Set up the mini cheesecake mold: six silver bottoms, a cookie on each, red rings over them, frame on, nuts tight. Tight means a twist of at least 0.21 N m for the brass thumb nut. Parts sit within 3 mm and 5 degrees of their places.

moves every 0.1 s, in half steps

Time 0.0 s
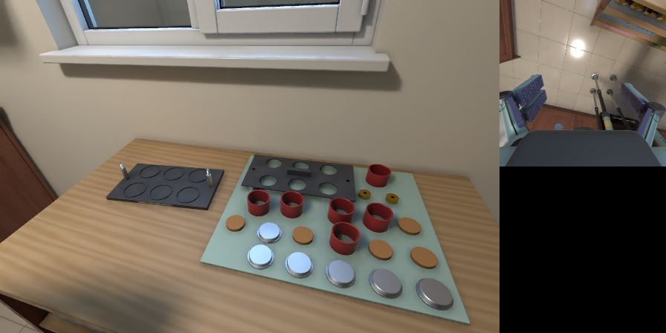C536 R314568275500600500600500500120e401531280

hold
B502498499
B509494495
B517488491
B527482486
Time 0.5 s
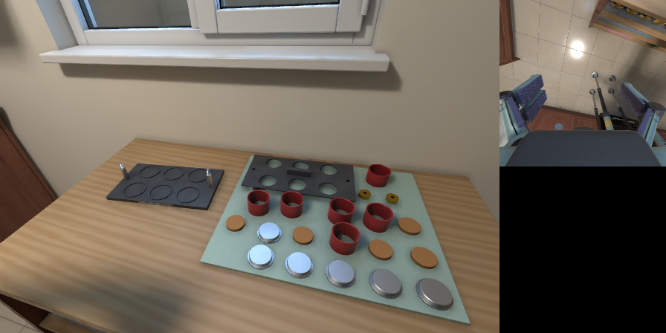C536 R319568281500600500600500499120e405531284

B535476482
B542471477
B547467474
B551464472
B554461471
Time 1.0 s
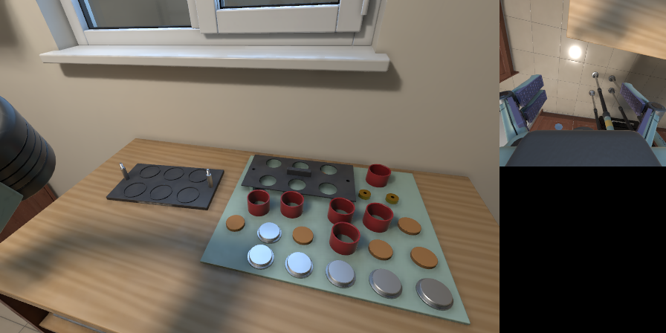C536 R349568310500600500599500490120e432531303

B557459469
B558459469
B556460469
B554461471
B550464472
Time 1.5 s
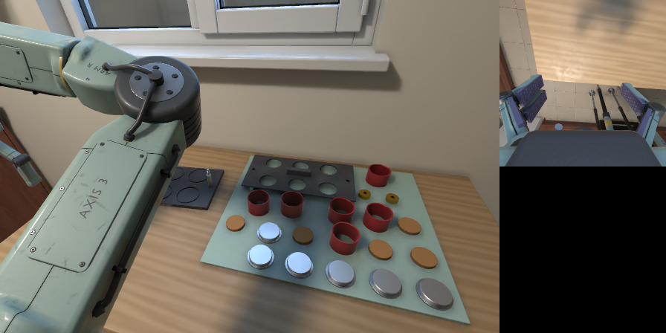C536 R389568342500600500598500479120e471531326

B547467475
B541472478
B533477482
B525483486
B516489491
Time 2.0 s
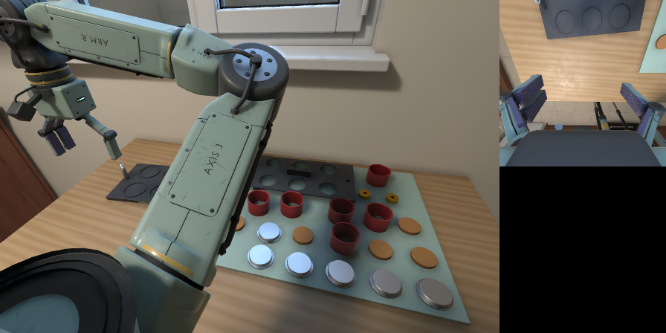C536 R416568359500600500596500472120e499531339

B508495496
hold
hold
hold
hold
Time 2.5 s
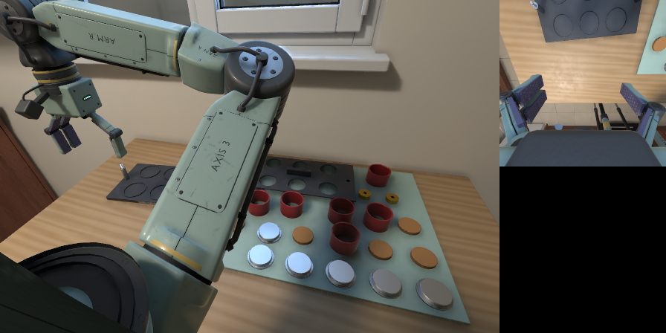C536 R417568360500600500596500472120e502531340

R512504496
R527508491500500500460
R553516482500500500460
R578522472500500500460
R603530463500500500460
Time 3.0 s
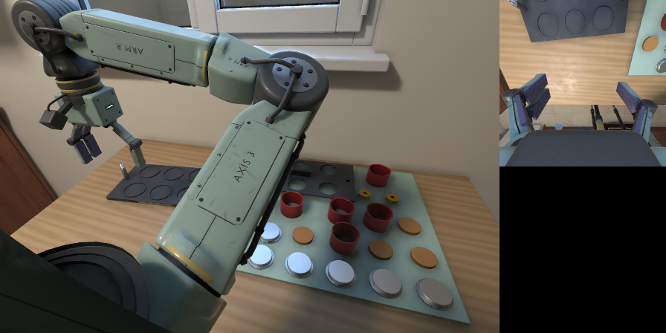C536 R430571355500600500596500472107e512534336

R614532460500500500460e608512422
R624536457497500499460e613512404
R623534455497500499467e605510390
R623536455e597514378
R621536456e586510366
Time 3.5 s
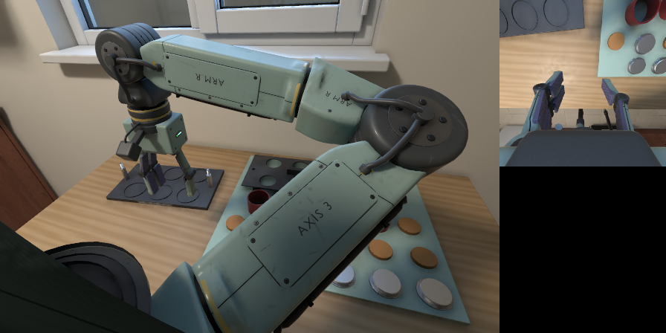C536 R461581344499600500596501472062e540539311

R626536456e576518358
R624538457e561518352
R619544457e546524353
R612550460e534542368
R597560466
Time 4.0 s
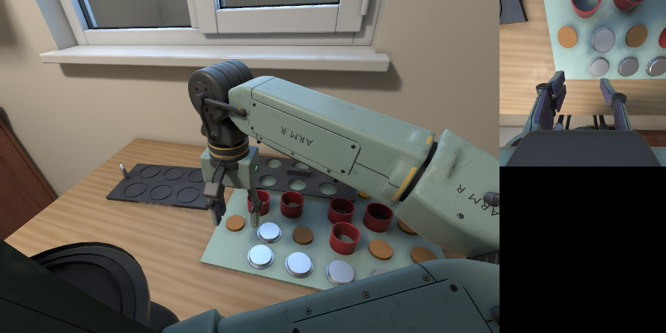C536 R492592333499600500596501472061e555546273

R570568475
R544570484
R520562492
R506546499
R501528502
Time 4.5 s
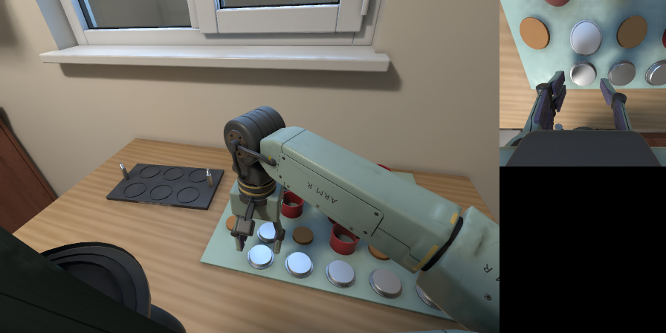C536 R500607330500600500596500472061e557558261

R500512500
hold
hold
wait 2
R501508502
R503516501
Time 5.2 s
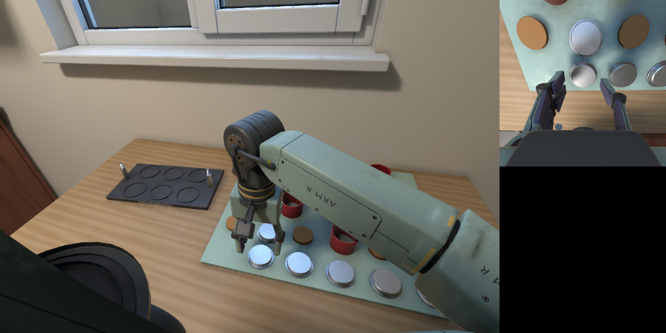C536 R500608330500600500596500472061e557559261

R503526501
R500528500
R500524500
R500516500500500500478
R500508500
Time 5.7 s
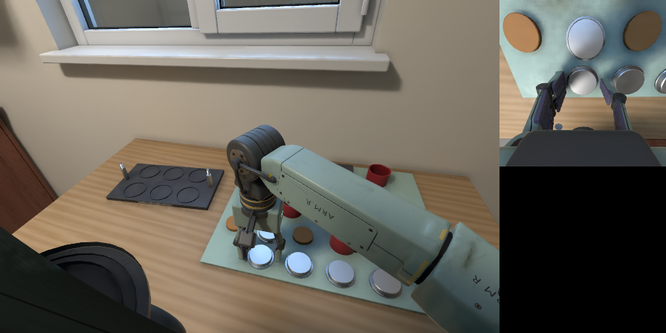C536 R500614330500600500596500472059e557563261

R500504500
hold
hold
R500490500
R496476502
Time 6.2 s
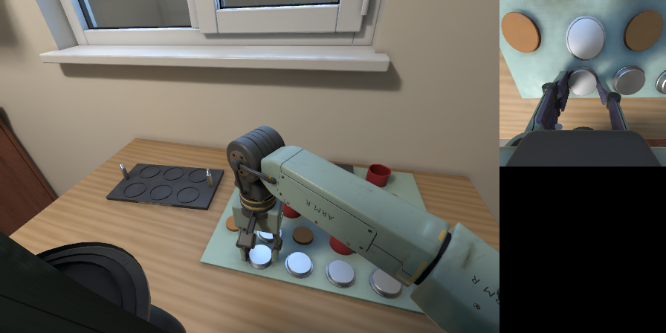C536 R500614330500600500596500472048e557562261

R482458514
R466448531
R443456556
R419470575
R407486586
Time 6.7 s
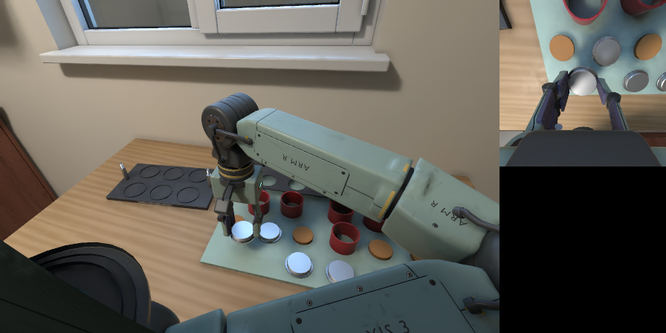C536 R489604341500600499596500472048e555553281

R405496587
R403500588503500501500
R402500589
R402500589
R404500589
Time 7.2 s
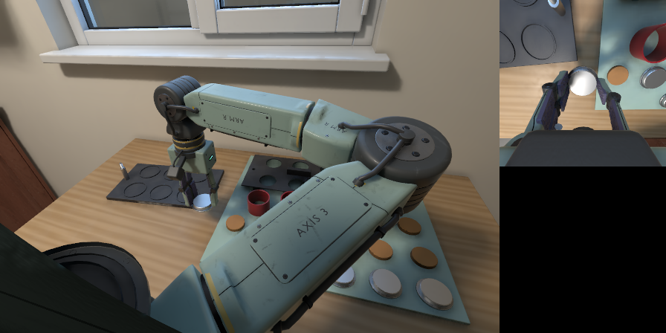C536 R464603363500600499596499472048e540548315

R402500590
R404500589
R406500589
R406502589
R406502589
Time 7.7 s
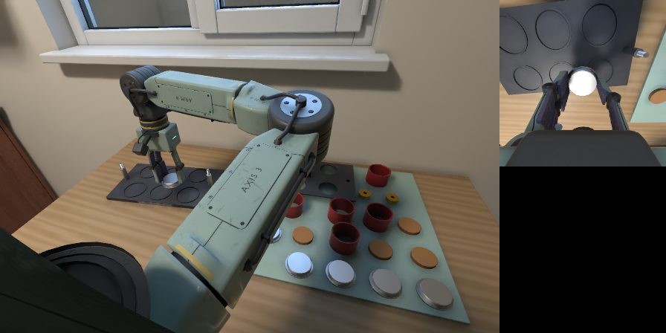C536 R439603386500600499596499472048e515547339

R408502588
R414502582
R423504573
R439506561
R453510549
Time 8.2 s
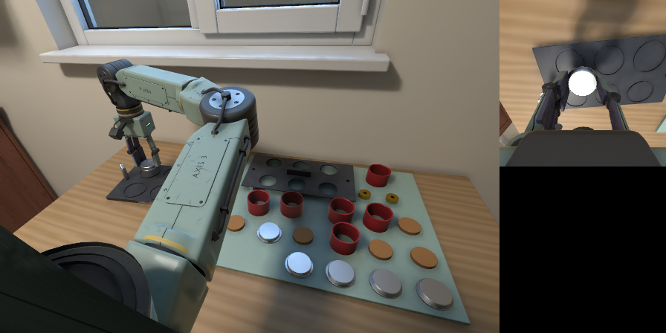C536 R417604406500600499596499472048e488549351

R470516533
R483520520
R496522509
R499518503
R501512502
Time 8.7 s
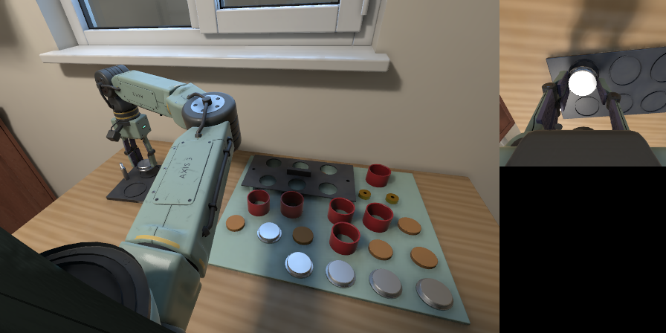C536 R412608411500600500596500472048e482552353

hold
hold
hold
R504504500
R507512501
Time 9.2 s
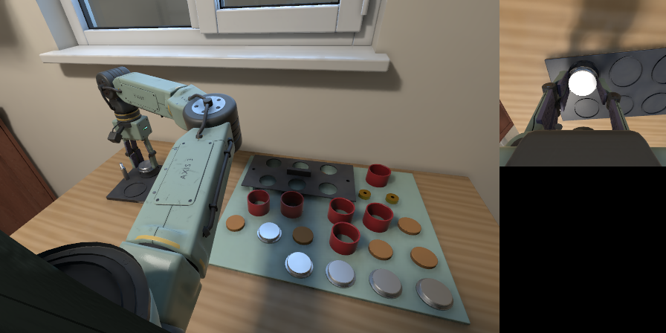C536 R413610411500600500596500472048e482552353

R507518501
R503520501
R500516500
R500512500
hold
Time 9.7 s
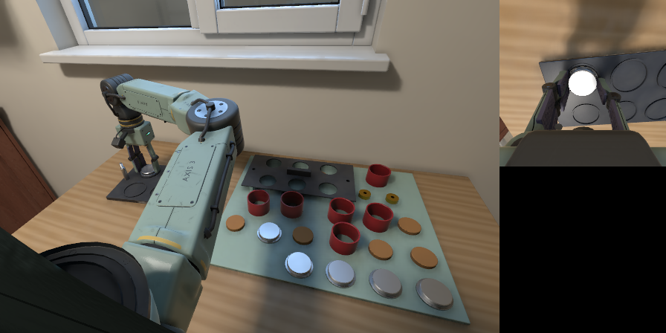C536 R414614411500600500596500472048e483555353

R501502502500500500510
R500500500
hold
hold
hold
hold
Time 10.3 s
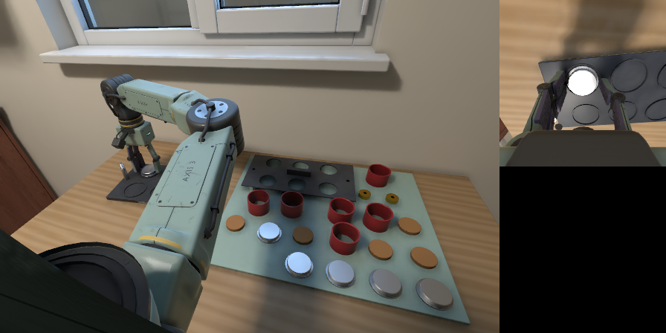C536 R414614411500600500596500472059e483555353

R500486500
R504470498
R515448490
R533434476500500500503
R565438456
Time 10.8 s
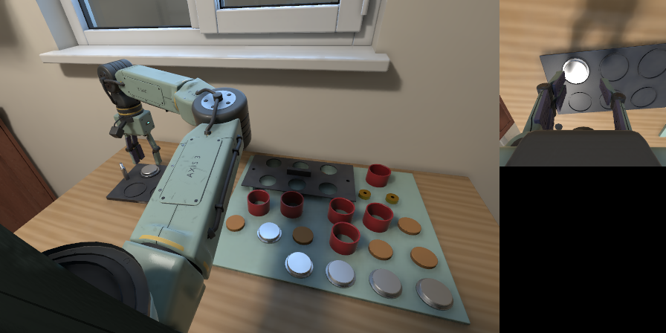C536 R418602408500600500596500472061e487550351

R592458437
R610480426
R612492420
R614500419
R614500419
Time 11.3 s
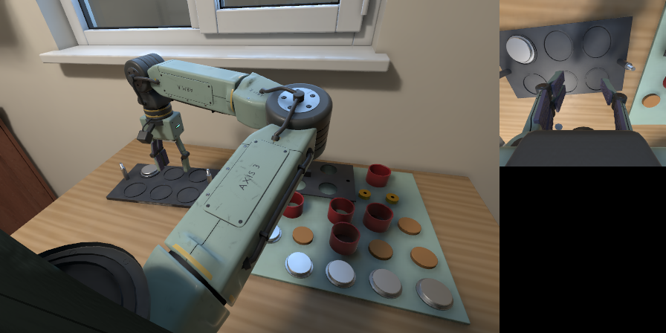C536 R446598388500600501596501472062e517545337

R615500418
R614502419
R614502419
R615502418
R614500419
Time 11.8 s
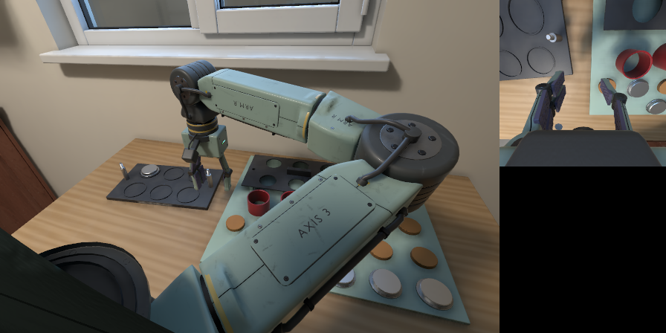C536 R476598367500600501596501472062e542547311

R613502422
R611502423
R600502431
R584506441
R566510453
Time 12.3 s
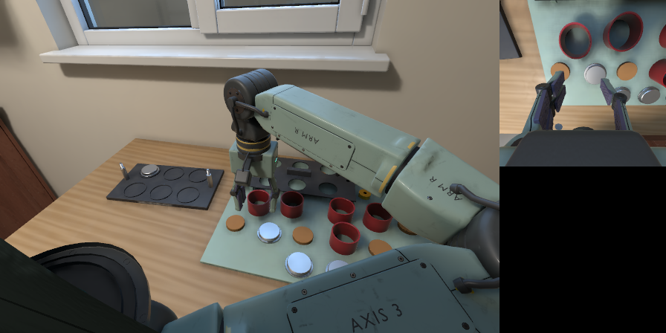C536 R501599349500600501596501472062e555552280

R546514467
R528518481
R513522491
R505522497
R500512500
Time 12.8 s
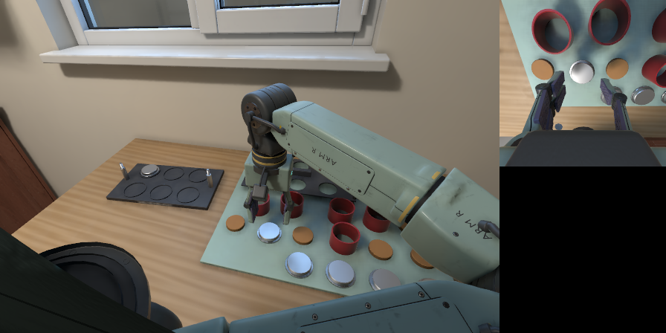C536 R506604346500600500596500472062e557556272

hold
hold
hold
R500512500
R498526501
R498542501
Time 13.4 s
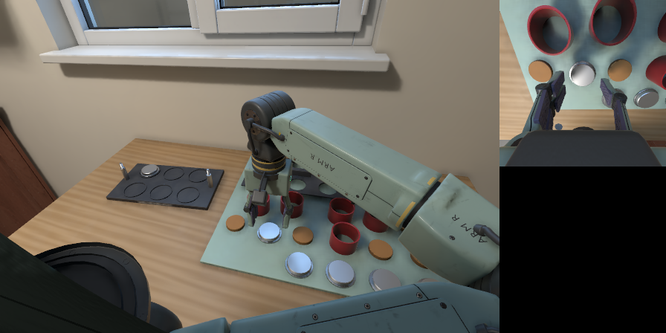C536 R506607346500600500596500472062e557557272

R498546501
R498540501
R500526500500500500477
R502512499
R500506500
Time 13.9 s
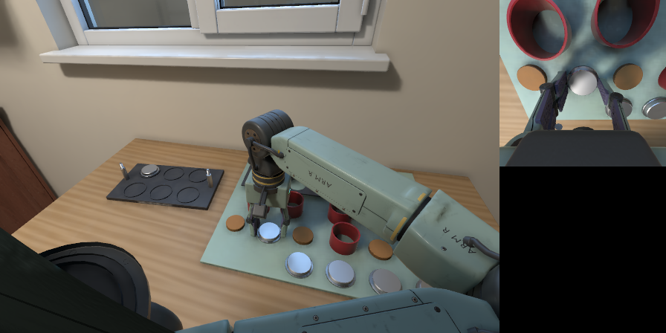C536 R506615346500600500596500472050e557561272

hold
hold
R500488500
R498474501
R489452505
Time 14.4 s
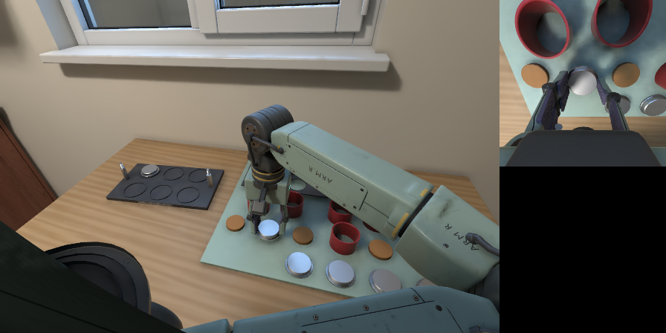C536 R505611346500600500596500472049e557560272

R477438512
R451446523
R425466534
R403486543
R389496550
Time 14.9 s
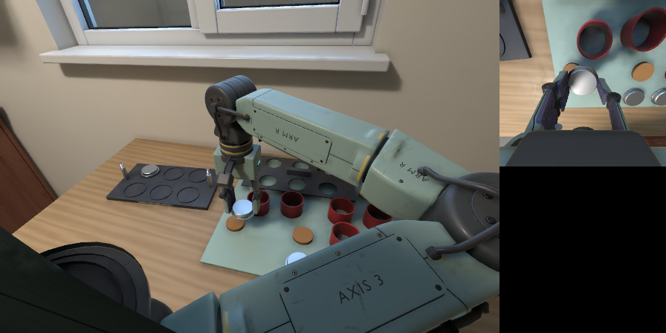C536 R488602354500600499596500472049e553552288

R377500554
R381500552
R381500552
R382500554
R380500555
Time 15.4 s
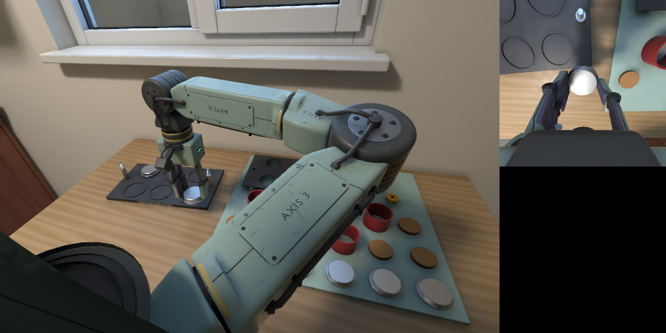C536 R457602368501600499596499472049e536547320

R382500554
R378498556
R382500554
R383500553
R387500551
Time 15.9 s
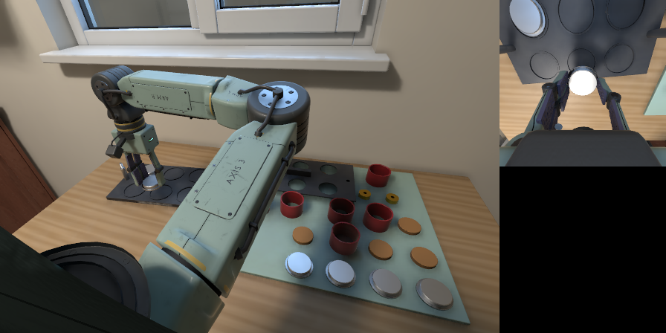C536 R426602382501600499596499472049e510545341

R399504545
R416510538
R444522526
R468532516
R488532508
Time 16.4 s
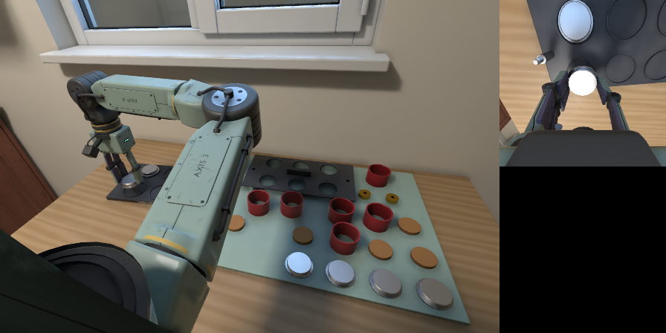C536 R410607389500600499596500472049e491548350

R498524505
R501512502
hold
hold
hold
R500506500
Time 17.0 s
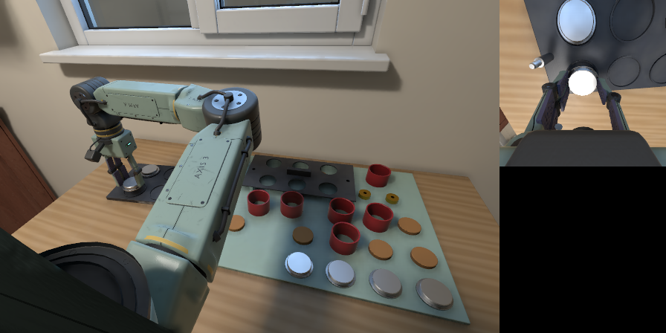C536 R410609389500600500596500472049e491549350

R500514500
R500520500
R500518500
R500516500
R500512500
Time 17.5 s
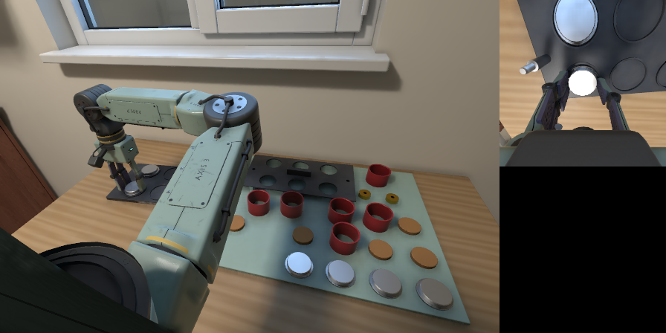C536 R409614389500600500596500472049e491551350

hold
R502502499500500500510
R502502499500500500509
hold
R500500500
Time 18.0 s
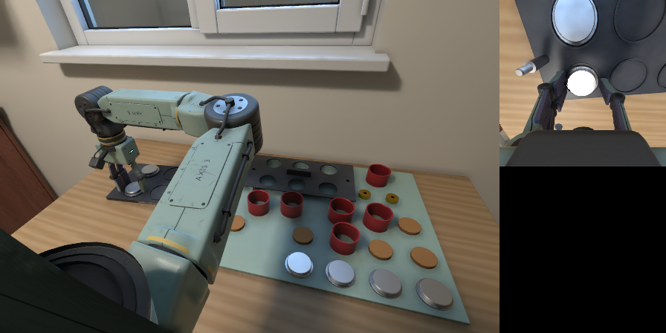C536 R410614389500600500596500472058e492552350

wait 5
R497500499
hold
hold
hold
R500486500
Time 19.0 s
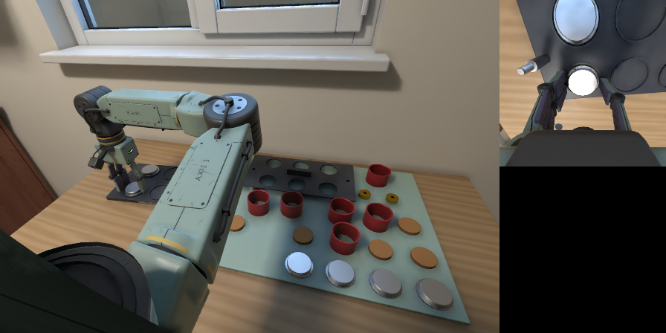C536 R409614389500600500596500472058e491552351

R504472498
R521454489
R545448475500500500503
R576458456
R603472443
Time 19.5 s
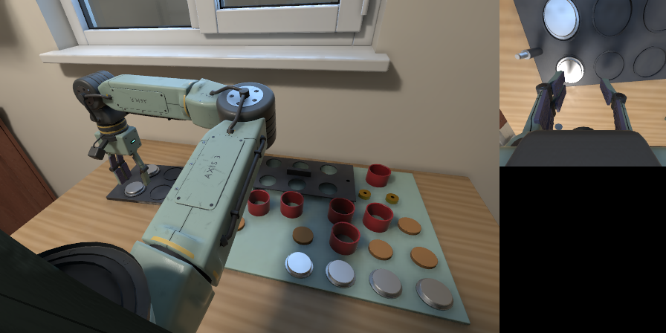C536 R418604384500600500596500472061e500546346

R618488433
R619496430
R619500430
R622500431
R620502432
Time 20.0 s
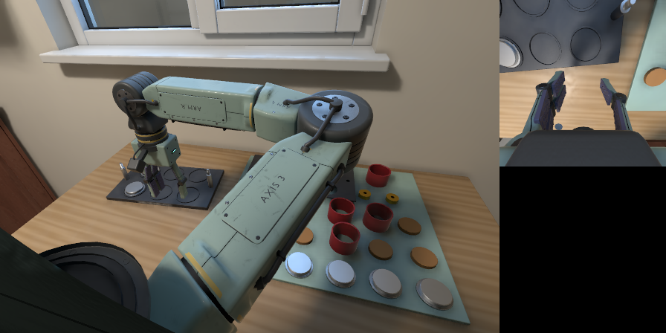C536 R448602366499600501596501472061e530546326

R623502428
R619502430
R618500433
R622502431
R620500432
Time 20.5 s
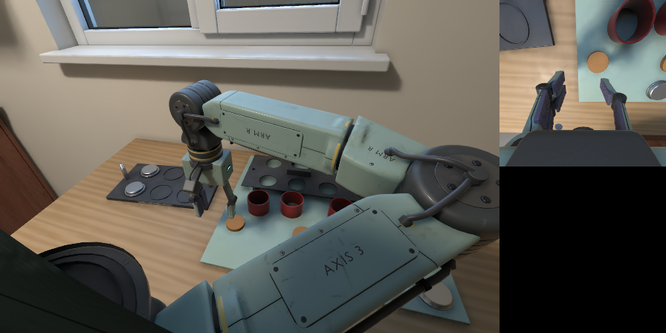C536 R479602348499600501596501472061e551550293

R619502430
R621500429
R613502435e507496351
R605502442e494490366
R588506448e488500394
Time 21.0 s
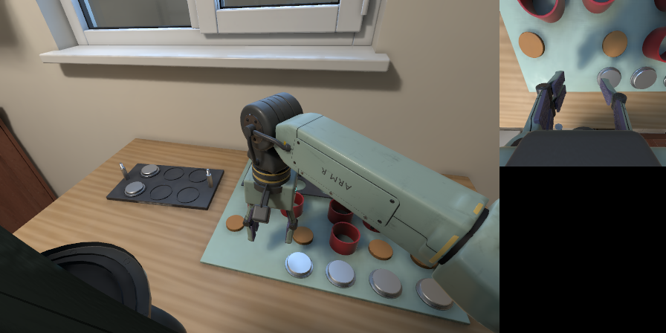C536 R508602331499600500596501472061e556554255

R571508459
R547514474
R528518485
R514520493
R505520497
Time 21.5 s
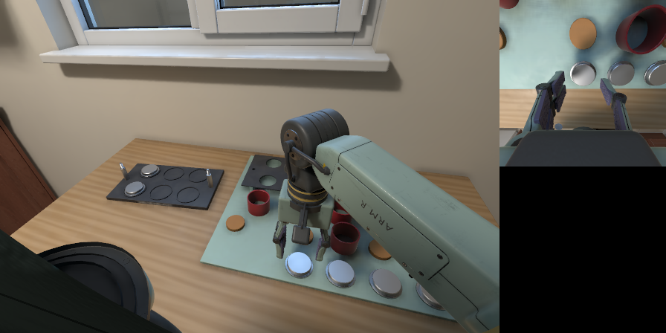C536 R520606325499600500596501472061e554559242

R500512500
hold
hold
R500508500
R498516501
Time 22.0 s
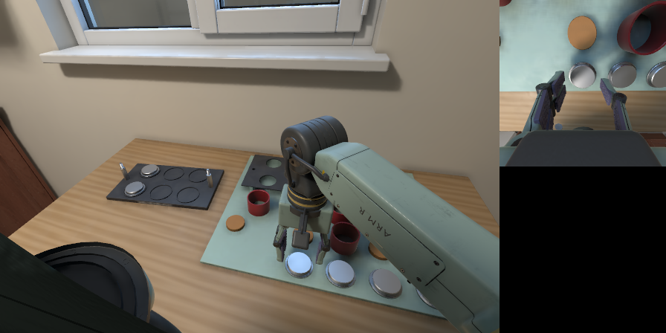C536 R520609325500600500596500472061e554560242

R498526501
R500530500
R500526500
R500516500500500500478
R500508500
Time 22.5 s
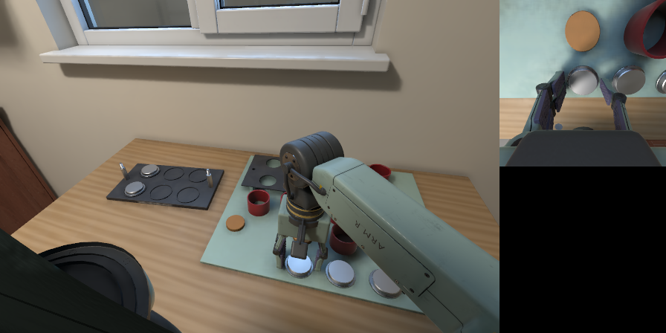C536 R520615325500600500596500472059e554563242

hold
hold
hold
hold
hold
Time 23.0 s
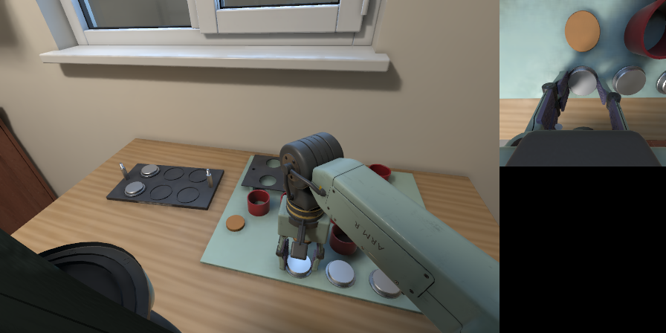C536 R520615325500600500596500472048e554563242

R500488500
R498472501
R493446508
R482426518
R460424536
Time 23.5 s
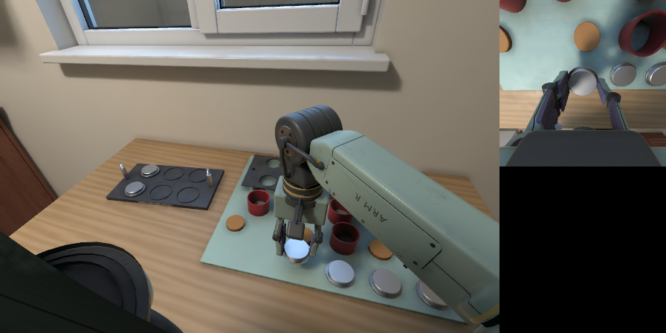C536 R517603327500600500596500472048e555557245

R438432559
R420456577
R410478587
R402492590
R403498592
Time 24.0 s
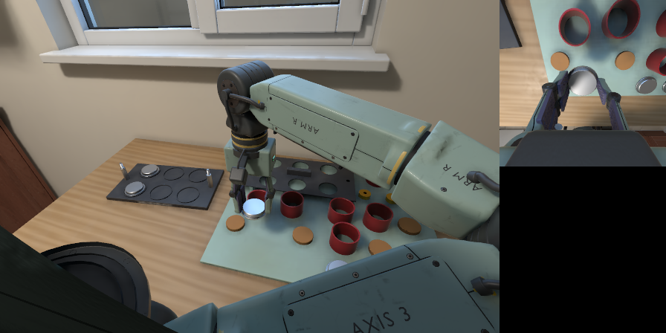C536 R496594348500600499596499472048e554545277

R405500591
R403500592
R402500593
R403502592
R403502592
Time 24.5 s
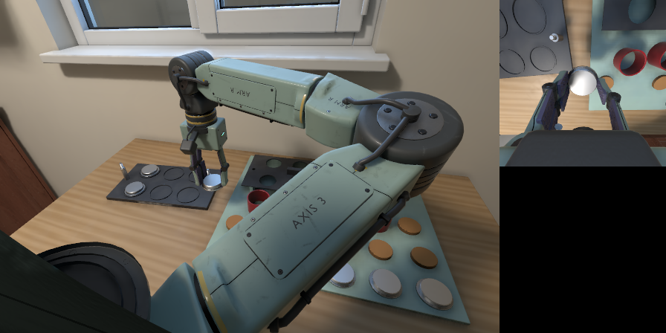C536 R470594372500600499596500472048e540540311

R405502591
R405500591
R406502593
R408506592
R409512589
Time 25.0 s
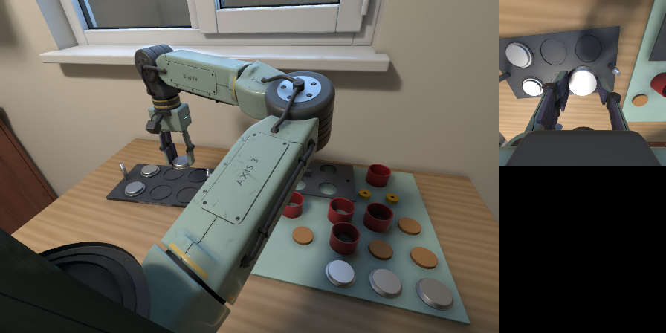C536 R446595395500600498596500472048e517541336

R419528580
R437544561
R462554540
R481556521
R497544508
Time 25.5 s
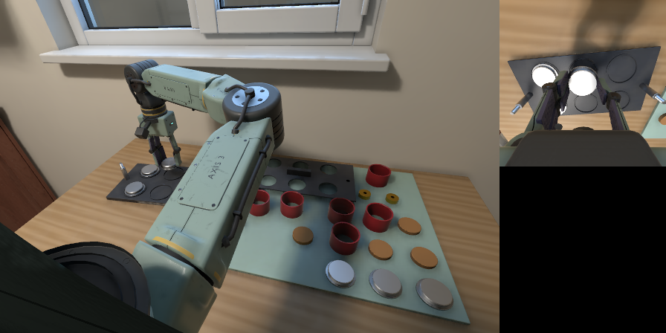C536 R434606407500600499596500472048e501547346

R501530502
R503512501
hold
hold
hold
R502508499
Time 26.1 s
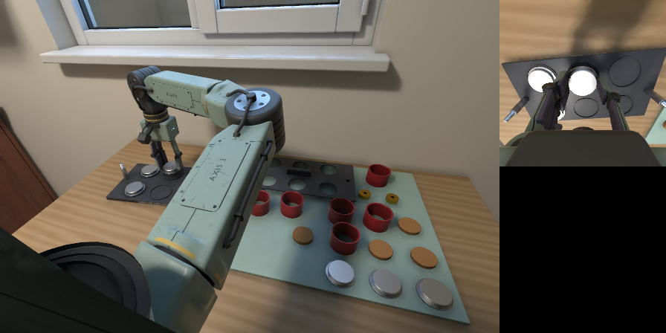C536 R434609407500600500596500472048e501549347

R502514499
R503520501
R501520502
R500518500
R500512500
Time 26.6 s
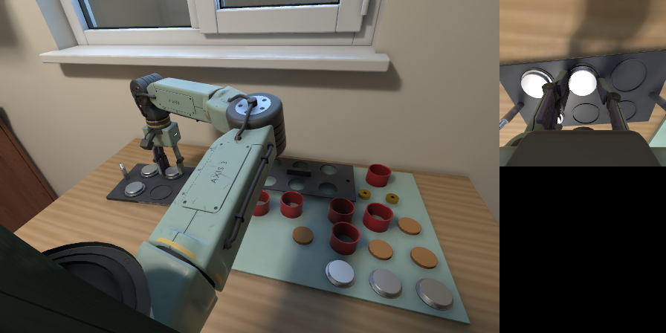C536 R434614407500600499596500472048e501551347

R500506500
R500502500502500499510
hold
R500502500500500500500
hold
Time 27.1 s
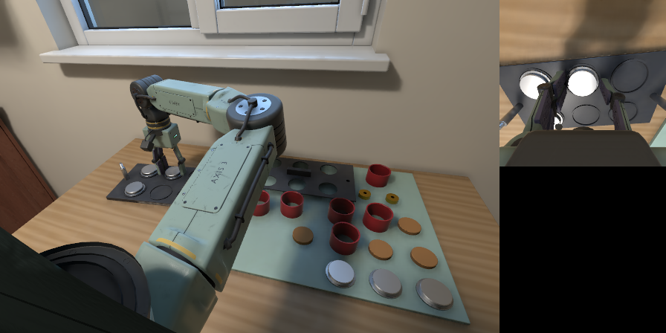C536 R434614407500600500596500472059e502551347

hold
hold
R500486500
R502470499
R508444494
R520428483500502500503
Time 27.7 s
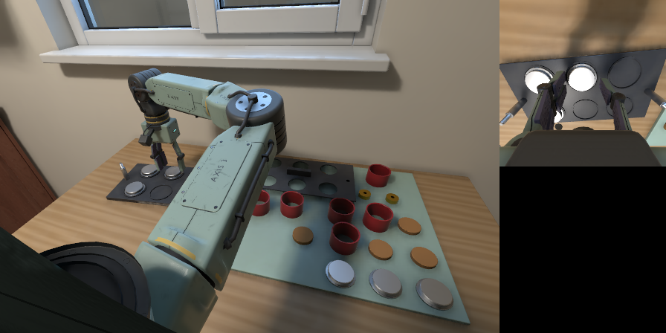C536 R435608407500600500596500472059e502548346

R544426464500504500500
R567438443500504500500e571456450
R589460428500506500500
R598482419498508501500
R605496415497508499500
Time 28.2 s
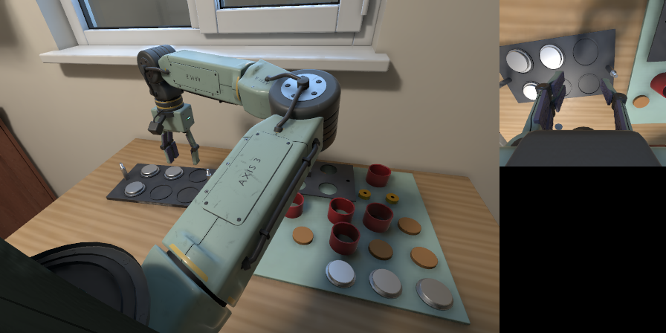C536 R452595392500600501595501467062e521539332

R606500414497508499500
R604500413497506499500
R606502412497508499500
R604502413497508499500
R607502411498508501500
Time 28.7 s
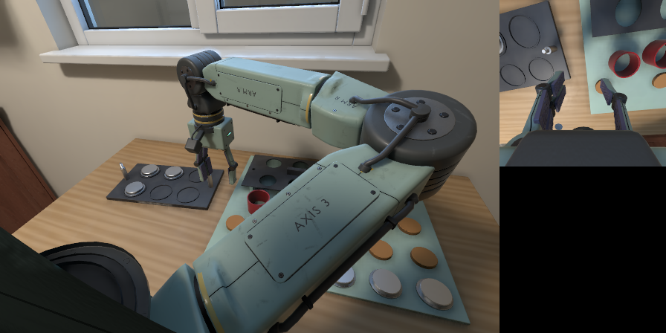C536 R479595370500600501592500461062e543539305

R606502412498506501500
R606502414497508499500
R603500416497508499500
R604502413497508499500e523514365
R606502412497508499500
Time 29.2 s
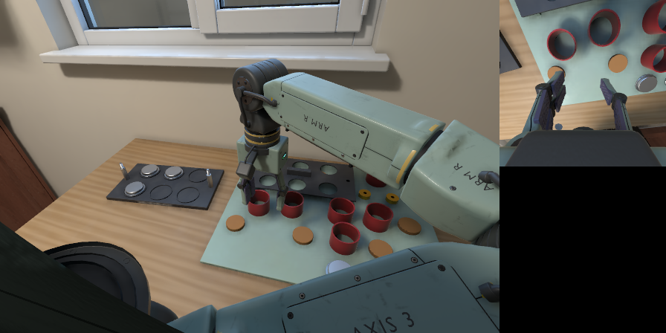C536 R506595347500600501589500455062e555544271

R604502413497506499500
R605502415498506501500
R600504419498508501500e485524382
R591510427e473494390
R575518437499506498500e471492414
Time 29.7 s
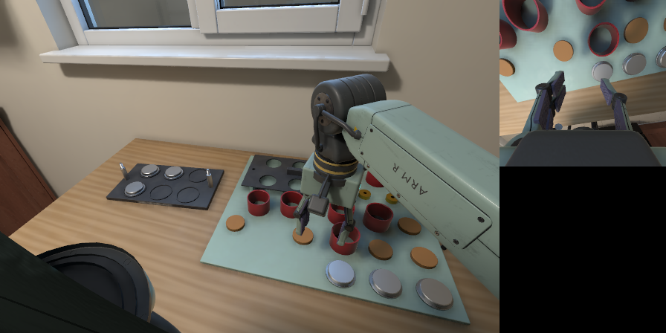C536 R532596326499600501586501450062e552549238

R553530455e480504443
R534538474
R517534489
R504524495
hold
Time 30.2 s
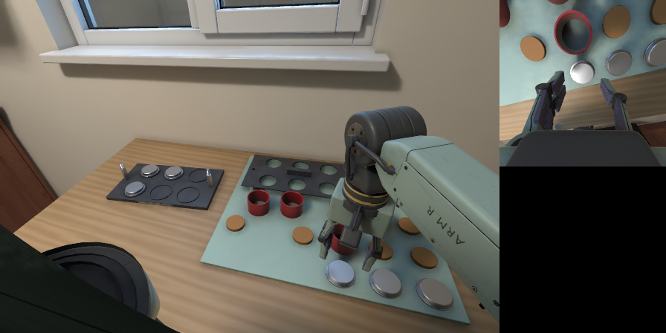C536 R540603319500600500586500448062e549552229

R500504500
hold
hold
R498512501
R498526501
R500542500
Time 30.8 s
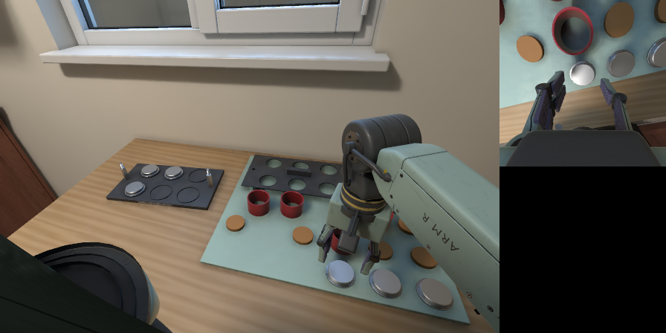C536 R540606319500600500586500448062e549553229

R500546500
R500540500
R500526500500500500477
R500512500
R500506500
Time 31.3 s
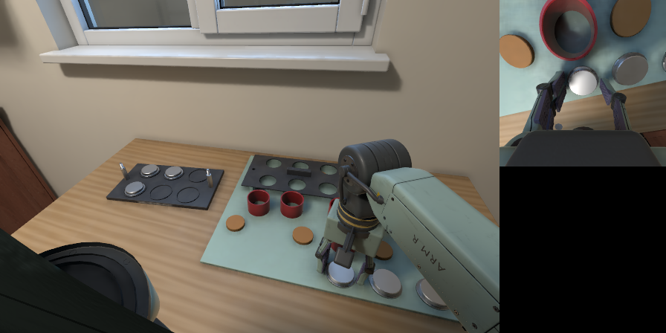C536 R540615319500600500586500448057e550557229

hold
hold
hold
hold
R498488501
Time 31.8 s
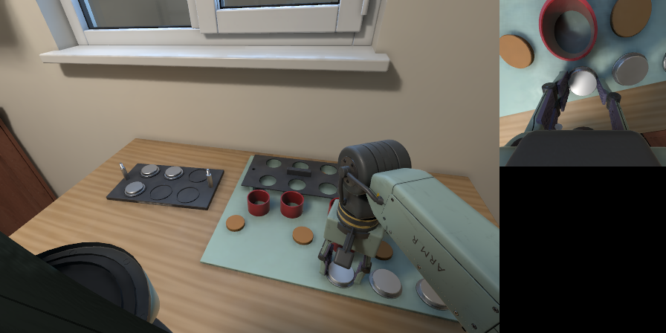C536 R540615319500600500586500448049e550557229

R495472503
R477456512
R454448528
R423458546
R400474560
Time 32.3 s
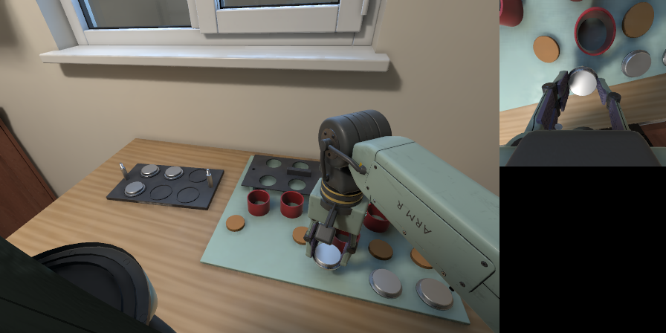C536 R530605325500600500586500448049e552551237

R387488569
R382496572
R382500572
R384500571
R380500573
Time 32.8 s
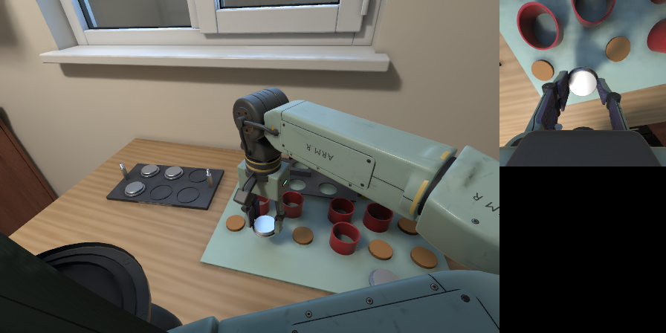C536 R500603343501600500586499448049e554543271

R384500571
R381500570
R382500572e443478635
R384500571
R384498571
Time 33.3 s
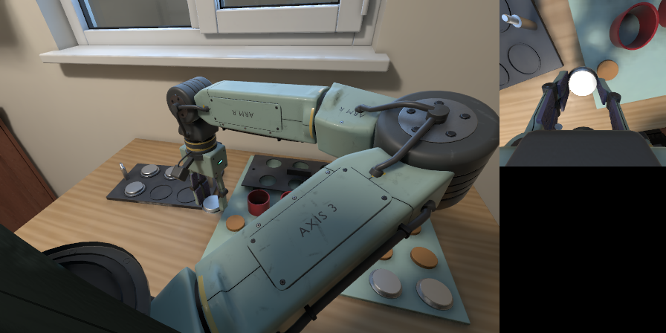C536 R470603361501600499586499448049e541537307

R384500571
R384500573
R391500567
R401502562
R416504552
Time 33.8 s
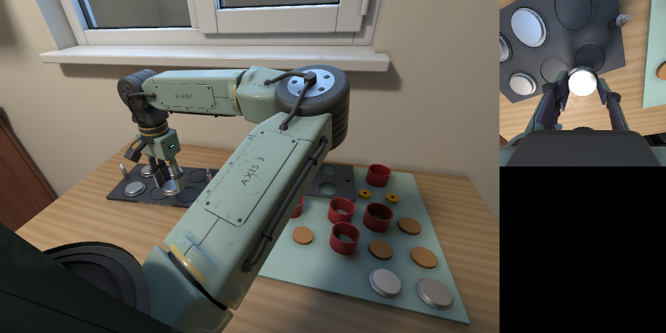C536 R441603379501600499586499448049e519538333

R434508543
R456514529
R474520520
R489522510
R497518504
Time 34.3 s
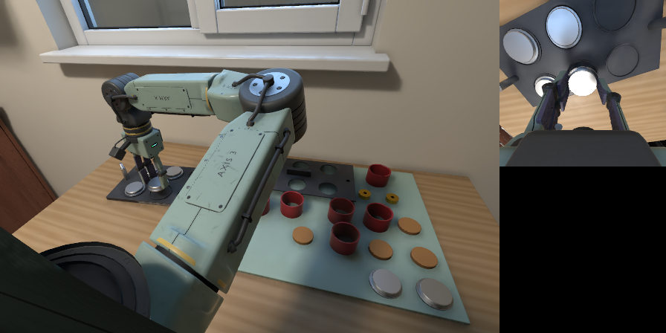C536 R430607385500600500586500448049e508541341

R503512501
hold
hold
hold
R499506498
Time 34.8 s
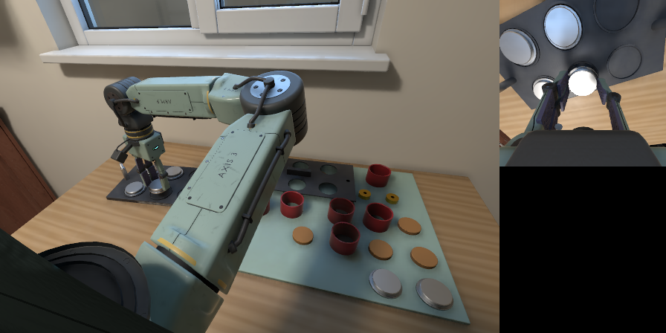C536 R430609386500600500586500448049e509541341

R499514498
R502520499
R500518500
R500516500
R500512500
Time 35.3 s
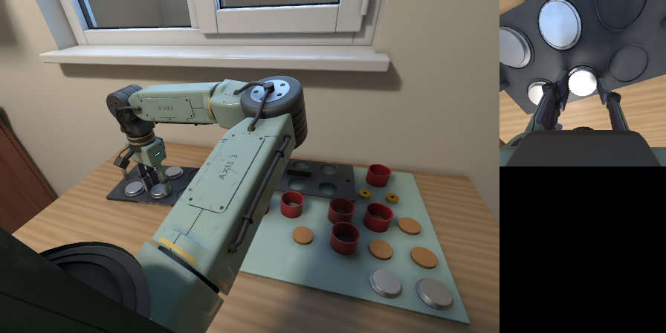C536 R430614385500600500586500448049e509543342

hold
R500502500500500500510
hold
hold
hold
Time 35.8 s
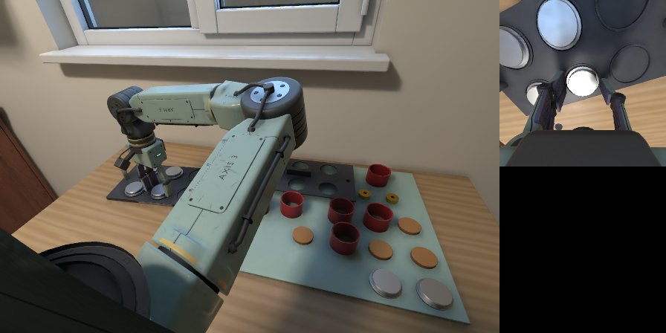C536 R430614385500600500586500448059e509544342

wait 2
R500488500
R502472499
R512452494500502500500
R528444485500502500503
R556454469500502500500
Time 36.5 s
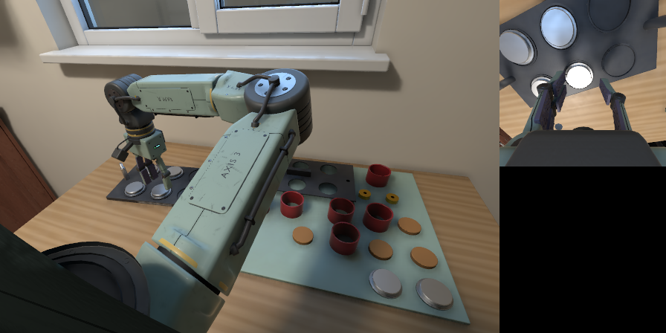C536 R433606384500600500585500448060e511539339

R580476454500502500500
R602492445500504500500
R612498438498506501500
R616500436e589496403
R617502435497504499500e581496395
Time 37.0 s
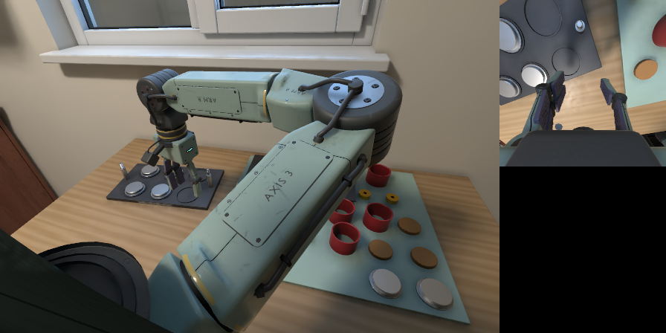C536 R458602370499600501583501445062e533537319

R617502435499504498500
R615502434499506498500
R617500435
R617500435497504499500
R616502436497504499500
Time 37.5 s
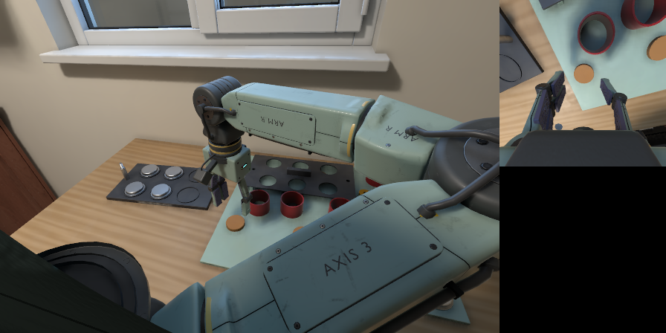C536 R489602353500600501581501442062e551539286

R616502436497504499500
R616502436497506499500
R617500435
R617500435500504500500
R617500435499506498500
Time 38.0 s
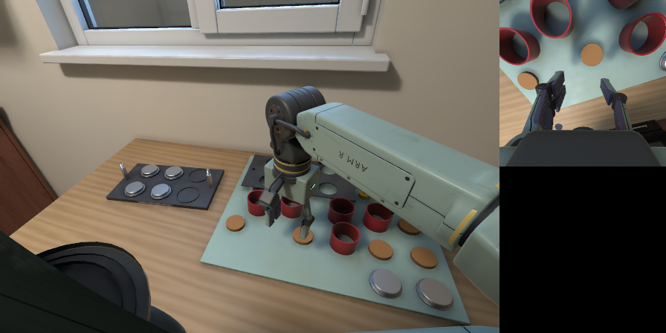C536 R518602336499600501579501439062e554546253

R617502435e483516396
R617502435497504499500e479514410
R612500438499504498500
R605500442499504498500
R590502452499504498500
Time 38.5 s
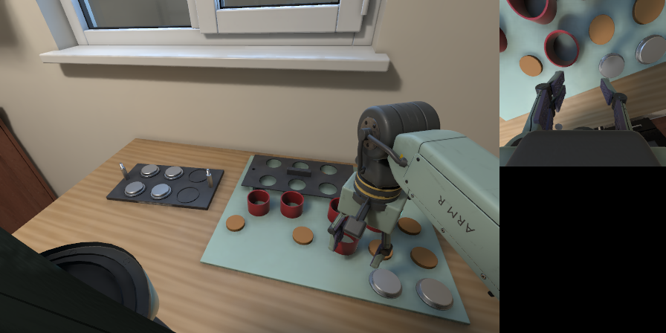C536 R547602320500600500576501435062e549551230

R574508460
R552516474499502498500
R530522484
R514524493
R505520497
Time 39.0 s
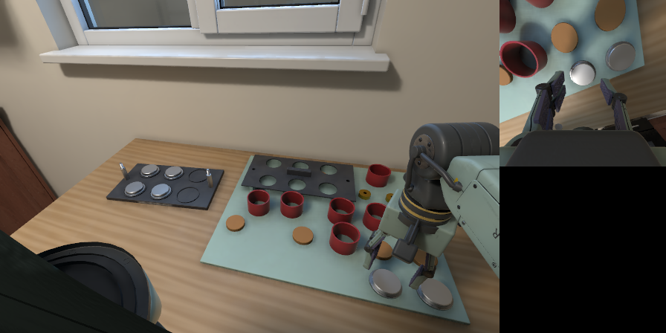C536 R559606313500600500575500434062e547554224

R500512500
hold
hold
hold
R501506502
R499516503
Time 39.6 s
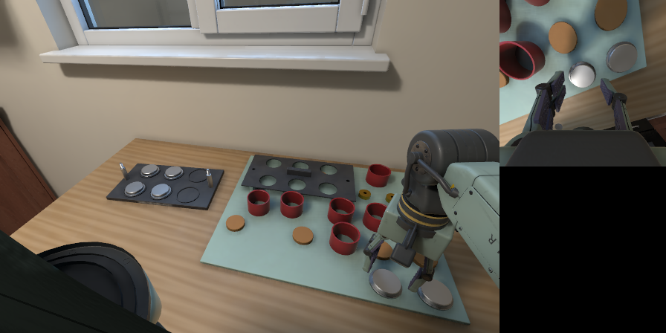C536 R559608313500600500575500434062e547555224

R499526503
R501530502
R500524500
R500516500500502500477
R500508500
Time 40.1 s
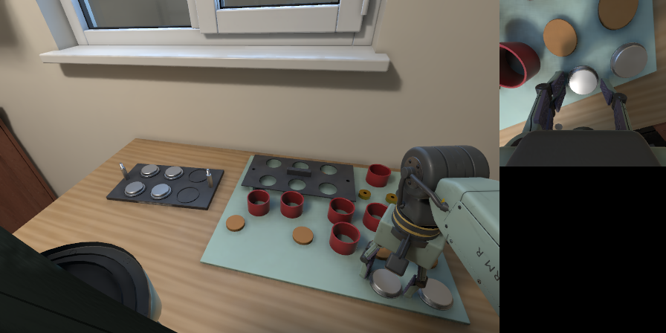C536 R559614314500600500575500434060e548558224

R500504500500500500500
hold
hold
R500488500
R500470500
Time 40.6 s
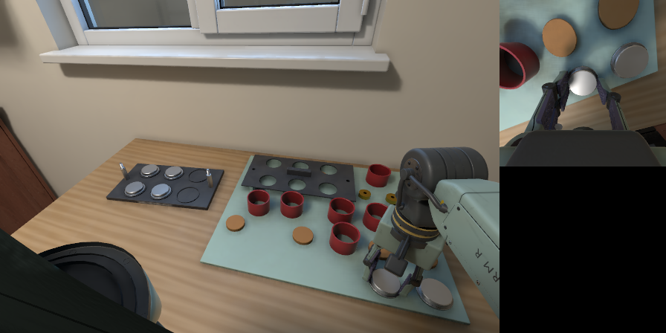C536 R559614314500600500575500434048e548558224

R497440504
R490418507
R478410518
R462424531
R441450552
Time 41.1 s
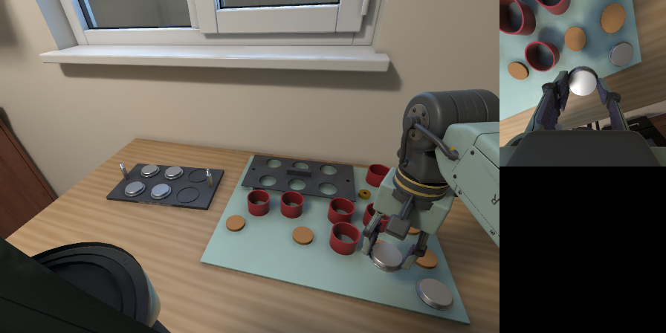C536 R555595318500600500575500434048e548548228

R424482566
R407496581
R400500585
R396500587e514472603
R395500590e507470611
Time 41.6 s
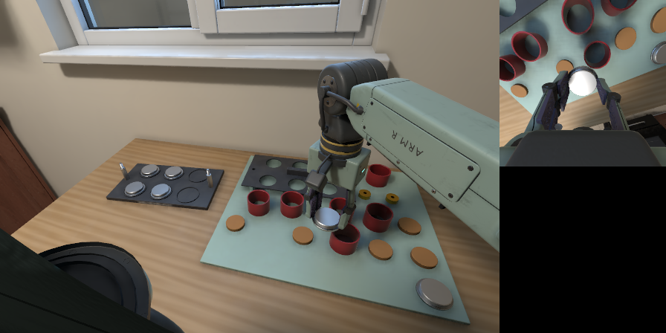C536 R532593338501600499575499434048e553541251

R395500590e500474619
R394500590e491476624
R394500590
R395500590
R394498590
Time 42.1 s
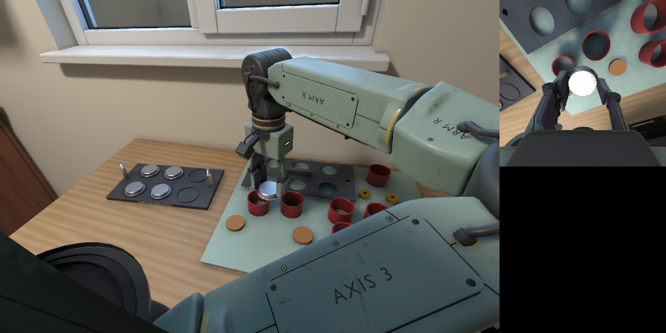C536 R504593361501600499575499434048e550535283

R394500590e464520631
R395500590e454526629
R394502590
R394500592
R397500589
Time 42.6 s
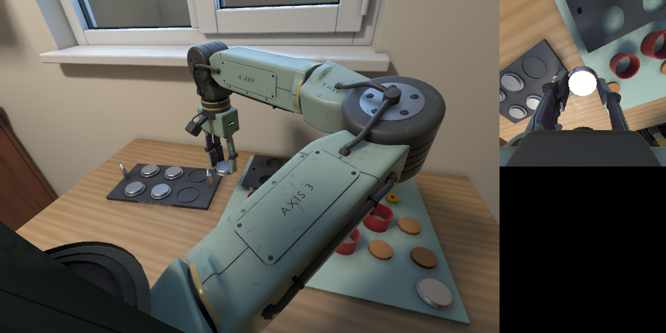C536 R477593384500600499575499434048e535537317

R403502583
R410506578
R429528563
R451552545
R475564526
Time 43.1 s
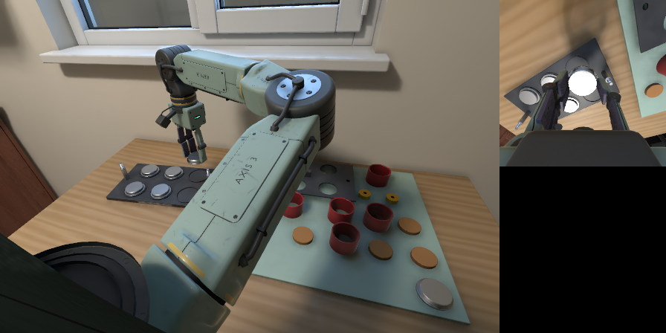C536 R456598402501600499575499434048e517541336

R491560514
R500548504
R502530499
R502514499
hold
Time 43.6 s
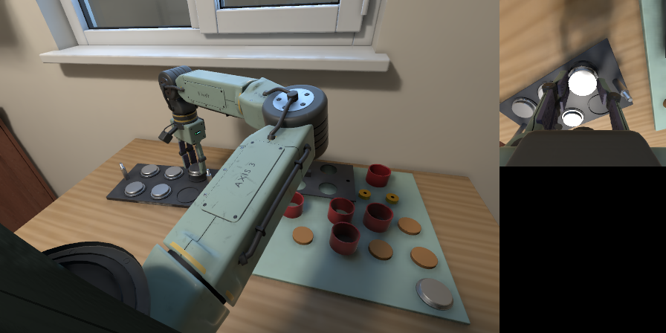C536 R454609403500600500575500434048e516546338

hold
hold
R502506499
R504512498
R502518499
R500518500
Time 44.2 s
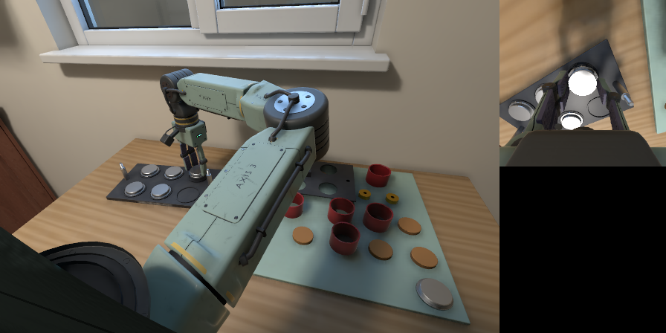C536 R455611403500600500575500434048e517547338

R500518500
R500514500
hold
R500502500500500500510
hold
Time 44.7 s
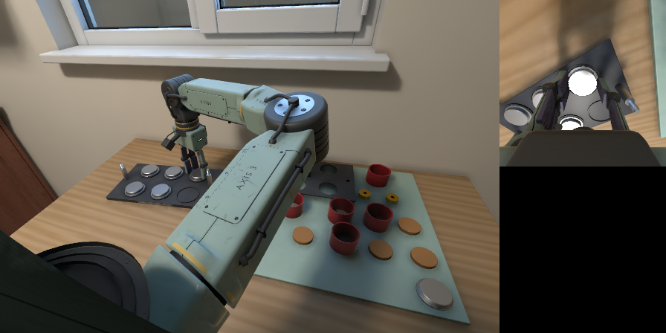C536 R455614403500600500575500434050e517548338

hold
hold
hold
hold
R500488500
R502470499
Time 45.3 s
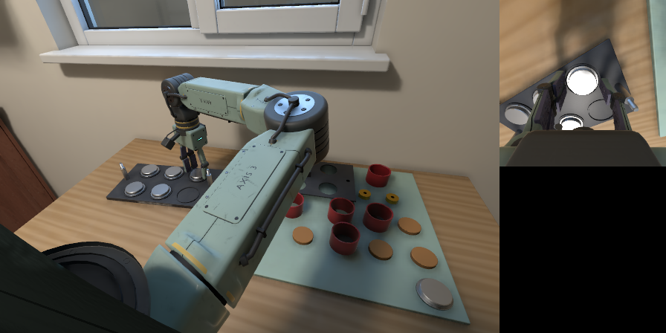C536 R455612403500600500575500434059e517548338

R505442497
R512424492
R529424478500502500500
R548440462500504500503
R573468445500504500500
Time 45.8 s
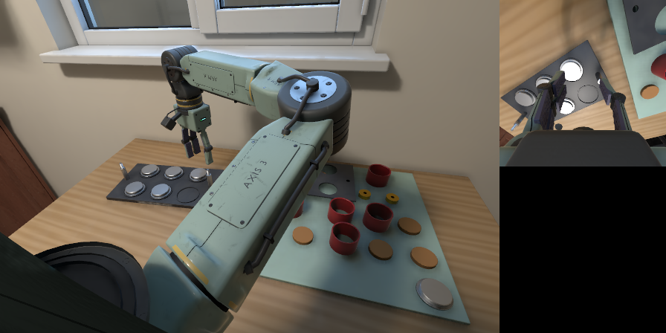C536 R462596397500600500574500433061e522540332

R591488431500506500500
R602500423498506501500
R606502421498506501500
R610502417497506499500
R608502418497508499500
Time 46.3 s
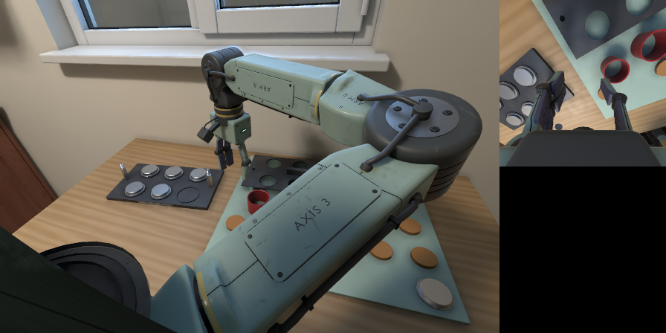C536 R489595377500600501570501429062e542538307

R607502418
R610502417498506501500
R608500418498508501500e536506378
R610500417497508499500
R607500418497506499500
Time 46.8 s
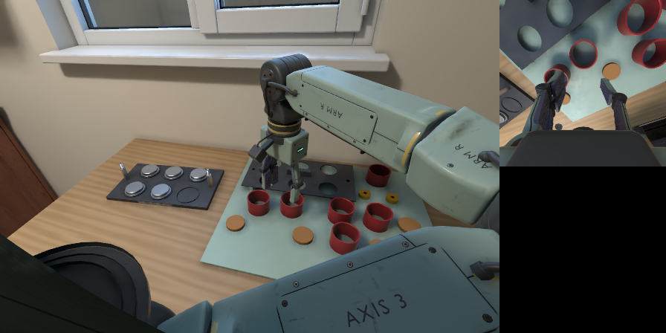C536 R517595356500600500566500425062e553541276

R608502418499506498500
R607502418499506498500
R610502417497508499500
R609500419498508501500
R609500419500506500500
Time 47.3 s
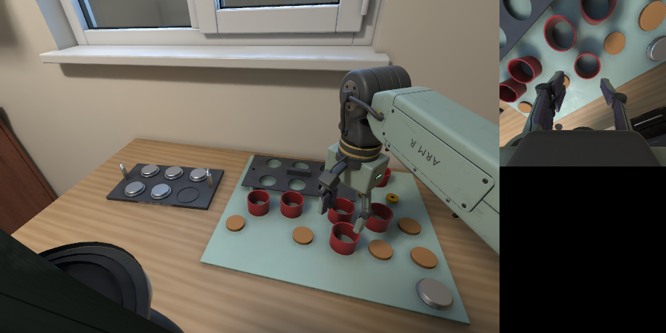C536 R545595334499600500561501421062e553546247

R608500418499506498500
R607500418499506498500
R606500421497506499500
R600502424499506498500
R584516437499506498500
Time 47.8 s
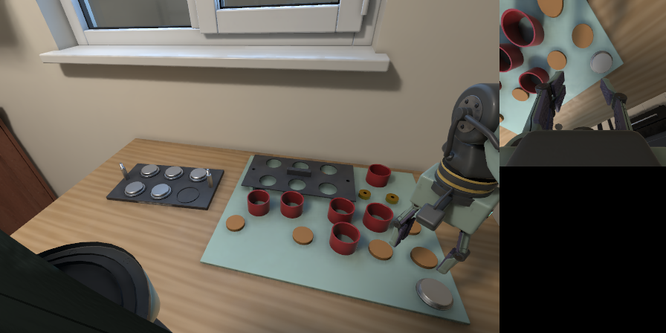C536 R572596314500600501557501418062e549550229

R565534451
R539548471
R520554485499502498500
R507544496
R502528499
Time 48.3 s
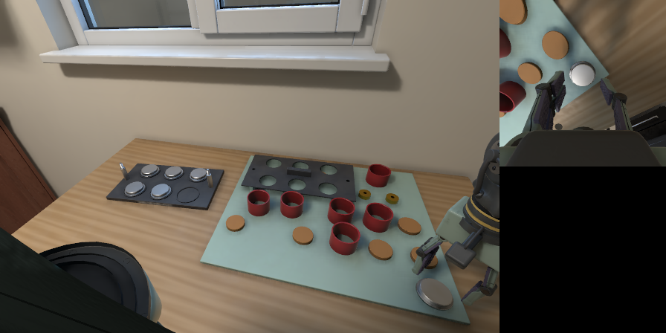C536 R579607308500600500555500417062e547557224

hold
R498504501
hold
hold
R501506502
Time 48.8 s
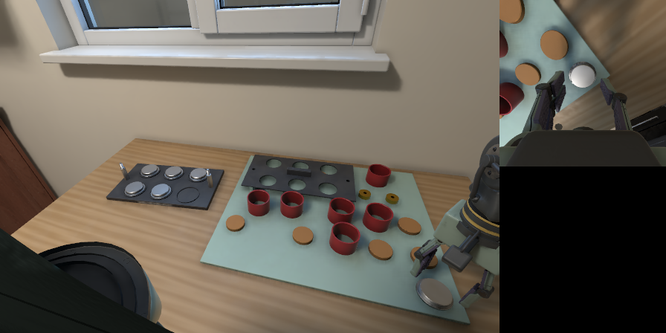C536 R579608308500600500555500417062e547557224

R501514502
R499526503
R498530501
R499524498
R502514499500500500477
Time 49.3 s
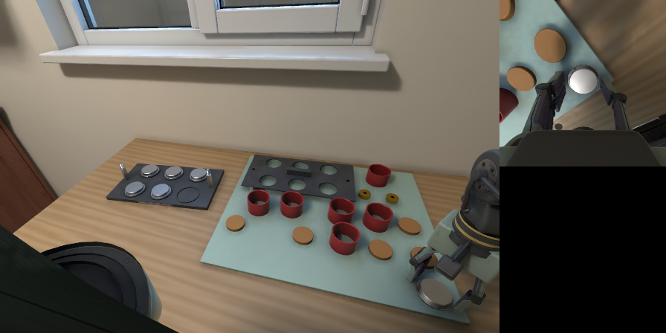C536 R579614308500600500555500417062e547560224

R500508500
R500506500
hold
hold
R500488500
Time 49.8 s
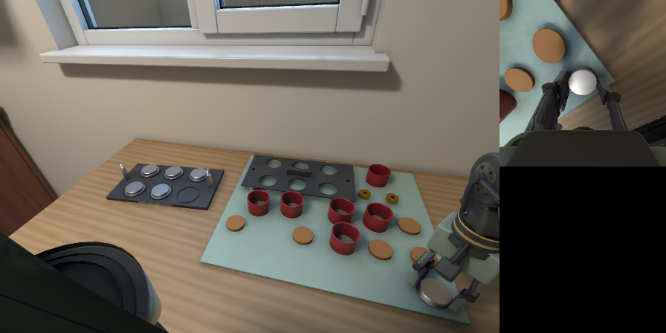C536 R579615308500600500555500417049e547561224

R496472502
R483448511
R462432522
R431440540
R403458556
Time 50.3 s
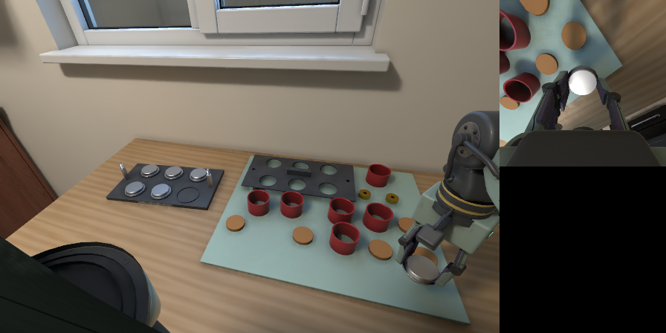C536 R568601314501600500555500417048e548554226

R385480566
R381492566
R379498566e519480562
R376500570e519476576
R379502571e517476586
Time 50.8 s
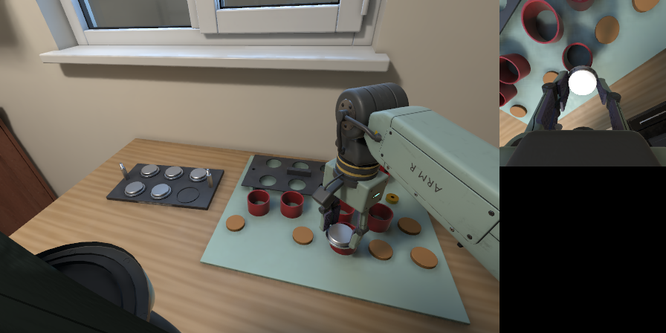C536 R538600332501600499555499417049e552547241

R382502567e513476595
R380500568
R378500569
R380500568
R376500570
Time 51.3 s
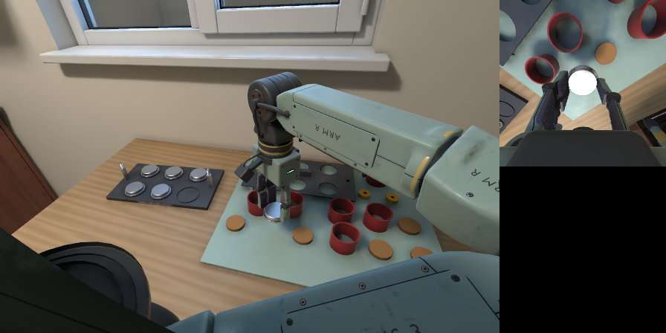C536 R507600349501600499555499417049e554541269

R376498570
R377500572
R381500570
R379500571
R380500568
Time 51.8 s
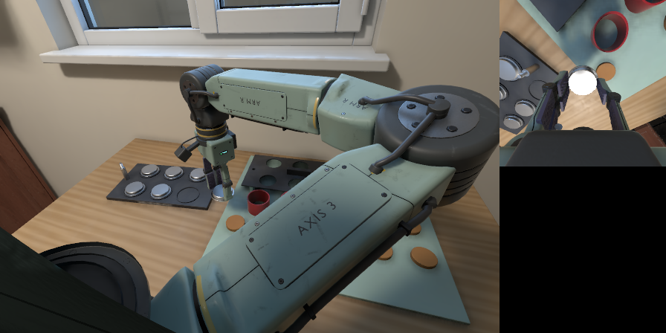C536 R475600368501600499555499417049e543536304

R382502567
R396508560
R410516553
R435528540
R461536525
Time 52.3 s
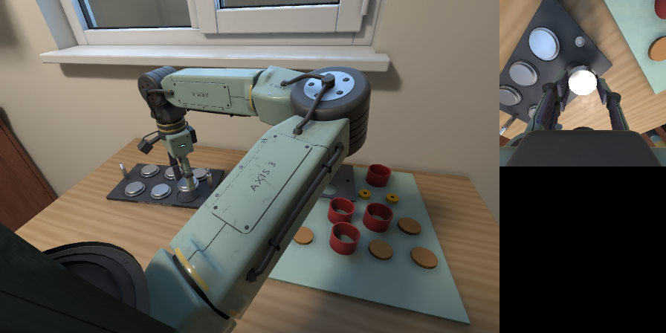C536 R452604381501600499555499417049e526537327

R481534512
R496526505
R501514502
hold
hold
R502506499
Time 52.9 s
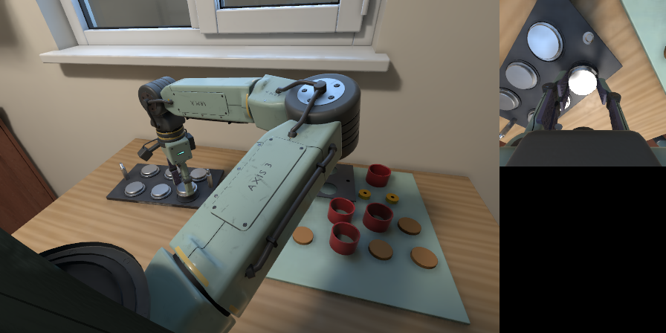C536 R450609382500600500555500417049e524540330

R501514497
R499520498
R500520500
R500516500
R500512500
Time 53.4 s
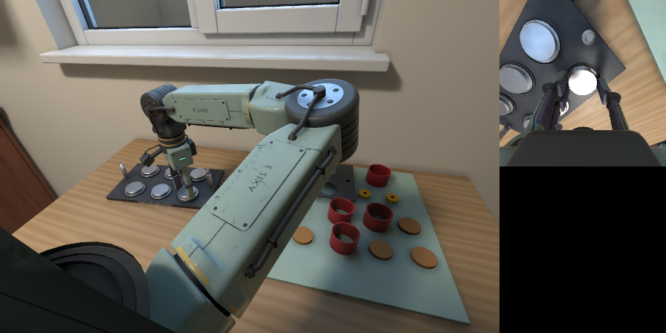C536 R451613381500600500555500417049e524542330

hold
R500502500500500500510
hold
hold
hold
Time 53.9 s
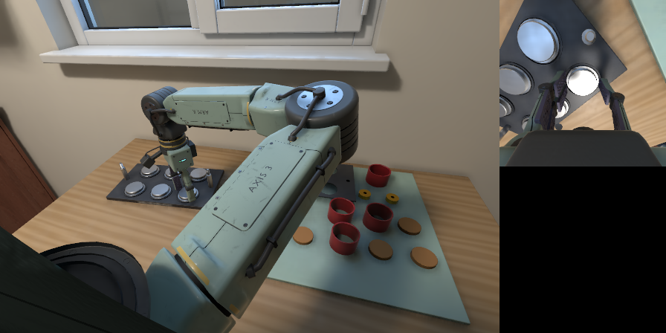C536 R450614381500600500555500417059e524542330

hold
hold
R501488502
R502474499
R510454493
R522440482500500500497
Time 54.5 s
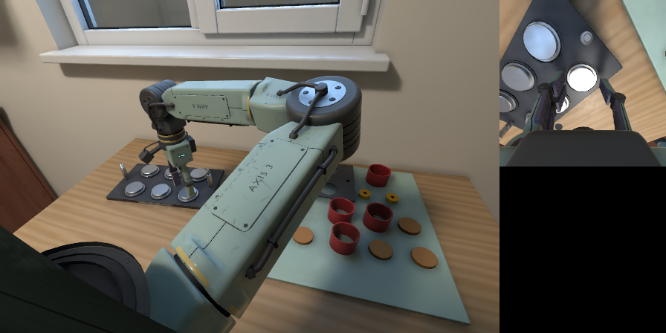C536 R451609381500600500555500417059e525540329

R546440463
R570452444e565502433
R588472430e579520417
R593490428
R588500430
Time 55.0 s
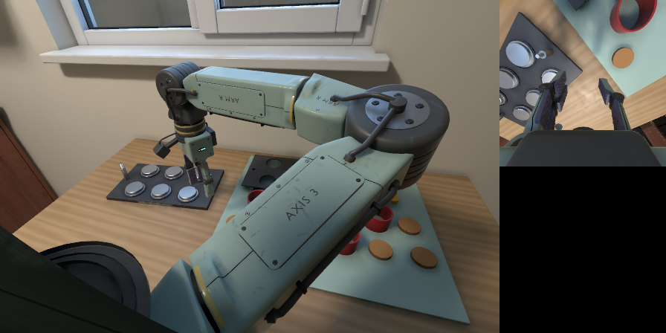C536 R469598367500600501555501417056e540539310

R578502438
R566506448
R551510460
R536516473
R519520484
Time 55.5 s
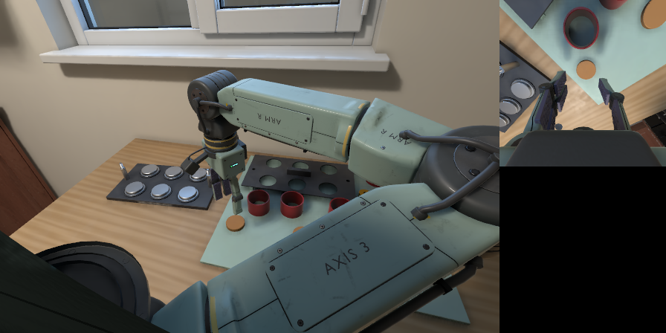C536 R484600354500600501555500417056e550542292

R508522494
R502518499
R500510500
hold
hold
R500500500
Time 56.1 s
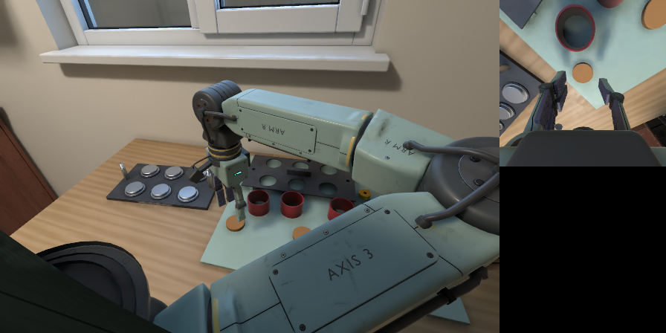C536 R485604354500600500555500417056e551544291

R500502500
R500514500
R500528500
R500542500
R500552500
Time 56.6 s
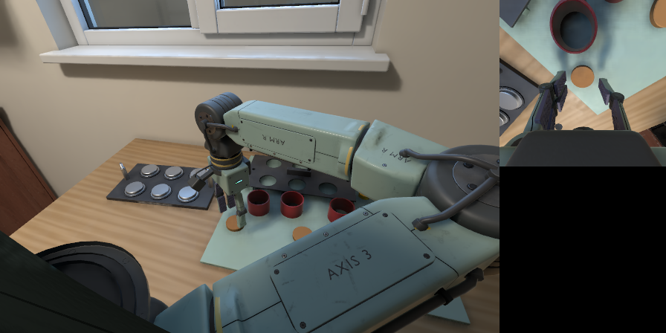C536 R485610354500600500555500417056e551546292

R500542500
R500528500500500500486
R500512500
R500506500
hold
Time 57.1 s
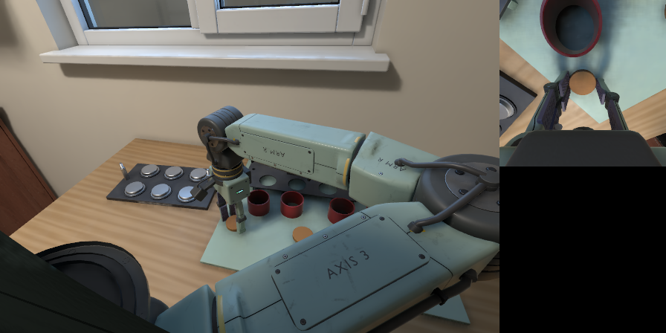C536 R485616354500600500555500417045e552549292

hold
R500490500
R498474501501500502496
R486452512
R470440524
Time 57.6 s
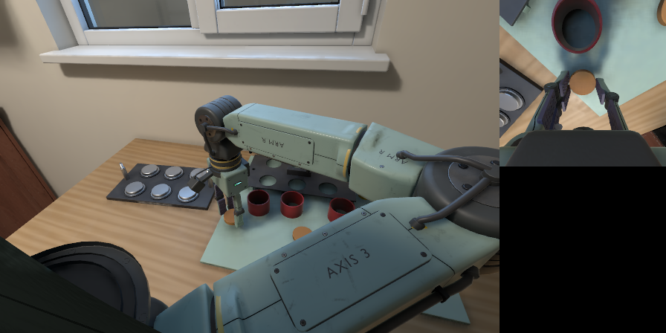C536 R484609355499600500555501417044e551547293

R441444546
R418462564
R401480578
R398492582
R396498582
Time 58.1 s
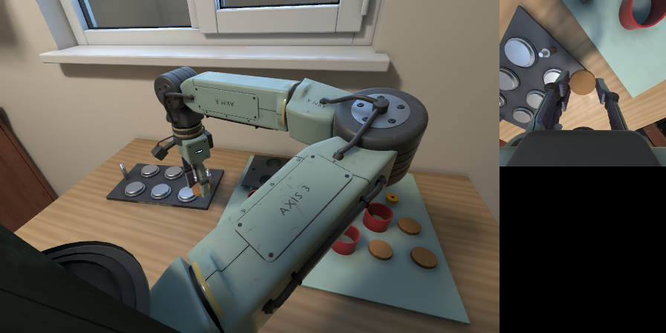C536 R461601373500600499555499417044e537541317

R394500583
R396502582
R398500582
R398500582
R398502582
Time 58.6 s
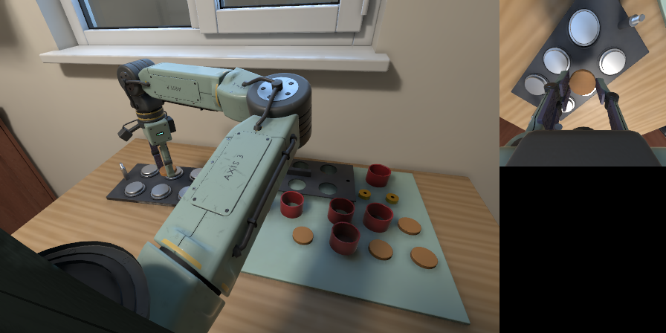C536 R434601394500600499555499417044e511542340

R404504576
R414504569
R431506558
R445510546
R465516532
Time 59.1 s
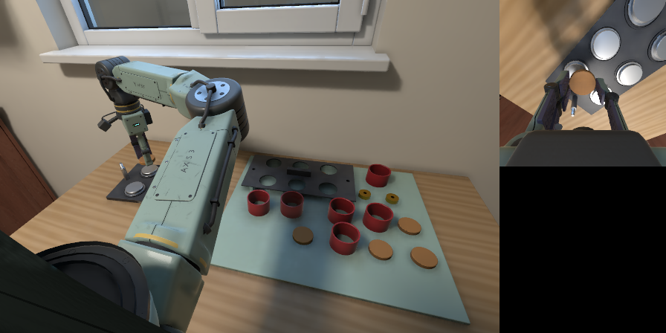C536 R415603409500600499555499417044e485545351

R481520519
R494522510
R499520503
R500514500
hold
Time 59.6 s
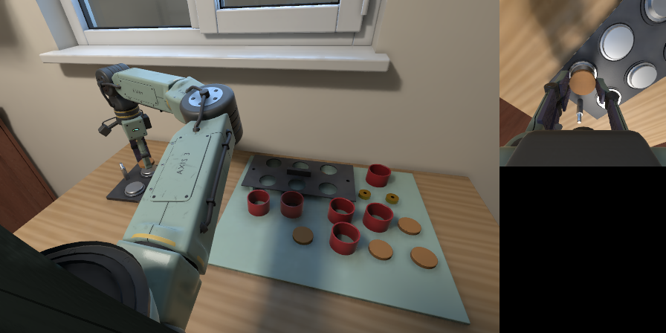C536 R413607411500600500555500417044e482548352

hold
hold
R500510500
R500520500
R500522500
R502518499
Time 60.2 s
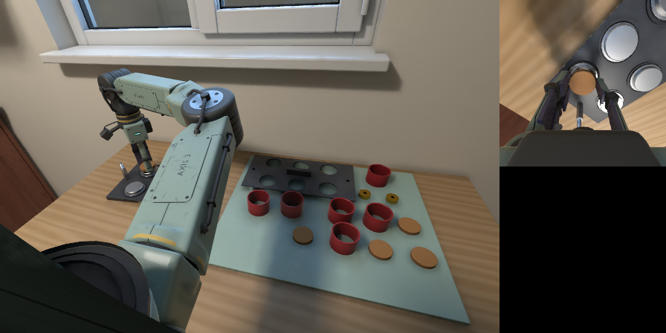C536 R413611411500600500555500417044e482550352

R502510499
R500504500500500500510
hold
hold
hold
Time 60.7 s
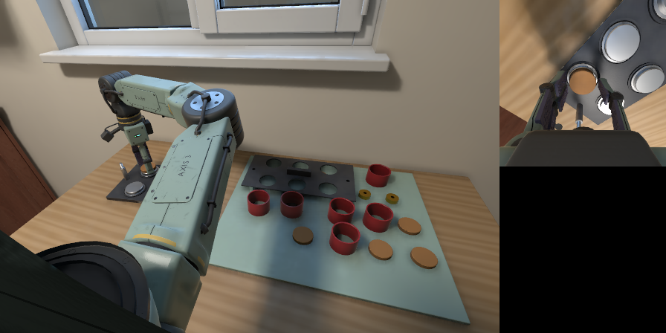C536 R413612411500600500555500417054e482550352

hold
hold
R500486500
R502470499
R513446491
R531432482500500500503
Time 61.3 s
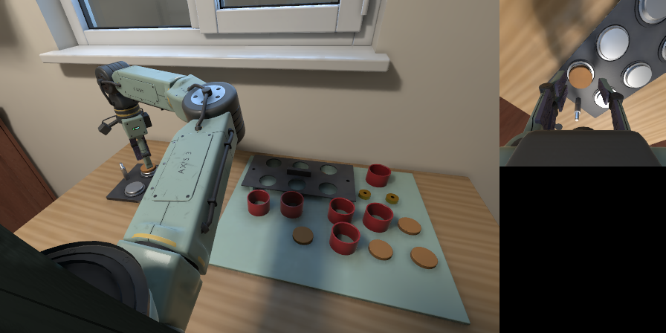C536 R415604410500600500555500417055e483547352

R562436464
R589452445
R609474433
R618488428
R618500428497500499500
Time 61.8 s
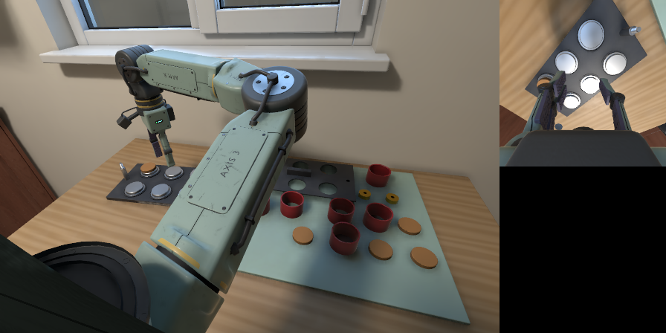C536 R440595394499600501555501417057e509539340

R618502428
R618500428
R620500427
R622502426
R621502425
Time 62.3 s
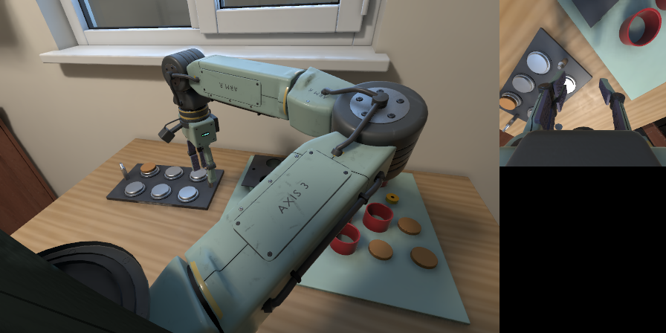C536 R470595376500600501555501417057e536539317

R617502426
R620500427
R620502427
R618502428
R618502428
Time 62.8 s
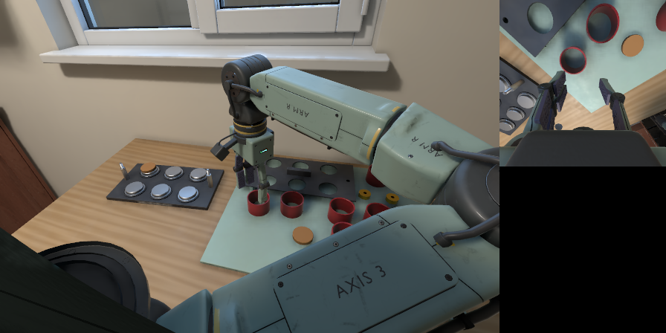C536 R501595357500600501555501417057e552544286

R615502430
R604510435
R587518446
R566530462
R540538477
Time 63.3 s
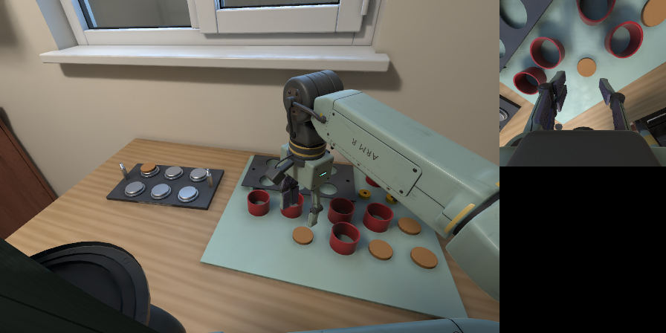C536 R523599343499600501555501417057e556551260

R518534491
R505526497
hold
R500504500
R500500500
hold
R500502500
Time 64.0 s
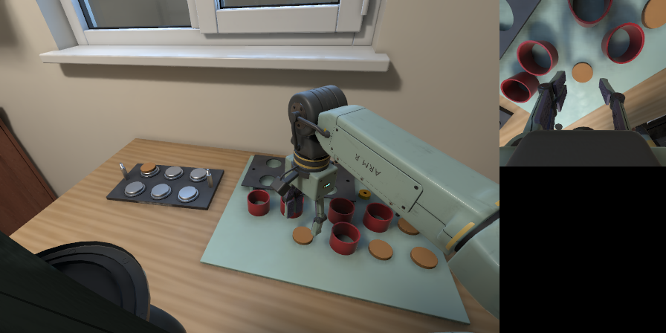C536 R525604342500600500555500417057e556554258

R500514500
R500528500
R501542502
R501550502
R501544502
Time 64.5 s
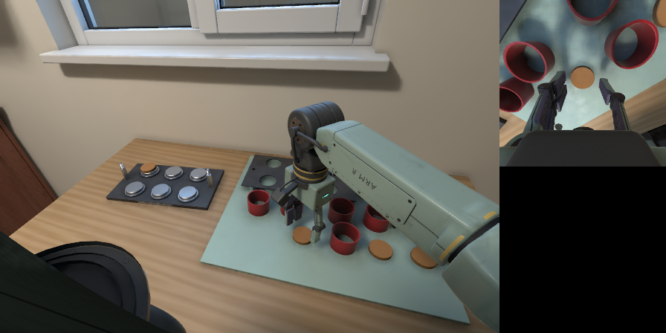C536 R525612343500600500555500417057e557558258

R500528500500500500484
R500514500
R500506500
hold
hold
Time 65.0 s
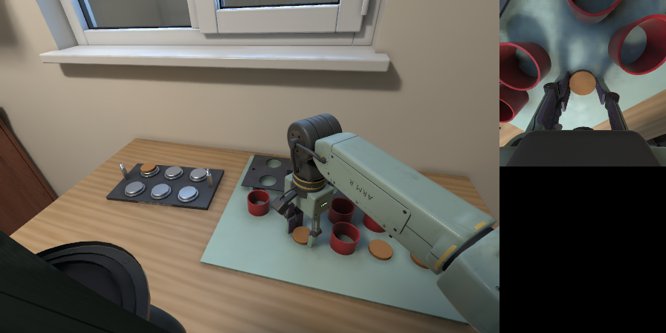C536 R525616343500600500555500417045e557559258

R500488500
R498470501
R491444505
R478428509
R453438517
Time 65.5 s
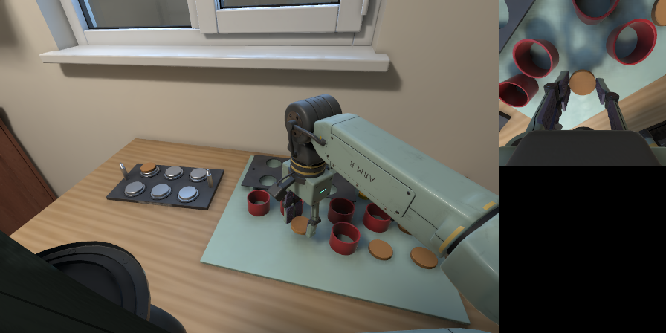C536 R523606344500600500555500417045e557554260

R429460528
R401482539
R381492548
R373500551
R372500552
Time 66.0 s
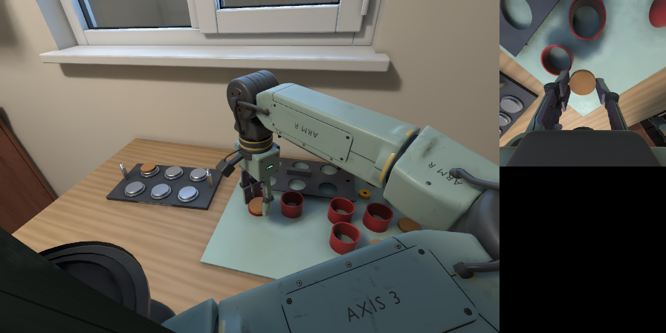C536 R497600354501600499555499417045e553546284

R372500552
R371500550
R373500550
R373500551
R372500552
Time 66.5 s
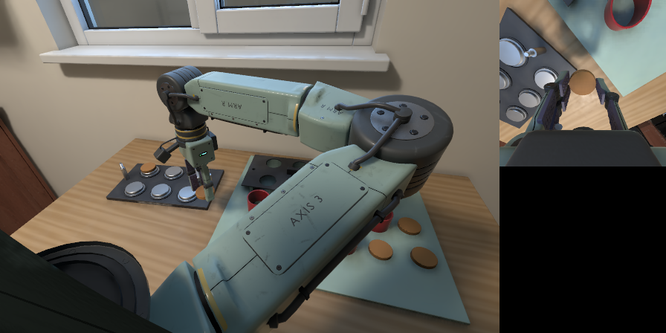C536 R464600367500600499555499417045e538541315

R372500552
R372500552
R375500550
R373500551
R377502550
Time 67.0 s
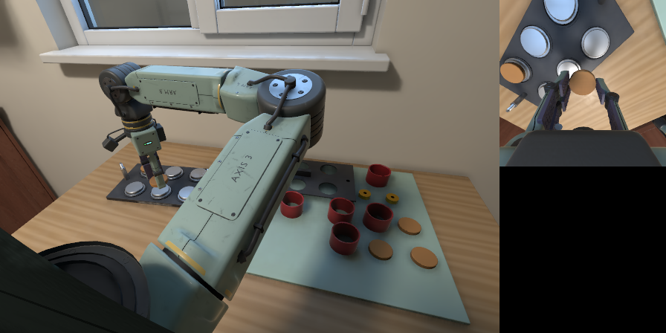C536 R431600380500600499555499417045e511540339

R389504546
R407510538
R436522528
R463534519
R483532511
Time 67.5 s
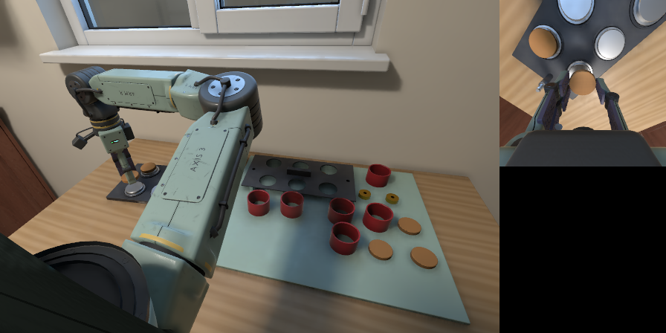C536 R410604389500600499555499417045e491543349

R496524505
R500512500
hold
R503500501
hold
hold
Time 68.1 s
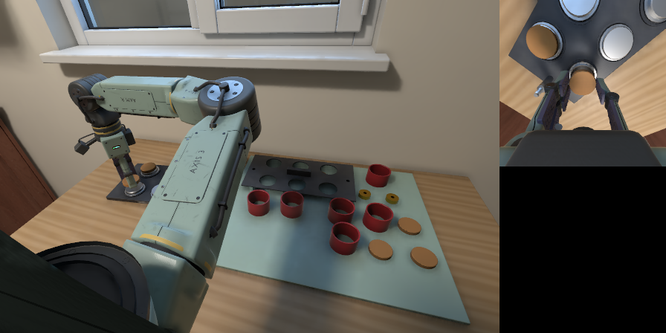C536 R409607389500600500555500417045e491545349

hold
R500506500
R500512500
R500518500
R500518500
R500516500
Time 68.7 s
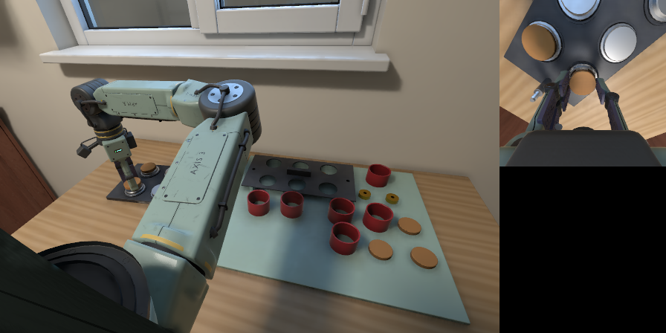C536 R409610389500600500555500417045e491546350

R498512501
hold
R499502498500500500510
R500500500500500500509
R500500500
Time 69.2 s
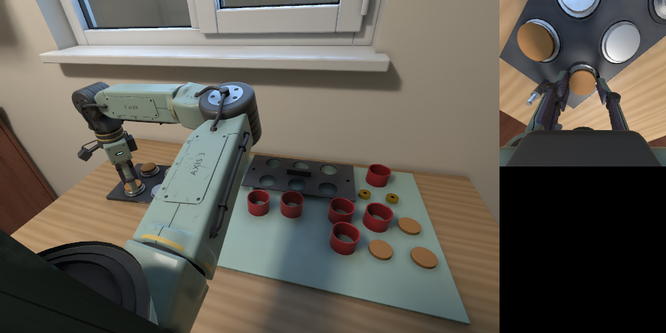C536 R409612389500600500555500417051e491547350

hold
hold
hold
R500486500
R502470499
R514448497
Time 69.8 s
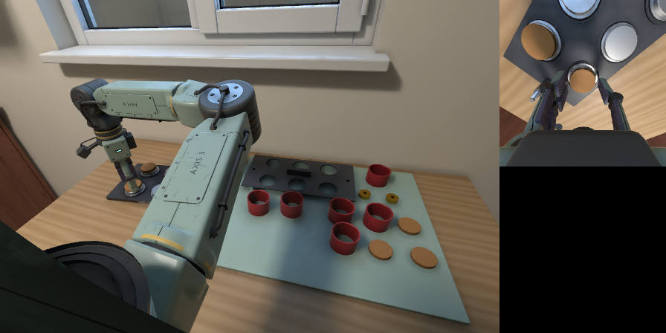C536 R409609389500600500555500417054e491546350

R532432493500502500503
R564434485500504500500
R596448478500506500500
R619472473500506500500
R629486470500506500500
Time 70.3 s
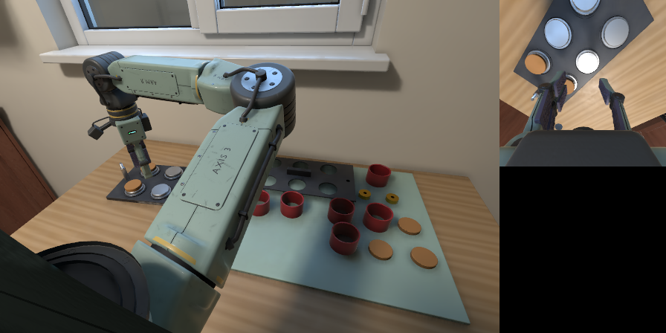C536 R428595385500600501552501415057e508538341

R630498469497508499500
R632502468497508499500
R632502468497508499500
R634502467499508498500
R632500468499508498500
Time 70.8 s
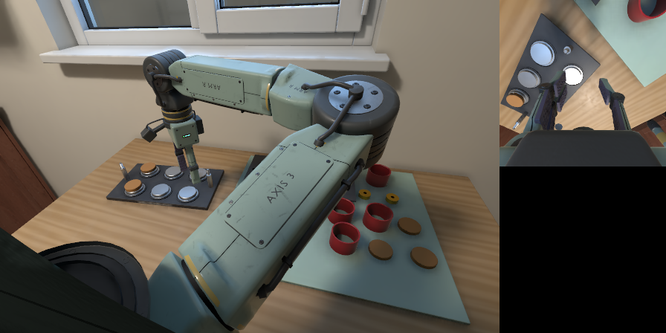C536 R462595376500600501546501411057e533539320

R635502469497508499500
R633500470497506499500
R630502469499506498500
R629502467499508498500
R632500468499508498500
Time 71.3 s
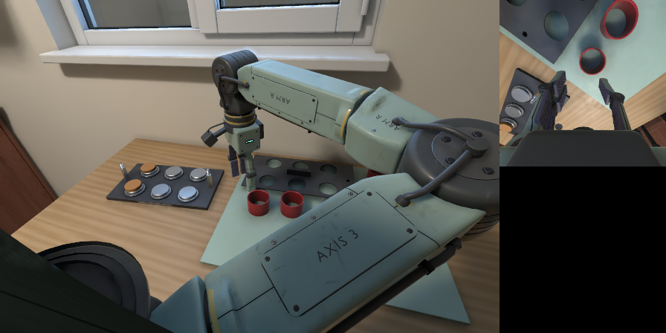C536 R496595368500600500540500409057e549543295

R633500470500508500500
R630500469499508498500
R632500468499508498500
R630500469499506498500
R630500469499506498500
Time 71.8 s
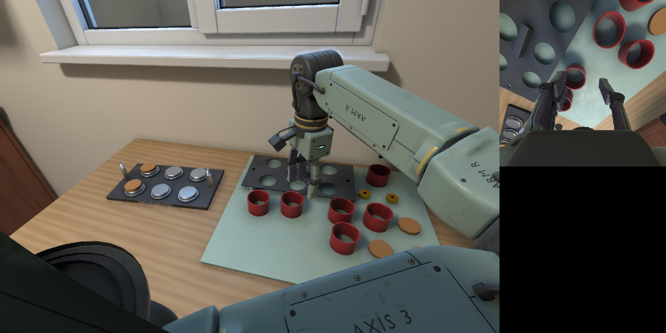C536 R531595360500600500534501406057e555547273

R630500469499508498500
R633500470499508498500
R633500470500508500500
R630502469500508500500
R626504469499508498500
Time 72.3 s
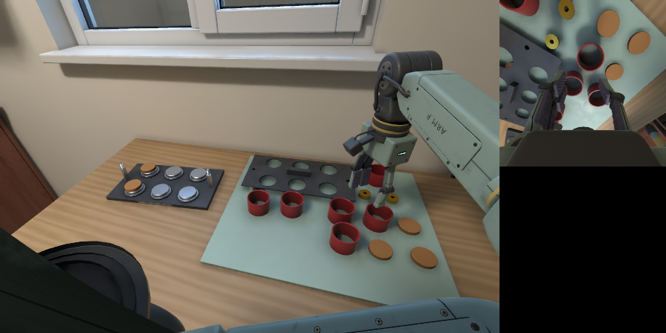C536 R564595352499600500528501404057e556550263

R612510474499506498500
R596518480501506497500
R567530486
R541538492
R519534497
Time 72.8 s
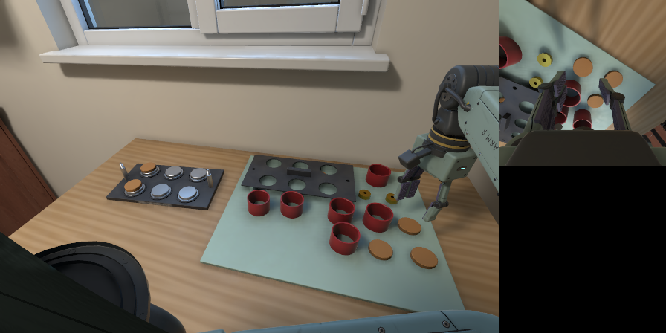C536 R586601346499600500524500403057e557553262

R505524502
hold
R498504501
hold
hold
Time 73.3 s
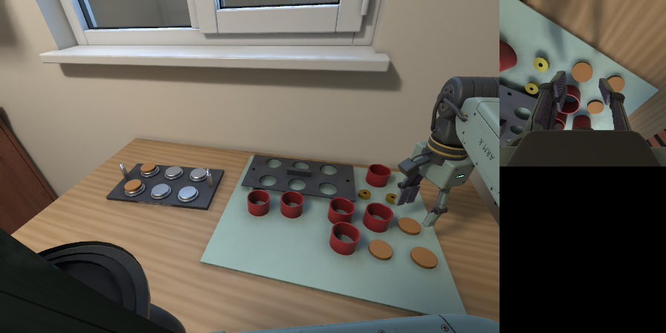C536 R587604346500600500524500403057e557555262

R501512502
R502528504
R502544504
R502552504
R501542502
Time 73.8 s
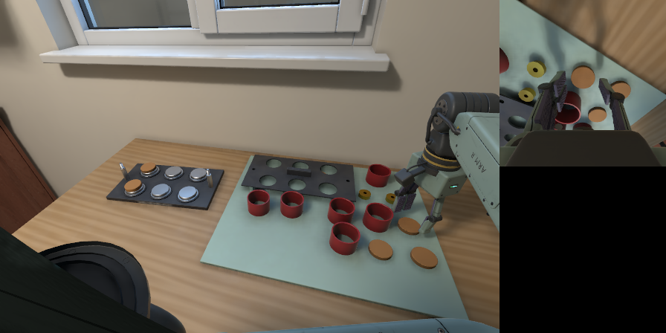C536 R587612347500600500524500403057e557558262

R500528500500500500485
R500514500
hold
hold
hold
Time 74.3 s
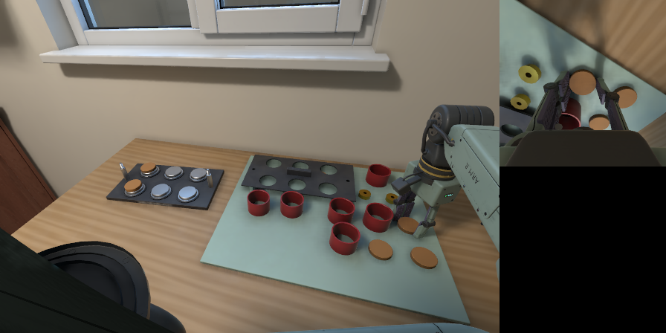C536 R587616347500600500524500403045e557560262

hold
R500500500500500500496
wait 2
R500488500
R500470500
R498442501
R493418504
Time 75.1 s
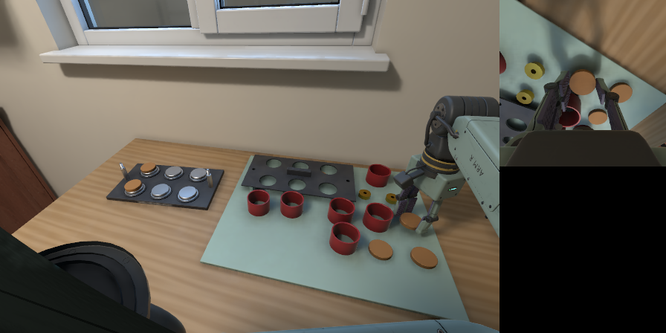C536 R587610347500600500524500403045e557557262

R483398506
R471398510
R455422517
R439454525
R413480536
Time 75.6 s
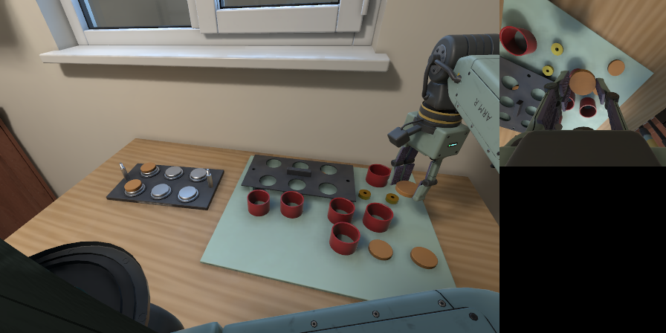C536 R578589351500600500524500403045e555546265

R394494543
R384500546
R378500547
R376500548
R371500550
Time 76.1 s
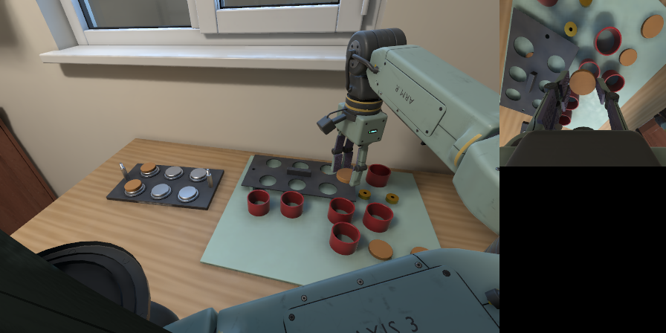C536 R548588362501600500524500403044e554544274

R373500550
R373500550
R374500549
R373500550
R373500551
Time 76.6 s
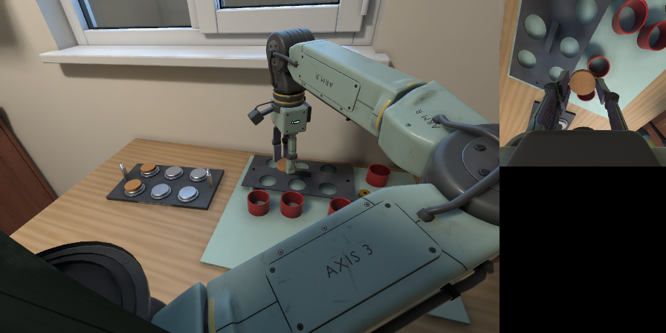C536 R515588375500600500524500403044e549540293

R375500550
R373500550
R374500549
R374500549
R373500550
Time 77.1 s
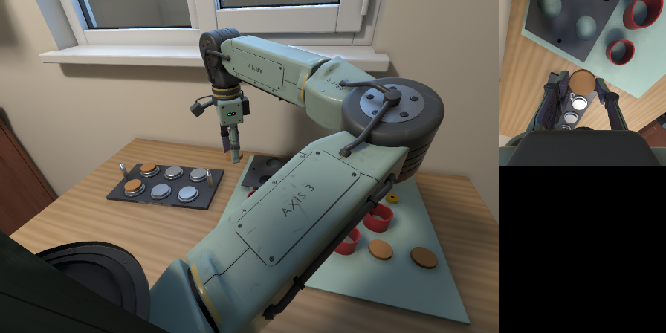C536 R482588388500600499524499403044e535537316

R375500550
R373500550
R374500549
R381500548
R396508542
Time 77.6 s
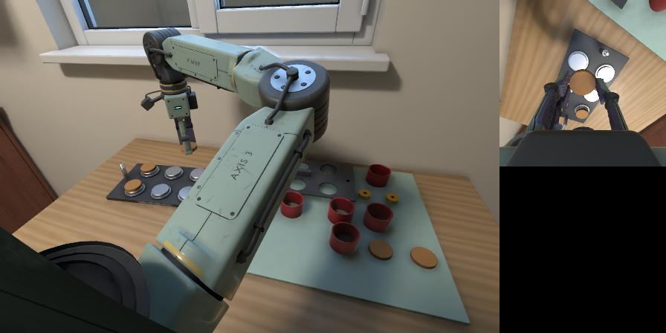C536 R450588401500600499524499403044e512537337

R413520536
R437546526
R459568517
R480576510
R494566505
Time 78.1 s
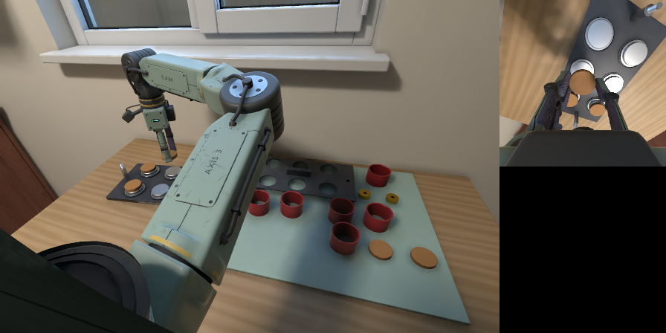C536 R434601407500600500524500403044e500543346

R500544500
R500528500
R502512499
hold
R500500500
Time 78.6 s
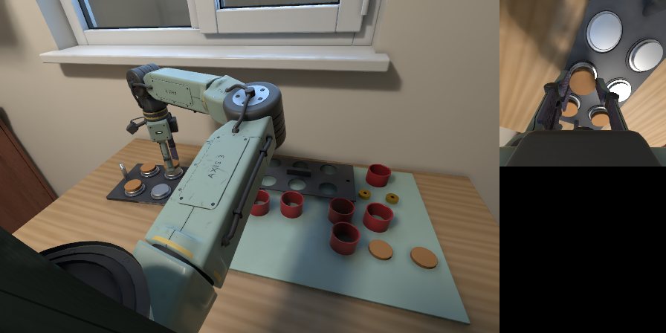C536 R434607407500600500524500403044e501546346

hold
R500502500
R500510500
R497518499
R497522499
R497518499
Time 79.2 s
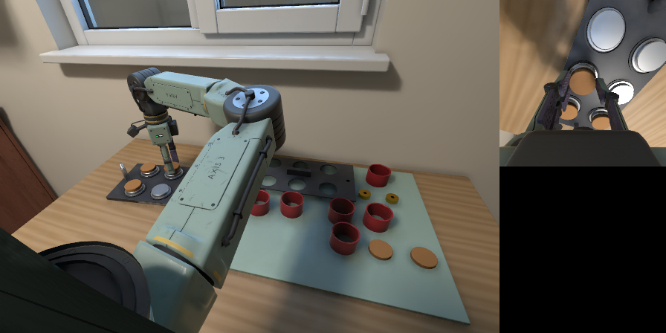C536 R434610407500600500524500403044e501548347

R500510500
R500502500500500500510
R503500501500500500509
hold
R500500500
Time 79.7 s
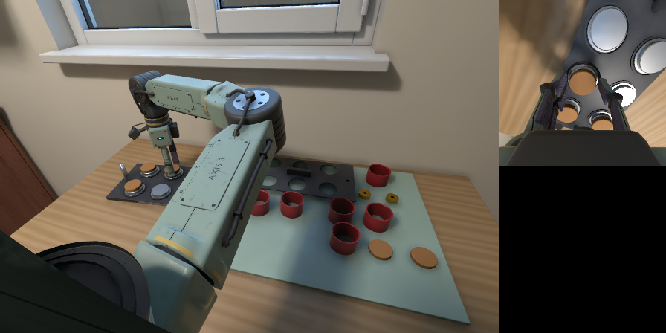C536 R434612407500600500524500403054e501549347

hold
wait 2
R500488500
R504470498
R514446493
R532434484500500500503
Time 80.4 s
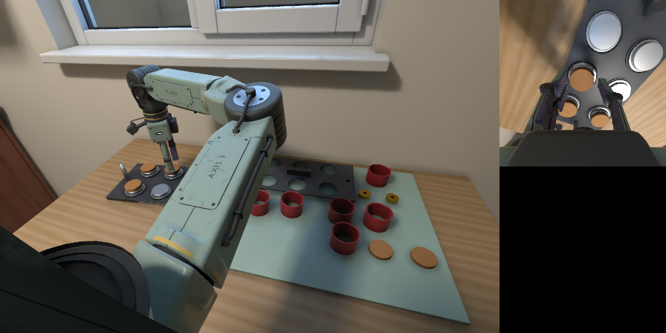C536 R435606406500600500524500403054e502546346

R566438466
R593456450
R613476440
R617490438
R622498435
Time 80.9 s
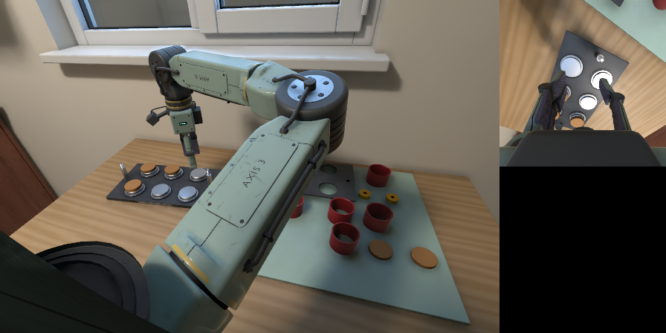C536 R458596394500600501524501403057e523539330

R622502435
R619502434
R624502434
R622500435
R622502435
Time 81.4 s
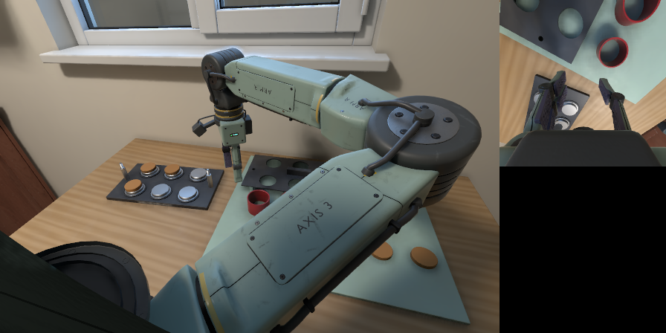C536 R490596377500600501524501403057e544541305

R620502436
R622502435
R620500436
R624500434
R620500436
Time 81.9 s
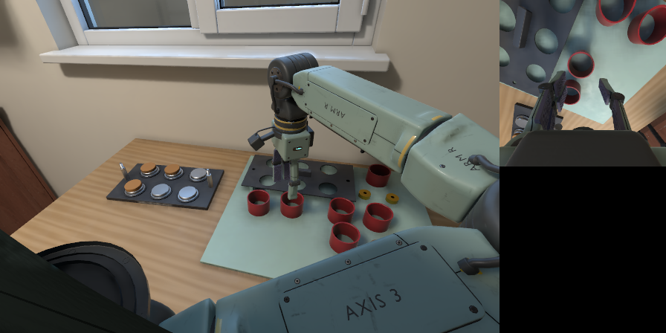C536 R521596360500600501524501403057e554545276

R622502435
R622502435
R622500435
R622500435
R619500434
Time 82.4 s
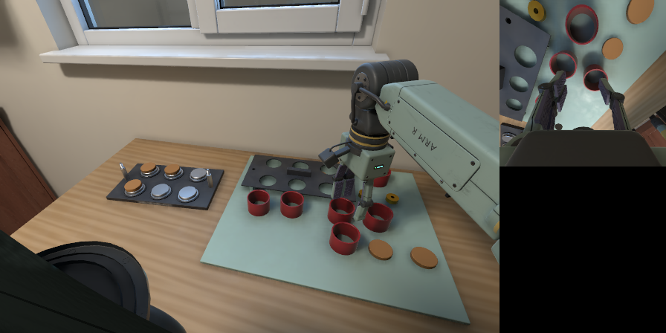C536 R552596344499600501524501403057e555549254

R620502436
R618508437
R604520444
R586532454
R557544471
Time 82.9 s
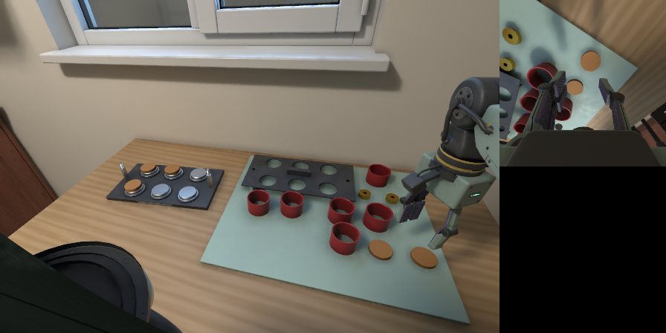C536 R580599328499600501524501403057e554553243

R532550484
R512542496
R503526501
R498514501
hold
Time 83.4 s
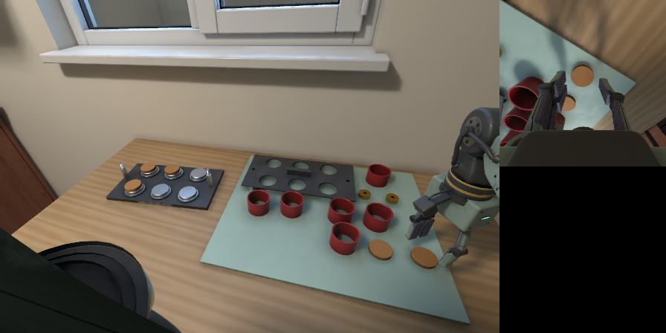C536 R584608326500600500524500403057e554558241

hold
hold
R501506502
R499516503
R498528501
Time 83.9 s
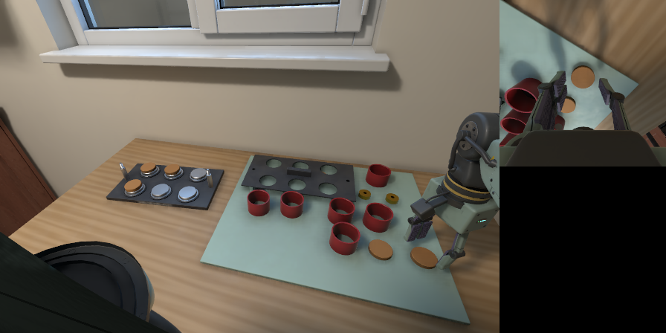C536 R584611326500600500524500403057e554558241

R500532500
R500526500
R500516500500500500485
R500508500
R500504500
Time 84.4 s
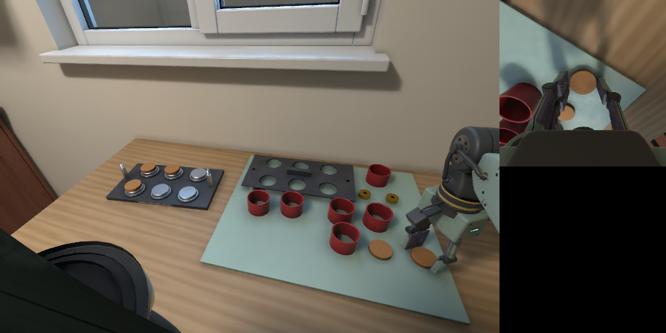C536 R584616326500600500524500403045e554561241

R500502500
hold
hold
R500488500500500500497
R496474502500500500497
R481452507
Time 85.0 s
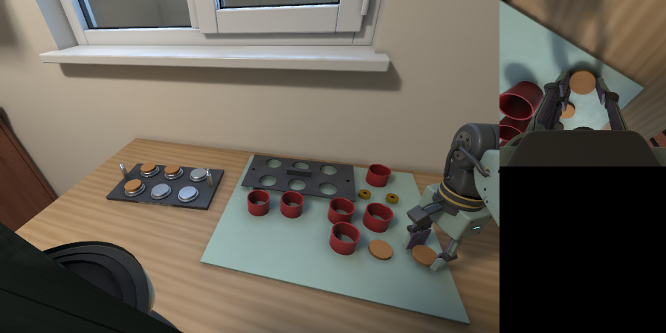C536 R584613326500600500524500403044e554560241

R461440516
R429444528
R398460539
R380480546
R378494547
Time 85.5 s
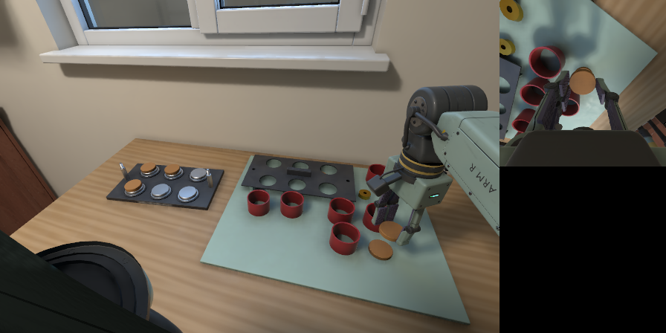C536 R564602334501600500524500403044e554553245

R371500550
R372500548
R372500548
R374500549
R374500549
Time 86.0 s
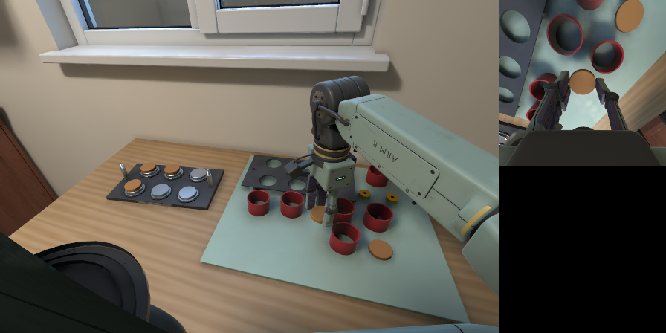C536 R531601347501600500524500403044e556549260

R374500549
R374500549
R375502546
R375500546
R373500550
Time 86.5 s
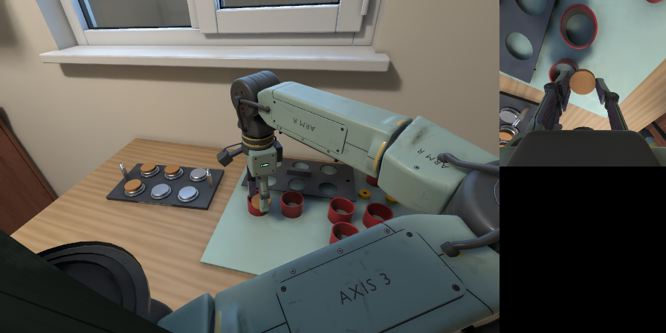C536 R499602359501600500524500403044e552544287

R373500550
R376500548
R374500549
R374500549
R374500549
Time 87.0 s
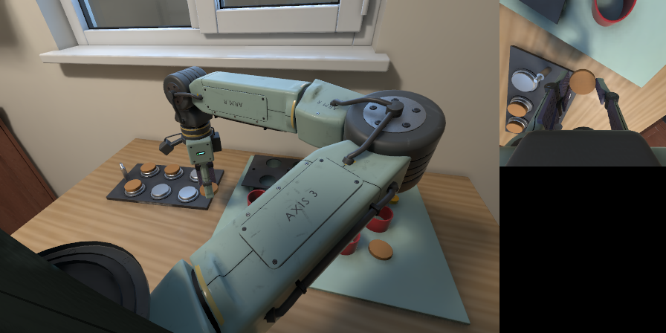C536 R466602372501600499524499403044e537540316

R376500548
R382500547
R393502541
R414504535
R431508528
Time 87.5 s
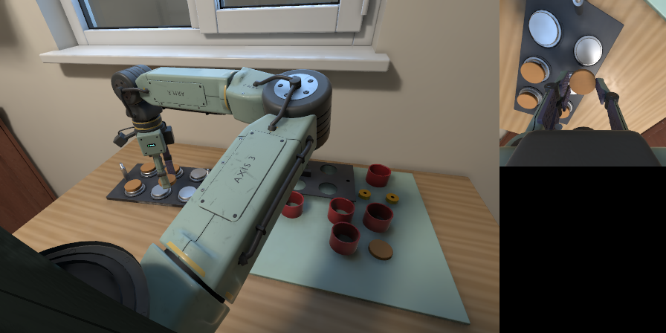C536 R437602382501600499524499403044e515540337

R454514519
R474518511
R489520505
R496518502
R501512502
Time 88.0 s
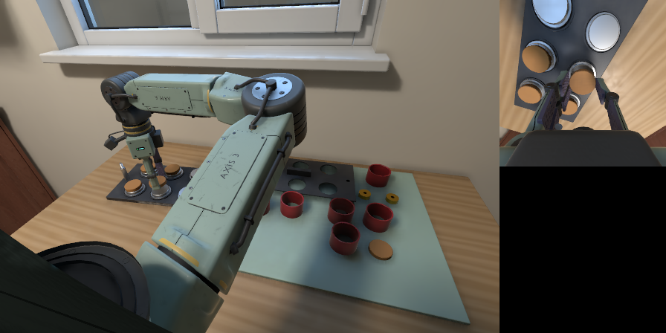C536 R430606385500600500524500403044e509542341

R501506502
hold
hold
R499508498
R499518498
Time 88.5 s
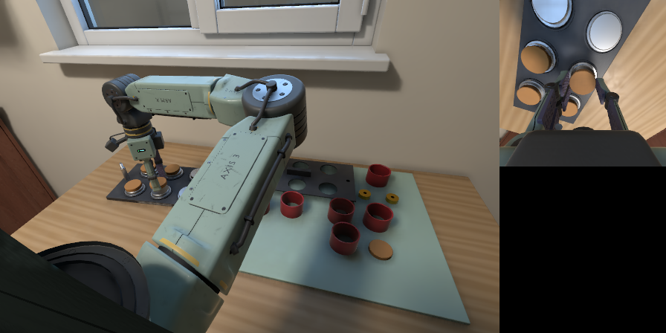C536 R430608385500600500524500403044e509543341

R499522498
R500518500
hold
R500504500500500500509
hold
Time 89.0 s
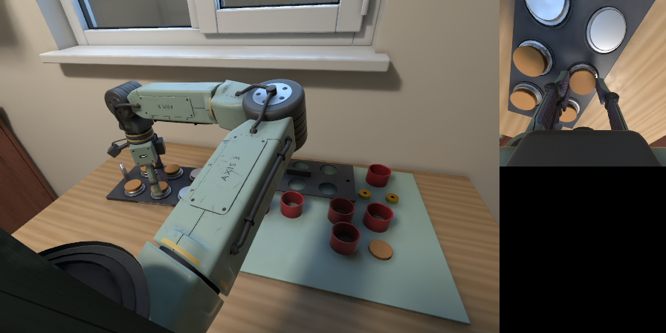C536 R430611385500600500524500403045e509545342

hold
hold
hold
hold
R500488500
R503474501
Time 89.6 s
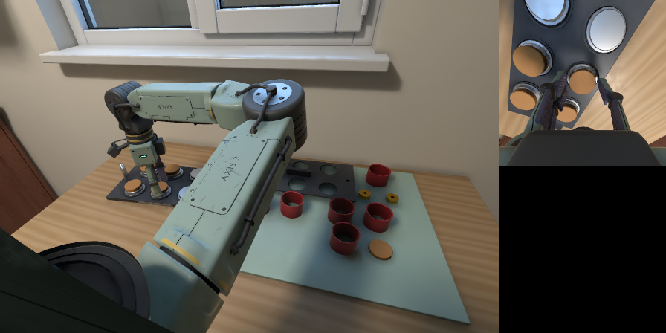C536 R430611385500600500524500403054e509544342

R515456494500502500500
R536444486500504500503
R567450473500506500500
R595466462500510500500
R617482456500512500500
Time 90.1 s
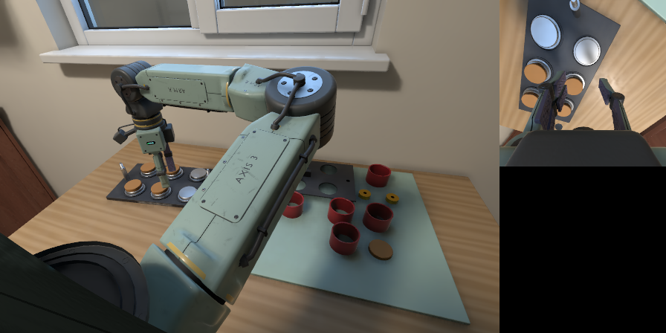C536 R442599380500600501520501402056e520538333

R624494452498512501500
R623500450497510499500
R623500450497510499500
R621500451499512498500
R621500451499512498500
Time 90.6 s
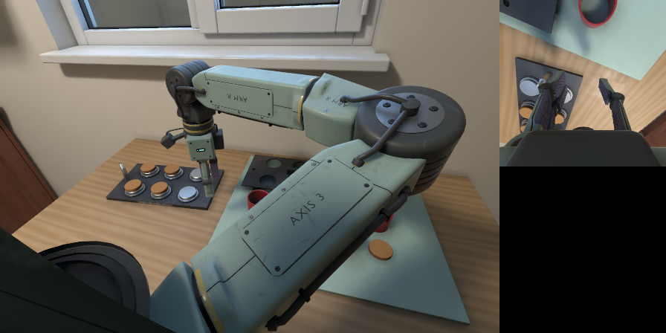C536 R474598368500600501509501400056e542539307

R621502451497512499500
R622502453498512501500
R624502452497512499500
R621500451499510498500
R621500451499510498500
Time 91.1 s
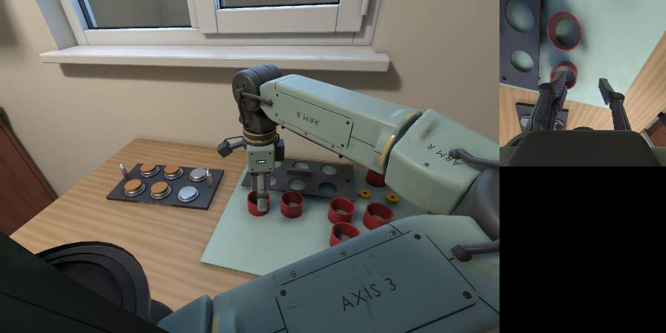C536 R505598355500600500499500400057e553543278

R621500451499512498500
R624500452499512498500
R624500452499512498500
R623500450500512500500
R618502453500512500500
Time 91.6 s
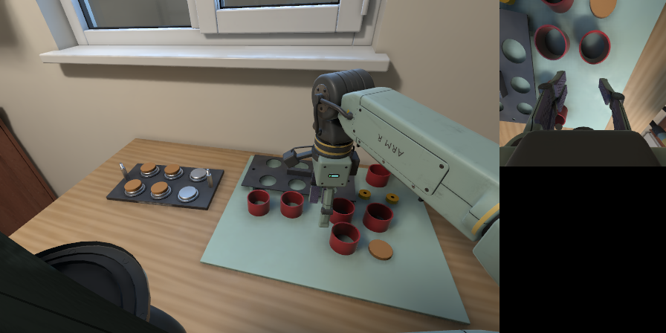C536 R537598342499600501489500401056e555547254

R612502456499510498500
R597504461499508498500
R581506470499508498500
R564508476499506498500
R542514485499504498500
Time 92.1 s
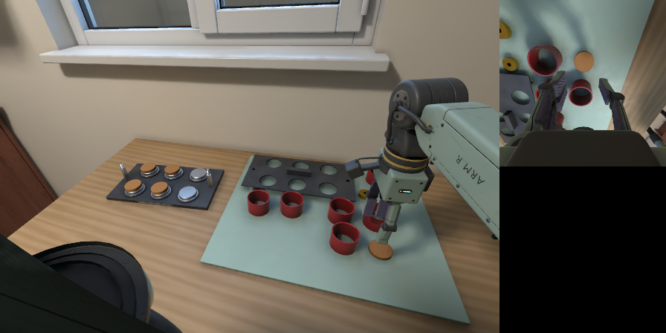C536 R561599333499600500481500402056e554550243

R524518490
R512520496
R504518498
R500512500
hold
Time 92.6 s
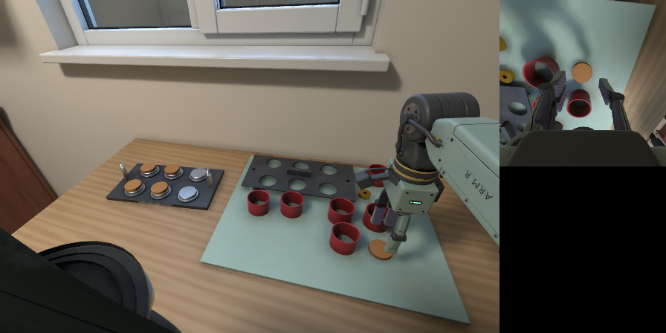C536 R564604331500600500480500402057e554552242

hold
R499512503
R501528502
R501544502
R501552502
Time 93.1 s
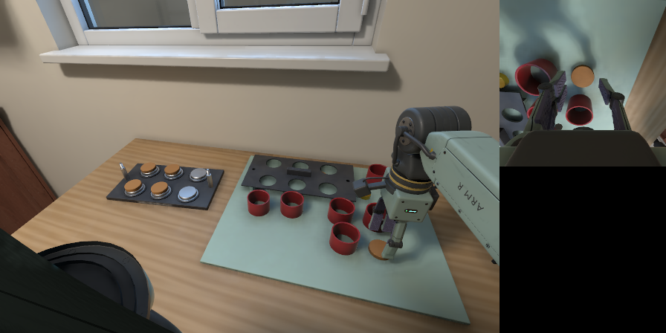C536 R564610332500600500480500402056e554555242

R500544500
R500528500500500500485
R500514500
hold
R500502500
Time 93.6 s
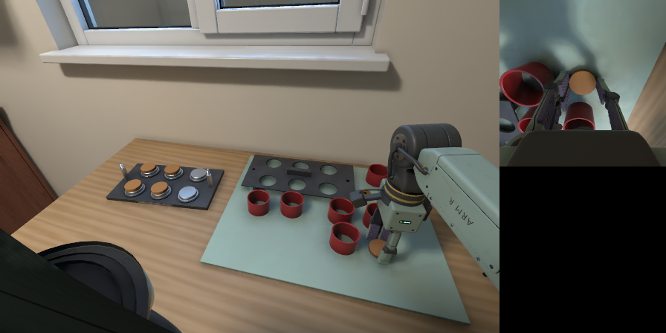C536 R564616332500600500480500402045e554558242

hold
hold
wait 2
R500486500
R500468500
R495440503
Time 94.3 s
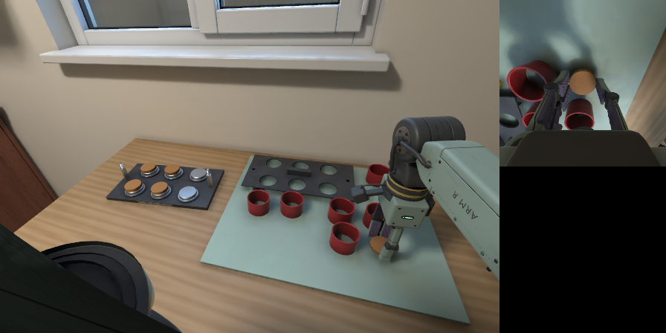C536 R564611332500600500480500402045e554557242

R488418508
R472416519
R453430531
R429458545
R410484557
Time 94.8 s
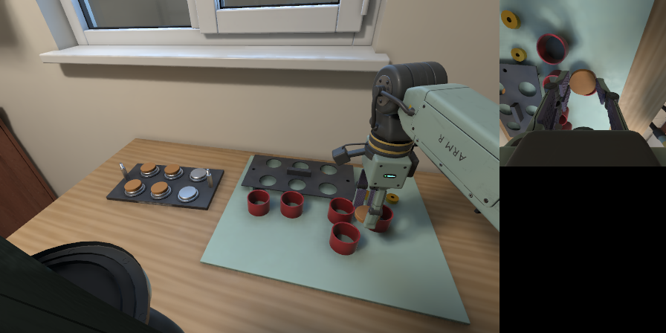C536 R552595340500600500480500402045e554547248

R394498570
R387500574
R384500575
R382500576
R384500575
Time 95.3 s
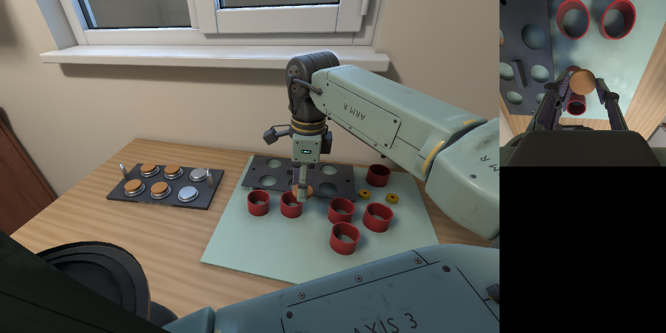C536 R523595359501600499480499402045e554542272

R385500574
R384500575
R385500574
R382500576
R382500576
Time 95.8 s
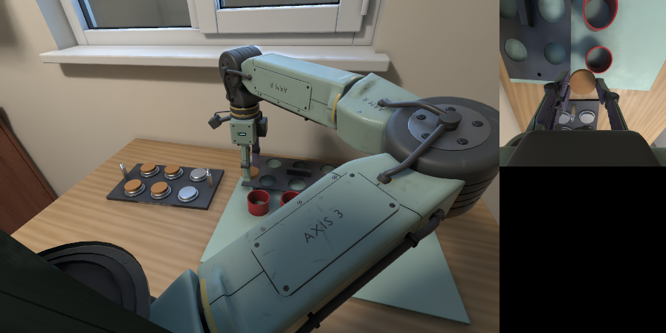C536 R492595379500600499480499402045e545539302

R384500575
R384500575
R388500575
R392502571
R404514563
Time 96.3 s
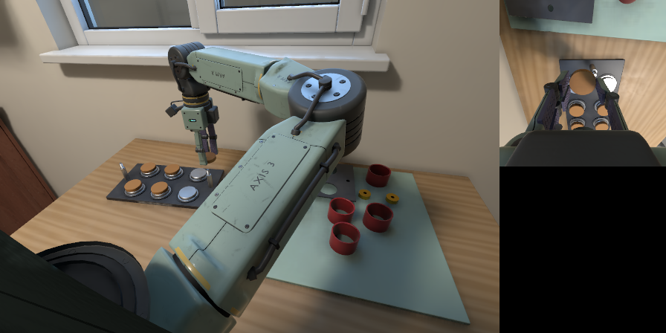C536 R463595398500600499480499402045e525538329

R426530549
R456546532
R480556517
R496546506
R501530502
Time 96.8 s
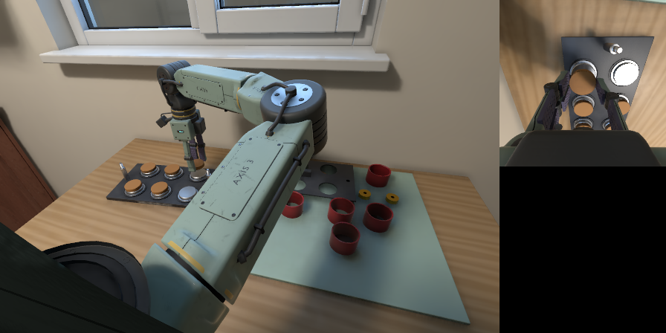C536 R454606404500600500480500402045e516544337

R502514499
hold
hold
hold
R500510500
R499518498
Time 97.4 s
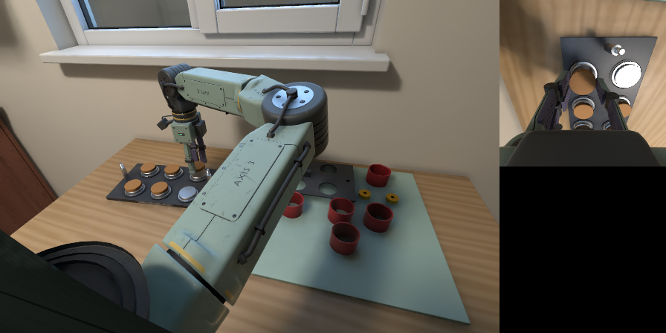C536 R454608403500600500480500402045e516545337

R499522498
R500516500
R500510500
R500504500500500500510
R500502500500500500509
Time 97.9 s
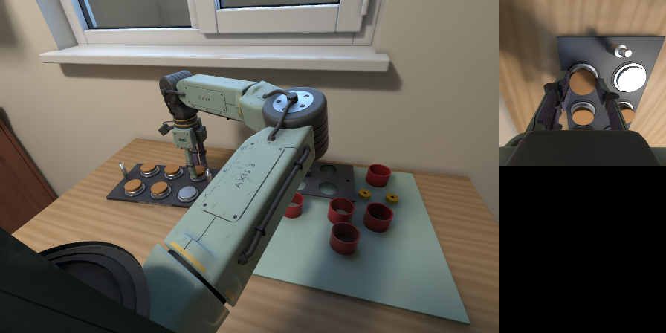C536 R454612403500600500480500402046e517547338

hold
R500500500
hold
hold
R500488500
R500472500
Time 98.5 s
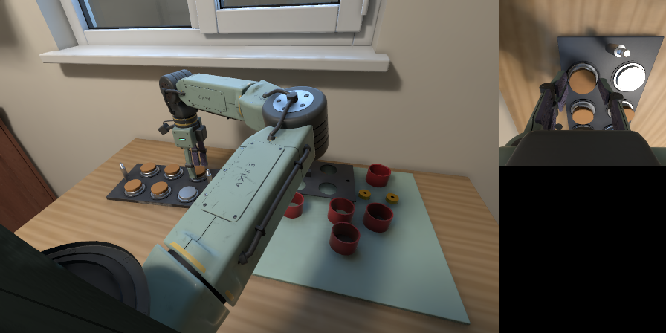C536 R454610403500600500480500402054e517546338

R507446501
R520428499500500500476
R543432496500502500500
R568452492
R598476490500502500500
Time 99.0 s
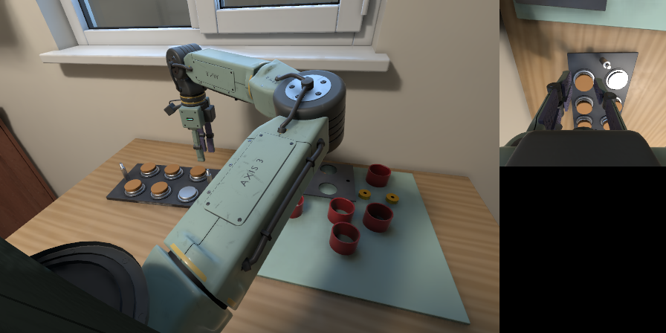C536 R465596402500600500480500402034e520540333

R620490488500504500500
R630500487
R630502487498504501500
R630500487
R632500486499504498500
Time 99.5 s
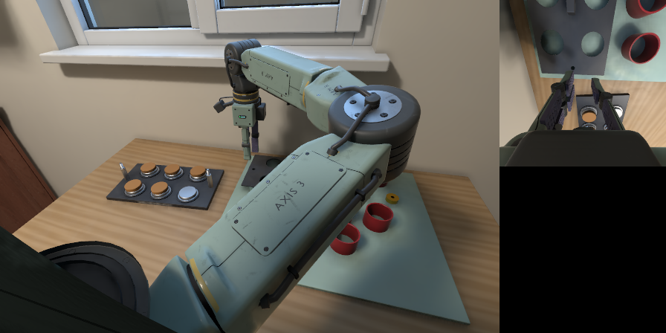C536 R499595399499600500477500403030e535540318

R628500486
R622502489499504498500
R613504489
R594510490500504500500
R564522494
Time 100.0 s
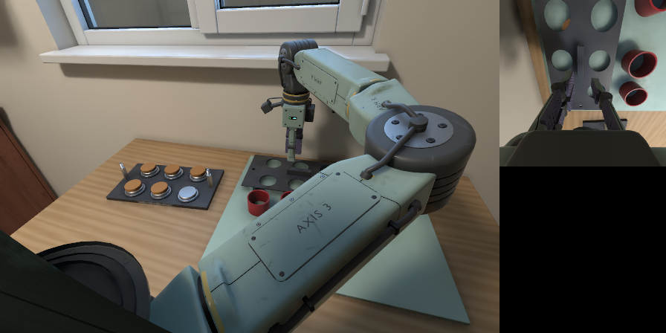C536 R527597396499600500473500404030e543543308

R537532497
R517532498
R504522500
R500510500
hold
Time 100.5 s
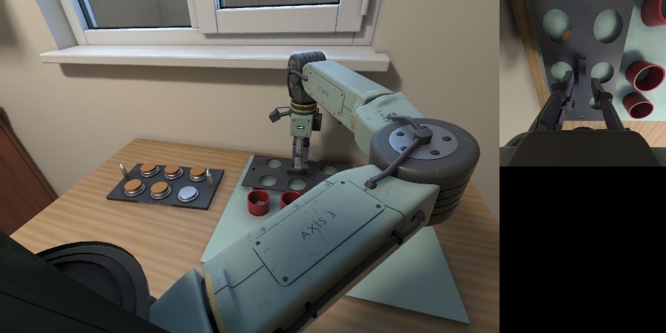C536 R530602395500600500473500404030e545546306

hold
hold
R501510502
R501520502
R501532502
R500538500
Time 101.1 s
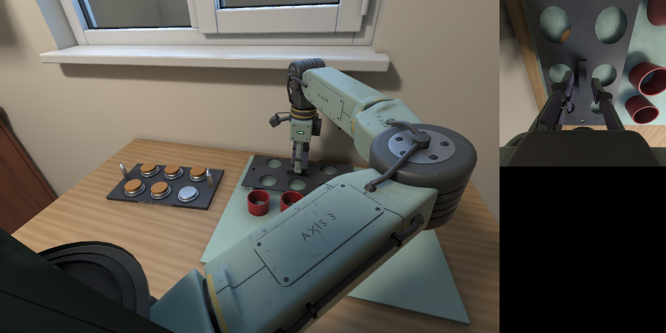C536 R531607396500600500473500404030e545548306

R500532500
R500520500500500500478
R500512500
R500508500
hold
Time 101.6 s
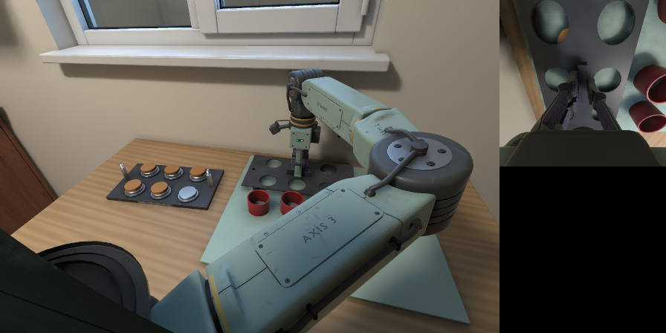C536 R531612396500600500473500404014e546550307

hold
R500488500
R499470498
R488440495
R470418486
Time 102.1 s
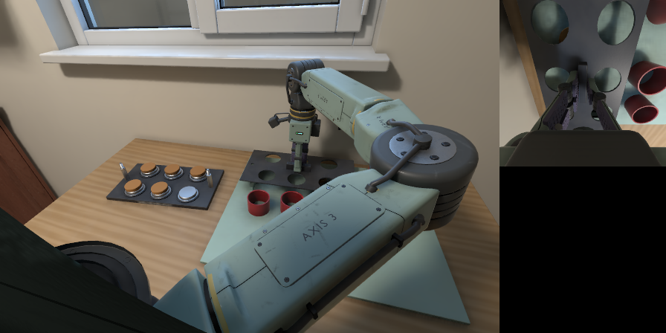C536 R529604395499600500473500404014e545548306

R438416471
R410434456
R387460446500500500500
R378482441
R374494439
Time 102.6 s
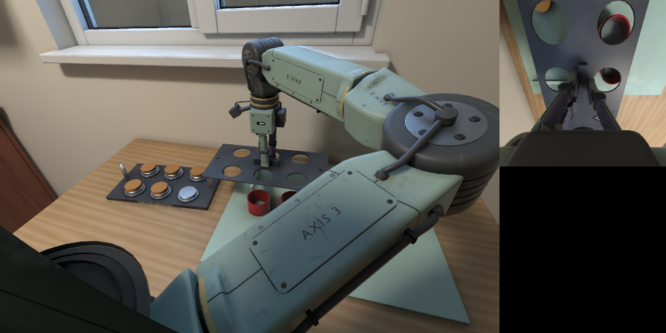C536 R503593383501600501473501404014e544538302

R374498439
R374498439
R374498439498500501500e484502531
R372498440e480512544
R372498440e470496547
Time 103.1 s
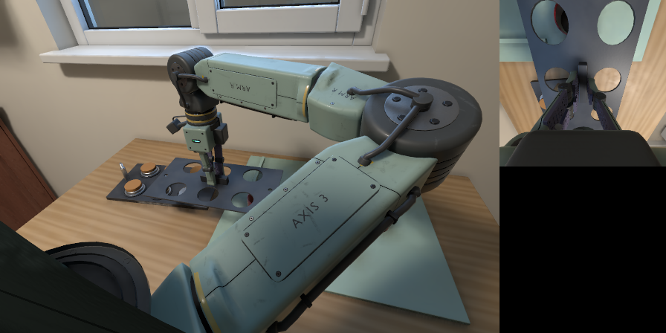C536 R471593367501600500473500404014e541536308

R375498440499502503500e462492553
R371496438e454508568
R371498438e443502572
R378500441e431494571
R375510440e420512581
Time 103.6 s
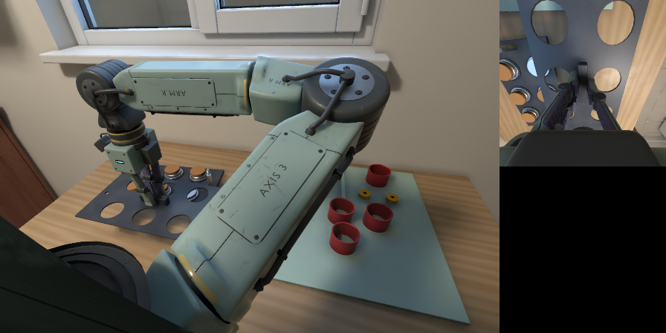C536 R439593351500600500471500404014e527534324

R383524443e417518579
R405548454e425518563
R434562468
R460570480
R482562491
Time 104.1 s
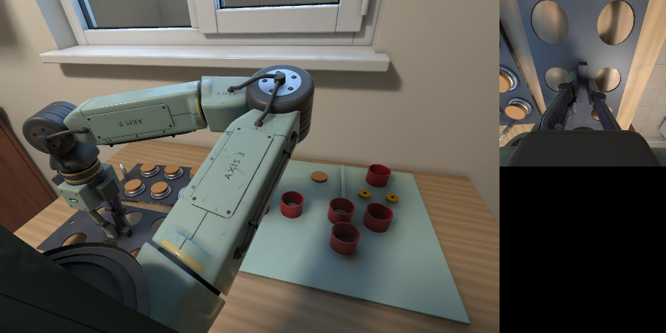C536 R420607342500600500472500404014e510539339

R495544498
R500526500
R500512500
hold
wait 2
R501506502
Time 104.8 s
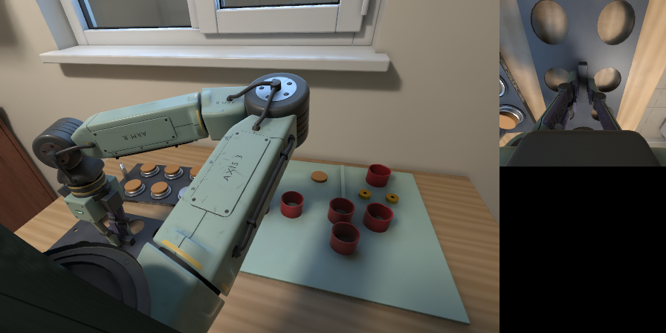C536 R419613342500600500472500404014e510542341

R500514500
R500516500
R500512500
R500506500
R499502498500500500512
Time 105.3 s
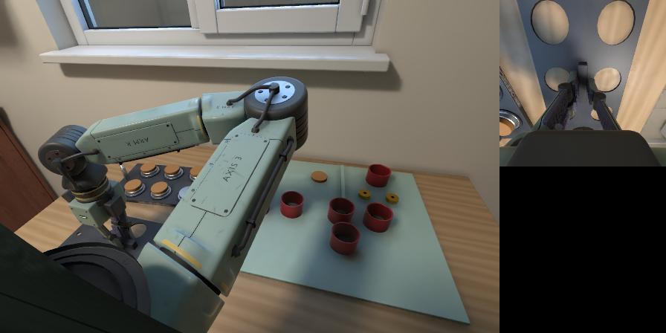C536 R420616342500600500472500404014e509544341

hold
hold
hold
hold
hold
R500488500
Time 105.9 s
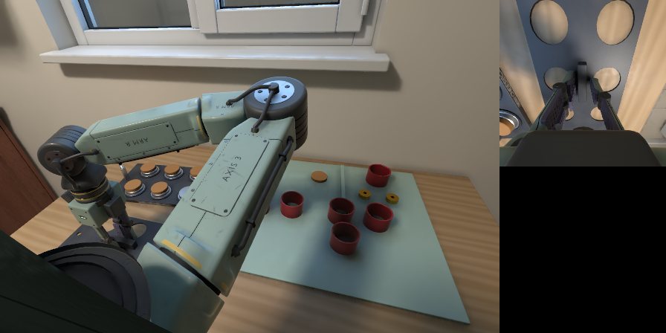C536 R419616342500600500472500404026e509543341

R503472501
R512452505
R527438513500502500531
R561440527
R592454538
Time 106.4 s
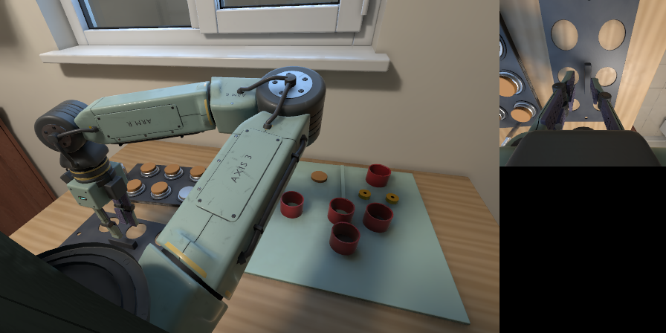C536 R426604345500600500471500404029e516539336

R612476548
R621490552
R623498552
R623500552
R624500553
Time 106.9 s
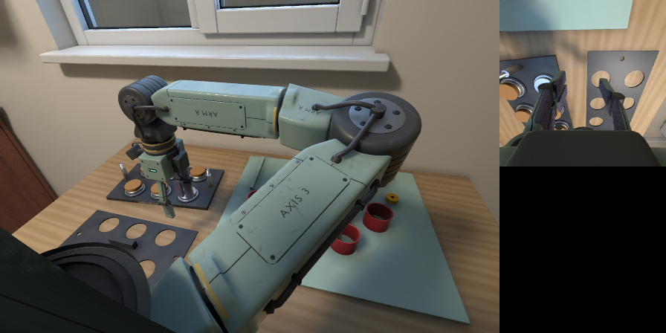C536 R456601358499600500471499404057e537544317

R624500553
R621500552
R623502552501500497500
R623502552
R624502553
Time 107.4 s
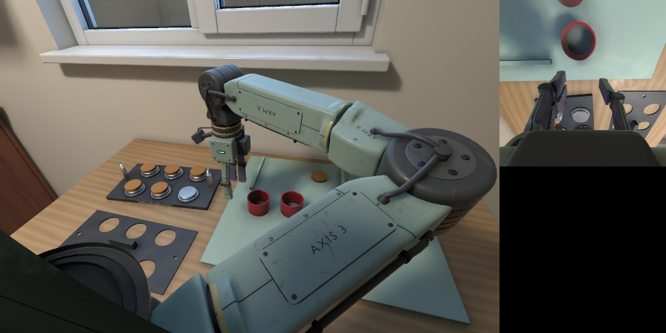C536 R488601371499600500471499404057e547548303

R625500555
R622500554
R621500552
R621500552
R616502551
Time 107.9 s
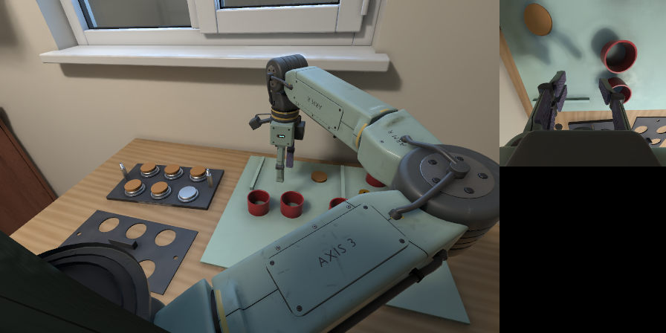C536 R520601385499600499471499404057e549551300

R611504549
R596508543
R579514536
R556522525
R533528517
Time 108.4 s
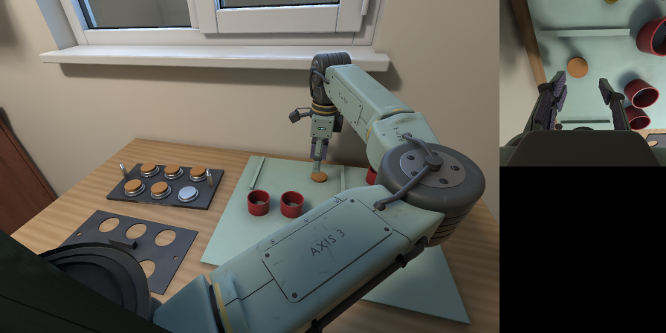C536 R544604394499600499471499404057e547553305

R514528509
R503522505
R499512503
hold
hold
hold
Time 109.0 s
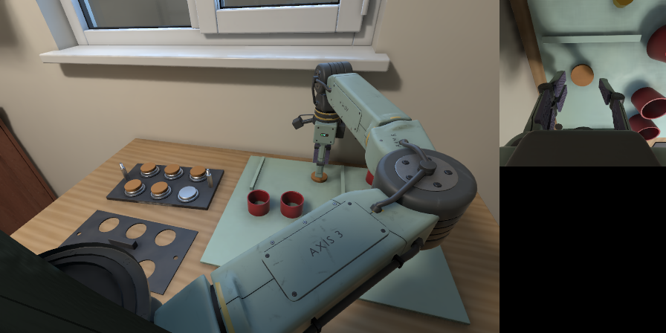C536 R546608395500600500471500404057e547555305

R501508502
R503516501
R503528501
R501532502
R501526502
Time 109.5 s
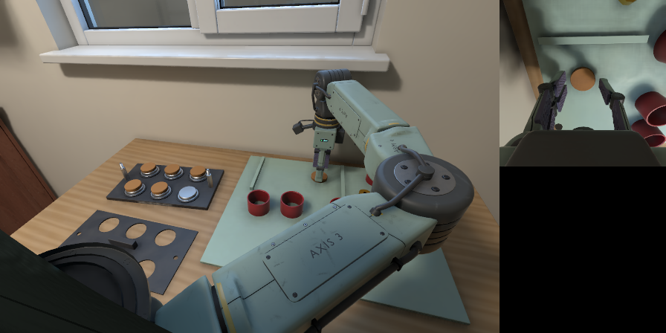C536 R546613396500600500471500404057e547558305

R500518500500500500485
R500510500
hold
hold
R500500500
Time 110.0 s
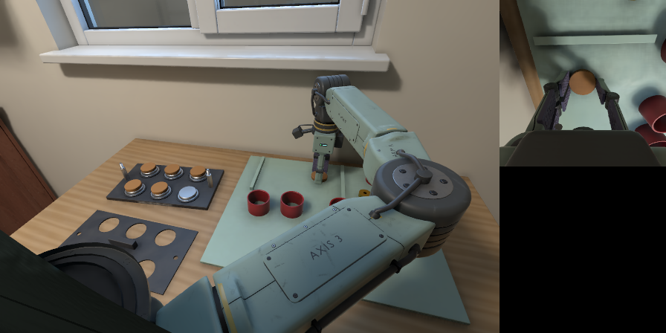C536 R546616396500600500471500404045e547559305

hold
R500500500500500500496
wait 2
R500488500
R500472500
R496442500
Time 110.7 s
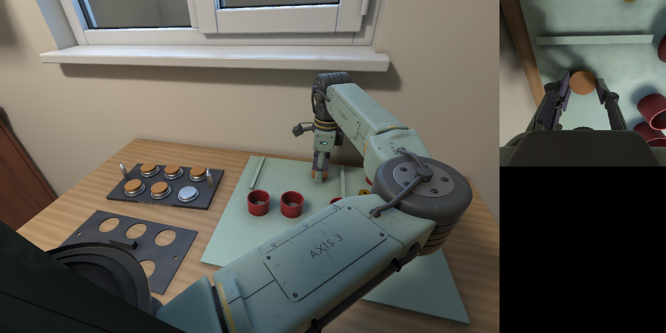C536 R546613396500600500471500404044e547558305

R487422497
R470414495e494464501
R451428492
R425454489
R401482486
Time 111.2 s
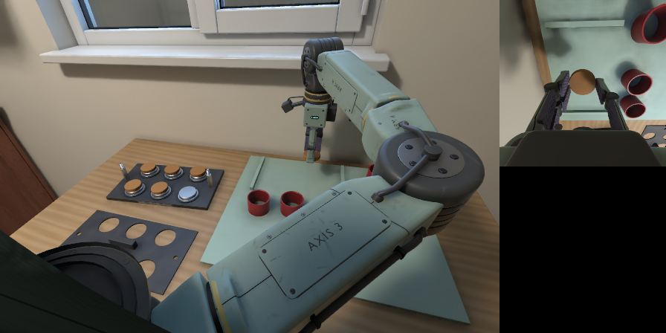C536 R536595394500600500471500404044e546549305

R383496481
R371500481
R367500481
R364502480
R366502479
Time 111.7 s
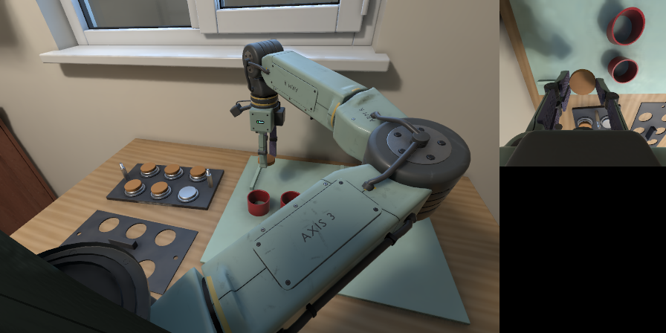C536 R503595389501600500471500404044e543547309

R368500480
R364500480
R367500481
R371500481
R380502481
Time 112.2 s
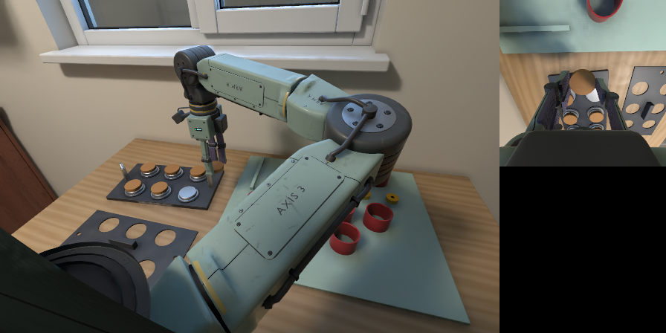C536 R469595384501600500471500404044e533544322

R395516484
R418534488
R450548494
R476552497
R493542499
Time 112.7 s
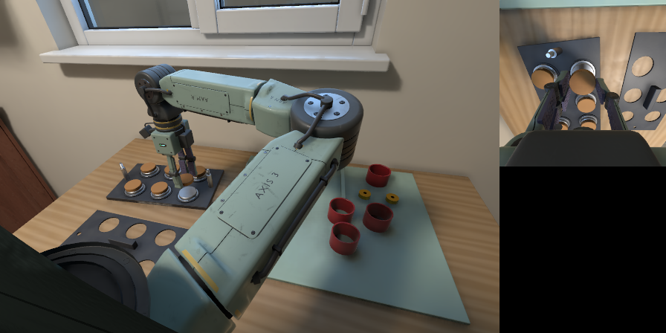C536 R451603381500600500471500404044e525546331

R500528500
R500512500
R500504500
hold
hold
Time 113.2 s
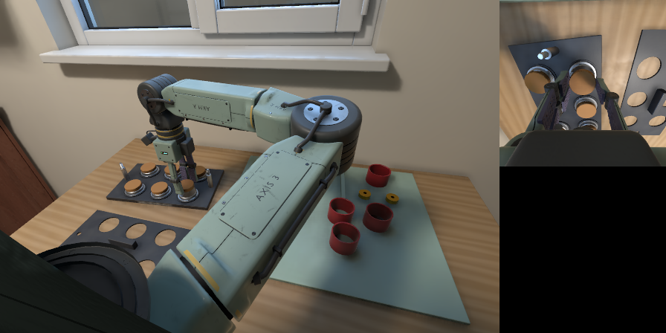C536 R450607381500600500471500404044e526548331

R500510500
R500518500
R500522500
R500518500
R500510500
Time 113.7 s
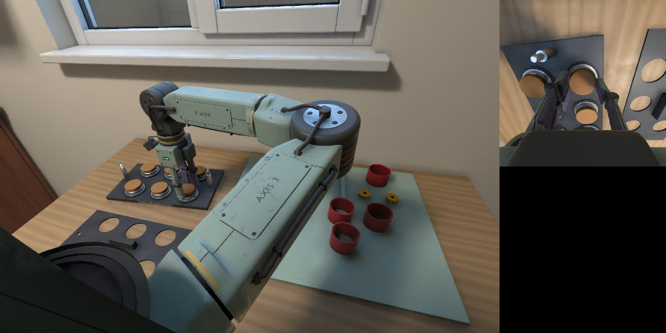C536 R450611381500600500471500404044e526550331

R500504500500500500510
hold
hold
hold
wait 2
R500488500
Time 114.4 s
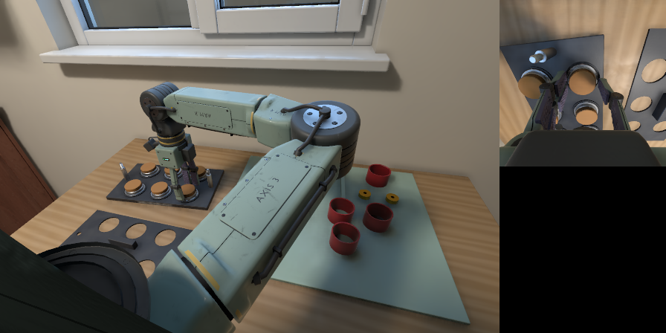C536 R450612381500600500471500404054e526550331

R500474500
R504452500e502484495
R514436497
R533436490
R554448483500500500514
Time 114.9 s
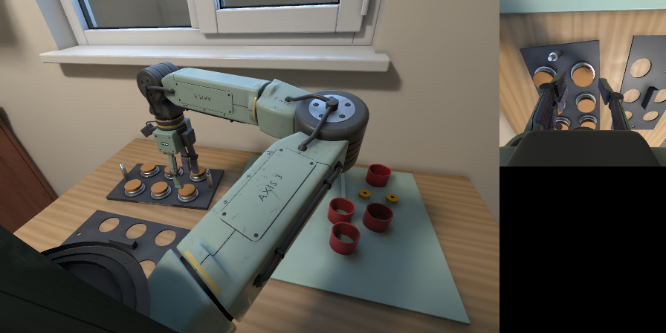C536 R453599381500600500471500404054e527545329

R582470476
R600490471
R611500468
R617500465
R611500468
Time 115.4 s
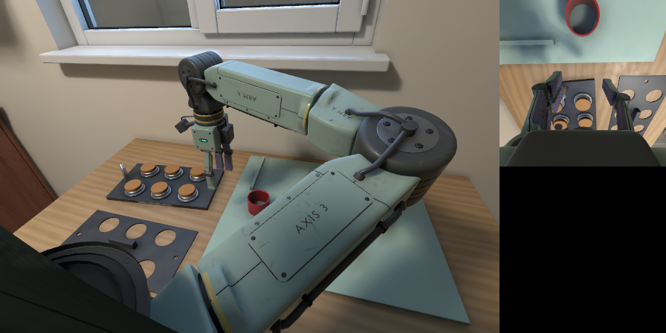C536 R479596373499600501471500404068e543545309

R598502472
R582504476
R566508480
R547516487
R528524493
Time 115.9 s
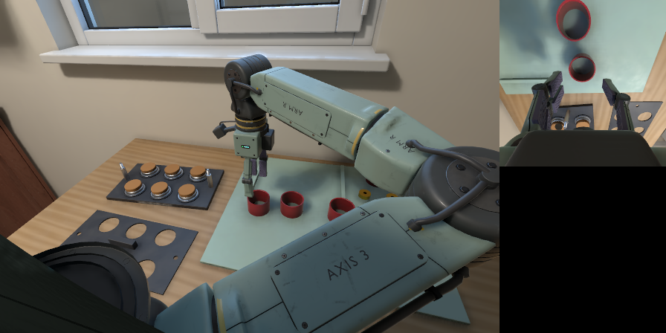C536 R499597367499600500471500404068e551549294

R510524497
R502518499
R500510500
hold
hold
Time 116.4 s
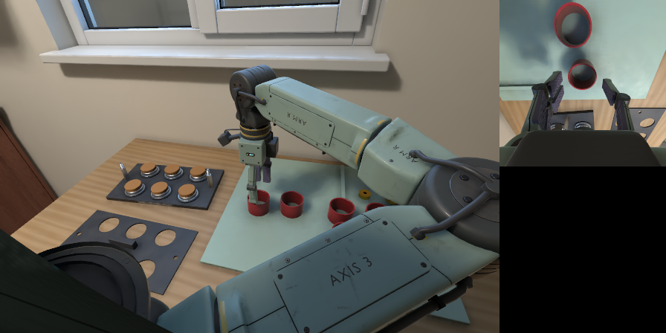C536 R500601367500600500471500404068e552551293

hold
R500510500
R499524503
R501538502
R501544502
R500536500
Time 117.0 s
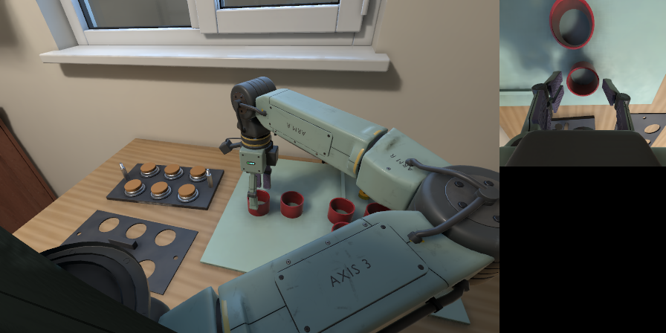C536 R500608367500600500471500404068e552554293

R500524500500500500483
R500512500
R500506500
hold
hold
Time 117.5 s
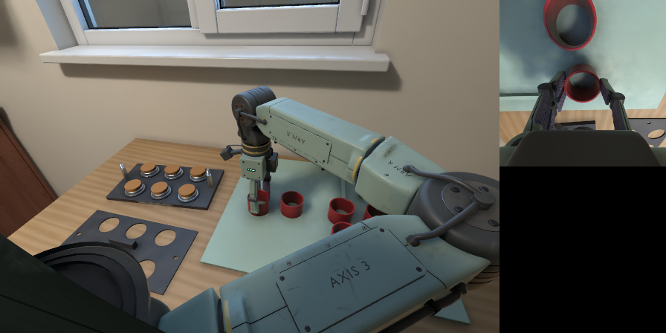C536 R500611367500600500471500404057e552555293

R500488500e500500500
R498472501500498500493e497492504
R491444505500500500504e492474511
R477422512e485460523
R448416526500500500500
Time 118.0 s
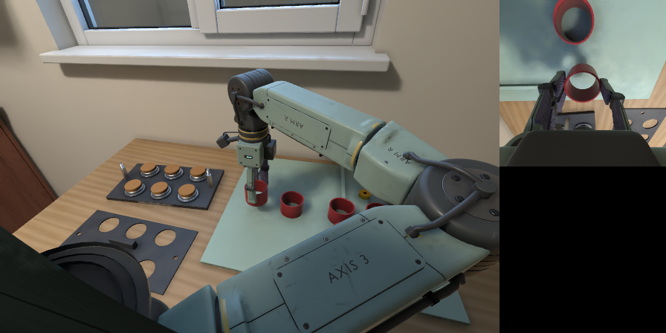C536 R498601368500600500471500404057e551551295

R421430538
R396454551
R386478558
R381494561
R379500562
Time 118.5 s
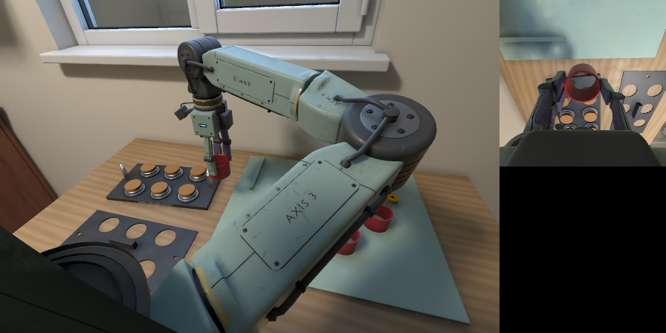C536 R473590381500600499471499404057e536542318

R374502562
R379502562
R377500563
R377500563
R377502563
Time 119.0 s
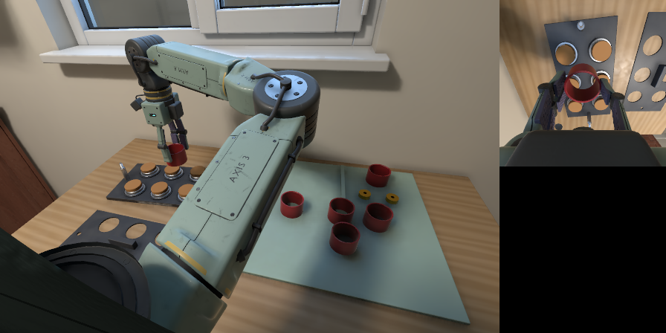C536 R440590397500600499471499404057e509541340

R383506560
R393516555
R407526547
R437538535
R464546521
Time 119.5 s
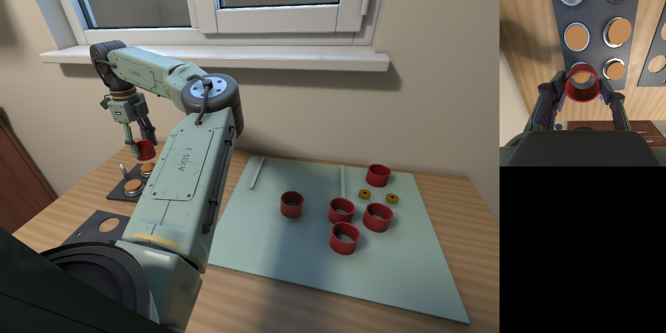C536 R415595410500600499471499404057e482544351

R488542511
R497528504
R503514501
R502504499
hold
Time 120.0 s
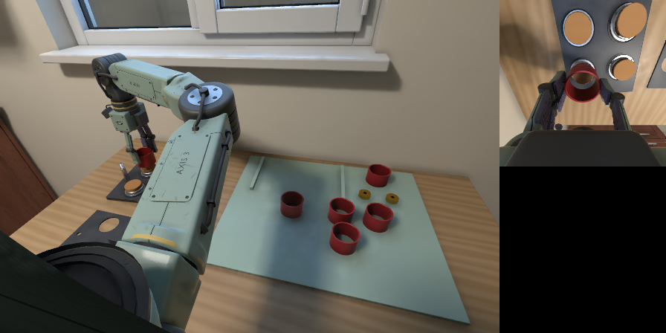C536 R413601411500600500471500404057e481547352

hold
R500508500
R502516499
R502522499
R500524500
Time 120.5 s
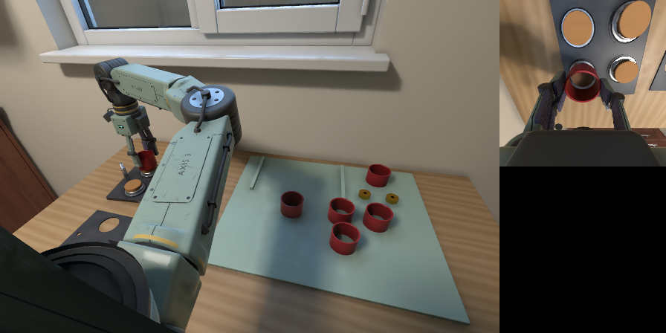C536 R413604411500600500471500404057e482549352

R500524500
R500524500
R500520500
R500516500
hold
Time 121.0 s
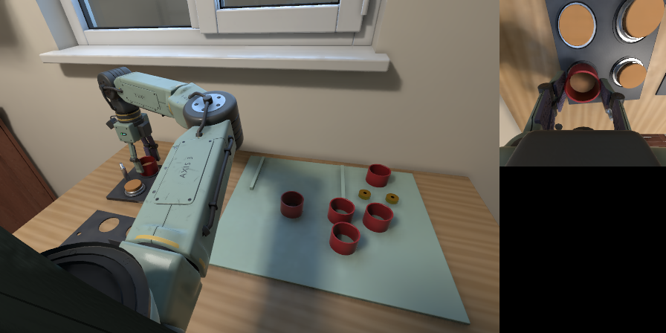C536 R413609411500600500471500404057e482551352

R500502500500500500510
R500500500500500500509
hold
hold
hold
hold
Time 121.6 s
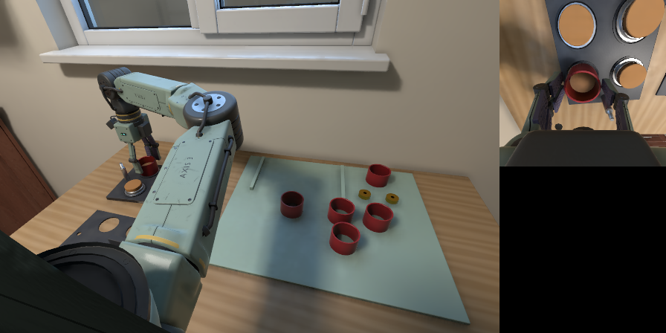C536 R413609411500600500471500404066e482551352

R500488500
R502474499
R510454497
R524444490500500500503
R555448476500500500503
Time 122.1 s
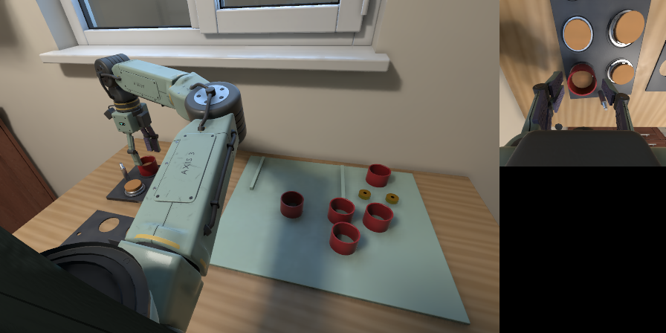C536 R417600409500600500471500404068e484547351

R588460462
R611478454
R618490451
R624498448
R626502447e612504434
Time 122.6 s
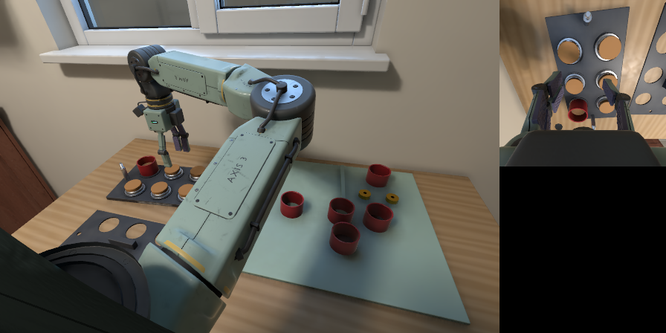C536 R446595397500600501471501404069e511543340

R624502448e603508429
R626502447e596510424
R623500446
R625502445
R623500446
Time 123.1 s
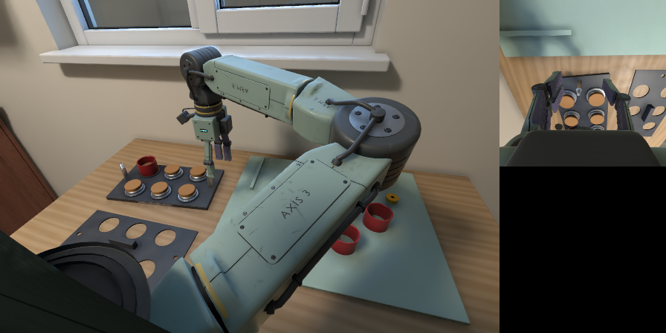C536 R478596383500600501471501404069e536545319

R622502449
R624502448
R620502450
R612502451
R600502458
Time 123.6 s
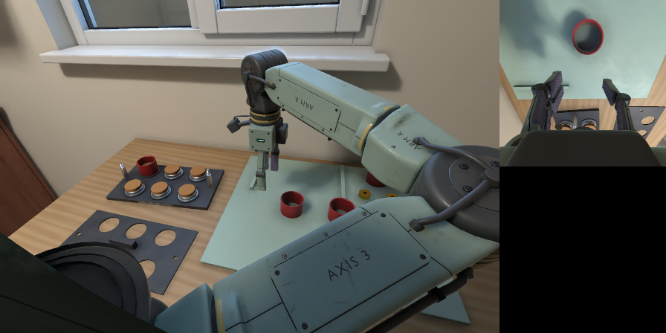C536 R508596370499600501471500404069e551548293

R585506463
R567508473
R546514481
R526518489
R511522495
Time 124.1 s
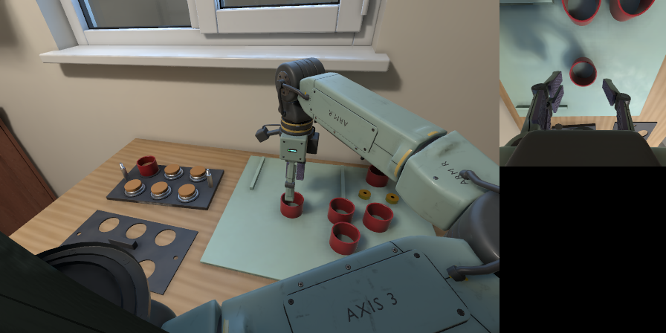C536 R521599364500600500471500404069e555551281

R504518498
R500512500
hold
hold
hold
R500510500
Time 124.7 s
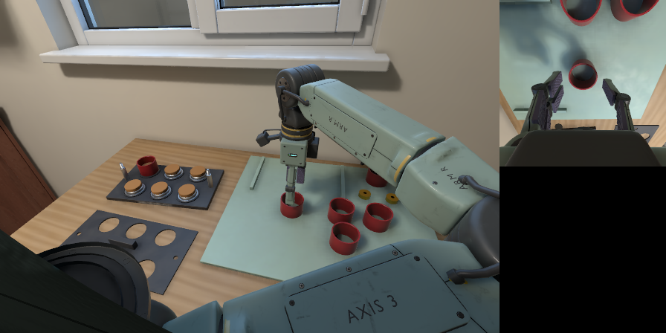C536 R521601364500600500471500404069e555552281

R500522500
R500538500
R500544500
R500538500
R500522500500500500482
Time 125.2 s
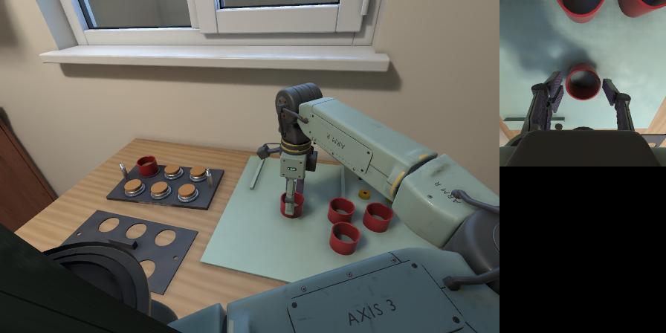C536 R521610364500600500471500404069e555556281

R500512500
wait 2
R500500500
hold
R500500500500500500493
hold
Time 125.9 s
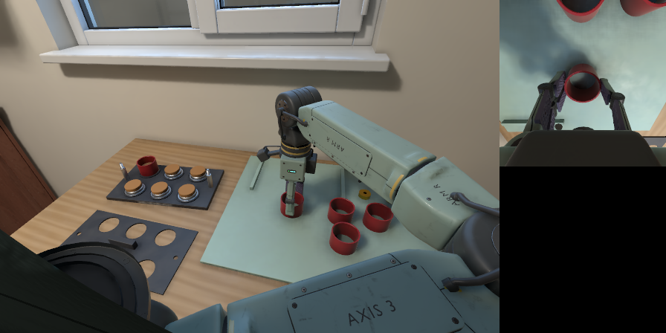C536 R521611364500600500471500404057e556557281

hold
R500488500
R497474499
R486452503
R468438507
R436438515
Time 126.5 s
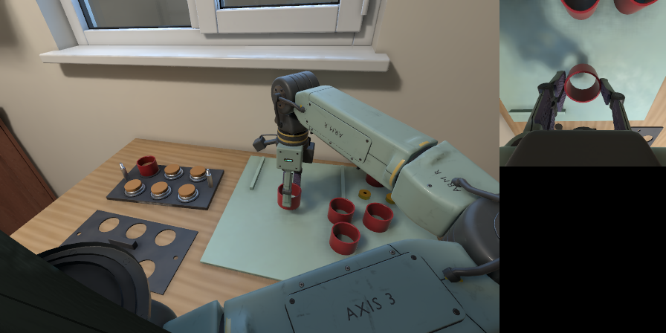C536 R518603365500600500471500404057e555552283

R407452521
R387472524
R378488529e467486584
R373498529
R375500528
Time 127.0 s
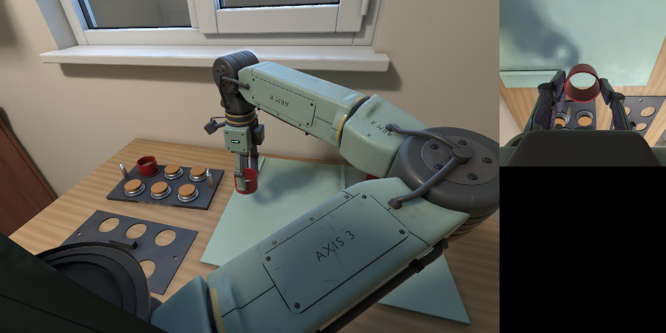C536 R490596371500600499471500404057e547546302

R374500526
R371500528
R373500529
R375500528
R375498528
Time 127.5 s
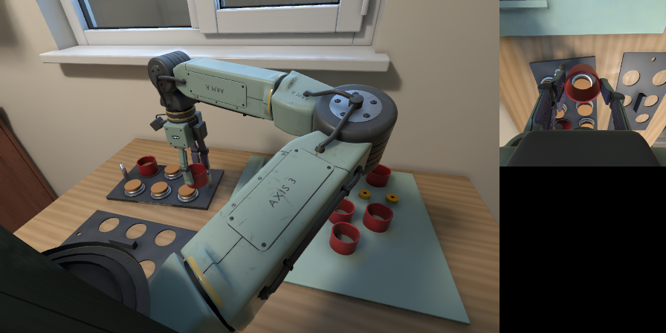C536 R457596379500600499471499404057e529542325

R373500529
R373500529
R379500526
R385500525
R399502522
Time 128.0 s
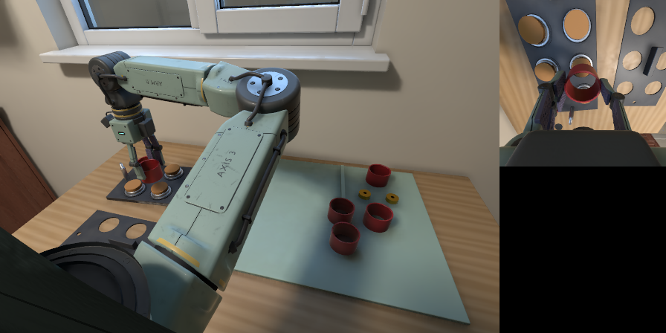C536 R425596386501600499471499404057e504540343

R418506520
R434508516
R458514510
R476518506
R490520503
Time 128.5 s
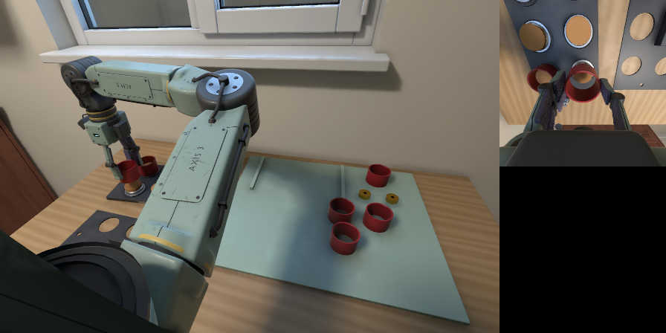C536 R410598389500600499471500404057e490542349

R499520503
R501512502
hold
hold
hold
R500506500
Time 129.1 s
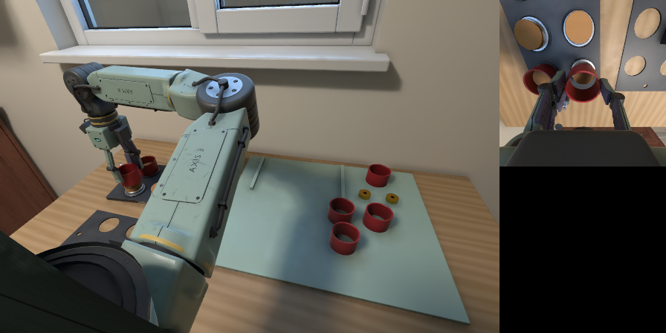C536 R409601390500600500471500404057e490543349

R501514497
R501522497
R500524500
R500524500
R500524500
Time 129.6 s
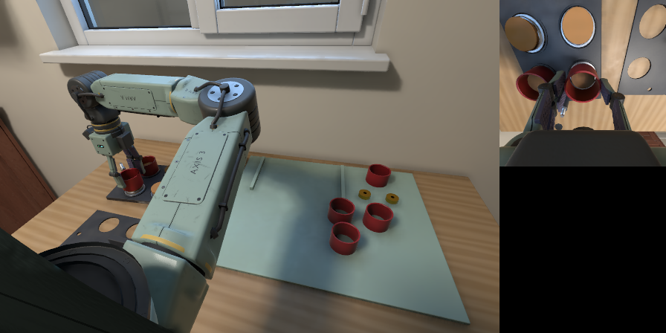C536 R409606389500600499471499404057e491546349

R500520500
R500514500
hold
R500502500500500500510
R500500500500500500509
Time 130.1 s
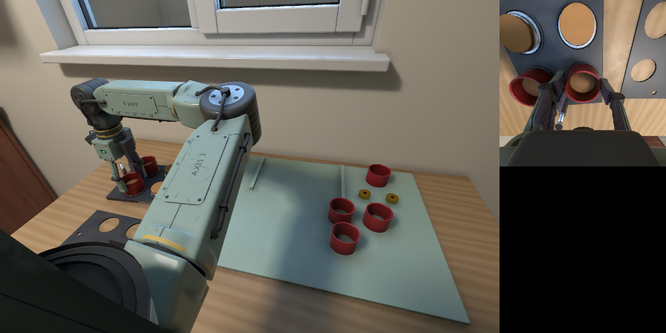C536 R409609389500600500471500404058e491547350

hold
hold
hold
hold
R500486500
R503472501
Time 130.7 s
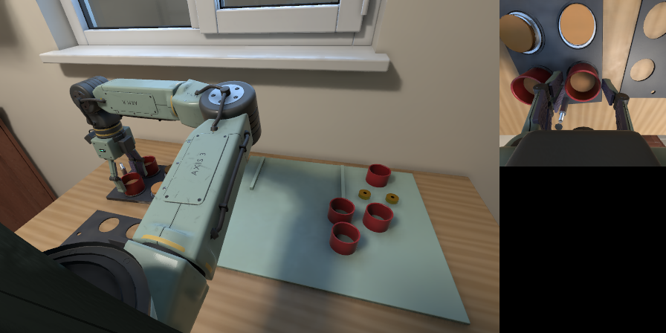C536 R409608389500600500471500404066e491547350

R513454498
R529442494500500500503
R564448485500500500503
R596464478
R620480472e605494451
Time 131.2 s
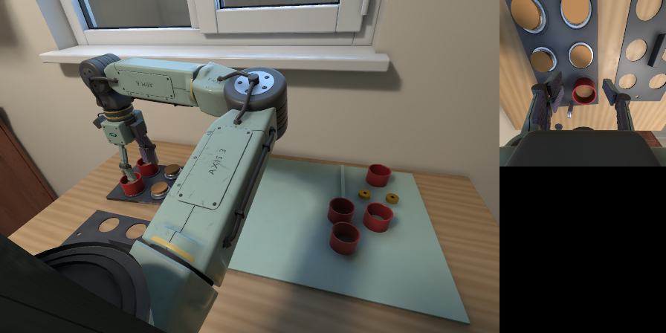C536 R425596386500600500471500404069e502540344

R628492468e609504442
R636500466
R637502468
R632502468
R635500469
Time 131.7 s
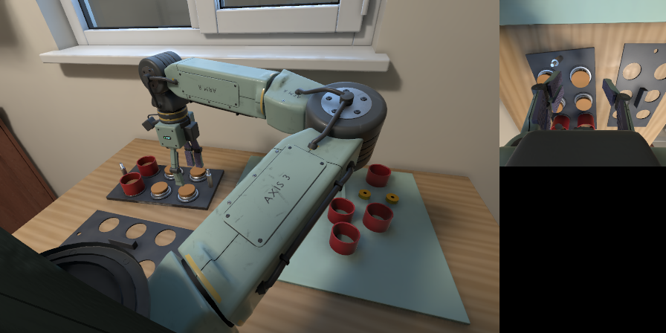C536 R459596377499600500471500404069e529542325

R632500468
R637500468
R630502469
R633502470
R634500467
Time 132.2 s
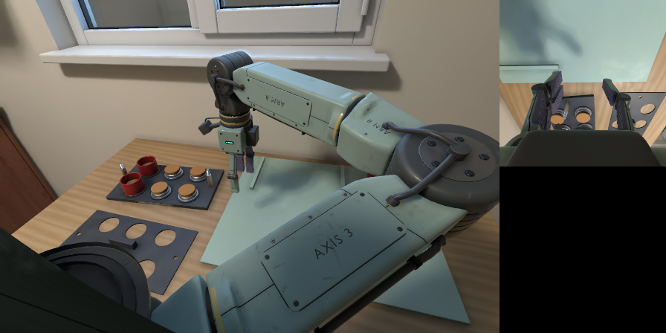C536 R493596369499600500471500404069e547546301

R634500467
R635500469
R633502470
R634500467
R634500467e509488426
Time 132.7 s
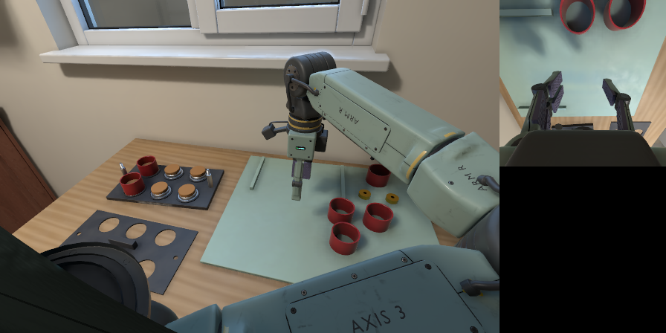C536 R528596361499600500471500404069e555550278

R635500469e504482433
R629500470
R622502471
R612502474
R595504478
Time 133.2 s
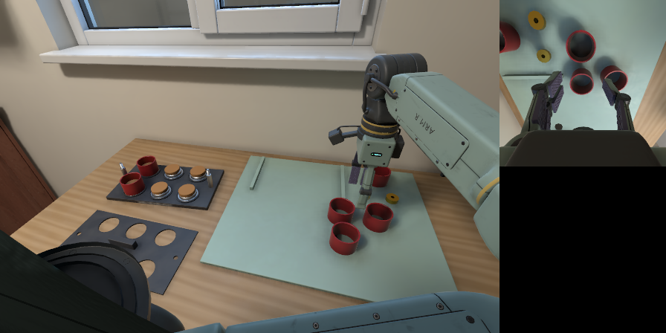C536 R560596353499600500471500404069e556549265

R577508483
R548514489
R530518493
R514522497
R504520500
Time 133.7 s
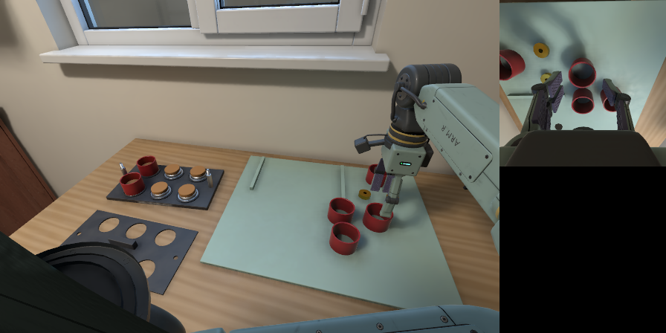C536 R570600351499600500471500404069e556551263

R498512501
hold
R500500500
hold
R500502500
R502510499
R504522500
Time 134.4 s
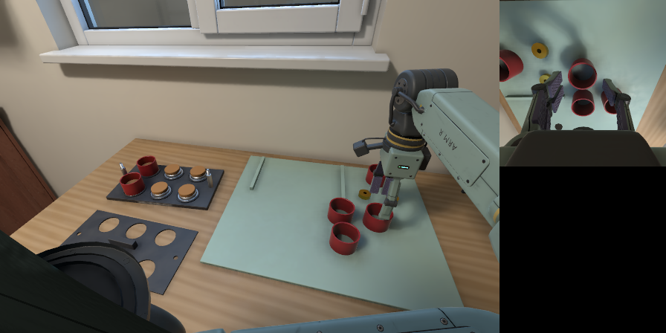C536 R569602351500600500471500404069e556553262

R504538500
R500546500
R498540501
R500524500500500500482
R500512500
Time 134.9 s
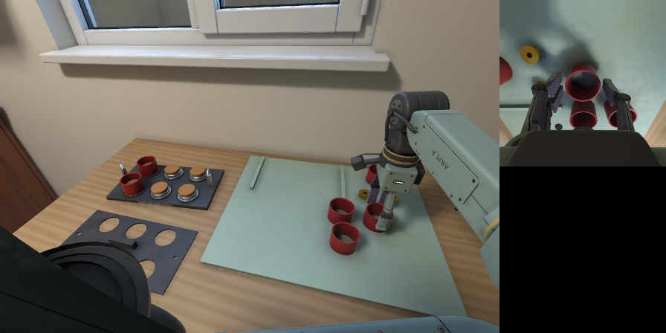C536 R570611351500600500471500404069e557557262

R500506500
hold
hold
hold
R500500500502500499493
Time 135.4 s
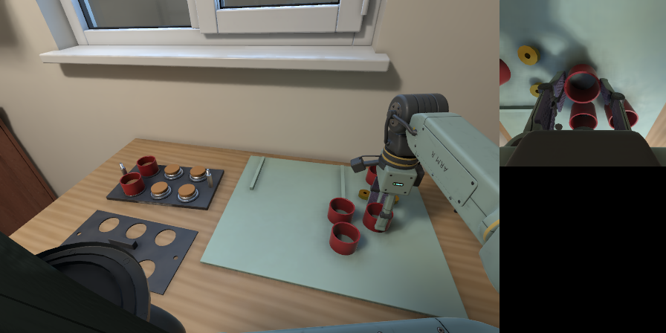C536 R570612351500600500471500404057e557557262

R500500500502500499504
R500500500500500500500
hold
R500498500
R500488500
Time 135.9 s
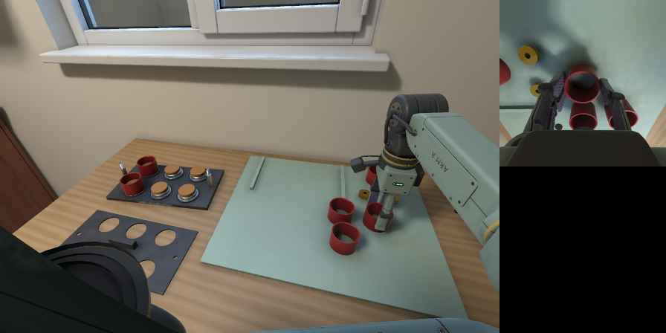C536 R570611351500600500471500404057e557557262

R498472501
R491448505
R480426508
R454418519
R425428529
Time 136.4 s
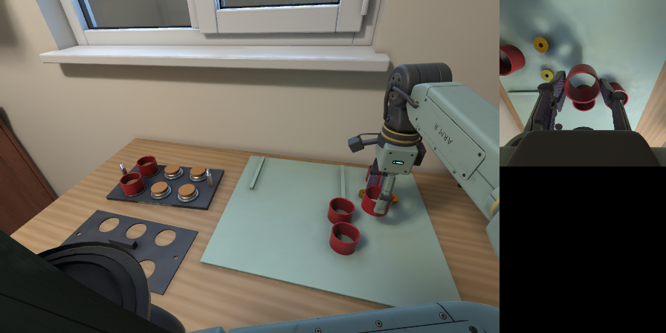C536 R565597353500600500471500404057e556550264

R400452542
R387476547
R382492549
R378498551
R375500550
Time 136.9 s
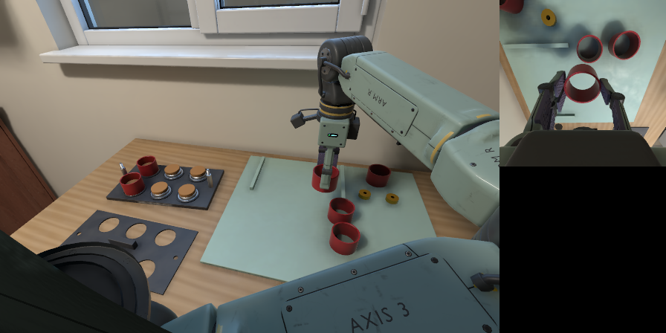C536 R536590365500600500471500404057e554544278

R379500549
R380500550
R380500550
R375500550
R377500550
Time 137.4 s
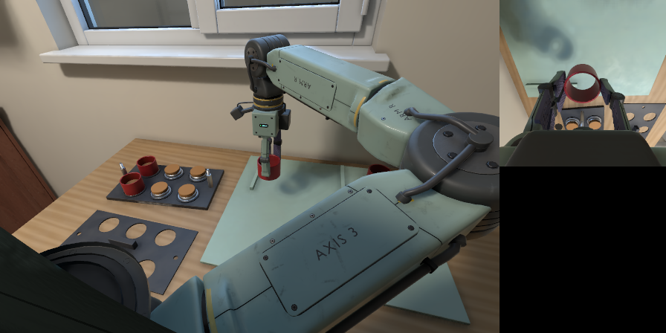C536 R505590378500600499471499404057e547540299

R380500550
R382500549
R379500549
R377500550
R379500549
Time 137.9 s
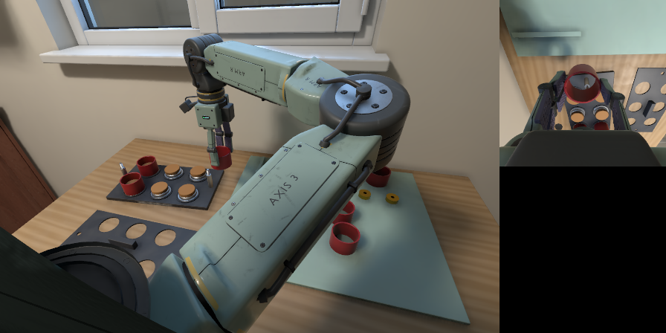C536 R473591391500600499471499404057e530538323

R382500549
R380502550
R380506550
R392514544
R413524536
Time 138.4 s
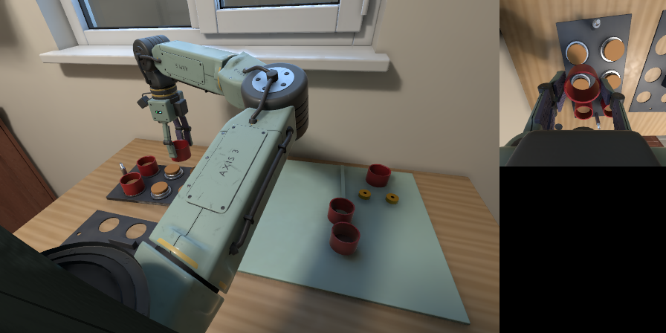C536 R443592403500600499471499404057e507539341

R441536526
R469544514
R489538505
R498526501
R501510502
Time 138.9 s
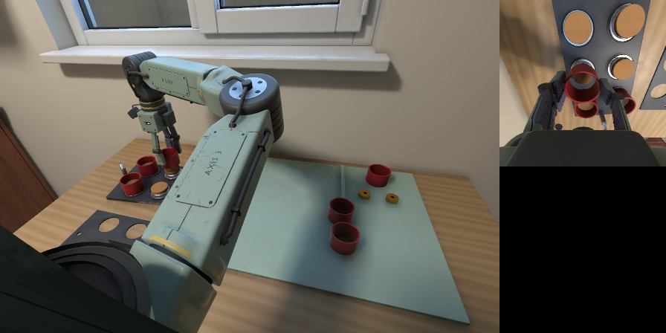C536 R434601407500600500471500404057e500543346

hold
hold
hold
R502508499
R502516499
R502524499
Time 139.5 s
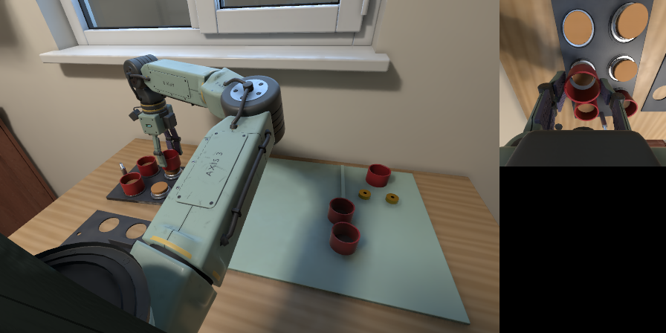C536 R434603407500600500471500404057e501544346

R500526500
R500524500
R500522500
R500518500
R500514500
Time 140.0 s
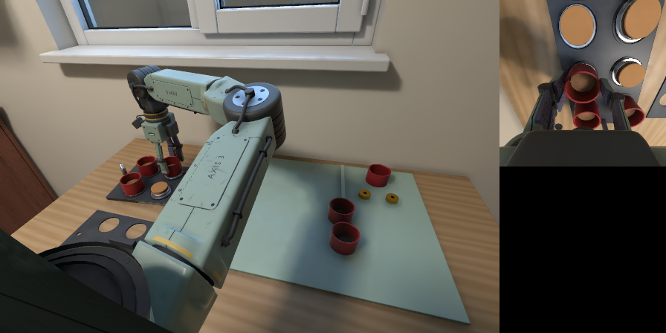C536 R434609407500600500471500404057e501547346

R500508500
R502504499500500500510
R502502499500500500509
hold
hold
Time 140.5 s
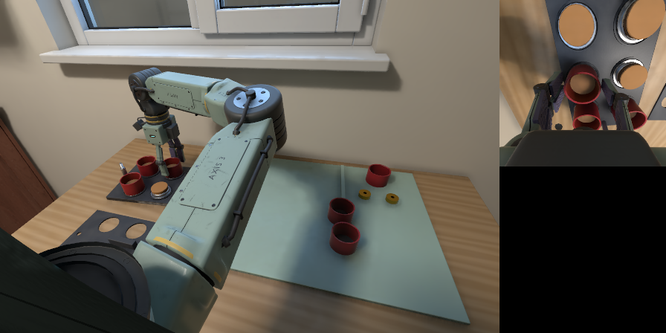C536 R434610407500600500471500404066e501548346

hold
hold
R500488500
R500474500
R507454496
R520442490500502500503
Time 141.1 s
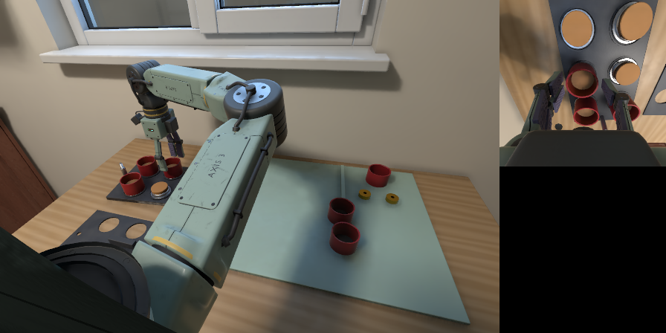C536 R435603407500600500471500404066e501545346

R552444478500506500503
R581458465500510500503
R605476455500512500500
R612490451500512500500
R619498448497512499500
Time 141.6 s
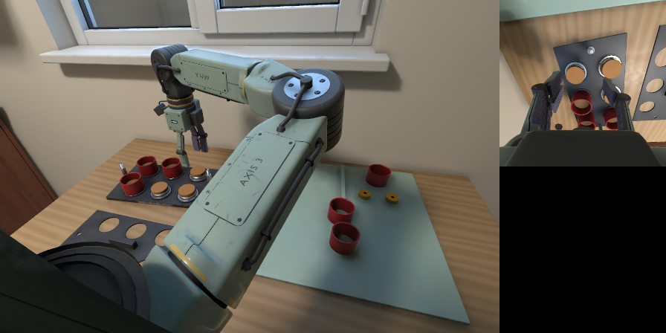C536 R459595396500600501462501407069e520539333

R619500448497512499500
R622502449497514499500
R621502447498514501500
R618500449498512501500
R618500449499512498500
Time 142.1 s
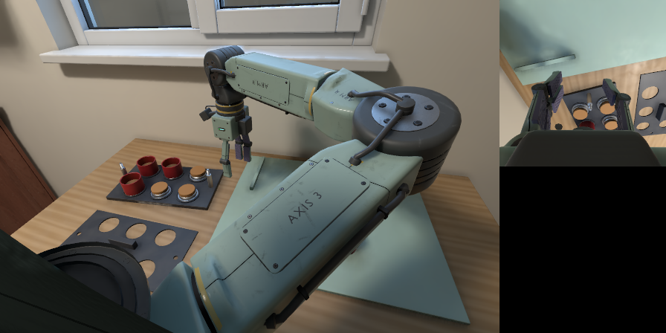C536 R489595383500600500452500412069e540539311

R619500448499512498500
R619502448497512499500
R618502449498514501500
R619502448500514500500
R619500448499512498500
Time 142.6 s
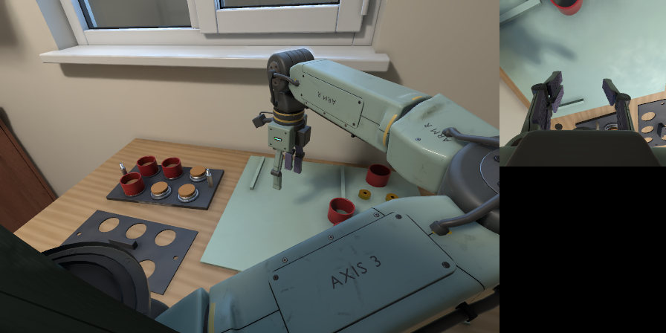C536 R520596369499600501442500418069e551541286

R615500452499512498500
R608502456499512498500
R595502458499510498500
R578504464497508499500
R562508473498508501500
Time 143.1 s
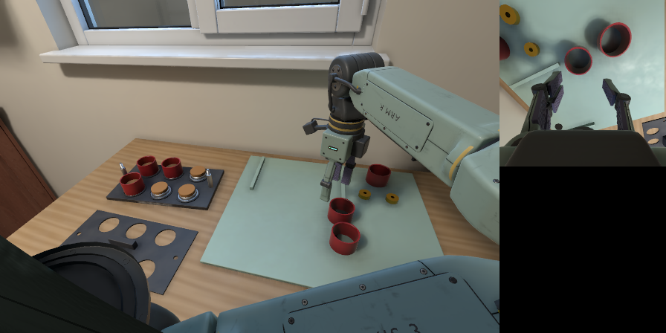C536 R545596358500600500435500424069e554543269

R541516483
R524520490
R510520497501500497500
R504518498
R500510500
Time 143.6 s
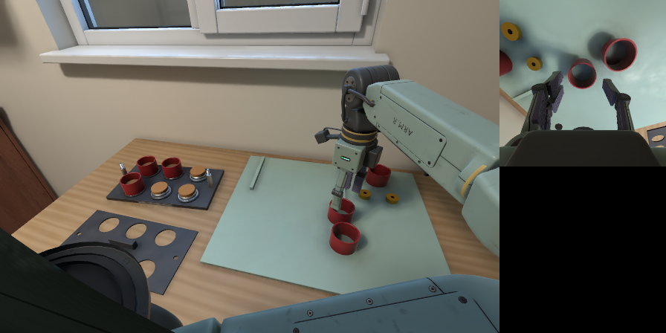C536 R550601356500600500434500425069e555545266

R500504500
hold
hold
R500512500
R503524501
R503540501
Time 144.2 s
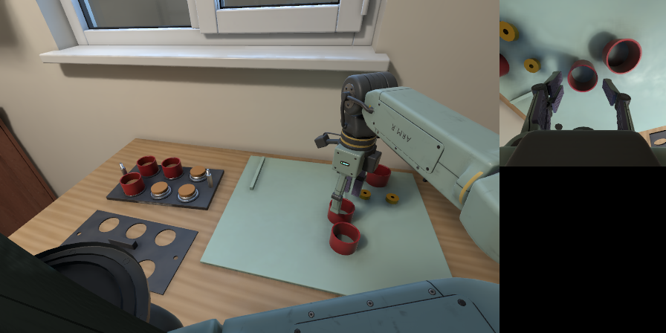C536 R550604357500600500434500425069e555547266

R500544500
R500538500
R500524500500500500482
R500512500
R500506500
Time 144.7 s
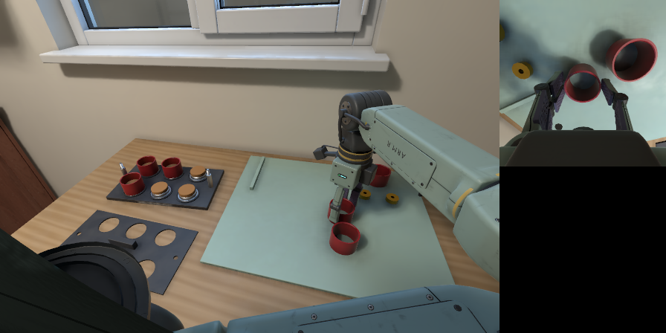C536 R550612357500600500434500425060e556550266

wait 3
R500500500500500500493
R500500500500500500504
hold
hold
R500488500
R498472501
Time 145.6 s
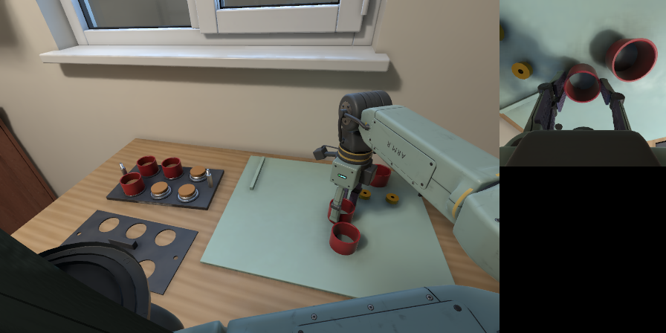C536 R550611357500600500434500425057e556550266

R484448504
R462434508500502500500e494472514
R428438517
R396452526498502501500
R376476530498502501500
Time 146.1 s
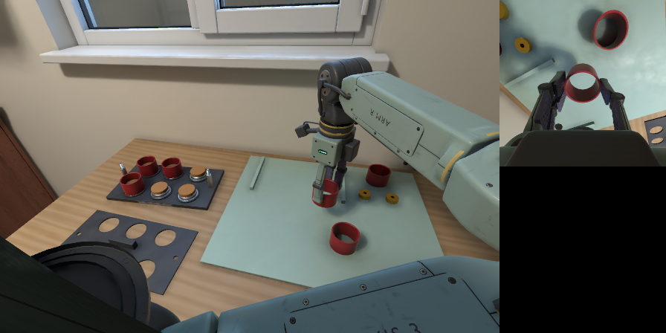C536 R536597360500600500433500426057e554543271

R370492531
R367498530501502502500
R368500532501504502500
R368500532501504502500
R368500532
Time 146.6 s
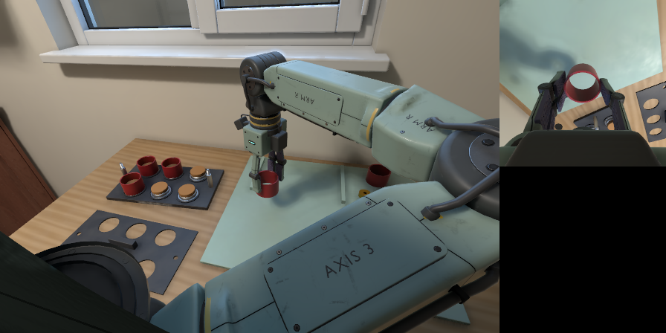C536 R503596368500600500431500428057e549538291

R364500534501502502500
R366500533
R370500531501504502500e447512599
R370500531e441522600
R368500532e429514597
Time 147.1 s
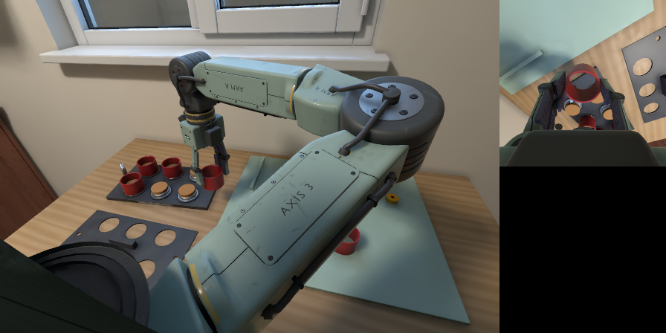C536 R468596376500600500429500429057e535537316

R370500531500502500500
R375500528
R388502526503504501500
R406504523
R429508519
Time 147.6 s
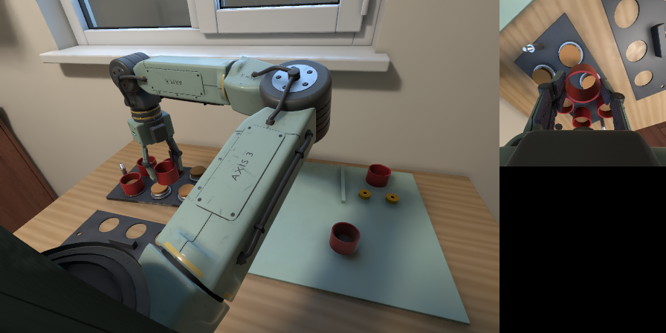C536 R437596383501600500427500431057e514536336

R451514514
R471518508
R487520505
R496520500
hold
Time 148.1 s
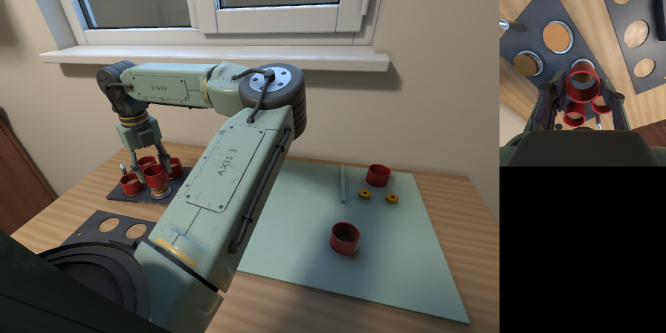C536 R430601385500600500428500431057e508539340

R502504499
hold
hold
R500508500
R500516500
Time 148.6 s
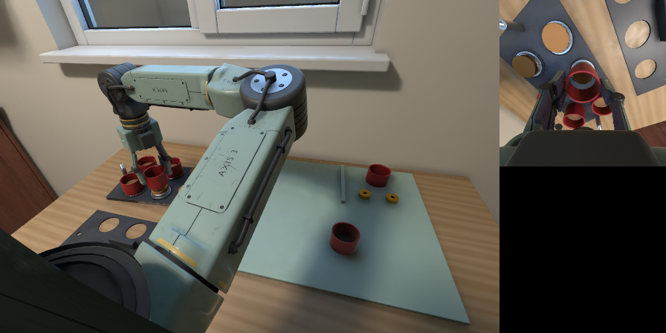C536 R430602385500600500428500431057e509539340

R500522500
R500522500
R500524500
R500524500
R500520500
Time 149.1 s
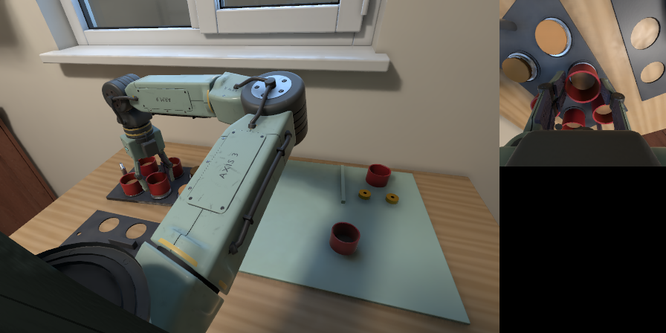C536 R430608385500600500428500431057e509542341

R500514500
hold
R500502500500502500510
R500500500500502500509
R500500500500500500500
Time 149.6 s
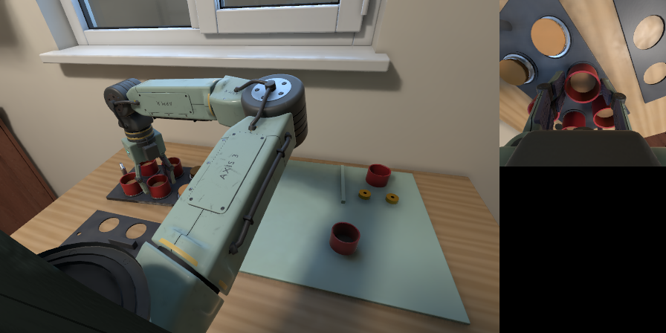C536 R430610385500600500427500432063e509543341

R500500500
hold
hold
R500486500
R502470499
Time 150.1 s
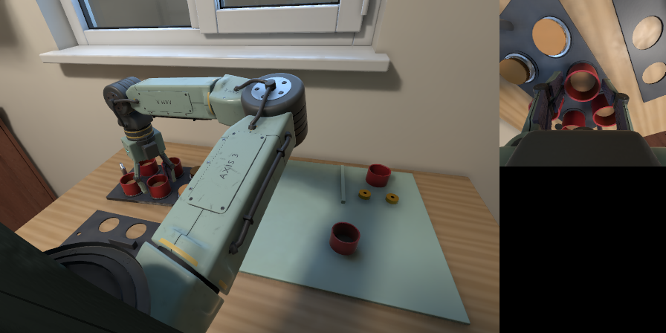C536 R430608385500600500427500431066e509542341

R513452495
R529442487500500500503
R563448474500500500503
R595462462500500500503
R619480452
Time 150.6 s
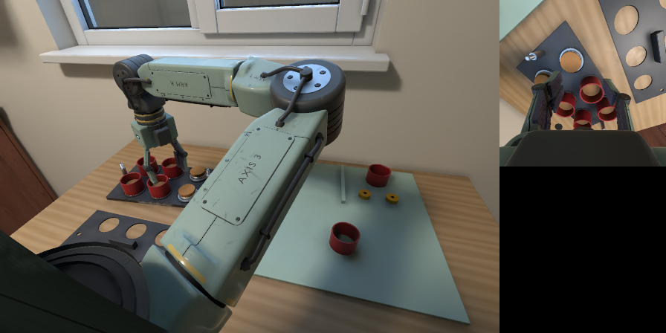C536 R445596379500600501427501431069e519536332

R627492446
R631500444497500499500
R632502446
R630502447e578522393
R630502447
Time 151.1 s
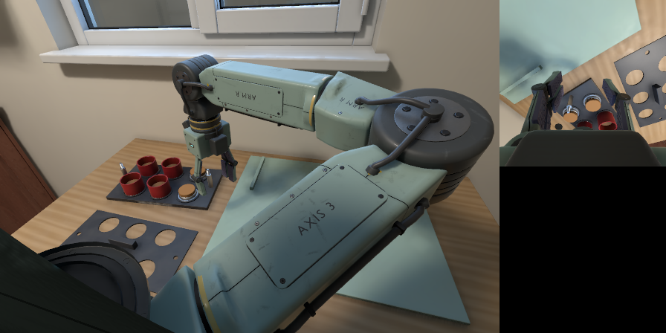C536 R478596365500600501427500431069e543538306

R630500447
R632500446
R629502445
R632502446
R630500447
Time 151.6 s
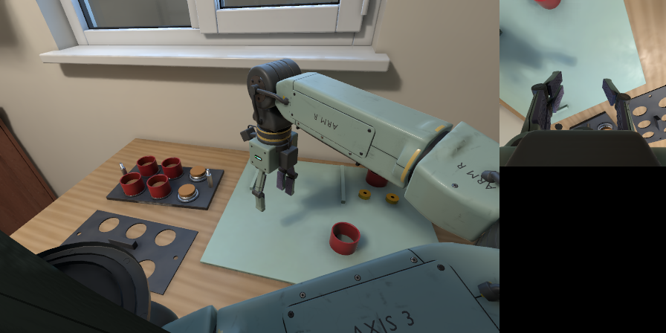C536 R512596351500600501427500431069e554544274

R628500448
R620502450
R613504453
R595506462
R577508470
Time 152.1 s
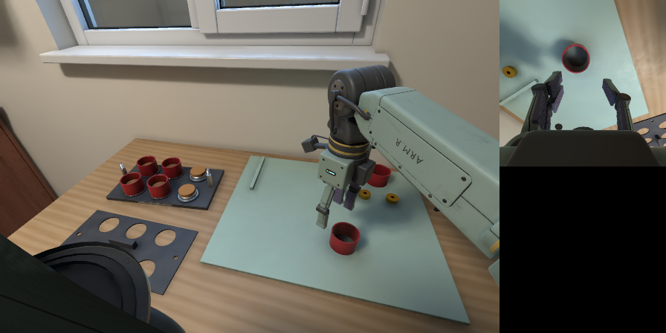C536 R541596339499600500427500431069e555550252

R553514480
R531518486
R515522494
R504520500
R498512501
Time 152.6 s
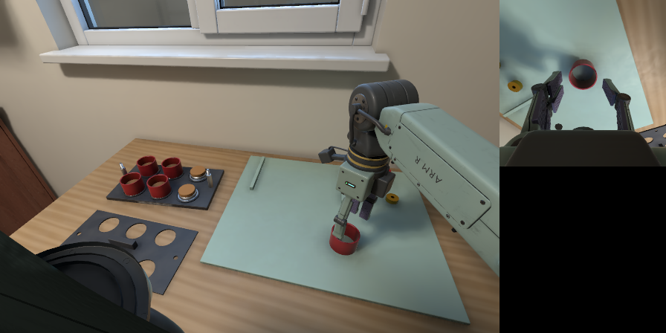C536 R546601337500600500427500431069e555553248

hold
R500500500
hold
R500502500
R500512500
R498524501
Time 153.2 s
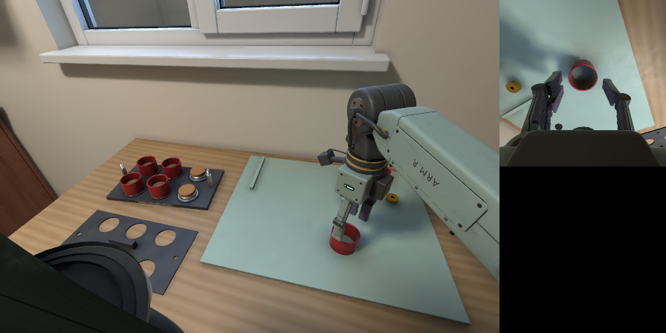C536 R546603337500600500427500431069e555553248

R498538501
R498544501
R500538500
R500526500500500500482
R502512499
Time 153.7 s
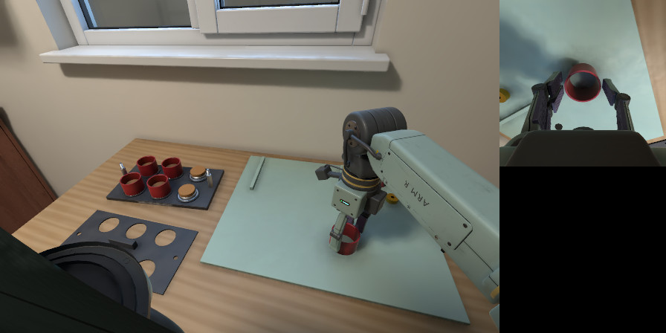C536 R546611337500600500427500431066e555558247

R500504500
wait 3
R500500500500500500493
hold
hold
R500488500
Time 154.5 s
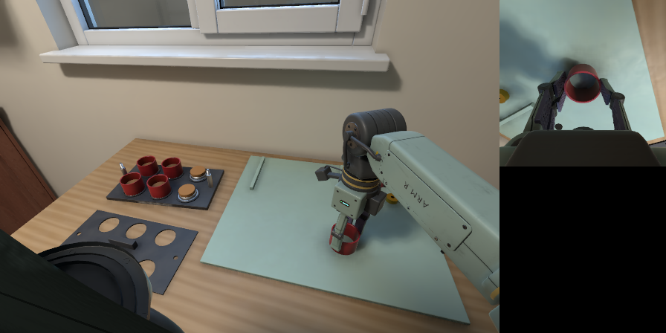C536 R546611337500600500427500431057e555558247

R498472501
R496444502
R490422507
R477414516
R461428529e491434536
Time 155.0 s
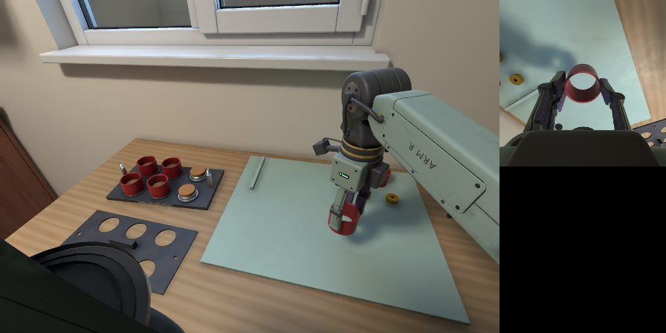C536 R543595339500600500427500431057e555550250

R436454546e492434554
R418482560
R403496570
R395500576
R392500578e489496611
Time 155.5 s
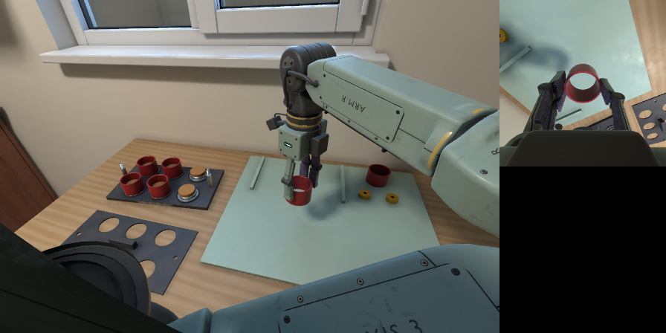C536 R520591356500600499427500431057e553539270

R388500580e481500617
R389500582
R390500579
R392500578
R392500578
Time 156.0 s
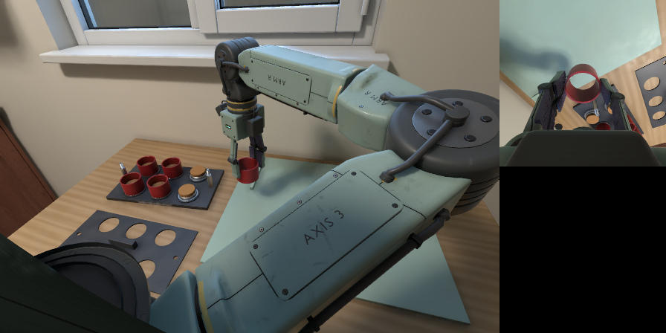C536 R491591377500600499427500431057e544537301

R391500581
R393500580
R392498578
R397500575
R410510566
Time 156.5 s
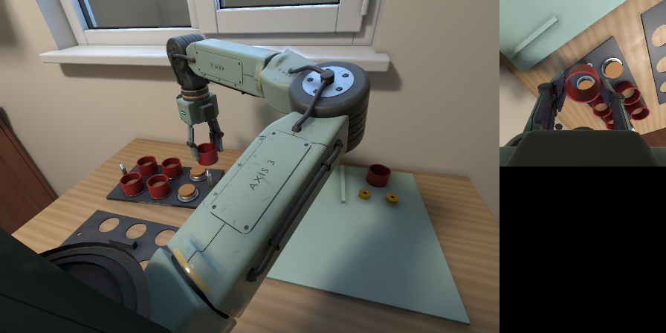C536 R463591397500600499427500431057e525536327

R427524555
R455540534
R478548518
R495542507
R501528502
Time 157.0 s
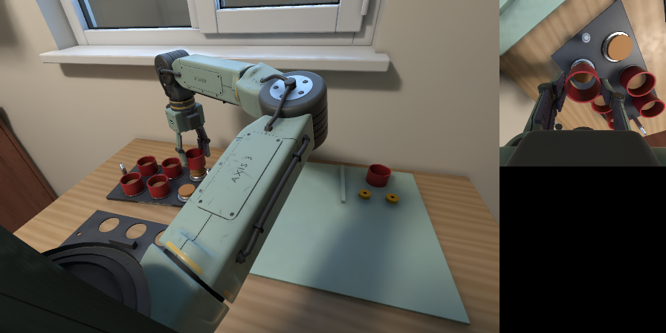C536 R455600403500600500427500431057e515541337

hold
R502504499
R500500500
hold
R500500500
R499508498
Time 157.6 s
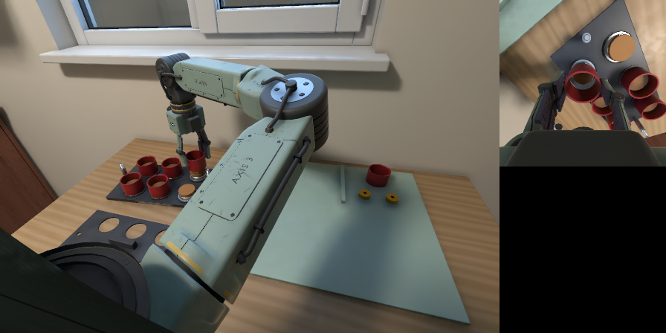C536 R455601403500600500427500431057e516541337

R499516498
R499522498
R500522500
R500524500
R500524500
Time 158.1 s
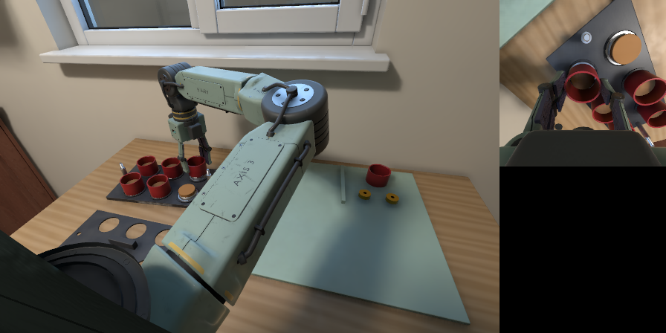C536 R455607403500600500427500431057e516544337

R500520500
R500514500
hold
R500502500500500500510
R500500500500500500509
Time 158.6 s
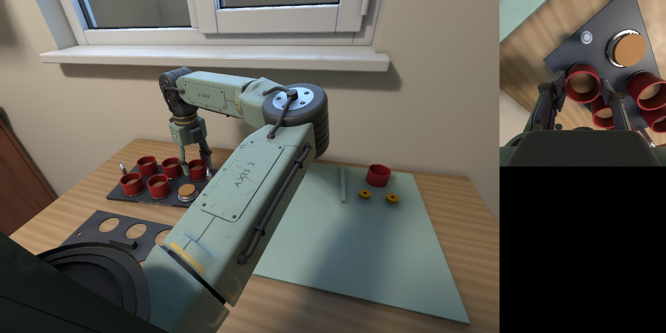C536 R455610403500600500427500431058e517545337

hold
R500500500
hold
hold
R500488500
R502472499
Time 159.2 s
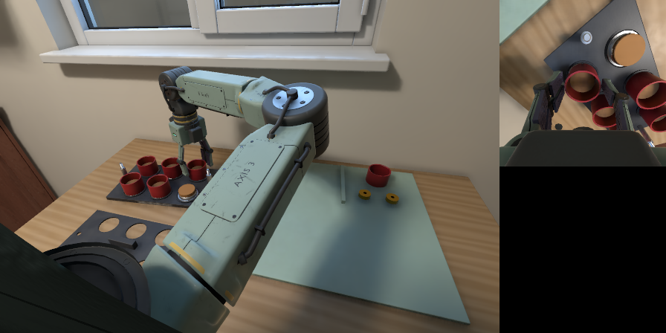C536 R455608403500600500427500431066e516545337

R512452496500498500500
R526440489500496500503
R560446476501492502503
R592460460501488502500
R617480451501484502500
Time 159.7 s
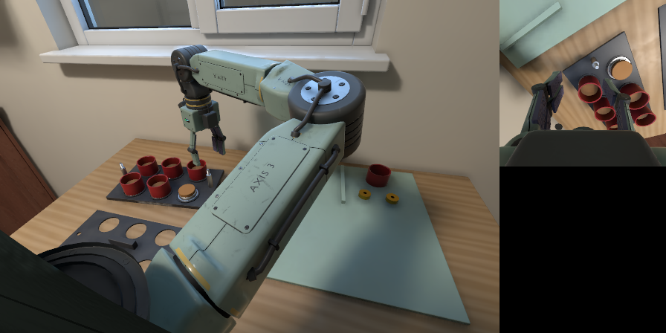C536 R469596397499600501432500427069e525539329

R624494448501482502500
R627500449500480500500
R629500450500482500500
R631500458498482501500
R633502466499482503500
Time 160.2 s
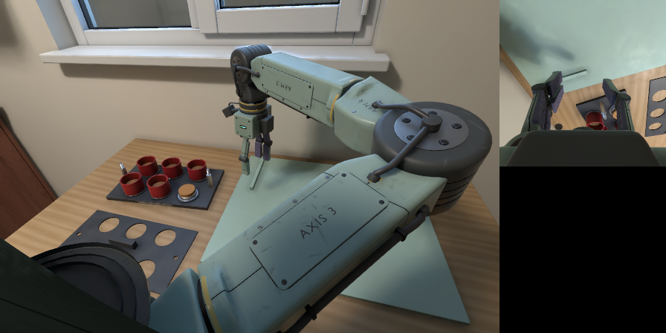C536 R502595385497600502445500416069e544541305

R632502477499482503500
R638500483500482500500
R638500492500482500500
R632500500500482500500
R637502508500482500500
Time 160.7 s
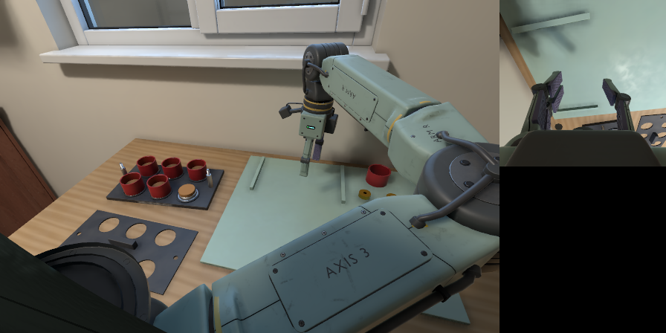C536 R537595382495600502460500408069e551546292

R638502515500484500500
R632500520500484500500
R632500525502484499500
R623502525502484499500
R616502524502486499500
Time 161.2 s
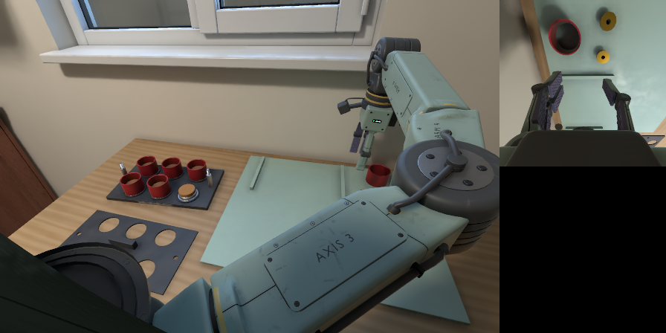C536 R571596387493600501474499404069e549549299

R595504519502488499500
R574508516501490497500
R551514512
R530518510501496497500
R513520507
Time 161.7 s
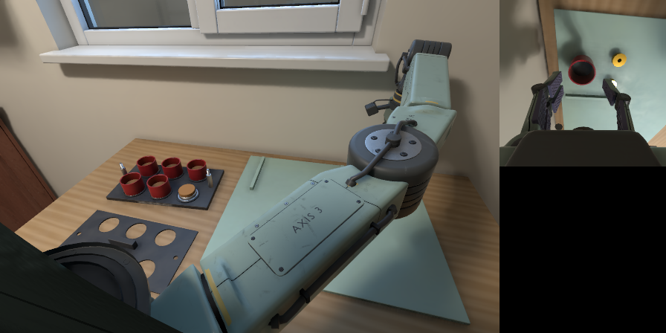C536 R586599389492600501480500402069e542551314

R505518504
R499512503
hold
hold
hold
R500510500
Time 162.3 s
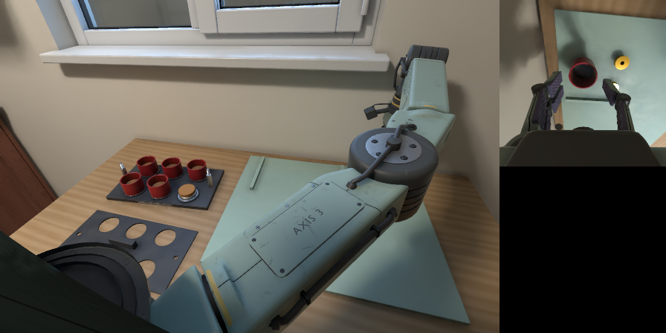C536 R586601390493600502480500402069e542553314

R500524500
R500538500
R500544500
R500536500
R500524500500500500482
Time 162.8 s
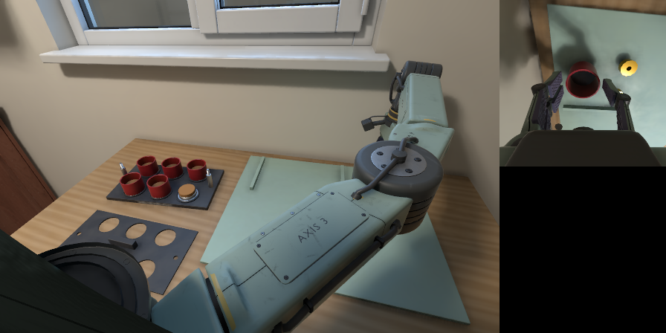C536 R586610390493600501480500402069e544557312

R500510500
R500506500
hold
hold
hold
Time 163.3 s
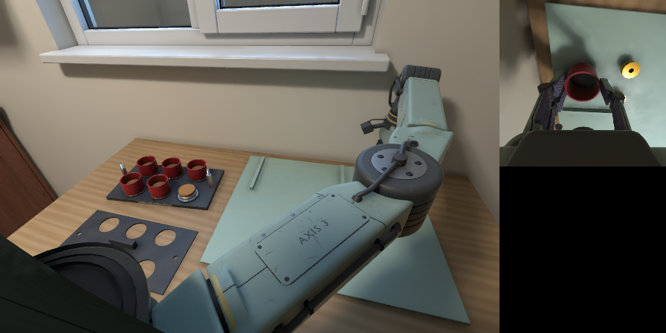C536 R586611390493600501480500402057e544558312

hold
R500488500500500500493
R497472499500500500504
R487444497
R474426493
R443424482
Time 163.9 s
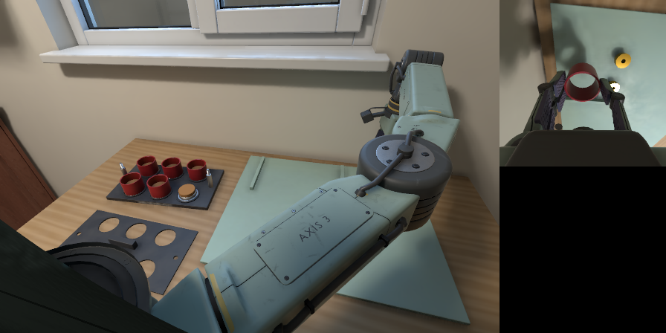C536 R584601389493600502480500402057e544552310

R414438472
R389460463
R378482459
R373496457
R368498457
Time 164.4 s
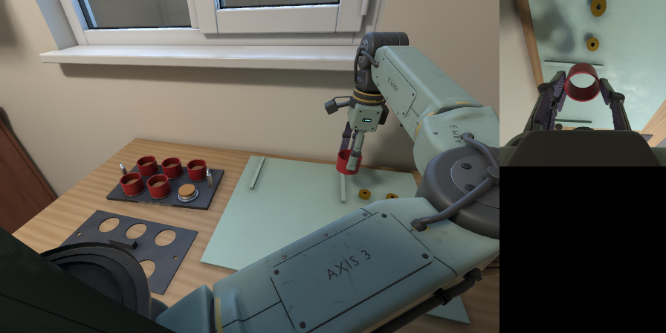C536 R556592380495600502480501402057e552547290

R368500462
R369500468
R367502474
R363500478
R365500486
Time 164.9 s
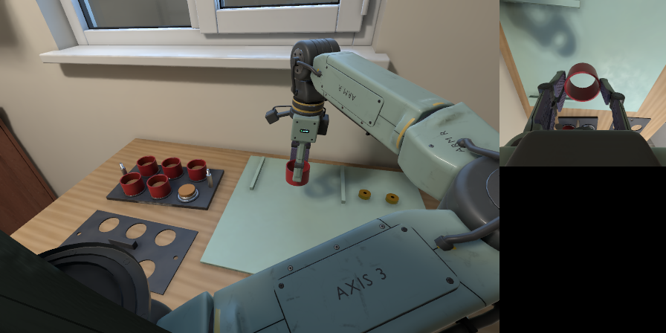C536 R522592372494600502480500402057e552544286

R364500493
R361500501
R366500510
R366500519
R365500526
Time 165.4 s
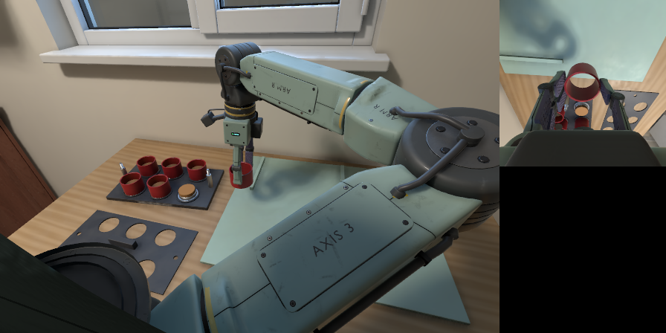C536 R487592373494600501480500402057e545539301

R369502529
R371504530
R386510527
R405516524
R432528517
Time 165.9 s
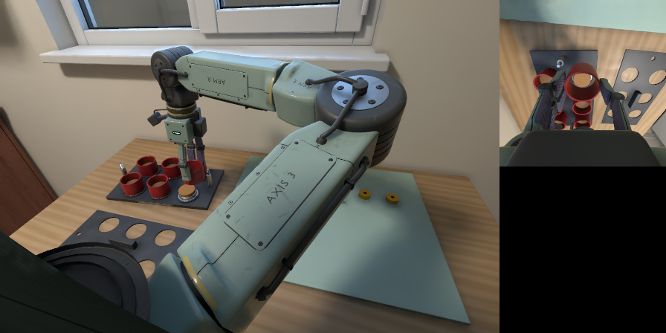C536 R456594380494600501480499402057e530537322

R460536509
R482534505
R495524503
R501512502
hold
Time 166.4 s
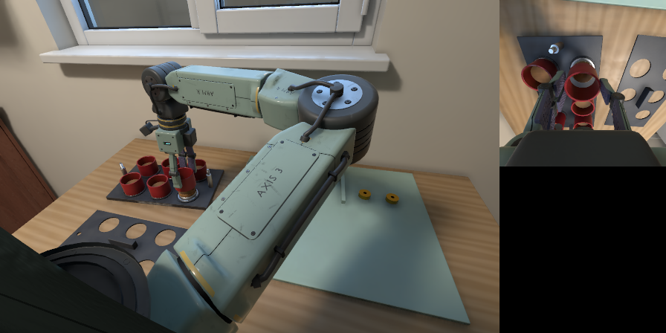C536 R451601381493600501480500402057e527540326

hold
hold
R499508498
R499516498
R499522498
R500522500
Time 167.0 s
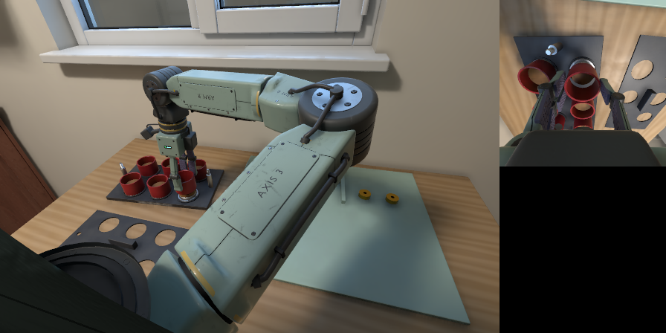C536 R451604381493600501480500402057e528541327

R500524500
R500522500
R500518500
R500514500
hold
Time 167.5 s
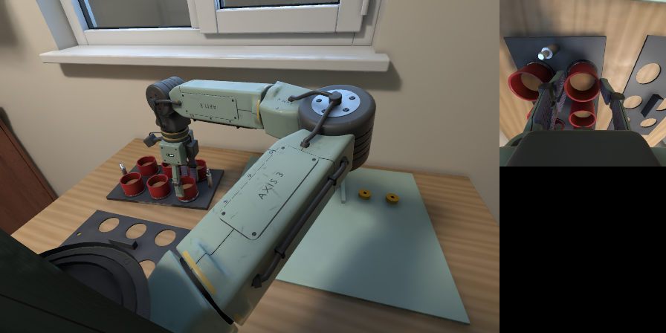C536 R451609381493600501480500402057e528543327

R500502500500500500510
R500502500500500500509
hold
hold
hold
hold
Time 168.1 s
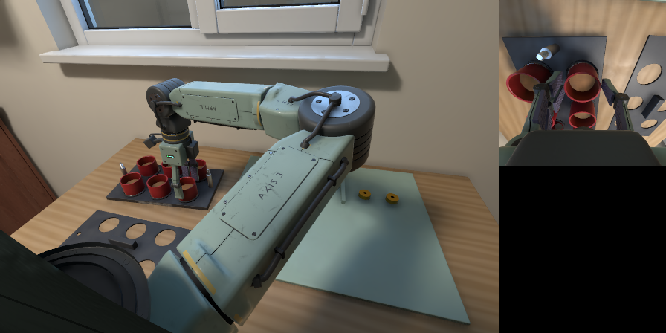C536 R451609381493600501480500402066e528543327

R500488500
R500474500
R496458493
R486450482500502500464
R466454459499502498500
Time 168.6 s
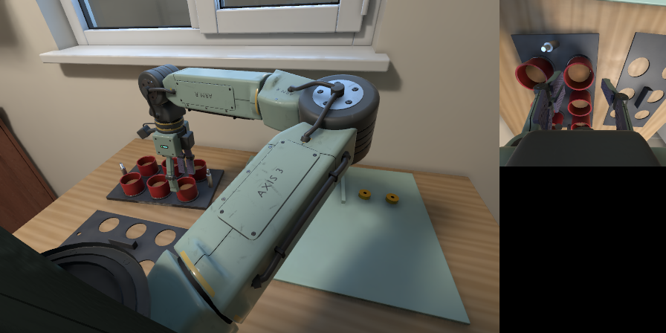C536 R449600379493600502479500402062e528540326

R447466433498504496500
R431482414499504494500e479498520
R423492402500506496500e468506530
R420502401498506496500e458496533
R424506404497506495500e452498538
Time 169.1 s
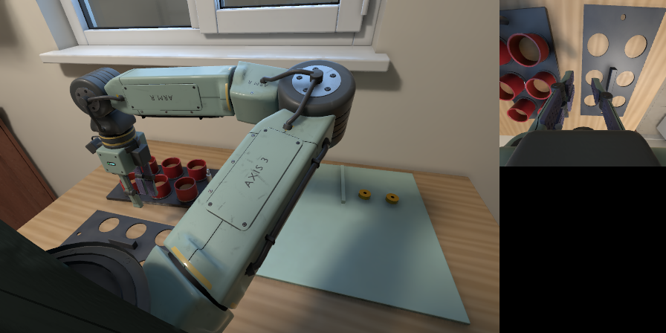C536 R430597355498600501475501403030e521536331

R430516412e449518544
R445528432496504497500e455518539
R463538454e464514527
R480542474
R492536488
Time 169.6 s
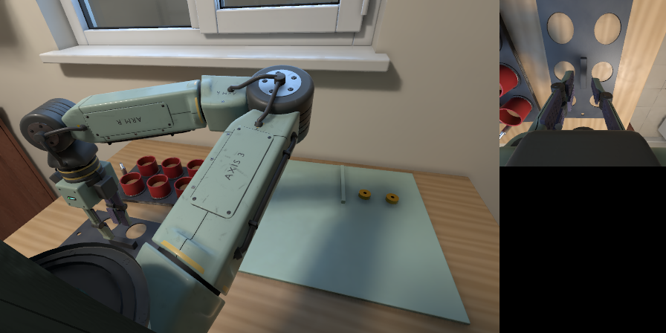C536 R420605342500600500472500404030e510539339

R498524496
R500512500
hold
hold
R500500500
R500502500
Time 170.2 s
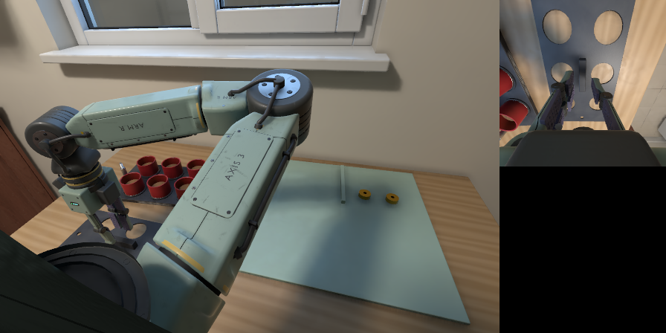C536 R420608342500600500472500404030e510541340

R500510500
R501520502
R501530502
R500536500
R500530500
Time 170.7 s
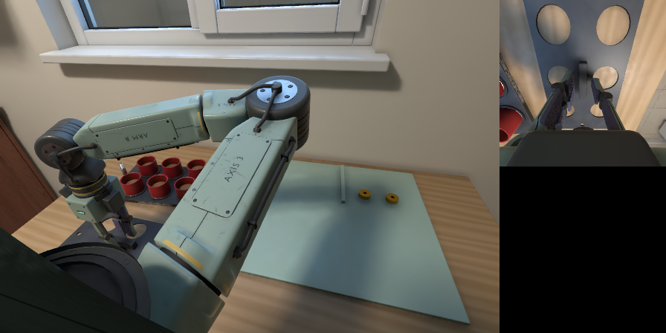C536 R420614342500600500472500404030e510543341

R500520500502500499477
R500512500
hold
R500504500
hold
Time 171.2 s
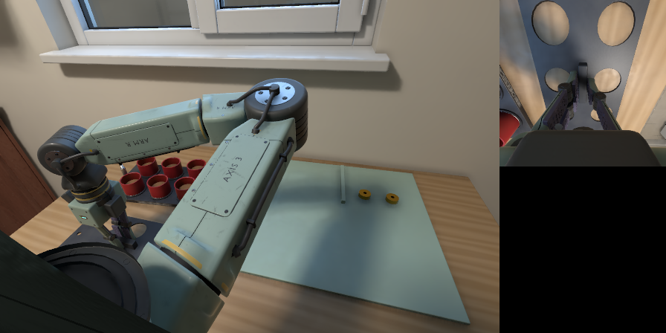C536 R420616342500600500472500404014e509544341

hold
hold
hold
R500490500
R501472502
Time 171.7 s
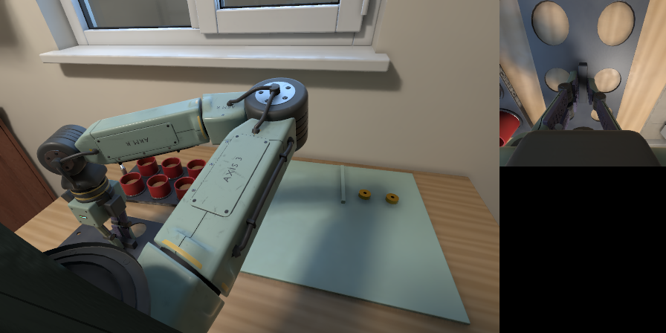C536 R420615342500600500472500404014e510544341

R501442506
R502418513
R507402535
R513404561500498500500
R520422591500496500500
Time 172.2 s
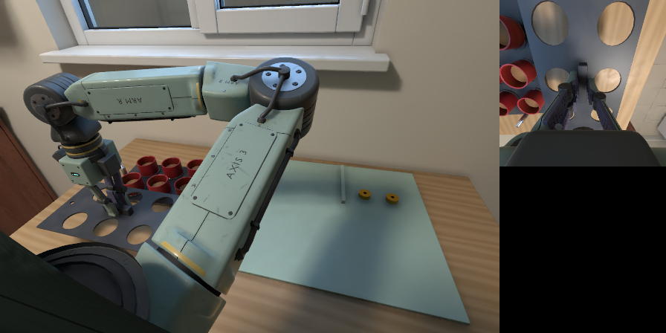C536 R422594351500600500474500403014e511536338

R523452612500494500500
R527478623500494500500
R528494625502494499500
R525500620502494499500
R523502607503496501500
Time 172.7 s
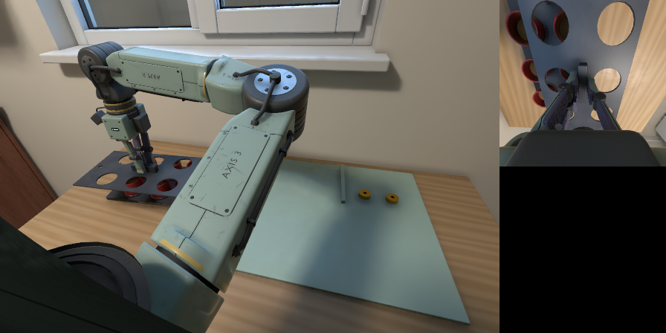C536 R429590382500600499480499402014e509539340

R520504591503496501500
R516508571
R509512547
R506518529
R502518513502498499500
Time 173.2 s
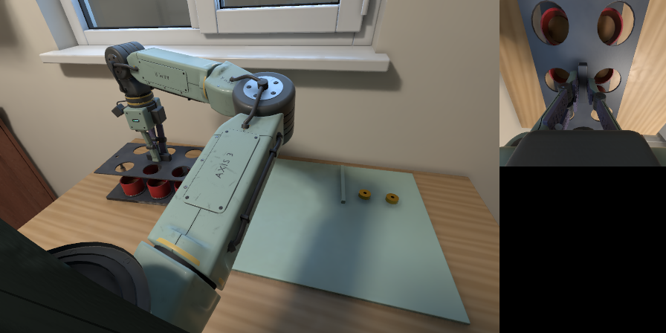C536 R432594396500600499481499402014e505542343

R502516504
R499510498
hold
hold
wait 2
R500502500
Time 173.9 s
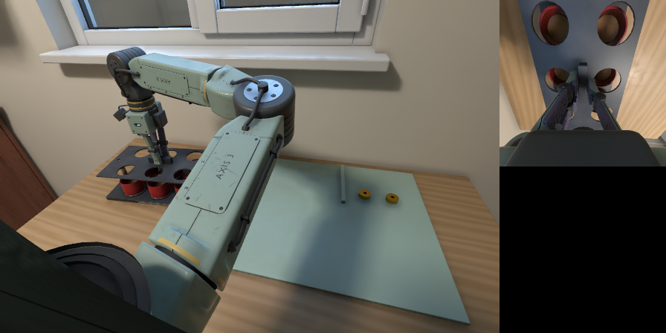C536 R432596396500600500482500402014e505543344

R498508501
R499514498500502500500
R499516498
R500514500
R500514500
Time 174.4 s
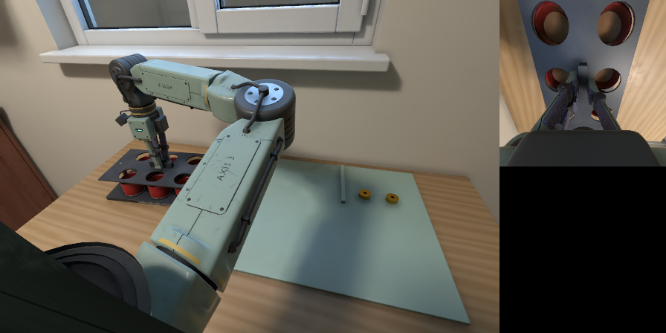C536 R432600396500600500481500402014e505545344

R500512500
R500510500
R500504500
hold
hold
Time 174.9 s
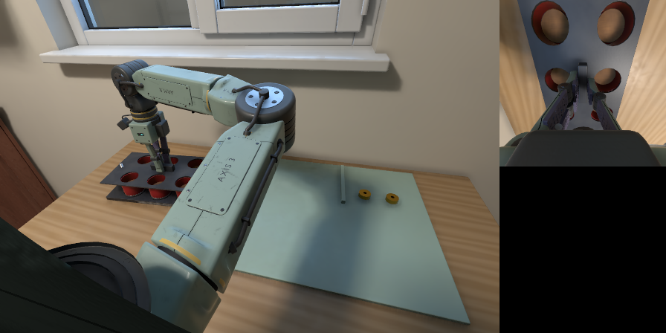C536 R432602396500600500481500402014e505546344

R500500500500500500511
hold
hold
hold
R500498500
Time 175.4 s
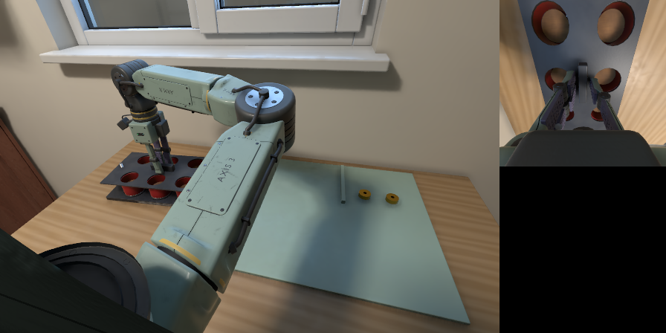C536 R432602396500600500481500402025e505546344

R500488500
R502474499
R514460497500496500500
R533454494500494500516
R566462489500488500500
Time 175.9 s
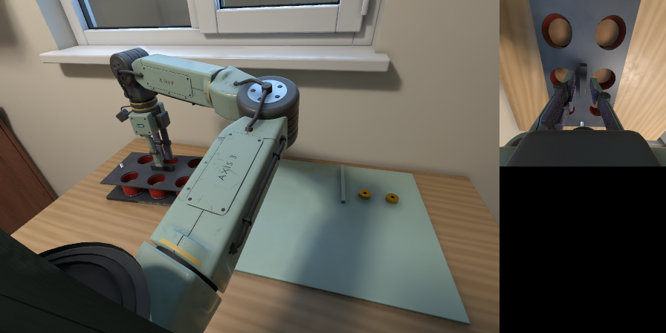C536 R435595396500600500483500401025e507543342

R597478484500482500500
R623494482500478500500e589512445
R631502480500478500500
R635506478499476498500
R635506478499476498500
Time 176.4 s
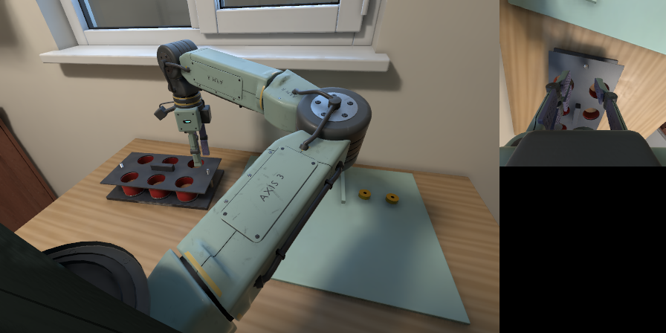C536 R465593391500600501502501400041e529545327

R633506479497476499500
R633508479497476499500
R635508478499476498500
R633508479499476498500
R637506477499476498500e541494423
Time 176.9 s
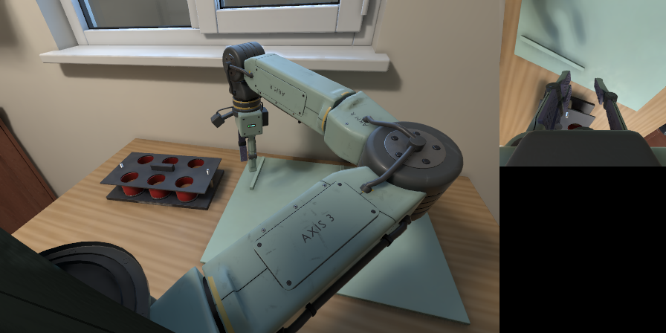C536 R500595385500600500523500403041e545550308

R635506478500476500500e534490426
R637506477500476500500e529496434
R633508479500476500500e524510445
R636508480499476498500e518510452
R638506479499476498500e516514456
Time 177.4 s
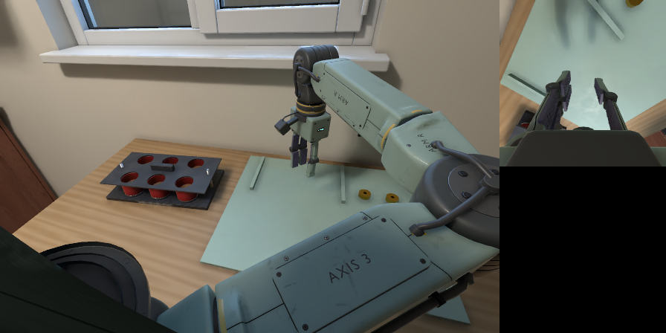C536 R534596379499600500544500410041e552550292

R635506478499476498500
R629508479501476497500
R613514483501478497500
R596520485501482497500
R567532490499488498500
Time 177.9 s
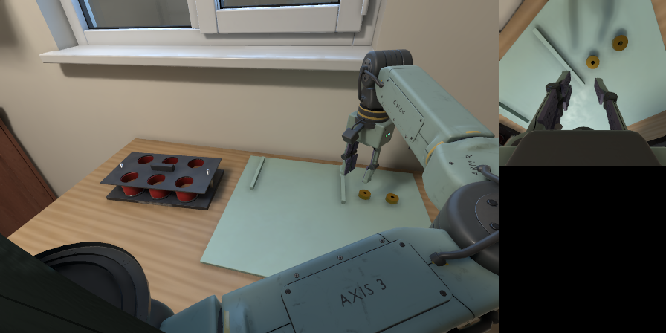C536 R566599374499600500560500420041e554553286

R540538495499492498500
R517534498
R506524499
R500512500
hold
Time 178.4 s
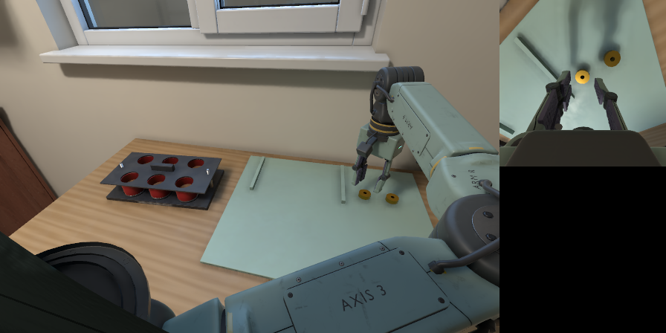C536 R571607373500600500563500423041e555557285

hold
hold
R498508501
R498520501
R500532500
R500538500
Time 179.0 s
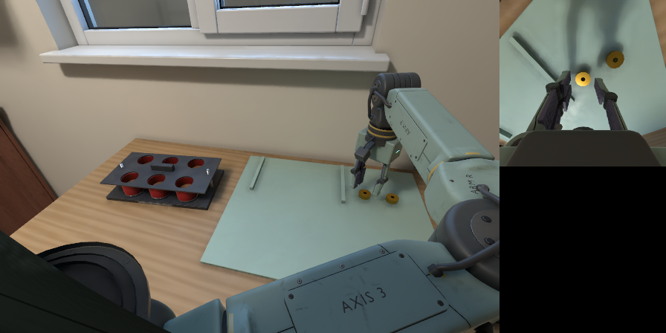C536 R571610373500600500563500423041e555558285

R500532500
R500522500500500500479
R500510500
hold
hold
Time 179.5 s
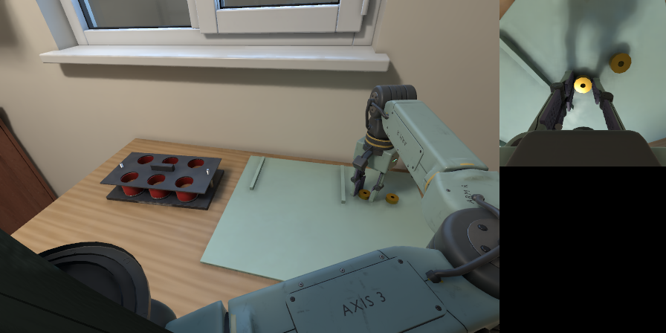C536 R571615373500600500563500422029e555561285

hold
hold
hold
R500488500
R500472500
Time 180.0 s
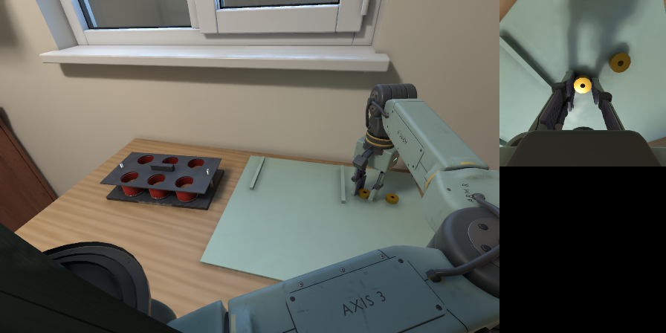C536 R571614373500600500563500423028e555561285

R498442501
R492418502
R479392504500498500500
R462382506500494500500e485430510
R437394510500490500500e481424512
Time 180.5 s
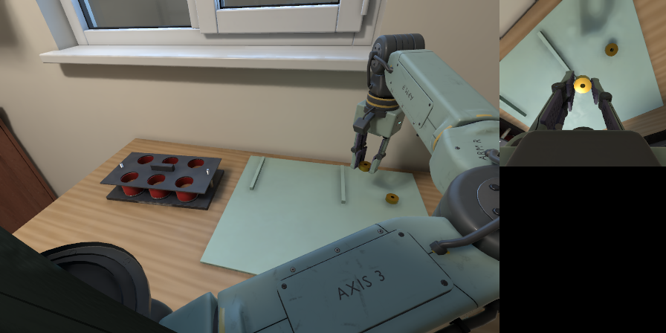C536 R565589374500600500565500424028e553548286

R413420515500488500500e481440512
R388452519498484501500
R378482520498482501500
R366494524501480502500
R368500523501482502500
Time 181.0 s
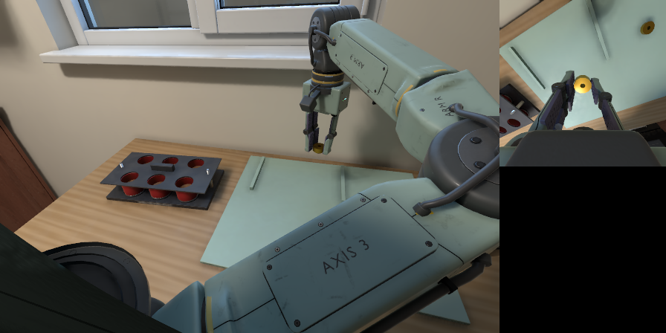C536 R535580379501600500576500435028e549539291

R368500523499482503500
R370502522499482503500
R368500523500480500500
R367500521500480500500
R370500522501482502500
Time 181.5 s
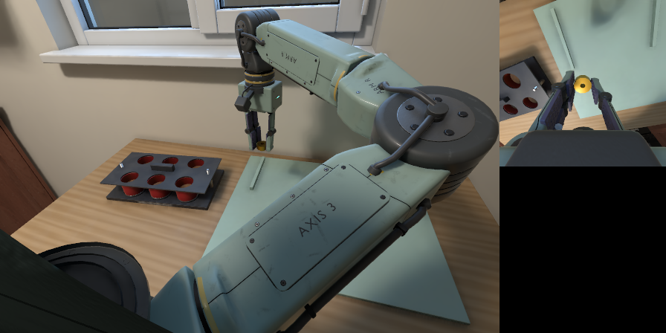C536 R501581385501600500586499449028e543537305

R365500522501482502500
R368500523501480502500
R370500522500480500500
R365500522501480502500
R365500522501482502500
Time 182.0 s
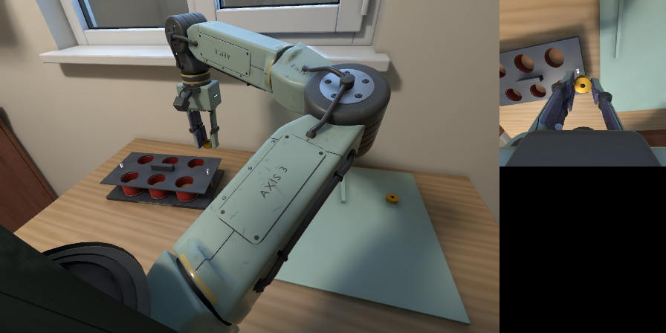C536 R466581391500600500593500465028e528536324

R370500522501482502500
R368500523500480500500
R368500523500482500500
R368498523501482502500
R367498521503480501500
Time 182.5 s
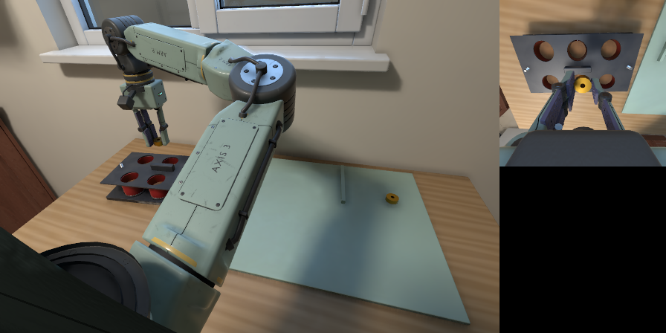C536 R432581397500600499598500481028e504535341

R371500521503480501500
R379502522503482501500
R389502521501484502500
R410504517503488501500
R426508513503490501500
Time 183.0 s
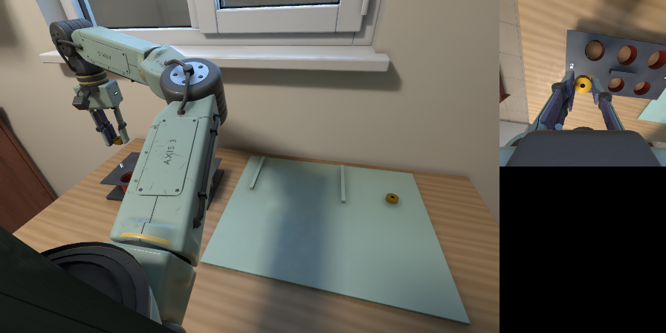C536 R403581401500600500600500495028e477537350

R453514509
R471520506500496500500
R488522504
R496518502
R501510502501500502500
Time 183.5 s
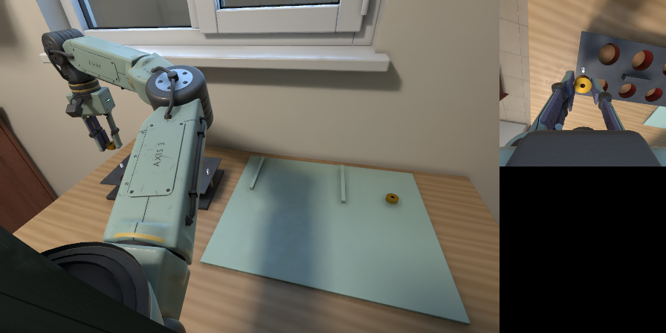C536 R398586403500600500600500497028e470540351

hold
hold
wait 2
R502512499
R502528499
R501544502
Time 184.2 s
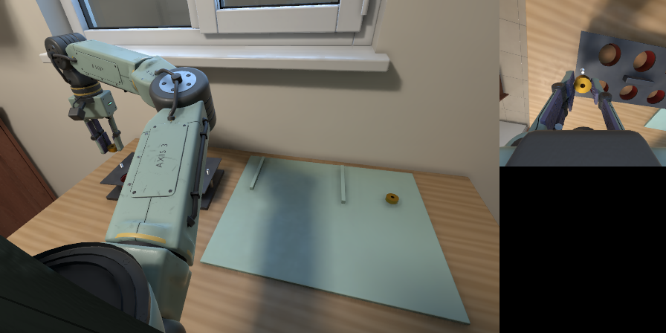C536 R398589402500600500600500497028e472541351

R501550502
R502542499
R500530500
R500520500
R500516500e500498500
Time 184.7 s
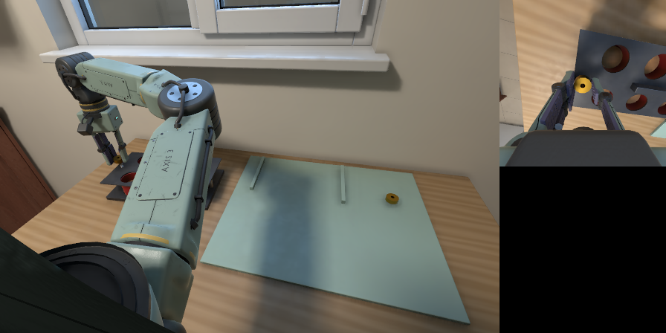C536 R398598403500600500600500497028e473546352

R500514500e500498500
R500512500
hold
hold
hold
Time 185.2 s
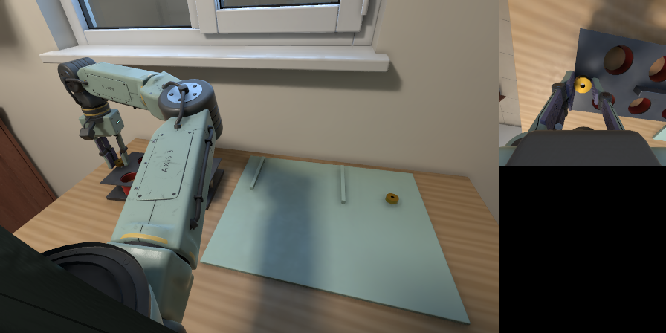C536 R398601403500600500600500497028e473546352

R500500500500522500500
R500500500500550500500
R500500500500580500500
R500500500500602500500
R500500500500612500500
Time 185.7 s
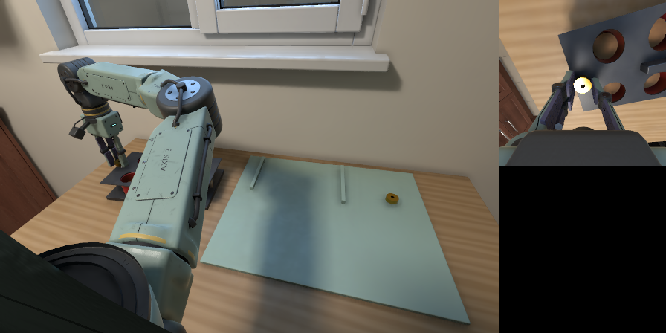C536 R398601403500600500585500448028e473544352

R500500500500614500500
R500500500500614500500
R500500500500614500500
R500500500500616500500
R500500500500614500500
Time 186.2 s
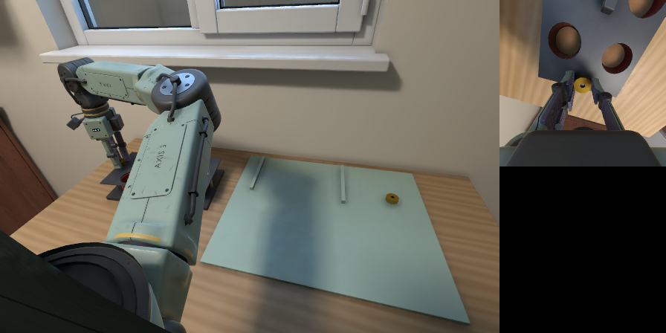C536 R398601403500600500500500400028e472541351

R500500500500616500500
R500500500500616500500
R500500500500614500500
R500500500500616500500
R500500500500614500500
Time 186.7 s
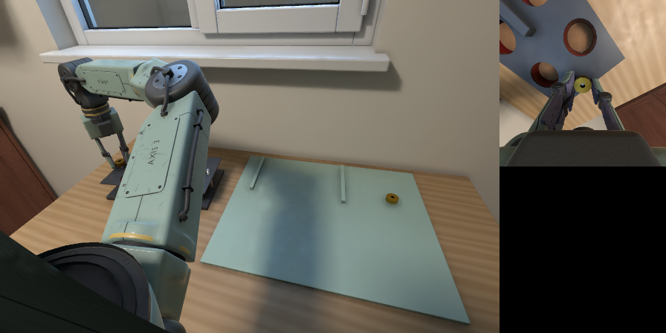C536 R398601403500600500414500449028e472537350

R500500500500616500500
R500500500500618500500e501494497
R500500500500616500500
R500500500500616500500e503502501
R500500500500616500500e503504501
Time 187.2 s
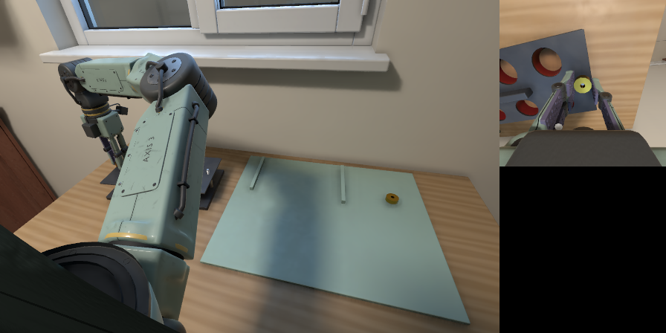C536 R398601403500600500412500548028e471535350

R500500500500616500500
R502500499500618500500e502500499
R502500499500616500500e504506503
R500500500500612500500
R500500500500592500500
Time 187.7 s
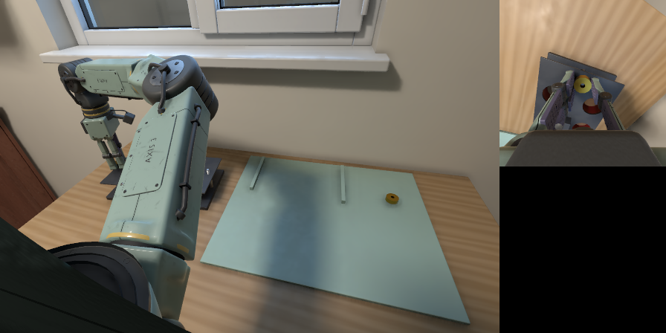C536 R398601403500600500496500600028e471536350

R500500500500568500500
R500500500500538500500
hold
hold
hold
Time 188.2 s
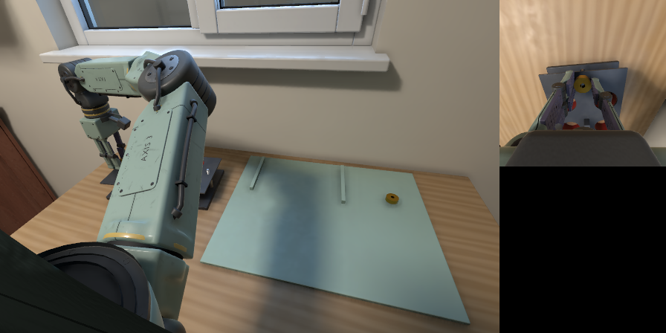C536 R398601403500600500528500596028e471534349

R502500499500500500511
hold
hold
hold
hold
hold
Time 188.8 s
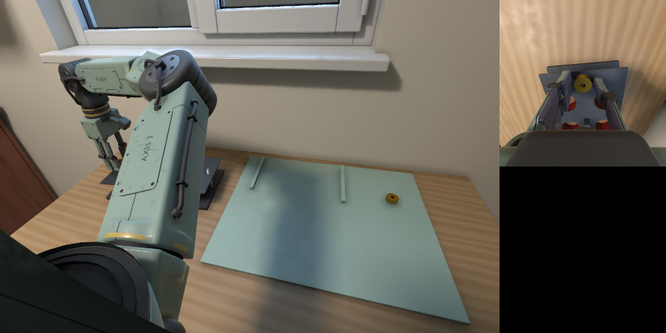C536 R398601403500600500528500596039e471534349

R498500501500488500500
R498500501500466500500
R500500500500438500500
R502500499500412500500
R500500500500394500500
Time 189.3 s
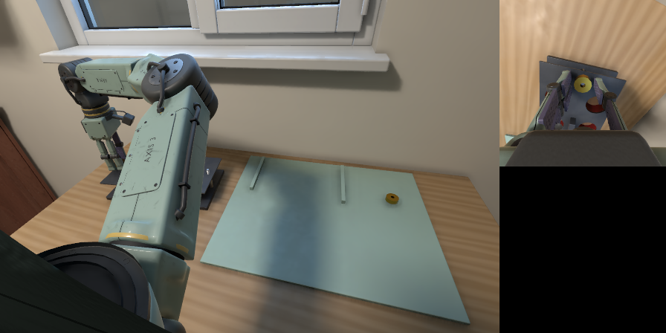C536 R398601403500600500487500599039e472536350

R500500500500390500500
R500500500500388500500
R500502500500386500500
R500500500500388500500
R500500500500388500500
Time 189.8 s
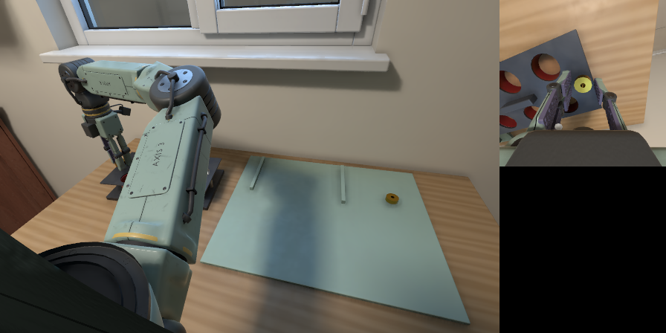C536 R398601403500600500410500543039e473540351

R500500500502388499500
R499500498500388500500
R499500498500386500500
R500500500500388500500
R498500501500386500500
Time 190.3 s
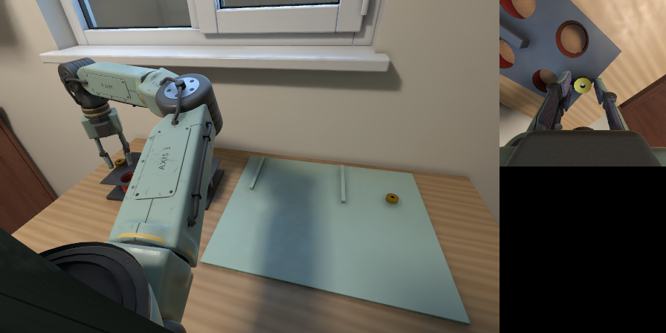C536 R398601403500600500415500447039e473544352

R500500500500386500500
R500500500500388500500
R500500500500388500500
R500500500500386500500
R500500500500388500500
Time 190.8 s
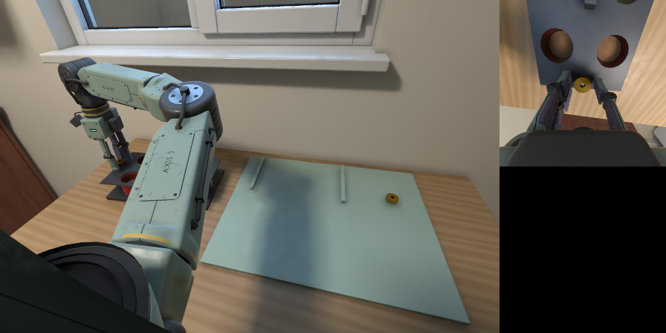C536 R398601403500600500500500400039e473547353

R500500500502386499500
R500500500502390499500
R500498500500388500500
R500500500499388498500
R500500500499388498500
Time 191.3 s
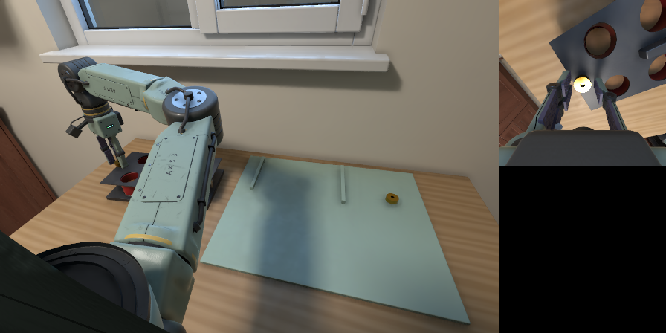C536 R398601403500600500584500446039e473549353

R500500500500386500500
R500500500500398500500
R500500500500422500500
R498500501500450500481
R500502500500474500500
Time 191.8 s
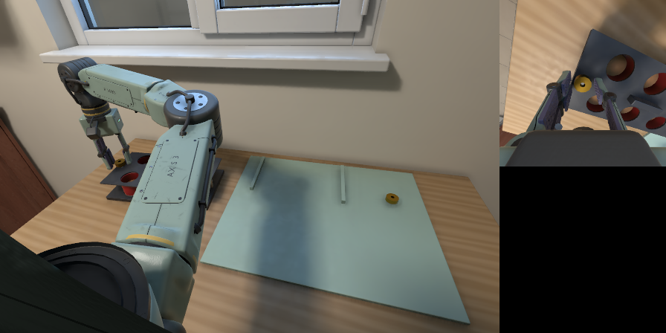C536 R398601403500600500598500522039e473551353

hold
R500502500500498500500
hold
hold
hold
hold
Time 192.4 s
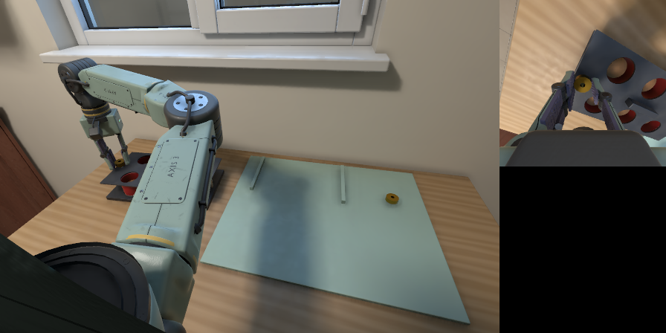C536 R398601403500600500597500526028e473551354

R500500500500522500500
R500500500500548500500
R500500500500578500500
R500500500500600500500
R501500502500610500500
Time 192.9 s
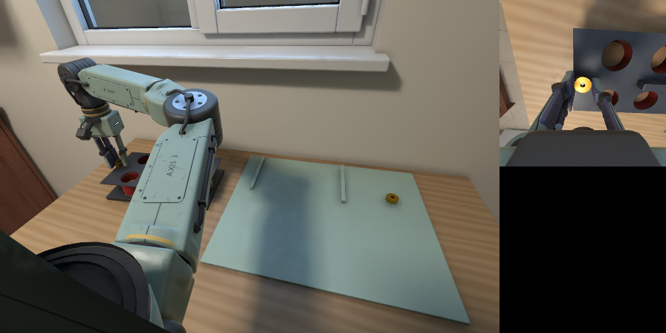C536 R398601403500600500597500476028e473550353

R501500502500612500500
R501500502500612500500
R500500500500614500500
R500500500500614500500
R502500499500614500500
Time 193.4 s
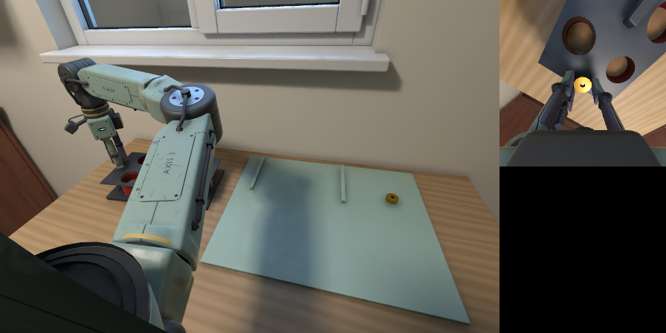C536 R398601403500600500532500405028e473548353

R502500499500612500500
R502500499500614500500
R502500499500614500500
R502500499500612500500
R502500499500612500500
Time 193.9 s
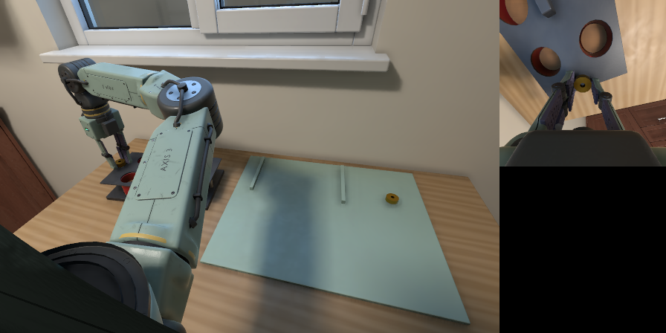C536 R398601403500600500436500423028e473545352

R502500499499612498500
R502500499500612500500
R502500499500612500500
R501500497498612501500
R501500497498614501500
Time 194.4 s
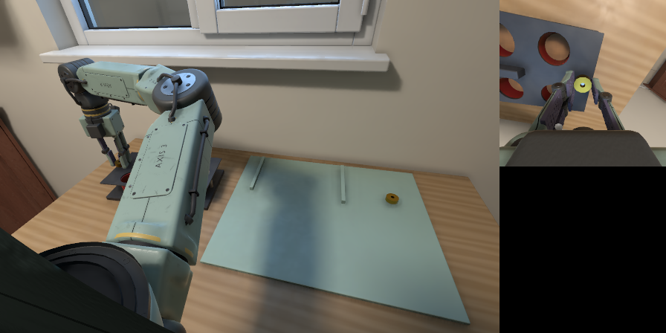C536 R398601403500600500401500512028e473541351

R501500497498614501500
R499500498500612500500
R499500498500612500500
R499500498500612500500
R499500498500614500500
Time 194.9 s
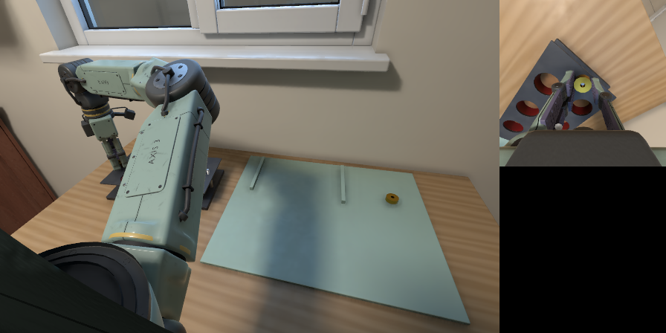C536 R398601403500600500458500591028e472537350

R500500500500610500500
R500500500500590500500
R500500500500568500500
R500500500501536502500
hold
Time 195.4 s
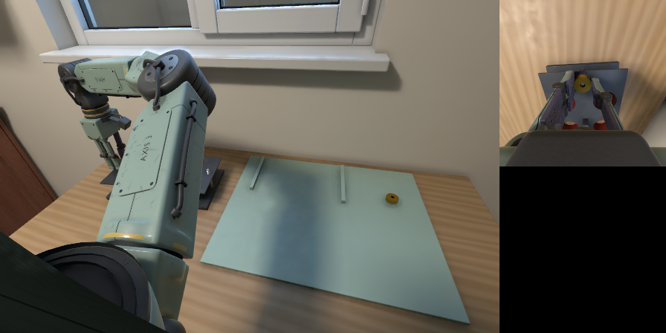C536 R398601403500600500526500596028e471534349

hold
hold
R500500500500500500511
hold
hold
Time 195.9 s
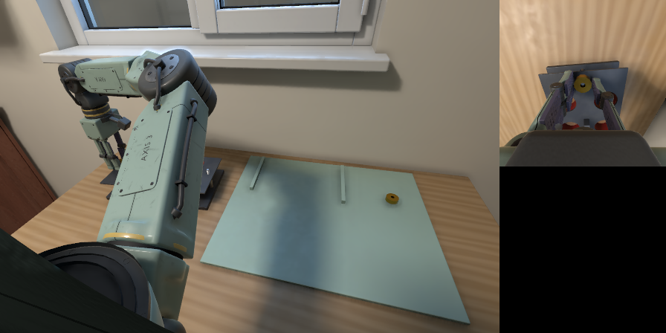C536 R398601403500600500527500596036e471534349

hold
hold
hold
R500500500500488500500
R500500500500466500500
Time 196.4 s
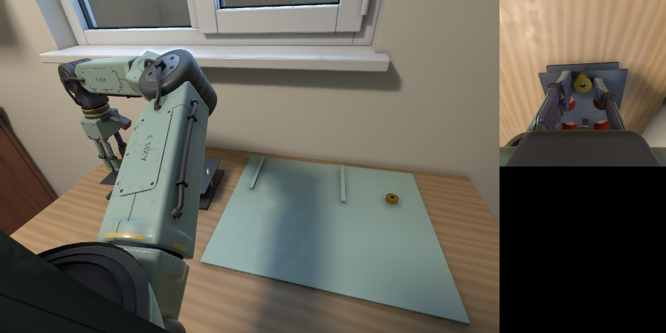C536 R398601403500600500521500598039e471534349

R500500500500438500500
R500500500500412500500
R500500500499396498500
R500500500499390498500
R497500499500388500500
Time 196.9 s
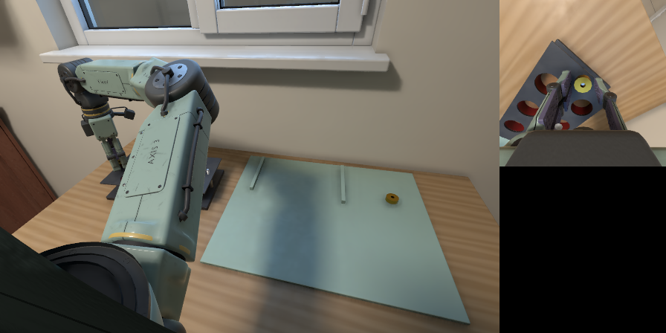C536 R398601403500600500441500581039e472538350

R500500500500390500500
R500500500500388500500
R500500500500388500500
R500500500500388500500
R500500500500388500500
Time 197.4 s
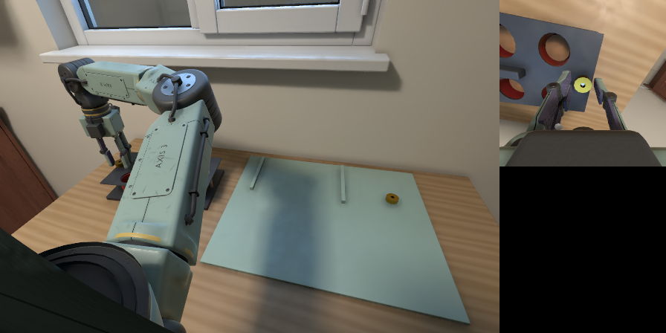C536 R398601403500600500400500493039e473542351

R500500500500390500500
R500502500500388500500
R500500500500386500500
R500500500500386500500
R500500500500388500500
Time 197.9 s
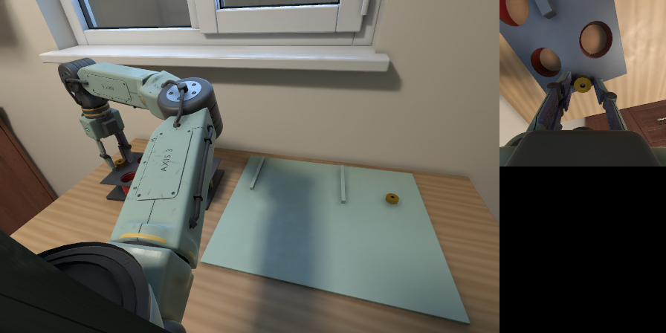C536 R398601403500600500452500412039e473545352

R500500500500390500500
R500500500500388500500
R500500500500386500500
R500500500502386499500
R500500500502388499500
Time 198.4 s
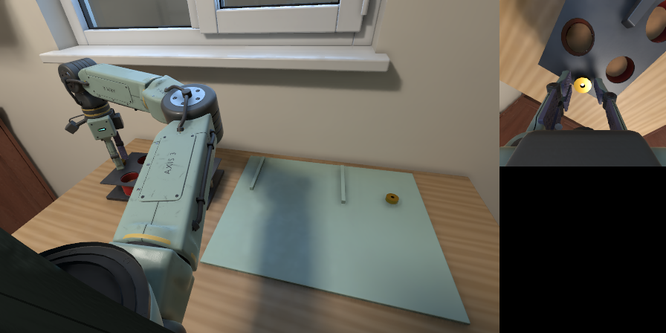C536 R398601403500600500549500413039e474548353

R500498500500386500500
R500500500499390498500
R500500500499390498500
R499500498500388500500
R500500500500398500500
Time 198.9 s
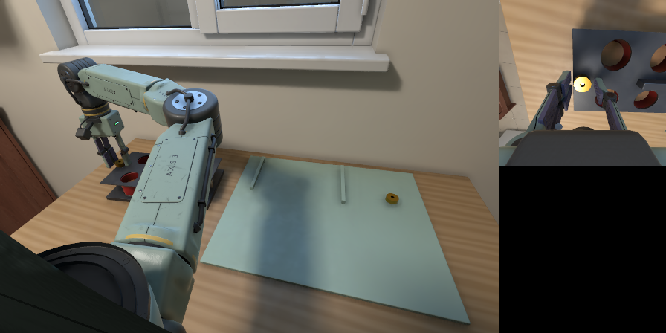C536 R398601402500600500600500494039e473550353

R500500500500420500500
R498500501500448500481
R500502500500474500500
hold
R500502500500498500500
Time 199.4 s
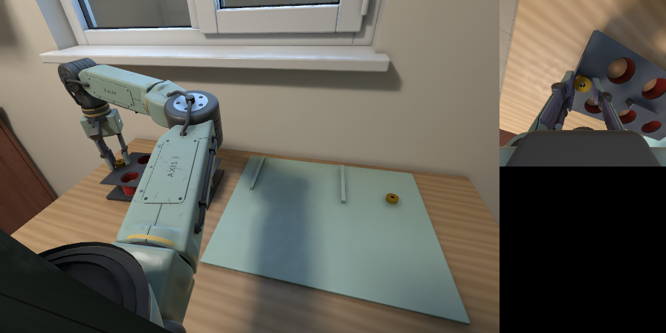C536 R398601403500600500597500526029e473551353

hold
hold
hold
hold
R500500500500524500490
R500500500500550500500
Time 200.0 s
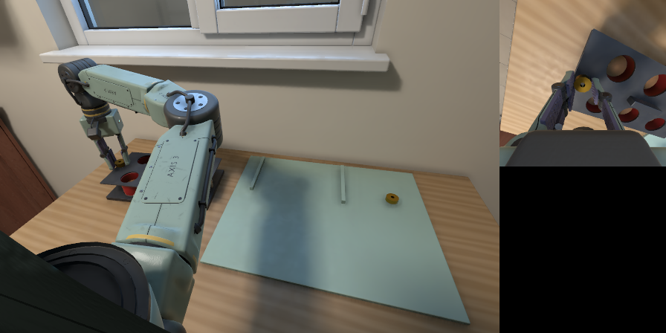C536 R398601403500600500599500516028e473551353

R500500500500578500500
R500500500500600500500
R500500500500610500500
R500500500500610500500
R501500502500612500500
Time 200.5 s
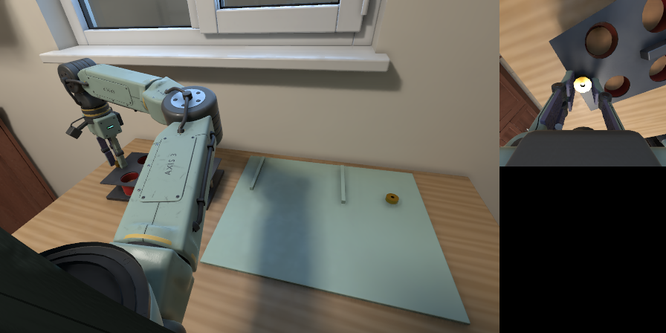C536 R398601403500600500574500432028e473549353

R501500502500612500500
R500502500500614500500
R502502499500610500500
R502500499500614500500
R502500499500612500500
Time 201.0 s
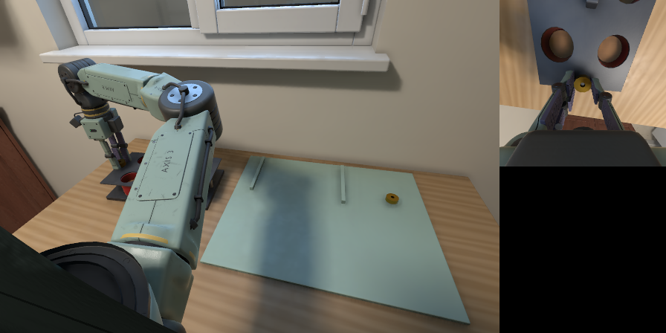C536 R398601403500600500481500402028e473546353

R502500499500612500500
R502500499500612500500
R502500499500612500500e500496500
R502500499500614500500
R502500499500614500500
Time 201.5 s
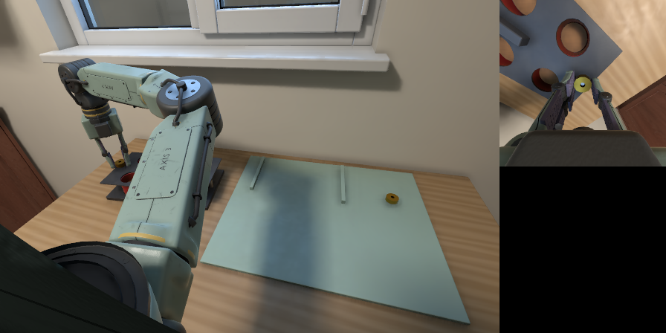C536 R398601403500600500407500463028e473544352

R502502499500614500500
R502502499500614500500
R501502497498614501500
R501500497498612501500
R499500498500614500500
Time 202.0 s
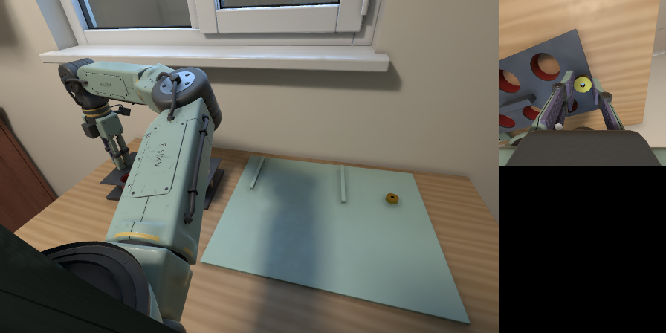C536 R398601403500600500420500560028e473541351

R499500498500614500500
R499500498500612500500
R500500500500612500500
R500500500500608500500
R500500500501592502500
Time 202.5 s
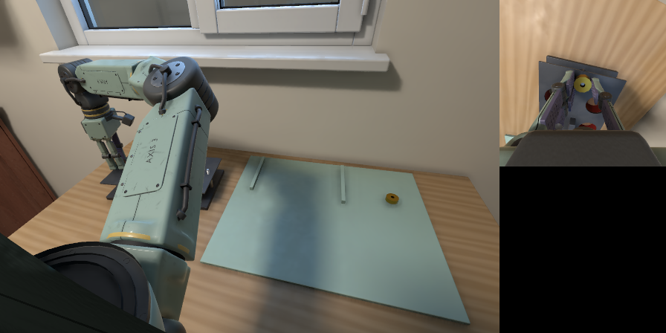C536 R398602403500600500505500600028e471537350

R500500500501566502500
R500500500500536500500
hold
R500500500500502500500
hold
hold
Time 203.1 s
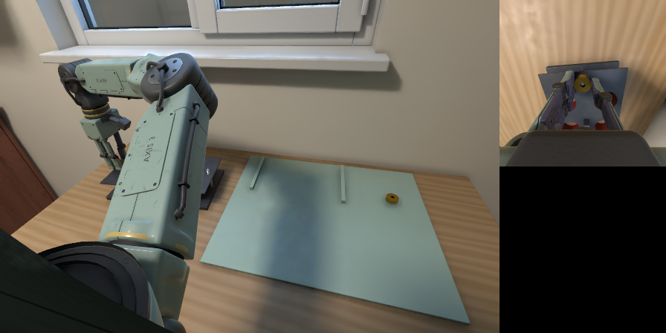C536 R398602403500600500527500596028e471535350

R500500500500500500511
hold
hold
hold
R500500500500496500500
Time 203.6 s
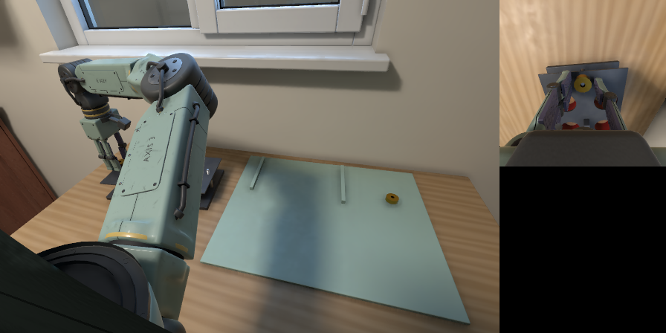C536 R398602403500600500527500596039e471535350

R500500500500478500500
R500500500500454500500
R500500500500424500500
R500500500500400500500
R500500500500392500500
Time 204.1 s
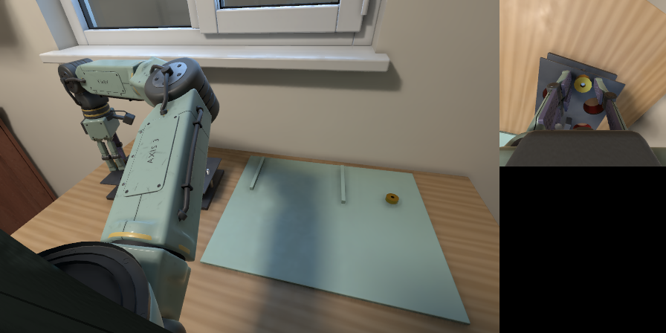C536 R398601403500600500478500598039e472537350

R500502500500388500500
R498500501500386500500
R500500500500386500500
R500500500500388500500
R500500500500388500500
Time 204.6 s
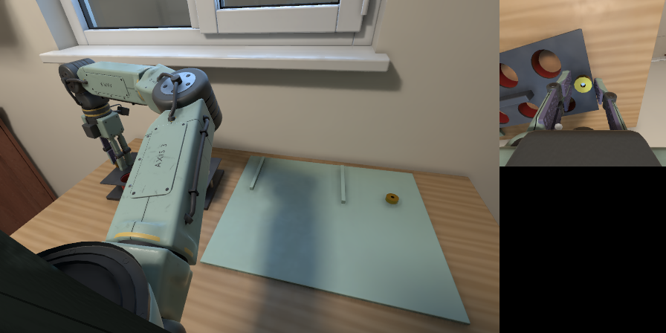C536 R398602403500600500406500534039e473542351

R499500498500388500500
R500502500500386500500
R500500500500388500500
R500500500502388499500
R500500500502390499500
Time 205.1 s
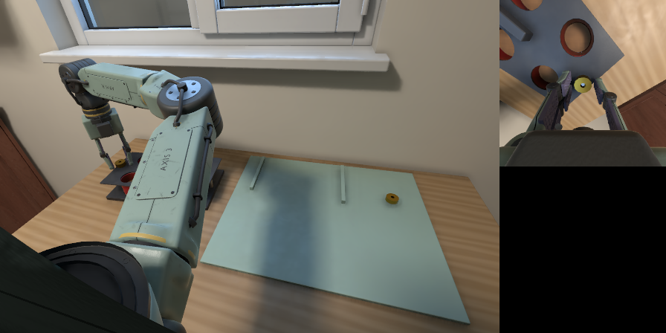C536 R398602403500600500421500439039e473545352

R500500500500388500500
R500500500499388498500
R500500500500388500500
R500500500500388500500
R500500500500390500500
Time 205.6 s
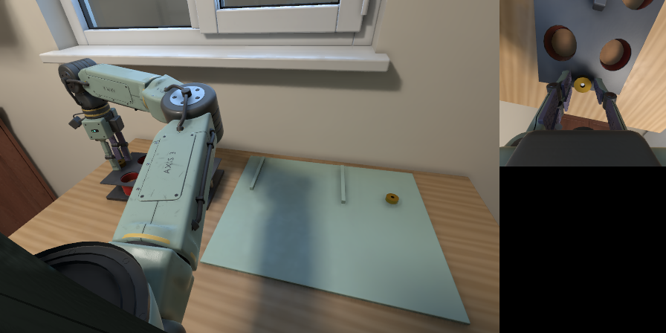C536 R398601403500600500509500400039e474548353

R500500500500386500500
R500500500500386500500
R500500500500388500500
R500500500502390499500
R500500500502390499500
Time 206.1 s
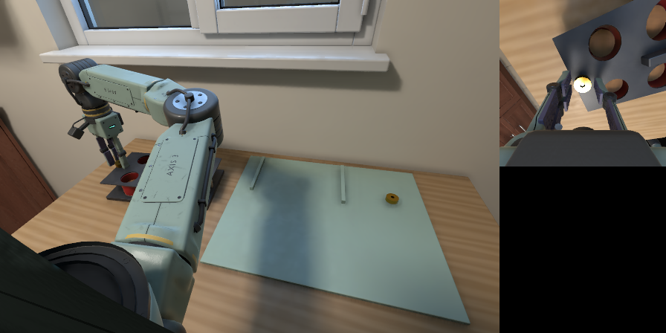C536 R398601403500600500589500455039e474550353

R500500500499392498500
R500500500499412498500
R500500500500436500481
R500502500500464500500
R500502500500484500500
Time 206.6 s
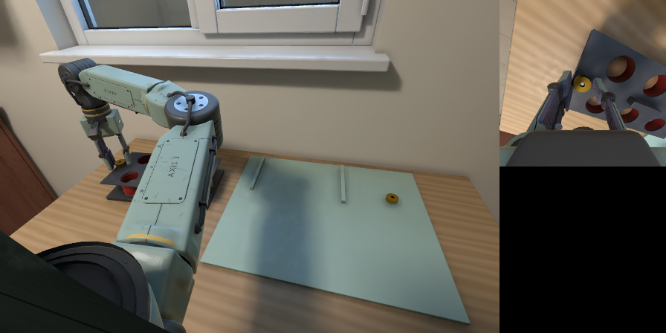C536 R398601403500600500597500523034e473551354

R500502500500496500500
hold
hold
hold
hold
R500500500500522500500
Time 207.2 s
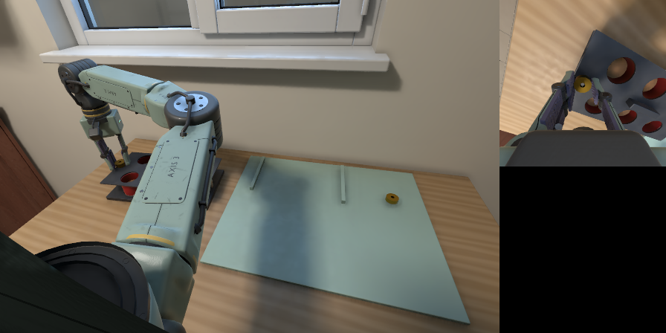C536 R398602403500600500597500525028e473551354

R500500500500548500500
R500500500500578500500
R500500500500598500500
R500500500500610500500
R500500500500614500500
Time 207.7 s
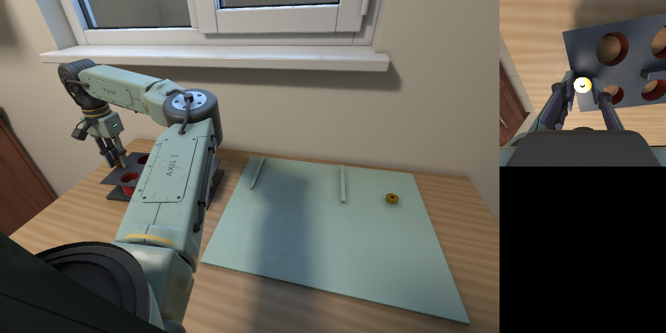C536 R398602403500600500590500457028e473550353

R500500500500614500500
R500500500500612500500
R500502500500610500500
R500502500500612500500
R502500499500612500500
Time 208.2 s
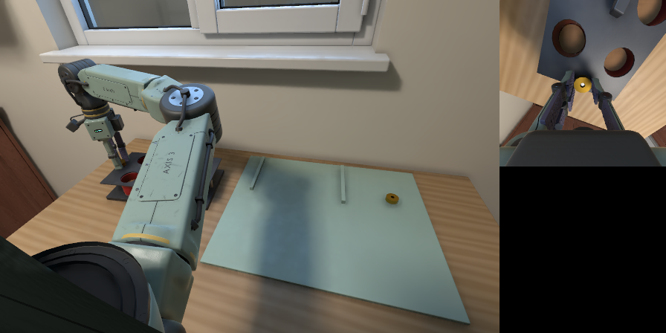C536 R398602403500600500511500401028e473548353

R502500499500612500500
R502500499500614500500
R502500499500614500500
R502500499500610500500
R502500499500610500500
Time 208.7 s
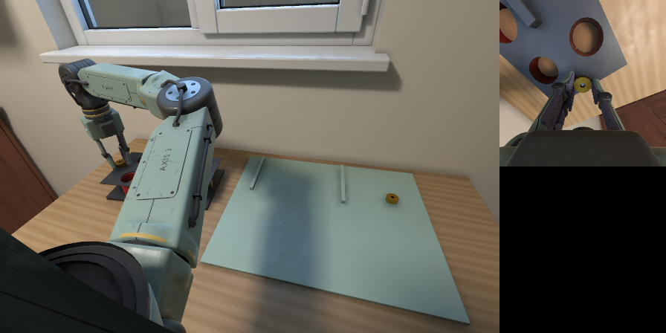C536 R398602403500600500422500438028e473545352

R502500499500610500500
R502500499500612500500
R500502500500614500500
R500502500500614500500
R500500500500612500500
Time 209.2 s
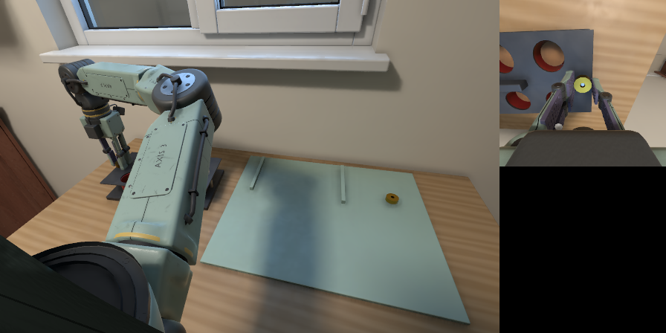C536 R398602403500600500405500532028e473541351

R502500499500614500500e499492498
R502500499500612500500
R500500500500614500500
R500500500500610500500
R500500500500608500500
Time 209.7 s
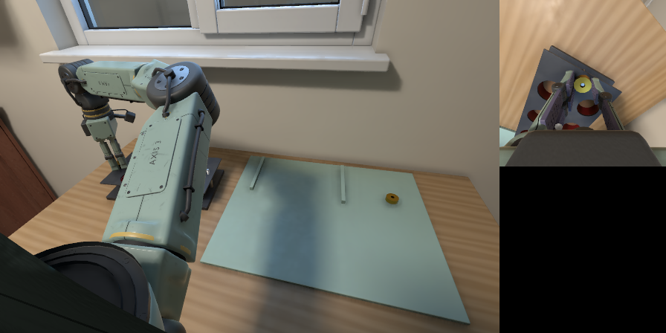C536 R398602403500600500477500597028e472538351

R500500500500590500500
R500500500500568500500
R500500500500534500500
R500500500500512500500
hold
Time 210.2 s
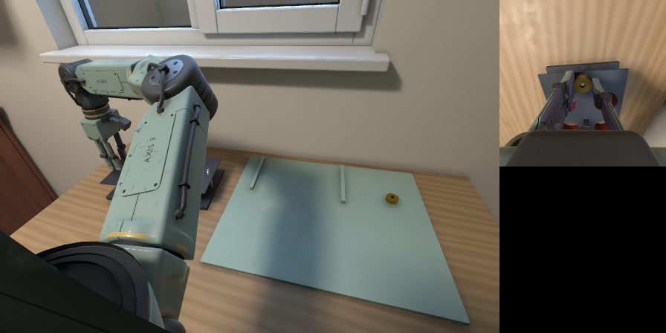C536 R398602403500600500527500596028e471536350

hold
R500500500500500500511
hold
hold
hold
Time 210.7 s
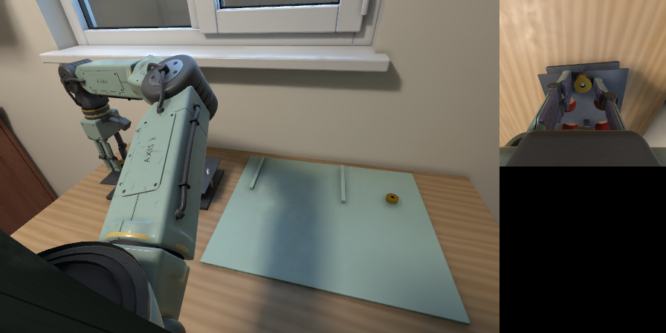C536 R398602403500600500527500596039e471536350

R500500500500496500500
R500500500500478500500
R500500500500454500500
R500500500500424500500
R500500500500402500500
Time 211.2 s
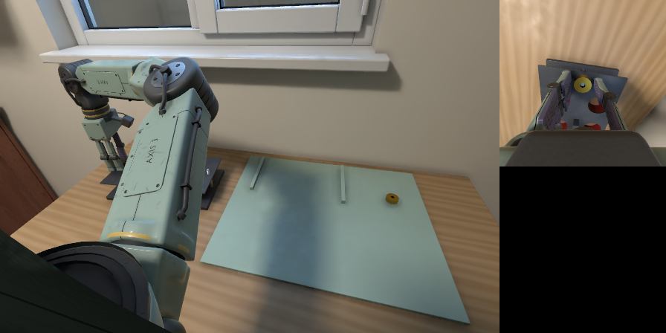C536 R398602403500600500496500600039e472537350

R500500500500390500500
R500502500500388500500
R500500500500386500500
R500500500500388500500
R500500500500390500500
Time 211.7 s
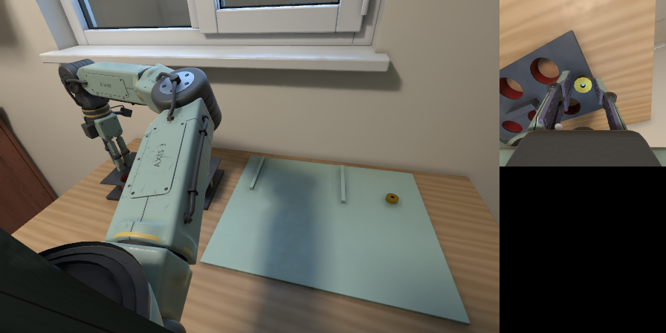C536 R398602403500600500414500550039e473541351

R500500500500390500500
R500500500500390500500
R500500500500386500500
R500500500500386500500
R500500500500388500500
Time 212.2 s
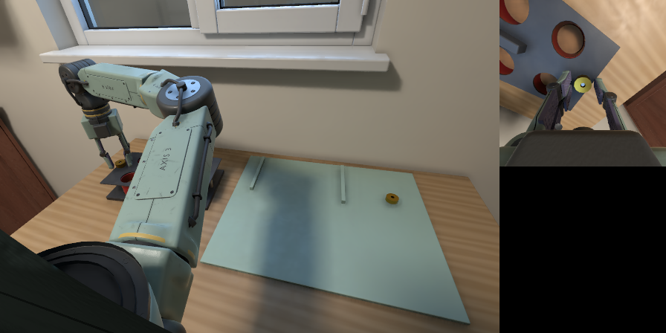C536 R398602403500600500411500454039e473545352

R500500500500390500500
R500500500502390499500
R500500500500388500500
R499500498500388500500
R500500500500388500500
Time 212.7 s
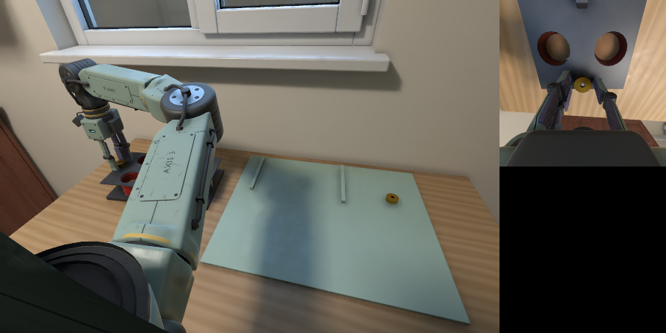C536 R398602403500600500490500400039e474548353

R500500500500388500500
R500500500500386500500
R500500500502390499500
R500500500502388499500
R500500500499388498500
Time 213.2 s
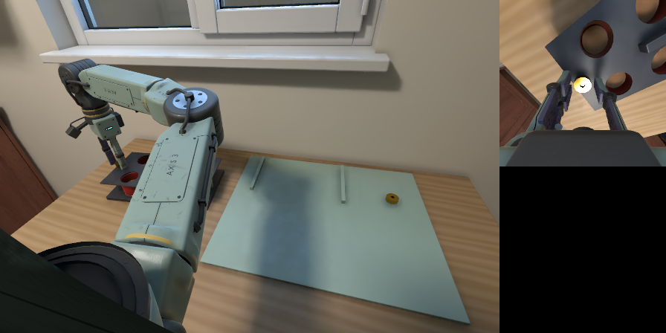C536 R398602403500600500578501438039e474550353

R500500500499386498500
R500500500500392500500
R500500500500410500500
R500500500500432500481
R498502501500462500500
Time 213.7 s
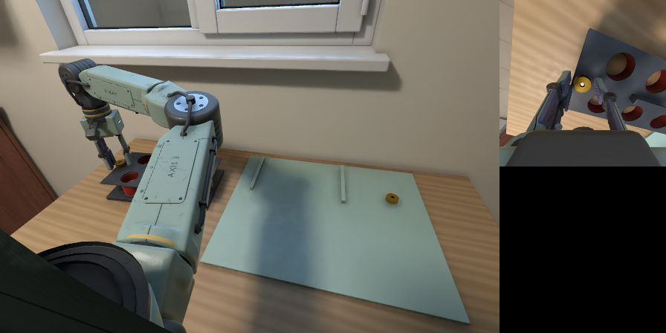C536 R398602403500600500598500519039e473551354

R500502500500484500500
R500502500
hold
hold
hold
hold
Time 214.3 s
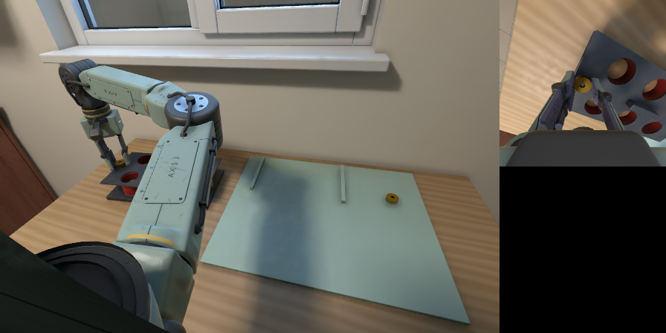C536 R398602403500600500597500526028e473551354

R500502500500524500490
R500502500500550500500
R500502500500580500500
R500502500500600500500
R500502500500610500500
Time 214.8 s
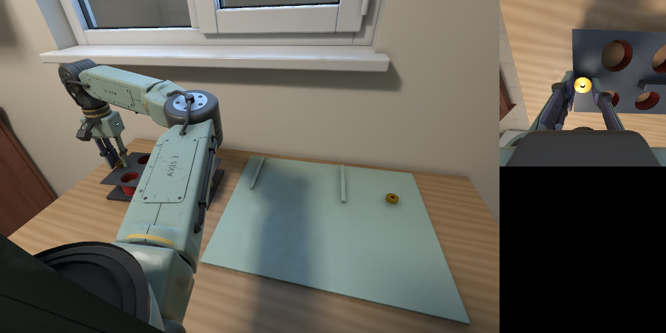C536 R398602403500600500597500474028e473550353

R500502500500612500500
R500502500500614500500
R500502500500614500500
R500502500500614500500
R500502500500614500500
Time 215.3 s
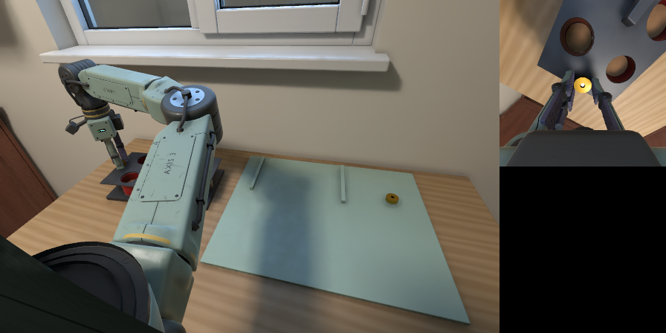C536 R398602403500600500528500404028e473548353

R500502500500612500500
R500502500500616500500
R500502500500616500500
R500502500500614500500
R500502500500614500500
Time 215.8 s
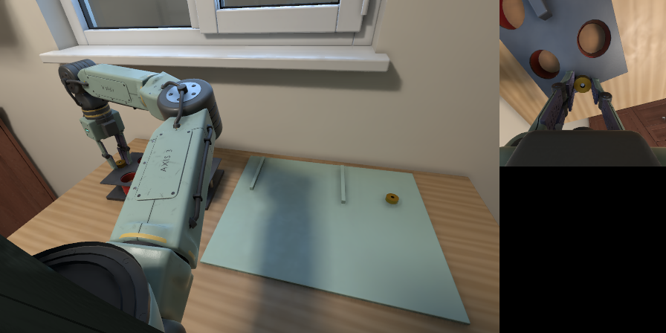C536 R398602403500600500432500426028e473545352

R500502500500614500500
R500502500500614500500
R500502500500614500500e501494497
R500502500500614500500
R500502500500614500500
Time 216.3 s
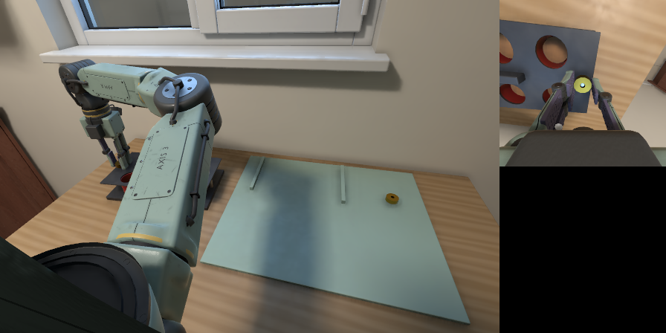C536 R398602403500600500402500520028e473543352

R500502500500614500500
R500502500500614500500
R500502500500604500500
R502502499500596500500
R502502499500582500500
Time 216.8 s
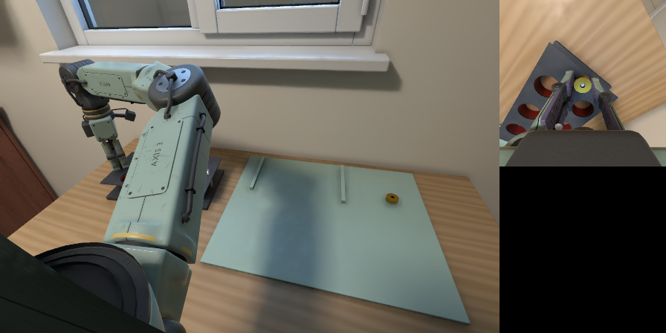C536 R398602403500600500460500592028e472539351

R500502500500568500500
R500502500500560500500
R500502500500554500500
R499500498500544500500
R502500499500536500500
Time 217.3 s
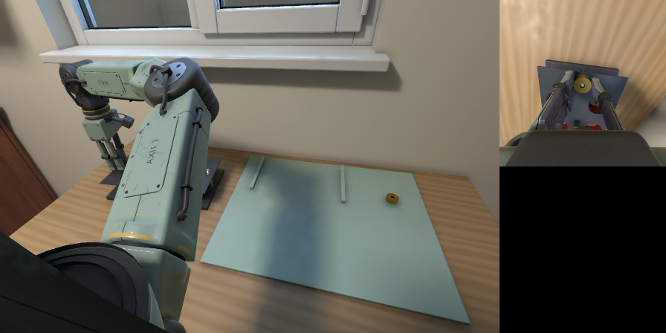C536 R398602403500600500509500600028e472537350

R502500499500522500500
hold
hold
R499500498499500498511
hold
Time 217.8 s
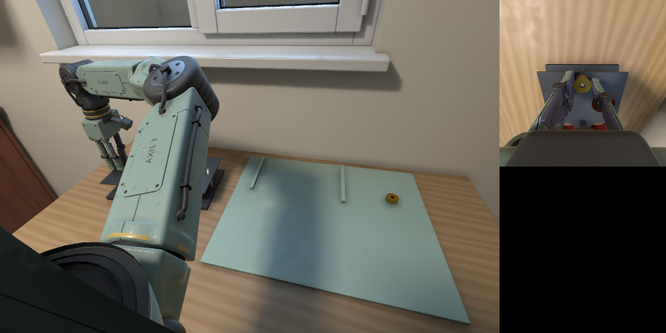C536 R398602403500600500519500598029e472536350

R500500500500500500500
hold
R501498502
R500488500
R502474499
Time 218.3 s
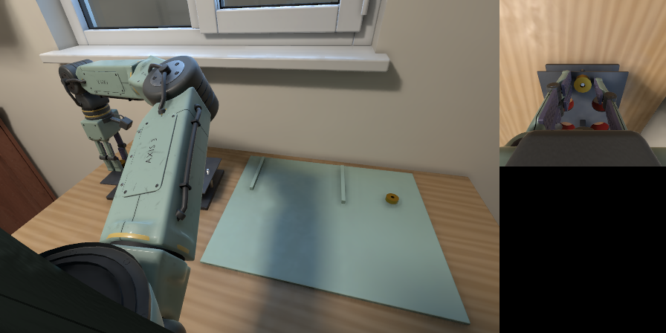C536 R398602403500600500519500598039e472536350

R514464497500496500500
R533462494500492500500
R566470489500484500500
R595482483500478500500e596498485
R620494479498472501500e617518483
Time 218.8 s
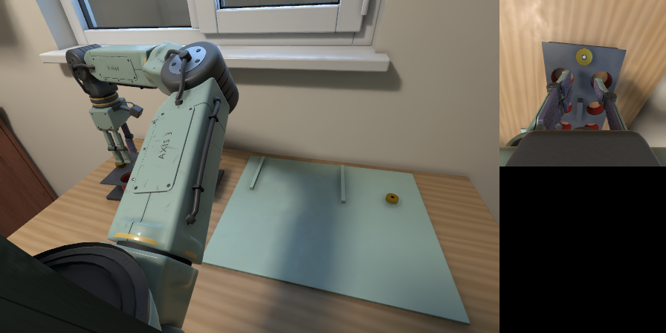C536 R411593400500600501509499600039e484532346

R628502477497470499500
R630504478499470498500
R631504475499468498500
R629506476497468499500
R634506476497468499500
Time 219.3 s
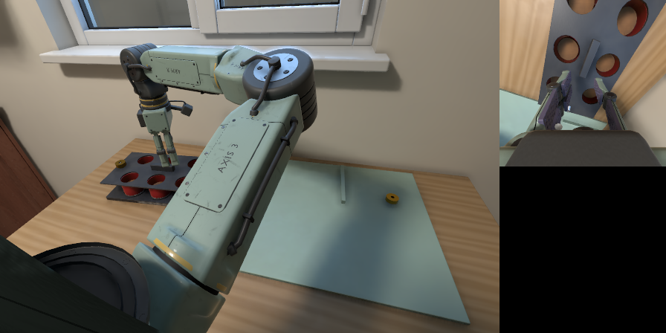C536 R444594394500600501481499598039e513533335

R632506477497468499500
R629504476499468498500e585518434
R630506478500470500500
R634504476498470501500
R629504476497470499500
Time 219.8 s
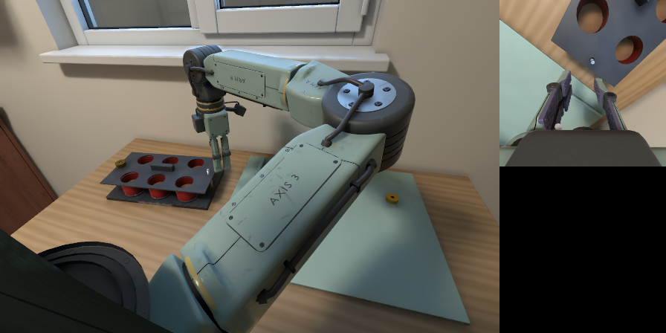C536 R478595388499600501455499589039e535538317

R631504475499468498500
R632506477499468498500
R634504476499468498500
R628504477499470498500
R632504477500468500500e529508438
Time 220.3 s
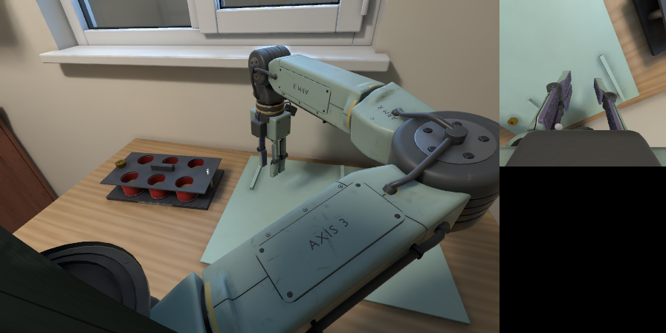C536 R513596382500600500431500573039e547542299

R629504479500468500500
R632504477499468498500
R631504475499468498500
R631504475499470498500
R628504477501470497500
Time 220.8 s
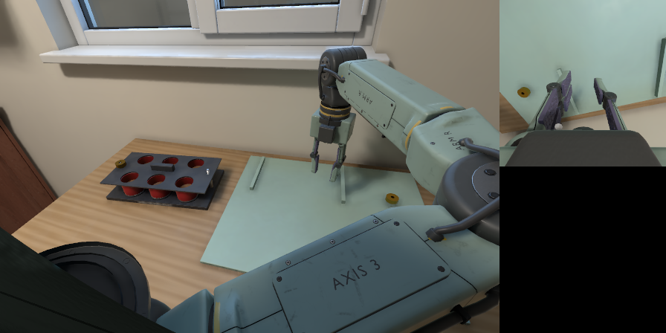C536 R547597376499600500414500551039e552545286

R629506479501468497500
R628506477500468500500
R620506479500472500500
R605510482501474497500
R588516487501478497500
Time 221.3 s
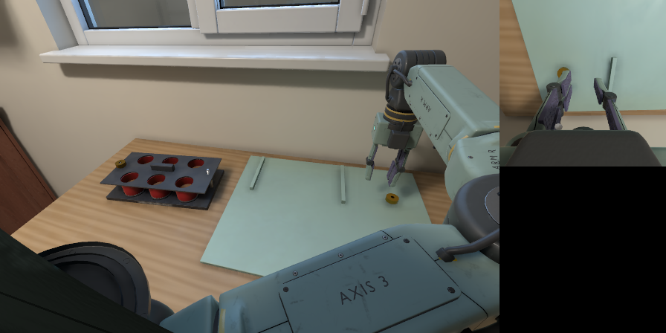C536 R578599370499600500404499527039e554549283

R559528492501486497500
R534534496499492498500
R515530499
R504522503
R499512503
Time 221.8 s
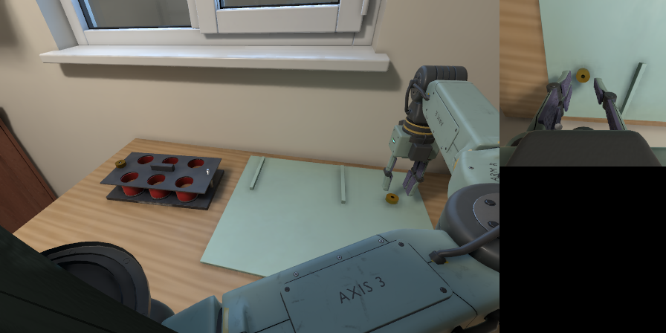C536 R587606368500600500402500519039e554553285

hold
R500500500
hold
R500502500
R500508500
R499518498
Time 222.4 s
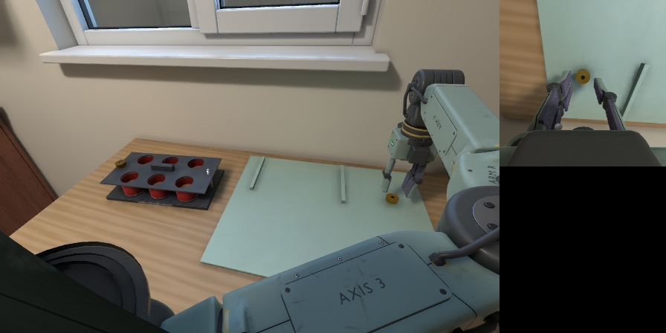C536 R587608368500600500402500520039e554553285

R499532498
R498538501
R498532501
R500520500502498499481
R502510499
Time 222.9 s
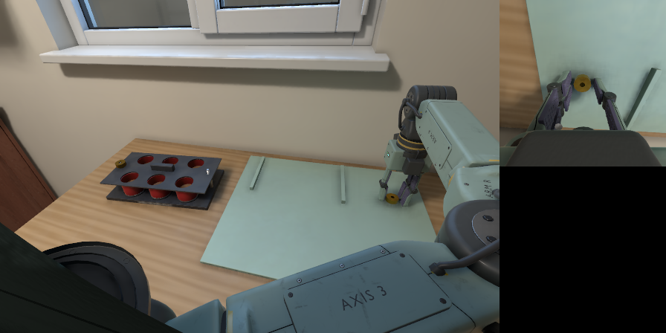C536 R587615368500600500402500519036e555557284

R500506500500500500500
hold
hold
R500490500
R498474501
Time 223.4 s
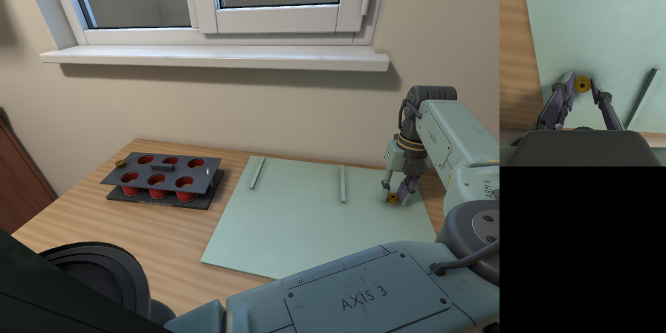C536 R587614368500600500402500519028e555557284

R498442501
R494416501500498500500
R486392503500494500500
R473382505500490500500
R453392509500484500500
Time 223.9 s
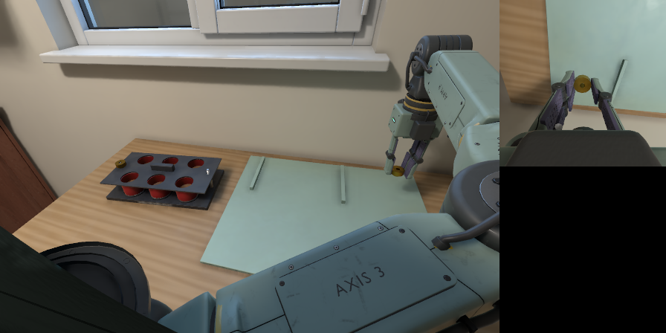C536 R583590369500600500401500514028e553546285

R432414512500476500500
R412452516498468501500
R401480517498464501500
R391496520499462503500e500506504
R389500521501462502500e499506512
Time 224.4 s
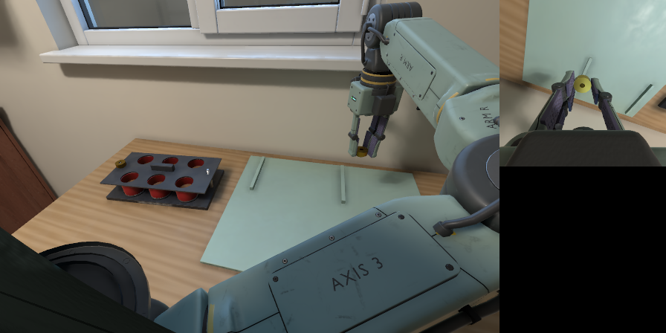C536 R558580373501600500401501484028e551540285

R389502521499462503500
R389502521498460501500
R388500519498460501500
R388500519501462502500
R388500519501462502500
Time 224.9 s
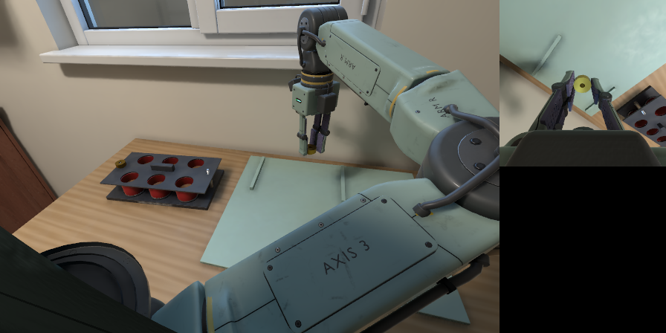C536 R530580379501600500412501452028e549539292

R389500521501460502500
R389500521500460500500
R391500520500462500490
R391500520499462503500
R393500519499462503500
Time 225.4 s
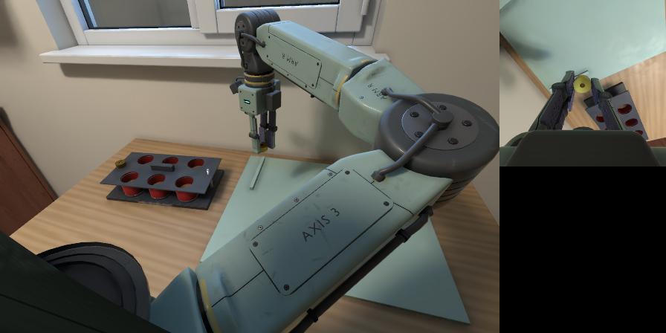C536 R501581384500600500435500424028e543539305

R393500519500462500500
R393498519500462500500
R396500517501464502500
R404502518501466502500
R418504515500472500500
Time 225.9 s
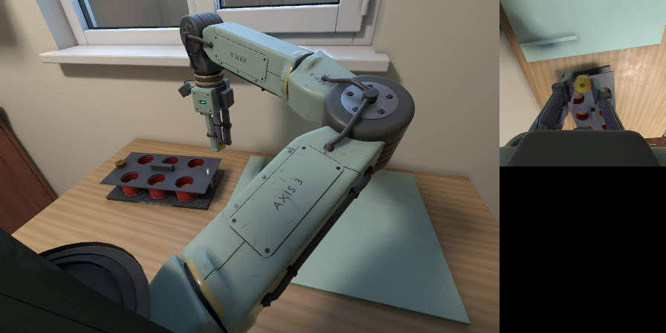C536 R475581389500600500463500407028e533538320

R432506512500476500500
R454514508501484502500
R475520504501490502500
R489522501
R496520502
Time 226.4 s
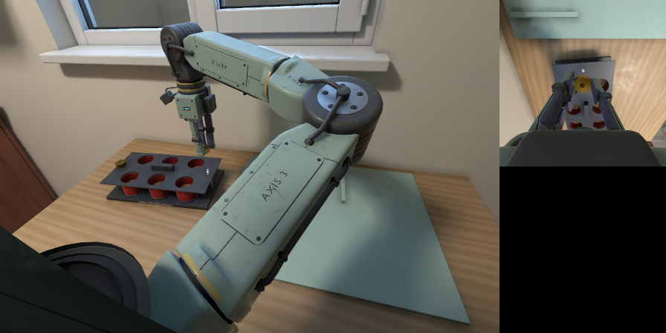C536 R466585390500600500473500404028e528540326

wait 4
R500500500
hold
hold
R499512498
R498526496
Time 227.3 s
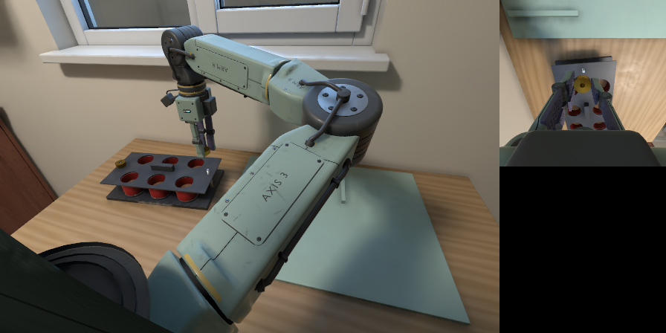C536 R466587390500600500473500404028e528541326

R498544496
R498550496
R499542498
R500530500
R500522500
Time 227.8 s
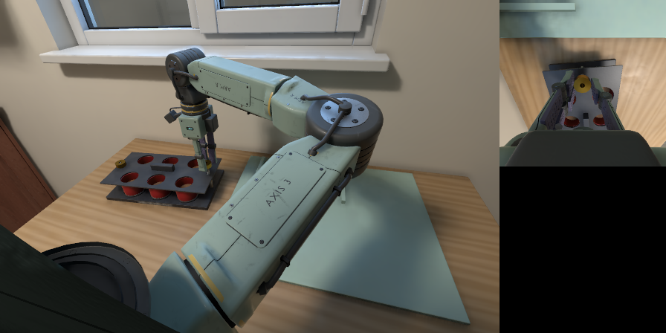C536 R465597390500600500473500404028e530546327

R500516500
R500514500
R500512500
R500508500
hold
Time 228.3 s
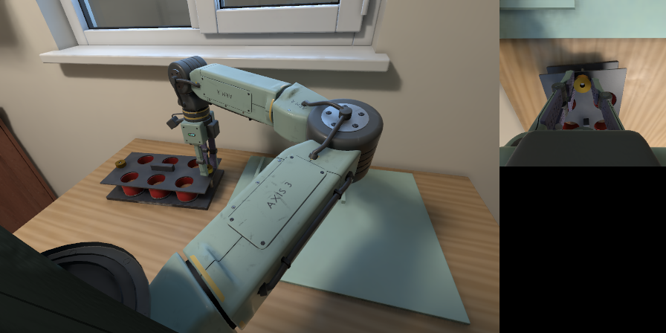C536 R466601390500600500473500404028e530548327

hold
R499500498500520500500
R499500498500544500500
R499500498500572500500e501494497
R499500498500592500500
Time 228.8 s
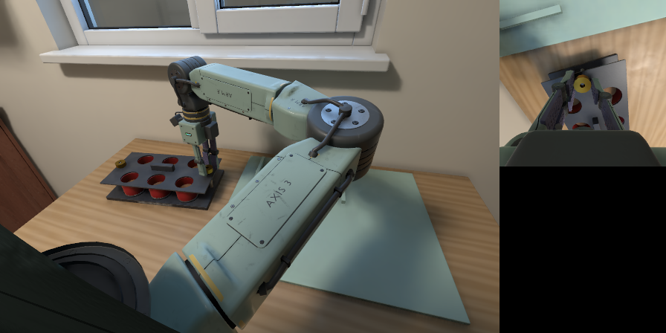C536 R466601390500600500447500415028e530547326

R499500498500602500500
R499500498500604500500
R499500498500606500500
R499500498500606500500
R499500498500602500500
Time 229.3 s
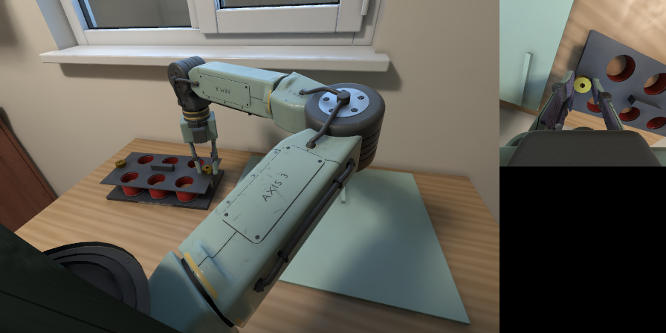C536 R466601390500600500400500491028e529541325

R499500498500604500500
R499500498500604500500
R499500498500604500500
R499500498500604500500e502502499
R499500498500606500500e504512503
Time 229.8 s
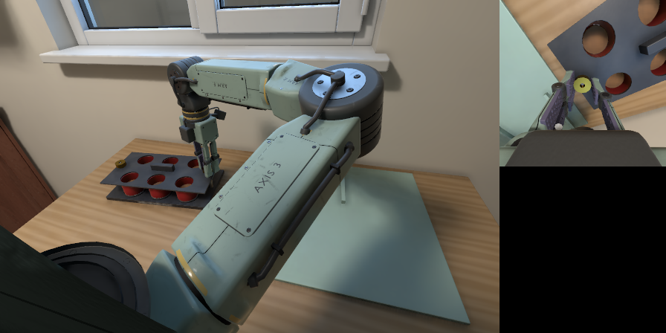C536 R466601390501600500432500574028e528536324

R499500498501606502500
R499500498501604502500e501498497
R499500498501604502500e503508501
R499500498499602503500
R499500498501584502500
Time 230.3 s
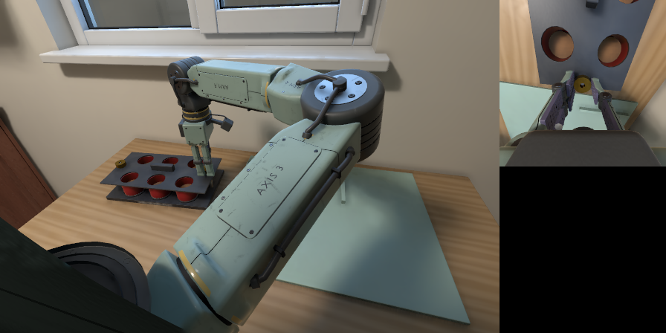C536 R466601390500600500518500598028e528537324

R499500498500562500500
R499500498500534500500
R499500498500514500500
hold
hold
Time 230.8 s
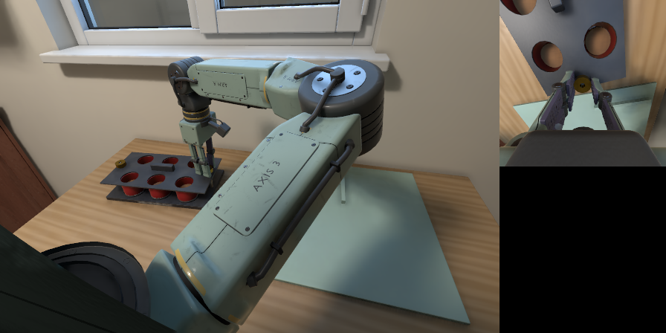C536 R466601390500600500545500589028e528534324

R499500498498500501511
hold
R499500498500500500500
hold
R500500500500496500500
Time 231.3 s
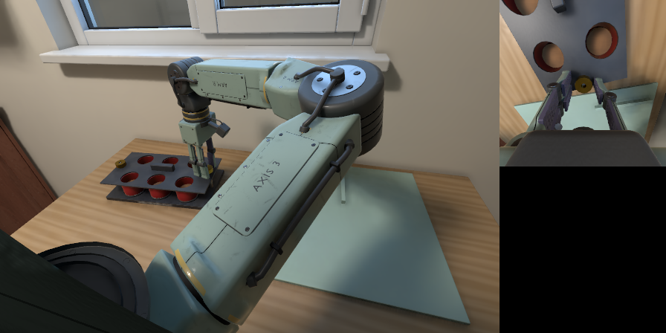C536 R466601389500600500545500589039e528534324

R500500500500476500500
R500500500500452500500
R500500500500422500500
R500500500500400500500
R500502500500386500500
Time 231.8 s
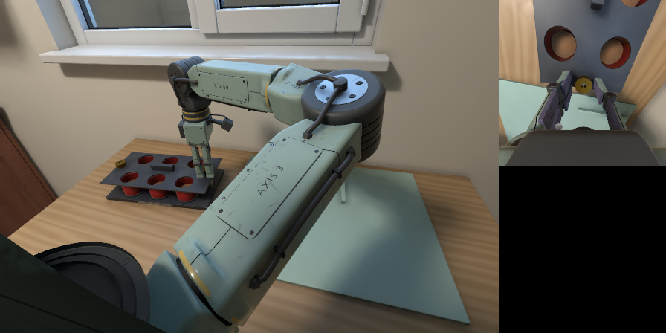C536 R466601389500600500495500600039e529538325

R500500500500386500500e506532508
R500500500500384500500
R498500501500384500500
R500502500502382499500
R500500500500382500500
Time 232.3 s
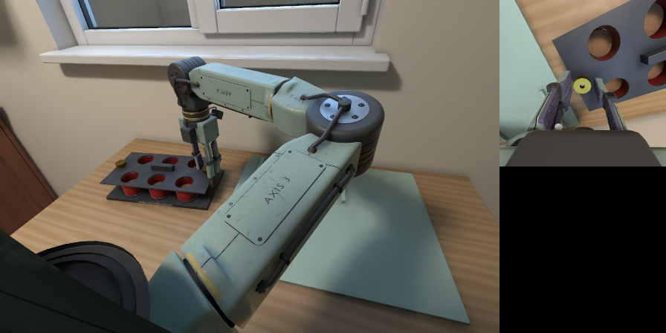C536 R465601389500600500412500547039e530545326

R500500500500384500500
R500500500500386500500
R500500500500384500500
R500500500500382500500e499526507
R500500500500386500500
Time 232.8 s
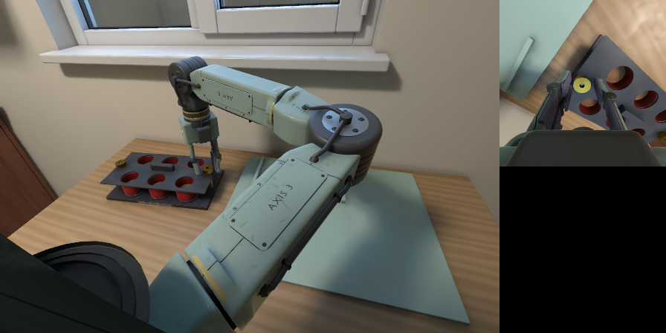C536 R466601390500600500415500448039e530550327

R500500500500384500500
R500500500502386499500
R500500500502384499500
R500500500500384500500
R500500500499384498500
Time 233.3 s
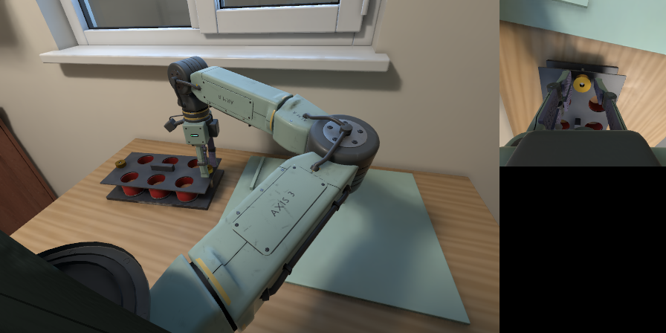C536 R466601389500600500501500400039e531555328

R500500500499382498500e499486498
R500500500500384500500
R500500500500386500500
R500500500500384500500
R500500500500384500500
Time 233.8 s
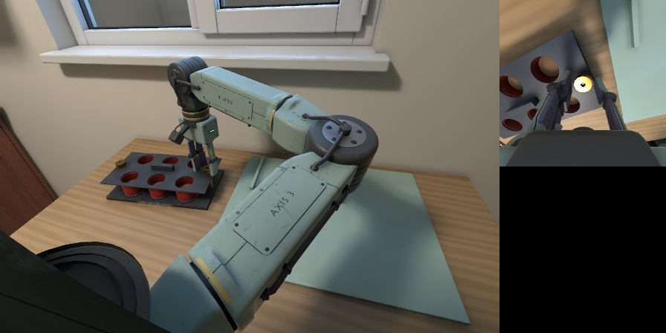C536 R465601389500600500587500450039e530555328

R500500500500384500500e501490497
R500500500500384500500e500478496
R500500500499388498500
R500500500500406500500
R500500500500432500481
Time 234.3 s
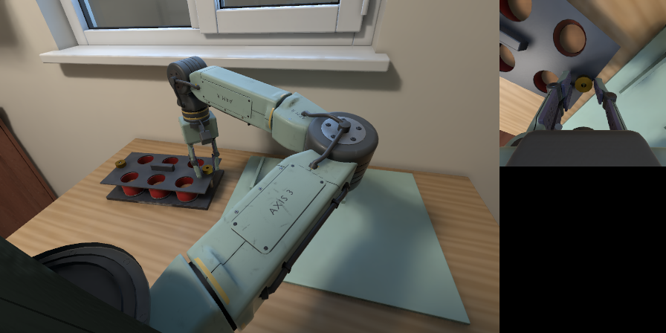C536 R465601390500600500589500545039e530554328

R500500500500462500500
R500502500500484500500
hold
hold
R497502499500500500500
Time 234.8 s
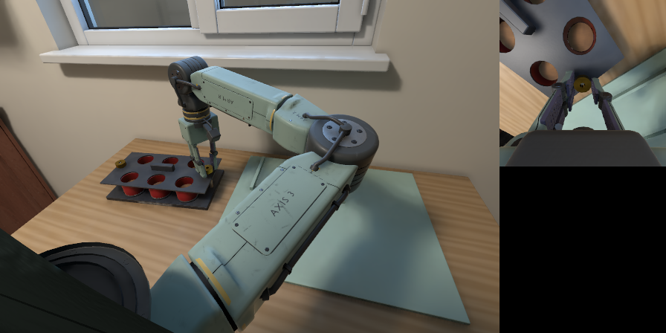C536 R466601390500600500580500560028e530554328

hold
hold
R497502499500524500500
R497502499500550500500
R497502499500582500500
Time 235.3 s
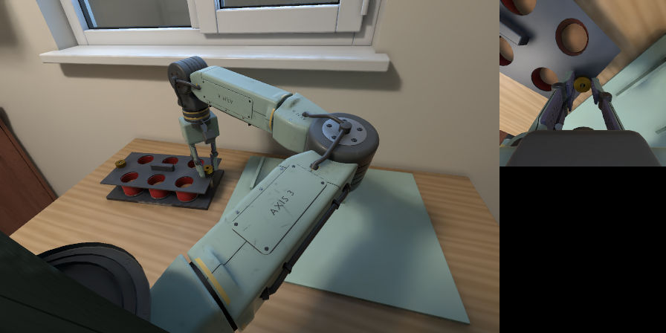C536 R466601390500600500591500540028e530554328

R497502499500602500500
R497502499500616500500
R497502499501618502500
R497502499501618502500
R497502499500618500500
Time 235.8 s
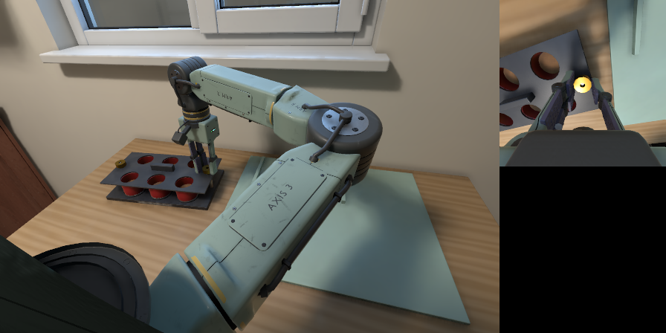C536 R466601390500600500583500444028e530549327

R497502499500614500500
R497502499501618502500
R497502499501616502500
R497502499500616500500
R499502498500616500500
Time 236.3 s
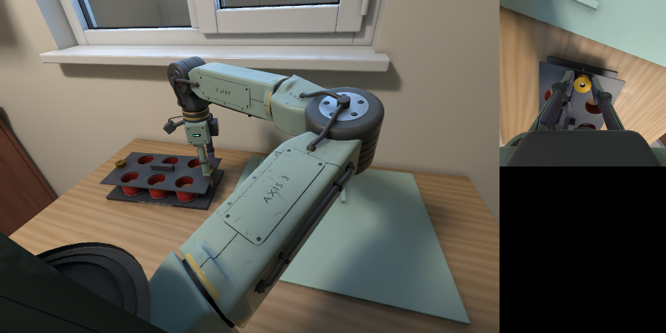C536 R466601390500600500494500400028e530544326

R499502498501616502500
R499502498501618502500
R499502498500616500500
R499502498500616500500
R499502498498618501500e495486498
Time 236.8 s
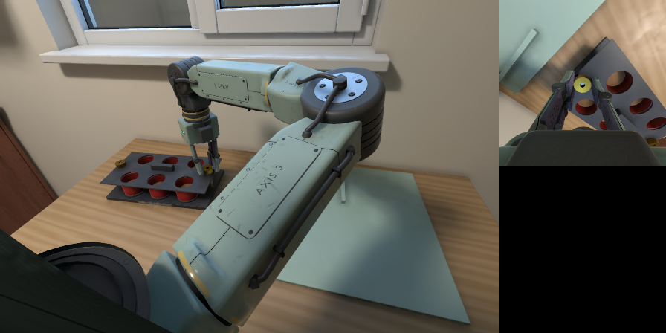C536 R466601390500600501411500455028e528537324

R499502498498618501500e501506502
R499502498500618500500
R499502498500616500500e503506501
R499502498500616500500e504510503
R499502498499616503500
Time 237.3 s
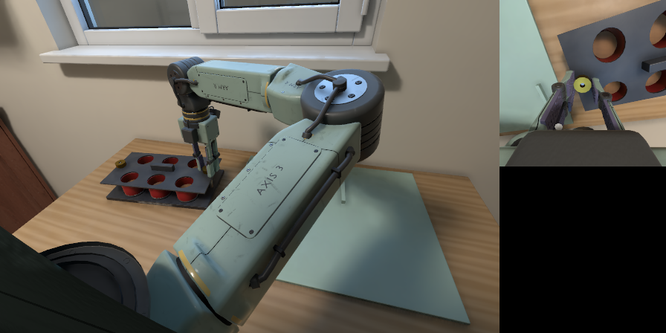C536 R466601390501600500416500554028e528537325

R499502498499616503500e500500500
R499502498500616500500e501506502
R499502498500616500500
R499502498501618502500
R499502498501614502500
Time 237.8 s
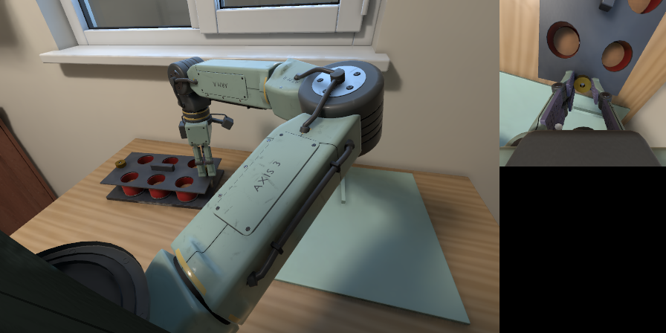C536 R466601390500600500503500600028e528535324

R499502498500594500500
R499502498498570501500
R497502499500540500500
hold
hold
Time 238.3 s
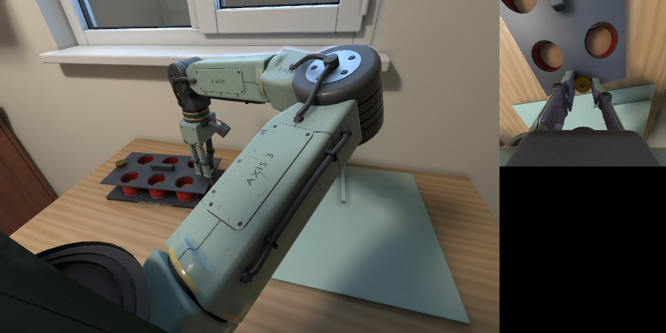C536 R466601390501600500544500590028e526530323

hold
R499502498499500503511
hold
R497502499500500500500
hold
R500500500
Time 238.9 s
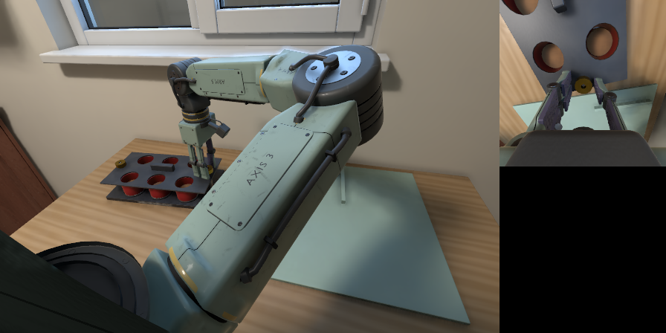C536 R465601390500600500544500590039e526530323

hold
R500500500500486500500
R500500500500466500500
R500500500500438500500
R500500500500410500500
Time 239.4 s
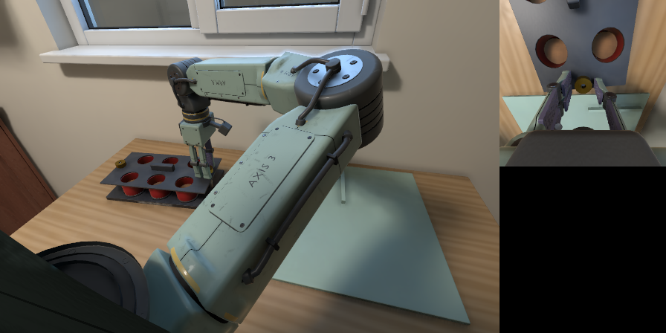C536 R465601390500600500523500597039e527532323

R500500500500390500500e511536508
R500500500500384500500
R500500500500384500500
R500500500500386500500
R500500500500386500500
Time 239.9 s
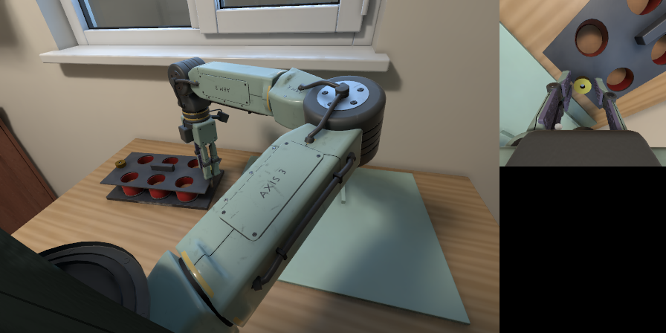C536 R465601389500600500430500571039e529540325

R500500500499384498500
R500500500500386500500
R500502500500384500500
R500502500500384500500
R500500500500386500500
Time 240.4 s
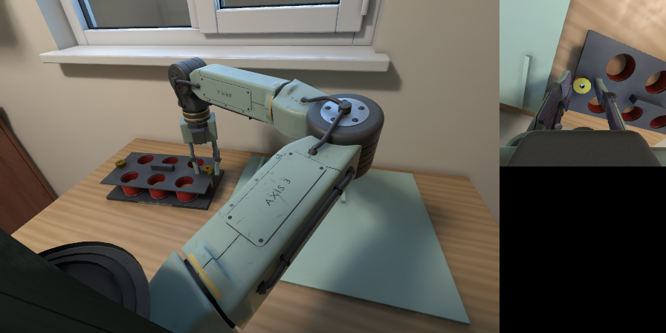C536 R466601390500600500403500476039e530546326

R500500500500386500500
R500500500500384500500e501526506
R500500500500384500500
R500500500500384500500
R500500500502384499500
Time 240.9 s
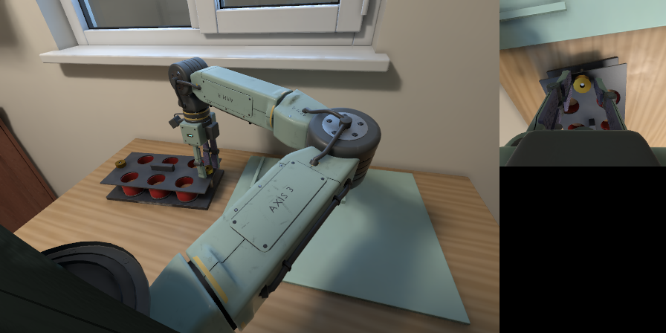C536 R466601390500600500471500404039e530552327

R500500500502384499500
R500500500499384498500
R500500500499386498500
R498500501500384500500
R500500500500386500500e503496496
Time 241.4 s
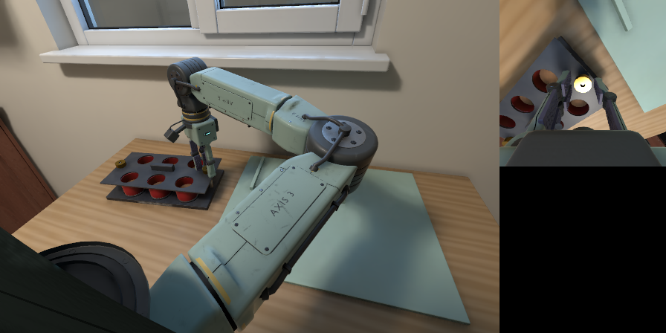C536 R465601390500600500567500426039e530555328

R500500500500386500500e499486498
R502500499500386500500
R500500500500384500500
R500500500500384500500
R500500500499398498500
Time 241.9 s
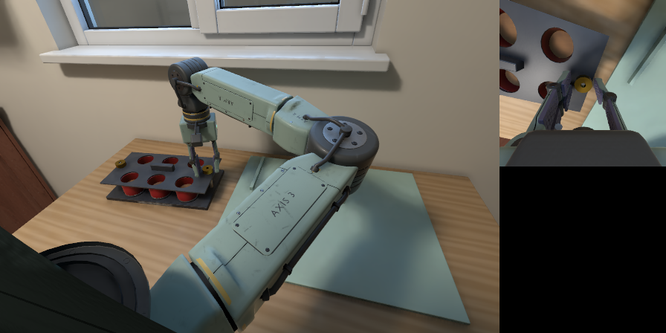C536 R466601390500600500598500519039e531555328

R500500500499420498500
R500502500500448500481
R500502500500474500500
R500502500500490500500
hold
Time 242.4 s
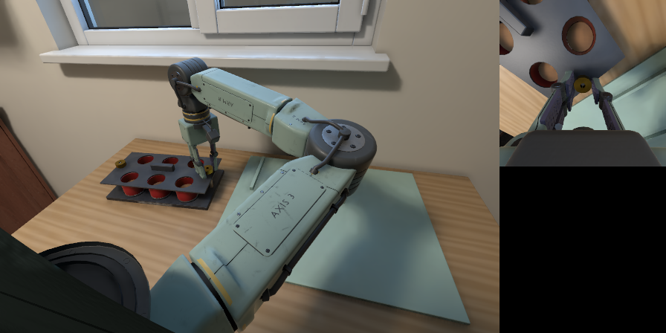C536 R466602390500600500581500558029e530556328

hold
hold
hold
R497500499500522500500
R497500499501550502500
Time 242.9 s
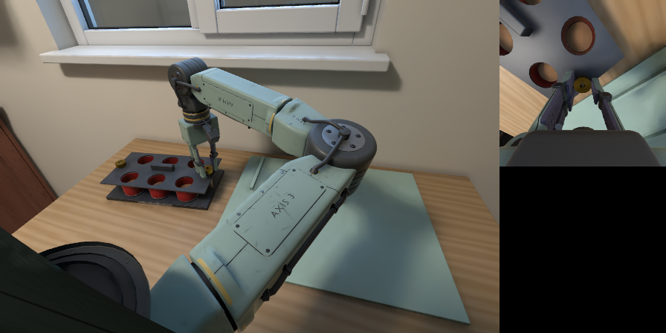C536 R466602390501600500584500554028e530556329

R497500499501580502500
R497500499500604500500
R497500499500616500490
R497500499501616502500
R497500499501618502500
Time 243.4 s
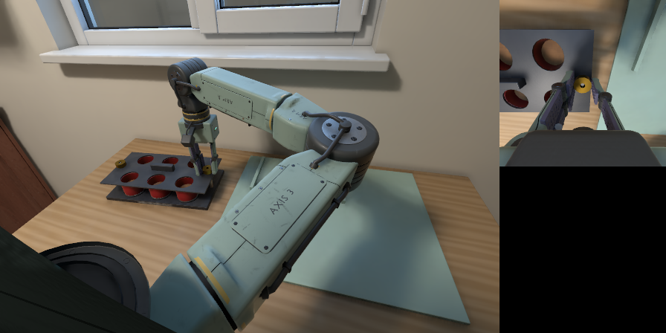C536 R466602390500600500596500471028e530553328

R497500499501618502500
R497500499501614502500
R497500499501616502500e499490498
R498500501500616500500
R500500500500616500500
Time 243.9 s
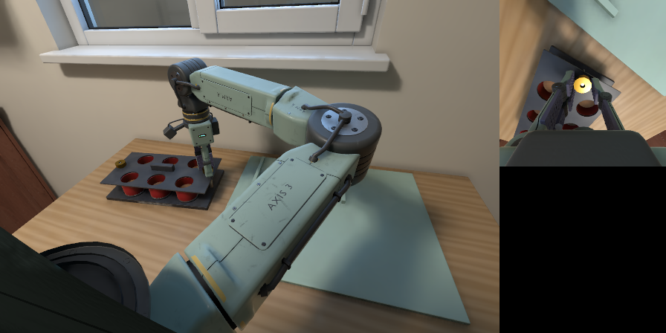C536 R466602390500600500523500403028e530549327

R499500498501614502500
R499500498501616502500
R499500498500616500500
R499500498500614500500
R499500498500616500500
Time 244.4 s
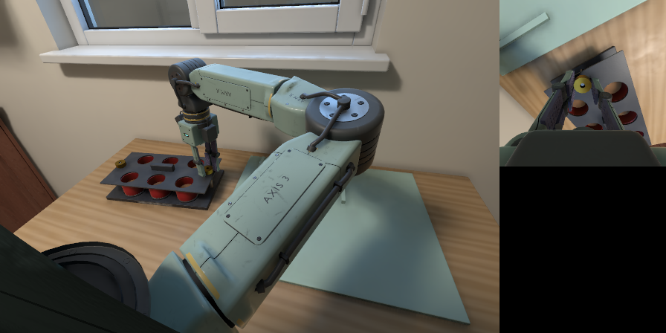C536 R466602390500600500428500431028e530543326

R499500498500614500500
R499500498500614500500
R499500498500614500500
R499500498500614500500
R499500498500614500500e500500500
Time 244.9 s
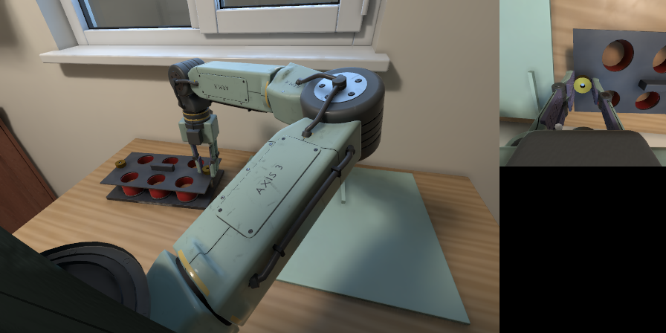C536 R466602390500600500403500526028e528536324

R499500498500614500500
R499500498498614501500e500500500
R499500498498616501500e503508501
R499500498501618502500
R499500498501614502500e498488496
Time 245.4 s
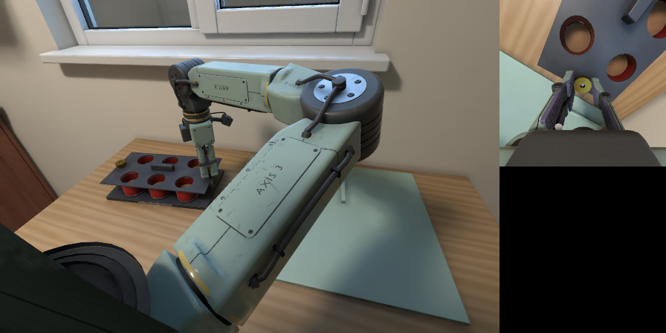C536 R466602390500600500474500596028e528536324

R497500499500610500500
R497500499500590500500
R497500499500566500500
R497500499501538502500
hold
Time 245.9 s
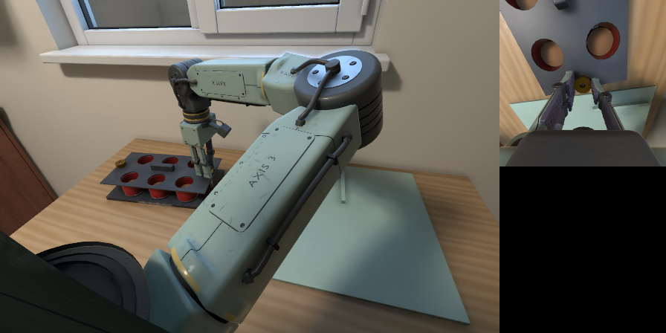C536 R466602390500600500543500590028e527532323

hold
R497500499500500500500
hold
hold
R497500499500498500511
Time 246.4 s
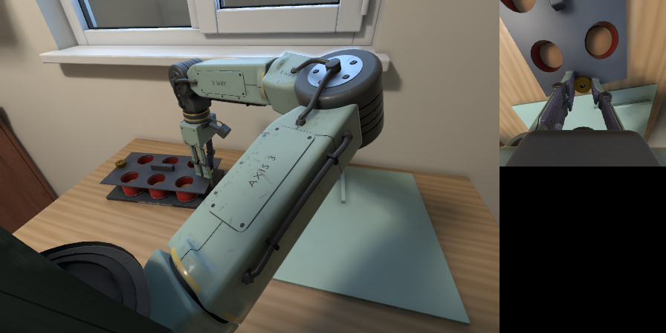C536 R466602390500600500544500590028e527532323

hold
hold
hold
R502500499500496500500
R500500500500476500500
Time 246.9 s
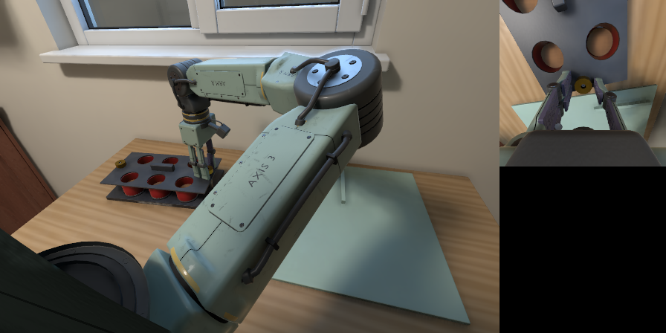C536 R465602390500600500543500590039e527532323

R500500500500452500500
R500500500500422500500
R500500500500398500500
R500500500500390500500
R501500502500386500500
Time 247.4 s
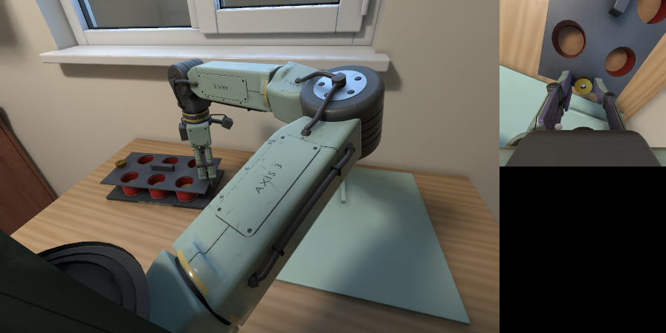C536 R465602389500600500472500596039e528537324

R500500500500386500500e506534508
R500500500500386500500
R500500500499386498500
R500500500500386500500
R500500500500384500500
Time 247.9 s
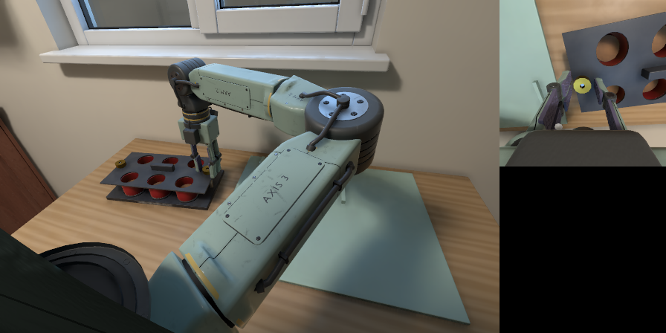C536 R465602390500600500403500526039e530544326

R500500500500386500500
R500500500500386500500
R500500500500386500500
R500500500500384500500
R500500500500386500500
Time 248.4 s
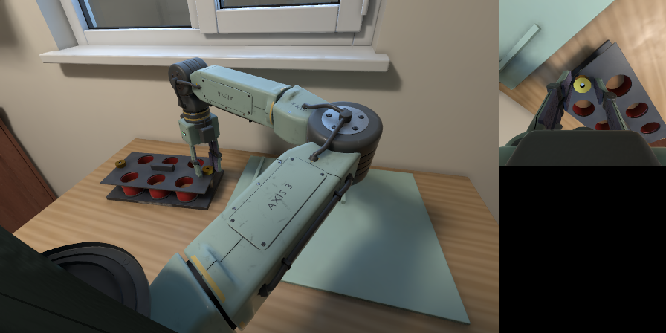C536 R466602390500600500428500430039e530549327

R500500500500386500500
R500500500500384500500
R497500499500384500500
R500500500502386499500e500520504
R500498500502382499500
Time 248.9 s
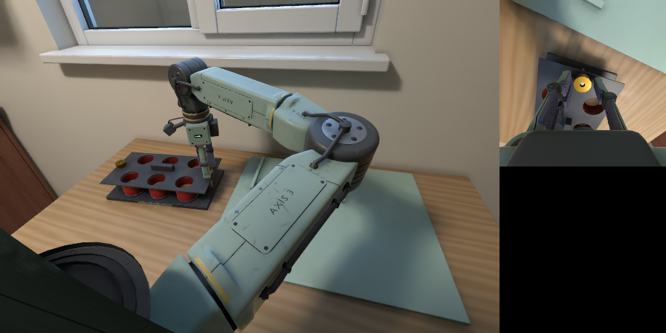C536 R466602390500600500522500402039e530554328

R500500500500382500500
R500500500499386498500
R500500500499384498500e499486498
R500500500500386500500
R502500499500386500500
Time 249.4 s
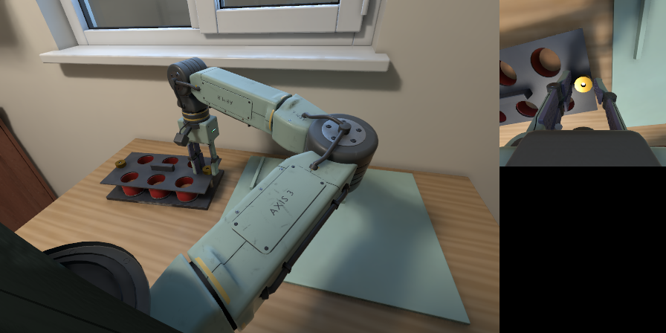C536 R466601390500600500595500469039e530554328

R500500500500384500500
R500500500500386500500
R500500500500406500500
R500500500500434500481
R500500500500462500500
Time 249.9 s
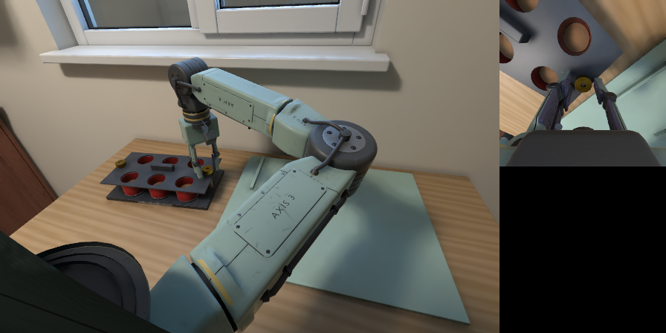C536 R466601389500600500585500553038e530557328

R500502500500484500500
R500502500500496500500
hold
hold
hold
hold
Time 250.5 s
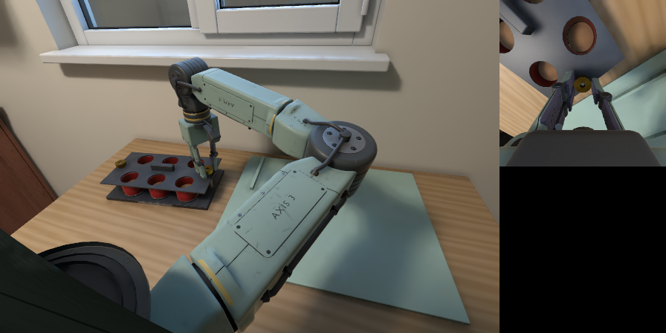C536 R466601390500600500580500560028e531557328

R497502499500524500500
R497502499500550500500
R497502499500580500500
R497502499500602500500
R497502499500616500500
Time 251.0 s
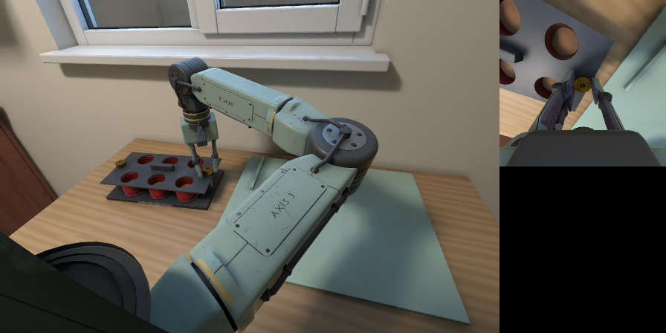C536 R466601390500600500599500513028e531555328

R497502499500618500500
R497502499500616500500
R497502499500618500500
R497502499500616500500
R499502498500618500500
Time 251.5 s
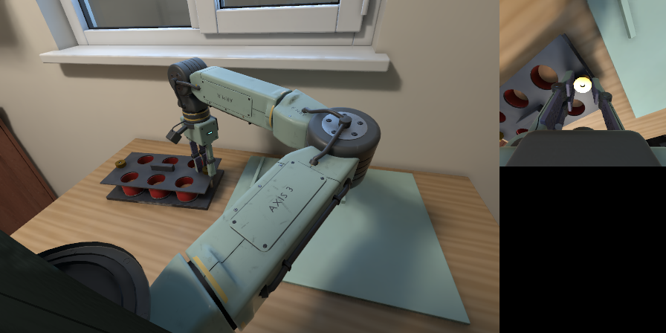C536 R466602390500600500562500421028e530551327

R499502498501618502500
R499502498501618502500
R499502498500616500500
R499502498500618500500
R499502498500620500500
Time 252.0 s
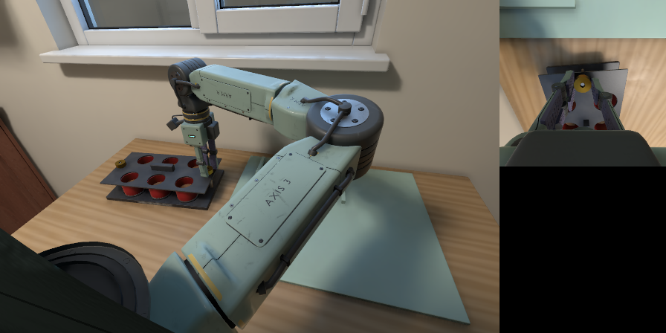C536 R466602390500600500463500407028e530545326

R499502498500616500500
R499502498500618500500
R499502498500618500500
R499502498500616500500
R499502498500618500500e495480496
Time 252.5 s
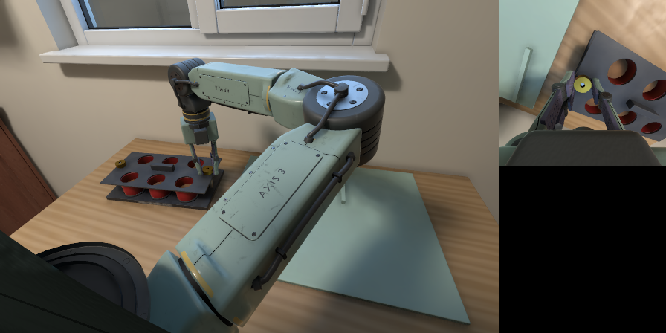C536 R466602390500600500401500484028e529539325

R499502498500618500500
R499502498498616501500e500500500
R499502498499616503500e502504499
R499502498501618502500
R499502498500616500500e502502499
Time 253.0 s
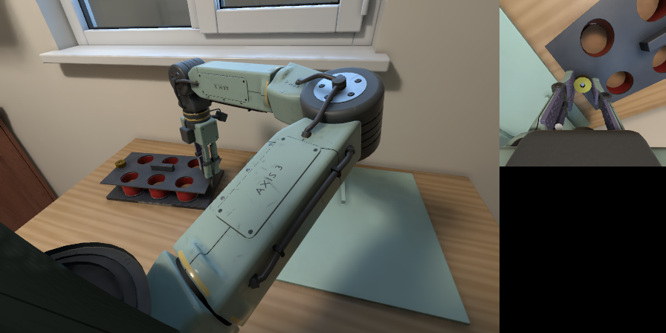C536 R466602390500600500437500578028e528536324

R499502498500614500500e504510503
R499502498499618503500
R497502499501614502500
R497502499500594500500
R497502499500566500500
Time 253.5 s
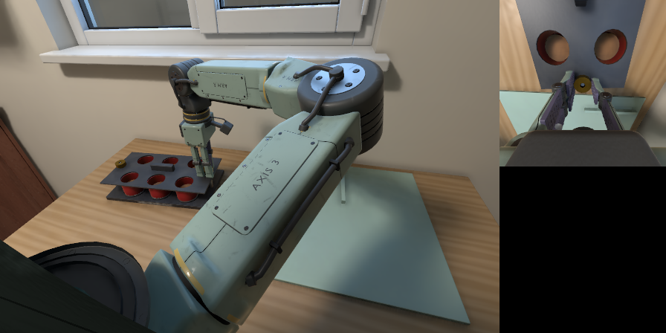C536 R466602390500600500527500596028e527533324

R499500498500538500500
R497500499500514500500
hold
hold
R497500499501500502511
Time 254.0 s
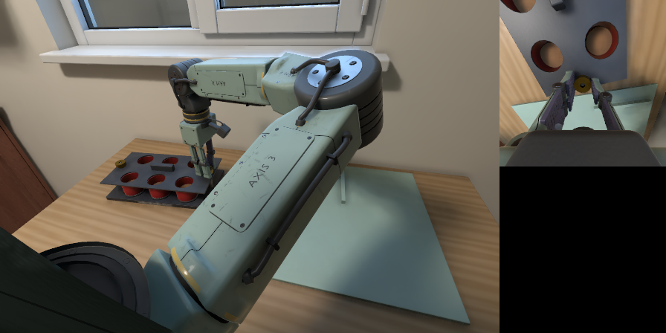C536 R466602390501600500544500590028e527532323

hold
R499500498500498500500
hold
R500500500500496500500
R500500500500478500500
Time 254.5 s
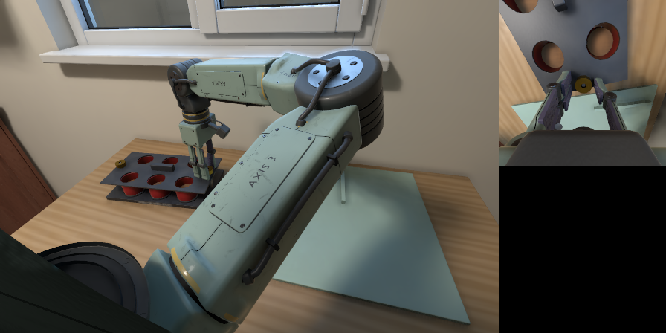C536 R465602389500600500543500590039e527532323

R500500500500454500500
R501500502500422500500
R501500502500400500500
R500502500500390500500
R500500500500388500500
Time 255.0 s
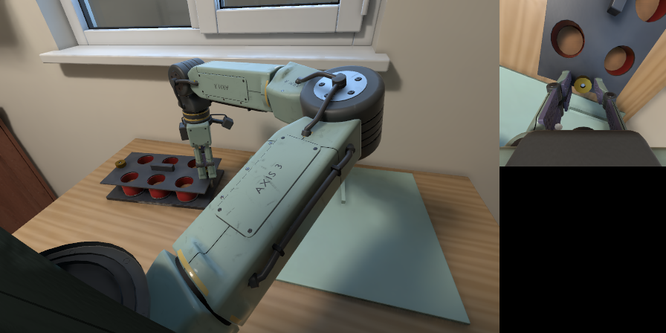C536 R465602390500600500474500596039e528537324

R500500500499386498500e506534508
R500500500500386500500
R500502500500386500500
R500500500500386500500
R500500500500384500500
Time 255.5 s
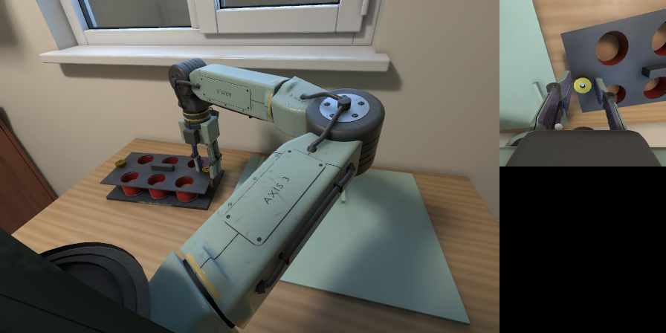C536 R466602390500600500404500529039e530545326

R500500500500386500500
R500500500502386499500
R499500498500388500500
R499500498499386498500
R500500500500386500500
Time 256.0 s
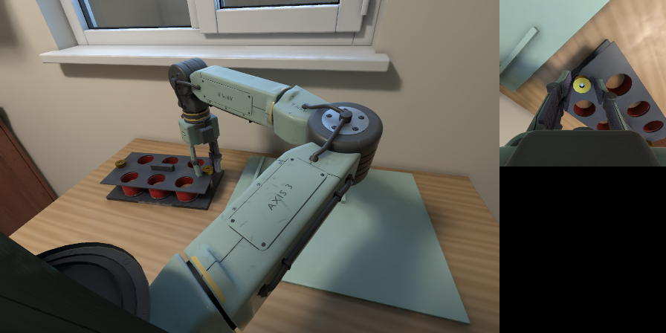C536 R466602389500600500425500434039e530549327

R500500500500386500500
R500500500500384500500
R498500501500386500500
R500502500500388500500
R500500500500388500500
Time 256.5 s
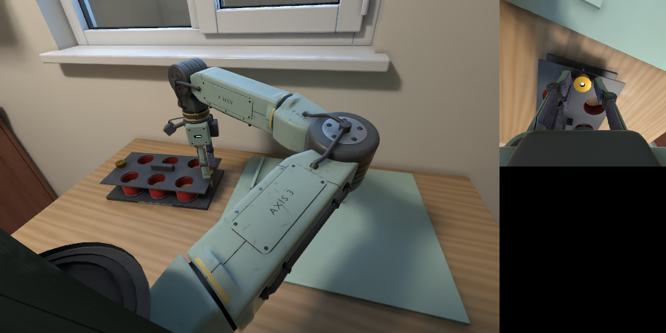C536 R466602389500600500519500402039e531554328

R500500500500388500500
R500500500500384500500
R500500500502386499500e498494501
R500500500502386499500e499486498
R500500500499390498500
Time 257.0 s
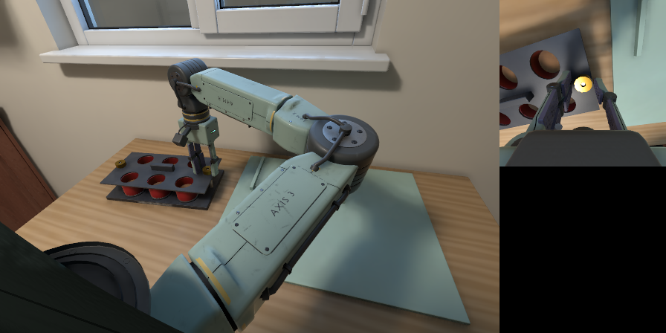C536 R465602389500600500593500463039e531554328

R500500500500408500500
R500500500500432500481
R502500499500462500500
R500502500500484500500
hold
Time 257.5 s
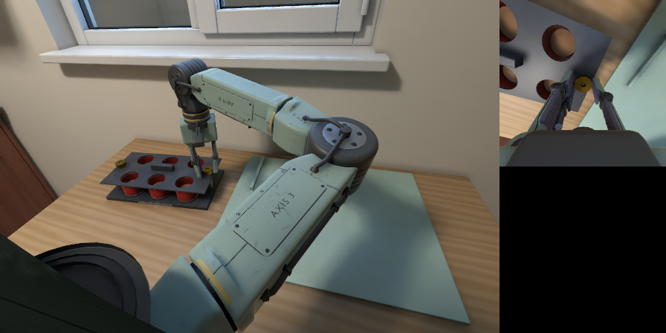C536 R466602389500600500599500515029e531555328

R498502501
hold
R498502501500500500500
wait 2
R498502501500522500500
R498502501500548500500
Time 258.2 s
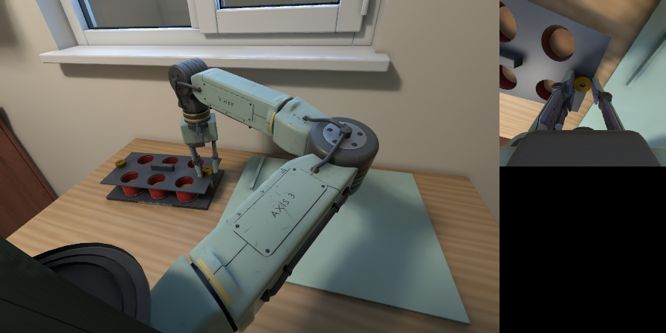C536 R466602389500600500599500511028e531555328

R498502501500576500500
R498502501500598500500
R498502501500610500500
R498502501500612500500
R500502500500610500500
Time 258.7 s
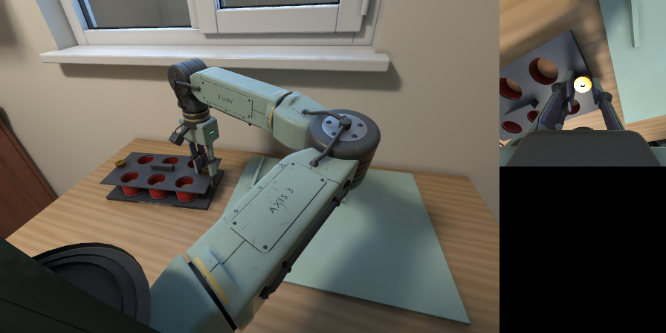C536 R466602389500600500574500433028e530551327

R500502500500608500500
R500502500500610500500
R500502500500610500500
R500502500500610500500
R500502500500608500500e502488495
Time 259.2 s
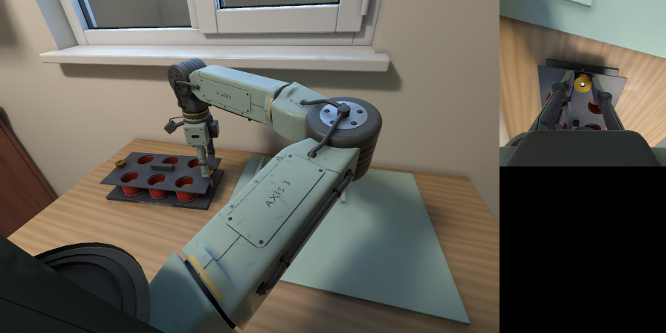C536 R465602390500600500485500401028e530546327

R499502498500608500500
R501502497500610500500
R501502497500612500500
R501502497500612500500
R499502498500610500500
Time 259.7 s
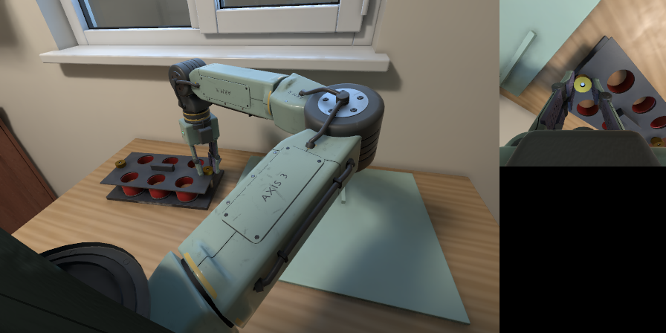C536 R466602390500600500410500457028e529542325

R499502498500610500500
R498502496500610500500
R498502496500610500500e496484497
R498502496498608501500e501506502
R498502496498610501500
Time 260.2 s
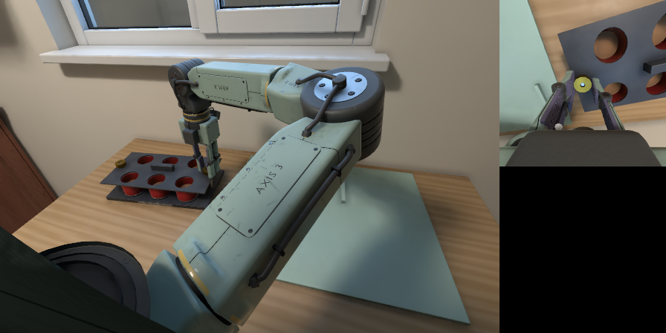C536 R466602390500600501415500552028e528537324

R498502496498600501500e497492499
R496502497500590500500e501502502
R496502497500578500500e505518504
R496502497499568503500
R497502499499558503500
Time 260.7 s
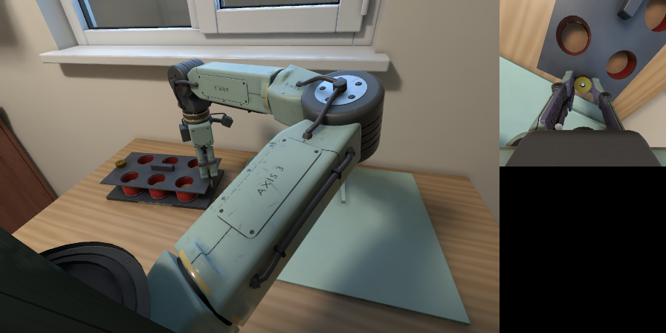C536 R466602390501600500476500597028e529538324

R497502499498552501500
R497502499500544500500
R499502498500536500500
R499502498501522502500
hold
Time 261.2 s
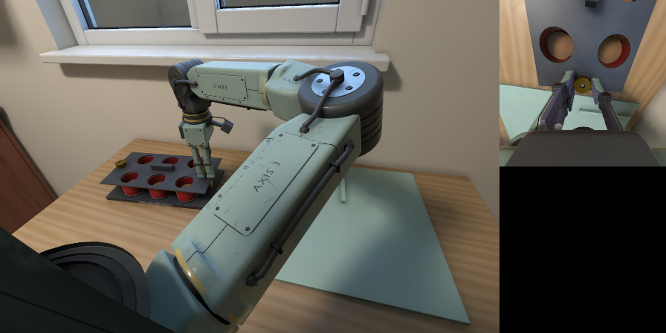C536 R466602390500600501511499599028e528535324

hold
R499500498498516501490
R499500498498530501500
R499500498500536500500
R499500498500534500500
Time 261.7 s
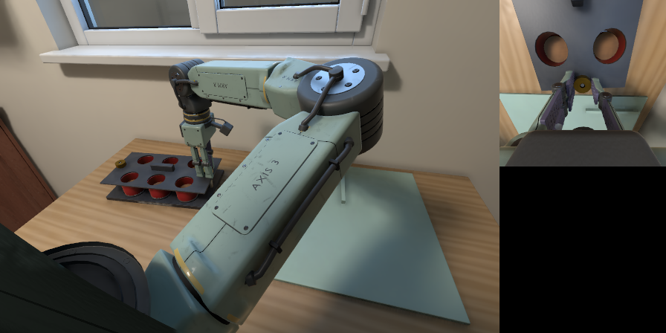C536 R466602390500600500528500596028e527534324

R499500498500528500500
R499500498500522500500
R497500499500516500500
R497500499498512501500
hold
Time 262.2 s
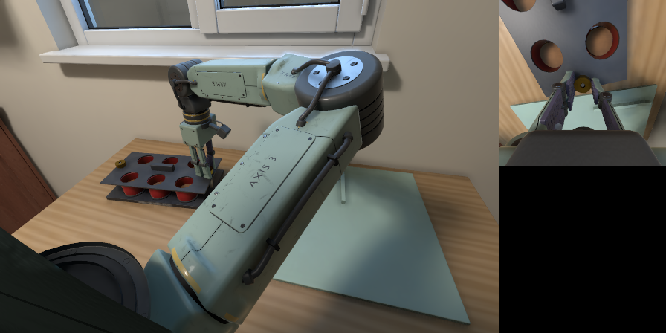C536 R466602390500600500544500590028e527532323

hold
R499500498500502500500
hold
hold
R497500499500500500511
hold
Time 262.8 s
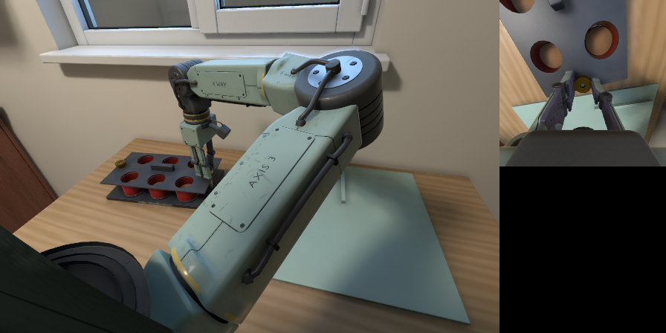C536 R466602390500600500545500589032e527532323

hold
R500500500
hold
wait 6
R500500500500476500500
R500500500500450500500
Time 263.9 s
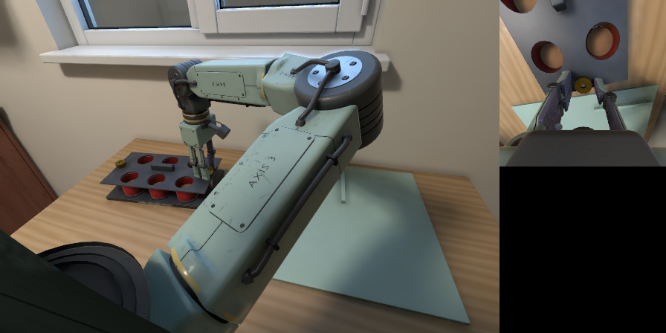C536 R465602390500600500540500592039e527532323

R500500500500436500500
R500500500500440500500
R505500502500450500500
R512500501500464500500
R510500502500480500500
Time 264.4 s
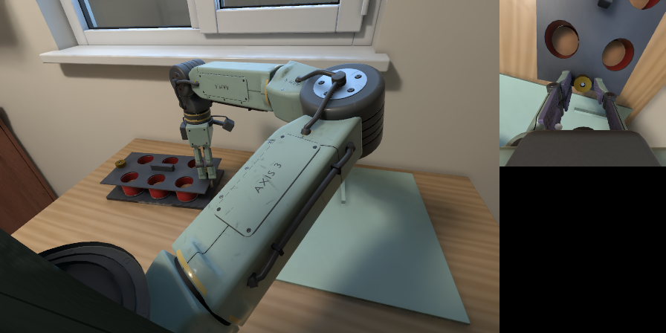C536 R467602390500600500493500600039e528536324

R503500501500492500500
hold
R500500500500500500474
hold
hold
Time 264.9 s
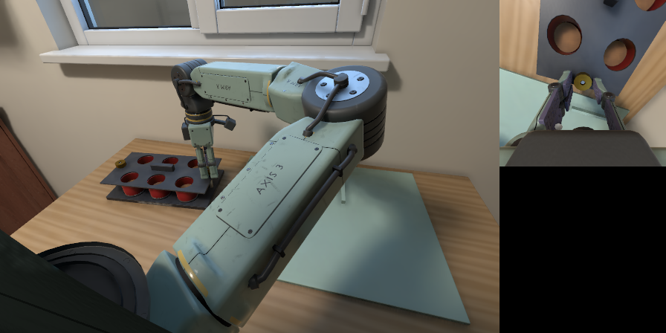C536 R467602390500600500489500599033e529536324

hold
hold
hold
hold
R500500500500506500500e501506502
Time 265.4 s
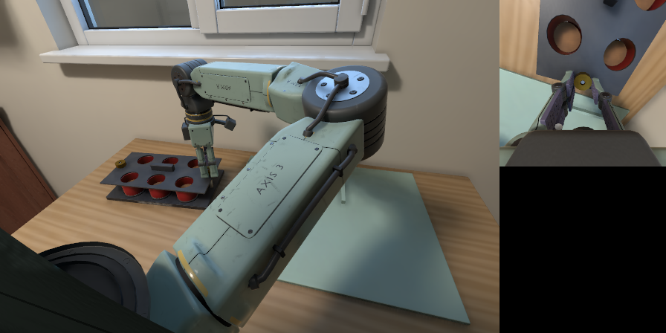C536 R467602390500600500490500599028e529536324

R500500500500510500500
R500500500500514500500
R500500500500514500500
R500500500500514500500
R500500500500512500500
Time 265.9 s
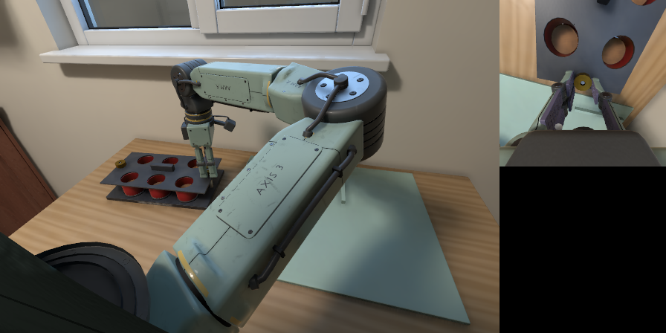C536 R467602390500600500498500600029e529536324

R500500500500510500500
R500500500500508500500
R500500500500506500500
hold
hold
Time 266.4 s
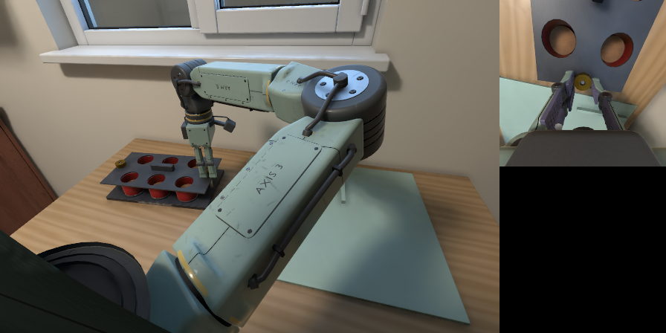C536 R467602390500600500503500600029e529536324

hold
hold
R500500500500502500512
hold
hold
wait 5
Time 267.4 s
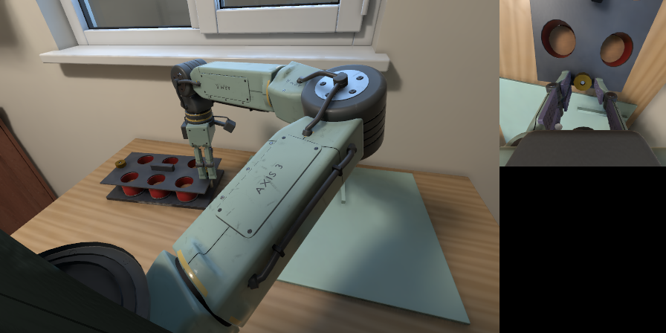C536 R467602390500600500504500600041e529536324

hold
hold
R500494500
R500480500
R489464501e496498505
R473450505500498500500e487508518
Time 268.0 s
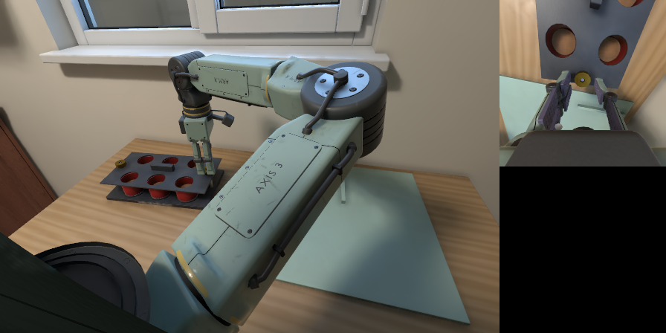C536 R466597390500600500504500600041e528535324

R441452512500496500500e465504536
R406464519500494500500e437494553
R378480524500492500500e414492564
R367492525500490500500e401498566
R365498526500490500500e393504564
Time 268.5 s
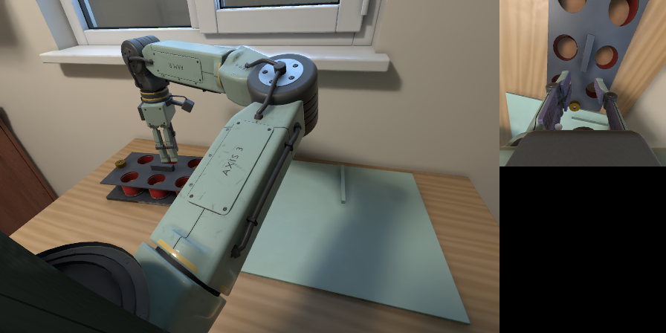C536 R439590395500600499497501600041e511535337

R363500526500490500500
R369502525503490501500
R379502524503492501500
R390504523503492501500
R411508519500494500500
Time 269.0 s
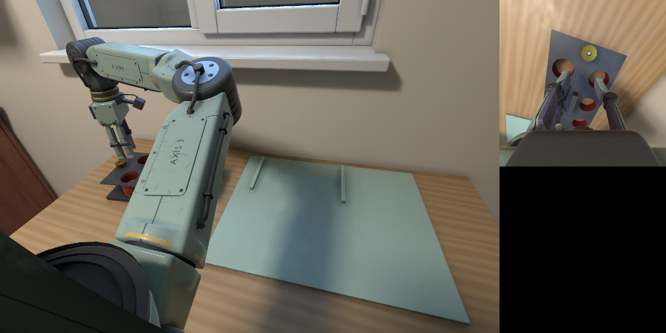C536 R407591401500600499489501599041e482537349

R436512515501496502500
R460516509503496501500
R479520506
R492522502
R498518501
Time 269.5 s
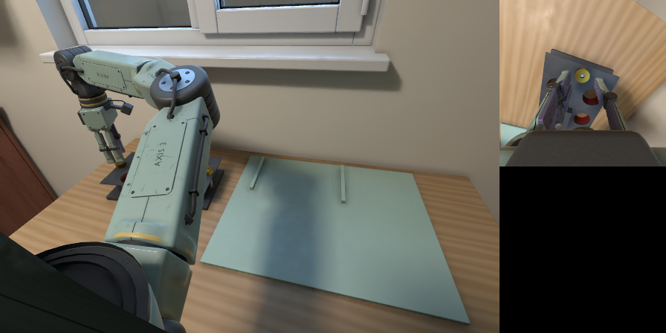C536 R399595403500600500487500599041e472540351

hold
hold
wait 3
R502508499
R501516497500498500500
R501524497
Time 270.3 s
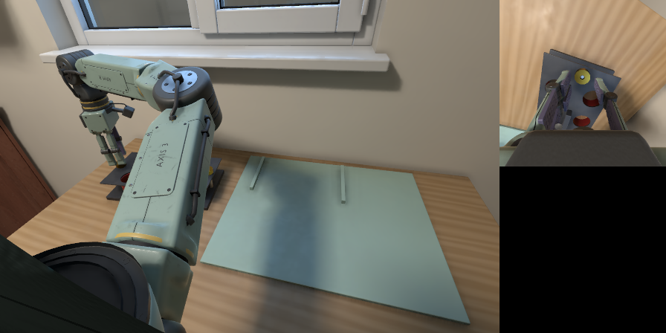C536 R399597403500600500486500599041e473541351

R500526500
R500522500
R500516500500500500472
R500508500
R500504500
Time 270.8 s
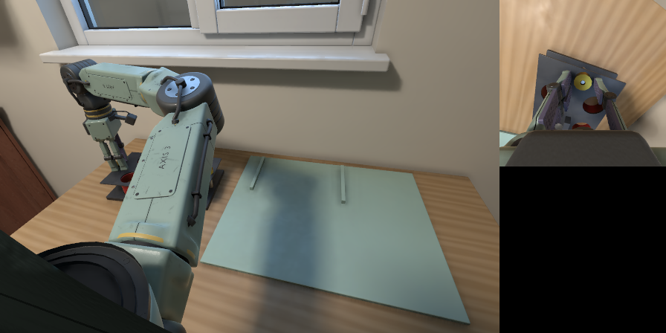C536 R399602403500600500486500599036e474543352

R500502500500504500500
R500500500500510500500
R500500500500512500500
R500500500500512500500
R500500500500514500500
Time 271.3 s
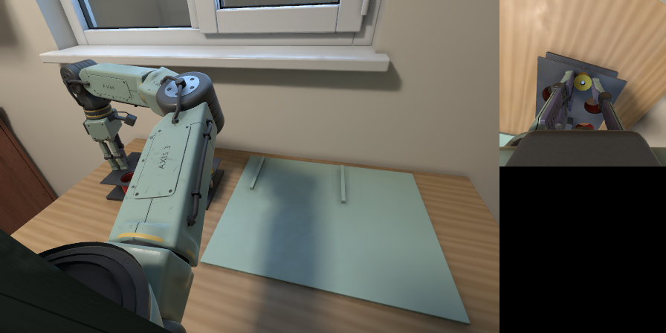C536 R399602403500600500492500600029e474543352

R500500500500514500500
R500500500500514500500
R500500500500510500500
R500500500500506500500
hold
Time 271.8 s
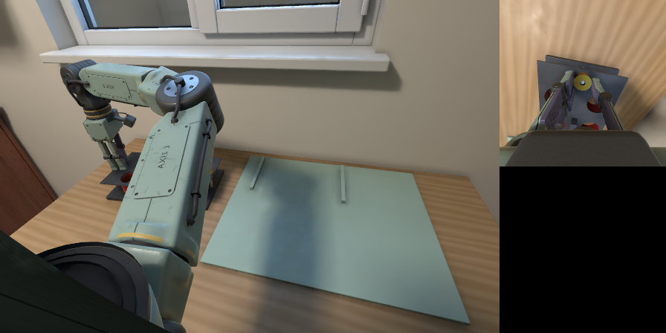C536 R399602403500600500500500600029e474542352

hold
hold
hold
R500500500500502500512
hold
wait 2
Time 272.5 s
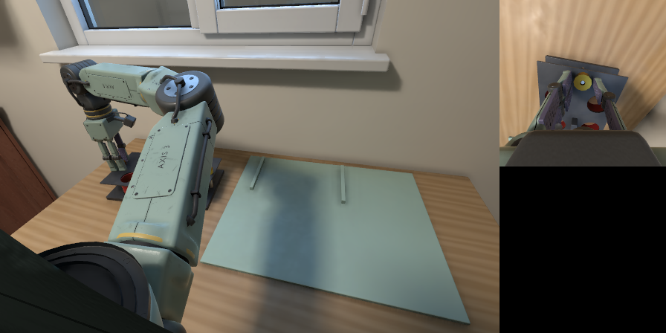C536 R399602403500600500501500600040e474542352

hold
hold
R500494500
R500484500
R502462499500500500529
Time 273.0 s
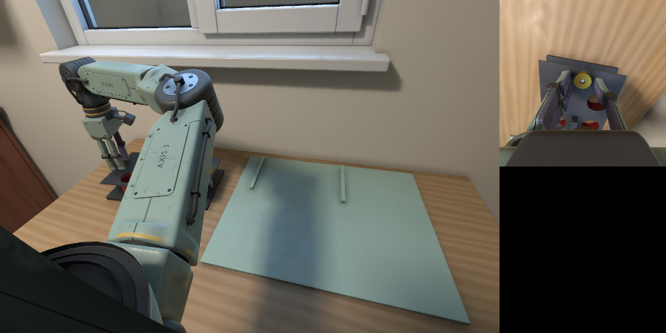C536 R399600403500600500501500600041e474542351

R501436497
R505418488
R512416471
R522426455
R529436442
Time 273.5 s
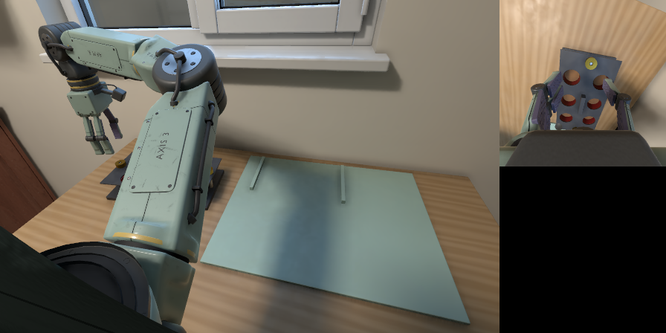C536 R402581396500600501501499600070e477532348

R532450439
R528462445
R520474460498500501500e532488488
R512484476
R507492487
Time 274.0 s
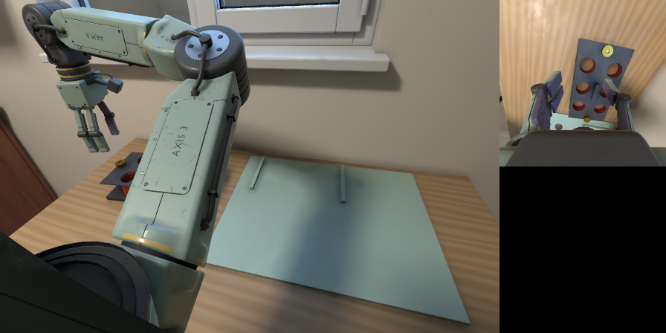C536 R408573385500600501501499600070e487526343

hold
hold
R500500500
hold
hold
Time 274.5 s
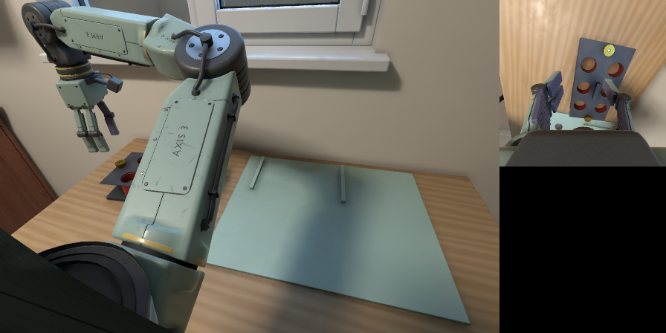C536 R408572385500600500501500600070e487526343

hold
hold
hold
hold
hold
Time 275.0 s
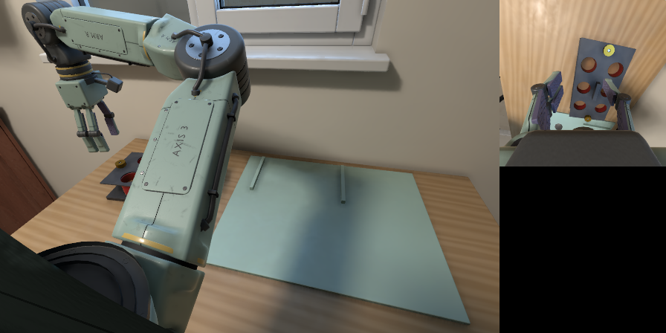C536 R408572385500600500501500600070e487526343

done
